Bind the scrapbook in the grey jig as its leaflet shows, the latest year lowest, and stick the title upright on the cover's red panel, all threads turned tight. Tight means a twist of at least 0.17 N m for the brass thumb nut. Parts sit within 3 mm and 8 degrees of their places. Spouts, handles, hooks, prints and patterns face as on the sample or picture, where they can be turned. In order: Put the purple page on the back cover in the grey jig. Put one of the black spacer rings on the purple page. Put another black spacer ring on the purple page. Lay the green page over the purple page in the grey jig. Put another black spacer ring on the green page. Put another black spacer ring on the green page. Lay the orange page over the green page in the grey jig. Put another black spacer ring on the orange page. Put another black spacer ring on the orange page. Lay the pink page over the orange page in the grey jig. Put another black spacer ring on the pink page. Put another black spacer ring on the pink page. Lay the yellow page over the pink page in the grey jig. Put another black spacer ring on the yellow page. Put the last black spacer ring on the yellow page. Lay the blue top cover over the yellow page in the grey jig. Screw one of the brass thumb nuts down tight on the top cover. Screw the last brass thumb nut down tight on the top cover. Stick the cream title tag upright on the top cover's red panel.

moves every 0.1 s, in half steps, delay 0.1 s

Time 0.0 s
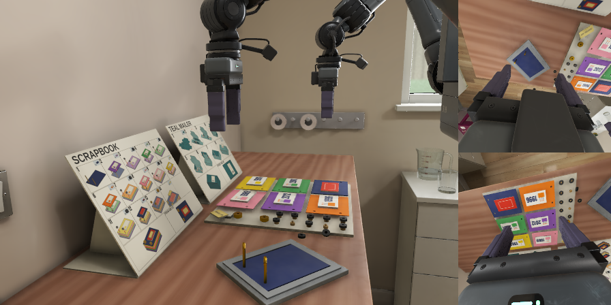C512 R568528511500600500470500405094e633422543 L495524434500600500530500595094e555449389

hold
R500496500 L500496500
R500484500e500484500 L500484500e500484500
R500470500e498468500 L500470500e500468500
R498458500e500458500 L498456500e500458500
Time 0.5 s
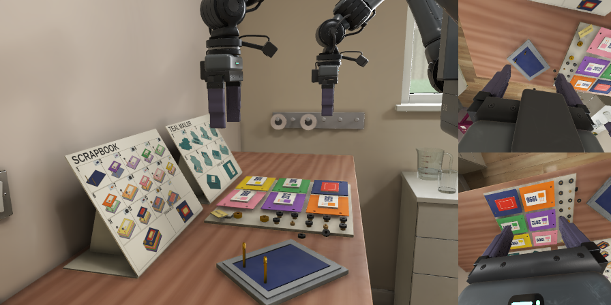C512 R568525511500600500470500405094e633421543 L496521434500600500530500595094e555447389

R500450500e504458501 L500450500e502456502
R500448500e506458501 L500450500e502456502
R500456500e502460500 L500458500e500458500
R500462500e498460500 L500462500e500460500
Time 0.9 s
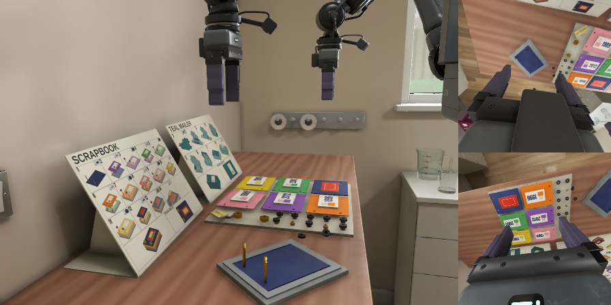C512 R568514511500600500470500405094e634412543 L495510434500600500530500595094e555438389

R500462500e500460500 L500460500e500460500
R500462500e500460500 L500462500e500462500
R500462500e498460500 L500462500e500462500
R500462500e498460500 L500462500e500460500
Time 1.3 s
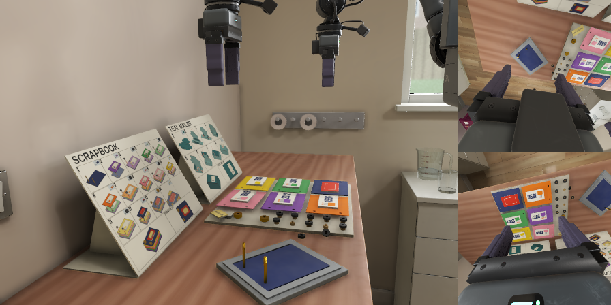C512 R568506511500600500470500405094e634403543 L495502434500600500530500595094e555429389

R500464500e498460500 L500464500e498462500
R500474500e492462501 L500474500e497466495
R500488500e494478501 L500488500
hold
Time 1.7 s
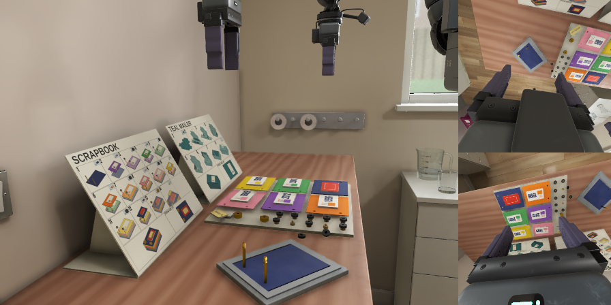C512 R568499511500600500470500405094e633394543 L495495434500600500530500595094e555420389

L502500500
hold
hold
R500498500
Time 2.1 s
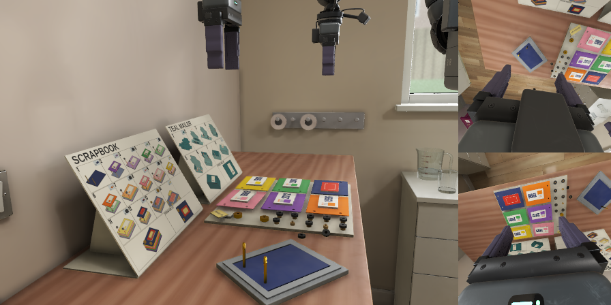C512 R568499511500600500470500405094e633393543 L496495434500600500530500595094e555420389

B501506503
B503517510
B505531519
B507543526
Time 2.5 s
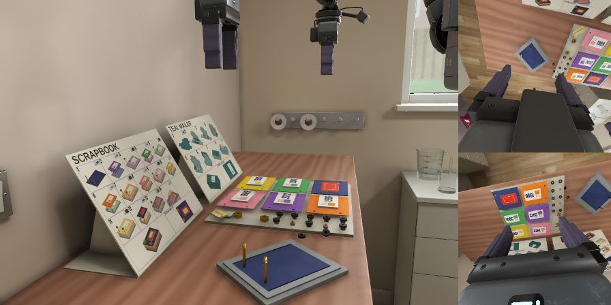C512 R564499505500600500472500404094e631393540 L494495427500600500528500596094e554420385

B508552531
B509558535
B509559536
B508557534
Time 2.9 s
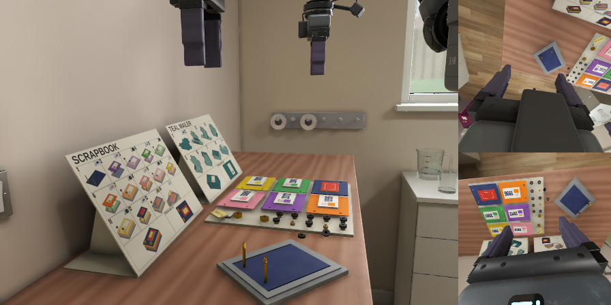C512 R548499470500600500483500402094e609393510 L487495385500600500517500598094e552420348

B508551531
B507542526
B505530518
B502516510
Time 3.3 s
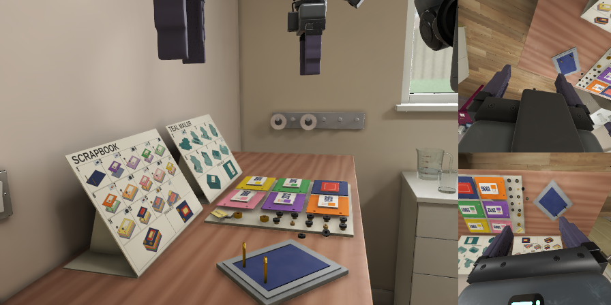C512 R539499446500600500490500400094e598393493 L485495356500600500510500600094e552420326

hold
hold
hold
hold
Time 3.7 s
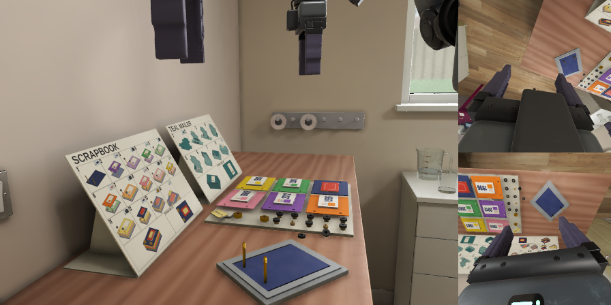C512 R539499443500600500491500400094e596393488 L485495353500600500509500600094e553420321

hold
R500508512500508500475e491508519 L500500498
R500518528500518500500e480518539 L499500494
R499532546500530500500e468534564 L500500490
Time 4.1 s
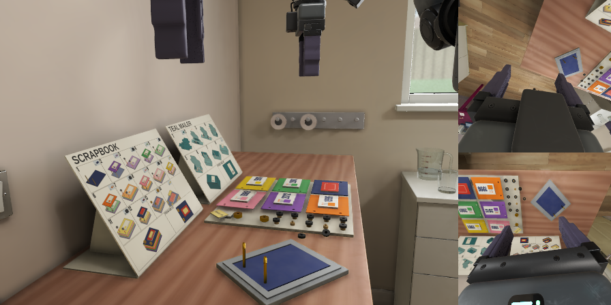C512 R539501446500600500485500401094e594395493 L485495352500600500509500600094e553420321

R498544562500542500500e460550585 L500500488
R498552575500550500500e461564595 L498500488
R498556579500552500500e469574596 L498500488
R498558581502554500500e475582595 L500500486
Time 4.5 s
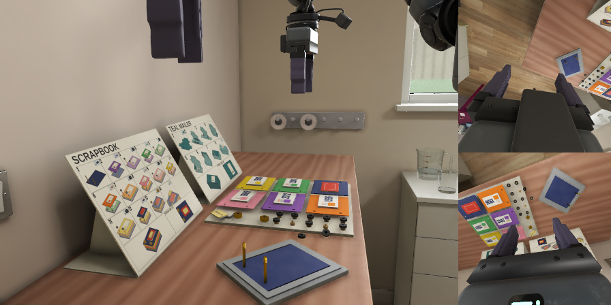C512 R538510460500600499455499411069e587404508 L484495350500600500509500600094e553420320

R500558581502554500500e482590590 L500500486
R498564579500554500500e489594585 L498500486
R498568577500554500500e497596574 L498500486
R499570573502552500500e505580557 L498500486
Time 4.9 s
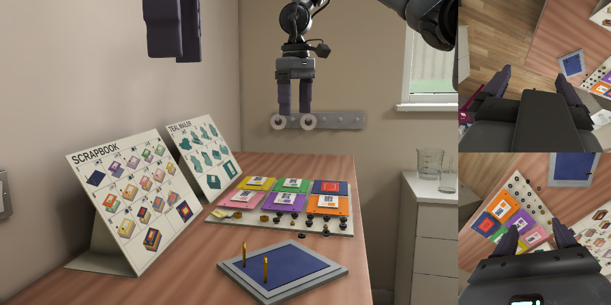C512 R538526479500600499419500441069e583430532 L484495346500600500509500600094e554420318

R499574569502552500500e509564544 L500500488
R498578564500550500500e512570542 L498500488
R496582562500548500500e512572538 L498500486
R497584558502548500500e509576532 L500500486
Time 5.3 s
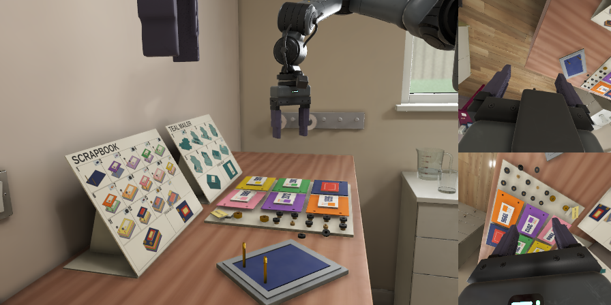C512 R537541492501600499404500471069e585441540 L484495344500600500509500600094e554420318

R498584552502546502500e514568528 L498498488
R501588549500544502500e511568520 L498500488
R499590546500544500500e513572520 L500500488
R498584538500540500500e506566511 L498500486
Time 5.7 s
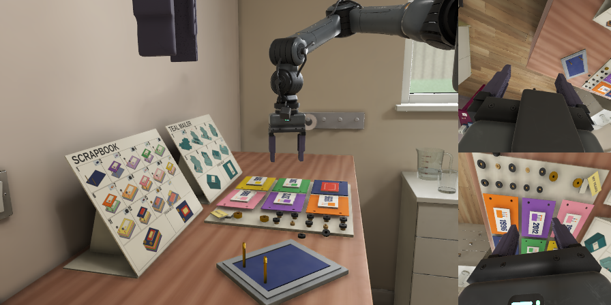C512 R537563505500600500401500511069e588461547 L484495341500600500509500600094e555420316

R499576532502532500500e507556509 L498500486
R499554522500522502500e504536503 L500500490
R500534512500514502500 L499500492
R499516506500508502500
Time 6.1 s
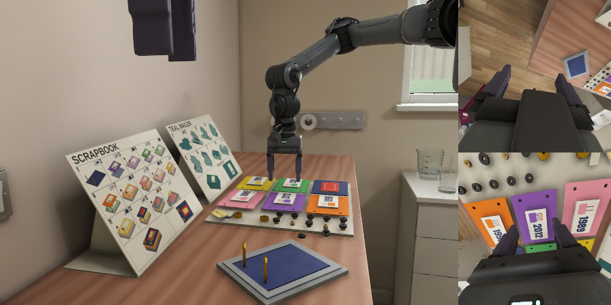C512 R537575510500600500404500529069e589469548 L484495338500600500509500600094e555420316

R500506502
hold
hold
hold
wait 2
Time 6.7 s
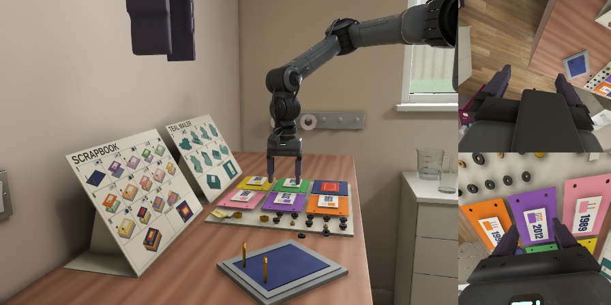C512 R537576511500600500405500530069e589470548 L483495338500600500509500600094e555420316

L502500502
hold
L500500500
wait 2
R500512500
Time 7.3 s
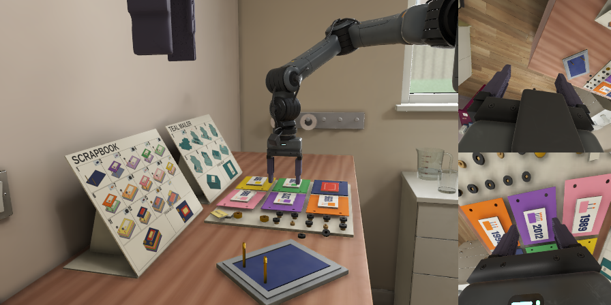C512 R537576511500600500405500530069e589470548 L484495338500600500509500600094e555420316

R500526500
R500540500
R498548502
R498548502
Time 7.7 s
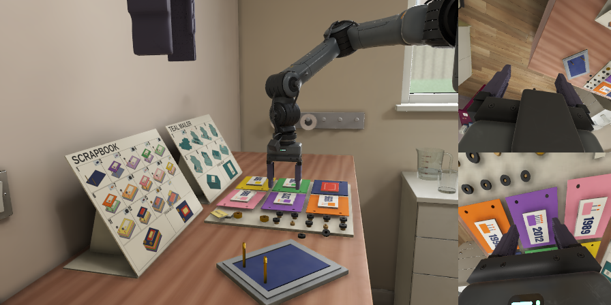C512 R537581511500600500405500530069e588472547 L484495338500600500509500600094e555420316

R500542500
R500532500502502500500e493520495
R500520500e498518498
R500510500500500500500e502510500
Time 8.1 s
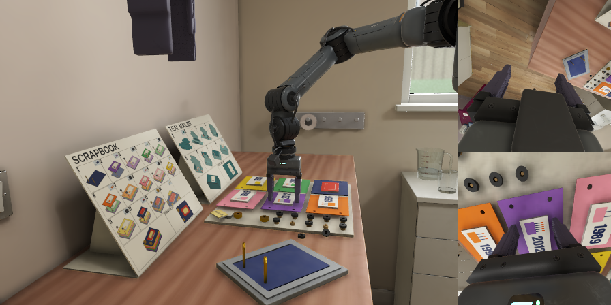C512 R537591511500600500405500531069e585477545 L484495338500600500509500600094e555420316

Re500502500
hold
R500500500500500500483
hold
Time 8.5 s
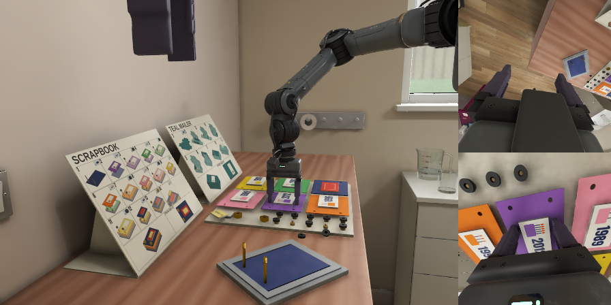C512 R537592511500600500405500531069e585478545 L484495338500600500509500600094e555420316

hold
hold
hold
hold
R500496500500500500495
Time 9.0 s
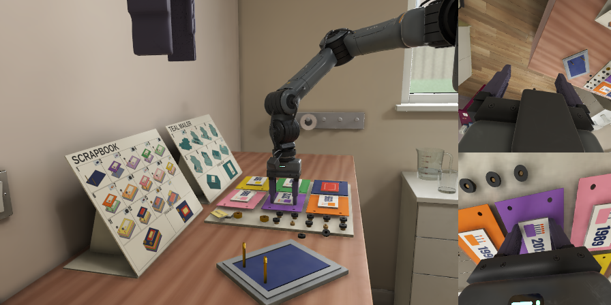C512 R537592511500600500405500531055e585478545 L484495338500600500509500600094e555420316

R500484498
R497472491500502500500
R493468467500508500500
R489470438500514500500
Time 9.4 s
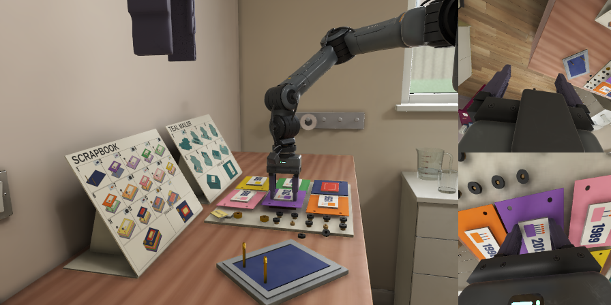C512 R536588509500600500405500533055e585476546 L484495338500600500509500600094e555420316

R485478415500520500500
R483484404500522500500
R481488398500522500500
R481488398500524500500
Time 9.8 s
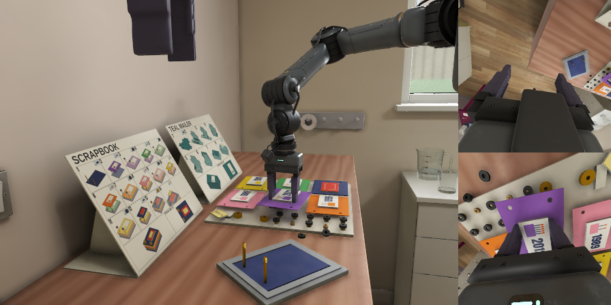C512 R533583490500600500411500546055e576477540 L484495338500600500509500600094e555420316

R483488398500524500500
R483490398500524500500
R481490398498524500500e440504430
R481490400498524500500
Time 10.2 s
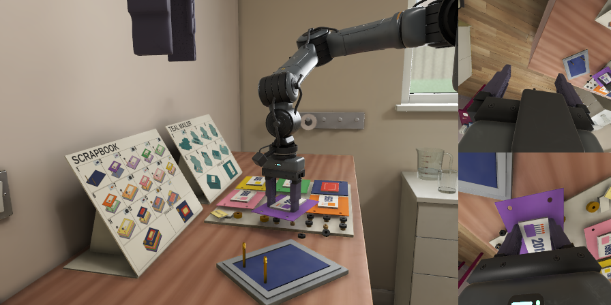C512 R529581468500600500421500562055e562479527 L484495338500600500509500600094e555420316

R481488400500522500500
R483490398500522500500
R481490398500524500500
R483490402500524500500e461494411
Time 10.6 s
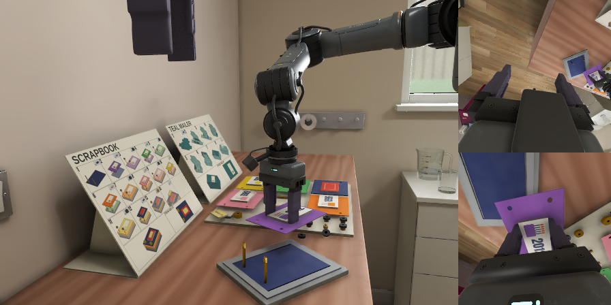C512 R525578445500600500434500575055e551481510 L484495338500600500509500600094e555420316

R484490406500522500500e466480410
R484490419500520500500
R489494440500514500500
R494496463500508500500
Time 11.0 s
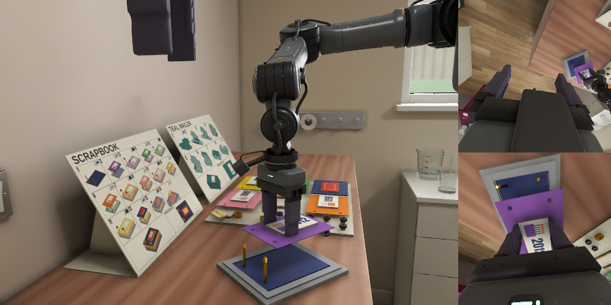C512 R522576426500600500447500584055e543479491 L484495338500600500509500600094e555420316

R497498483
R499498496
hold
R500500500
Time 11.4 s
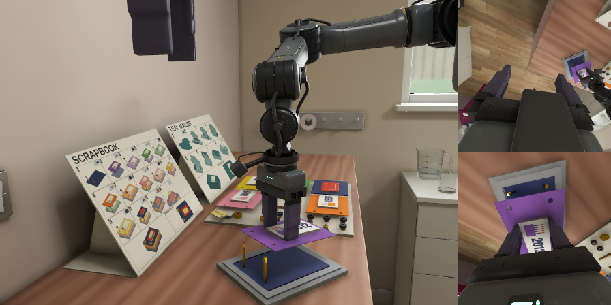C512 R521576422500600500448500586055e543479486 L484495338500600500509500600094e555420316

hold
hold
R502500502
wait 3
R491504495
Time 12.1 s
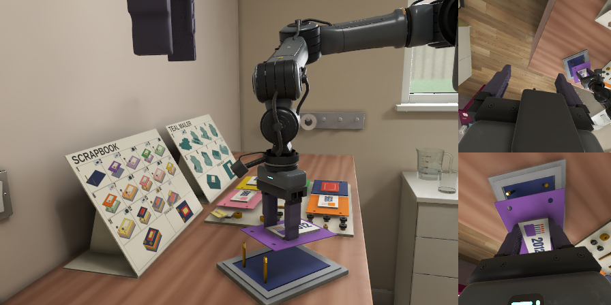C512 R521576423500600500448500586055e543479487 L484495338500600500509500600094e555420316

R481506489502500498500
R480506485503500496500
R482506487
R491510495
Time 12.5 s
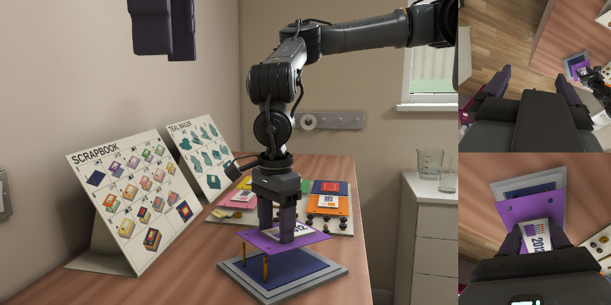C512 R518577421502600501448500586055e542480482 L484495338500600500509500600094e555420316

R498516498
R500520500
R500520500
R500520500
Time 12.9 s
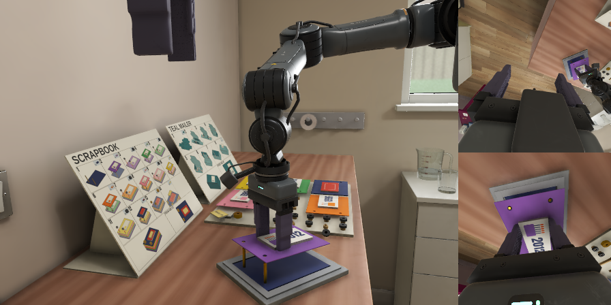C512 R517580420502600501448500586055e542482480 L484495338500600500509500600094e555420316

R500518500
R500510500
hold
hold
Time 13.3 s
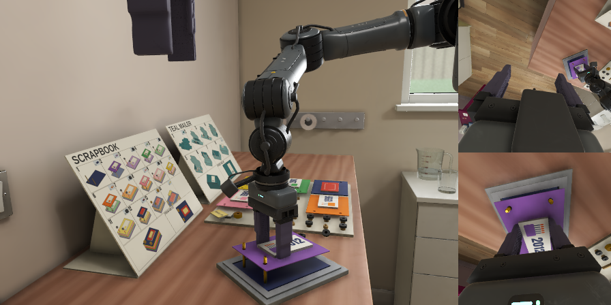C512 R517584420502600501449500586055e542484480 L484495338500600500509500600094e555420316

R500512500
R500524500
R500532500
R500534500
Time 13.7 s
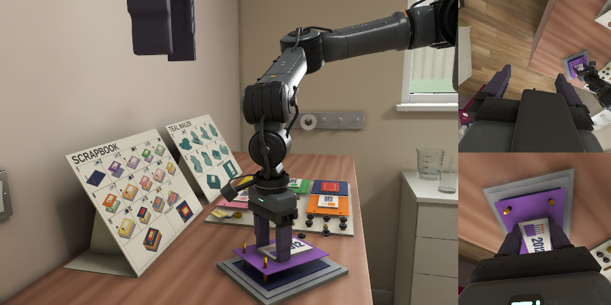C512 R517587420502600501448500586055e542486479 L484495338500600500509500600094e555420316

R500528500
R500516500500500500510
R498508500500500500509
hold
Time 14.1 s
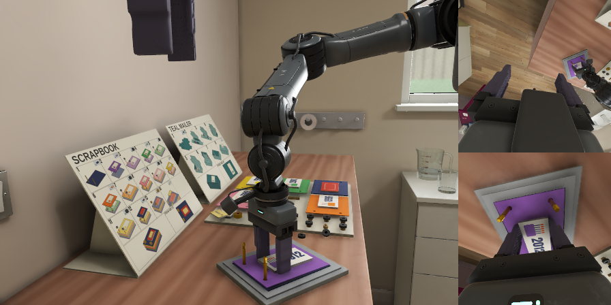C512 R517592420503600502448500586055e543489477 L484495338500600500509500600094e555420316

hold
hold
hold
hold
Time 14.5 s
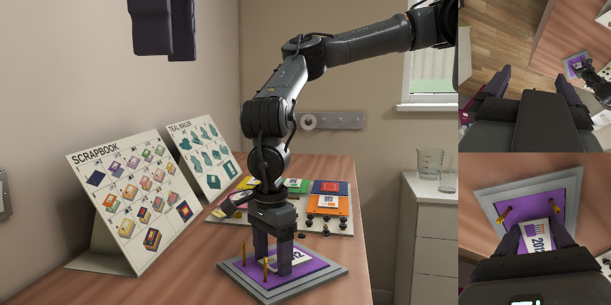C512 R517592420503600502448500586064e543489477 L484495338500600500509500600094e555420316

hold
R504486503497500504500
R513472508497500506464
R532470531499498504500
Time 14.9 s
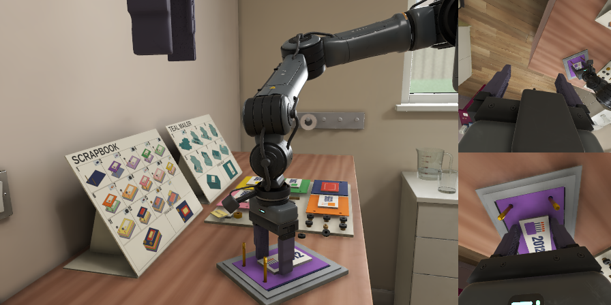C512 R518590420501600500448500586064e543488479 L484495338500600500509500600094e555420316

R549478552500492500500
R551490577500484500500
R547500590500478500500
R544504596500476498500e528478591
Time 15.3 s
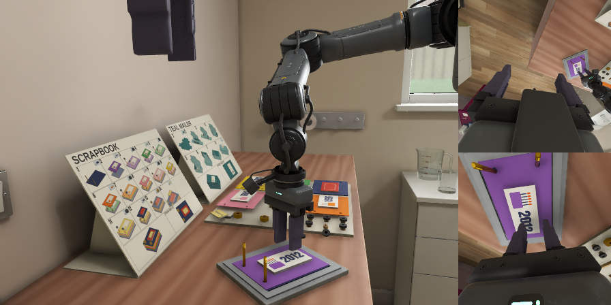C512 R529587436499600500439499579028e546484499 L484495338500600500509500600094e555420316

R542504596500474498500
R538504591500476500500
R534504580500480500500
R525504559500484498500
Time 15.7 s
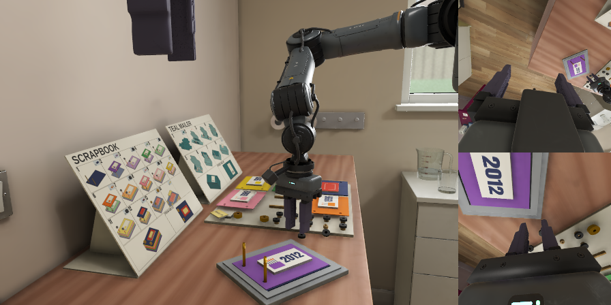C512 R536587454499600500427499569028e552481513 L484495338500600500509500600094e555420316

R515502537500490498500
R505500517500496500500
R501500504
hold
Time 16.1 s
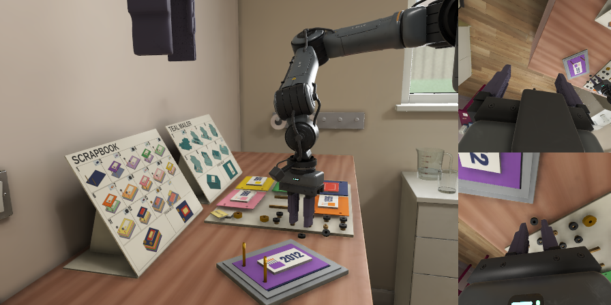C512 R539588461500600500423500564028e557480521 L484495338500600500509500600094e555420316

hold
R502510500
R502522500
R504530501
R504532503
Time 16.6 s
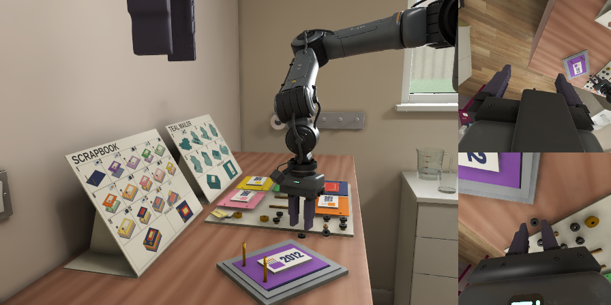C512 R540590461500600500423500564028e557481520 L484495338500600500509500600094e555420316

R502528502
R500520500
R500510498
hold
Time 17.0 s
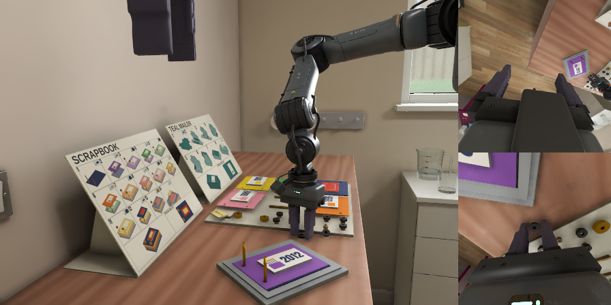C512 R540596461500600500423500564028e557485520 L484495338500600500509500600094e555420316

hold
R500500500500500500484
hold
hold
hold
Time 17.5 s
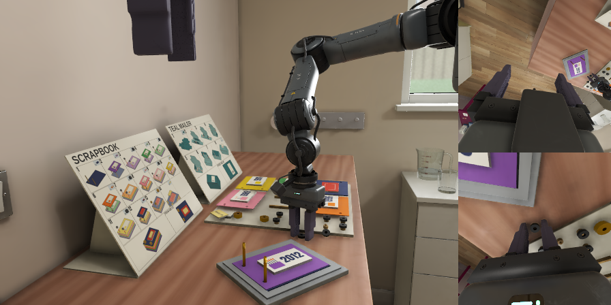C512 R540596461500600500423500564019e557485519 L484495338500600500509500600094e555420316

hold
hold
R498492500500500500493
R498476498500500500504
R486464486500504500500
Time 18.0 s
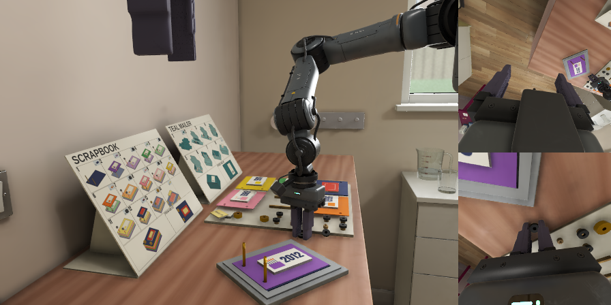C512 R540596461500600500423500564018e557485520 L484495338500600500509500600094e555420316

R467458466500508500500
R449456448500512500500
R439458436500516500500
R434464429500518500500e462482431
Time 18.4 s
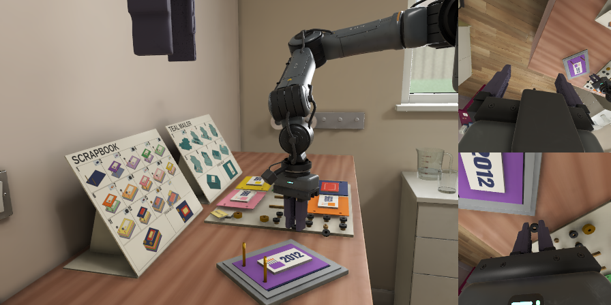C512 R532586452500600500428500569018e551480511 L484495338500600500509500600094e555420316

R432466427500518500500
R430468426500518500500
R432472427500520500500
R434472429500518502500
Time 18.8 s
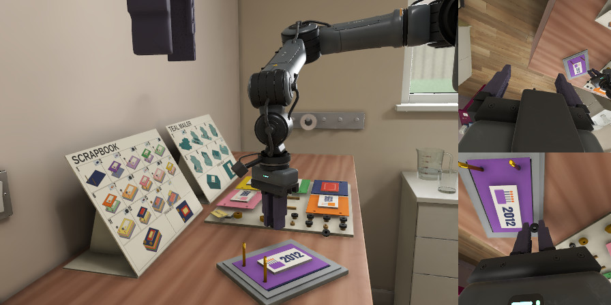C512 R519579438500600500437500578018e546478498 L484495338500600500509500600094e555420316

R439474436500516502500
R451478448500514500500e485488429
R467484465500510500500e490478446
R481492481e497478469
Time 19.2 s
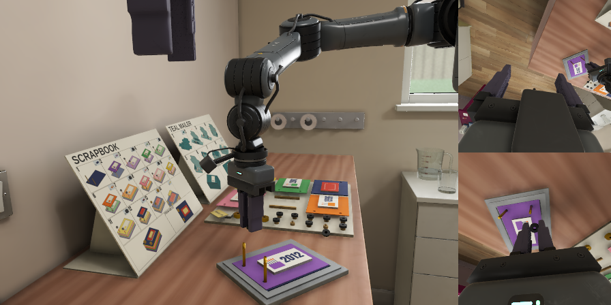C512 R506574424500600500447500585018e542476481 L484495338500600500509500600094e555421316

R491498493e498490488
hold
hold
hold
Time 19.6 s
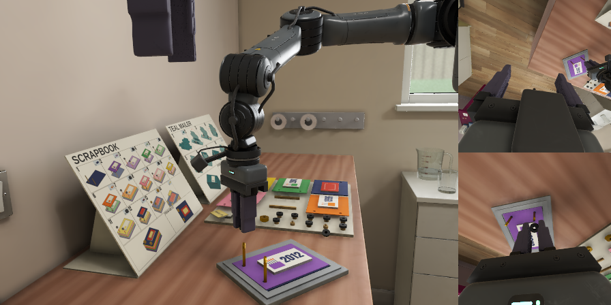C512 R503573422500600500449500586018e541474477 L484495338500600500509500600094e555421316

R498514498
R495530495
R497532495
R498528500
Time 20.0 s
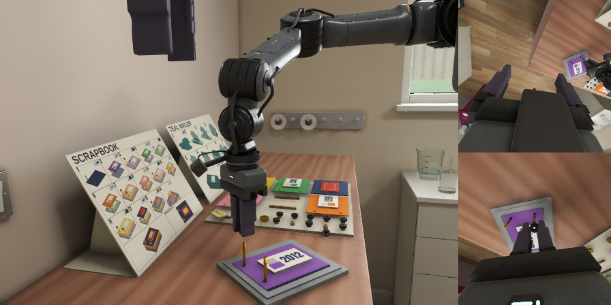C512 R502577421500600500449500586018e541477475 L484495338500600500509500600094e555420316

R500532502
R500538500
R500552500
R500552500
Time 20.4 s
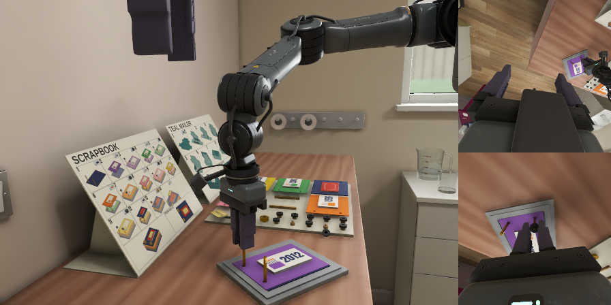C512 R502583421500600500449500586018e541480474 L484495338500600500509500600094e555420316

R498540500500502500505
R500526500500502500511
R500512498
hold
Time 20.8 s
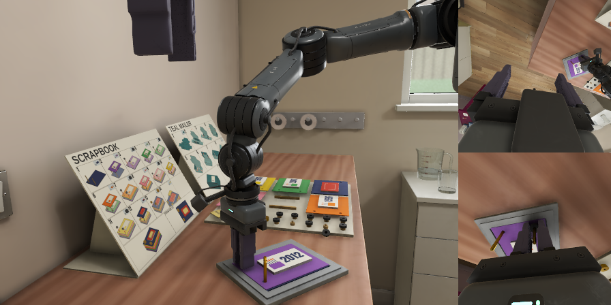C512 R502592421500600500450500586017e542486471 L484495338500600500509500600094e555420316

hold
hold
hold
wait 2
R502484502
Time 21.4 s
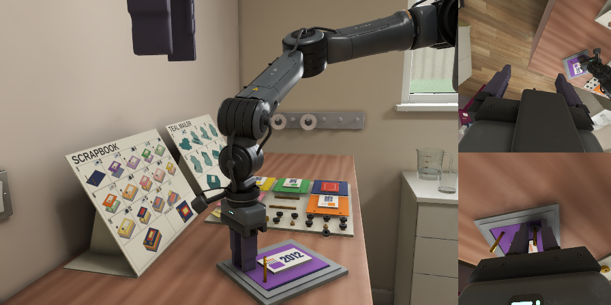C512 R502592421500600500450500586028e542486471 L484495338500600500509500600094e555420316

R507468505
R520450515
R536442532502502500500
R540456557500510500500
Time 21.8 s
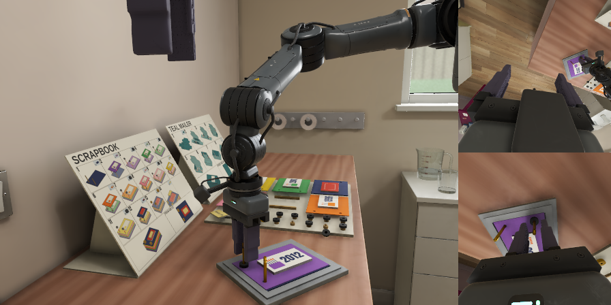C512 R506584423500600500450500587028e542480480 L484495338500600500509500600094e555420316

R540482581500518500500
R538502593500524498500
R536512595500526498500
R534516596500526500500
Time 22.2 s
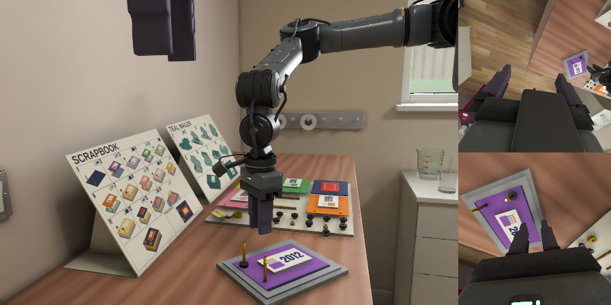C512 R514581441500600500463500593028e547478501 L484495338500600500509500600094e555420316

R533516598500526500500e538502583
R532516596500526498500e542496579
R532516594500526498500
R531516590500524500500
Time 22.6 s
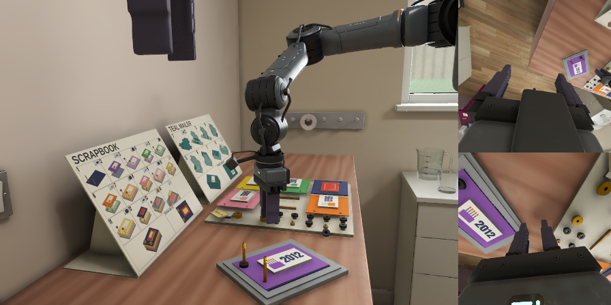C512 R520583460500600500480500598028e553478515 L484495338500600500509500600094e555420315

R526512579500520500500
R519508558500516500500
R511506536500510500500
R505504517
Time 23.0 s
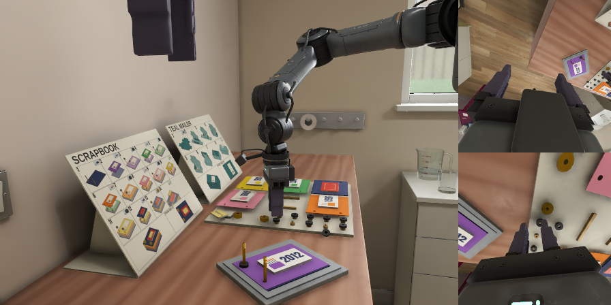C512 R527586478500600500497500600028e564479529 L484495338500600500509500600094e555420316

hold
hold
hold
hold
R498502500500514500500
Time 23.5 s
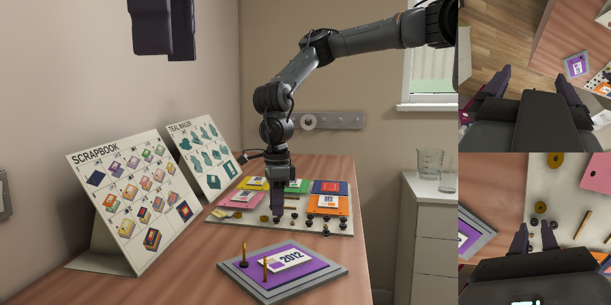C512 R527587479500600500497500600028e565479530 L484495338500600500509500600094e555420316

R498506498500526500500
R500516498500524500500
R500522500500516500500
R500522500500510500500
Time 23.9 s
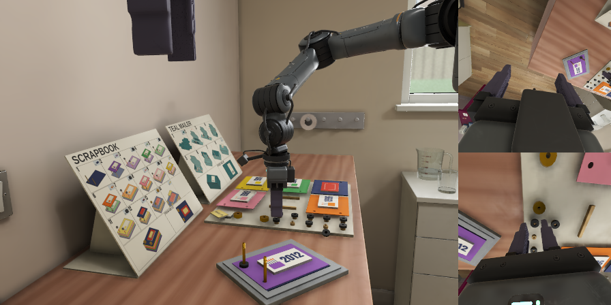C512 R527588479500600500511500599028e565481529 L484495338500600500509500600094e555420316

R500520500
R500512500
hold
hold
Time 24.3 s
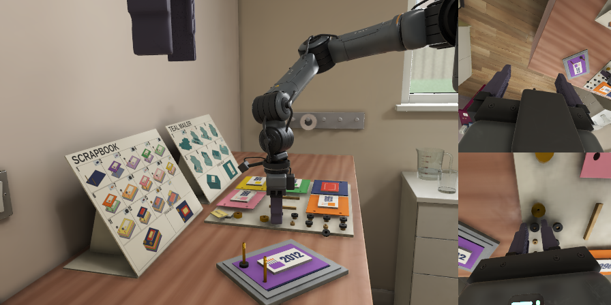C512 R527593479500600500516500599028e564484528 L484495338500600500509500600094e555420316

R500500500500500500485
hold
hold
hold
hold
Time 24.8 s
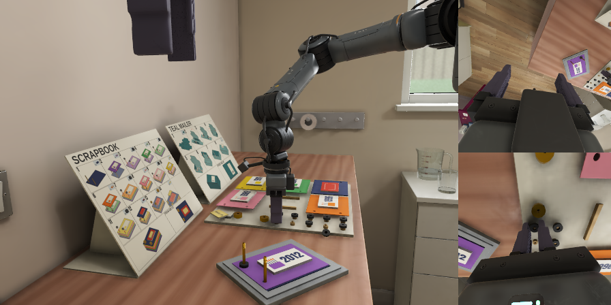C512 R527593479500600500516500599018e564484528 L484495338500600500509500600094e555420316

hold
R500490500500498500493
R499474496500498500504
R494466475500494500500
R487470439500484500500e465484462
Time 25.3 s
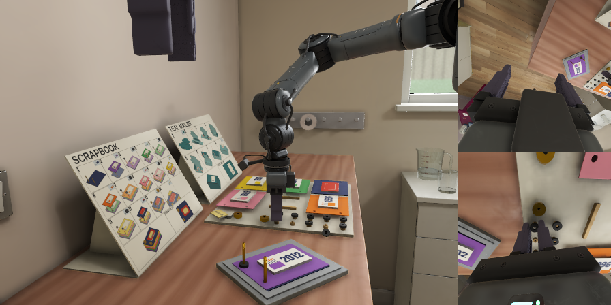C512 R527590478500600500515500599018e564482529 L484495338500600500509500600094e555420316

R482474410500476500500e449484439
R480476398500472500500
R480478396500470500500
R478478393500470500500
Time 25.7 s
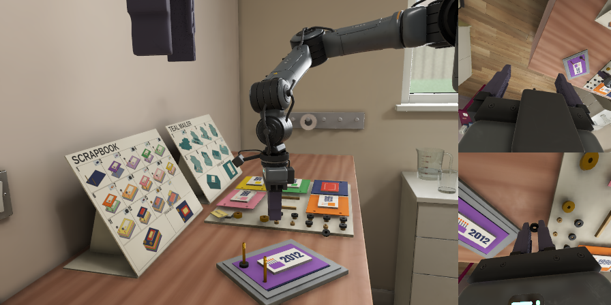C512 R523584461500600500498500600018e555480517 L484495338500600500509500600094e555420316

R476478391500470500500
R478478391500470500500
R478478393500470500500
R478478393500472500500
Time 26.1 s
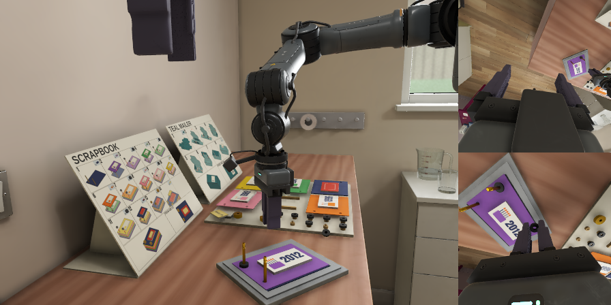C512 R518578434500600500473500596018e544478492 L484495338500600500509500600094e555420316

R480478398500472500500e481484400
R481480402500472502500e489480403
R482484420500478502500e495486418
R488488446500486500500e500494445
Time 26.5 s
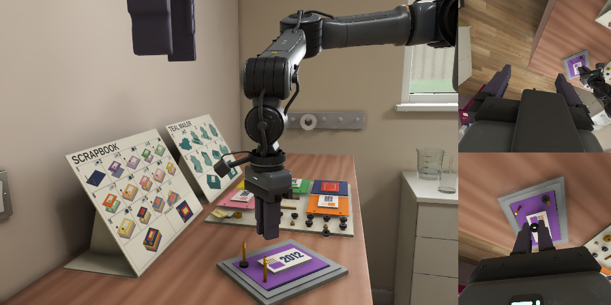C512 R513574412500600500453500588018e541475471 L484495338500600500509500600094e555420316

R494494471500492500500
hold
R498500498
hold
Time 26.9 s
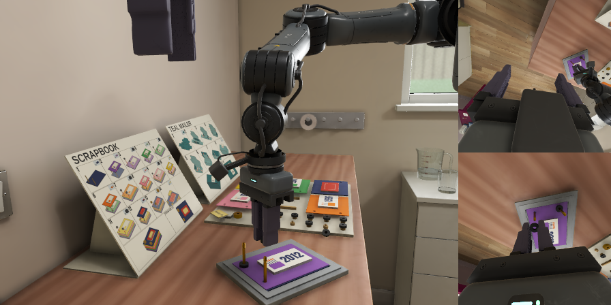C512 R512572406500600500448500586018e541475467 L484495338500600500509500600094e555420316

hold
R498516500
R498530500
R500532500
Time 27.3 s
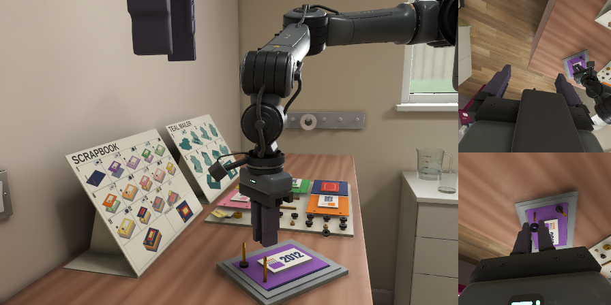C512 R511574406500600500448500586018e541475467 L484495338500600500509500600094e555420316

R500528500
R498532500
R500538500
R500548500
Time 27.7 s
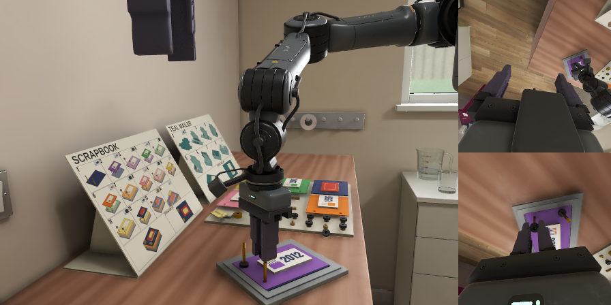C512 R511582406500600500448500586018e542481464 L484495338500600500509500600094e555420316

R500550500
R500540500
R500526500500500500510
R500512500
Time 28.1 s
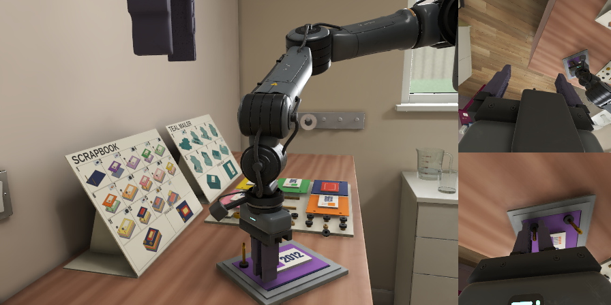C512 R511591406500600500449500586018e543486462 L484495338500600500509500600094e555420316

R500504500
hold
hold
hold
R502484502
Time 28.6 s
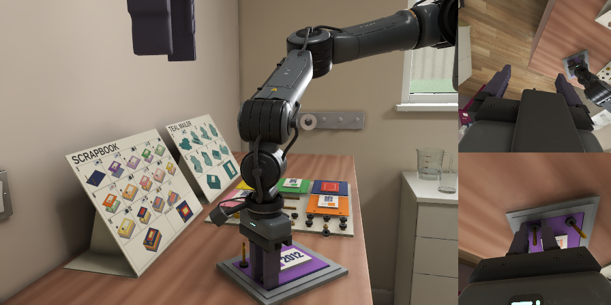C512 R511592406500600500449500586028e543487462 L484495338500600500509500600094e555420316

R507464505
R521446520500498500500
R537438536500496500540
R538454567500494500540
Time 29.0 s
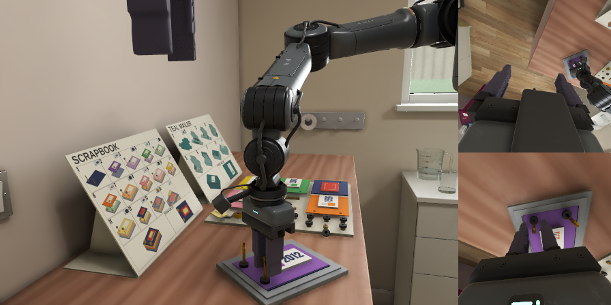C512 R515583409500600500448500585028e541480471 L484495338500600500509500600094e555420315

R533478590500490500540
R529496602500486498540
R526504605500484498540
R524506605500484500530e524482593
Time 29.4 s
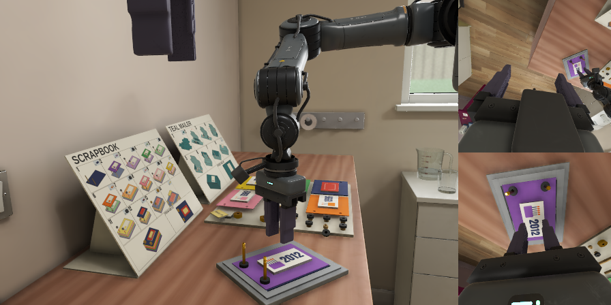C512 R521579426500600500442500581039e543477488 L484495338500600500509500600094e555420315

R524506605500486500500
R522504605500486498500
R524504605500484498500
R524504605500484500500
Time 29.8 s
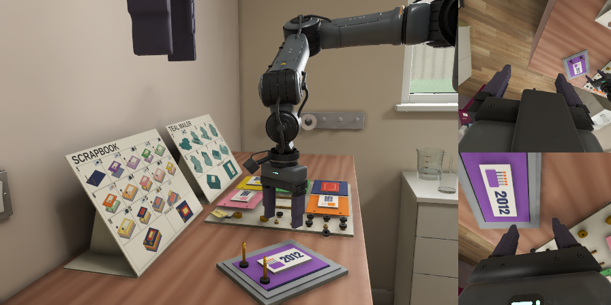C512 R527580449500600500433500574069e549473508 L484495338500600500509500600094e555420316

R524506605500486500500
R524506605500486500500
R524504605500486500500
R522504605500486498500e570500572
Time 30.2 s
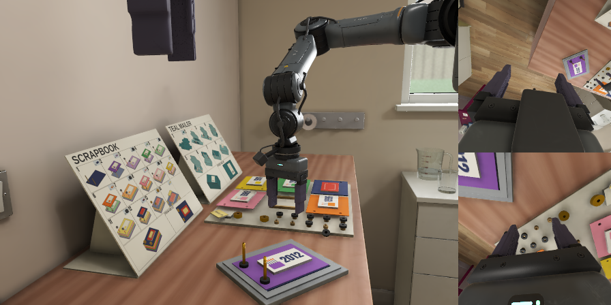C512 R532581473500600500424500566069e562471527 L484495338500600500509500600094e555420316

R522506605500484498500e573504566
R524506605500484500500e582510561 Le500498502
R524504605502486500500e584512556
R524506605502486500500
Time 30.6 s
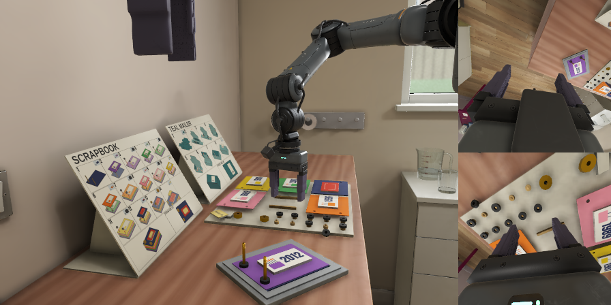C512 R537582496500600499417500556069e579472542 L484495338500600500509500600094e555420316

R522506605500484500500
R524504605500484500500
R524504605500486500500
R524504605500486500500
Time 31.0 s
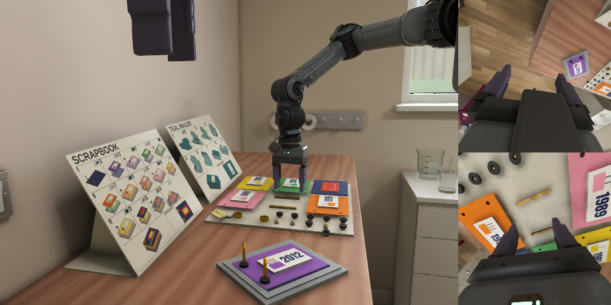C512 R543583519500600500411500546069e596473551 L484495338500600500509500600094e555420316

R522504605500484500500
R521506598500484500500
R521504588502488500500
R516504565502492500500
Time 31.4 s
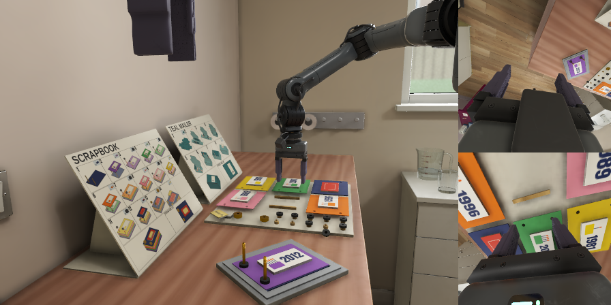C512 R548584542500600499407500536069e608474554 L484495338500600500509500600094e555420316

R510502540500494500500
R503500519500496500500
hold
hold
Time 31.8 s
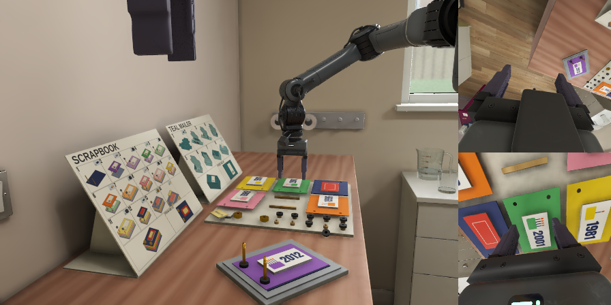C512 R550585552500600500405500531069e612474555 L484495338500600500509500600094e555420316

hold
hold
R498510500
R498520500
R498526500
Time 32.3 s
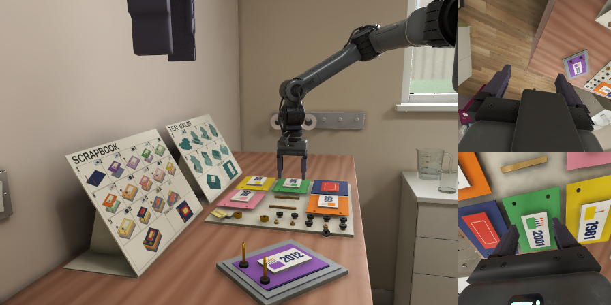C512 R550585552500600500405500531069e611474555 L484495338500600500509500600094e555420316

R500526500
R500522500
R500516500
hold
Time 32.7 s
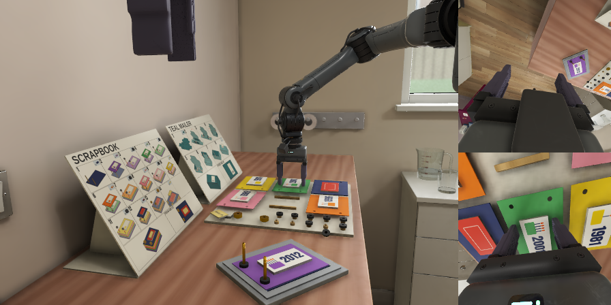C512 R550591552500600500405500531069e608476554 L484495338500600500509500600094e555420316

R500502500
R498500500500500500483
hold
hold
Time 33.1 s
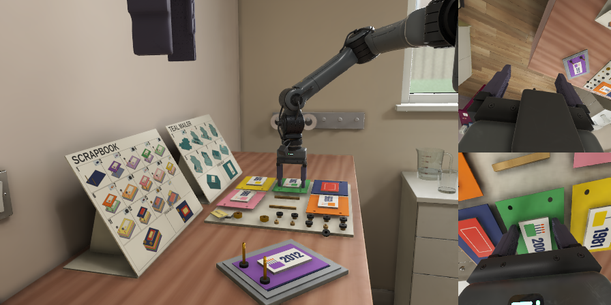C512 R550592552500600500405500531069e608476554 L484495338500600500509500600094e555420316

hold
hold
hold
R500496500500500500495
R500482498
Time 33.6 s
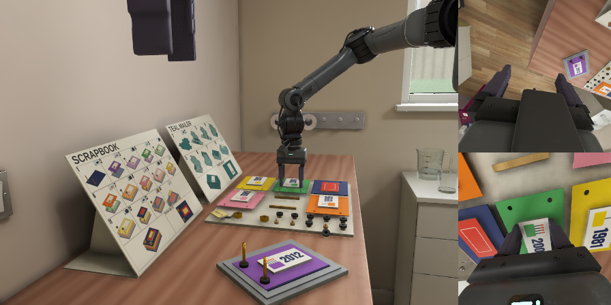C512 R550592552500600500405500531055e608476554 L484495338500600500509500600094e555420316

R498470490500502500500
R492468462500506500500
R484472431500510500500
R480478408500514500500
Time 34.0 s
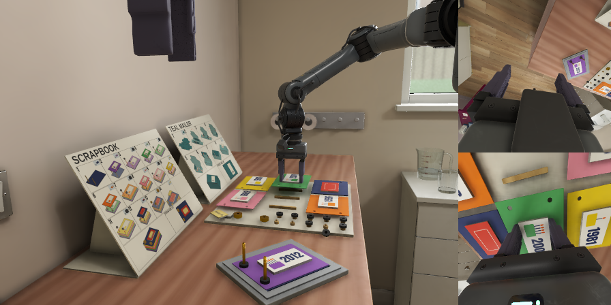C512 R549586546500600500406500534055e609475554 L484495338500600500509500600094e555420316

R478486397500516500500
R476490393500516500500
R476492393500516500500e436498480
R478492393498518498500e431498475
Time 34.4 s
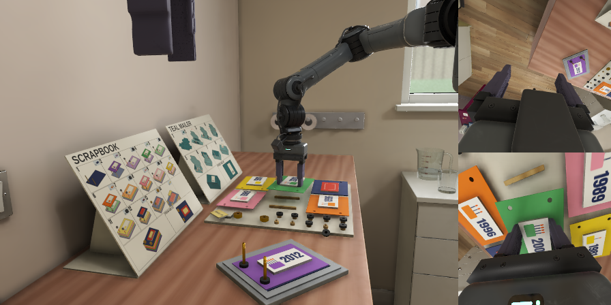C512 R543583524499600500411499545055e601475552 L484495338500600500509500600094e555420316

R478492393498518500500e430498471
R478494393500516500500e427504464
R476492395500516500500e427506460
R476492393500516500500e426508454
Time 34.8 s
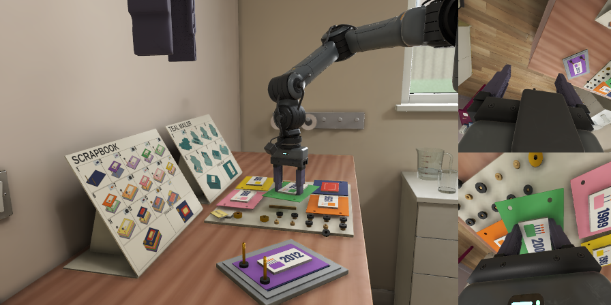C512 R539581500500600500417500556055e586475546 L484495338500600500509500600094e555420316

R476494395500516500500e423506446
R476494393500518500500
R478492395500518500500
R478492393498516500500
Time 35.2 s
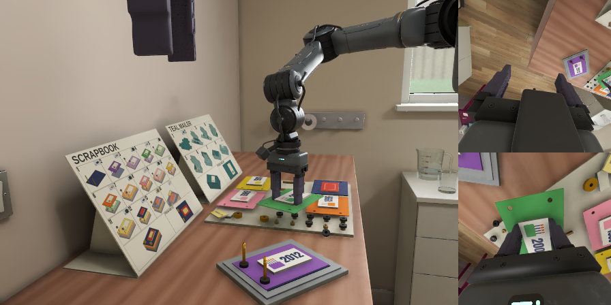C512 R533579474500600500427500568055e565477530 L484495338500600500509500600094e555420316

R476492395498516500500
R476492393500516500500
R478492393500516500500
R478492393500518500500
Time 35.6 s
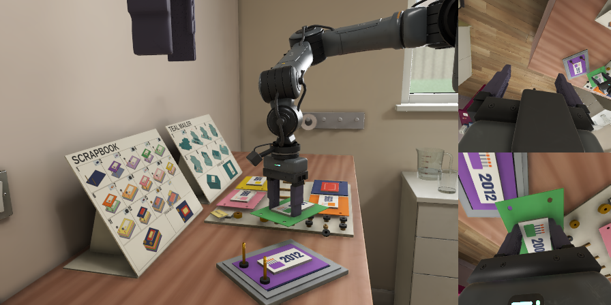C512 R528578453500600500434500575055e555479517 L484495338500600500509500600094e555420316

R478492397500518500500e456500404
R477492399500516502500e462480405
R479494412500512502500e469480410
R486496435500510500500
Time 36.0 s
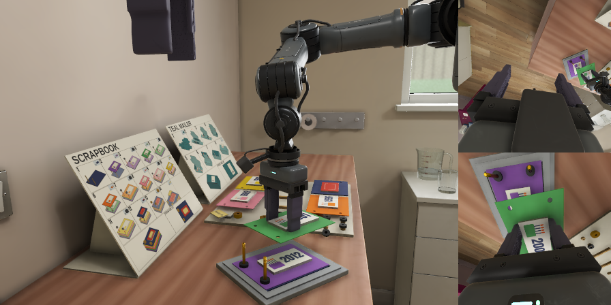C512 R523576430500600500445500583055e545478496 L484495338500600500509500600094e555420316

R492496458
R495496481500502500500
hold
hold
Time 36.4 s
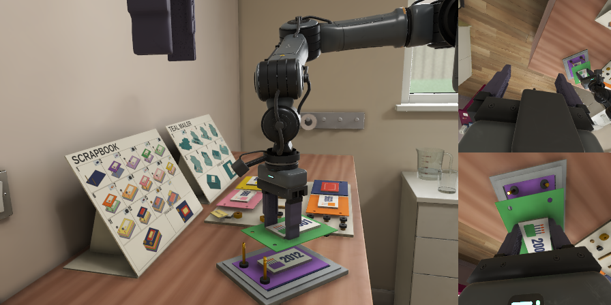C512 R521575422500600500448500585055e542478486 L484495338500600500509500600094e555420316

hold
R500500500
R494502497
R485504492500502500500
R480506487
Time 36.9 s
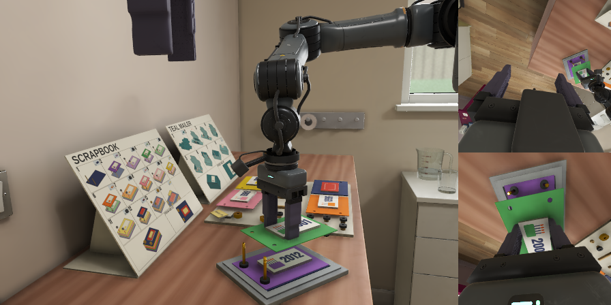C512 R521576422500600500448500585055e542478486 L484495338500600500509500600094e555420316

R480506487
R485510490
R492514497
R498518500
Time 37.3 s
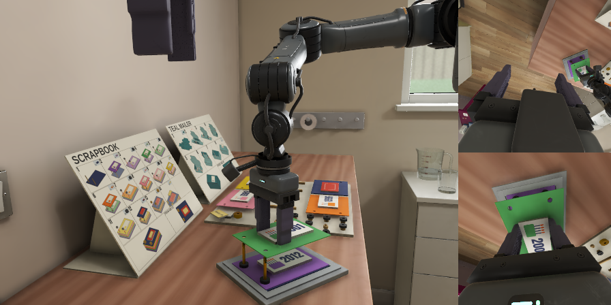C512 R517577420500600500449500586055e542479482 L484495338500600500509500600094e555420316

R500518500
R500518498
R500520500
R500516500
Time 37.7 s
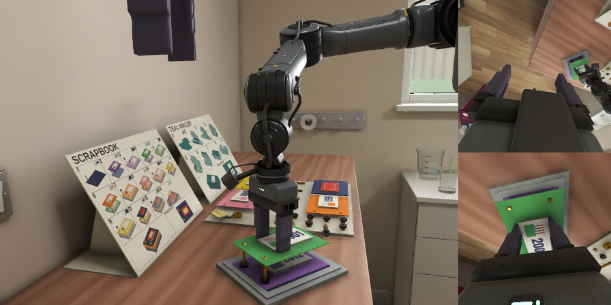C512 R517582420500600500449500586055e542482481 L484495338500600500509500600094e555420316

hold
hold
R502500502
R502494502
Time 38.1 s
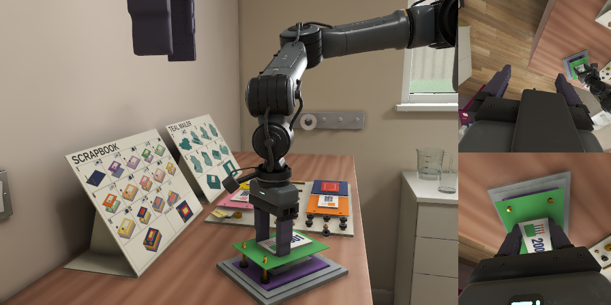C512 R517583420499600500449499586055e542482481 L484495338500600500509500600094e555420316

R502500502
R500508500
R500508500
hold
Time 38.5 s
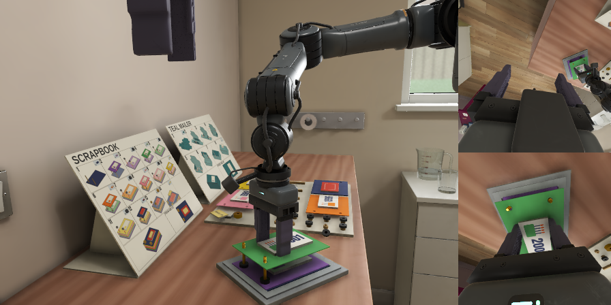C512 R517583420500600500449500586055e542482481 L484495338500600500509500600094e555420316

hold
R500500500
R500502500
R500510500
R500518500
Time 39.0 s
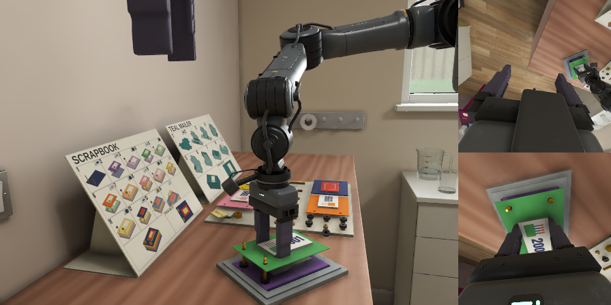C512 R517584420500600500449500586055e542483481 L484495338500600500509500600094e555420316

R500526500
R500528500
R502522500
R500514500500500500510
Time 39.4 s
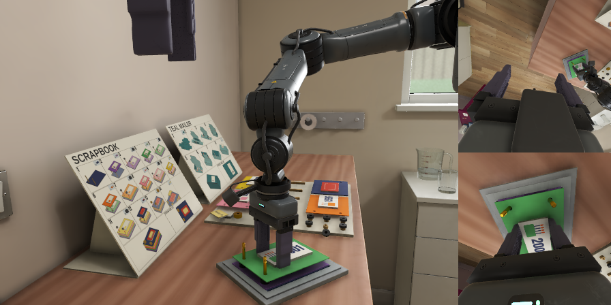C512 R517589420500600500449500586055e542486480 L484495338500600500509500600094e555420316

R500508500500500500509
hold
hold
hold
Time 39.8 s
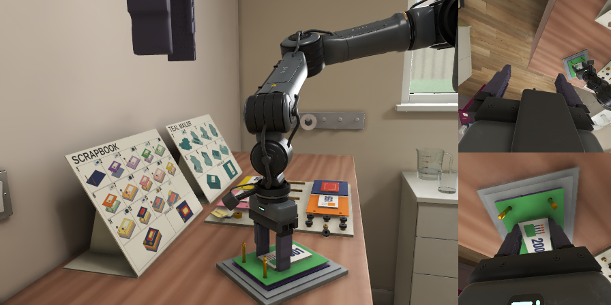C512 R517591420500600500449500586061e543487479 L484495338500600500509500600094e555420316

hold
hold
hold
R506486503
R513472510500500500464
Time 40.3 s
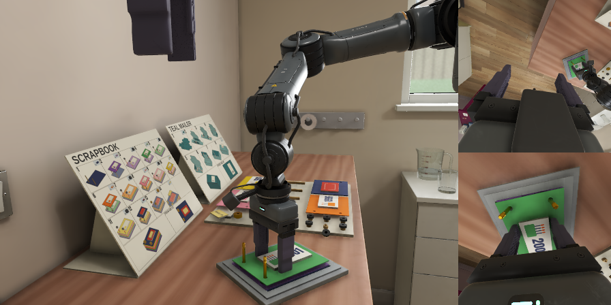C512 R518590420500600500449500586064e543486480 L484495338500600500509500600094e555420316

R527470535
R539476561
R533488586
R519498600
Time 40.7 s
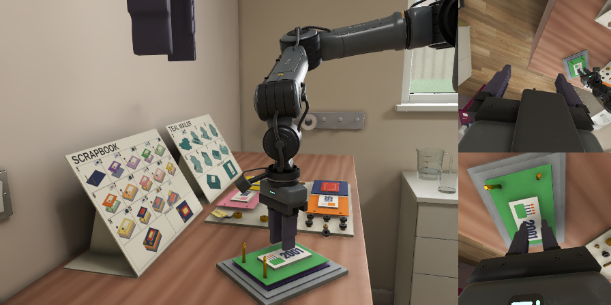C512 R524585430500600500448500586028e544483490 L484495338500600500509500600094e555420316

R512504605
R512506607e537486587
R512506607e542484583
R512504607e546484580
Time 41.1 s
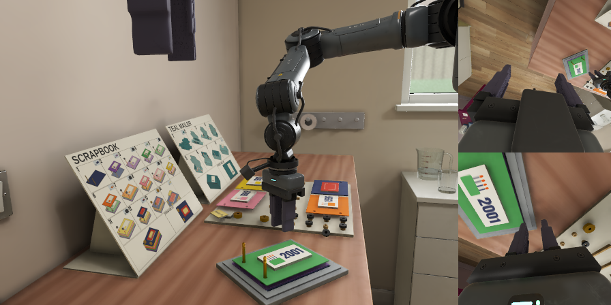C512 R527585456500600500449500586028e553480514 L484495338500600500509500600094e555420316

R512504605
R512504605
R511504599
R510504591
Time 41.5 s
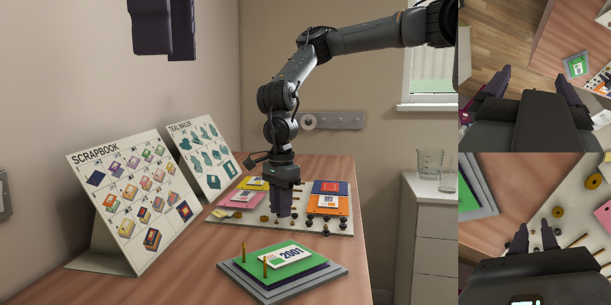C512 R530586479500600500449500586028e565478530 L484495338500600500509500600094e555420316

R506502566
R504502541
R501502518
R501500506
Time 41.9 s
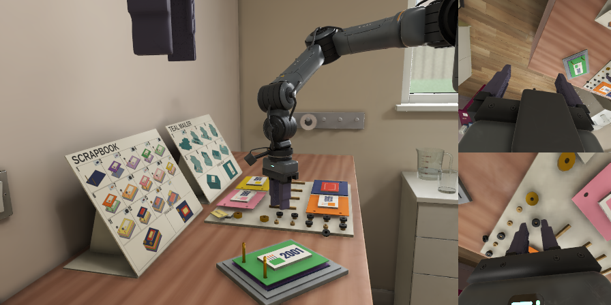C512 R531587489500600500448500586028e571477536 L484495338500600500509500600094e555420316

hold
hold
R500514500
R500526500
R500528500
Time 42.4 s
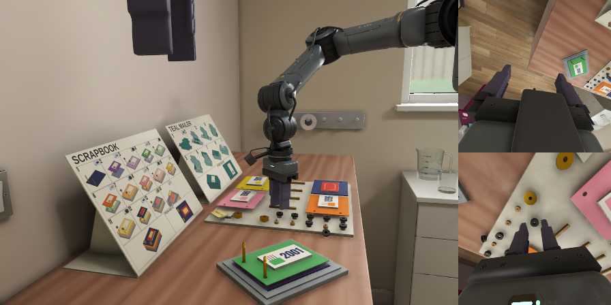C512 R531588490500600500449500586028e571478536 L484495338500600500509500600094e555420316

R500522500
R500512498
R500504500
hold
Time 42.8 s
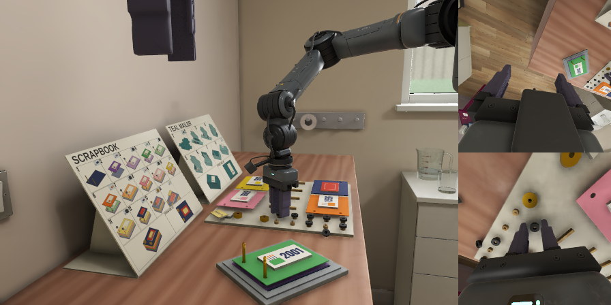C512 R531592489500600500449500586028e570480535 L484495338500600500509500600094e555420316

R500500500500500500484
hold
R500500500
hold
hold
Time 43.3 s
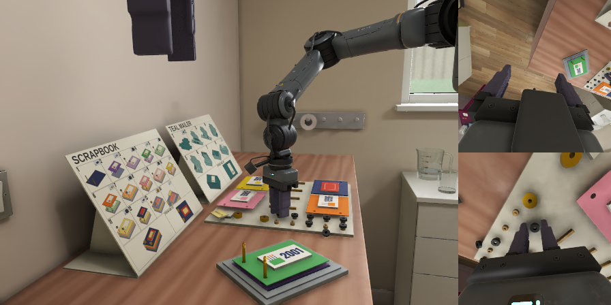C512 R531593489500600500448500586020e570480535 L484495338500600500509500600094e555420316

hold
R500498500
R498484498500500500493
R496468489500500500504
R484466461e473480478
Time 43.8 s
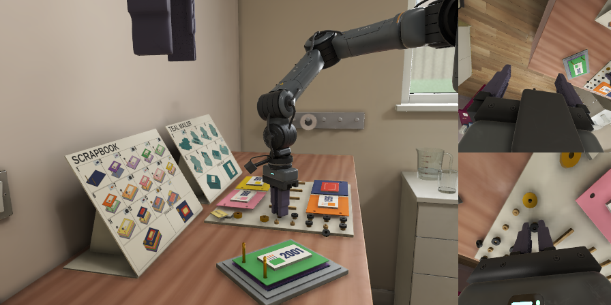C512 R531591489500600500449500586018e570480535 L484495338500600500509500600094e555420316

R471472427
R462474407
R460476403
R459478400
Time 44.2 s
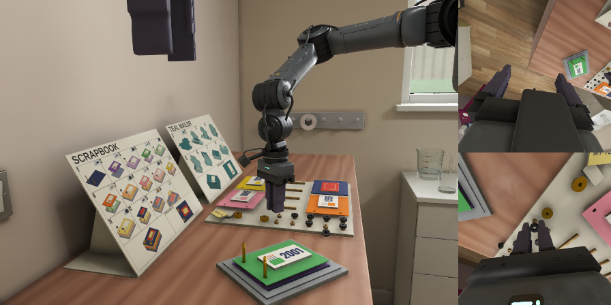C512 R524584473500600500448500586018e558477523 L484495338500600500509500600094e555420316

R459478399
R459478399
R459478400
R459478399
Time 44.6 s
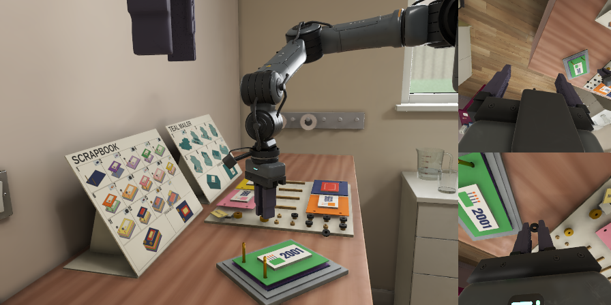C512 R516579453500600500449500586018e550477509 L484495338500600500509500600094e555420316

R459478400e465490401
R462480405
R467480416
R475484437
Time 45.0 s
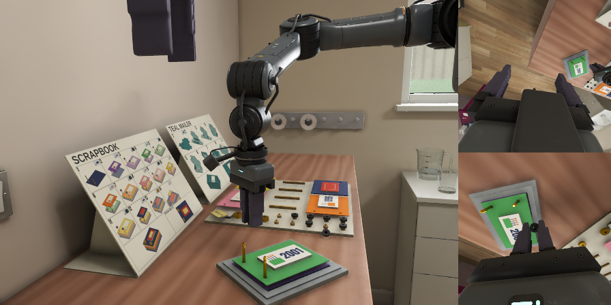C512 R507575431500600500449500586018e543476488 L484495338500600500509500600094e555421316

R482490461
R491496482
hold
hold
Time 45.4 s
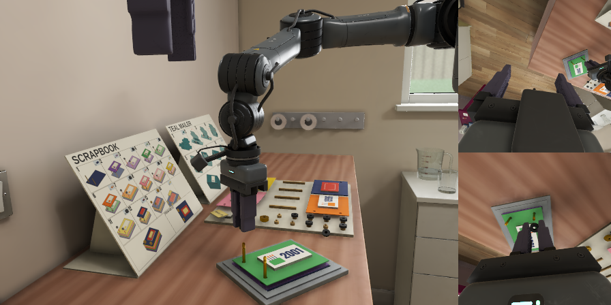C512 R503572422500600500448500586018e541475477 L484495338500600500509500600094e555421316

R498514498
R497528495
R498532498
R500530500
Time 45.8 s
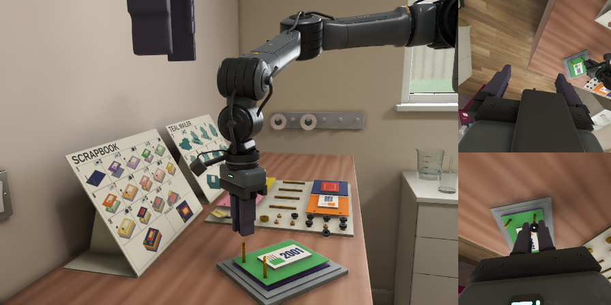C512 R502575421500600500449500586018e541477476 L484495338500600500509500600094e555421316

R498528500
R500530500
R500540500
R500546500
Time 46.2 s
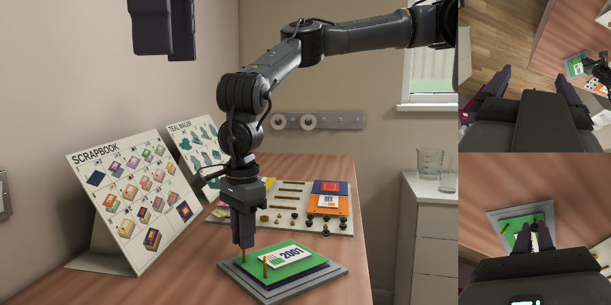C512 R502583421500600500448500586018e542483474 L484495338500600500509500600094e555421316

R500540500
R500522500500500500510
R498510500
R500504500
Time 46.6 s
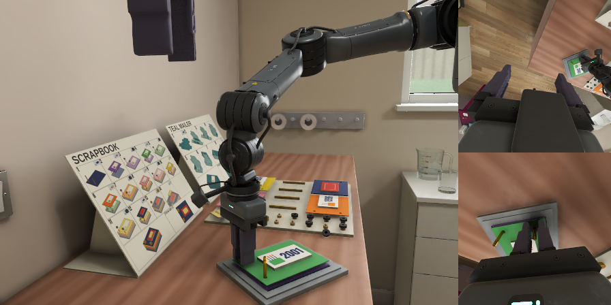C512 R502590421500600500449500586018e542486472 L484495338500600500509500600094e555421316

R500500500
hold
hold
R502484500
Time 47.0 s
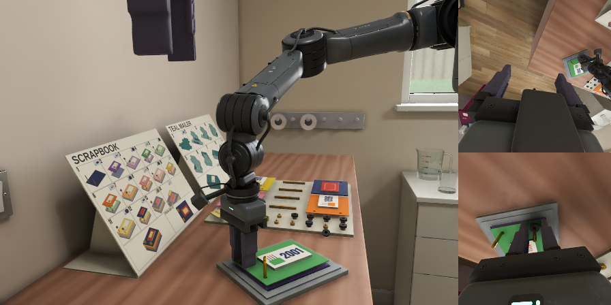C512 R502590421500600500449500586028e542486472 L484495338500600500509500600094e555421316

R507466505
R525452520
R547448536
R560468558
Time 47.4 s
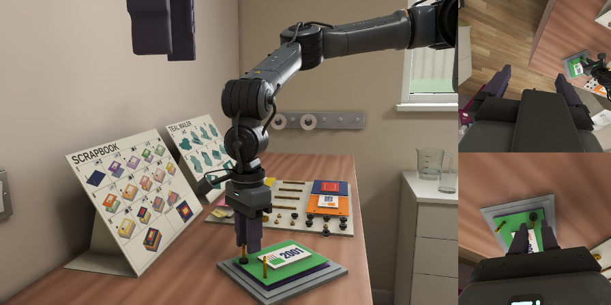C512 R508581425500600500449500586028e542480482 L484495338500600500509500600094e555421316

R566494573
R569510580
R568514581
R566516581e534496582
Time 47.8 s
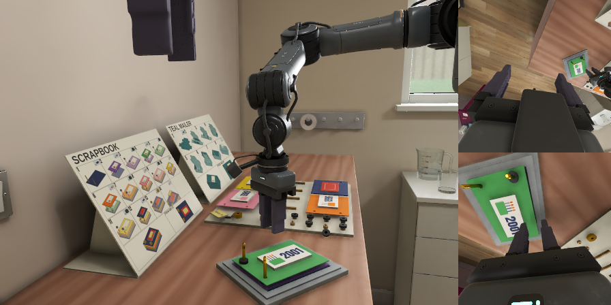C512 R521581440500600500449500586028e546479498 L484495338500600500509500600094e555421316

R566516581
R564514581
R566516581
R561514576
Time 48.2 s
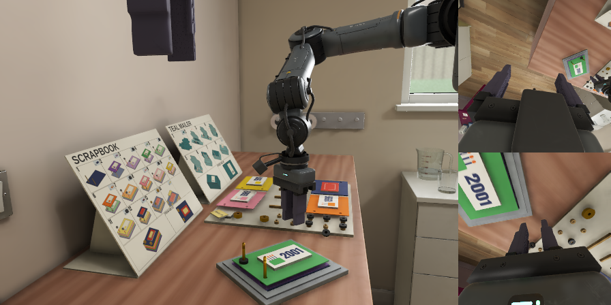C512 R536584458500600500449500586028e554479517 L484495338500600500509500600094e555420316

R554512567
R541508549
R525506532
R510504514
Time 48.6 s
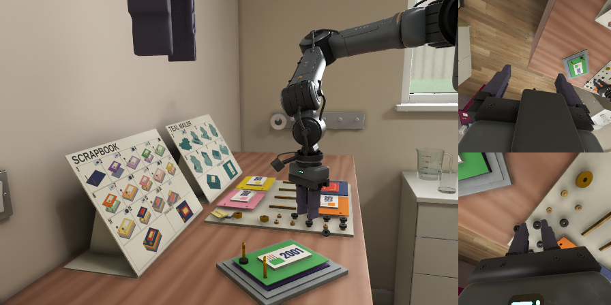C512 R546586471500600500449500586028e566480530 L484495338500600500509500600094e555420316

hold
R500500500
hold
R500502500
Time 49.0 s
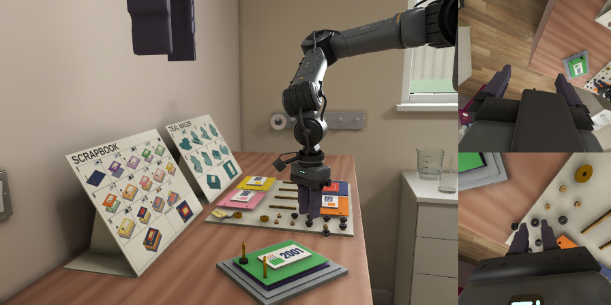C512 R547587472500600500449500586028e567480532 L484495338500600500509500600094e555420316

R500512500
R500524502
R500526502
R500522500
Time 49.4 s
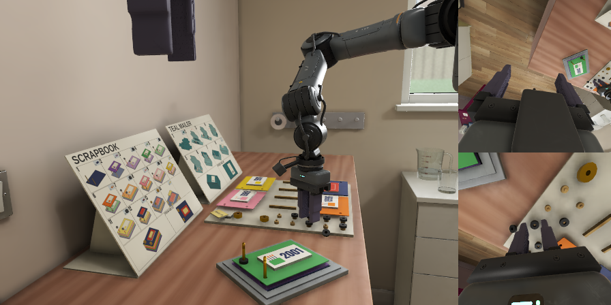C512 R547590472500600500449500586028e567482532 L484495338500600500509500600094e555420316

hold
R502504500
hold
R500500500500500500485
hold
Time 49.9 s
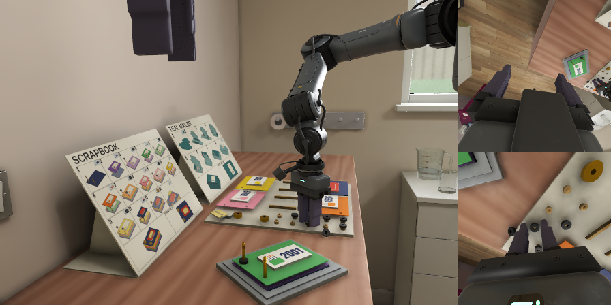C512 R547592472500600500449500586028e567483531 L484495338500600500509500600094e555420316

hold
hold
hold
hold
R500492500
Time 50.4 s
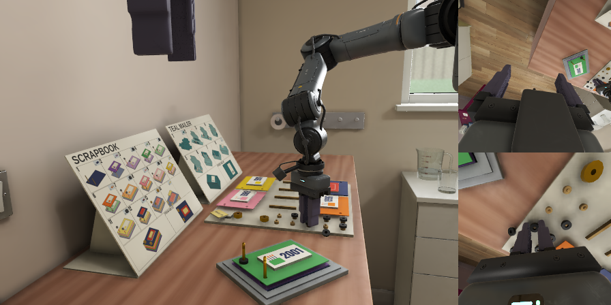C512 R547592472500600500449500586018e567483531 L484495338500600500509500600094e555420316

R498478498500500500493
R491470482500500500504e485480490
R478472458
R464474434
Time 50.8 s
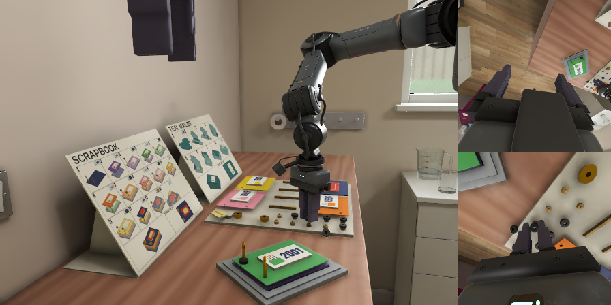C512 R546588470500600500449500586018e564480528 L484495338500600500509500600094e555420316

R456478420
R454480416
R455480414
R455480412
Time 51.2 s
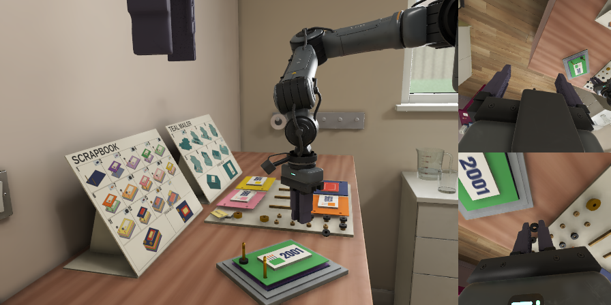C512 R537583455500600500449500586018e555480517 L484495338500600500509500600094e555420316

R455480412e460492417
R453480414e465486416
R453480414e471494414
R455480414e478496418
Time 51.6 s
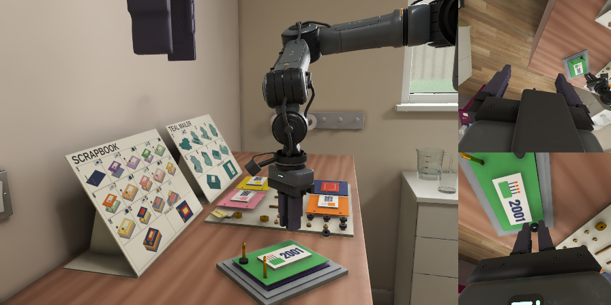C512 R527579435500600500449500586018e546478498 L484495338500600500509500600094e555420316

R455480414
R456482418
R461484425e491480414
R467486440e495474426
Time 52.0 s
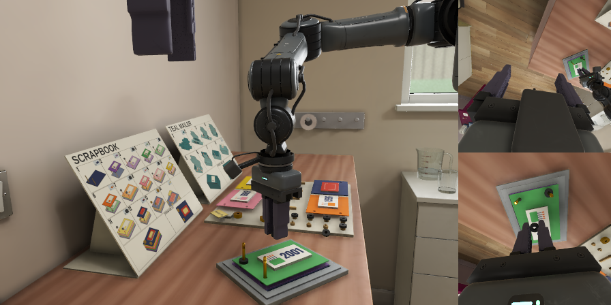C512 R516574414501600500449500586018e541476474 L484495338500600500509500600094e555420316

R476488458e500482449
R489494478
R495498491
hold
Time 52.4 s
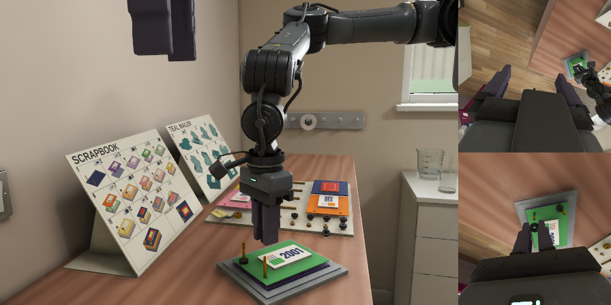C512 R512572406500600500449500586018e541474467 L484495338500600500509500600094e555420316

hold
hold
R498514500
R498528500
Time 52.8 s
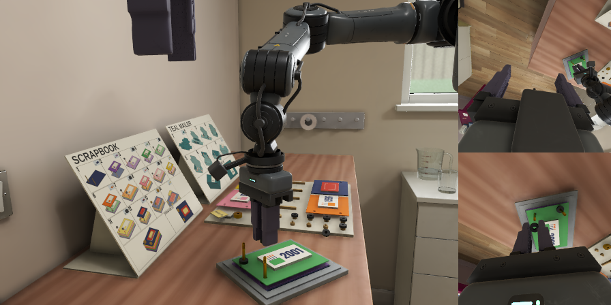C512 R511573406500600500449500586018e541474466 L484495338500600500509500600094e555420316

R500530500
R500528500
R498528498
R500532500
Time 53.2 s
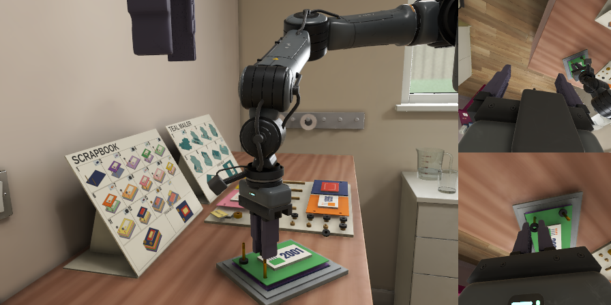C512 R511579406500600500449500586018e541478465 L484495338500600500509500600094e555420316

R500540500
R500546500
R500536500
R500524500500500502510
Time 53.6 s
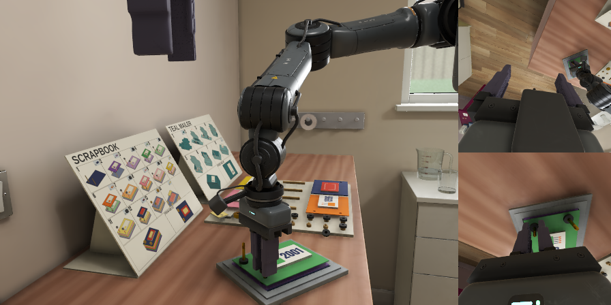C512 R512589406500600500449500586018e542484463 L484495338500600500509500600094e555420316

hold
hold
R500500500
hold
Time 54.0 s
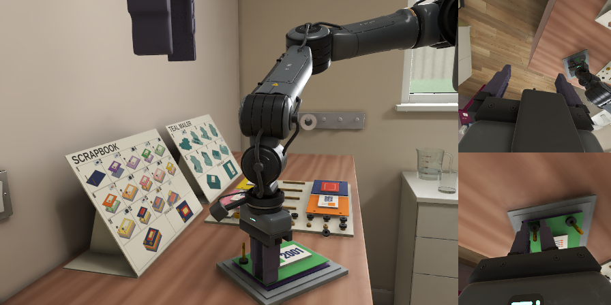C512 R511590406500600500449500586028e542485463 L484495338500600500509500600094e555420316

hold
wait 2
R502484502
R507468505
R524454518500498500500
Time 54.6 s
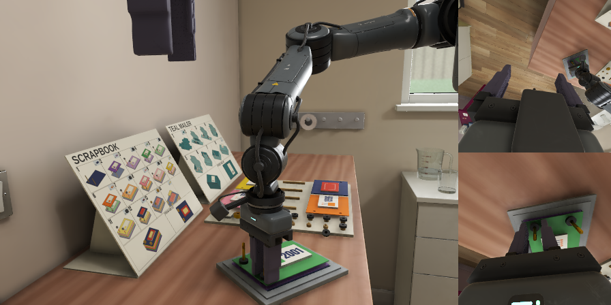C512 R512589406500600500449500586028e542484463 L484495338500600500509500600094e555420316

R541448533500496500540
R550462558500490498540
R551484577500486498540
R551500589500482500536
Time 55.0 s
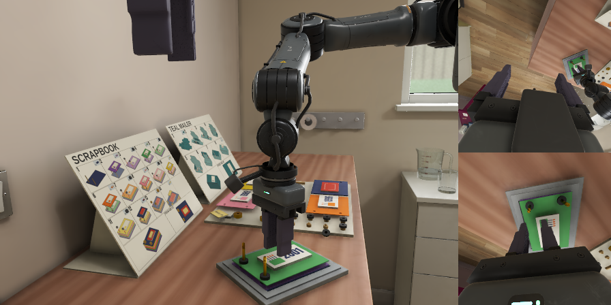C512 R519579414500600500445500584033e541477476 L484495338500600500509500600094e555420316

R551506591500480500500
R549508591500480498500
R547508588500480498500e526488583
R549506589500480500500e530482582
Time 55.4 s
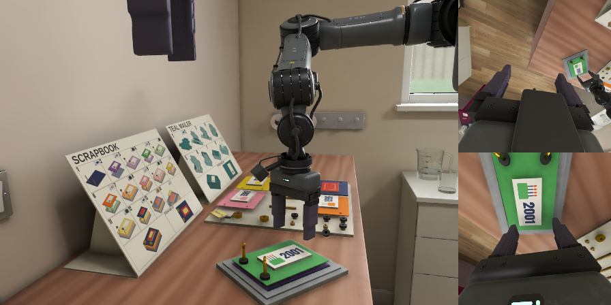C512 R531580434500600500434500575069e545475496 L484495338500600500509500600094e555420316

R549506591500480500500
R549508591500480498500
R549506589500480498500
R549506589500480500500
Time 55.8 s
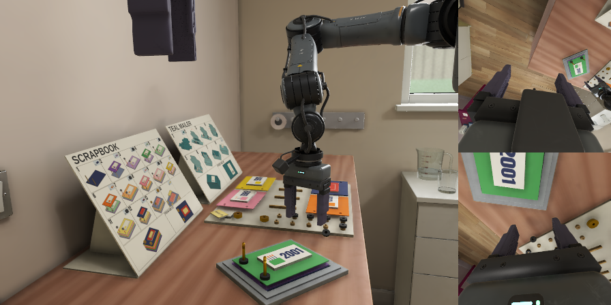C512 R541581453500600500423500564069e553472515 L484495338500600500509500600094e555420316

R549508591500480500500e568502585
R549508591500480500500e582512586
R549508589500480500500e594520584
R549506591502480500500e602520575
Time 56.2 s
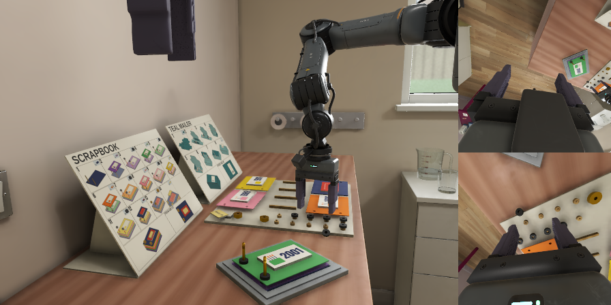C512 R554583476500600499413500549069e574474538 L484495338500600500509500600094e555420315

R549506589502480498500e609520570
R546506584500480498500e610514558
R539506575500482500500
R528504555500488500500
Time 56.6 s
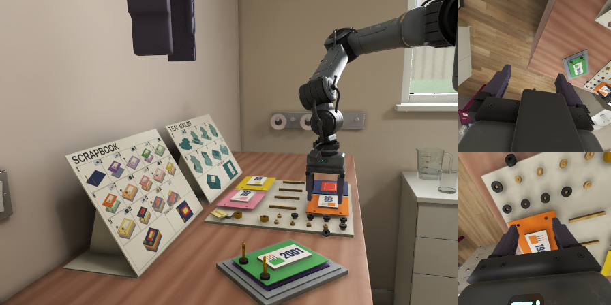C512 R563584493500600500407500537069e592477549 L484495338500600500509500600094e555420316

R517504533500492500500
R508502515
hold
hold
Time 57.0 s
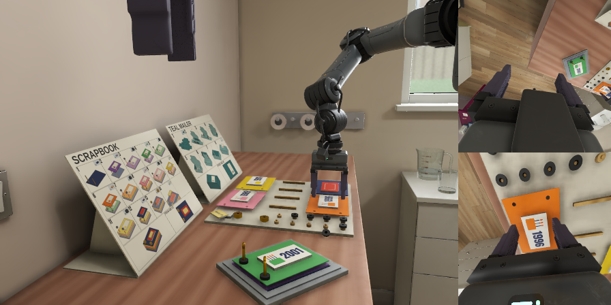C512 R567585501500600500405500531069e604477553 L484495338500600500509500600094e555420316

hold
hold
R500516500
R498532502
R500532502
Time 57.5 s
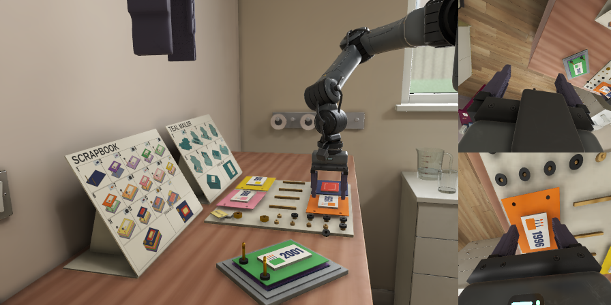C512 R567586501500600500405500531069e603477553 L484495338500600500509500600094e555420316

R500524502
R500514500
hold
R500500500
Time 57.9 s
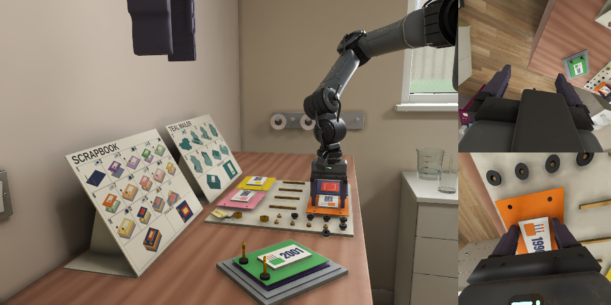C512 R567592501500600500405500531069e601479552 L484495338500600500509500600094e555420316

R500500500500500500482
hold
hold
hold
hold
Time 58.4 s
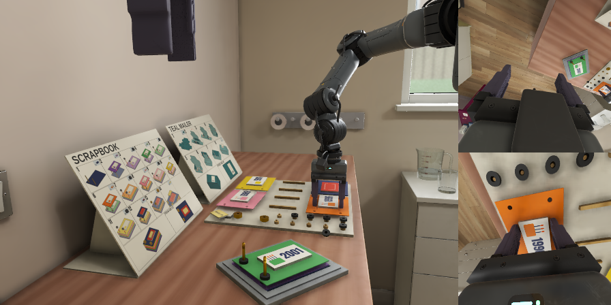C512 R567592501500600500405500531056e601479552 L484495338500600500509500600094e555420316

hold
R500498500500502500495
R500484498
R495470493500502500500
R481468469500508500500
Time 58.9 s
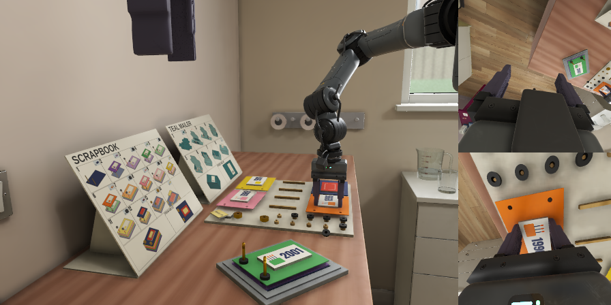C512 R567589501500600500405500532055e601478552 L484495338500600500509500600094e555420316

R467472442500514500500
R455478422500518500500
R450482415500522500500
R449486411500524500500
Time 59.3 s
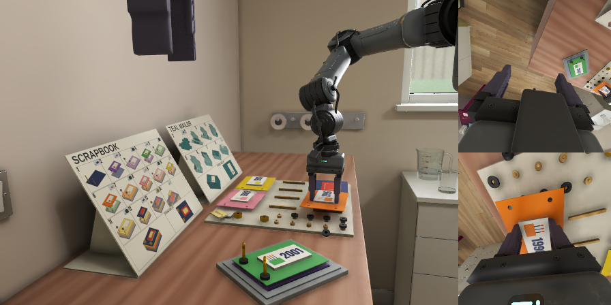C512 R559584488500600500409500542055e584479545 L484495338500600500509500600094e555420316

R449488409500524500500
R447490409500522500500e410504427
R447490409500522500500e417500422
R449488411500524500500
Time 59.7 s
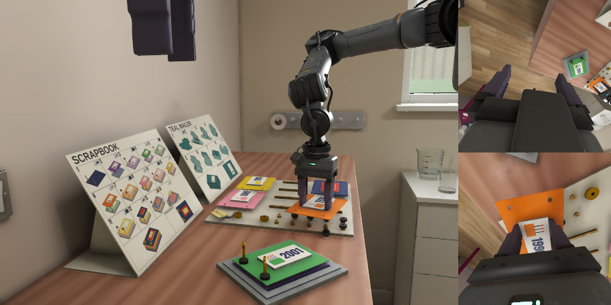C512 R548581468500600500418500558055e564480529 L484495338500600500509500600094e555420316

R449488411500524500500
R449490411500522500500
R447488409500522502500
R449488411500524500500e452488407
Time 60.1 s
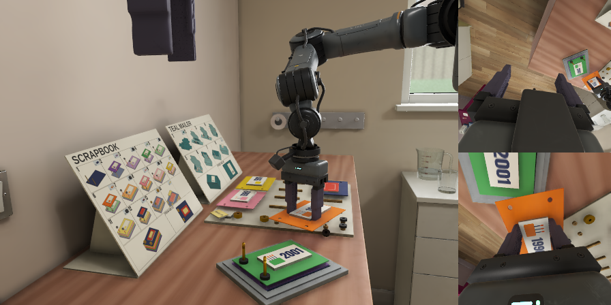C512 R538579450500600500428500570055e554481515 L484495338500600500509500600094e555420316

R449490413500524500500e458476408
R450490417500522502500e469486416
R457490426500518502500e479498428
R468492444500514500500e488502448
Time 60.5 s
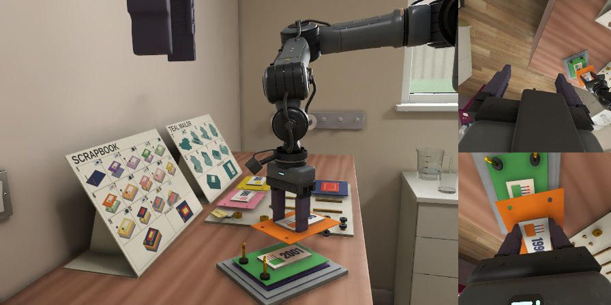C512 R526577431500600500442500582055e545478495 L484495338500600500509500600094e555420316

R481496467500508500500e493500467
R492498485500504500500
hold
hold
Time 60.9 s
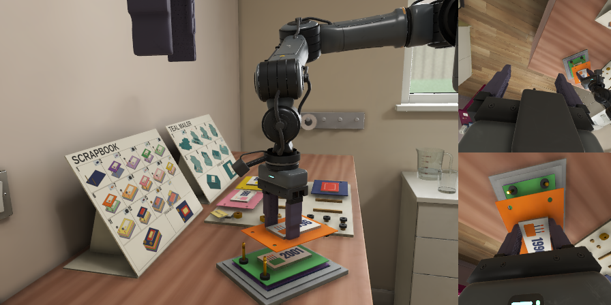C512 R522575422500600500448500586055e542478486 L484495338500600500509500600094e555420316

hold
R491504495
R479506489
R478506488
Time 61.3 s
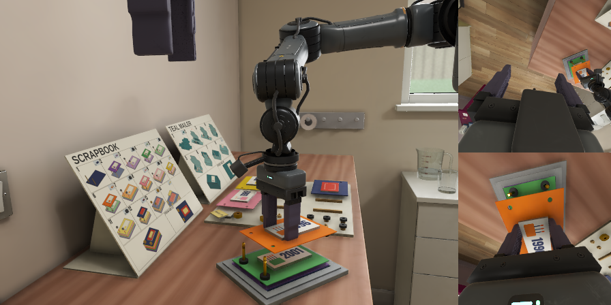C512 R520576421500600500448500586055e542479484 L484495338500600500509500600094e555420316

R479506489
R489510494
R496516497
R500520500
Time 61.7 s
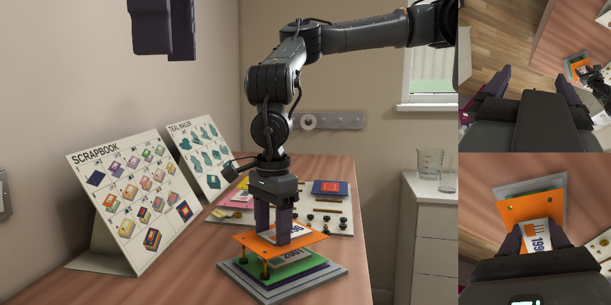C512 R517578420500600500448500586055e542480482 L484495338500600500509500600094e555420316

R500520500
R500518500
R500516500
R500510500
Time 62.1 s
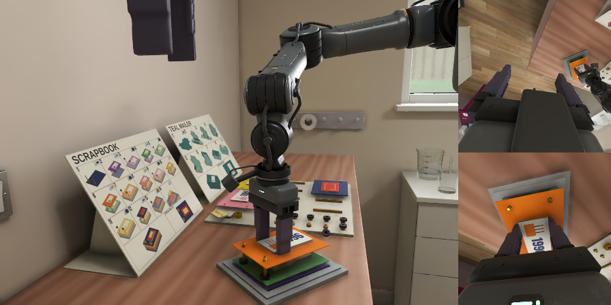C512 R517582420500600500448500586055e542482481 L484495338500600500509500600094e555420316

hold
hold
R500512500
R500526500
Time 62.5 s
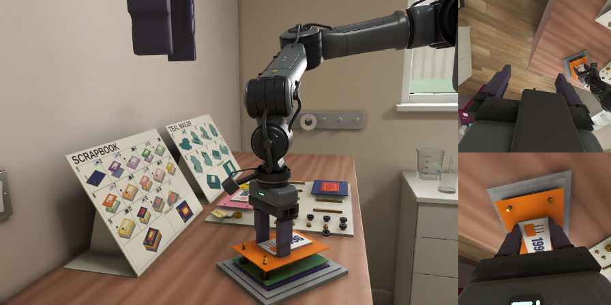C512 R517583420500600500448500586055e542483481 L484495338500600500509500600094e555420316

R500526500
R500518500500498500510
R500510500500498500509
hold
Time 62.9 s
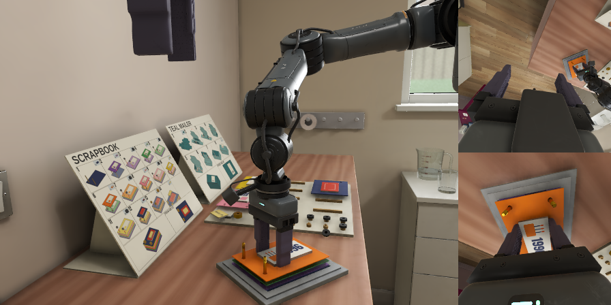C512 R517588420500600500448500585056e543486479 L484495338500600500509500600094e555420316

hold
hold
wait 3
R504484503
R513470510500502500464
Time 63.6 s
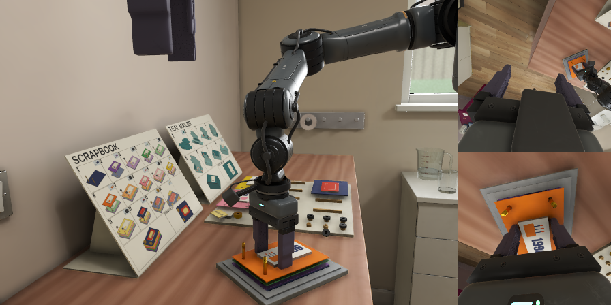C512 R517588420500600500448500585064e543486479 L484495338500600500509500600094e555420316

R529470533
R546480558500500500500
R544492582
R534502596
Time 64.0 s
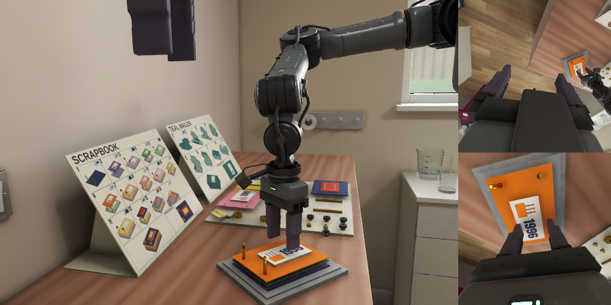C512 R525583432500600500448500585036e545482495 L484495338500600500509500600094e555420316

R529506602
R529508602
R529508602e545488588
R528508604e551484587
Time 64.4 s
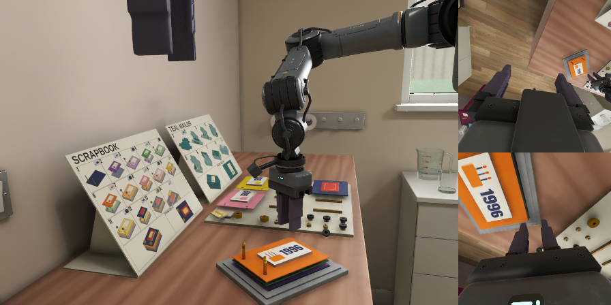C512 R531584451500600500448500585028e551482510 L484495338500600500509500600094e555420316

R528508604
R527508601
R524508595
R523508585
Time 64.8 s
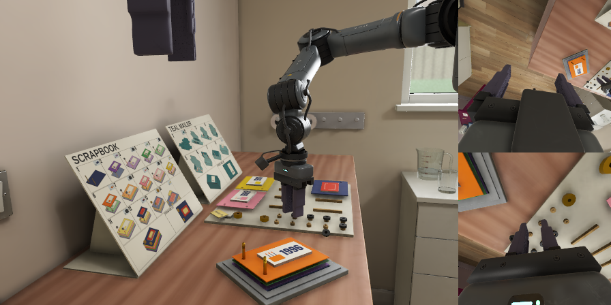C512 R538586476500600500448500585028e567479532 L484495338500600500509500600094e555420316

R519506562
R512504540
R503502519
R501500506
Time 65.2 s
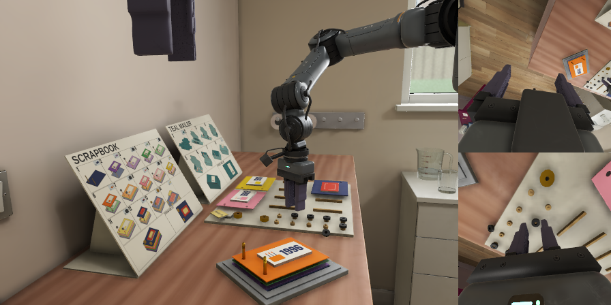C512 R540587486500600500448500585028e574478538 L484495338500600500509500600094e555420316

hold
hold
R498512500
R498526498
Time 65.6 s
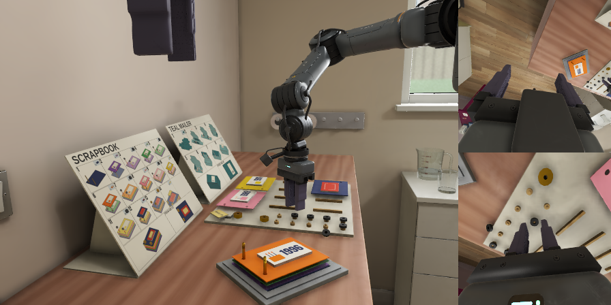C512 R540588486500600500448500585028e574479538 L484495338500600500509500600094e555420316

R500528498
R500522500
R500512502
hold
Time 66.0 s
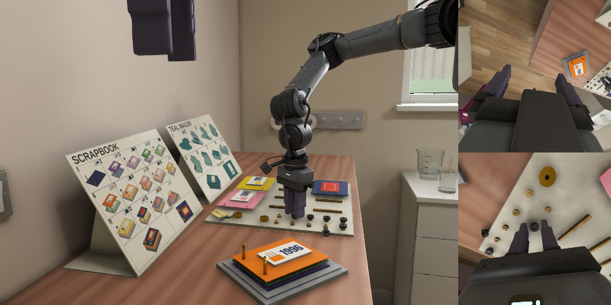C512 R540592486500600500448500585028e573481537 L484495338500600500509500600094e555420316

hold
R500500498500500500484
hold
hold
hold
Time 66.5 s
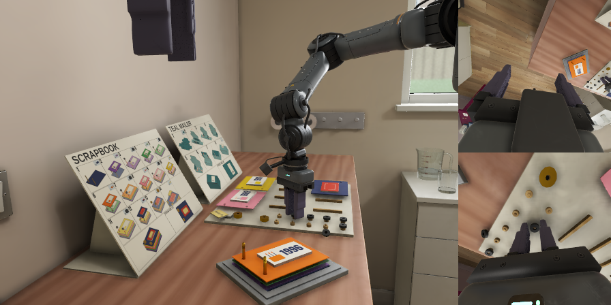C512 R540592486500600500448500585018e573482537 L484495338500600500509500600094e555420316

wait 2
R500498500500500500494e498494500
R500486500e500486502
R497472495
R484464473
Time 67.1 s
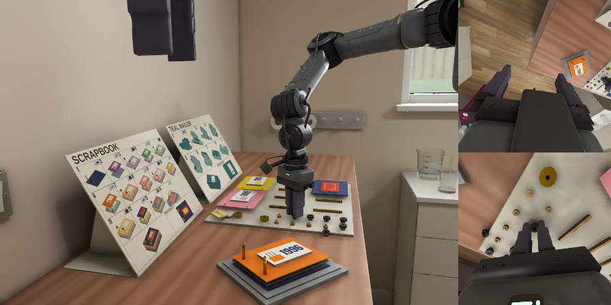C512 R540591486500600500448500585017e573480537 L484495338500600500509500600094e555420316

R470464449
R456468428
R454472420
R452476416
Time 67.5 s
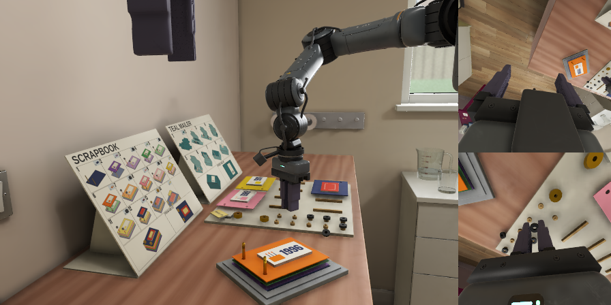C512 R534584476500600500448500585017e566478531 L484495338500600500509500600094e555420316

R450482415e444496429
R451484413e447496423
R451484413e452494420
R450484415
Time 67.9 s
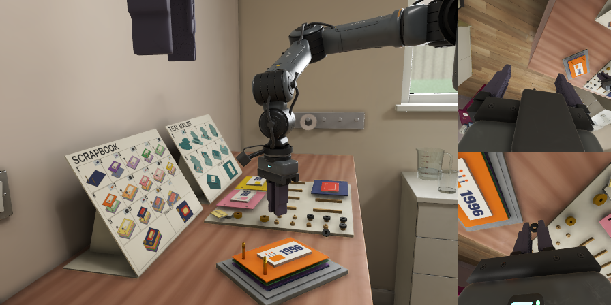C512 R522579455500600500448500585017e551477510 L484495338500600500509500600094e555420316

R450484415
R450484415
R452484416
R454484420
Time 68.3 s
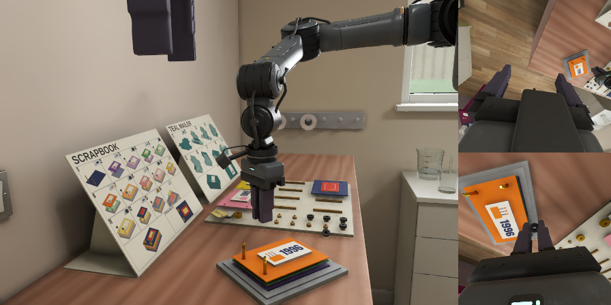C512 R513576438501600500448500585017e545477496 L484495338500600500509500600094e555420316

R460486431
R471492451
R483496469
R492498487
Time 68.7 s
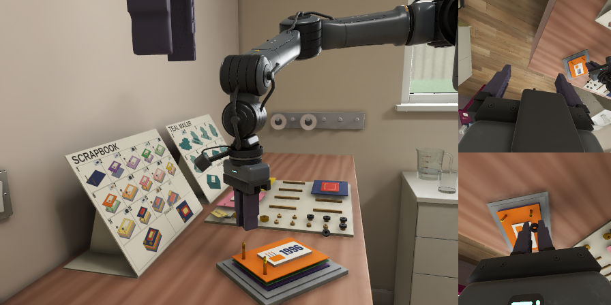C512 R504573423500600500448500585017e541476479 L484495338500600500509500600094e555420316

hold
hold
R500500500
R498502500
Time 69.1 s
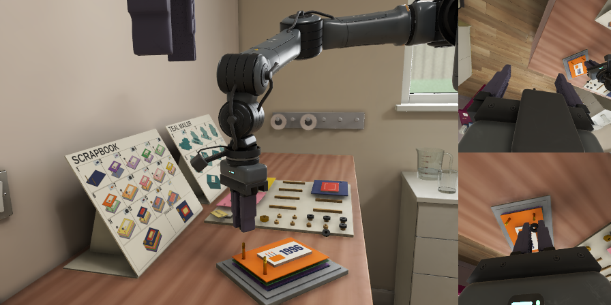C512 R503572422500600500448500585017e541476477 L484495338500600500509500600094e555420316

R498512498
R496524497
R498528498
R500526500
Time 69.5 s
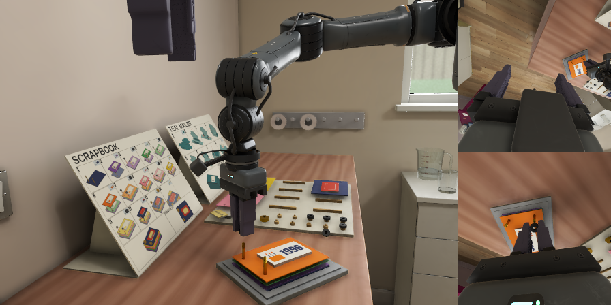C512 R502575421500600500448500585017e541478476 L484495338500600500509500600094e555420316

R500526500
R498526500
R500534500
R500540500
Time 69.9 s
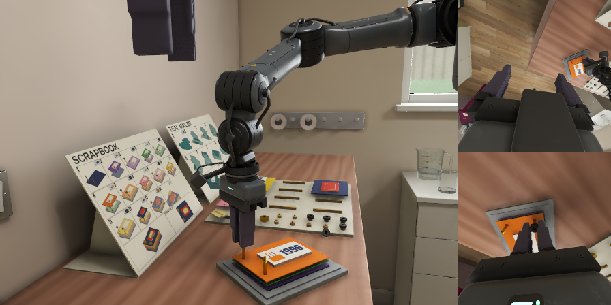C512 R502581421500600500448500585017e541481474 L484495338500600500509500600094e555420316

R500532500
R500520500500500502511
R500510500
hold
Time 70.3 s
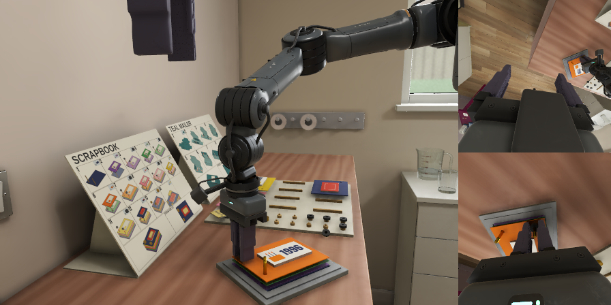C512 R502588421500600500448500585017e542485473 L484495338500600500509500600094e555420316

hold
hold
hold
hold
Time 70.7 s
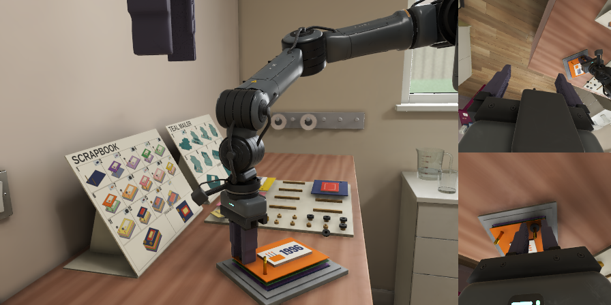C512 R502588421500600500448500585028e542486473 L484495338500600500509500600094e555420316

hold
R504484503
R511468508
R531458525
R554458541
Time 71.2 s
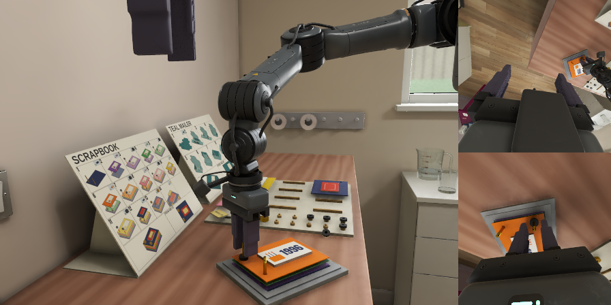C512 R504584422499600500448499585028e542484475 L484495338500600500509500600094e555420316

R568476559
R572498572e518490590
R573510578e525494589
R573512578
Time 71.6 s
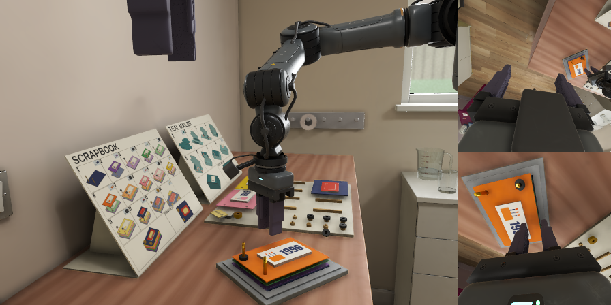C512 R519580436499600500448499585028e544479494 L484495338500600500509500600094e555420316

R573514576
R573512576
R573512578500502498500
R573512578
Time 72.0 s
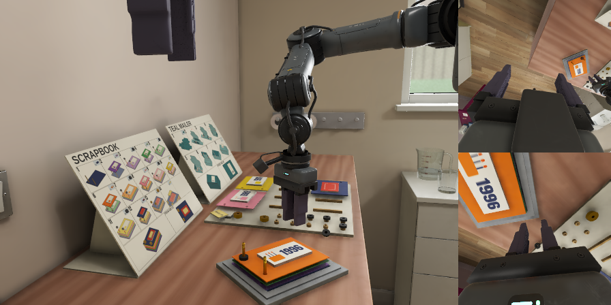C512 R535582453499600500448499586028e553480513 L484495338500600500509500600094e555420316

R573512576
R573512576
R570512572e566496569
R563512564e565496561
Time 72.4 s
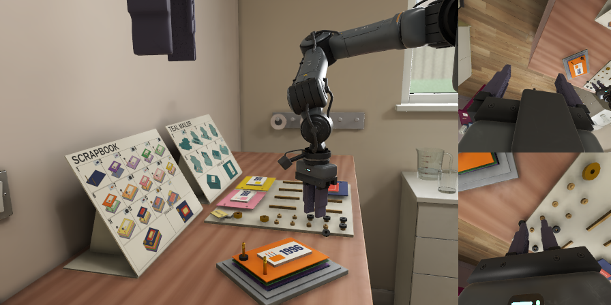C512 R553585472500600500449500586028e570480534 L484495338500600500509500600094e555420316

R545508548e552500543
R530506531e534500526
R512502514
hold
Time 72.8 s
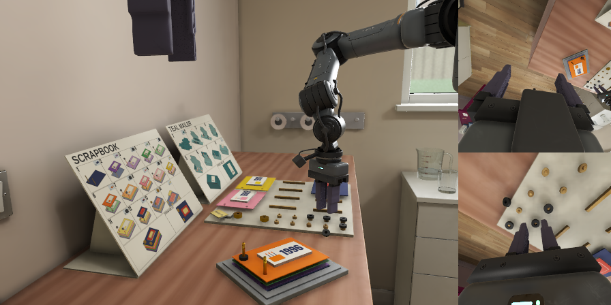C512 R560587479500600500449500586028e578480541 L484495338500600500509500600094e555420316

hold
hold
R500514502
R500526502
R500526500
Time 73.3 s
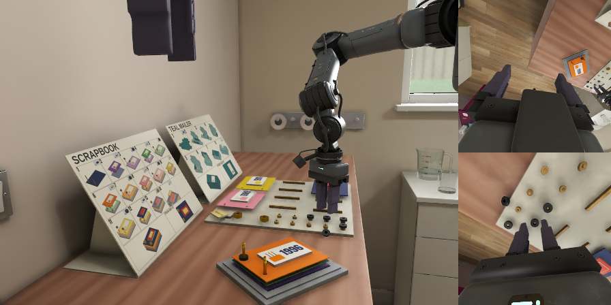C512 R560588480500600500449500586028e578481541 L484495338500600500509500600094e555420316

R498522500
R500512500
R500504500
hold
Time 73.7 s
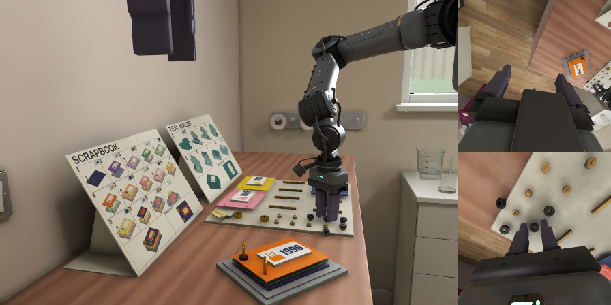C512 R560592480500600500449500586028e577483540 L484495338500600500509500600094e555420316

R500500500500500500485
hold
hold
hold
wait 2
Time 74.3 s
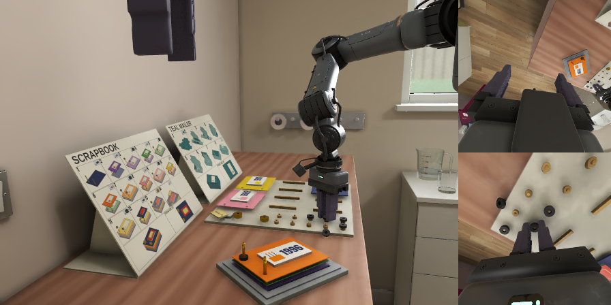C512 R560592480500600500449500586018e577483540 L484495338500600500509500600094e555420316

R500498500
R498484498500500500493
R495470493500500500504
R482464473
R468464448
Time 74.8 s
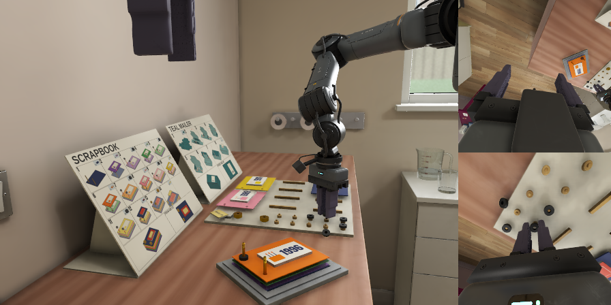C512 R560589479500600500449500586018e577482540 L484495338500600500509500600094e555420316

R452468430e430486443
R448474421e424486429
R446480417
R444484416
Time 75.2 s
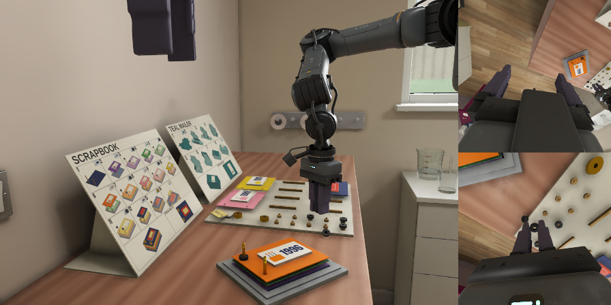C512 R551582465500600500449500586018e564479529 L484495338500600500509500600094e555420316

R444486416
R445486414
R445486414
R444486416
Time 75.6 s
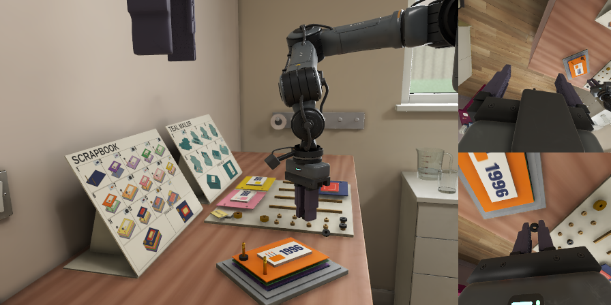C512 R538579446500600500449500586018e551479511 L484495338500600500509500600094e555420316

R444488416
R444488416
R444486416e477490411
R446486417e482488408
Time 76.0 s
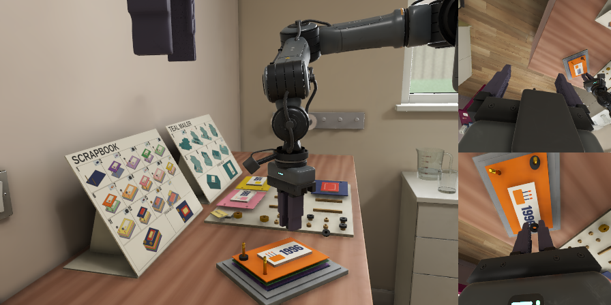C512 R526576428500600500449500586018e544479492 L484495338500600500509500600094e555420316

R450488421e490484411
R454488430e495476416
R465492450e498484437
R478496470e502496464
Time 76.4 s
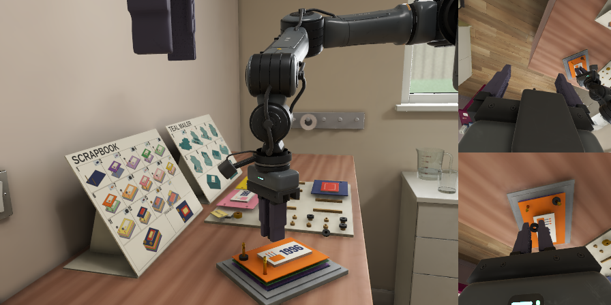C512 R515573410500600500449500586018e541475472 L484495338500600500509500600094e555420316

R490496486e500500484
R497498495e501498496
hold
hold
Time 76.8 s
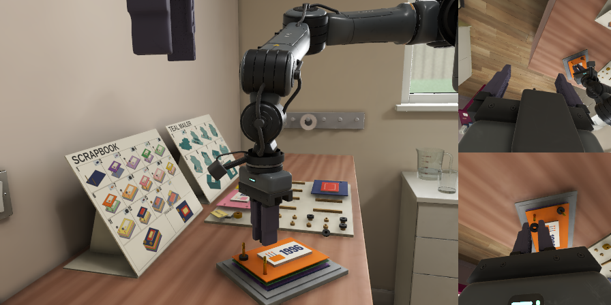C512 R512572406500600500449500586018e541474467 L484495338500600500509500600094e555420316

R498512500
R498524498
R498530498
R500528500
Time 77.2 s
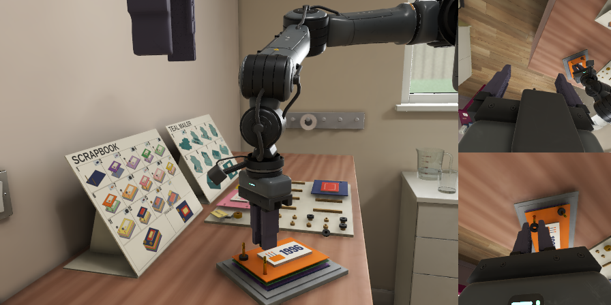C512 R511575406500600500449500586018e541476466 L484495338500600500509500600094e555420316

R500526502
R500526500
R500534500
R500540500
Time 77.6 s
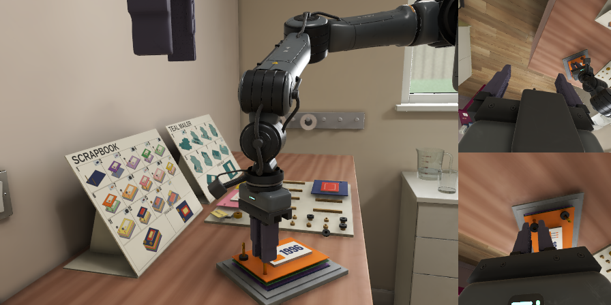C512 R511581406500600500449500586018e541479465 L484495338500600500509500600094e555420316

R500534500
R500520500500500500510
R500508500
hold
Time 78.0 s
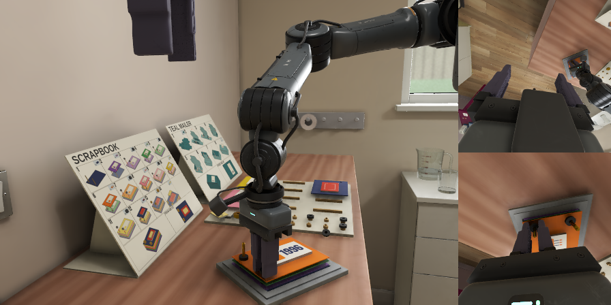C512 R511588406500600500449500586018e542484463 L484495338500600500509500600094e555420316

hold
hold
hold
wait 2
R502484502
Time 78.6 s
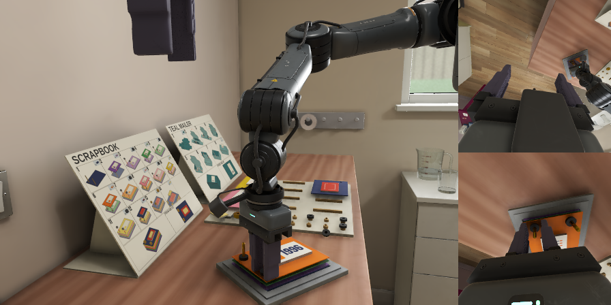C512 R511588406500600500449500586028e542484463 L484495338500600500509500600094e555420316

R509468507500500500540
R522456526500498500540
R535456550500496500540
R520474578500490500540
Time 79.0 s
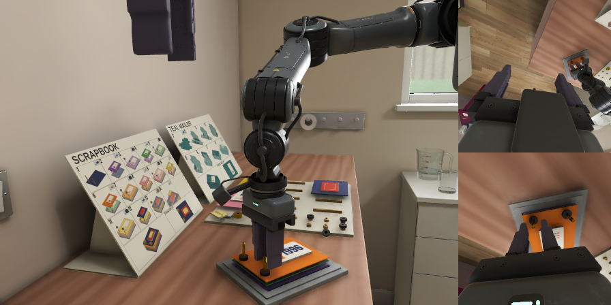C512 R514582409500600500448500586028e541480468 L484495338500600500509500600094e555420316

R499496597500484500533
R490506606500482500500
R487506607500482498500
R487506607500482498500e519480576
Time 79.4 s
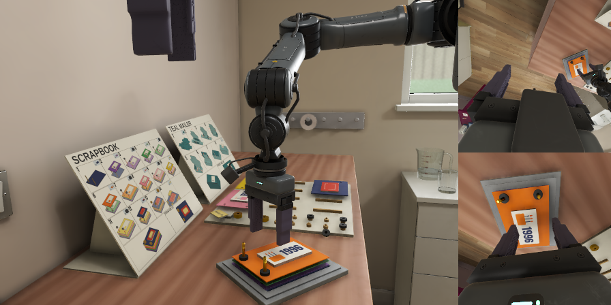C512 R516579428499600500440500580069e542476487 L484495338500600500509500600094e555420316

R488506605498482500500
R488506605500482500500
R488506605500482500500
R488508605500482500500
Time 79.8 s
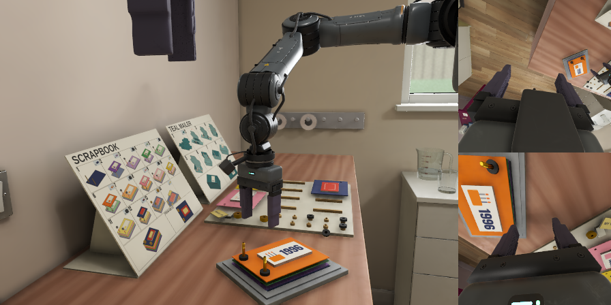C512 R513581452500600500429500570069e547472504 L484495338500600500509500600094e555420316

R487508607500482500500
R486506605500482500500
R488506605502482500500
R488506603500482500500e531502547
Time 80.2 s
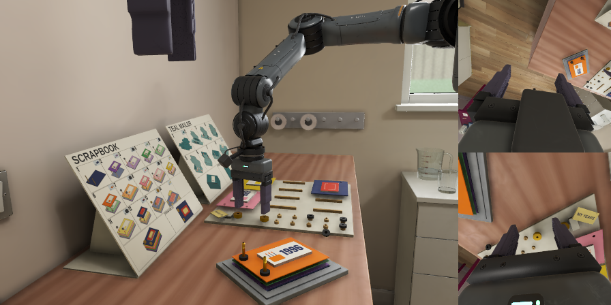C512 R510582476500600500420500560069e554470517 L484495338500600500509500600094e555420316

R488506605500482500500e532506543
R487506607500482500500e530510539
R488506603500482500500e529516535
R489506597502484500500
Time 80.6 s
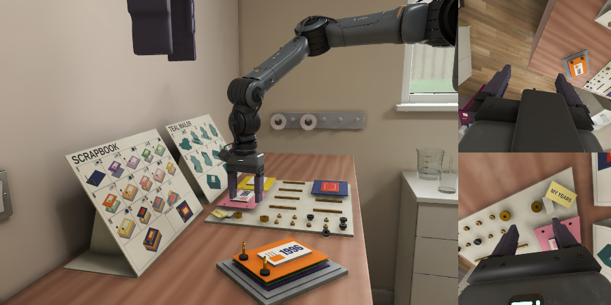C512 R507583499500600499412500548069e561471527 L484495338500600500509500600094e555420316

R488506587502484500500
R490504565500488500500
R496502542500494500500e511514510
R497500518
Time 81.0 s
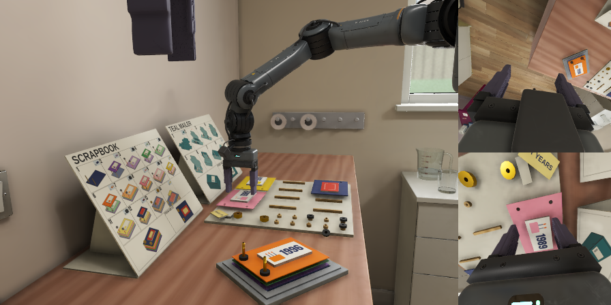C512 R505585519500600500407500537069e566474531 L484495338500600500509500600094e555420316

R501502506500498500500
hold
hold
R500516498
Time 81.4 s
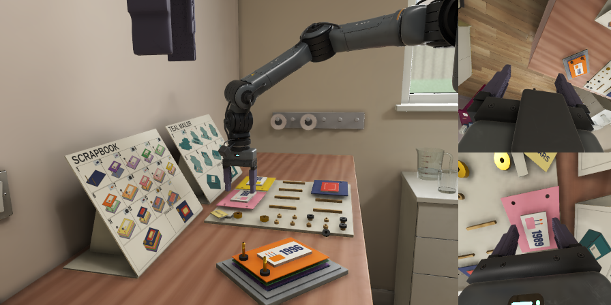C512 R505585520500600500407500536069e566475531 L484495338500600500509500600094e555420316

R498530498
R500532498
R500524500
R500514500
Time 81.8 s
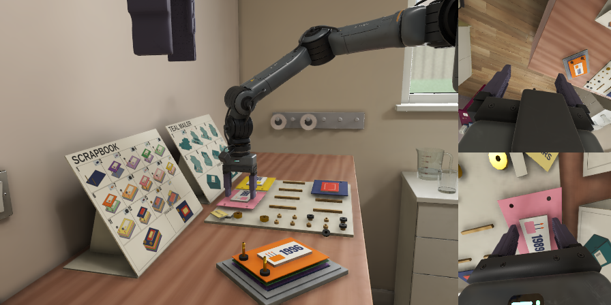C512 R505590520500600500407500536069e565478530 L484495338500600500509500600094e555420316

hold
R500500500
R500500500500500500482
hold
hold
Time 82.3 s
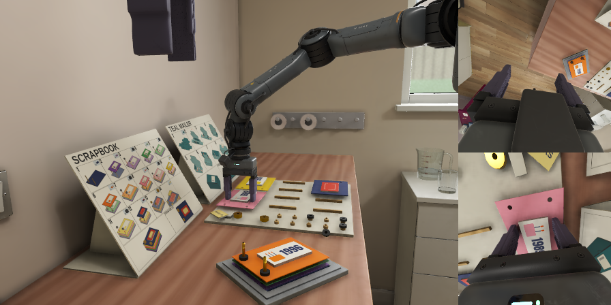C512 R505592520500600500407500536069e564479530 L484495338500600500509500600094e555420316

hold
hold
hold
R500498500
R500484498500502500495
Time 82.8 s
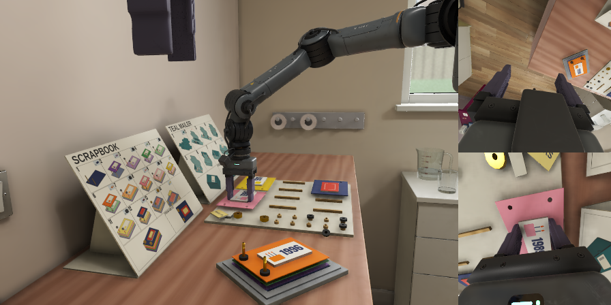C512 R505592520500600500407500536055e565479530 L484495338500600500509500600094e555420316

R501470492
R505464470500506500500
R511468441500512500500
R515472417500516500500
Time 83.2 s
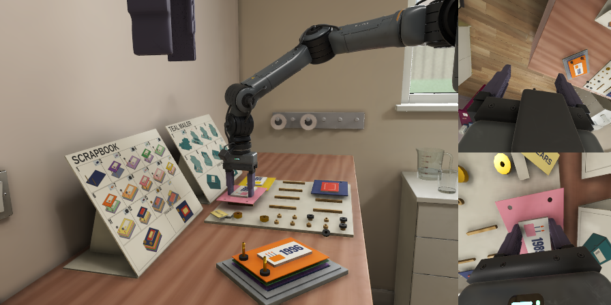C512 R505586517500600500408500538055e566476531 L484495338500600500509500600094e555420316

R516480407500518498500
R515486401500518500500
R518490400500518500500
R520492400500520500500
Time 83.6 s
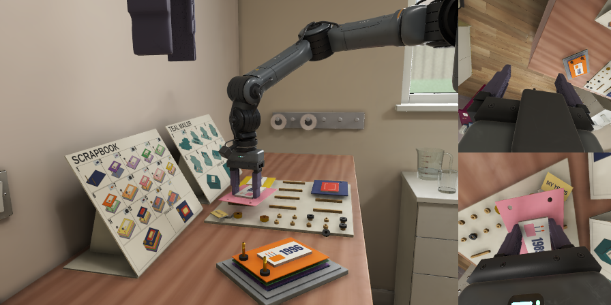C512 R508582497500600500413500550055e564474529 L484495338500600500509500600094e555420316

R518492400500520500500
R517492401498518500500e468504461
R515492401498518500500e468502457
R517492401500520498500e466506448
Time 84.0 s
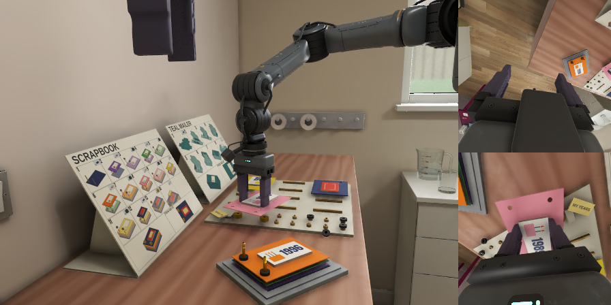C512 R513580475500600500422500562055e558476522 L484495338500600500509500600094e555420316

R518492400500520498500
R518492400500520500500
R517492401500520500500
R517492401500518500500
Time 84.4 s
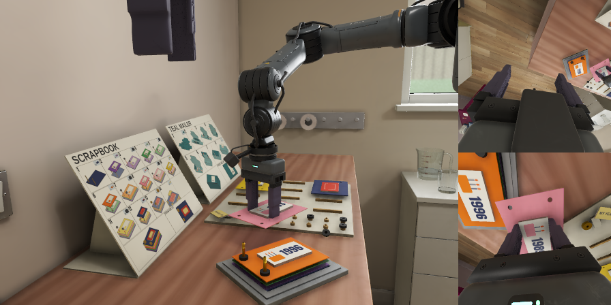C512 R516578453500600500432500573055e550478510 L484495338500600500509500600094e555420316

R517492401500518500500
R516492407500518500500e477498430
R513492417500516500500e480484432
R509494441500512500500e486488447
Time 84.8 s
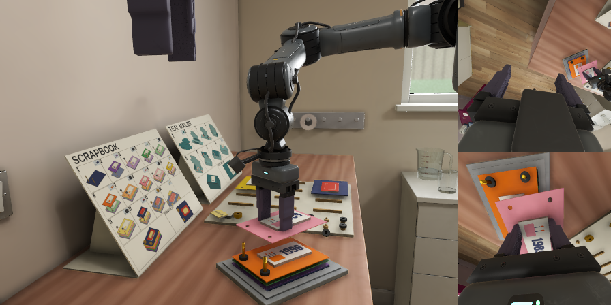C512 R520576432500600500443500582055e544479494 L484495338500600500509500600094e555420316

R506498462500508500500e493494467
R502500484
R501498496
hold
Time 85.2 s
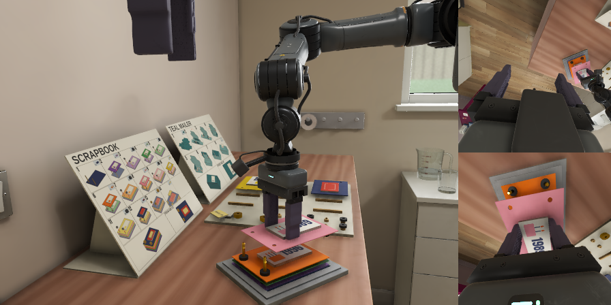C512 R522575422500600500449500586055e542477486 L484495338500600500509500600094e555420316

hold
R491502495
R481506489
R478506488
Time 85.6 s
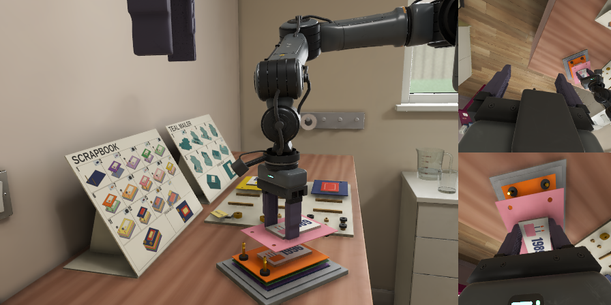C512 R521575422500600500449500586055e542478485 L484495338500600500509500600094e555420316

R479506489
R487512492
R496516497
R500518500500498502500
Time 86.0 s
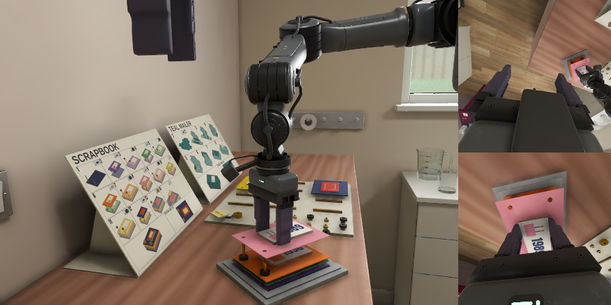C512 R517577420500600500449500586055e542479481 L484495338500600500509500600094e555420316

R500520500
R500520500500500500500
R500518500
R500510500
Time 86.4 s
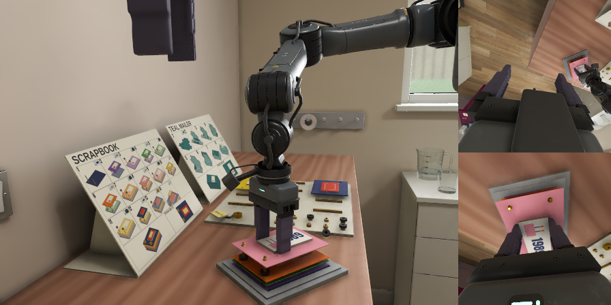C512 R517582420500600500448500585055e542481481 L484495338500600500509500600094e555420316

hold
hold
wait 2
R500508500
R500514500
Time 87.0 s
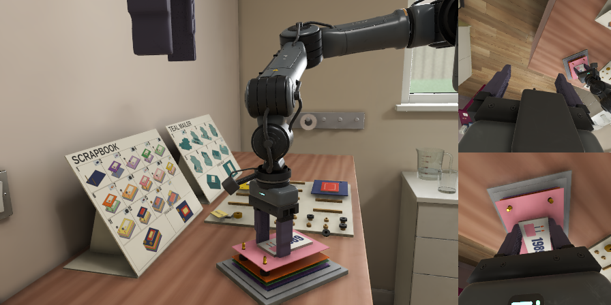C512 R517583420500600500448500585055e542482480 L484495338500600500509500600094e555420316

R500516500
R500512500500500500510
R500506500500500500509
hold
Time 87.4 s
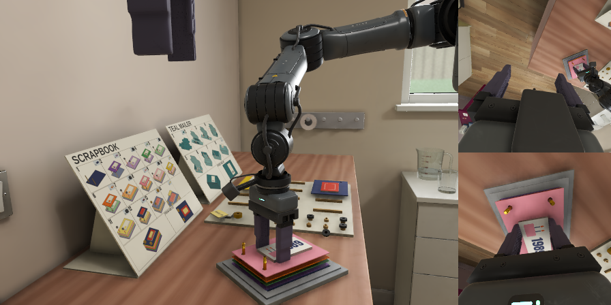C512 R517586420500600500448500586055e542484480 L484495338500600500509500600094e555420316

hold
hold
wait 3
R506486503
R513474508500500500464
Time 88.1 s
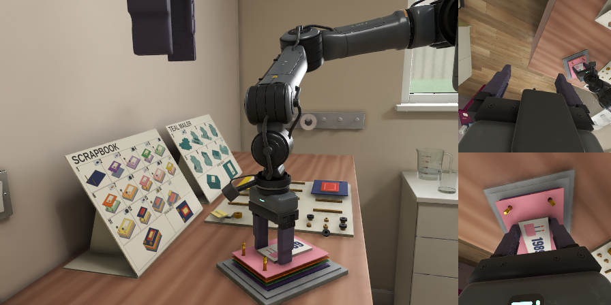C512 R517586420500600500448500585064e542484480 L484495338500600500509500600094e555420316

R532472525
R556478543
R570492559
R572506568
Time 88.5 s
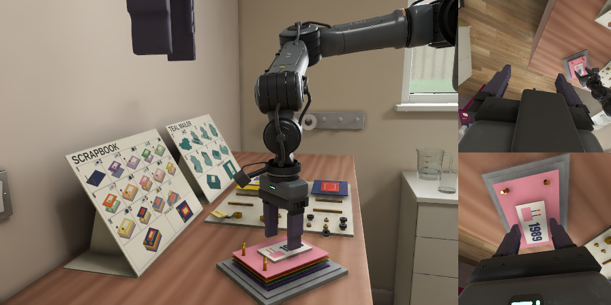C512 R524581425499600500448500585053e543481488 L484495338500600500509500600094e555420316

R574512570
R574512570
R572512570
R572512572e536498570
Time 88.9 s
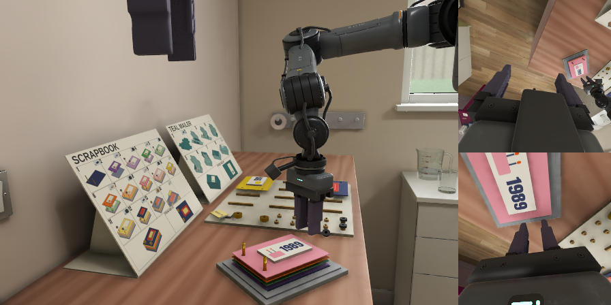C512 R540582440499600500448500586028e549482506 L484495338500600500509500600094e555420316

R572510570
R572510570
R569512565
R560510558
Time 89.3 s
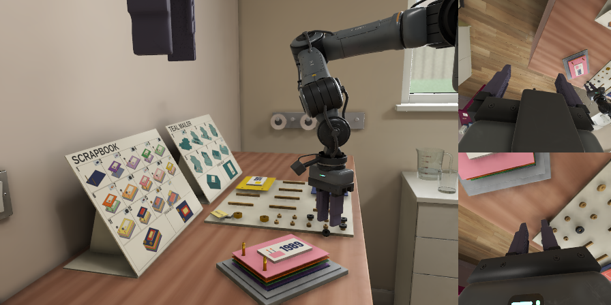C512 R556585456500600500448500586028e558482521 L484495338500600500509500600094e555420316

R542506543
R526504528
R512502512
R504502503
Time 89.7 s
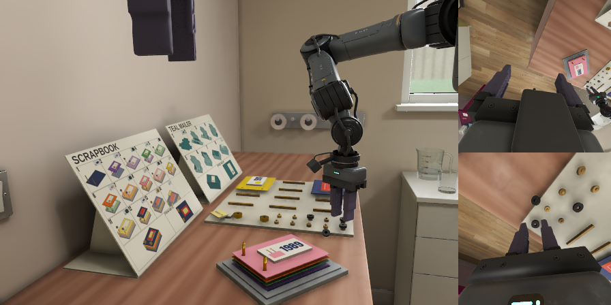C512 R567586466500600500448500585028e567483532 L484495338500600500509500600094e555420316

hold
hold
R500514500
R500526500
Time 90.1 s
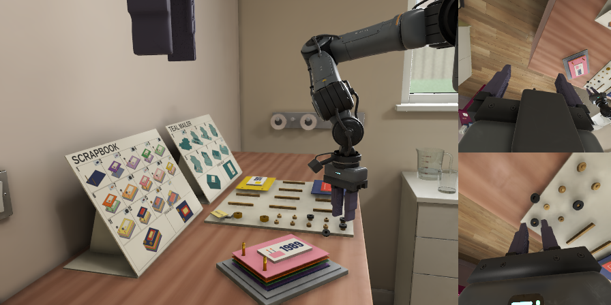C512 R567587466500600500448500585028e567483532 L484495338500600500509500600094e555420316

R500528500
R500522502
R500512502
hold
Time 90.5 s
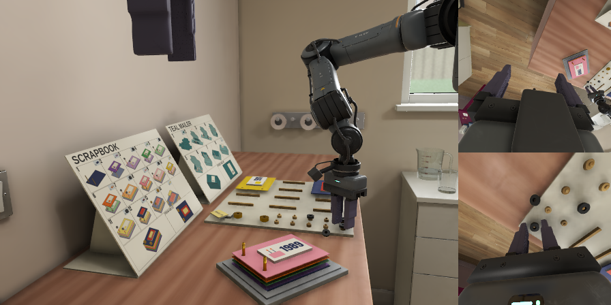C512 R567592466500600500448500585028e567487531 L484495338500600500509500600094e555420316

hold
R500500498500502500484
hold
R500500500
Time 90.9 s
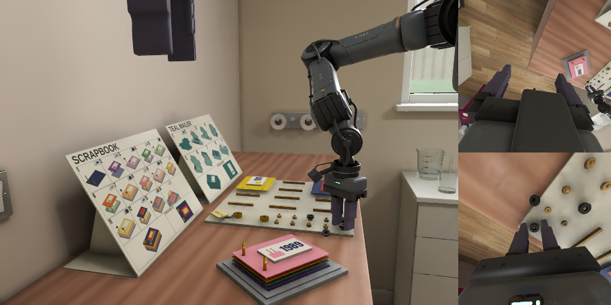C512 R567593466500600500449500586028e567487531 L484495338500600500509500600094e555420316

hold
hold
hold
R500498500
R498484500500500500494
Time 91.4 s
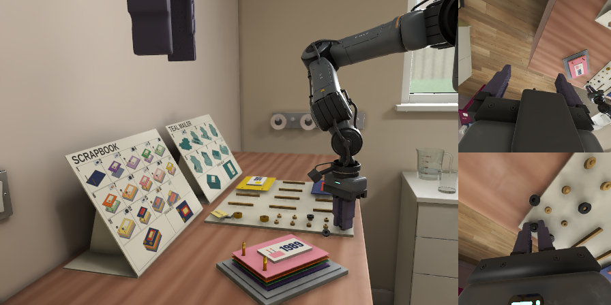C512 R567593466500600500449500586017e568487531 L484495338500600500509500600094e555420316

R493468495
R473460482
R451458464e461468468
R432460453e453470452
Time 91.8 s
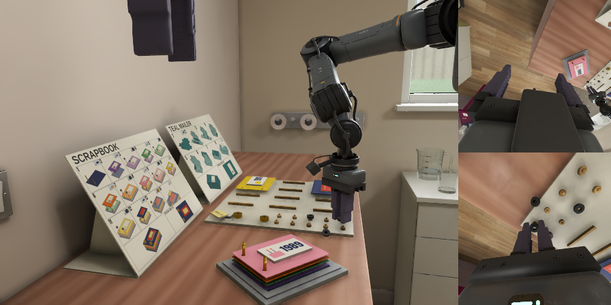C512 R564587464500600500449500586017e566484530 L484495338500600500509500600094e555420316

R423466448e452472446
R418476443
R414482440
R416486440
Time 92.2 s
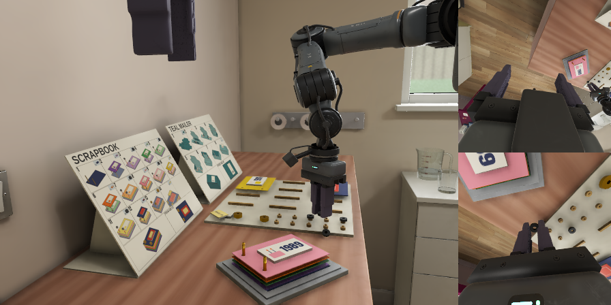C512 R548579453500600500449500586017e555478518 L484495338500600500509500600094e555420316

R416486440
R414488440
R414488440
R416488440
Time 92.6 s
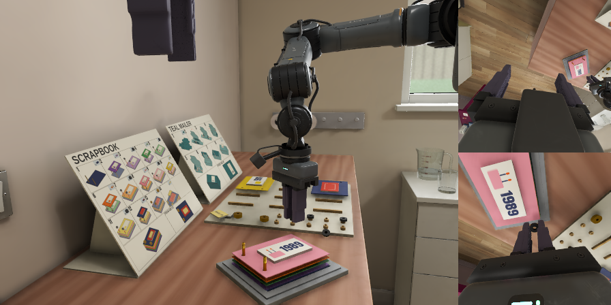C512 R529576440500600500449500586017e547477503 L484495338500600500509500600094e555420316

R418488443
R421488445
R430488453
R449492466
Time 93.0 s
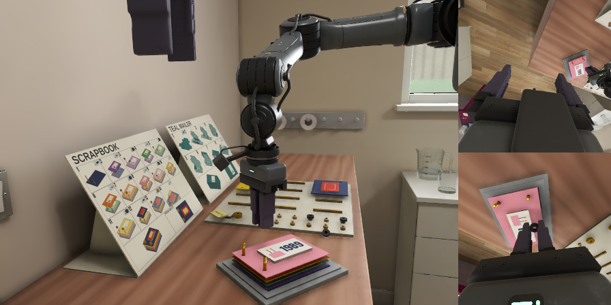C512 R511574427500600500449500586017e542476486 L484495338500600500509500600094e555420316

R467496479
R485498490
hold
hold
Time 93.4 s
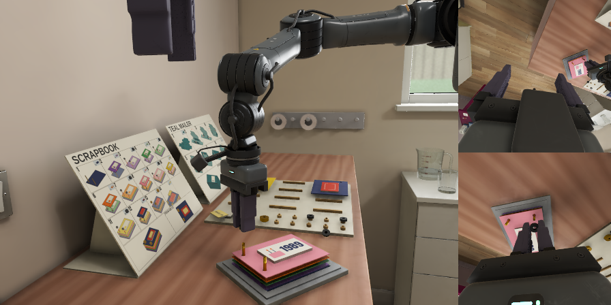C512 R503572421500600500449500586017e541476477 L484495338500600500509500600094e555420316

R498512500
R496524497
R498528498
R498526500
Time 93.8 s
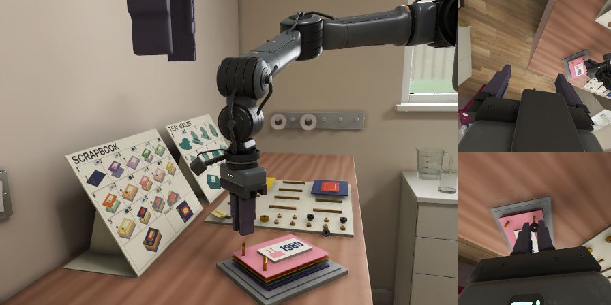C512 R502575421500600500449500586017e541477476 L484495338500600500509500600094e555420316

R498524500
R500522500
R500526500
R500534500
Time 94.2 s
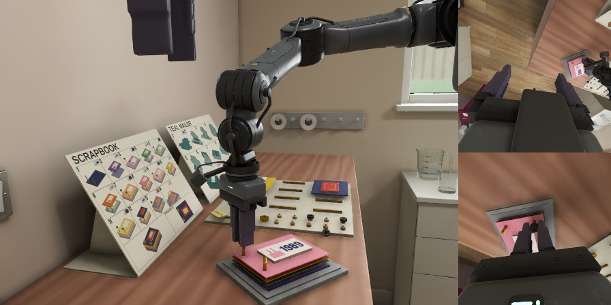C512 R502581421500600500449500586017e541481474 L484495338500600500509500600094e555420316

R500528500
R500526500500500500510
R500528500
hold
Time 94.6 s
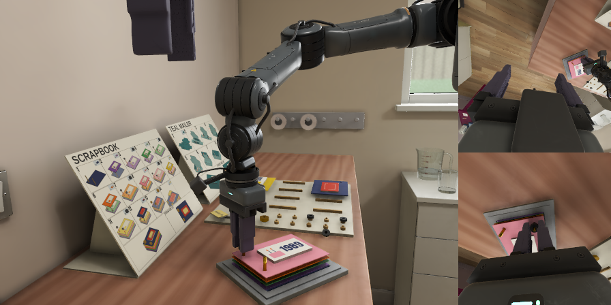C512 R502583421501600500449500586017e542482474 L483495338500600500509500600094e555420316

hold
hold
hold
hold
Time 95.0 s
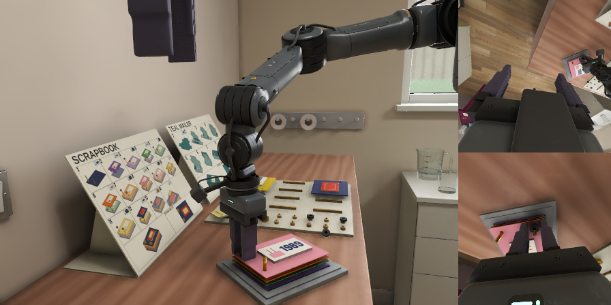C512 R502586421501600500449500586027e542484473 L484495338500600500509500600094e555420316

hold
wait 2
R500498500
hold
hold
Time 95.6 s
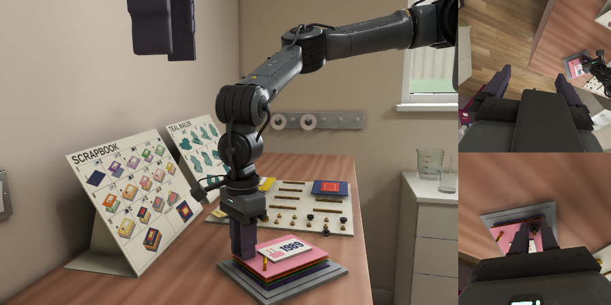C512 R502586421500600500449500586027e542484473 L484495338500600500509500600094e555420316

hold
R504486503
R511470508
R531464525
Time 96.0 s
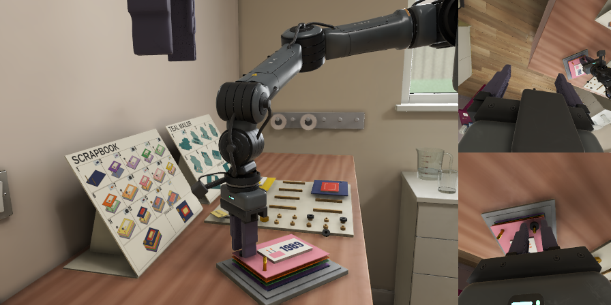C512 R503584421500600500449500586027e542483474 L484495338500600500509500600094e555420316

R552470543e506472576
R561486562e511480585
R561502576e520492592
R558510582e526498591
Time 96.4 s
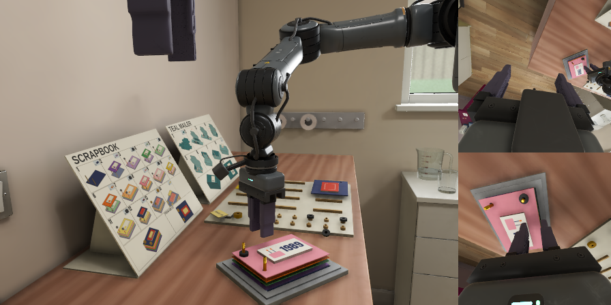C512 R514579432500600500449500586027e543478489 L484495338500600500509500600094e555420316

R560514584
R560514582
R560514582
R558512582
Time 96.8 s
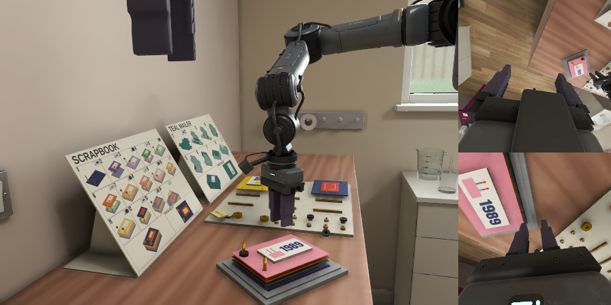C512 R529582453500600500449500586027e552478513 L484495338500600500509500600094e555420315

R558512584
R560512584
R558512582
R555512575e563494566
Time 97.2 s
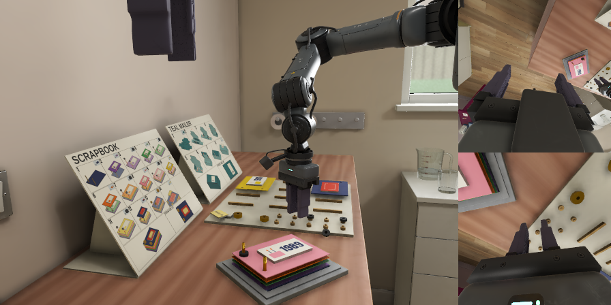C512 R542585471500600500449500586027e565479530 L484495338500600500509500600094e555420315

R548510566e560494558
R535506548e544494539
R521504532
R508502515
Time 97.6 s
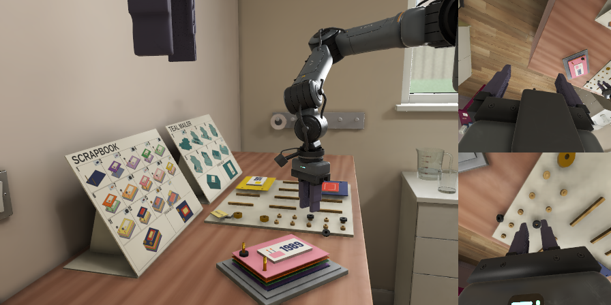C512 R550586483500600500449500586027e575477539 L484495338500600500509500600094e555420316

hold
R500500500
hold
R500502500
R500514498
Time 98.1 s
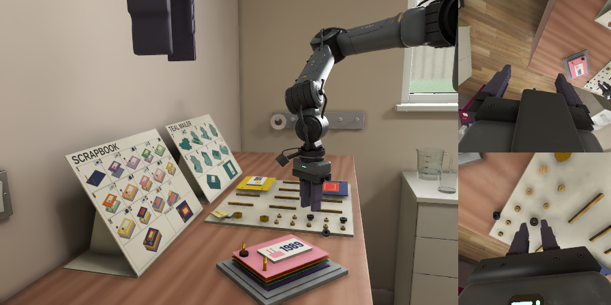C512 R550586483500600500449500586027e576477540 L484495338500600500509500600094e555420316

R498526498
R500528500
R500522500
R500512500
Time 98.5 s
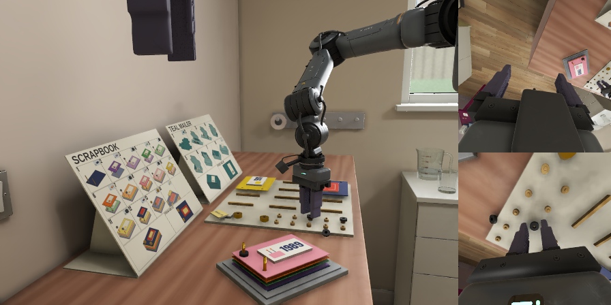C512 R550591483500600500449500586027e575480539 L484495338500600500509500600094e555420316

hold
hold
R500500500500502500485
hold
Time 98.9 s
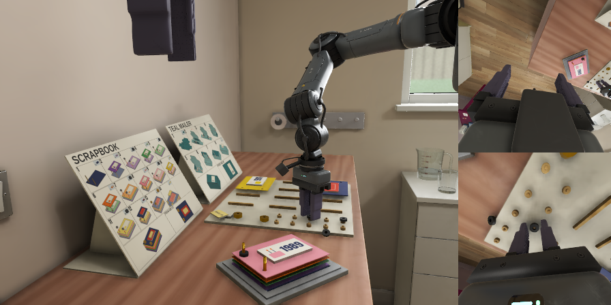C512 R550592483500600500449500586027e575481538 L484495338500600500509500600094e555420316

hold
hold
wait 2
R500498500500500500493
R500484498500500500504
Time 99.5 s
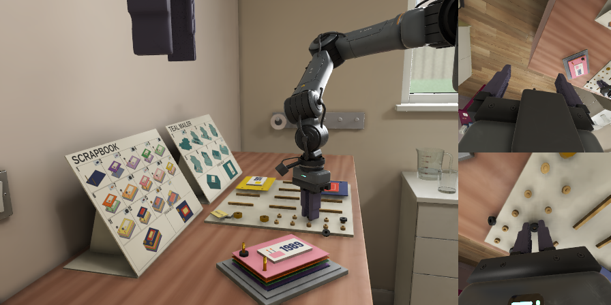C512 R550592483500600500450500586018e575481538 L484495338500600500509500600094e555420316

R497470493
R486462474
R473458449
R464460430
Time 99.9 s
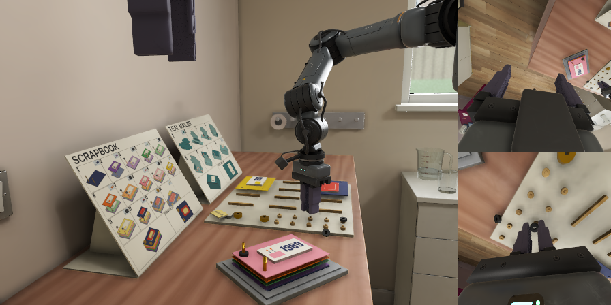C512 R549587481500600500450500586018e574478538 L484495338500600500509500600094e555420316

R460466419e435484439
R457476412e434488431
R455484412e440498428
R455488410e445502423
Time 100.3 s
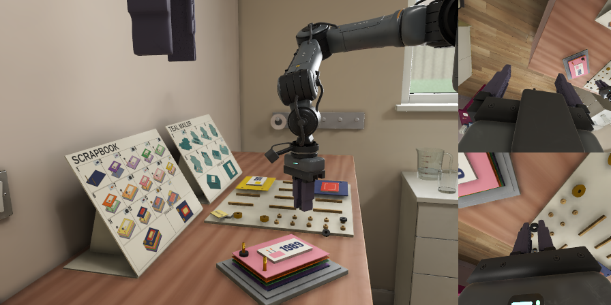C512 R540579464500600500449500586018e560476525 L484495338500600500509500600094e555420316

R455490410e450498419
R455490412
R455488412
R455488410
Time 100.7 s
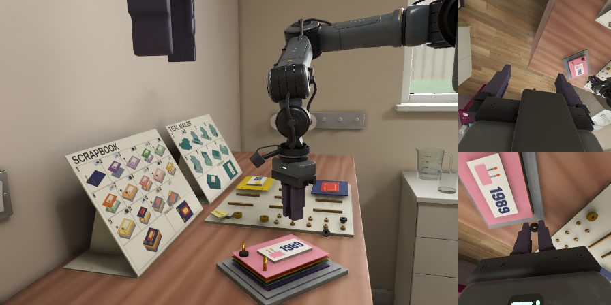C512 R529576441501600500450500586018e547476502 L484495338500600500509500600094e555420316

R455490410
R455490412
R457490414
R460490417e490488409
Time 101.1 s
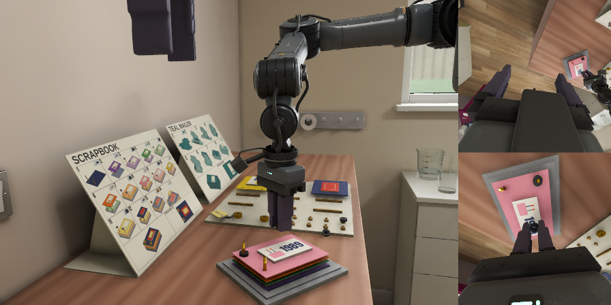C512 R520574424501600501450500586018e542476487 L484495338500600500509500600094e555420316

R465492428e495476414
R472492447e497482439
R481496467e500494464 Le500504500
R494498487
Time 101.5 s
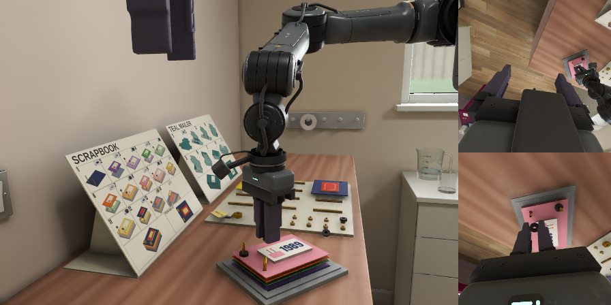C512 R512573408500600500449500586018e541473469 L483495338500600500509500600094e555421316

hold
hold
hold
R498516500
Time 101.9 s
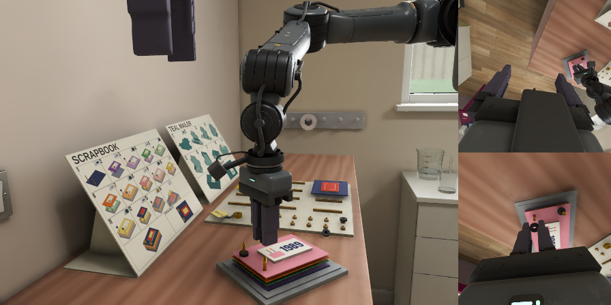C512 R512572406500600500449500586018e541473466 L484495338500600500509500600094e555420316

R496530499
R500534498
R500528498
R500532500
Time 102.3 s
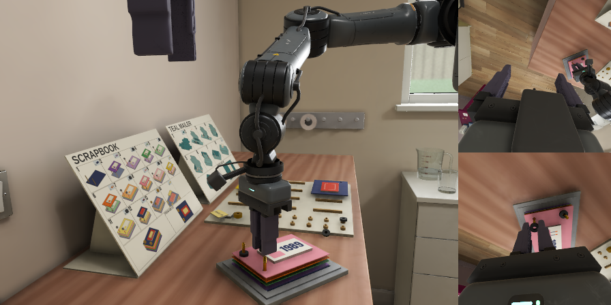C512 R511577406500600500449500586018e541476465 L484495338500600500509500600094e555420316

R500536502
R500532500
R500522500500498502510
R498512500
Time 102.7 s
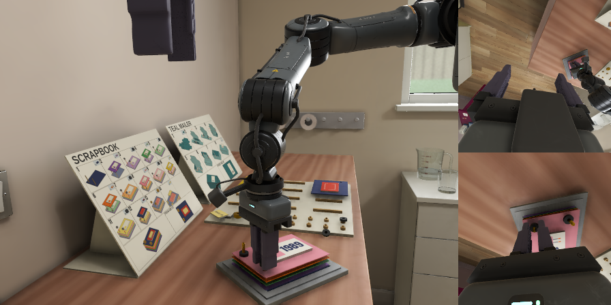C512 R511585406501600500450500586018e542481463 L484495338500600500509500600094e555420316

R500504500500500500500
hold
hold
R500500500
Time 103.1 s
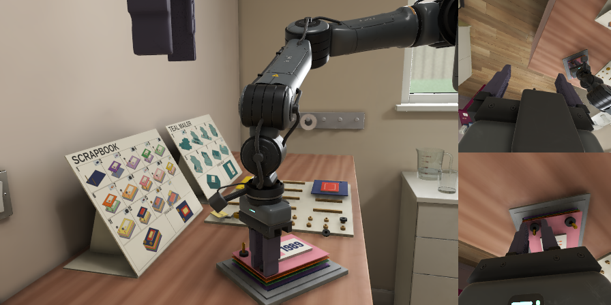C512 R511586406500600500449500586028e542482463 L484495338500600500509500600094e555420316

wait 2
R506484503
R513470510500500500540
R525464534500498500540
R537468560500496500540
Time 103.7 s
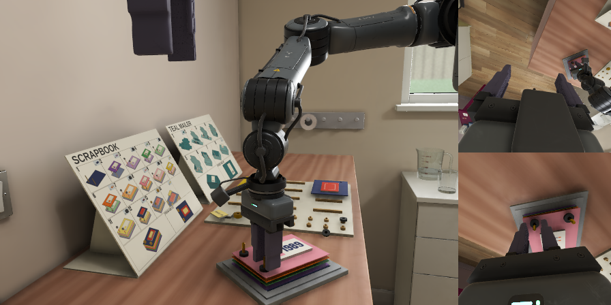C512 R513582408500600500449500586028e541478469 L484495338500600500509500600094e555420316

R527484587500490500540
R511498601500486498540
R501504609500486498500
R501506609500486500500
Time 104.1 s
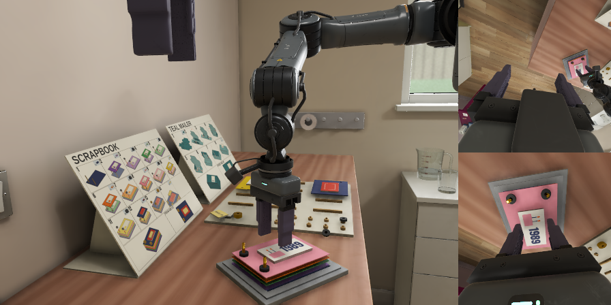C512 R518579428500600500442500582065e543474490 L484495338500600500509500600094e555420315

R501506609500484500500e523482585
R501506609500484500500e530480582
R499504609500486500500e532484582
R501504609500486498500e537488575
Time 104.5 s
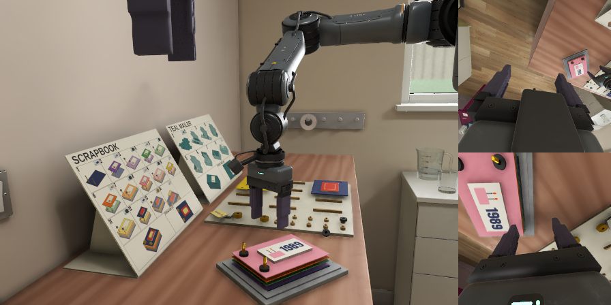C512 R518580449499600500434500575069e547471504 L484495338500600500509500600094e555420315

R501504609500486498500e540488571
R501506608500486500500e545500572
R501506608500484500500e549508572
R503504610500484500500
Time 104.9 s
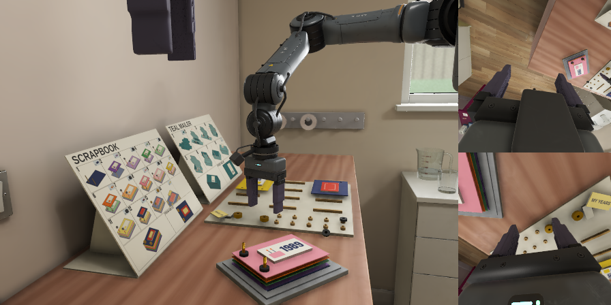C512 R518581473500600500426500567069e557470521 L484495338500600500509500600094e555420315

R501504609500486500500e552506559
R499504609500486500500e551510552
R501506609500486500500
R501504609500486500500
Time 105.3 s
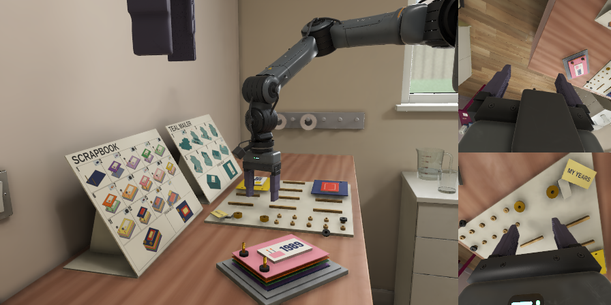C512 R519582497500600500419500558069e568471534 L484495338500600500509500600094e555421316

R501504609502484500500
R501506608502484500500e536510526
R499504607500486500500e531512523
R501506609500486500500
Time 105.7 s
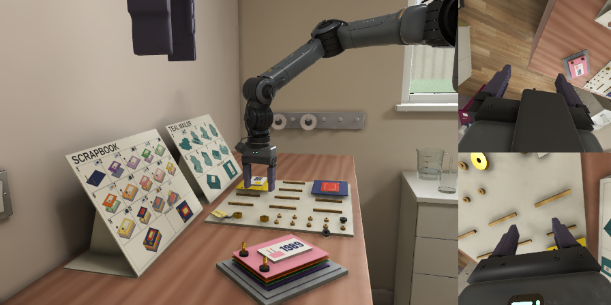C512 R519583522500600500413500549069e577472541 L484495338500600500509500600094e555420316

R501504609500484500500
R501504608500484500500
R500504603502486500500
R502504593502488500500
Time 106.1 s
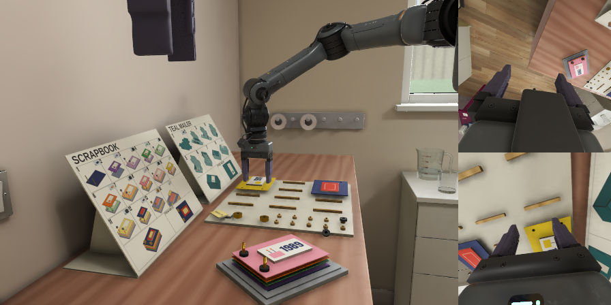C512 R520584546500600499408501538069e581473543 L484495338500600500509500600094e555420316

R500504567500490500500
R499502542500494500500
R499500520
hold
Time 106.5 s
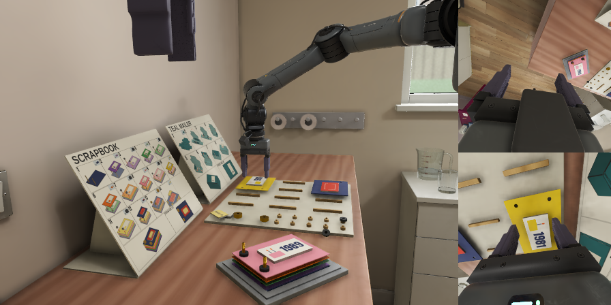C512 R520585561500600500405501531069e580475543 L484495338500600500509500600094e555420316

hold
hold
hold
R498516500
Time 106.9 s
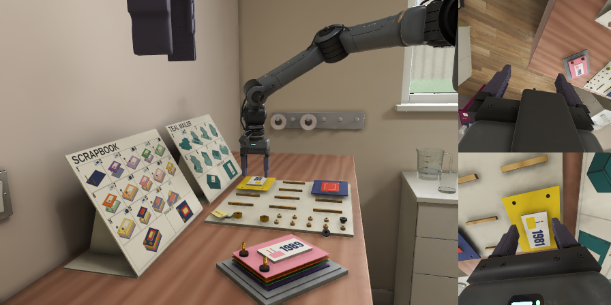C512 R520585562500600500405500531069e580475543 L484495338500600500509500600094e555420316

R498532498
R501534496
R498526500
R500514502
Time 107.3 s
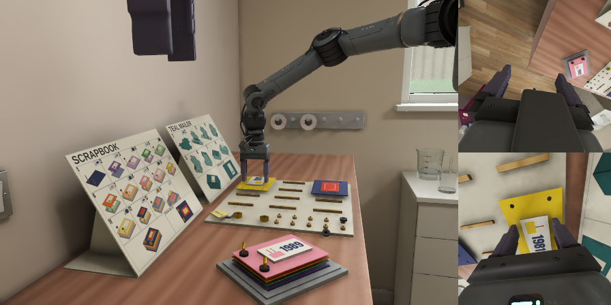C512 R520590562500600500405500531069e578478541 L484495338500600500509500600094e555420316

hold
R500500500
R500500500500500500483
hold
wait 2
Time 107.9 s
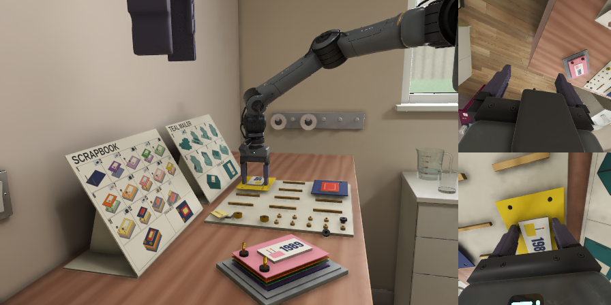C512 R519592562500600500405500531069e577479541 L484495338500600500509500600094e555420316

hold
hold
R500498500
R500484498
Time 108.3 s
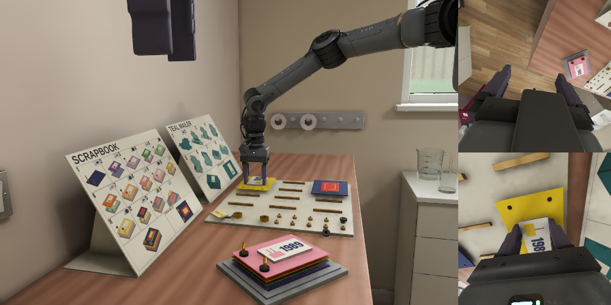C512 R519592562500600500405500531055e577479541 L484495338500600500509500600094e555420316

R499468492500500500495
R499460467500504500500
R502458438500510500500
R501464415500514500500
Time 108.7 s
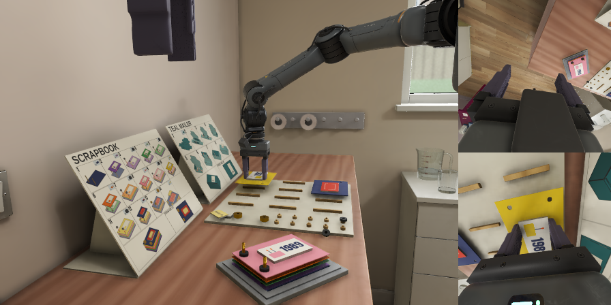C512 R519585557500600500406500533055e580475543 L484495338500600500509500600094e555420316

R501474403500514500500
R502484395500514500500e498486500
R502492393498516500500e487488494
R502496393498516500500e481498491
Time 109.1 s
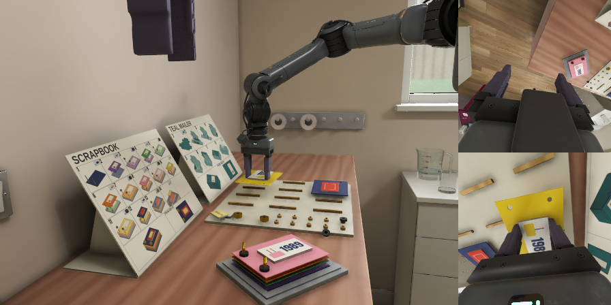C512 R520580535500600500410499544055e582471544 L484495338500600500509500600094e555420316

R502498395500516500500
R502498395500516500500
R502496393500516500500
R502496393500516498500
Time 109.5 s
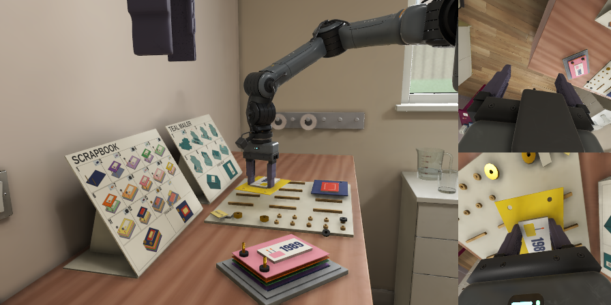C512 R520579509500600501417499556055e576472540 L484495338500600500509500600094e555420316

R501496393498516500500
R502496395498516500500e456502461 Le500500500
R504496395500516500500
R501494393500514500500
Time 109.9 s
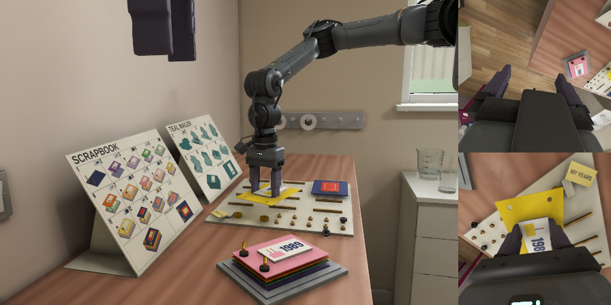C512 R521578488500600500424500565055e568473534 L484495338500600500509500600094e555420316

R501496393500514500500
R502498395500516500500
R502498395498516500500
R502496395498516500500
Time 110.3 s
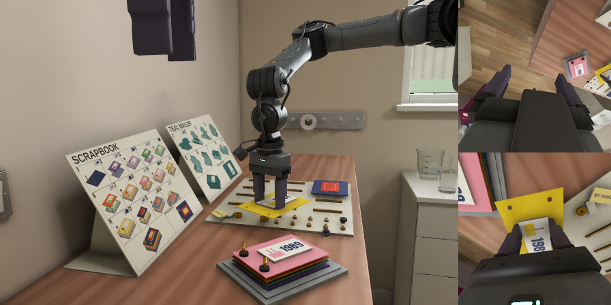C512 R521577462500600500433500574055e555476518 L484495338500600500509500600094e555420316

R502496393500516500500e457506424
R501496393500516500500
R500494397500516500500
R501496401500514500500
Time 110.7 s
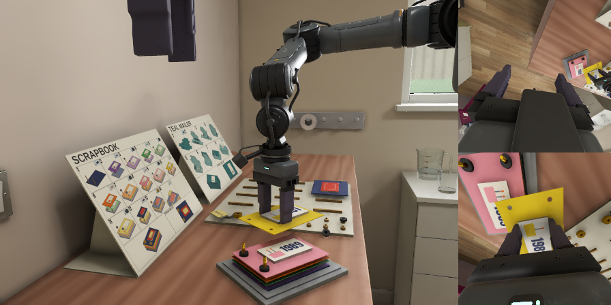C512 R521576441500600500441500581055e548477505 L484495338500600500509500600094e555421316

R502496411500512500500
R502498436500510500500
R500498460500506500500e492492462
R501500482e495486479
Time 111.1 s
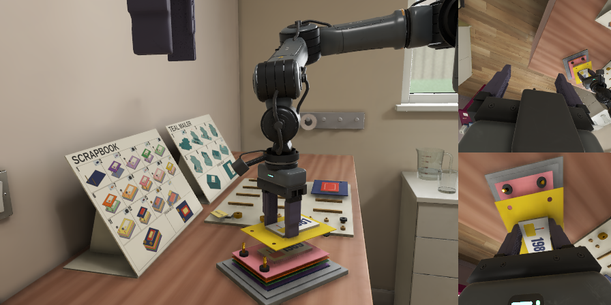C512 R522576424500600500449500586055e543480489 L484495338500600500509500600094e555421316

hold
hold
hold
R491502495500502500500
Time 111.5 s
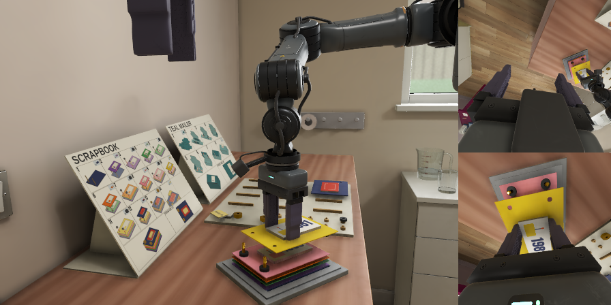C512 R522576422500600500449500586055e542478486 L484495338500600500509500600094e555420316

R481504489
R478504486
R479506489
R487510494
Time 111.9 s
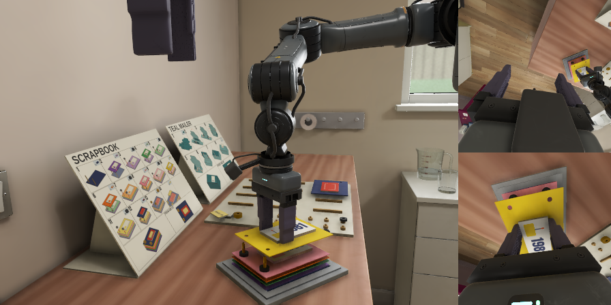C512 R518577420500600500450500586055e542479483 L484495338500600500509500600094e555420316

R496516497
R500524500
R500528500
R500524500
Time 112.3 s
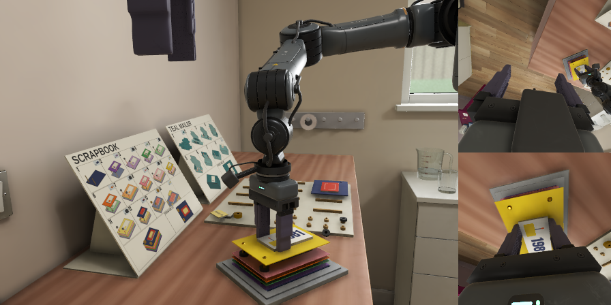C512 R517582420500600500450500586055e542482481 L484495338500600500509500600094e555420316

R500518500500502500510
R500510500500500500509
hold
hold
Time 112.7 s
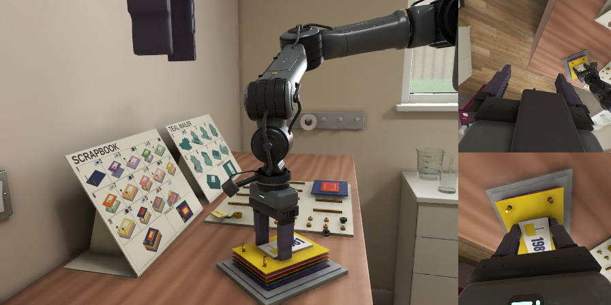C512 R517584420500600500450500586065e542483480 L484495338500600500509500600094e555420316

hold
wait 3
R504486503
R511474508500502500464
R533472523
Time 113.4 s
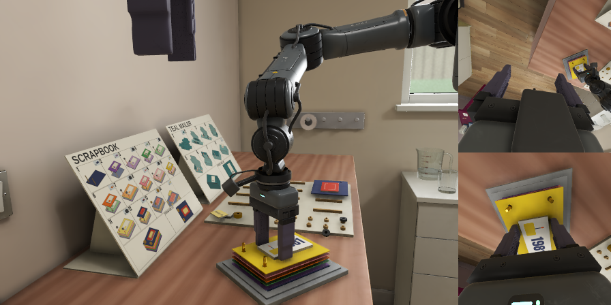C512 R517583420500600500450500586064e542483481 L484495338500600500509500600094e555420316

R556478541500500500500
R566492559
R566506571
R567512575
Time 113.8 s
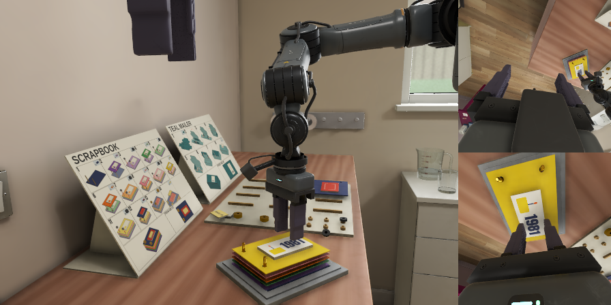C512 R529579430500600500450500587028e546480498 L484495338500600500509500600094e555420315

R567514575
R567514575e534500570
R567512575
R565512575
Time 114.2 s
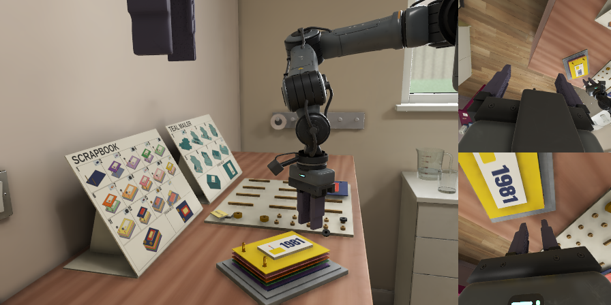C512 R543581445500600500450500587028e551481511 L484495338500600500509500600094e555420315

R565514575
R567514575500498500500
R565512575
R560510568
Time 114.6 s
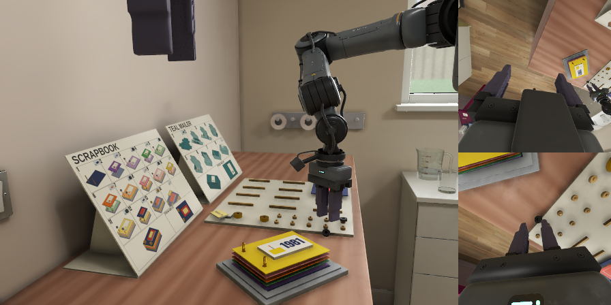C512 R557584462500600500450500586028e563482527 L484495338500600500509500600094e555420315

R553510561
R540508545
R524506528
R510502512
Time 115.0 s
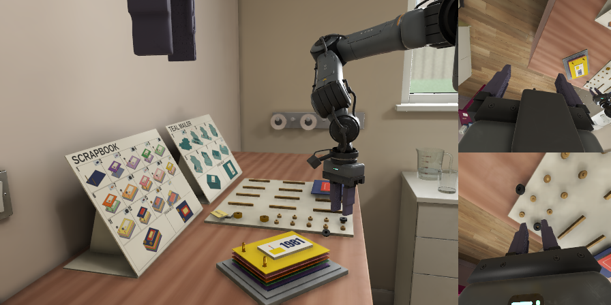C512 R569586475500600500450500586028e577482540 L484495338500600500509500600094e555420315

R503500505
hold
hold
R498514500e489500490
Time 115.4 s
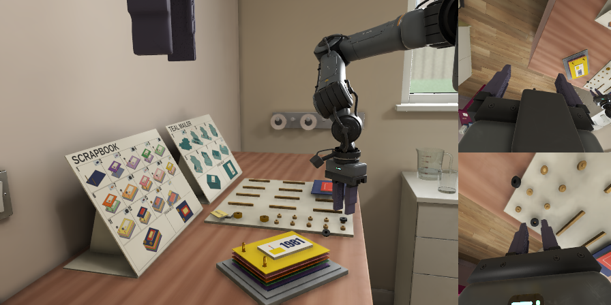C512 R571587476500600500450500586028e580482542 L484495338500600500509500600094e555420316

R500526500e489506490
R500528500e497514495
R502522500e501516494
R500512500
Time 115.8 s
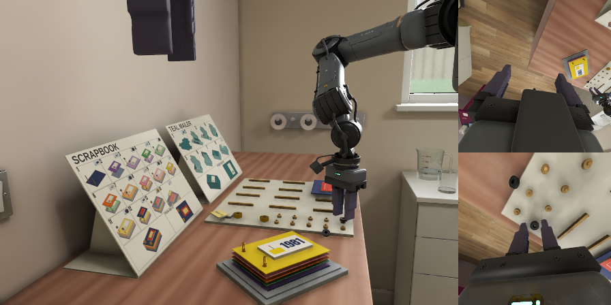C512 R570591476500600500450500586028e578484540 L484495338500600500509500600094e555420316

R500504500500500500500
hold
R500500500500500500484
hold
hold
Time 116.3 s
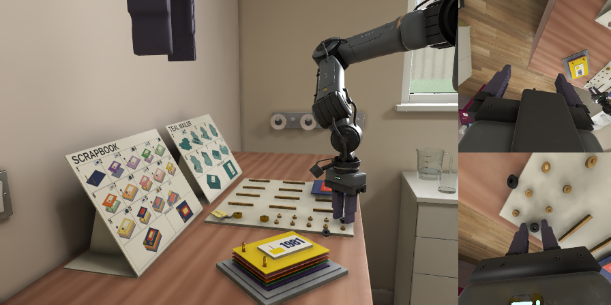C512 R571593476500600500450500586028e578485540 L484495338500600500509500600094e555420316

hold
hold
hold
R500496500500500500493
R498484500500500500504
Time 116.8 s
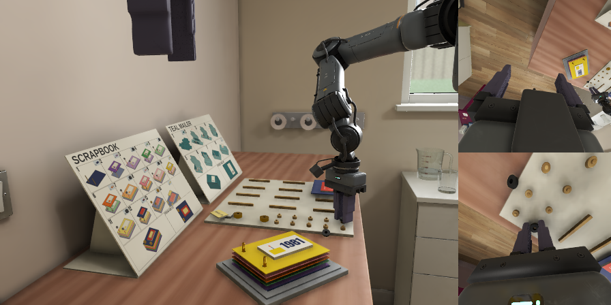C512 R571593476500600500450500586018e578485540 L484495338500600500509500600094e555420316

R495470495
R477458480
R459454465
R441454452
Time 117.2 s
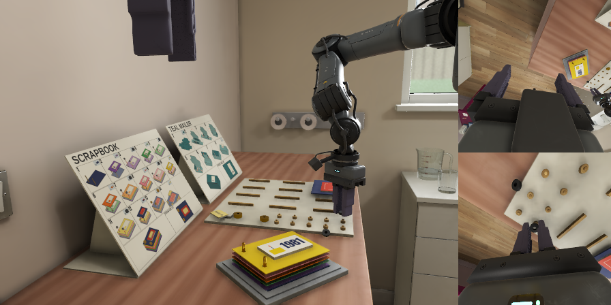C512 R568587475500600500450500586018e577482540 L484495338500600500509500600094e555420316

R430460445
R424472440
R423482435e438486432
R421490435e442488428
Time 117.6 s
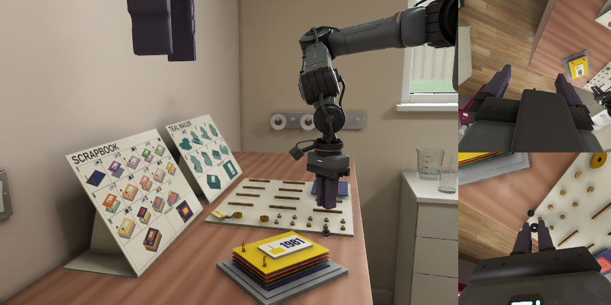C512 R552578461500600500450500586018e560477525 L484495338500600500509500600094e555420316

R419492435
R421492435
R423492435
R421492437
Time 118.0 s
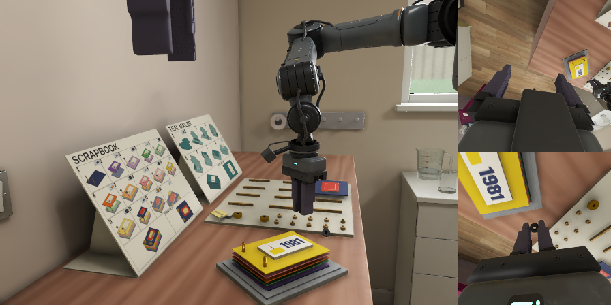C512 R536576448500600500450500586018e552476513 L484495338500600500509500600094e555420316

R421492435
R421492435
R423492437
R426492442
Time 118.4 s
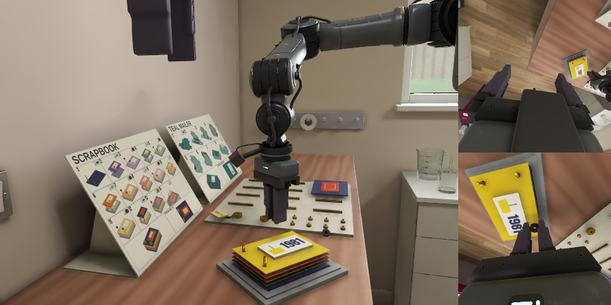C512 R516574432500600500450500586018e543476491 L484495338500600500509500600094e555420316

R435494447
R451496462
R469498477
R485498490
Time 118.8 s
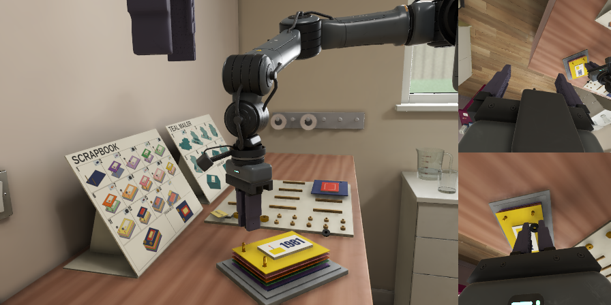C512 R505573423500600500450500586018e541476480 L484495338500600500509500600094e555420316

hold
hold
hold
R498514500
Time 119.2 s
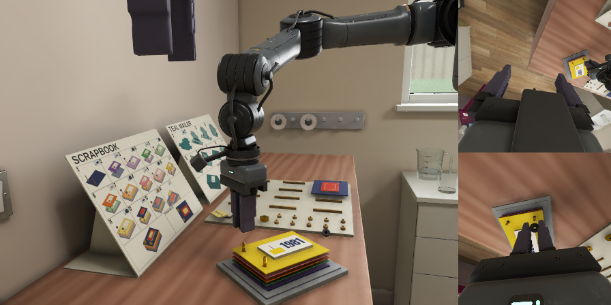C512 R503572421500600500450500586018e541476477 L484495338500600500509500600094e555420316

R496528497
R499530496
R498526498
R500528500
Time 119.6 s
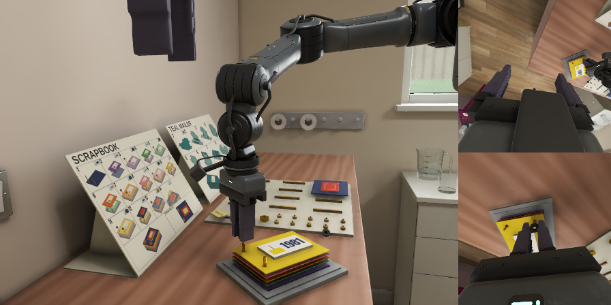C512 R502578421500600500450500586018e541480475 L484495338500600500509500600094e555420316

R500528502
R500524500
R500520500500500500510
R500510500
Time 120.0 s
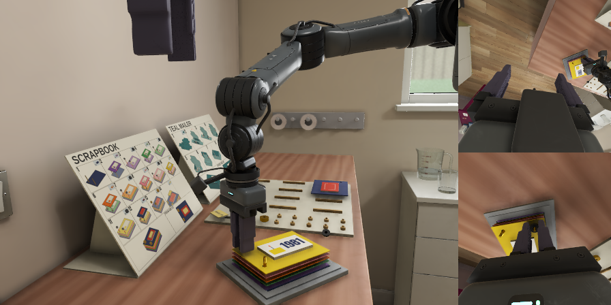C512 R502584421500600500450500586018e542483474 L484495338500600500509500600094e555420316

hold
R500500500
hold
hold
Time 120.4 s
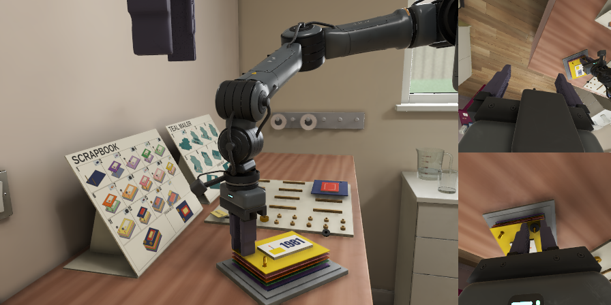C512 R502584421500600500450500586028e542483474 L484495338500600500509500600094e555420316

hold
hold
R506484503
R515470508500502500500
R531470521500512500500
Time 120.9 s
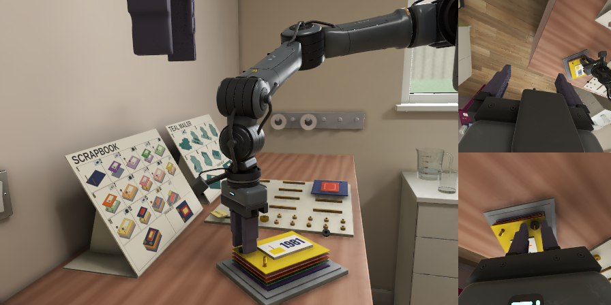C512 R503582421500600500450500586028e542482475 L484495338500600500509500600094e555420316

R552480532500526500500e505486561
R561492540500552500500
R558500541500576500500
R556506541500586500500e517508561
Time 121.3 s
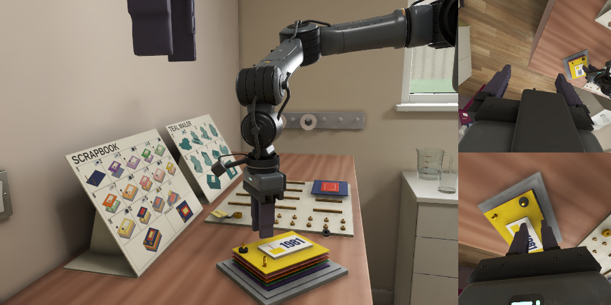C512 R516578430499600500485500599028e544481491 L484495338500600500509500600094e555420316

R557506539500588498500e516502553
R557506539500590498500e518510551
R556506541500590500500e519502549
R556506541500590500500e521500550
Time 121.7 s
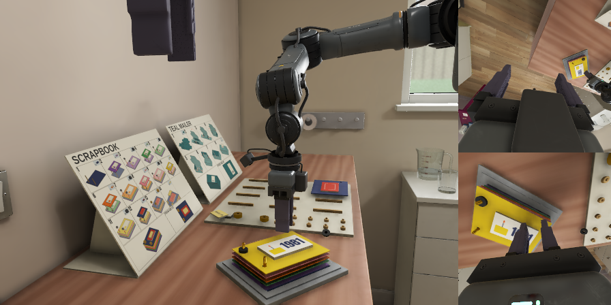C512 R527580438500600500543500590028e547482500 L484495338500600500509500600094e555420316

R556506541502588498500e517498537
R558512541514586498500e499484504
R554514543529582496500e478462460
R550518542543574497500e462458409
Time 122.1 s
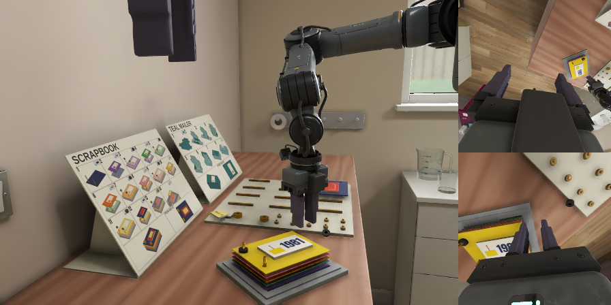C512 R540582447502600507590495544028e549481507 L484495338500600500509500600094e555420316

R548518544555568498500e458458370
R546518544562564504500e465472345
R544514543564560508500e480492345
R536510532553548510500e495508376
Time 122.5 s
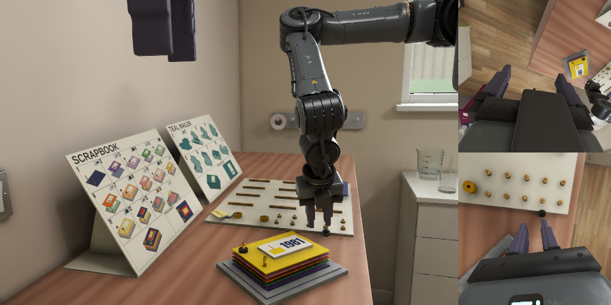C512 R551586458515587548598491485028e541472474 L484495338500600500509500600094e555420316

R525508524541532508500e504518410
R514504512523516506500e505514452
Re502506484
hold
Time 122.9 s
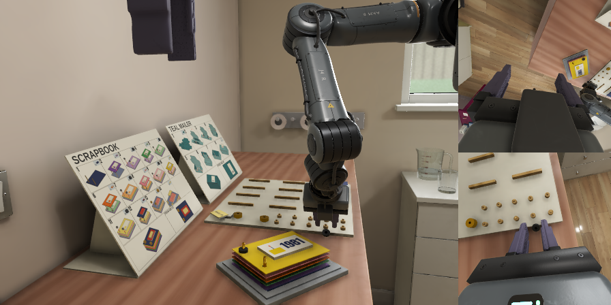C512 R555587461519577561595501469028e541475462 L484495338500600500509500600094e555420316

hold
R500508502498500500500
R499520504496500499500
R501524506496500501500
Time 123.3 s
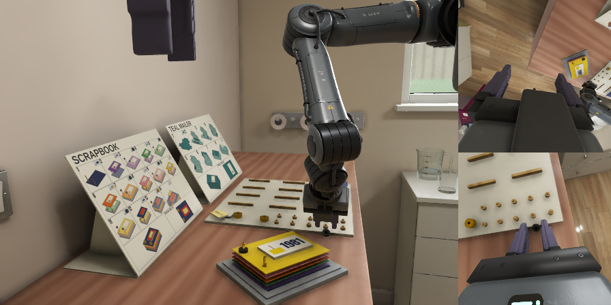C512 R555588461520577560595500469028e541475462 L484495338500600500509500600094e555420316

R503524505496500501500
R503520507
R501514506500500500485
R499506504
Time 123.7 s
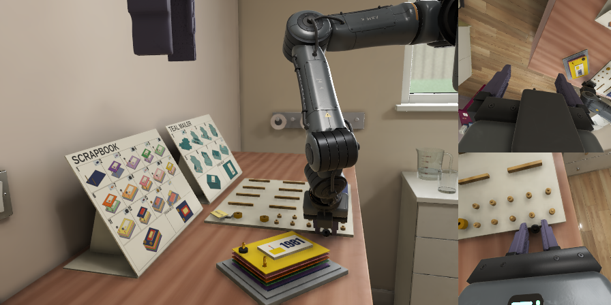C512 R555593463519579559595500469028e541479464 L484495338500600500509500600094e555420316

hold
R500500500
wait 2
R500498500500500500494
R500484498
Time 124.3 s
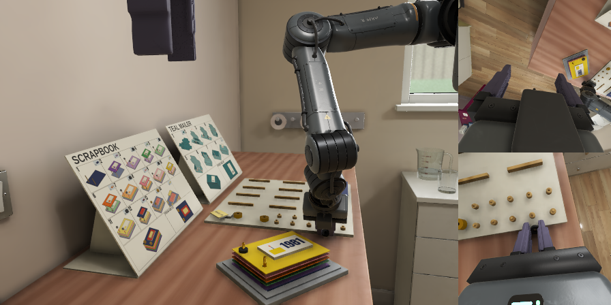C512 R555594463519578559595500469017e541479464 L484495338500600500509500600094e555420316

R497466495496498499500
R485458481476486498500
R474458461452470497500
R464460446436454498500e510434621
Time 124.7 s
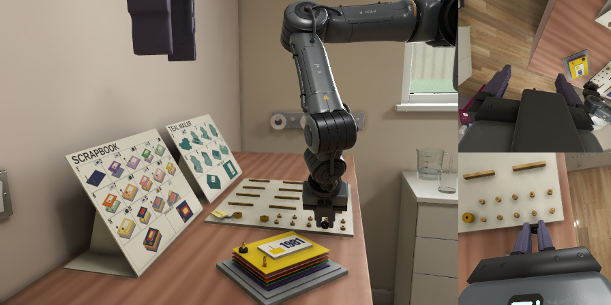C512 R552585458514588545598494481017e541468474 L484495338500600500509500600094e555420315

R456464434427440499500e523456641
R447468427435424500500e527494624
R439470422451414504500e521510576
R438480419471406502500
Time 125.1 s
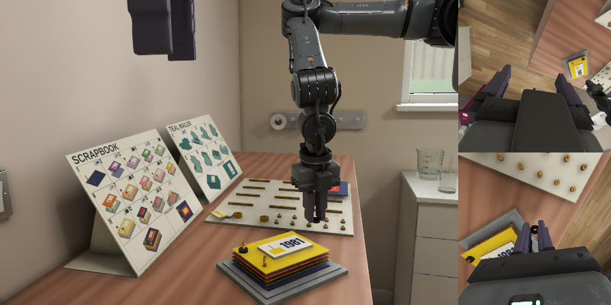C512 R543579445503600508595495530017e545463495 L484495338500600500509500600094e555420316

R435486421490400500500
R435488421498398502500
R437490423500398500500e486476409
R437490423500398500500e491478401
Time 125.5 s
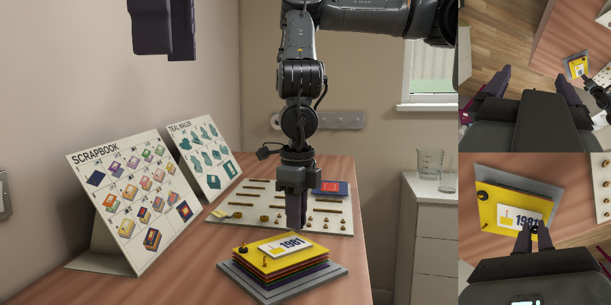C512 R527575426500600500540500592017e542460482 L484495338500600500509500600094e555420316

R437490423500398500500e498476407
R440490428500402500500e501496417
R445490435500412500500e502512436
R459494451498434500500e501520456
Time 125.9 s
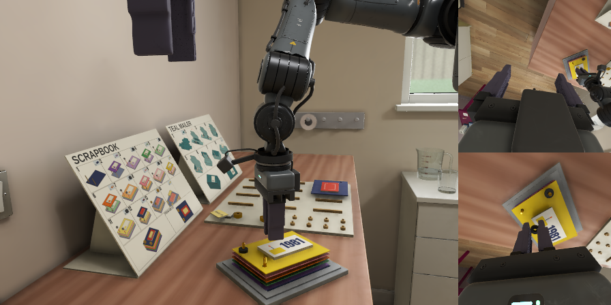C512 R515573411500600500475500597017e542458466 L484495338500600500509500600094e555420316

R474496470498456502500e500520476
R488498486500478502500e500512490
hold
hold
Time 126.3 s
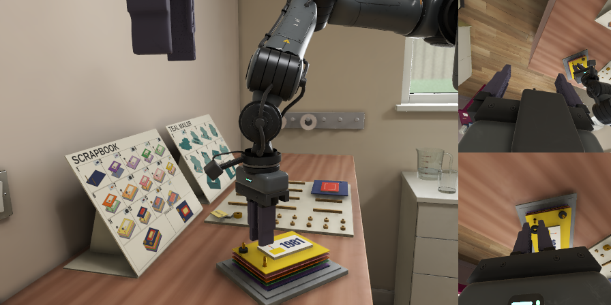C512 R510572405500600500449500586017e542461460 L484495338500600500509500600094e555420315

hold
R500514500e497520504
R500528500e498536502
R502530500e498532502
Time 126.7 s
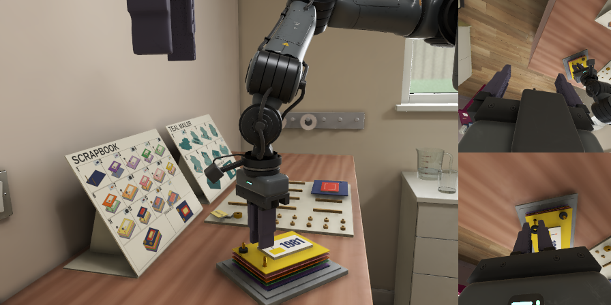C512 R510574405500600500449500586017e542463460 L484495338500600500509500600094e555420315

R502526500e500524498
R498526500
R500530500
R500524500e498526500
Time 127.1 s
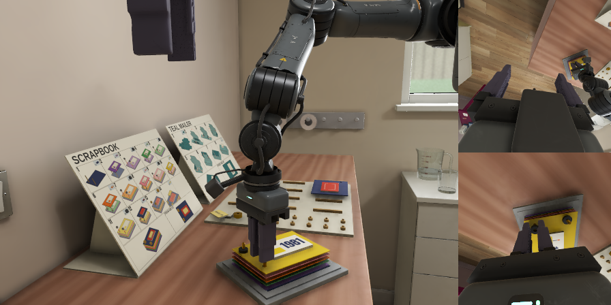C512 R510581405500600500450500586017e542470459 L484495338500600500509500600094e555420316

R500518500500500500511e499528504
R500510500
hold
hold
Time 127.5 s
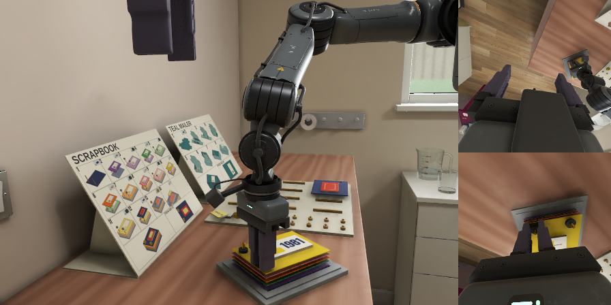C512 R510584405500600500450500586025e542474460 L484495338500600500509500600094e555420316

hold
hold
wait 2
R506486503
R513472510500500500540
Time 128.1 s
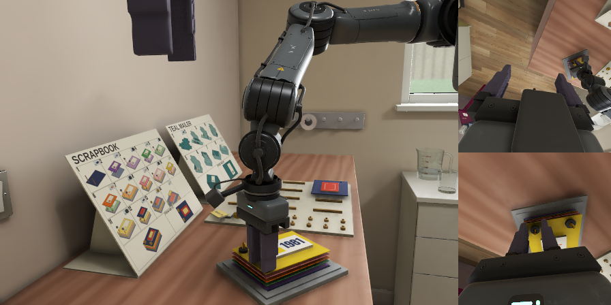C512 R510584405500600500450500586028e542474460 L484495338500600500509500600094e555420316

R532470529500506500540
R553476553500514500540
R555488575500528500540
R547500588500542498531
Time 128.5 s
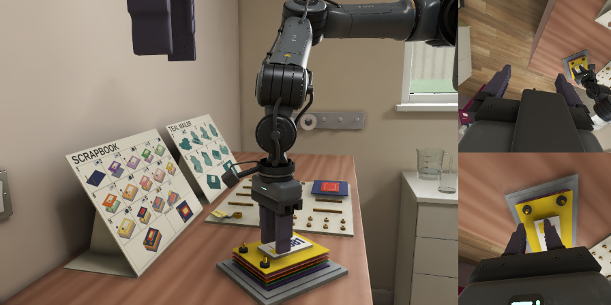C512 R520578416499600500460500592052e541468475 L484495338500600500509500600094e555420315

R546506594500546498500
R546506596500546500500e519502598 Le500502500
R546506596500546500500e525498597
R544506594500546498500
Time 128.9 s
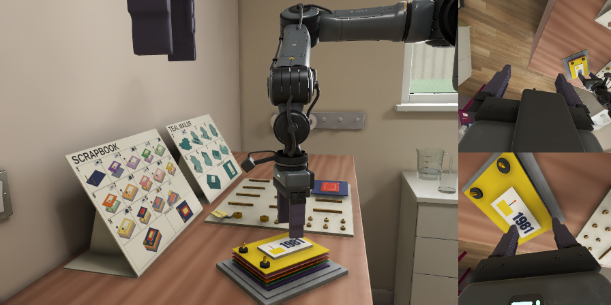C512 R529579435499600500490500600069e543469492 L484495338500600500509500600094e555420315

R544506594500546498500
R544506596500546500500
R546506596500546500500
R546506594500546498500e557502586
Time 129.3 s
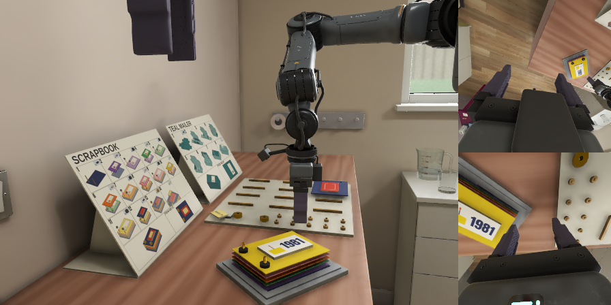C512 R539580456500600500526501597069e552470514 L484495338500600500509500600094e555421316

R544506594500546498500e564498581
R542504596500546500500e576502585
R544504596502546500500e592520587
R544504594502546500500
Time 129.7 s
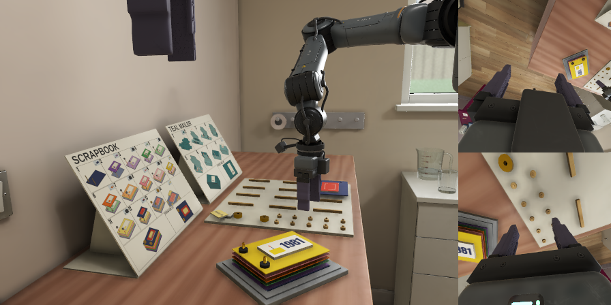C512 R549581477500600499558501581069e567471533 L484495338500600500509500600094e555421315

R546506594500546500500
R544506596500546500500e616516561
R546506596500546498500
R546506596500546498500
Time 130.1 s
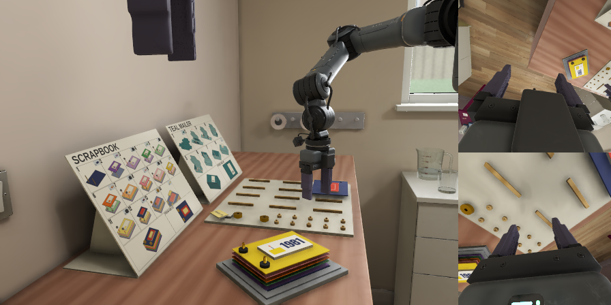C512 R559582498500600500583500556069e592475549 L484495338500600500509500600094e555421315

R544506594500546500500
R544506594502546500500
R544504596502546500500
R544504596500546500500
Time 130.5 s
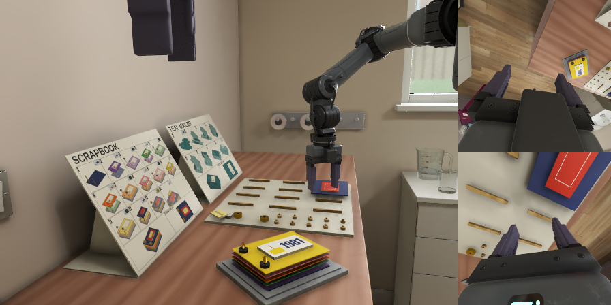C512 R570583522500600500598500519069e622475556 L484495338500600500509500600094e555420315

R544506594500546500500
R542506594500546500500e580502492
R541504587500544500500
R537504577502538500500
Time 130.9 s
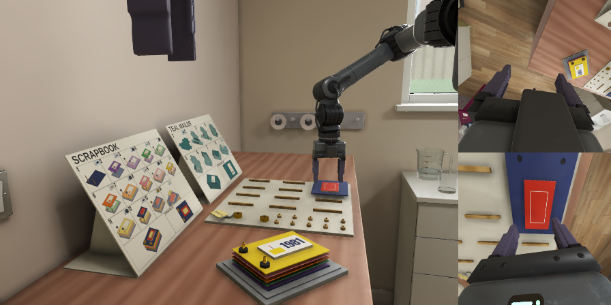C512 R578584540500600499599500488069e637475555 L484495338500600500509500600094e555420315

R528504557502528500500
R517502537500518500500
R507500517
hold
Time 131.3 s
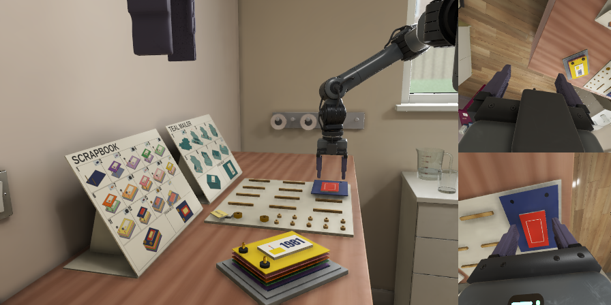C512 R584585551500600500595500469069e645475554 L484495338500600500509500600094e555420315

hold
hold
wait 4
R498516500
R498532502
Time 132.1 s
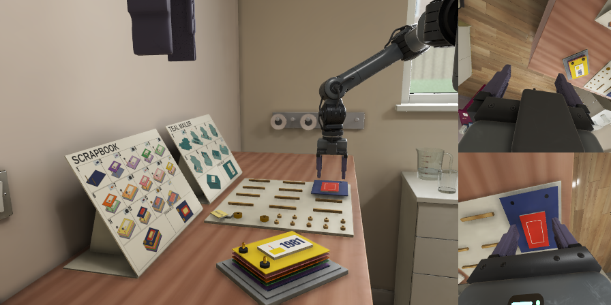C512 R584585551500600500595500469069e645475554 L484495338500600500509500600094e555420315

R497532504
R500524502500502500483
R500514500
hold
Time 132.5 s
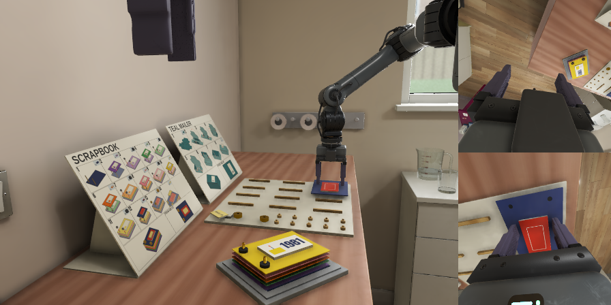C512 R583591552500600500595500469069e641475555 L484495338500600500509500600094e555420315

hold
hold
hold
R498498500
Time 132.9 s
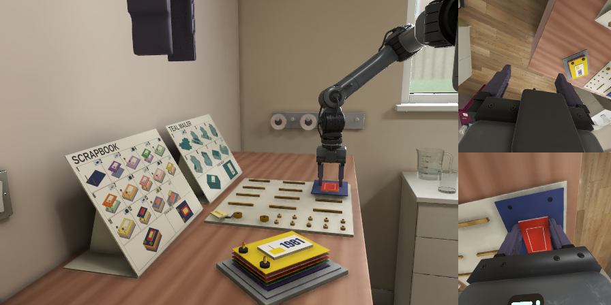C512 R583592552500600500595500469055e640475555 L484495338500600500509500600094e555420315

R498484498500498500495
R495466493500496500500
R487456470500484500500
R474452443500470500500
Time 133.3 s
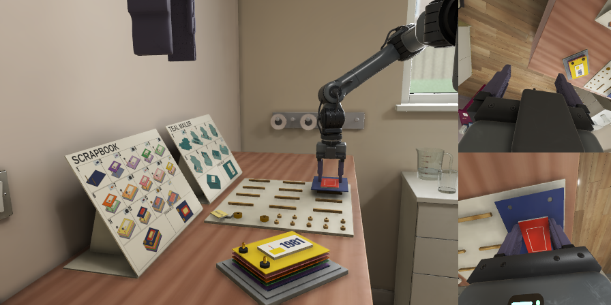C512 R582585549500600500597500474055e643475554 L484495338500600500509500600094e555420315

R463458423500458500500
R457466410500452500500
R454480404500450500500
R453492402498448500500
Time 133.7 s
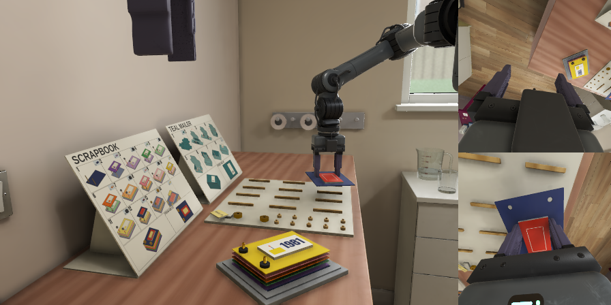C512 R574578532500600500600500504055e637474555 L484495338500600500509500600094e555420315

R455498402498446498500
R453498402500448500500
R453498400500448500500e383500484
R455498402498448500500e383496474
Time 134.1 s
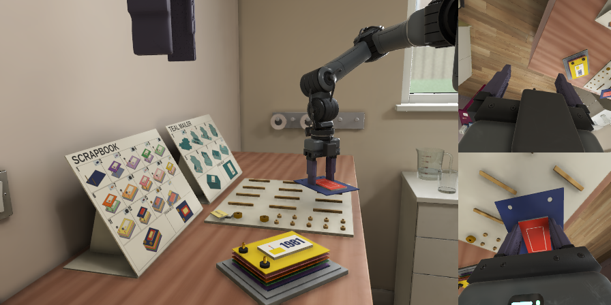C512 R563578508500600500588500548055e608475554 L484495338500600500509500600094e555420316

R452496404498448500500
R455496402500448500500
R453496400500446500500
R453498402498446500500
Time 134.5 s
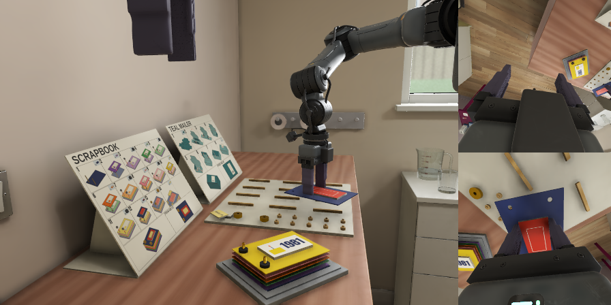C512 R552577486500600500561500579055e582476544 L484495338500600500509500600094e555420316

R453498402498448500500e400498426
R455498402500448502500
R453496402500448502500
R455496402498448500500
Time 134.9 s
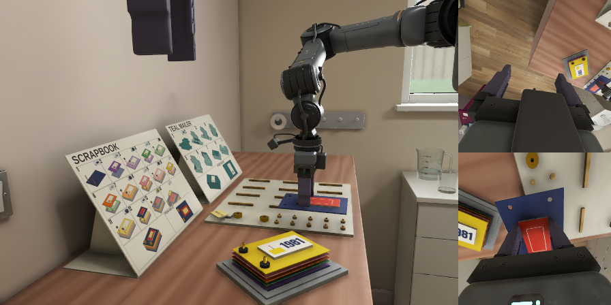C512 R543577467500600500529500596055e566475532 L484495338500600500509500600094e555420316

R453498402500448500500
R453498402500448500500e438494401
R455496402500448500500e448488403
R454496404500448502500
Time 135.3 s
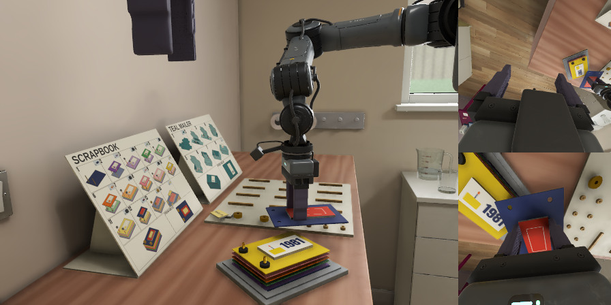C512 R533576445501600500489500599055e551475511 L484495338500600500509500600094e555420316

R456498408498450502500
R460498417498456500500
R471498439500468500500
R482498461500480500500
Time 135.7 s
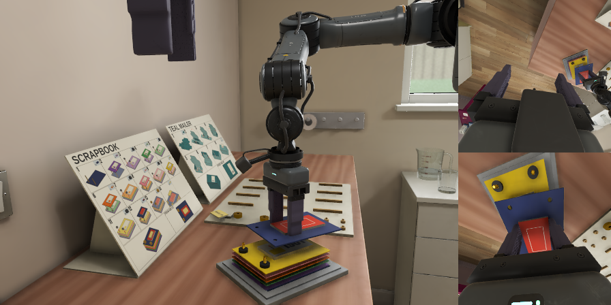C512 R523576426500600500455500589055e543474491 L484495338500600500509500600094e555421316

R492498485500490500500
R496500497
hold
hold
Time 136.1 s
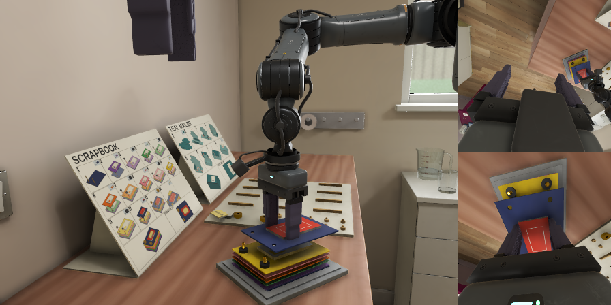C512 R522576422500600500449500586055e542474485 L484495338500600500509500600094e555421316

R491502495
R481504491
R479504489500498500500
R481506489
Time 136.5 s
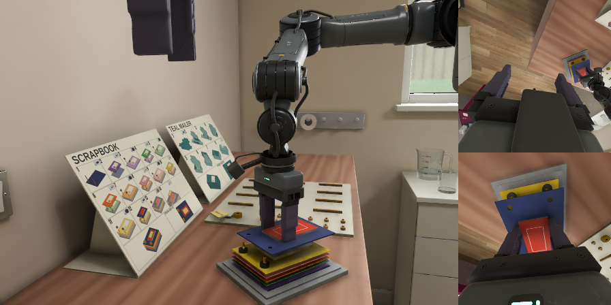C512 R519576421500600500449500586055e542475482 L484495338500600500509500600094e555421316

R489510494
R496514497
R500516500
R500518500
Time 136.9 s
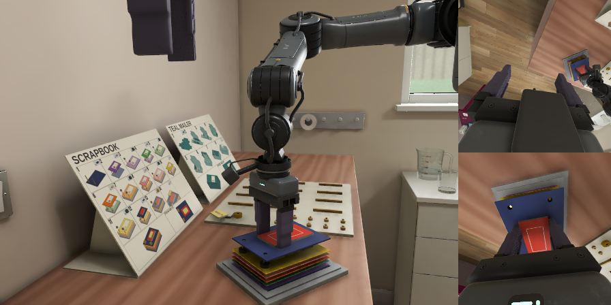C512 R517579420500600500449500586055e541476480 L484495338500600500509500600094e555421316

R500518500
R500514500500500500510
R500506500500500500509
hold
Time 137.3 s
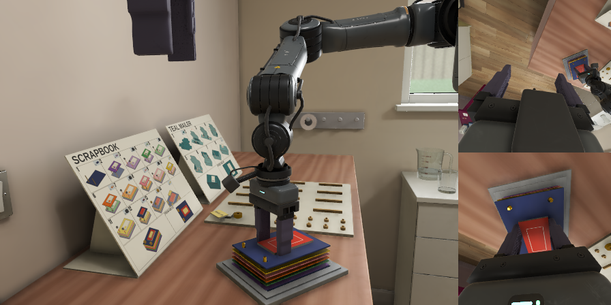C512 R517582420500600500449500586055e542478480 L484495338500600500509500600094e555421316

hold
hold
R500500500
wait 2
R504486503
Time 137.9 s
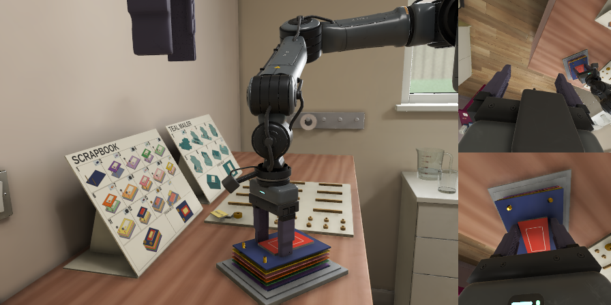C512 R517582420500600500449500586064e542478480 L484495338500600500509500600094e555421316

R511474510500500500469
R526472530500502500500
R536478554500506500500
R522492578500510500500
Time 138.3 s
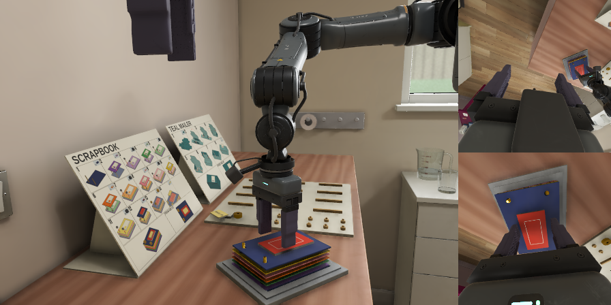C512 R520578423500600500449500586062e542476485 L484495338500600500509500600094e555421315

R502506593500514500500e520492578
R494512600500516500500e524494577
R494514600500518500500e529500575
R493520598500518500500e532504570
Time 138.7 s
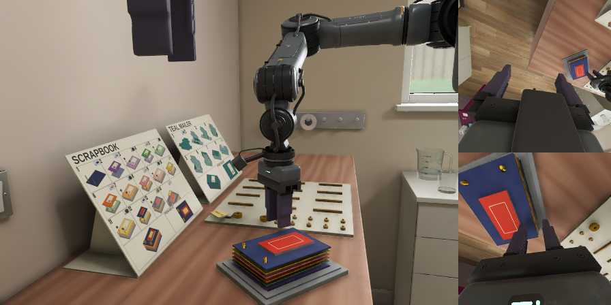C512 R522578442500600500458500591033e547474502 L484495338500600500509500600094e555421316

R493524598500516498500
R493524598500516500500
R493524598500516500500
R494522590500516500500
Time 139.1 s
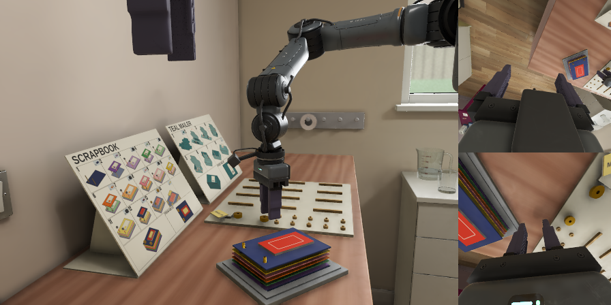C512 R521583464500600500470500595033e554475517 L484495338500600500509500600094e555421315

R494520580500514500500
R495516558500510500500
R498510536502506500500
R500504516
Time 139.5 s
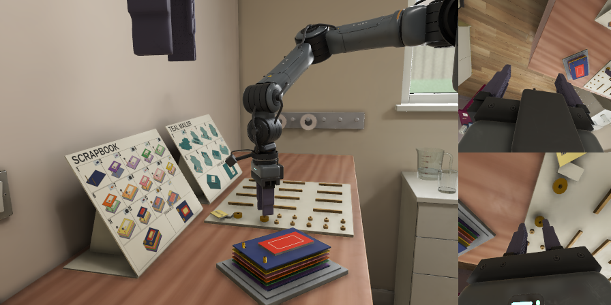C512 R519587482500600500481500598033e562477527 L484495338500600500509500600094e555421315

hold
hold
hold
R498514500
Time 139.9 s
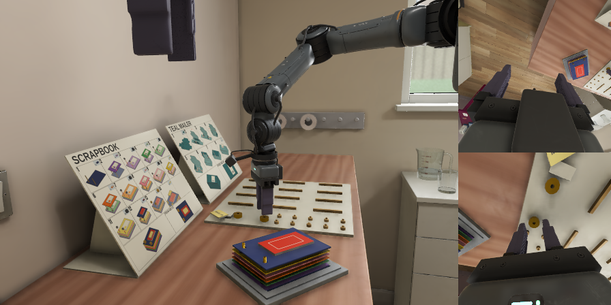C512 R519588483500600500481500598033e562477527 L484495338500600500509500600094e555421315

R498526498
R500528498
R498522500500500500481
R500514500
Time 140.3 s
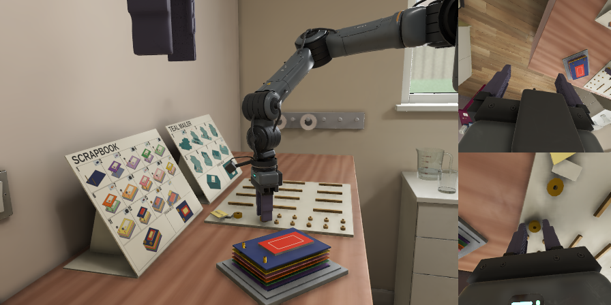C512 R519593483500600500481500598033e561479526 L484495338500600500509500600094e555421316

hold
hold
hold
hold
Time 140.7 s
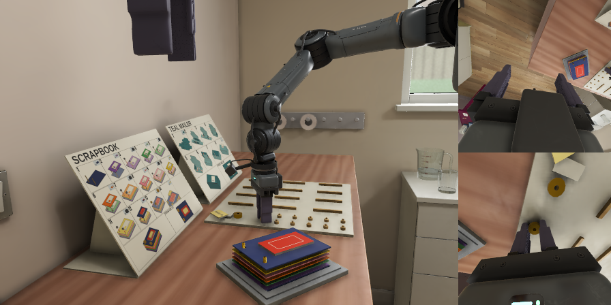C512 R519594483500600500481500598023e561480525 L484495338500600500509500600094e555421316

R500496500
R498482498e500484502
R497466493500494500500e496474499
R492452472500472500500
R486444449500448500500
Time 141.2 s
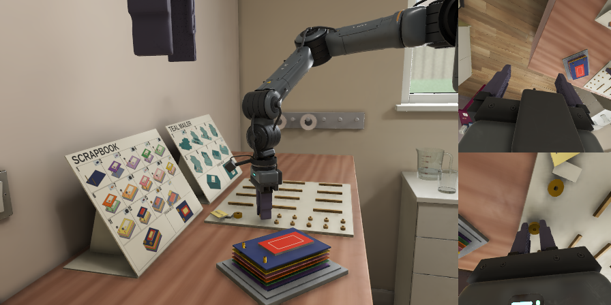C512 R519590483500600500480500598023e561477525 L484495338500600500509500600094e555421316

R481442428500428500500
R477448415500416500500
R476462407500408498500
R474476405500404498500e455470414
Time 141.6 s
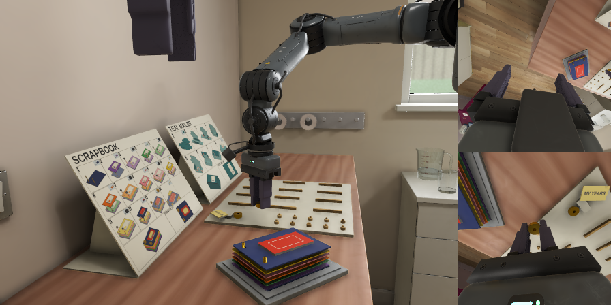C512 R515578468499600500434499575023e554469517 L484495338500600500509500600094e555421316

R473484403500402500500e460472409
R473488403498402500500e466476406
R473490403498402500500
R472488405500404502500
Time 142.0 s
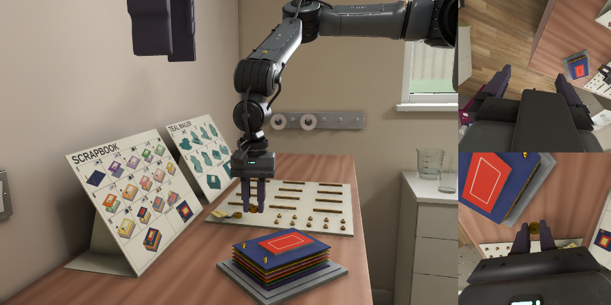C512 R508573444500600500400500501023e544462491 L484495338500600500509500600094e555421316

R476490409500408502500
R478492420500418500500
R483494441500440500500
R490496462500462500500
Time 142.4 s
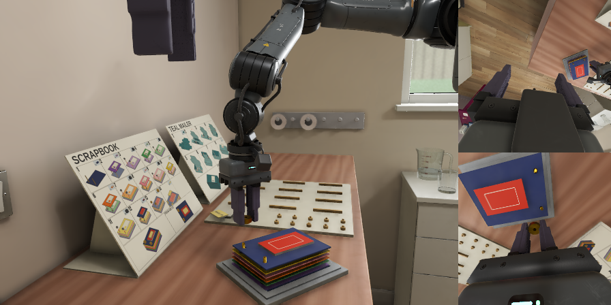C512 R504572427500600500417500444023e542460476 L484495338500600500509500600094e555421316

R495498483500480500500
hold
hold
hold
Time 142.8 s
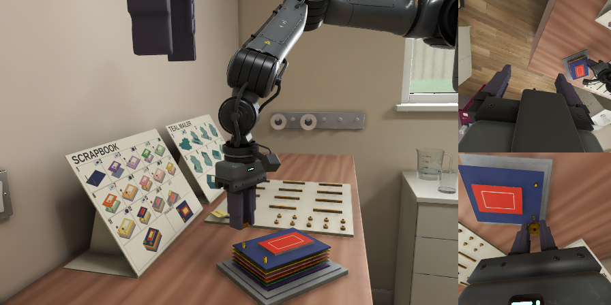C512 R502571422500600500429500430023e542459470 L484495338500600500509500600094e555421316

R502514498
R504526499
R504532499
R500530498
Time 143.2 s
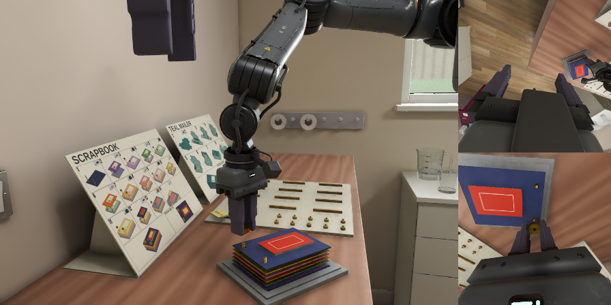C512 R503575421500600500428500430023e541461469 L484495338500600500509500600094e555421316

R500526500
R500520500
R500510500
hold
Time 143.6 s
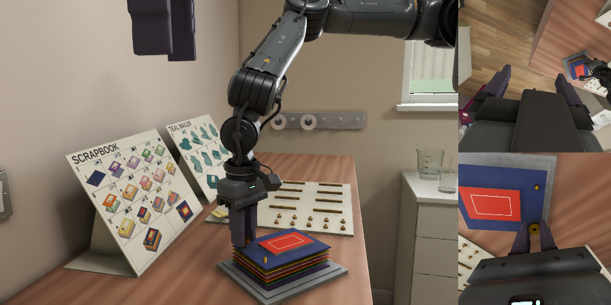C512 R503580421500600500428500430023e541466468 L484495338500600500509500600094e555421316

hold
R500504500
R500506500500508500500
R500504500500546500500
R500500500500588500500
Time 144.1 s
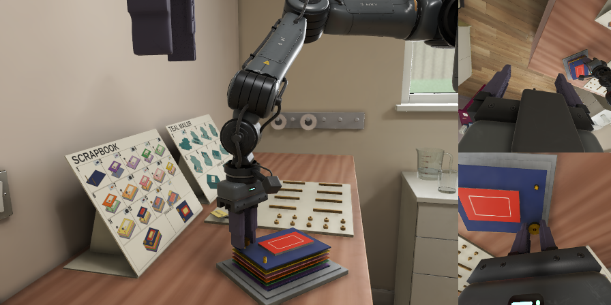C512 R503581421500600500427500432023e541467468 L484495338500600500509500600094e555421316

R500500500500606500500
R500500500500608500500
R500500500500610500500
R500500500500610500500
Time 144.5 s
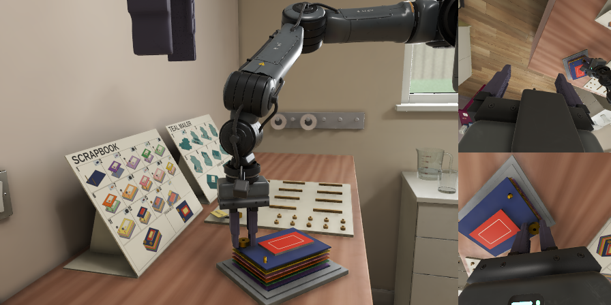C512 R503581421500600500400500499023e541473472 L484495338500600500509500600094e555421316

R500500500500608500500
R500500500500608500500
R500500500500610500500
R500500500500610500500
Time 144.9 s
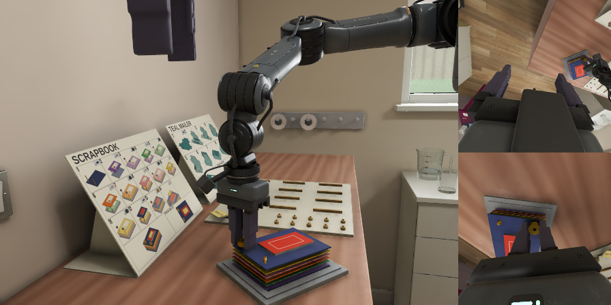C512 R503581421500600500432500573023e541480475 L484495338500600500509500600094e555421316

R500500500500610500500
R500500500500608500500
R500498500500608500500e502506502
R500498500500610500500e498496498
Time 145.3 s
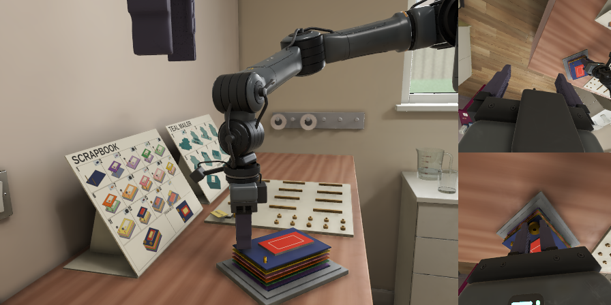C512 R503581421500600500519500598023e542487477 L484495338500600500509500600094e555421316

R500498500500610500500e498498498
R500498500500610500500e500496502
R500498500500608500500e500498502
R500498500500608500500e498500498
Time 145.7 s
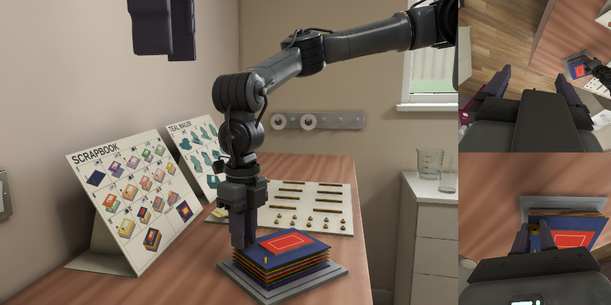C512 R503581421500600500580500560023e542486477 L484495338500600500509500600094e555421315

R500498500500610500500e500500500
R500498500500610500500e500500500
R500498500500610500500e498498498
R500498500500610500500e500500500
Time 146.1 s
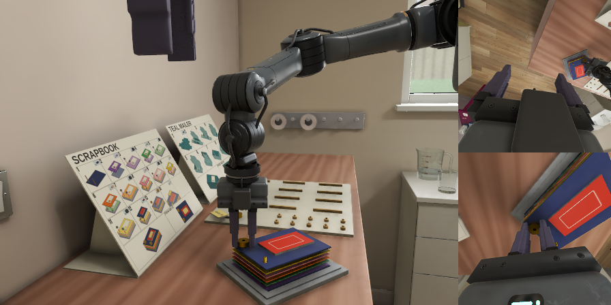C512 R502581421500600500598500481023e542487477 L484495338500600500509500600094e555420315

R500498500500608500500e498498498
R500498500500610500500e500500500
R500496500500610500500e498500498
R500496500500602500510
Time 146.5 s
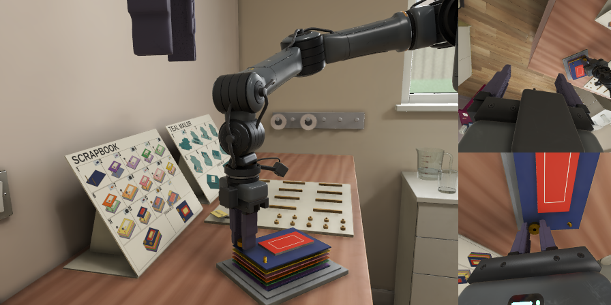C512 R502581421500600500542500409023e542487477 L484495338500600500509500600094e555420315

R500496500500564500507
R500494500
hold
R502500500500492500500
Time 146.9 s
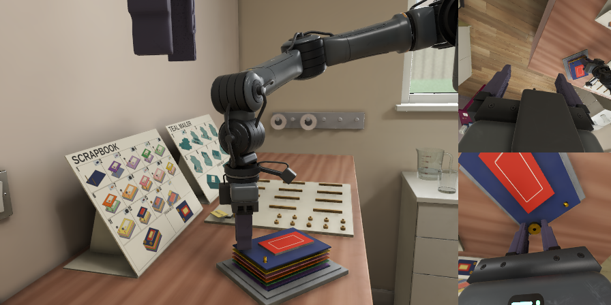C512 R502580421500600500505500400033e543488477 L484495338500600500509500600094e555420315

R502502500500454498500
R500500500500412500500e493474493
R498500500500394500500
R500500500500390500500
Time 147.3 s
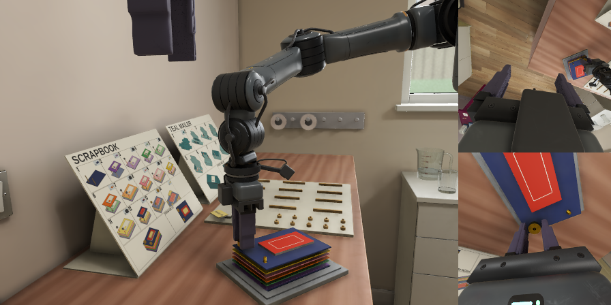C512 R503580421500600500539500408030e542485477 L484495338500600500509500600094e555421315

R500500500500390500500
R500500502500392500500e495466491
R500500500500392500500
R500498500500390500500
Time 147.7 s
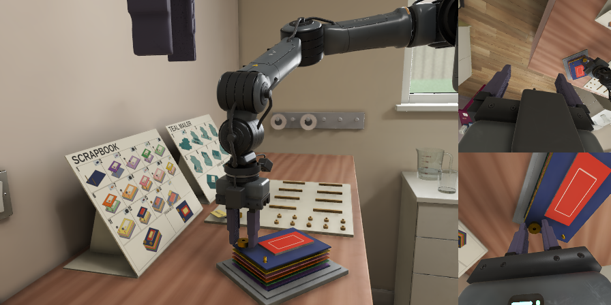C512 R503580421500600500594500467030e541479475 L484495338500600500509500600094e555421316

R500498500500390500500
R500500500500392500500e499464482
R500500500500392500500
R500500500500390500500e498478490
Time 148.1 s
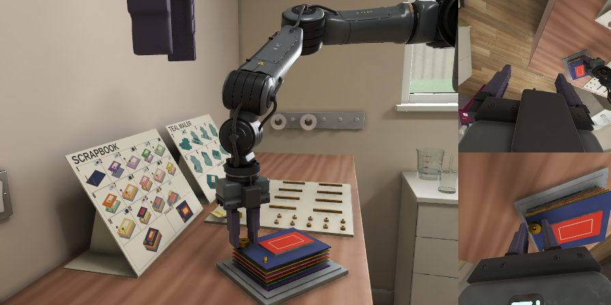C512 R503580421500600500588500548030e541472472 L484495338500600500509500600094e555421316

R500500502500390500500e501490494
R500500500500392500500e498492498
R500498500500392500500e500496498
R500500500500390500500e497500504
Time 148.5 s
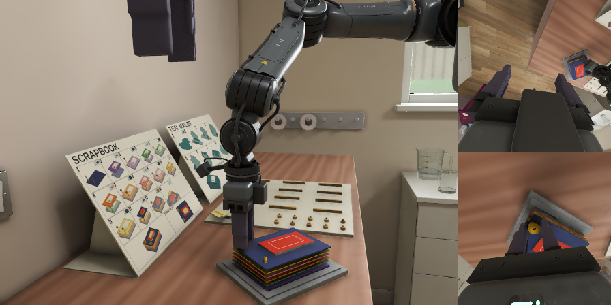C512 R503580421500600500514500599030e541468470 L484495338500600500509500600094e555420315

R500502500500390500500e497506506
R500500500500390500500e500502502
R498498500500390500500e501494496
R500500500500390500500e498498502
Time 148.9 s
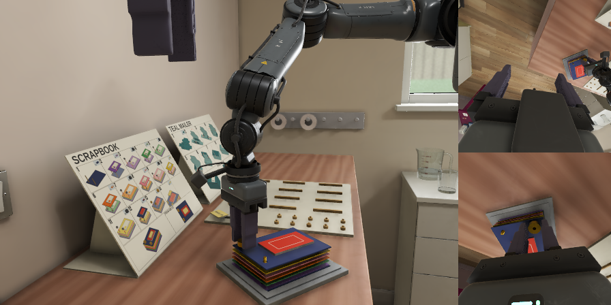C512 R503580421500600500444500583030e541469470 L484495338500600500509500600094e555421316

R502500500500392500500e500500502
R500500500500392500500e500496498
R500500498500390500500e500498498
R500500500500390500500e500502502
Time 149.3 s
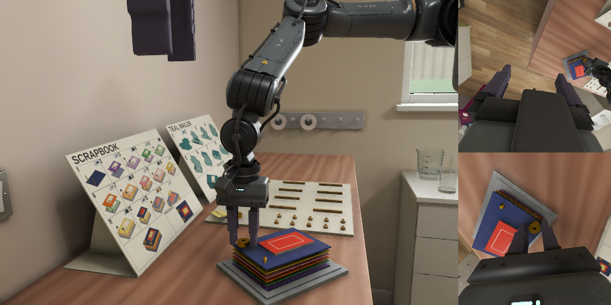C512 R503580421500600500401500514030e541468470 L484495338500600500509500600094e555421316

R500500500500390500500
R500502500500398498484
R500502500500438498500
R498500500500480500500
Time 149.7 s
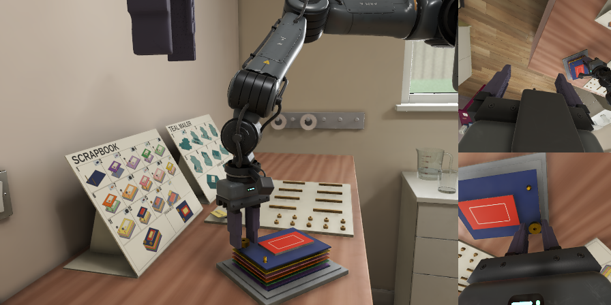C512 R503581421500600500426500433030e541465467 L484495338500600500509500600094e555420315

hold
hold
hold
hold
hold
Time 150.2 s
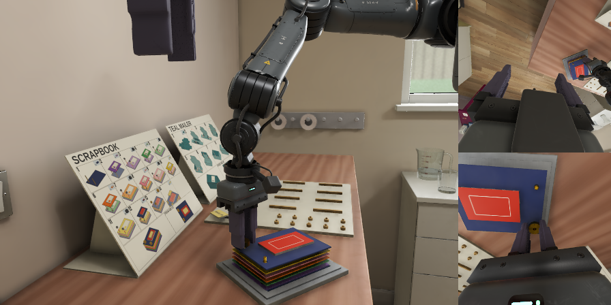C512 R503580421500600500428500430022e541465467 L484495338500600500509500600094e555420315

R500500500500546500500
R500500500500592500500
R500500500500608500500
R500500500500608500500
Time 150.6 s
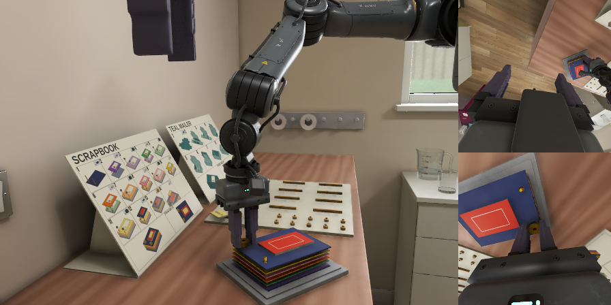C512 R503581421500600500402500478022e541470470 L484495338500600500509500600094e555420315

R500502500500610500500
R500502500500610500500
R500502500500610500500
R500502500500610500500
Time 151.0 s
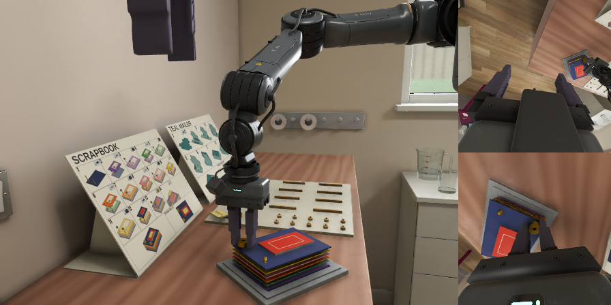C512 R503581421500600500413500549022e541475473 L484495338500600500509500600094e555420315

R500502500500608500500
R500502500500608500500
R500502500500610500500
R500502500500610500500
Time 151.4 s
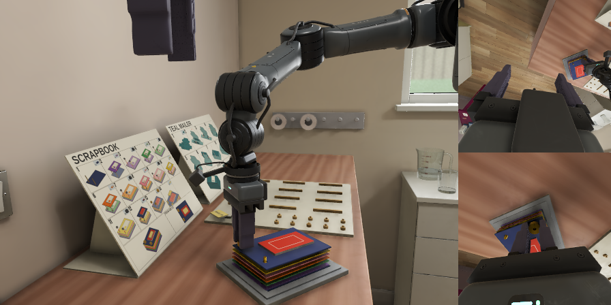C512 R502581421500600500478500598022e542482476 L484495338500600500509500600094e555420315

R500502500500610500500e502520500
R500502500500608500500e499506496
R500502500500608500500e500500500
R500502500500610500500e500500500
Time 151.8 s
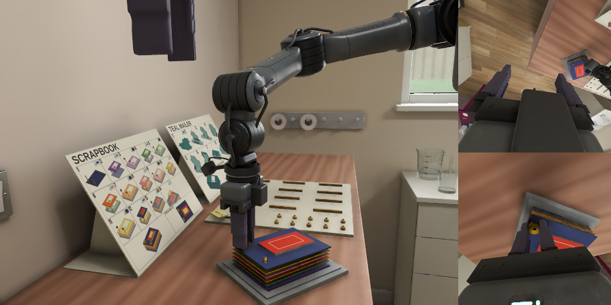C512 R502581421500600500557500582022e542486477 L484495338500600500509500600094e555420315

R500502500500610500500e500498500
R500502500500610500500e500502498
R500502500500610500500e500502498
R500502500500610500500e499500496
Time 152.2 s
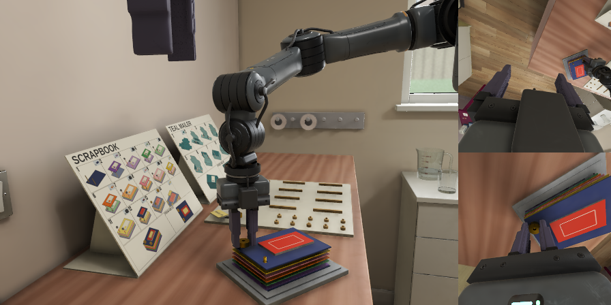C512 R502581421500600500599500512022e542486477 L484495338500600500509500600094e555420315

R500502500500608500500e500504498
R500502500500608500500e500498500
R500502500500610500500e500500500
R500502500500610500500e500504498
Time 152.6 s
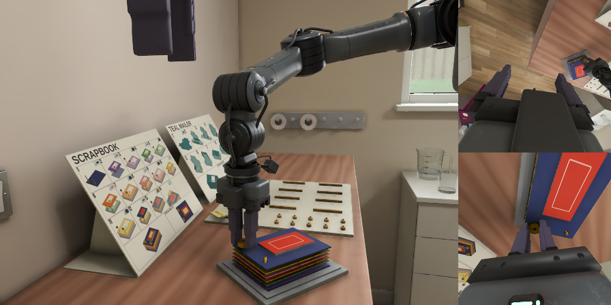C512 R502581421500600500576500435022e542486477 L484495338500600500509500600094e555421315

R500502500500610500500e500500498
R500502500500602500510e500502498
R500500500500562500507
R500500500500522500500
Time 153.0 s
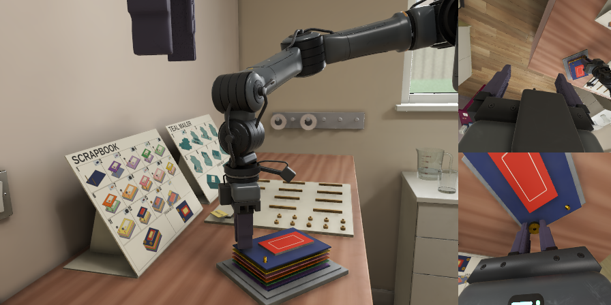C512 R503581421500600500509500400022e542487476 L484495338500600500509500600094e555420315

hold
R500498500500492500500
R500498500500452500500
R500500500500412500500e495472495
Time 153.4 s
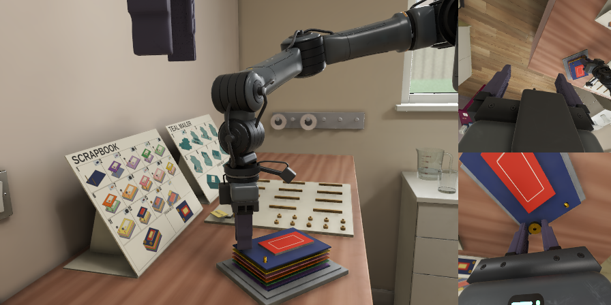C512 R502581421500600500512500401029e542487476 L484495338500600500509500600094e555420315

R500500498500394500500
R500498500500390500500
R500500500500390500500
R500500500500392500500
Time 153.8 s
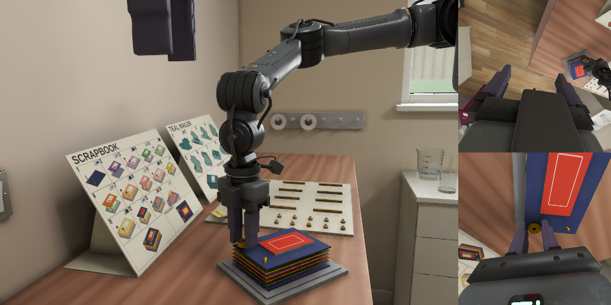C512 R503581421500600500585500448029e541480475 L484495338500600500509500600094e555421316

R500500500500392500500e496466487
R500500500500390500500
R500498500500390500500
R500500500500390500500
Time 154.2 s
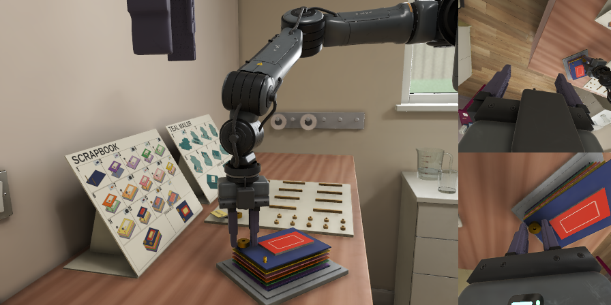C512 R503581421500600500598500519029e541474473 L484495338500600500509500600094e555420315

R500500500500392500500
R500500500500392500500
R500498502500390500500e501490496
R500498500500390500500e500500502
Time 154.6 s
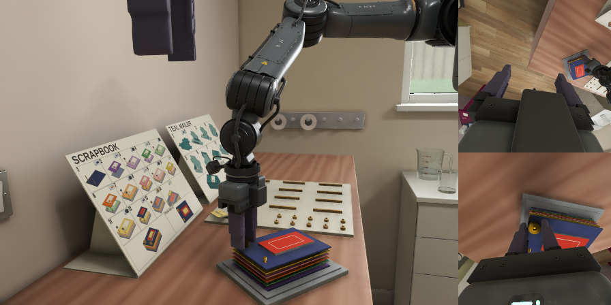C512 R502581421500600500552500585029e541469470 L484495338500600500509500600094e555420315

R500500500500392500500e500498498
R500500498500392500500e498500500
R500500500500390500500e500504502
R500500500500390500500e500504502
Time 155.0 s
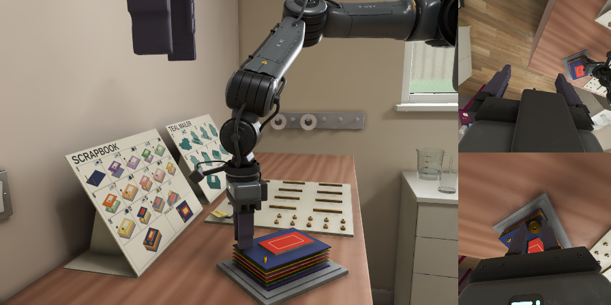C512 R503580421500600500462500593029e541469470 L484495338500600500509500600094e555421316

R500500500500390500500e498500502
R500500500500390500500e498492498
R500500500500392500500e501496496
R500500500500390500500e500498498
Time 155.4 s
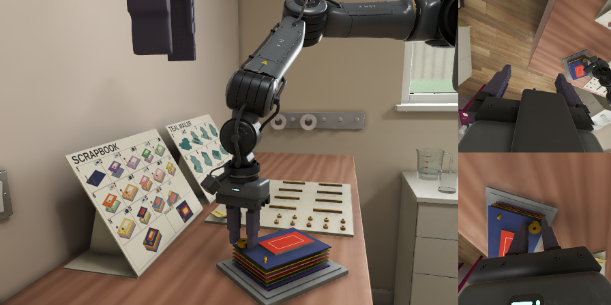C512 R503580421500600500406500534029e541468469 L484495338500600500509500600094e555421315

R500500500500390500500e497504506
R500500500500390500500e499506504
R500500500500392500500
R500500500500398500485
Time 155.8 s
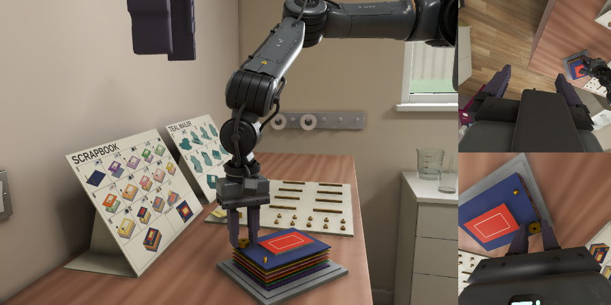C512 R503580421500600500407500462029e541469470 L484495338500600500509500600094e555420315

R500500500500436500500
hold
R500502500
R500500500500500500500
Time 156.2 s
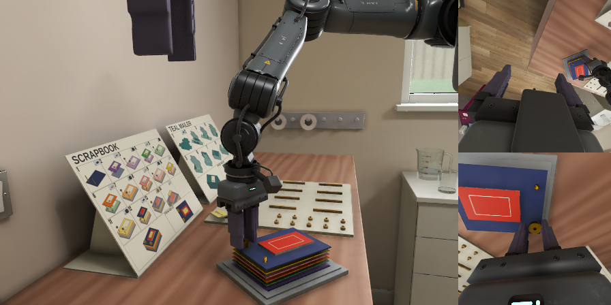C512 R503580421500600500428500430025e541465467 L484495338500600500509500600094e555421315

hold
hold
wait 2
R500500500500546500500
R500500500500594500500
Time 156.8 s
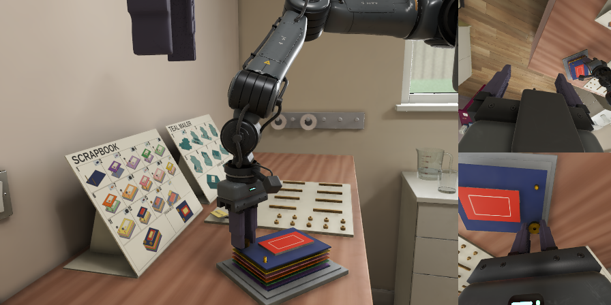C512 R503580421500600500425500433023e541465467 L484495338500600500509500600094e555421315

R500502500500608500500
R500502500500608500500
R500502500500610500500
R500502500500610500500
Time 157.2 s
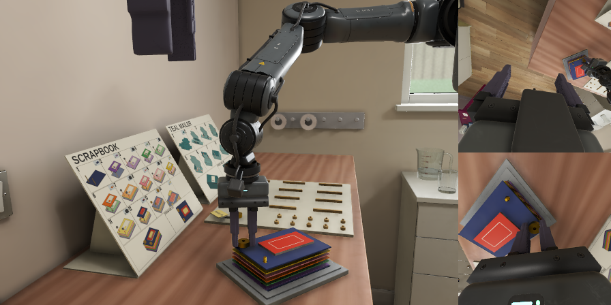C512 R503581421500600500402500520023e541474472 L484495338500600500509500600094e555421315

R500502500500608500500
R500502500500610500500
R500502500500610500500
R500502500500610500500
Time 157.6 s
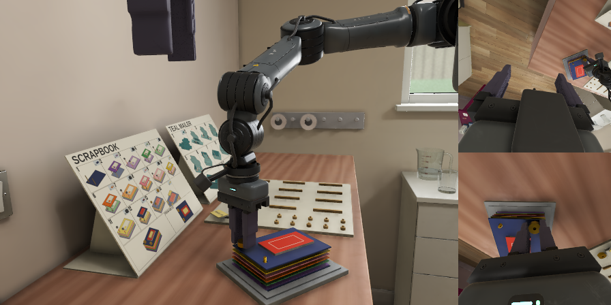C512 R503581421500600500440500580023e541479475 L484495338500600500509500600094e555421315

R500502500500610500500
R500502500500608500500
R500502500500608500500e503512505
R500502500500610500500e502504502
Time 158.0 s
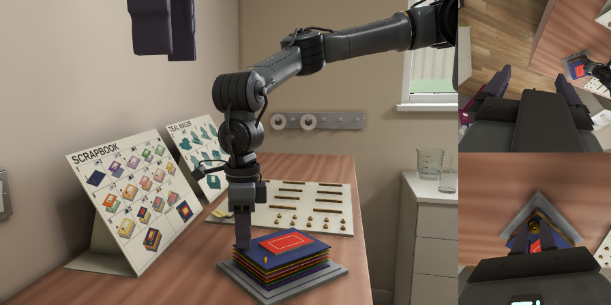C512 R503581421500600500519500598023e542486476 L484495338500600500509500600094e555421315

R500502500500610500500e500502500
R500502500500610500500e500500500
R500502500500610500500e500502500
R500502500500608500500e500500500
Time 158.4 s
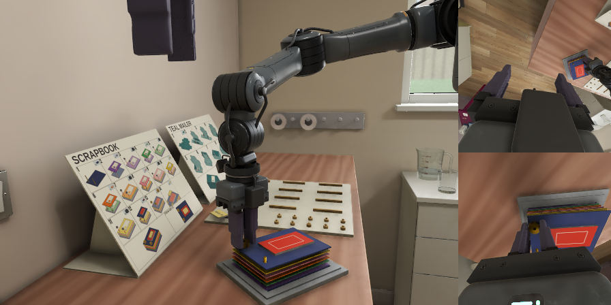C512 R503581421500600500586500551023e542486477 L484495338500600500509500600094e555421315

R500502500500608500500e500502500
R500502500500610500500e500500500
R500502500500610500500e500498500
R500502500500610500500e500500500
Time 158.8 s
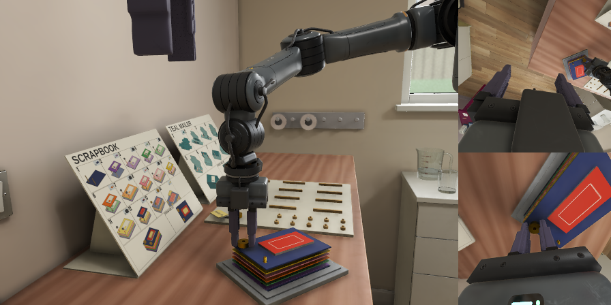C512 R502581421500600500592500461023e542486477 L484495338500600500509500600094e555421315

R500502500500610500500e500500500
R500502500500610500500e500504498
R500502500500610500500e500504498
R500502500500602500510
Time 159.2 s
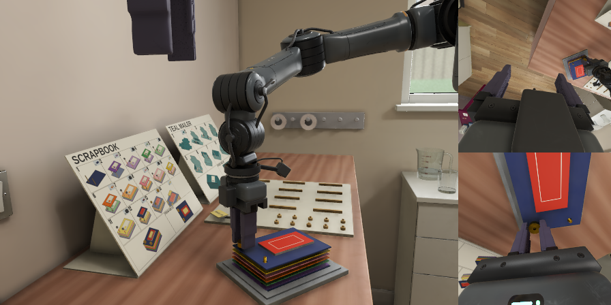C512 R502581421500600500542500409023e542486477 L484495338500600500509500600094e555420315

R500500500500562500507
R500500500500522500500
hold
R500498500500492500500
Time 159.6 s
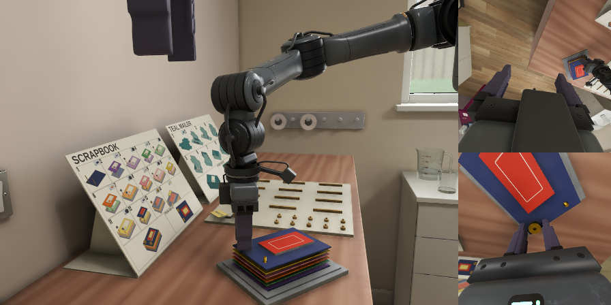C512 R502581421500600500505500400033e543488477 L484495338500600500509500600094e555421315

R500498500500452500500
R500500498500412500500e495474495
R500500500500394500500
R500498500500390500500
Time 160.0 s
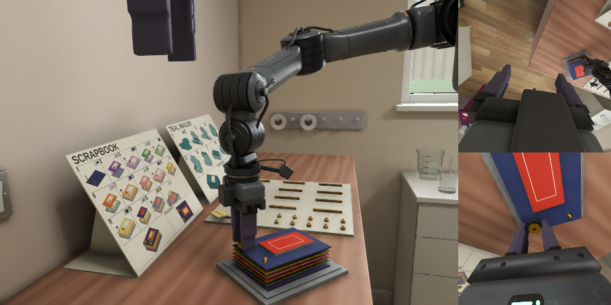C512 R503581421500600500548500412030e542486477 L484495338500600500509500600094e555421315

R500498500500390500500
R500500500500390500500e496466489
R500500500500392500500
R500500500500392500500
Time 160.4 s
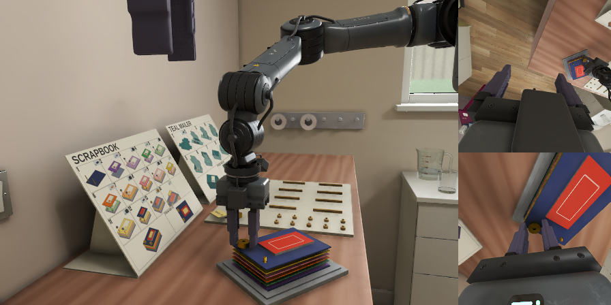C512 R503581421500600500599500487030e541477474 L484495338500600500509500600094e555421316

R500500500500390500500
R500500500500390500500e499464482
R500498500500392500500
R500498500500390500500
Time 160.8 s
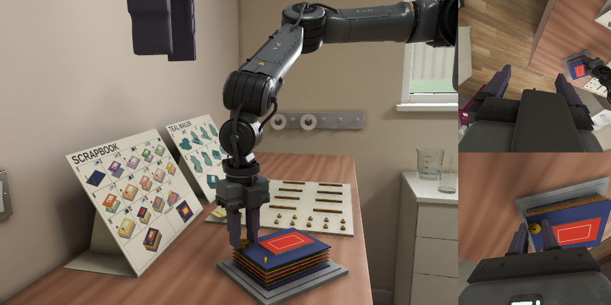C512 R503581421500600500582500557030e541472472 L484495338500600500509500600094e555420315

R500500502500390500500e499486494
R500500500500392500500e498496500
R500500500500392500500e497502504
R500500500500390500500e497506506
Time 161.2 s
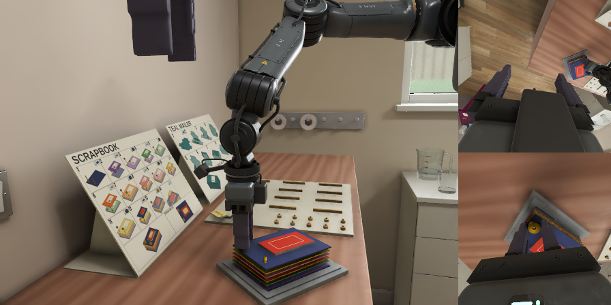C512 R503580421500600500503500600030e541468470 L484495338500600500509500600094e555421315

R500500500500390500500e497502504
R500500500500390500500e498496500
R500500500500390500500e498496500
R500500500500392500500e500500500
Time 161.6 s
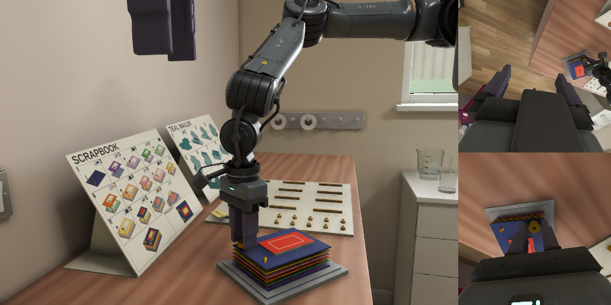C512 R503580421500600500435500576030e541469470 L484495338500600500509500600094e555421315

R498500500500392500500e500502500
R500500500500390500500e500502502
R500498500500390500500e500498502
R500500500500390500500e500498500
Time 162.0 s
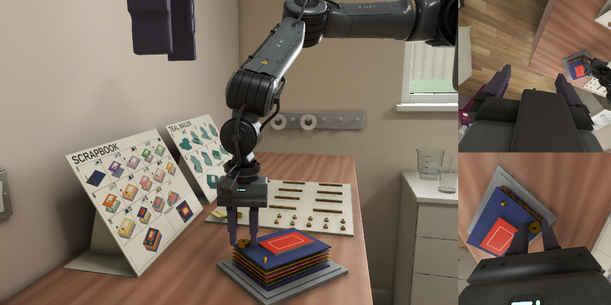C512 R503580421500600500400500503030e541469470 L484495338500600500509500600094e555420315

R500500498500390500500
R500500498500398498484
R500500500500438498500
R500502502500480500500
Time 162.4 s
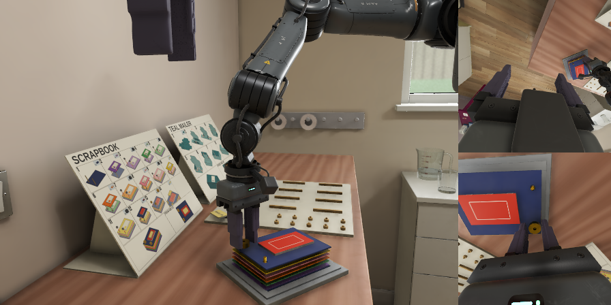C512 R503580421500600500426500433030e541466467 L484495338500600500509500600094e555421316

hold
R500500500500500500500
hold
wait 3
R500502500500546500500
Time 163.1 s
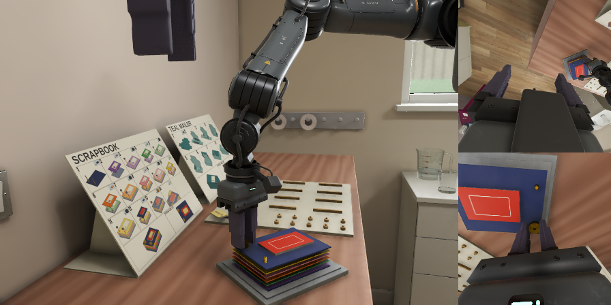C512 R503580421500600500428500430023e541465467 L484495338500600500509500600094e555421316

R500502500500592500500
R500502500500608500500
R500502500500610500500
R500502500500610500500
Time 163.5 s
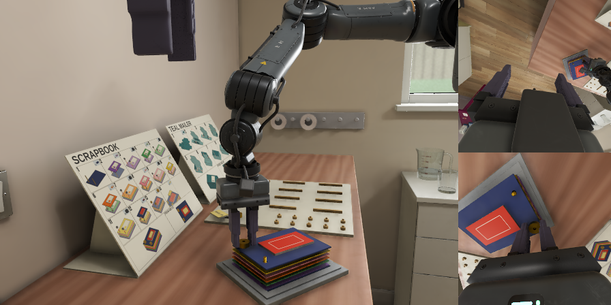C512 R503580421500600500401500488023e541470470 L484495338500600500509500600094e555421316

R500502500500610500500
R500502500500610500500
R500502500500610500500
R500502500500610500500
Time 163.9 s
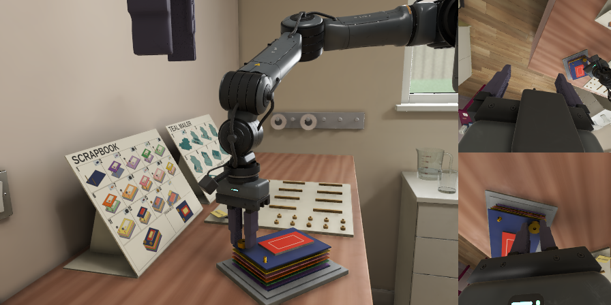C512 R502581421500600500432500574023e541479475 L484495338500600500509500600094e555421316

R500502500500610500500
R500502500500610500500
R500502500500608500500
R500502500500608500500e504518503
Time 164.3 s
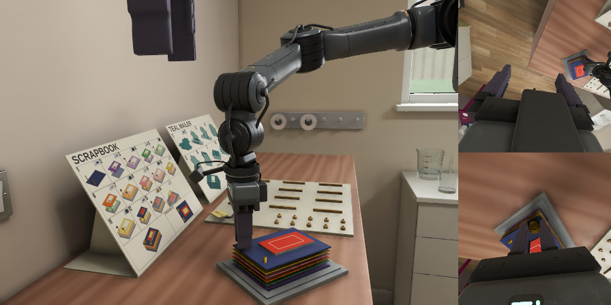C512 R502581421500600500509500600023e542486477 L484495338500600500509500600094e555421316

R500502500500610500500e500504498
R500502500500610500500e500498500
R500502500500610500500e500504500
R500502500500610500500e500502500
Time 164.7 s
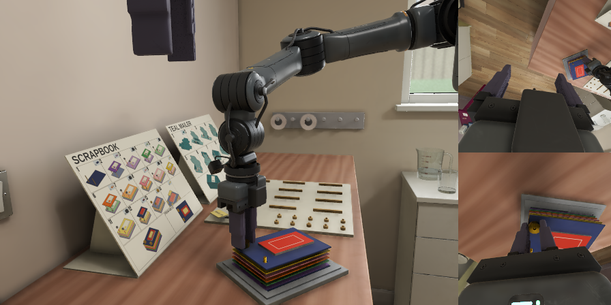C512 R502581421500600500580500560023e542486477 L484495338500600500509500600094e555421315

R500502500500610500500e500500500
R500502500500608500500e500498500
R500502500500608500500e499502496
R500502500500610500500e500504498
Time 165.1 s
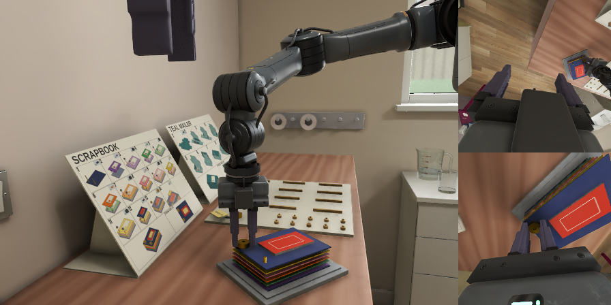C512 R502581421500600500600500492023e542486477 L484495338500600500509500600094e555421315

R500502500500610500500e500498500
R500502500500610500500e500500500
R500502500500610500500e500502498
R500502500500610500500e500500498
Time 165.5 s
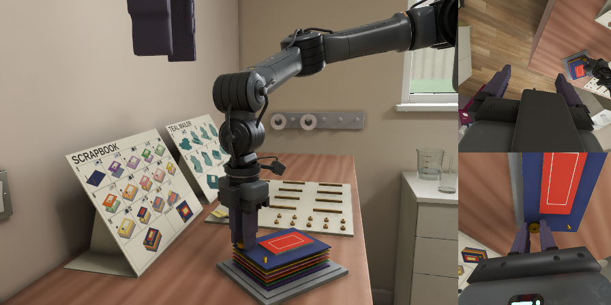C512 R503581421500600500560500420023e542486477 L484495338500600500509500600094e555421315

R500502500500602500510e500502498
R500500500500562500506
R500500500500520500500
hold
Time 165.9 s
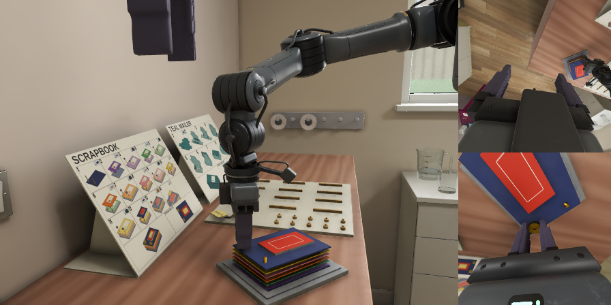C512 R503581421500600500505500400023e542487477 L484495338500600500509500600094e555420315

R500500500500492500500
R500498500500454500500
R500498498500412500500
R500500500500394500500e495472495
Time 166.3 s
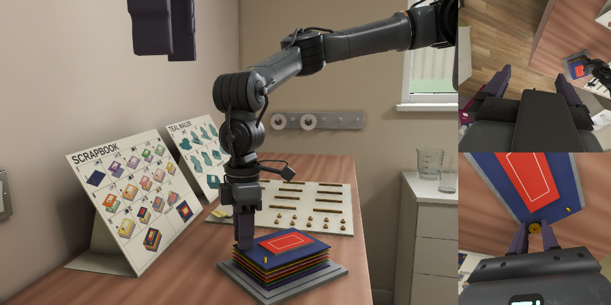C512 R503580421500600500529500404029e542486477 L484495338500600500509500600094e555420315

R500500500500392498500
R500498500500390498500
R500498498500390500500e498466490
R500500500500390500500
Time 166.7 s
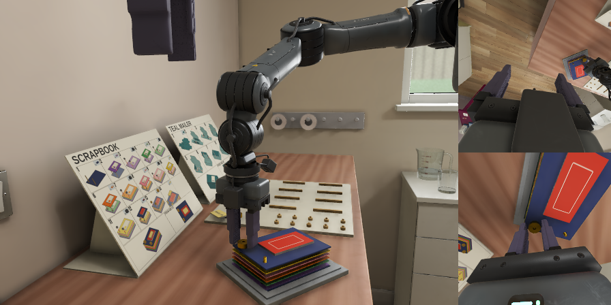C512 R503580421500600500590500457029e541480475 L484495338500600500509500600094e555421316

R500500500500392500500
R500500500498392500500e496464487
R500500500498390500500
R500500500500390500500
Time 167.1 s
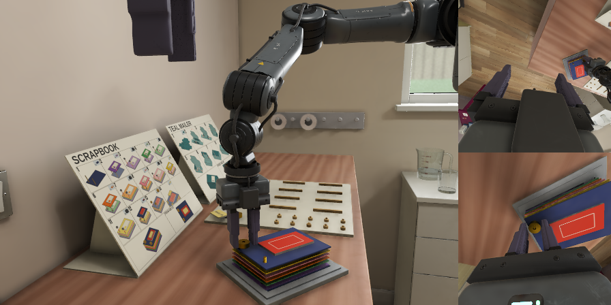C512 R502580421500600500592500538029e541473472 L484495338500600500509500600094e555421315

R500500500500392500500e499486492
R500498500500392500500e498498502
R500500500500390500500e498502502
R500500500500390500500e498496500
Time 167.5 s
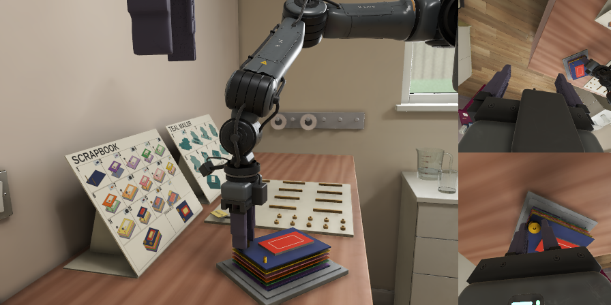C512 R503580421500600500534500594029e541469470 L484495338500600500509500600094e555421315

R500500500500390500500e498496500
R500500500500390500500e498500502
R500500500500392500500e497502504
R500500500500392500500e498498502
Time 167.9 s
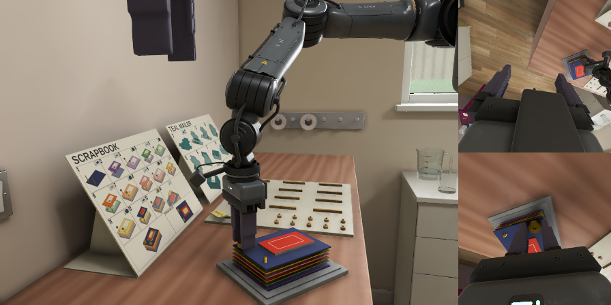C512 R503580421500600500452500588029e541469470 L484495338500600500509500600094e555421315

R500500500500390500500e500498498
R500500500500390500500e500500500
R500500500500390500500e500502502
R500500500500390500500e497500504
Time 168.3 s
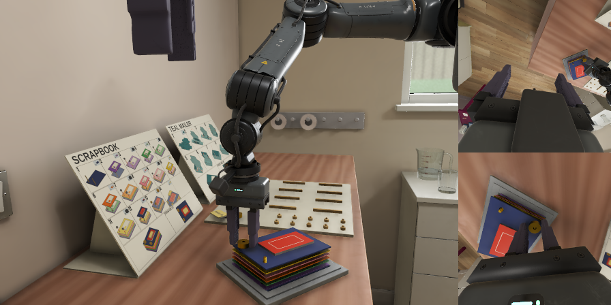C512 R503580421500600500403500524029e541468470 L484495338500600500509500600094e555421315

R500500500500390500500e500496498
R500502500500390500500e501494494
R500502500500398500500
R500500500500438500500
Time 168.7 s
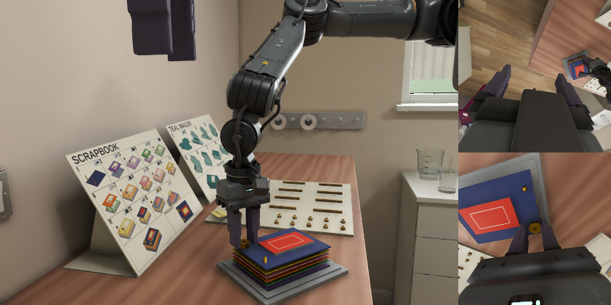C512 R503581421500600500422500437029e541467468 L484495338500600500509500600094e555420315

R500500500500480498500
hold
R500500500500500500485
R500500500
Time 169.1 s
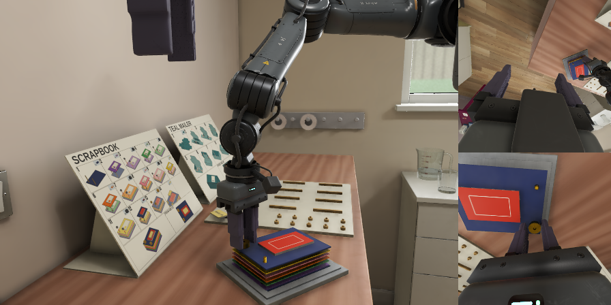C512 R503581421500600500428500430029e541466468 L484495338500600500509500600094e555420315

hold
hold
hold
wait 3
R500500500500546500500
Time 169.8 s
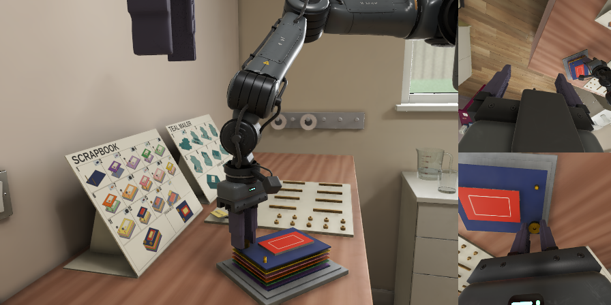C512 R503581421500600500428500430024e541466468 L484495338500600500509500600094e555420315

R500500500500592500500
R500500500500608500500
R500500500500610500500
R500500500500610500500
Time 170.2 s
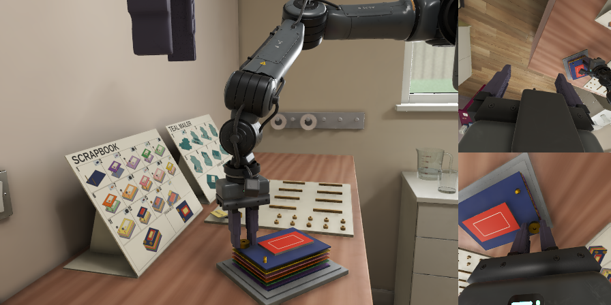C512 R503581421500600500401500488024e541473472 L484495338500600500509500600094e555420315

R500500500500610500500
R500500500500610500500
R500500500500608500500
R500500500500608500500
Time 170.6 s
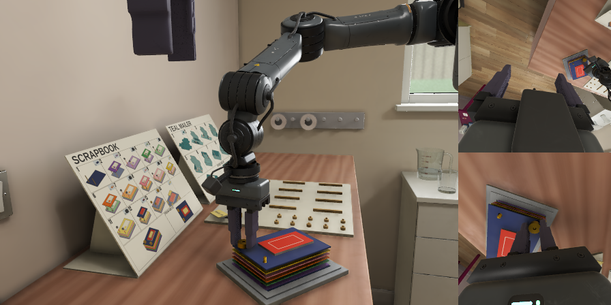C512 R503581421500600500425500566024e541480475 L484495338500600500509500600094e555420315

R500500500500610500500
R500500500500610500500
R500500500500610500500
R500500500500610500500e498508498
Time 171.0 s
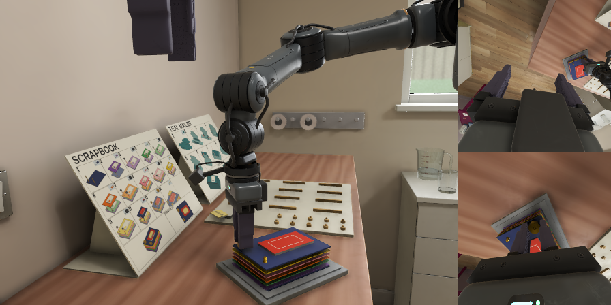C512 R503581421500600500488500599024e542485476 L484495338500600500509500600094e555420315

R500500500500610500500e498496500
R500500500500610500500e498502498
R500500500500610500500e500502500
R500500500500610500500e500502500
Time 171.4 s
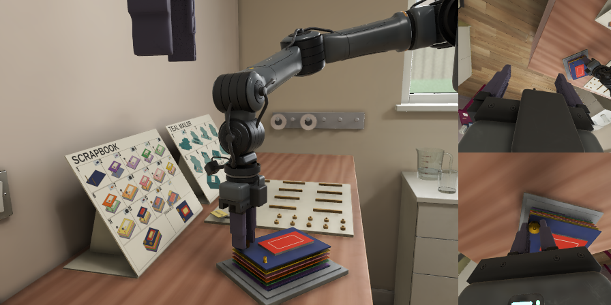C512 R503581421500600500566500575024e542486477 L484495338500600500509500600094e555421315

R500502500500610500500e497498493
R500502500500610498500e499500494
R500502500500610500500e499502496
R500502500500610500500e500500500
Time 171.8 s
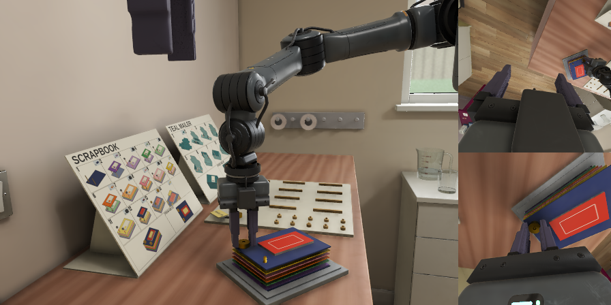C512 R503581421500600500600500502024e542486477 L484495338500600500509500600094e555420315

R500502500500612500500e499504496
R500502500500612500500e499502496
R500502500500612500500e502502502
R500502500500612500500e500504500
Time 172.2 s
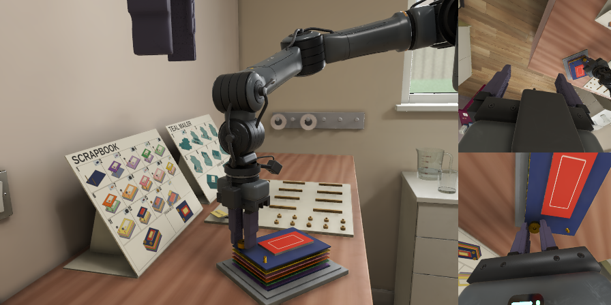C512 R503581421500600500569500428024e542486477 L484495338500600500509500600094e555421315

R500502500500606500500
R500502500500568500500
R502502500500526500500
R500502500500508500500
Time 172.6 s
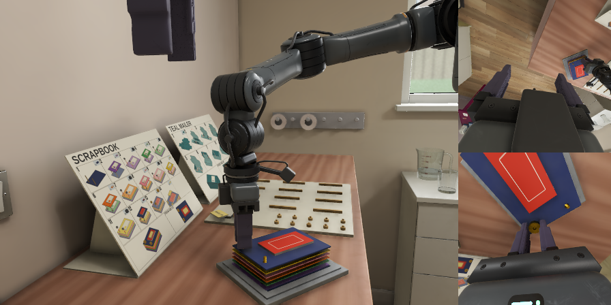C512 R502581421500600500508500400023e543488477 L484495338500600500509500600094e555421316

hold
R500502500500508500500
R502502500500532500500
R502502500500554500500
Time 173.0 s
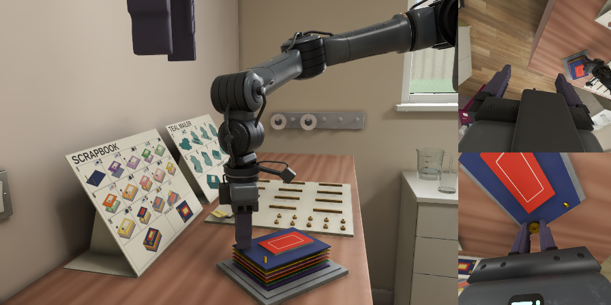C512 R502581421500600500506500400022e543488477 L484495338500600500509500600094e555421316

R500502500500544500500e502504500
hold
hold
hold
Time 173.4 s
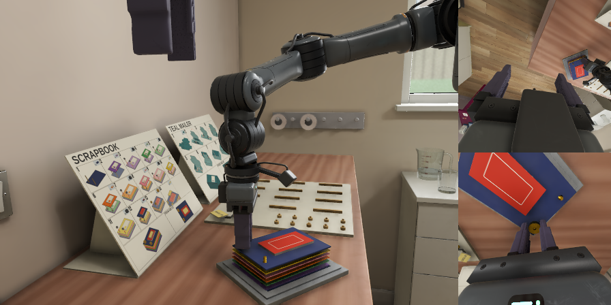C512 R503581421500600500482500402024e543489477 L484495338500600500509500600094e555421315

R500502500500506500510
R500502500500506500507
hold
hold
hold
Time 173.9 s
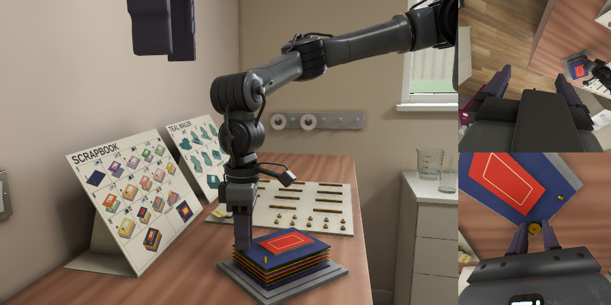C512 R503581421500600500481500402034e543489477 L484495338500600500509500600094e555421315

hold
R502490500
R507476505
R518470517500494500500e499480532
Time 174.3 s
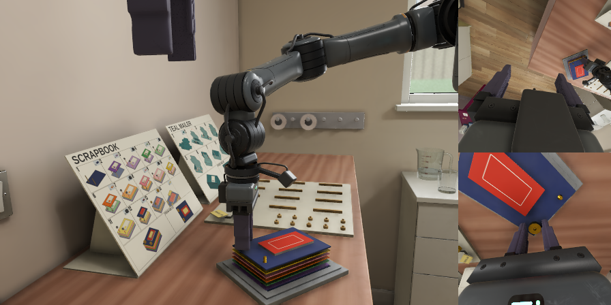C512 R503580421500600500480500402031e543489477 L484495338500600500509500600094e555421315

R531476533500484500500e500468551
R530488551500460500503e503468559
R512502567500428500500e509474562
R496512576500408498500e511480556
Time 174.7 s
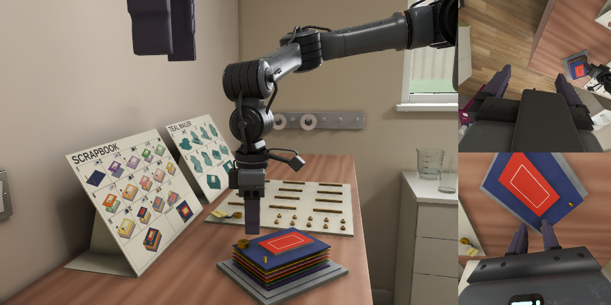C512 R508575428499600500495500400031e543483487 L484495338500600500509500600094e555421315

R492516578500400498500e512480551
R492516578500398500500e511476546
R494516578500398500500e515476547
R492516580500398500500e514486543
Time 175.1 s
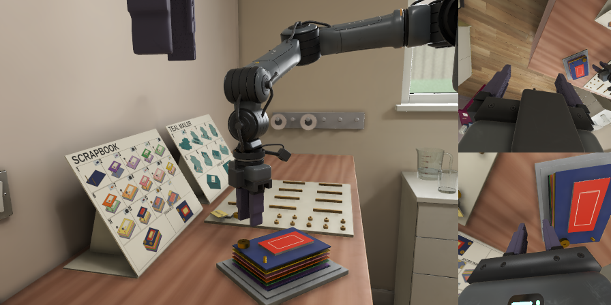C512 R507578445500600500563500423034e546478499 L484495338500600500509500600094e555421315

R492514578500396500500
R492516578500396500500
R492516578500398500500
R492516580500398500500
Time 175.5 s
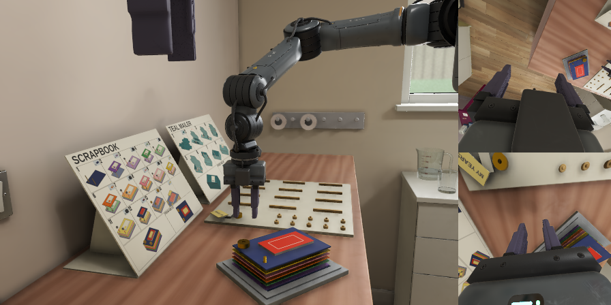C512 R505582465500600500600500500034e550474510 L484495338500600500509500600094e555421315

R492514578500398500500e511474520
R492514578500398500500e510486524
R490514575500400500500e521516536 Le500500498
R496514566500414500500e517518531
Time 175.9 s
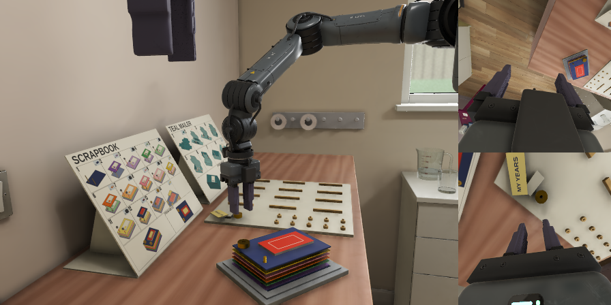C512 R503585480500600500578500563034e552471514 L484495338500600500509500600094e555421315

R497510546500438502500e514516525
R496504526500464502500e508512515
R498502512502486500500e505506505
R500500502
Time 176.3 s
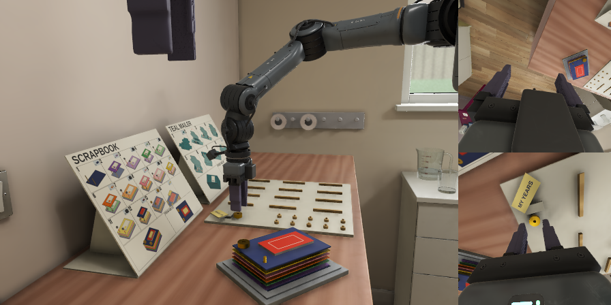C512 R502587491500600500539500592034e556475519 L484495338500600500509500600094e555421315

R500500498500500500500
hold
R498508500500496500500
R496522499500488500500
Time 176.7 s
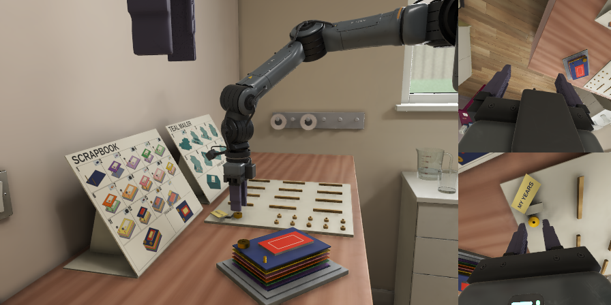C512 R502587491500600500538500593034e556475519 L484495338500600500509500600094e555421315

R496528499500486500500
R498526500
R498518500500498500480
R500510498
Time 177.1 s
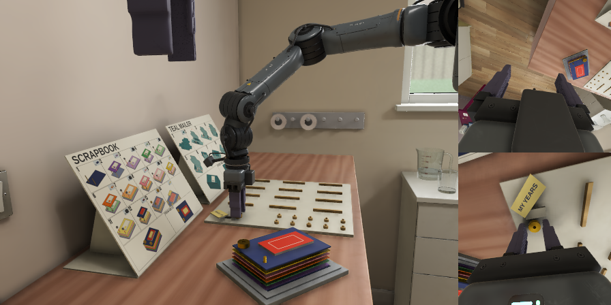C512 R502593491500600500531500595034e555478517 L484495338500600500509500600094e555421315

R500502500
hold
hold
hold
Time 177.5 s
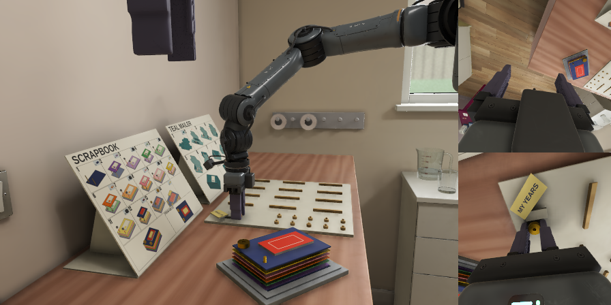C512 R502594491500600500531500595024e554479517 L484495338500600500509500600094e555421315

R500490500
R500474498500498500500
R501458482500482500500
R505446456500458500500
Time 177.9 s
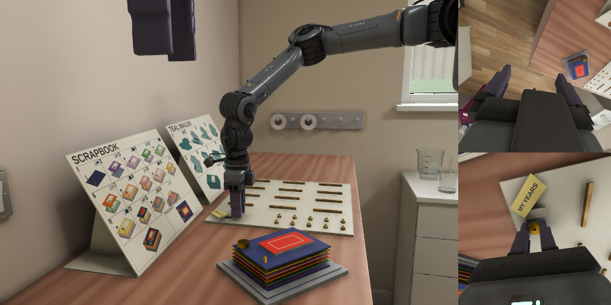C512 R502591491500600500530500595024e555477518 L484495338500600500509500600094e555421315

R506442434500434500500
R509444418500416500500
R510456408500408498500e478466460
R511472405500404498500e475478452
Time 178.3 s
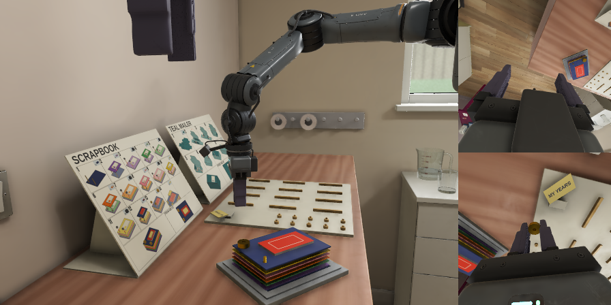C512 R503578475499600500475500597024e551466511 L484495338500600500509500600094e555421315

R511484403498400500500e473480439
R511490403498400500500
R511492403500400500500
R511494403500402500500
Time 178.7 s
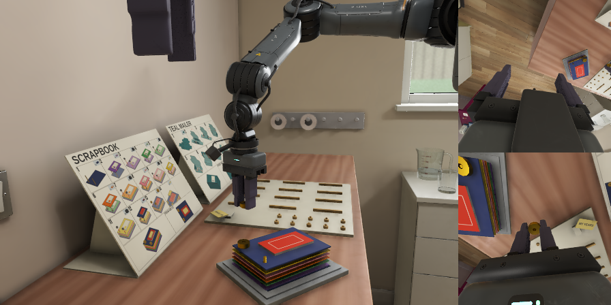C512 R506575456500600500420500561024e547462501 L484495338500600500509500600094e555421315

R511494403500402500500e482496430
R509492402498400500500
R511492403500400500500
R509490402500400500500e493492416
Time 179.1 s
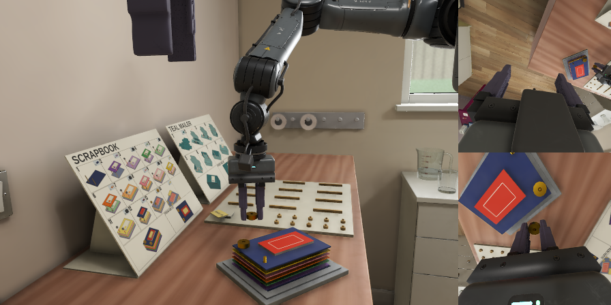C512 R508573434500600500401500489024e543460484 L484495338500600500509500600094e555421315

R511494407500404500500e498496425
R512494413500410500500e502494421
R509494429500424500500e507488432
R504494450498448500500
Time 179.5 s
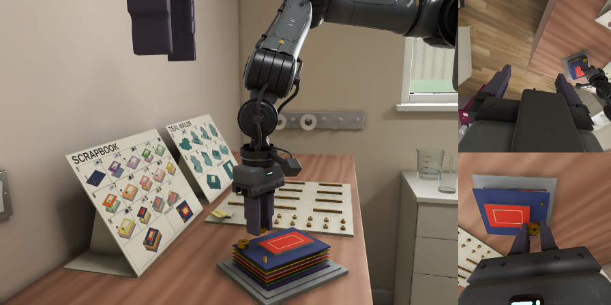C512 R511571412500600500439500420024e542458462 L484495338500600500509500600094e555421315

R502496474498472500500
R502500490500488500500
hold
R500500500
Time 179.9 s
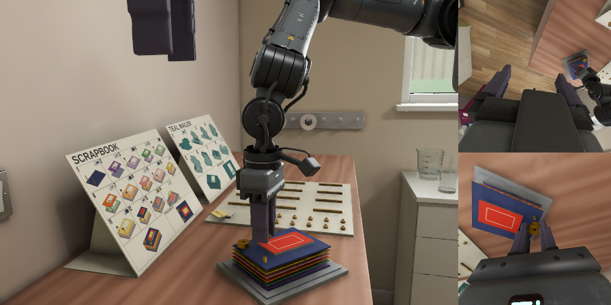C512 R511571406500600500456500410024e543457459 L484495338500600500509500600094e555421316

hold
R500506500
R502520498
R504530499
R502532498
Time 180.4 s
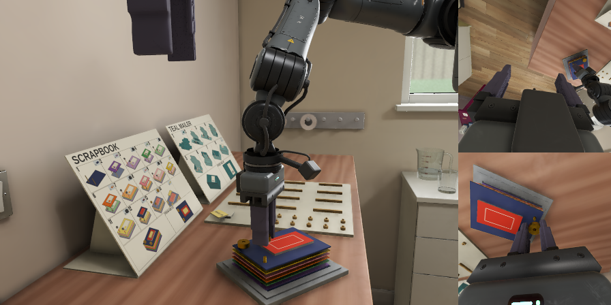C512 R511573406500600500456500410024e543458458 L484495338500600500509500600094e555421315

R500528500
R500522500
R500514500
hold
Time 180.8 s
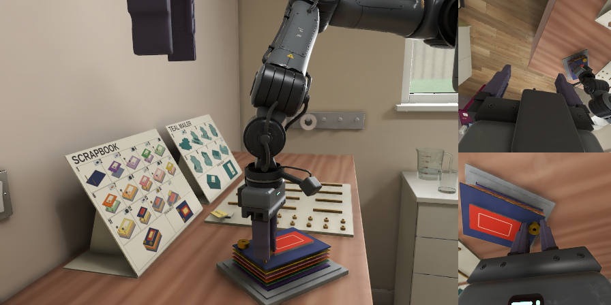C512 R512579406500600500456500410024e542463457 L484495338500600500509500600094e555421315

hold
hold
R500504500
R500506500500508500500
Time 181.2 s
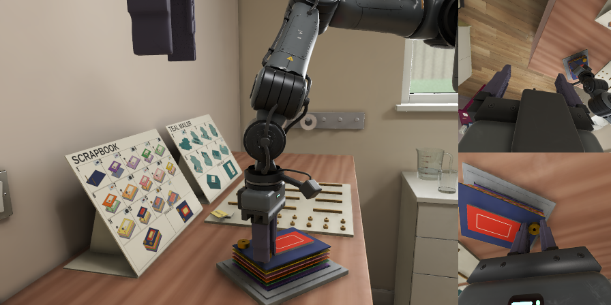C512 R512580406500600500456500410024e542464457 L484495338500600500509500600094e555421315

R500504500500546500500
R500502498500588500500
R500500498500606500500
R500498498500608502500
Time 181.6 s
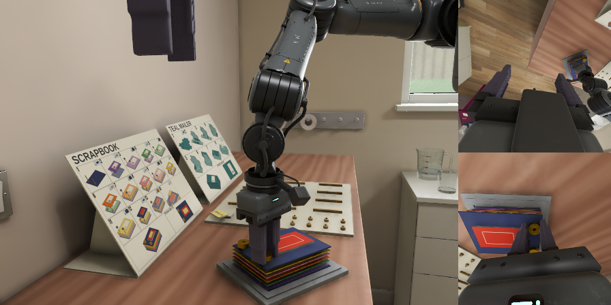C512 R512581406500600500421501439024e542467459 L484495338500600500509500600094e555421315

R500498498500608502500
R498498498500610500500
R498498498500610500500
R498498498500608502500
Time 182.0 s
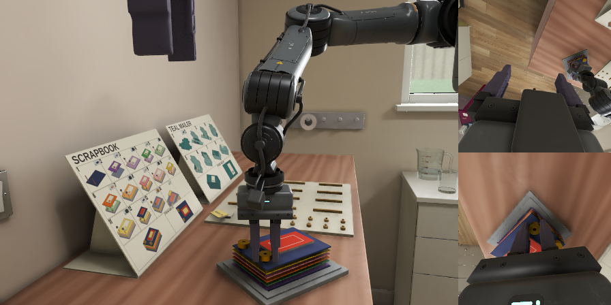C512 R512581406501600500402501518024e541475463 L484495338500600500509500600094e555421315

R498498498500608502500
R498498498500610500500
R498498498502610500500
R498498498502610500500
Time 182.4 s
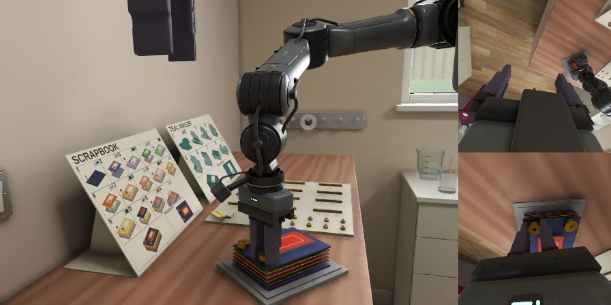C512 R512581406500600499456501590024e542484467 L484495338500600500509500600094e555421315

R498498500502610500500e502506500
R498498500502608500500
R498498500502608500500e501500496
R498498500502610500500e499492494
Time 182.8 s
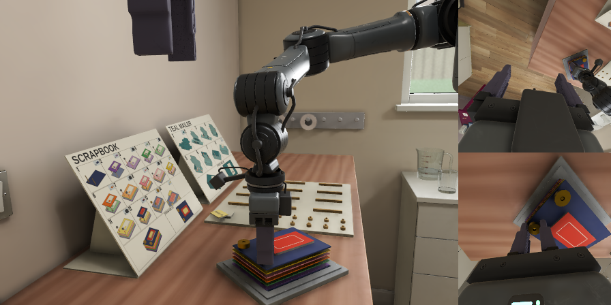C512 R512581406500600499527501596024e542486468 L484495338500600500509500600094e555421315

R498496500502610500500e501498496
R498496500502610498500e502498498
R498496500500610498500e500500498
R498496502502610498500e501496496
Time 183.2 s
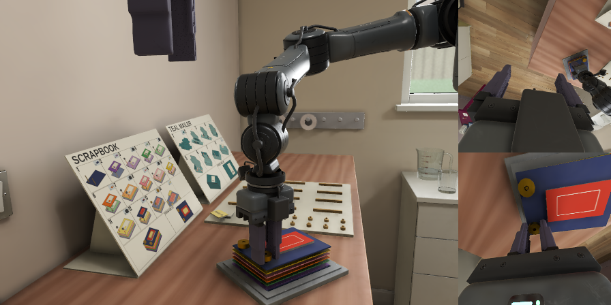C512 R512581406500600499594501535024e542486468 L484495338500600500509500600094e555421315

R498496502500610498500e497494493
R498496502500608498500e499496496
R500496500500608498500e500498498
R500496500500610498500e500498498
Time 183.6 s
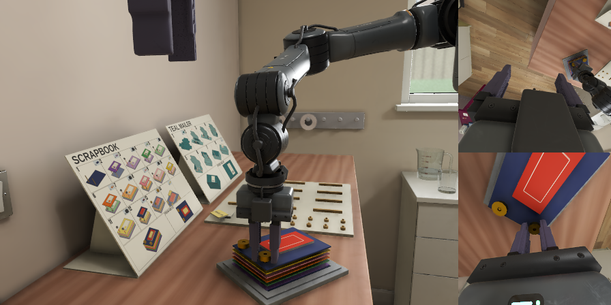C512 R512581406499600500593501464024e542486467 L484495338500600500509500600094e555421315

R500496500500610498500e500498498
R500496500500602498510e499494496
R500494500500564498506
hold
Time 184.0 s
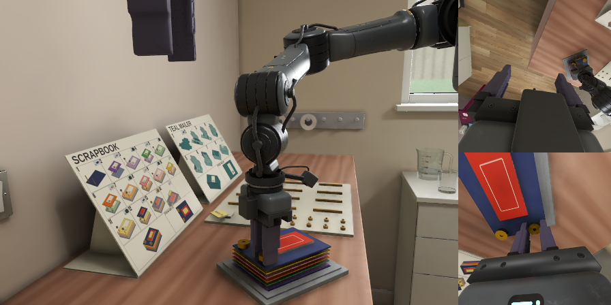C512 R512581406499600500542500409024e542485467 L484495338500600500509500600094e555421315

hold
R500494500500492498500
R500498502500454500500e498480500
R502500500500412500500
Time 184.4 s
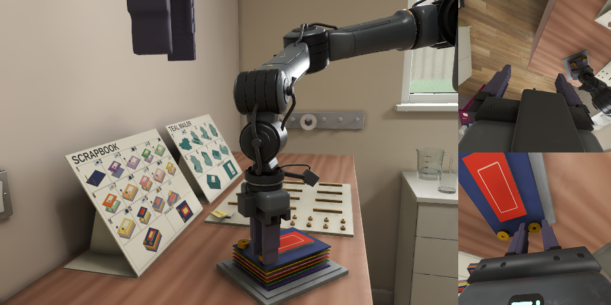C512 R511580406500600500545500410030e542485467 L484495338500600500509500600094e555421315

R500500500500394500500
R500500500500392500500
R502500500500392500500e496462485
R500500500500390500500
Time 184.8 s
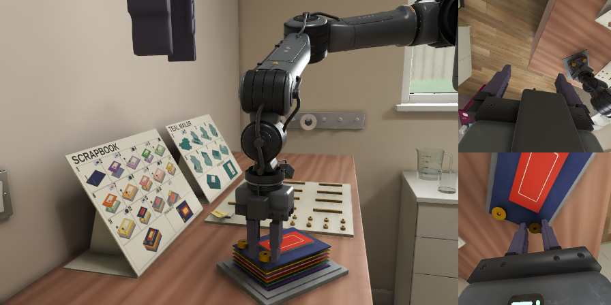C512 R512580406500600500595500469030e541479465 L484495338500600500509500600094e555421315

R500500500500390500500
R500500500500392500500
R500500500500390500500
R500500500500390500500e502480488
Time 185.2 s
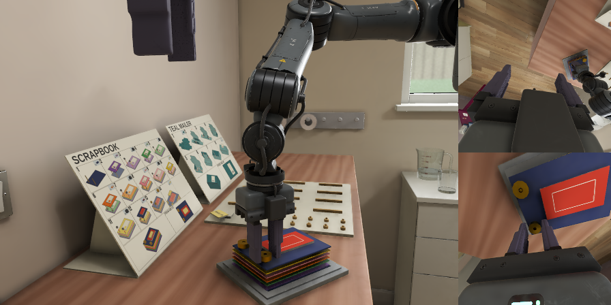C512 R512580406500600500587500550030e541471462 L484495338500600500509500600094e555421315

R500498500500390500500e500496498
R500500500500392500500e497504504
R498500500500392500500e500504500
R500500500500390500500e498498500
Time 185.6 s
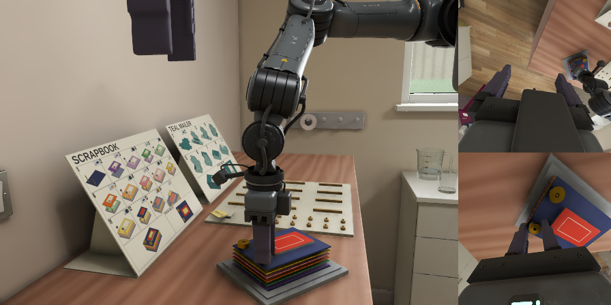C512 R511580406500600500521500598030e541469461 L484495338500600500509500600094e555421315

R500498500500390500500e500496498
R500500500500390500500e498498500
R500500500500390500500e498500502
R500500500500392500500e498502502
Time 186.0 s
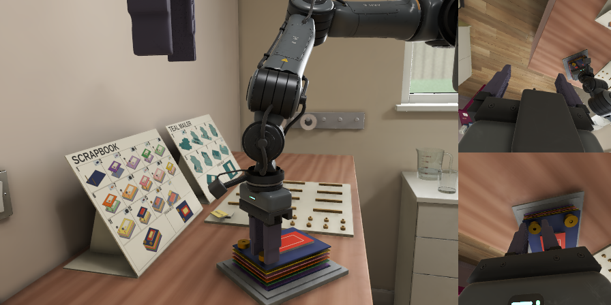C512 R512580406500600500441500581030e541469460 L484495338500600500509500600094e555421315

R500500500500392500500e498500502
R500500500500390500500e500500500
R500500500500390500500e498496500
R500500500498390500500e500496502
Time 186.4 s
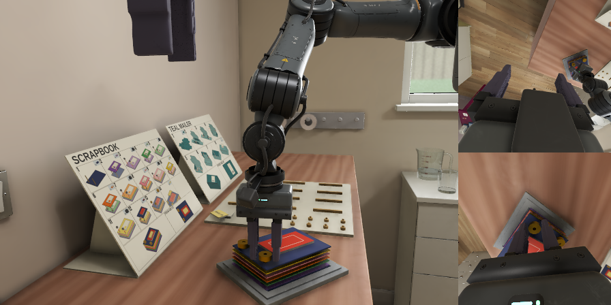C512 R512580406500600500401500511030e541469460 L484495338500600500509500600094e555421315

R500500500500390500500e500496498
R500500500500390500500e500498498
R500500500500390500500
R500500502500398500484
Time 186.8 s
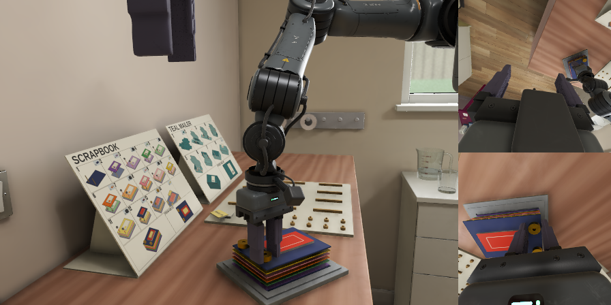C512 R512580406500600500433500426030e542467460 L484495338500600500509500600094e555421315

R500500500500438500500
R500502498500480500500
R500502500
R500500500500500500500
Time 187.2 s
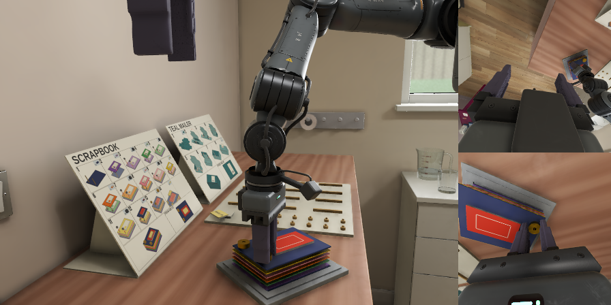C512 R512580406500600500456500410024e542465458 L484495338500600500509500600094e555421316

hold
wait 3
R500502500500546500500
R500502500500592500500
R500502498500608500500
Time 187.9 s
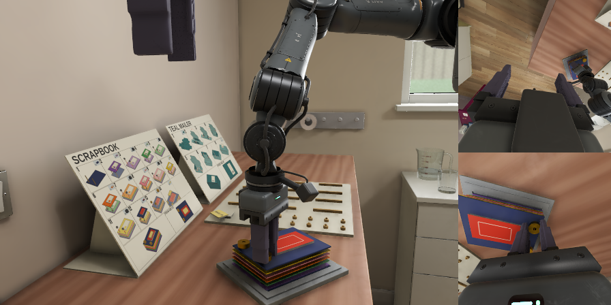C512 R512580406500600500436500423024e542466459 L484495338500600500509500600094e555421315

R500502498500612500500
R500502498500612500500
R500502498500610500500
R498502498500610500500
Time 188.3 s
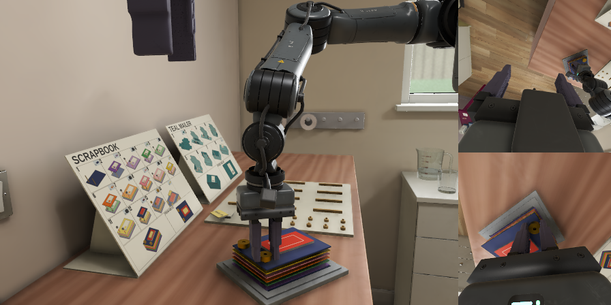C512 R512580406500600500400500496024e541474463 L484495338500600500509500600094e555421316

R498502498500610500500
R498502498500610500500
R498502500500610500500
R498502500500610500500
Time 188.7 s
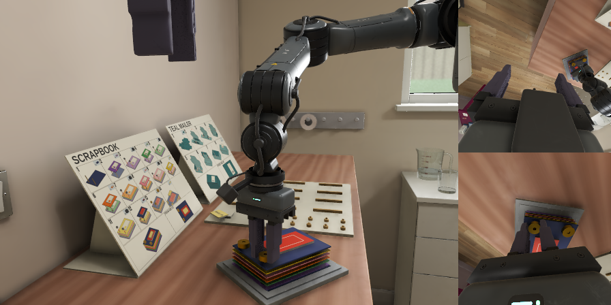C512 R512580406500600500438500578024e542483467 L484495338500600500509500600094e555421315

R498502500500610500500e502520500
R498502500500610500500e502510500
R498502500500612500500e500502498
R498502500500612500500e500502498
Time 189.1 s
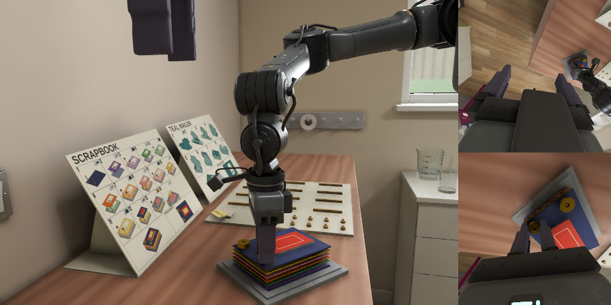C512 R512581406500600500506500600024e542485467 L484495338500600500509500600094e555421315

R498502500500610500500e500502498
R498502500500610500500e499500496
R498502500500610500500e500504498
R498502500500610500500e500502498
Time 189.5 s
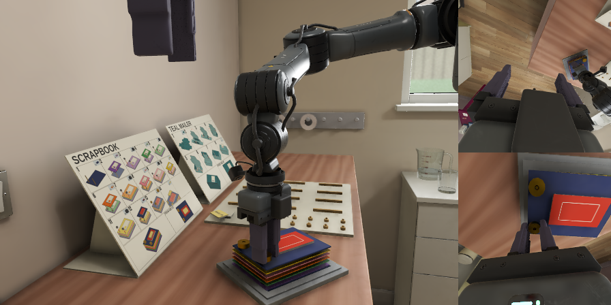C512 R512581406500600500578500563024e542485467 L484495338500600500509500600094e555421315

R498502500500610500500e500502498
R498502500500610500500e500502498
R500502500500610498500e500502498
R500502500500610498500e500500498
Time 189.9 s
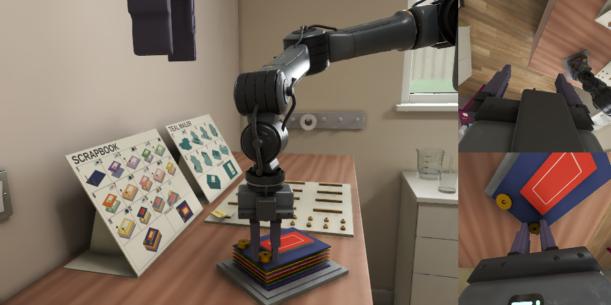C512 R512581406500600500599500484024e542486467 L484495338500600500509500600094e555421315

R500502500500610498500e500498498
R500502500500610498500e500494498
R500502500500602498510
R500500500500564498506e502504500
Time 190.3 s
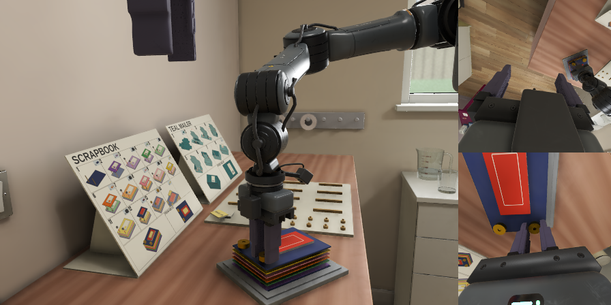C512 R512581406500600500555500416024e542485467 L484495338500600500509500600094e555421315

hold
hold
R500500500500492500500
R500500500500454500500
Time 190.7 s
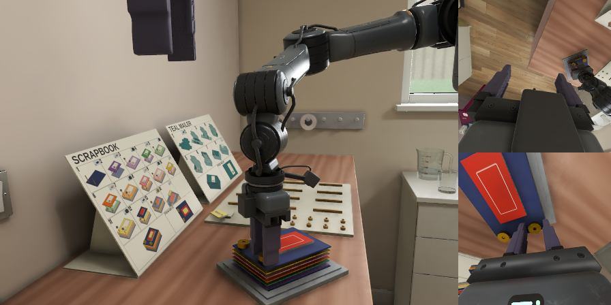C512 R512581406500600500540500408030e542486467 L484495338500600500509500600094e555421315

R500500500500412500500
R500498500500394500500
R500498500500390500500e496464489
R500500500500390500500
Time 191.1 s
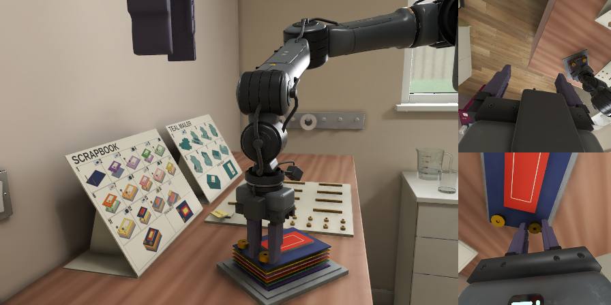C512 R512581406500600500587500450030e542482466 L484495338500600500509500600094e555421315

R500500500500390500500
R500500500500392500500
R500498500500392500500e500464484
R500498498500390500500
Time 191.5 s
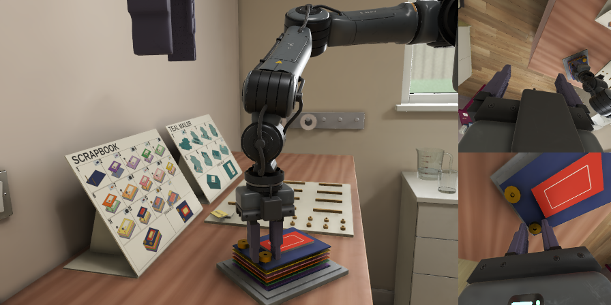C512 R512581406500600500595500531030e541475464 L484495338500600500509500600094e555421315

R500500500500390500500
R500500500500392500500e499484492
R500500500500392500500e500502500
R500500500500390500500e497506504
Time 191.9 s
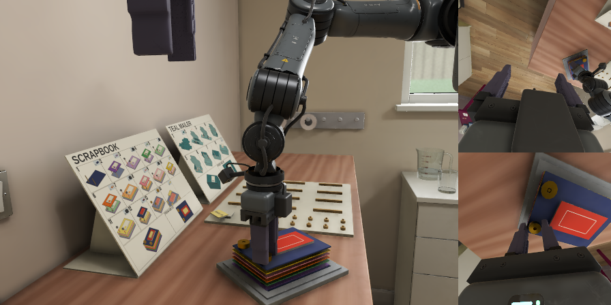C512 R512580406500600500541500591030e541469460 L484495338500600500509500600094e555421315

R500500500500390500500e500502500
R500500500500390500500e498498500
R500500500500390500500e498498500
R500500500500392500500e500498498
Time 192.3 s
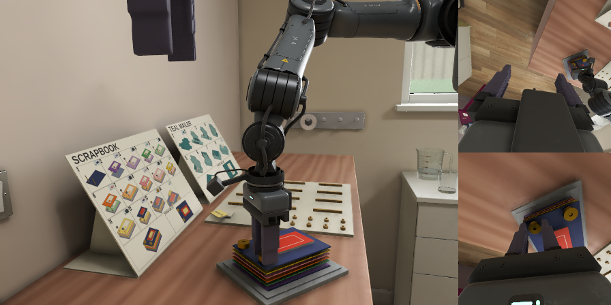C512 R512580406500600500459500591030e541469460 L484495338500600500509500600094e555421315

R498500500498392500500e497498504
R500500500498390500500e497502508
R500498502500390500500e499504504
R500500500500390500500e498498500
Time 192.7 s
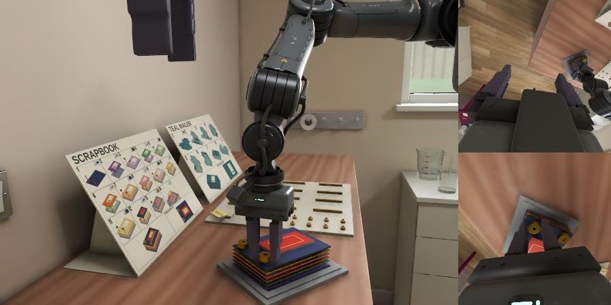C512 R512580406500600500405500531030e541469461 L484495338500600500509500600094e555421315

R500500498500390500500e499494496
R500500500500390500500e501496496
R500500500500392500500
R500500500500392500500
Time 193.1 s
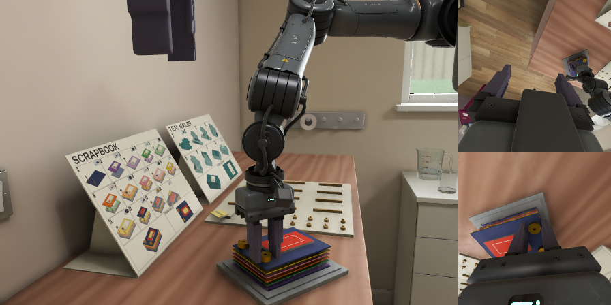C512 R512580406500600500413500451030e541469460 L484495338500600500509500600094e555421315

R500498500500398500484e505472481
R500500500500436500500
R500502500500478500500
hold
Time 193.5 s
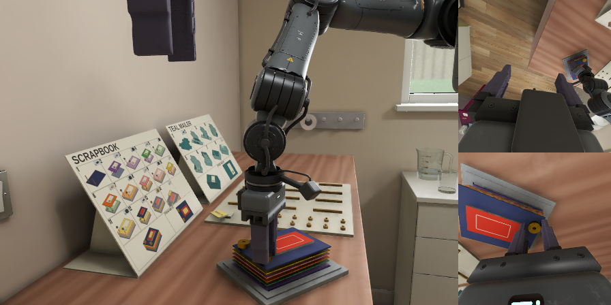C512 R511580406500600500456500410027e542464457 L484495338500600500509500600094e555421315

hold
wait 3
R500502500500546500500
R500502498500594500500
R500502498500610500500
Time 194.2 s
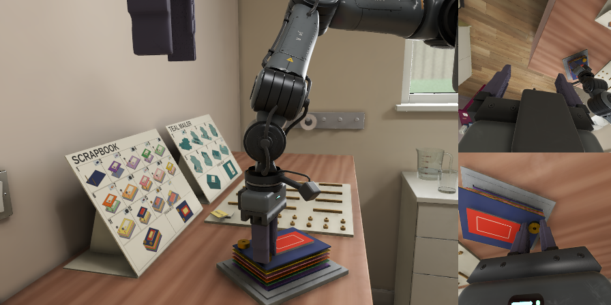C512 R512580406500600500444500417024e542465457 L484495338500600500509500600094e555421315

R500502498500610500500
R500502498500610500500
R500502498500610500500
R498502498500610500500
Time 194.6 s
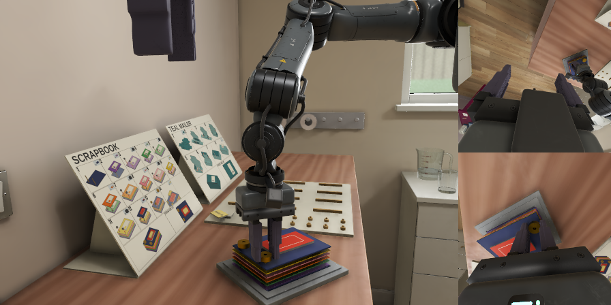C512 R512580406500600500401500485024e541472462 L484495338500600500509500600094e555421315

R498502498500612500500
R498502498500612500500
R498502498500610500500
R498502498500610500500
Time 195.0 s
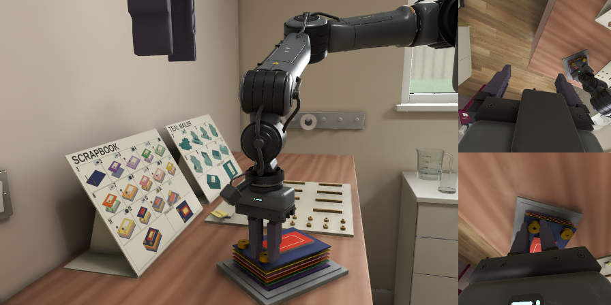C512 R512580406500600500423500564024e541480465 L484495338500600500509500600094e555421315

R498502498500612500500
R498502500500612500500e502514502
R498502500500610500500e500504498
R498502500502610500500e502502498
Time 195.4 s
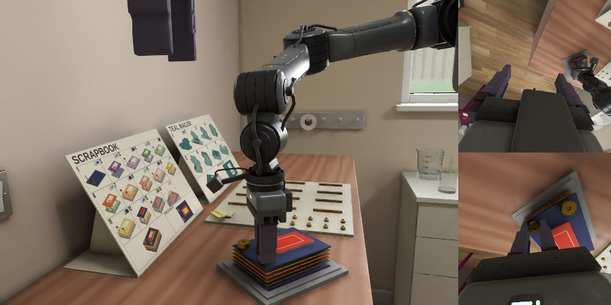C512 R512580406500600499496501600024e542485467 L484495338500600500509500600094e555421315

R498502500502612500500e501500496
R498502500502612500500e501502496
R498502500502610500500e502500498
R498502500502610500500e501502494
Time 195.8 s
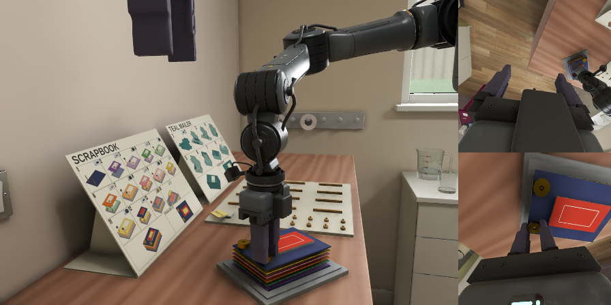C512 R512580406500600499571501570024e542486468 L484495338500600500509500600094e555421315

R498502502502610498500e501500494
R498502502500610498500e497496491
R500502502500610498500e499498496
R500502500500612498500e501504496
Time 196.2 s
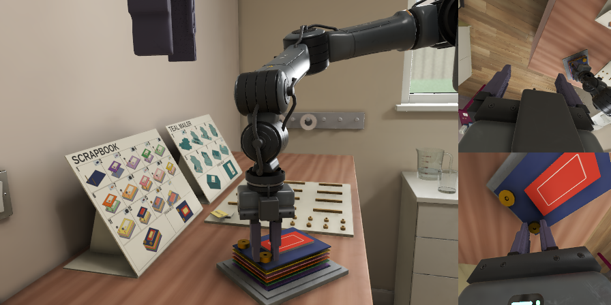C512 R512581406499600499600500495024e542485467 L484495338500600500509500600094e555421315

R500502500500612498500e501502496
R500502500500610498500e502502500
R500502500500602498510e500498498
R500502500500564498506
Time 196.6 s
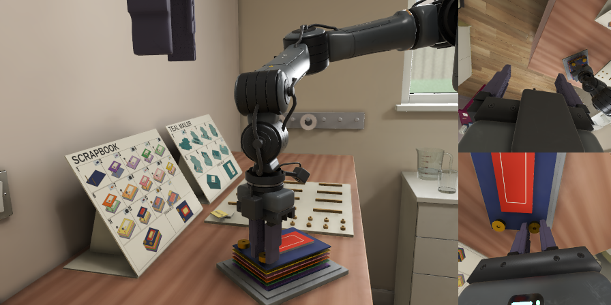C512 R512581406499600500562500422024e542486467 L484495338500600500509500600094e555421315

R500500500
hold
R500500500500492500500
R500500500500454500500e498482498
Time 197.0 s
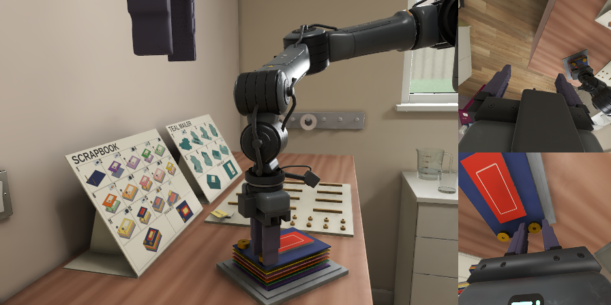C512 R512581406500600500538500408030e542486467 L484495338500600500509500600094e555421315

R500500500500412500500
R500498500500394500500
R500500500500390498500e500466490
R500500500500390498500
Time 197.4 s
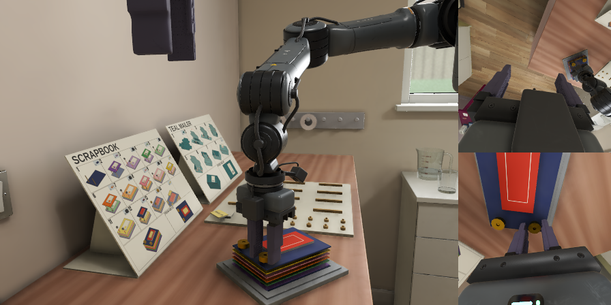C512 R512581406500600500587500450030e541479465 L484495338500600500509500600094e555421315

R500498500500392500500
R500500502500392500500e502464486
R500500500500390500500
R500498500500390500500
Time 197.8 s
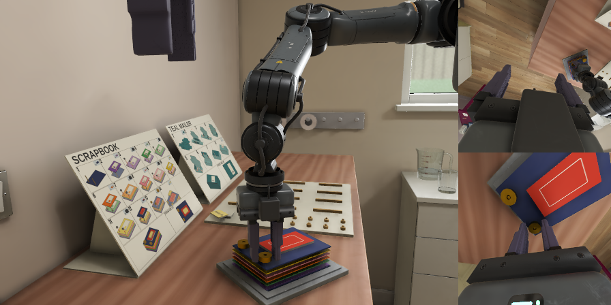C512 R512581406500600500598500521030e541473462 L484495338500600500509500600094e555421315

R502500500500390500500e499482492
R500500500500392500500e498498500
R500500500498392500500e499500504
R500500500498390500500e499502506
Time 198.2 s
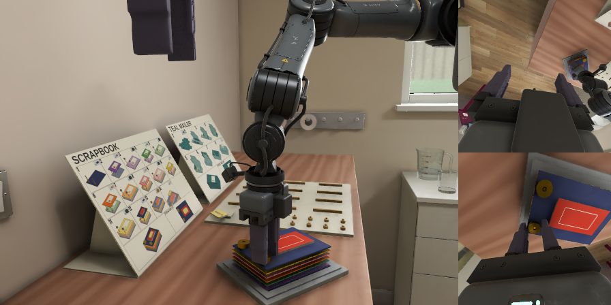C512 R512580406500600500550500587030e541469460 L484495338500600500509500600094e555421315

R498500500500390500500e498502500
R500500500500390500500e498496498
R500498500500390500500e498496500
R500500500500392500500e498504502
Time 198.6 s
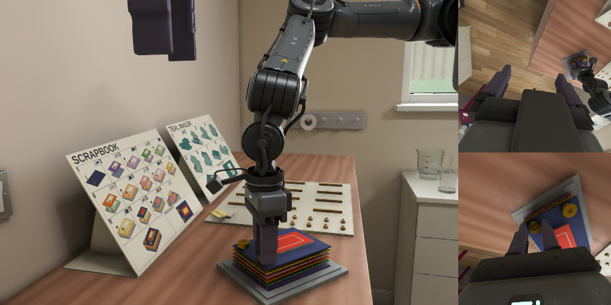C512 R512580406500600500469500595030e541469460 L484495338500600500509500600094e555421315

R500500500500392500500e498498500
R498500500500390502500e498498502
R500500500500390500500e498502502
R502500500500390500500e500500502
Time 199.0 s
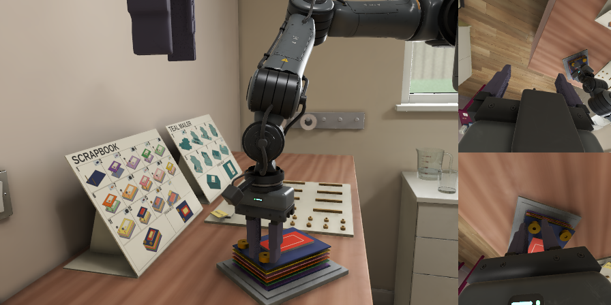C512 R511580406500600500405500531030e541469460 L484495338500600500509500600094e555421315

R500500498500390500500e498498500
R500500500500392500500e500500500
R500500500500392500500e500494498
R500500500500390500500
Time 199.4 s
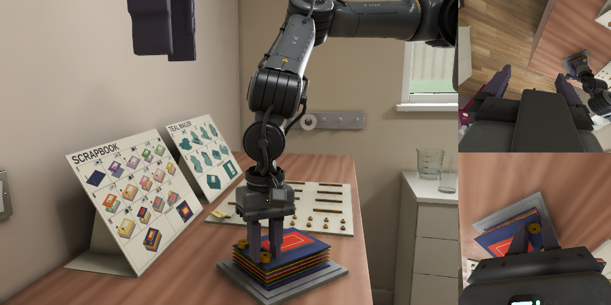C512 R512580406500600500408500460030e541469460 L484495338500600500509500600094e555421315

R500500500500398500484
R500498500500436500500
R500502502
hold
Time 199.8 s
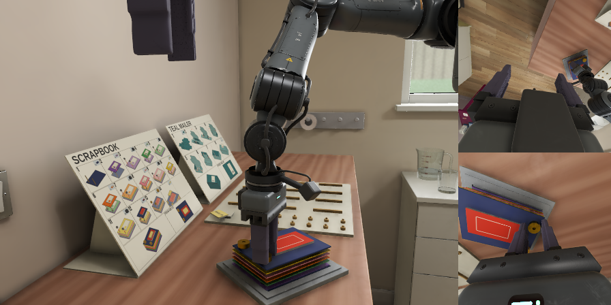C512 R512580406500600500455500411030e542465458 L484495338500600500509500600094e555421315

hold
R500500500500500500500
hold
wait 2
R500500500500546500500
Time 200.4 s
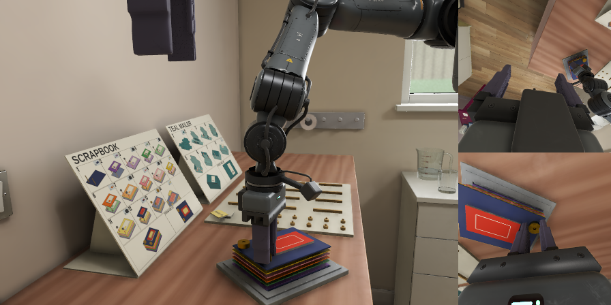C512 R512581406500600500456500410023e542465458 L484495338500600500509500600094e555421315

R500500500500592500500
R500500500500608500500
R500500498500610500500
R500500498500610498500
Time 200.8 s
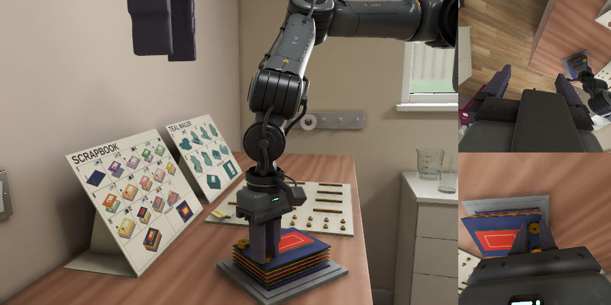C512 R512581406500600500415500447023e541470461 L484495338500600500509500600094e555421315

R500500498500610500500
R500500498500608500500
R498500498500608500500
R498500498498610500500
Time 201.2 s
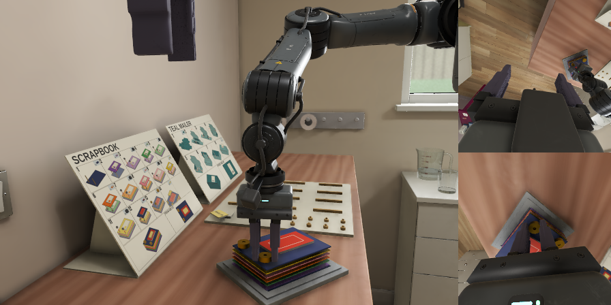C512 R512581406500600500404500527023e541477464 L484495338500600500509500600094e555421315

R498500498498610500500
R498500498500608500500
R498500500500610500500e503520505
R498500500500610500500e503510505
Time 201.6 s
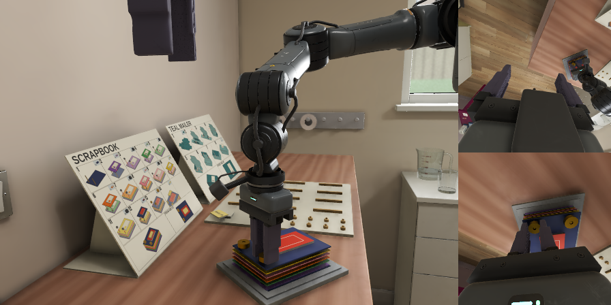C512 R512581406500600500465500594023e542485467 L484495338500600500509500600094e555421315

R498500500500610500500e502500502
R498500500500610500500e500500500
R498500500500608500500e500500500
R498500500500608500500e500500500
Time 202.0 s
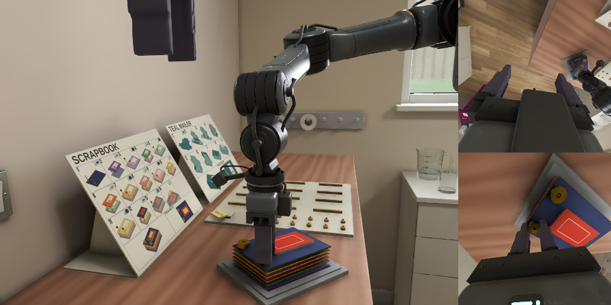C512 R512581406500600500537500593023e542486467 L484495338500600500509500600094e555421315

R498500500500610500500e500498500
R498500500500610500500e500500500
R498500500500610500500e498496498
R498500500502610500500e501500496
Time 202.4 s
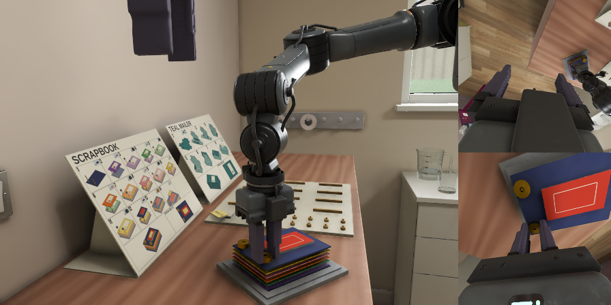C512 R512581406500600499594500535023e542486467 L484495338500600500509500600094e555421315

R500500500502610500500e502500500
R500500500500608500500e500502500
R500500500500608500500e500500500
R500500500500610500500e500500500
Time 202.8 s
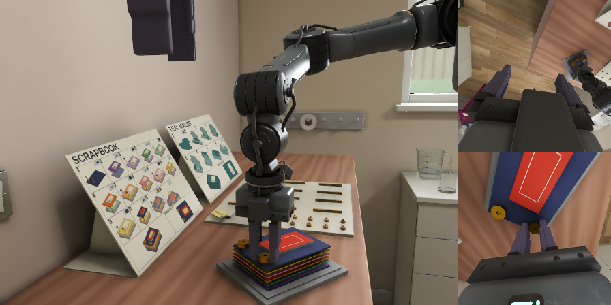C512 R512581406500600500589500454023e542486467 L484495338500600500509500600094e555421315

R500500500500602500510e500500500
R500500500500564500506
R500498500
hold
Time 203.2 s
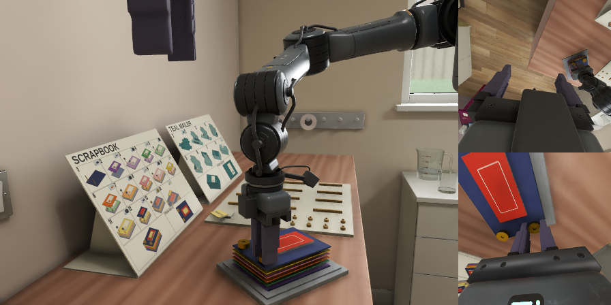C512 R512581406500600500539500408023e542486467 L484495338500600500509500600094e555421315

R500498500500492500500
R500500500500454500500
R500500500500412500500
R500500500500394500500e494468487
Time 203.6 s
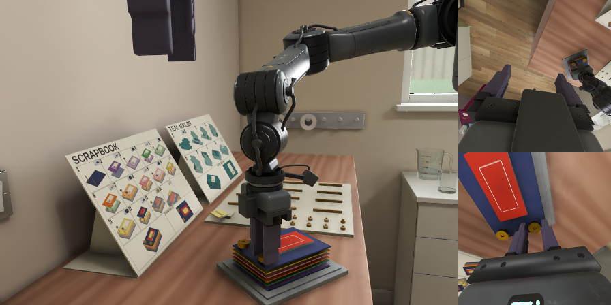C512 R512581406500600500551500414029e542485467 L484495338500600500509500600094e555421315

R500498500500390500500
R500498500500390500500
R500500500500392500500
R500500500500392500500e499464484
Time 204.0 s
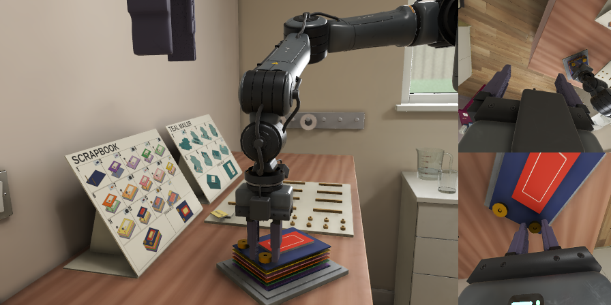C512 R512580406500600500598500479029e541478465 L484495338500600500509500600094e555421315

R500500500500390500500
R500500500500390500500
R500500500500390500500
R500498500500392500500e499482492
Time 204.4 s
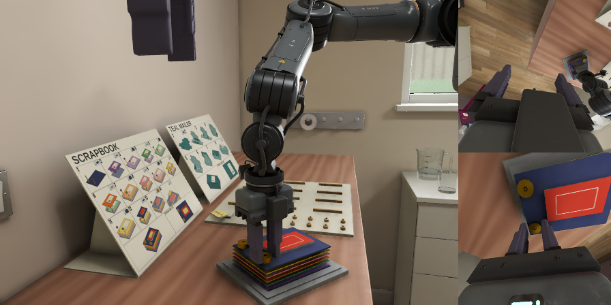C512 R512581406500600500581500559029e541471461 L484495338500600500509500600094e555421315

R500498500500392500500e500496498
R500500500500390500500e498502502
R498500500498390500500e497504506
R498500500498392500500e499506506
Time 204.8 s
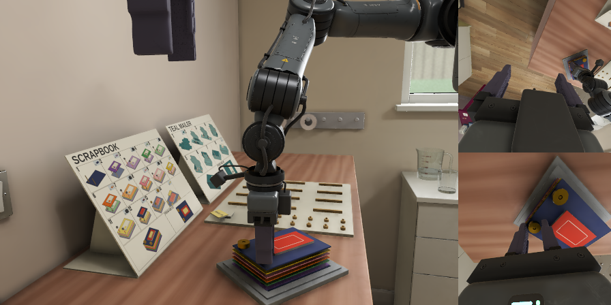C512 R512580406500600500510500599029e542469460 L484495338500600500509500600094e555421315

R500500500500392502500e500500502
R502500500500390502500e500494500
R500500500500390500500e498498500
R498500500500390500500e500502500
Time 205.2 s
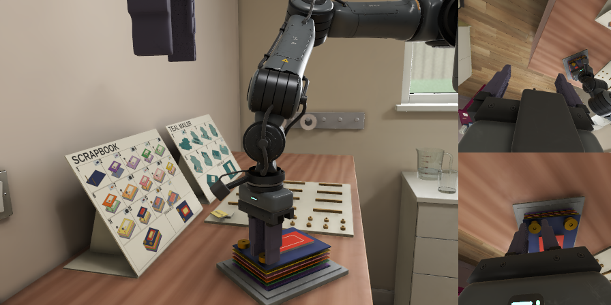C512 R512580406500600500426500567029e541469461 L484495338500600500509500600094e555421315

R500500500500390500500e500500500
R502500500500390500500e500498500
R500500500500392500500e500500500
R502500500500392500500e500502502
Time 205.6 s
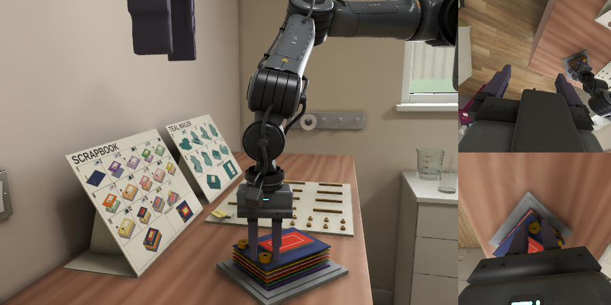C512 R512581406500600500401500490029e541469461 L484495338500600500509500600094e555421315

R498500500500390500500
R498502500500390500500
R500500500500398500500
R502500500500438500500
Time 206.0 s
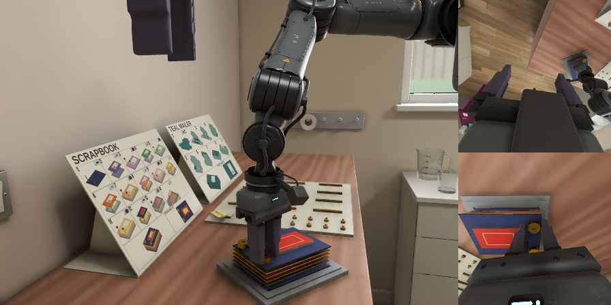C512 R511581406500600500433500426029e542466459 L484495338500600500509500600094e555421315

R500500500500478500500
hold
R500500500500502500485
hold
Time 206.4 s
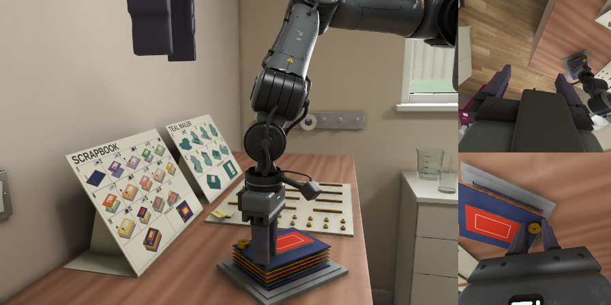C512 R512581406500600500456500410029e542464457 L484495338500600500509500600094e555421315

R500500500500500500500
hold
hold
hold
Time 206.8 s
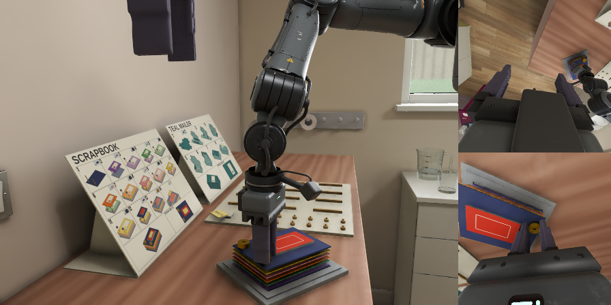C512 R512581406500600500456500410023e542464457 L484495338500600500509500600094e555421315

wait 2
R500500500500546500500
R500500500500594500500
R500500500500608500500
R500500500500608500500
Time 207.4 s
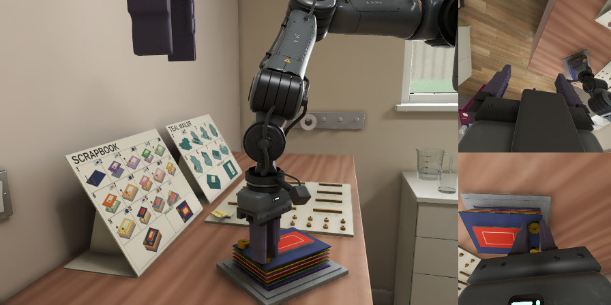C512 R512581406500600500421500439023e542467459 L484495338500600500509500600094e555421315

R500500500500610500500
R500500500500610500500
R500500498500608500500
R498500498500608500500
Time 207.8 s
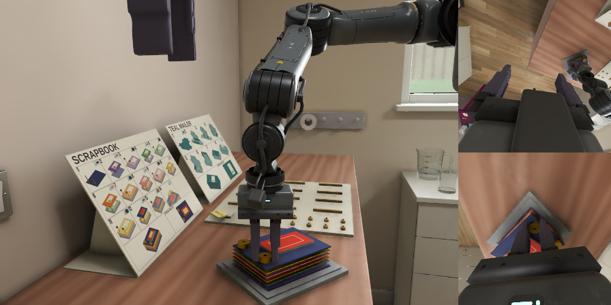C512 R512581406500600500402500517023e541474463 L484495338500600500509500600094e555421315

R498500500500610500500
R498500500500610500500
R498500500500610500500
R498500500500608500500
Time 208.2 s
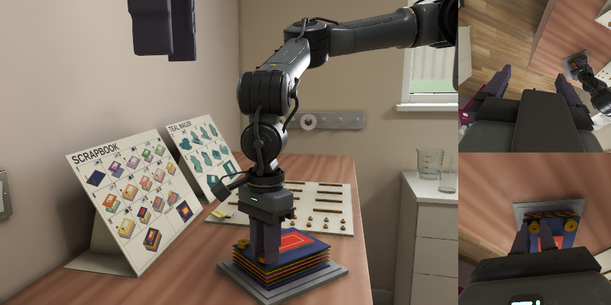C512 R512581406500600500456500590023e542484466 L484495338500600500509500600094e555421315

R498500500500608500500e502514502
R498500500500610500500e500498500
R498500500500610500500e500500500
R498500500500610500500e500498500
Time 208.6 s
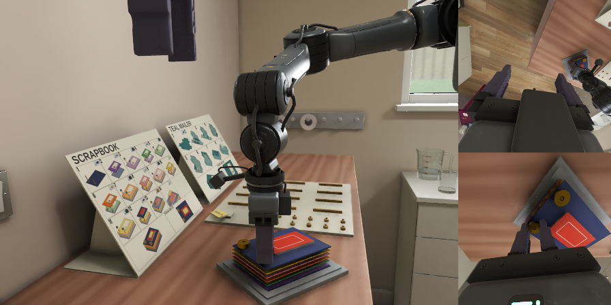C512 R512581406500600500537500593023e542486467 L484495338500600500509500600094e555421315

R498500500500610500500e500500500
R498500500500608500500e500500500
R498500500500608500500e500500500
R498500500500610500500e500502500
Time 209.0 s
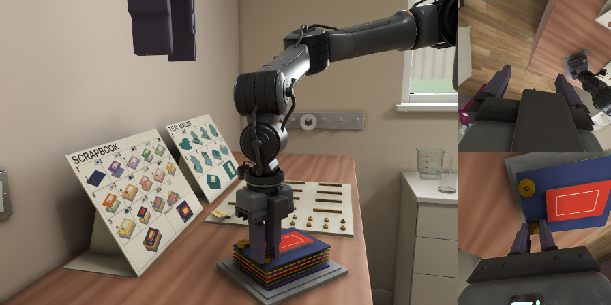C512 R512581406500600499594500535023e542486467 L484495338500600500509500600094e555421315

R498500500502610500500e501498496
R500500500502610500500e502500500
R500500500500610500500e500502500
R500500500500612500500e500498500
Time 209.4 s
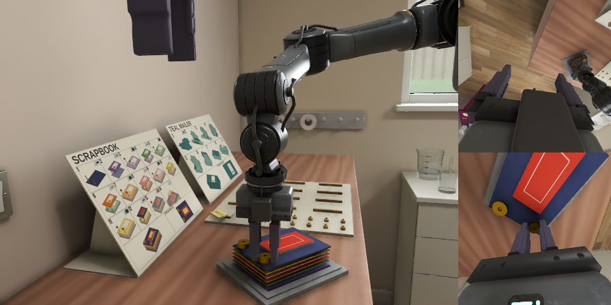C512 R512581406500600500589500455023e542486467 L484495338500600500509500600094e555421315

R500500500500612500500e500502500
R500500500500604500500e498498498
R500500500500566500500
R500500500500526500500
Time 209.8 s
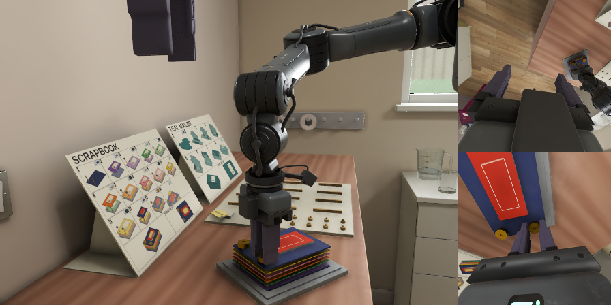C512 R512581406500600500544500410022e542485467 L484495338500600500509500600094e555421315

hold
hold
R500500500500504500510
R500500500500504500509
hold
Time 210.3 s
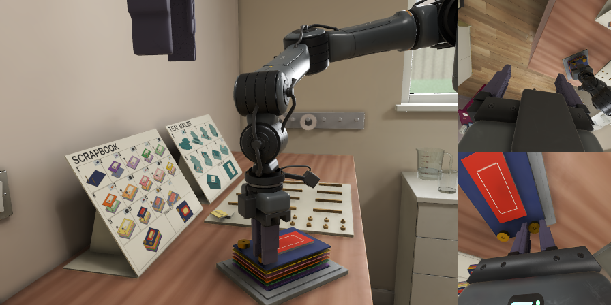C512 R512581406500600500539500408022e542486467 L484495338500600500509500600094e555421315

hold
R502492502
R507478505e496478512
R515472521500494500508e497468534
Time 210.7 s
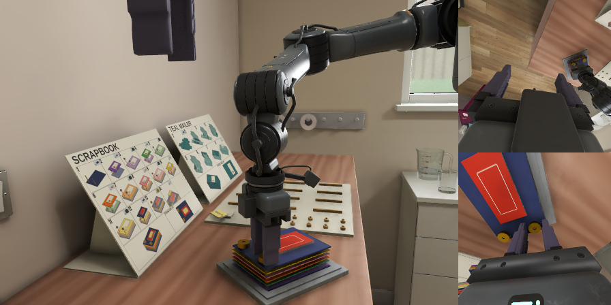C512 R512580406500600500538500408031e542485467 L484495338500600500509500600094e555421315

R525476548500484500500e498472562
R515488575500472500500e500480575
R488504591500456498500e506484576
R468512598500446498500e509484570
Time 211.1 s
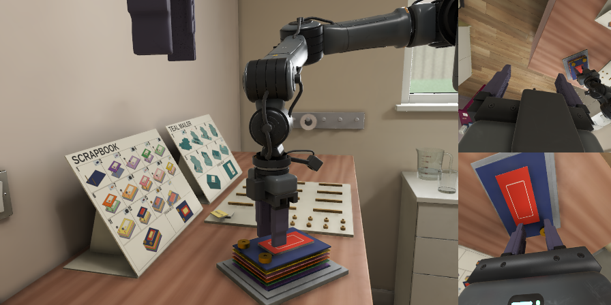C512 R515575416499600500549500413039e542480479 L484495338500600500509500600094e555421315

R464512600500444500500e510484564
R466512602500446500500e513482561
R464514602500446500500e514478553
R464516602500444500500
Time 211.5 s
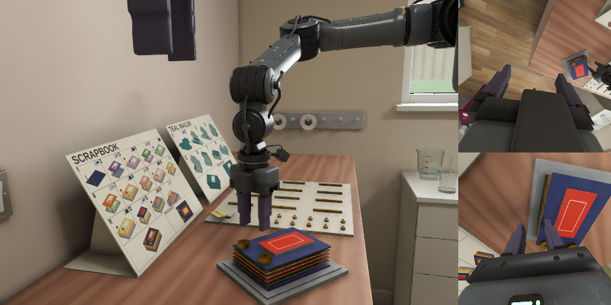C512 R508578438500600500580500440039e544476493 L484495338500600500509500600094e555421315

R464514600500444500500
R466514600500444500500
R464512600500444500500
R464512602500444500500
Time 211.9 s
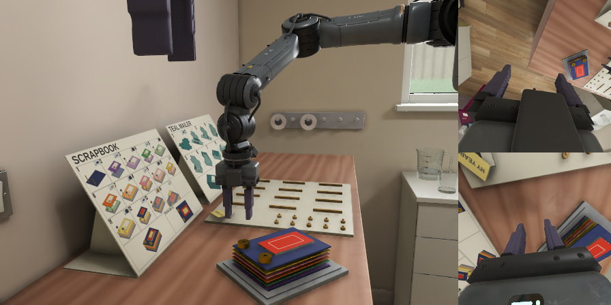C512 R500581461500600500598500478039e547473503 L484495338500600500509500600094e555421315

R464512600500444502500e512504528
R467514596500446502500e512522528
R470514590500450500500e508520515
R474510573500460500500e503516507
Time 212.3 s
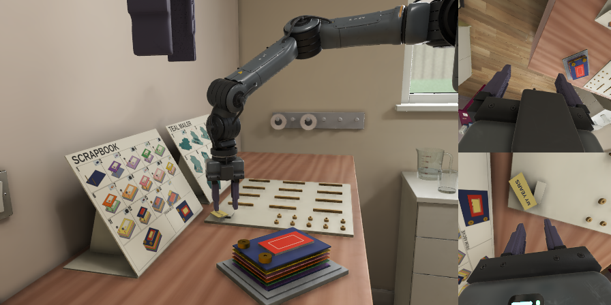C512 R493584483500600499598500520039e550474509 L484495338500600500509500600094e555421315

R482506550502472502500e503512507
R492504527502484500500e500508500
R496500510
R498500502
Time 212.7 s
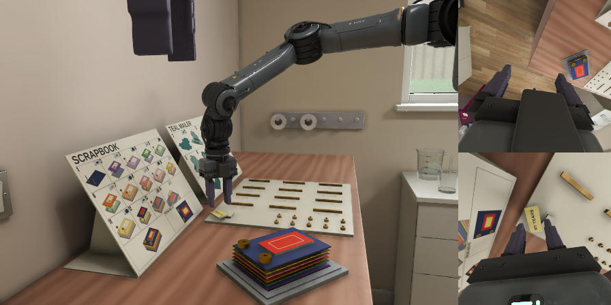C512 R489586495500600500591500542039e550477510 L484495338500600500509500600094e555421315

hold
hold
R498508500495500491500
R498516500491498482500
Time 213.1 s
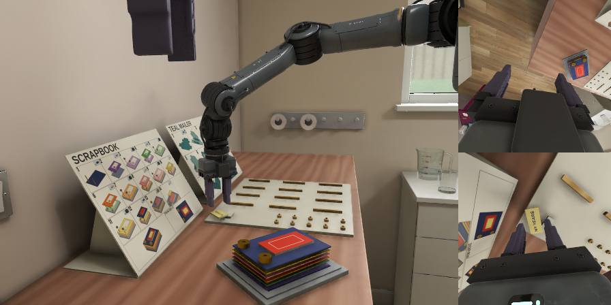C512 R488586495500600500591500542039e550477510 L484495338500600500509500600094e555421315

R498524498492498485500e480548444
R500528498496500489500e488550449
R504528499497502493500e493534467
R502518498498500498497
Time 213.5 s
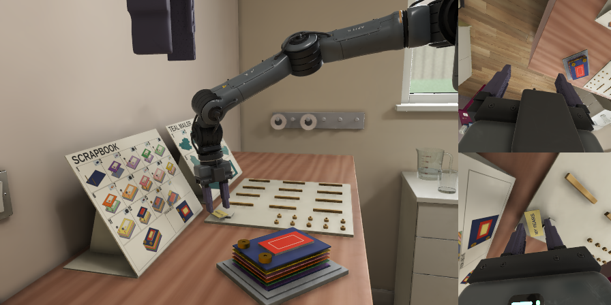C512 R488592495512599494590492543039e547487497 L484495338500600500509500600094e555421315

R500508502500500500496
hold
hold
hold
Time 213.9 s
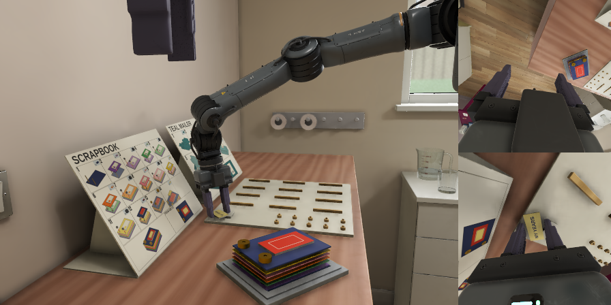C512 R488593495512599494590491543039e547488497 L484495338500600500509500600094e555421315

R500500500500500500497
hold
R500500500500500500497
hold
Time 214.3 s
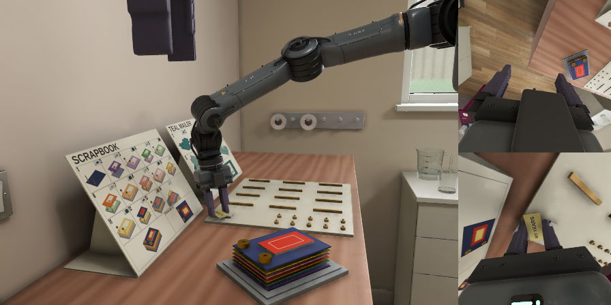C512 R488593495512599494590491543032e547488497 L484495338500600500509500600094e555421315

hold
R500498500
R498484500
R499466496502504502500
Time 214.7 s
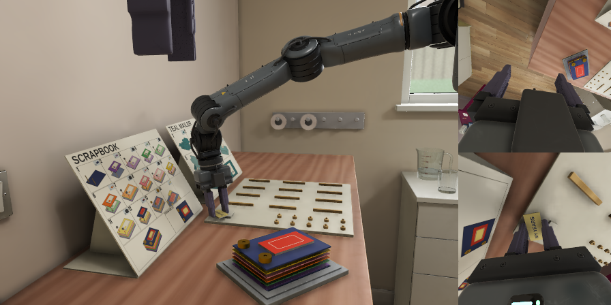C512 R489593495512599494590491543030e546487497 L484495338500600500509500600094e555421315

R510450477505516507500
R522442453509530509500
R531440432510540512500
R537448419508546513500
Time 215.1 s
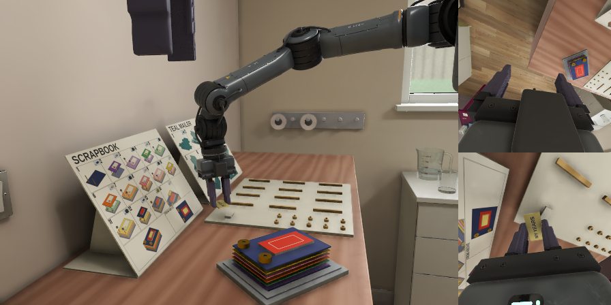C512 R491583490507600496595494531030e549480508 L484495338500600500509500600094e555421315

R544468410505552509500
R549486404502556502500
R552496401500558500500
R552498403500558498500
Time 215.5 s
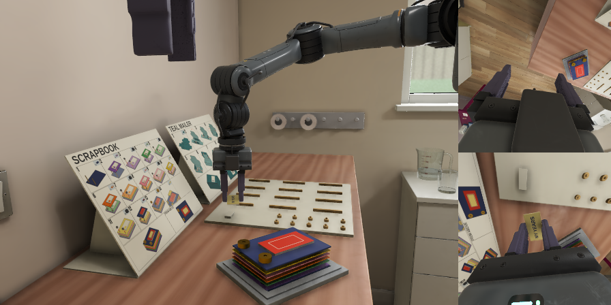C512 R501575468499600500599501487030e552479512 L484495338500600500509500600094e555421315

R550500402498558498500e482498463
R550500400498558500500e477490454
R550498402500558500500e476492446
R551500405500558498500e478496444
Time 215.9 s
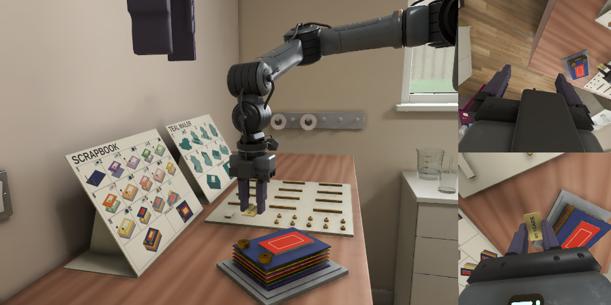C512 R512575446500600500584500446030e547479502 L484495338500600500509500600094e555421315

R546500410500554500500e479494440
R543500420500548500500e483494443
R530498438498536500500e490498460
R518500460498524500500
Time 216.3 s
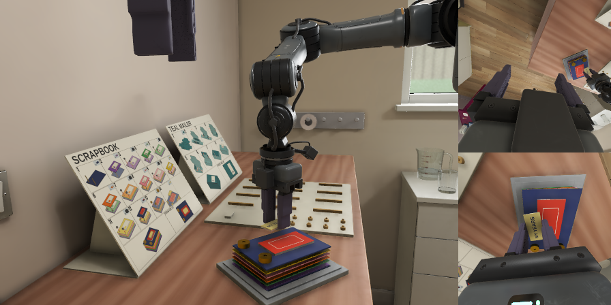C512 R521575429500600500561501420030e544478492 L484495338500600500509500600094e555421315

R509500483500512500500
hold
hold
hold
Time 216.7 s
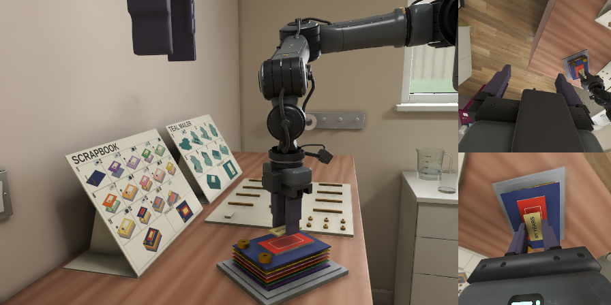C512 R524575424500600500551500414030e543478488 L484495338500600500509500600094e555421315

hold
hold
R502512500500502500500
R502522500
R502522500500502498500
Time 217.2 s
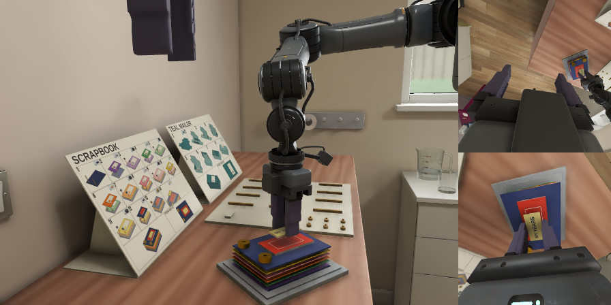C512 R524577424500600500551500414030e543480488 L484495338500600500509500600094e555421315

R500516500
R500514500
R500512500500500502507
R500508500
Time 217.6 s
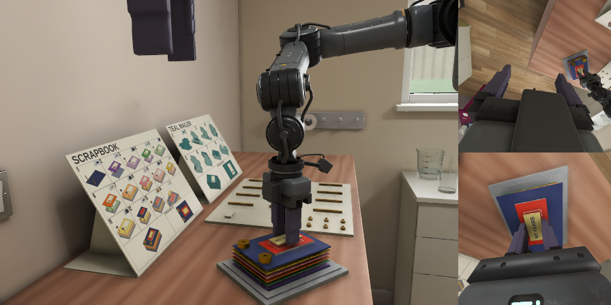C512 R524580424500600500550500413030e543482488 L484495338500600500509500600094e555421315

R500502500500500500500
hold
hold
R500492500
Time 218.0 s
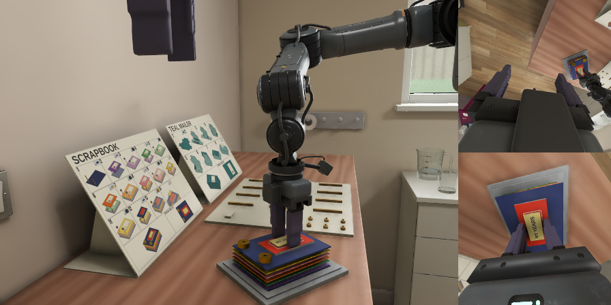C512 R524581424500600500550500413037e543482488 L484495338500600500509500600094e555421315

R500486500
hold
hold
hold
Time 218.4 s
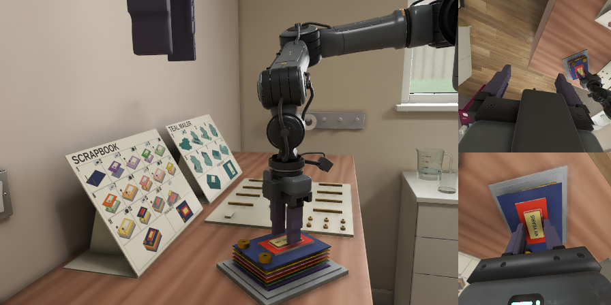C512 R524579424500600500550500413037e543481488 L484495338500600500509500600094e555421315

R498500500500500500477
hold
hold
hold
hold
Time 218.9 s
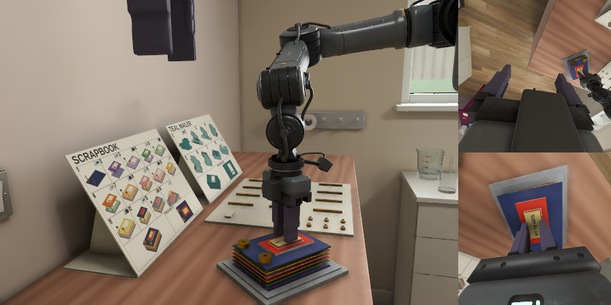C512 R524579424500600500550500413016e543481488 L484495338500600500509500600094e555421315

hold
R500502500
R500508500
R500514500
R500514500
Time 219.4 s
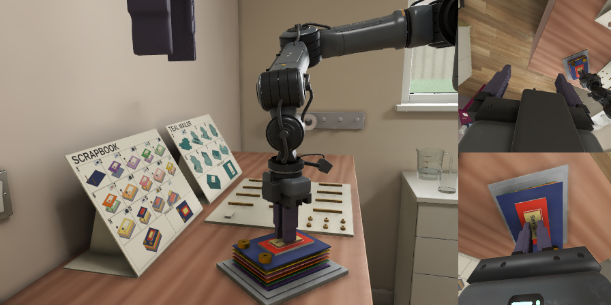C512 R524580424500600500550500413014e543482488 L484495338500600500509500600094e555421315

R500518500
R500524500
R500518500
R500506500
R500492500
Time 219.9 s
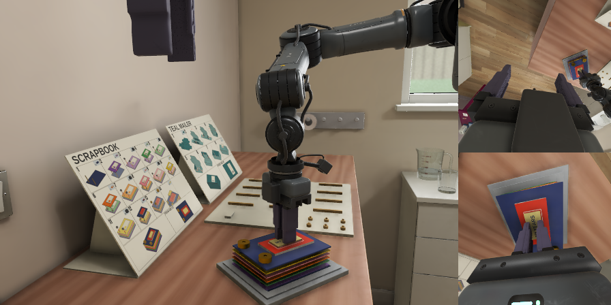C512 R524580424500600500550500413014e543482487 L484495338500600500509500600094e555421315

R500480500
R500478500
R500488500
hold
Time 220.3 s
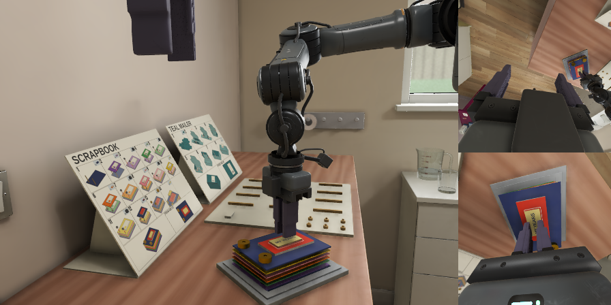C512 R524577423500600500550500413014e543481488 L484495338500600500509500600094e555421315

hold
hold
R506488499500500500540e498484500
R513472496500500500540e498464502
R521450493500500500540e494448497
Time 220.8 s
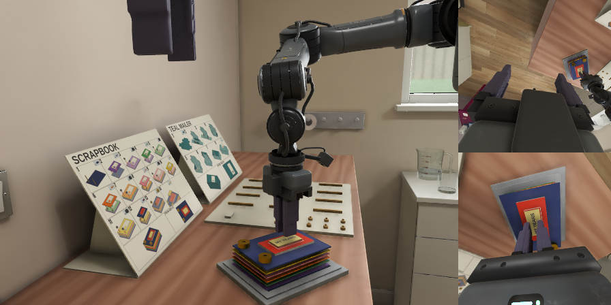C512 R525575423500600500550500413014e543477488 L484495338500600500509500600094e555421315

R532434489500500500540e498432498
R549430483500500500540e501426496
R562432481500500500540e504420488
R562440481500500498540e504438486
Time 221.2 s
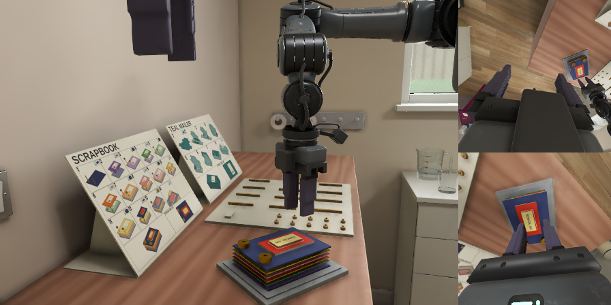C512 R532562421499600500550500413043e543465488 L484495338500600500509500600094e555421315

R555448482500500498540e504462488
R543464484e503474492
R528478492e504476490
R511488496e503480494
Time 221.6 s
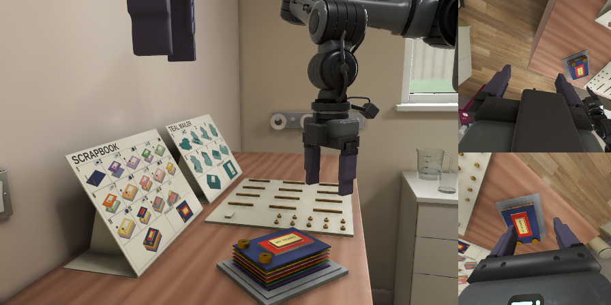C512 R544551417500600500550500413081e544455485 L484495338500600500509500600094e555421315

R502496498e500494498
Re500500500
hold
hold
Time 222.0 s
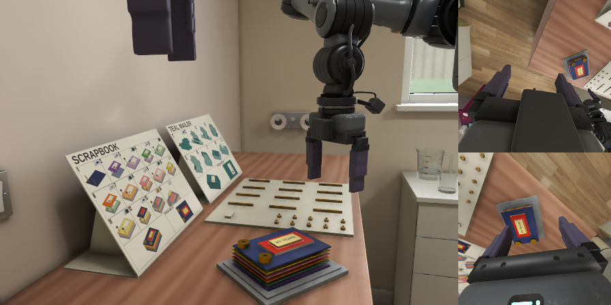C512 R545550417500600500550500413094e544452484 L484495338500600500509500600094e555421315

hold
hold
hold
hold
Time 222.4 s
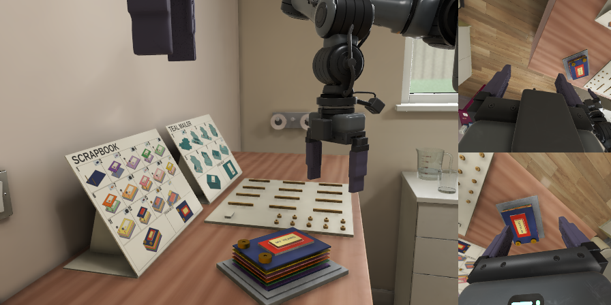C512 R545550417500600500550500413094e544452484 L484495338500600500509500600094e555421315

hold
hold
hold
hold
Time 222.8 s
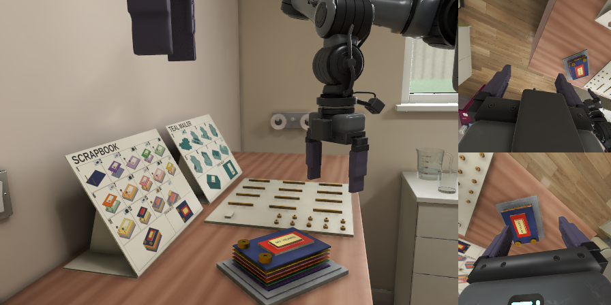C512 R545550417500600500550500413094e544452484 L484495338500600500509500600094e555421315

done
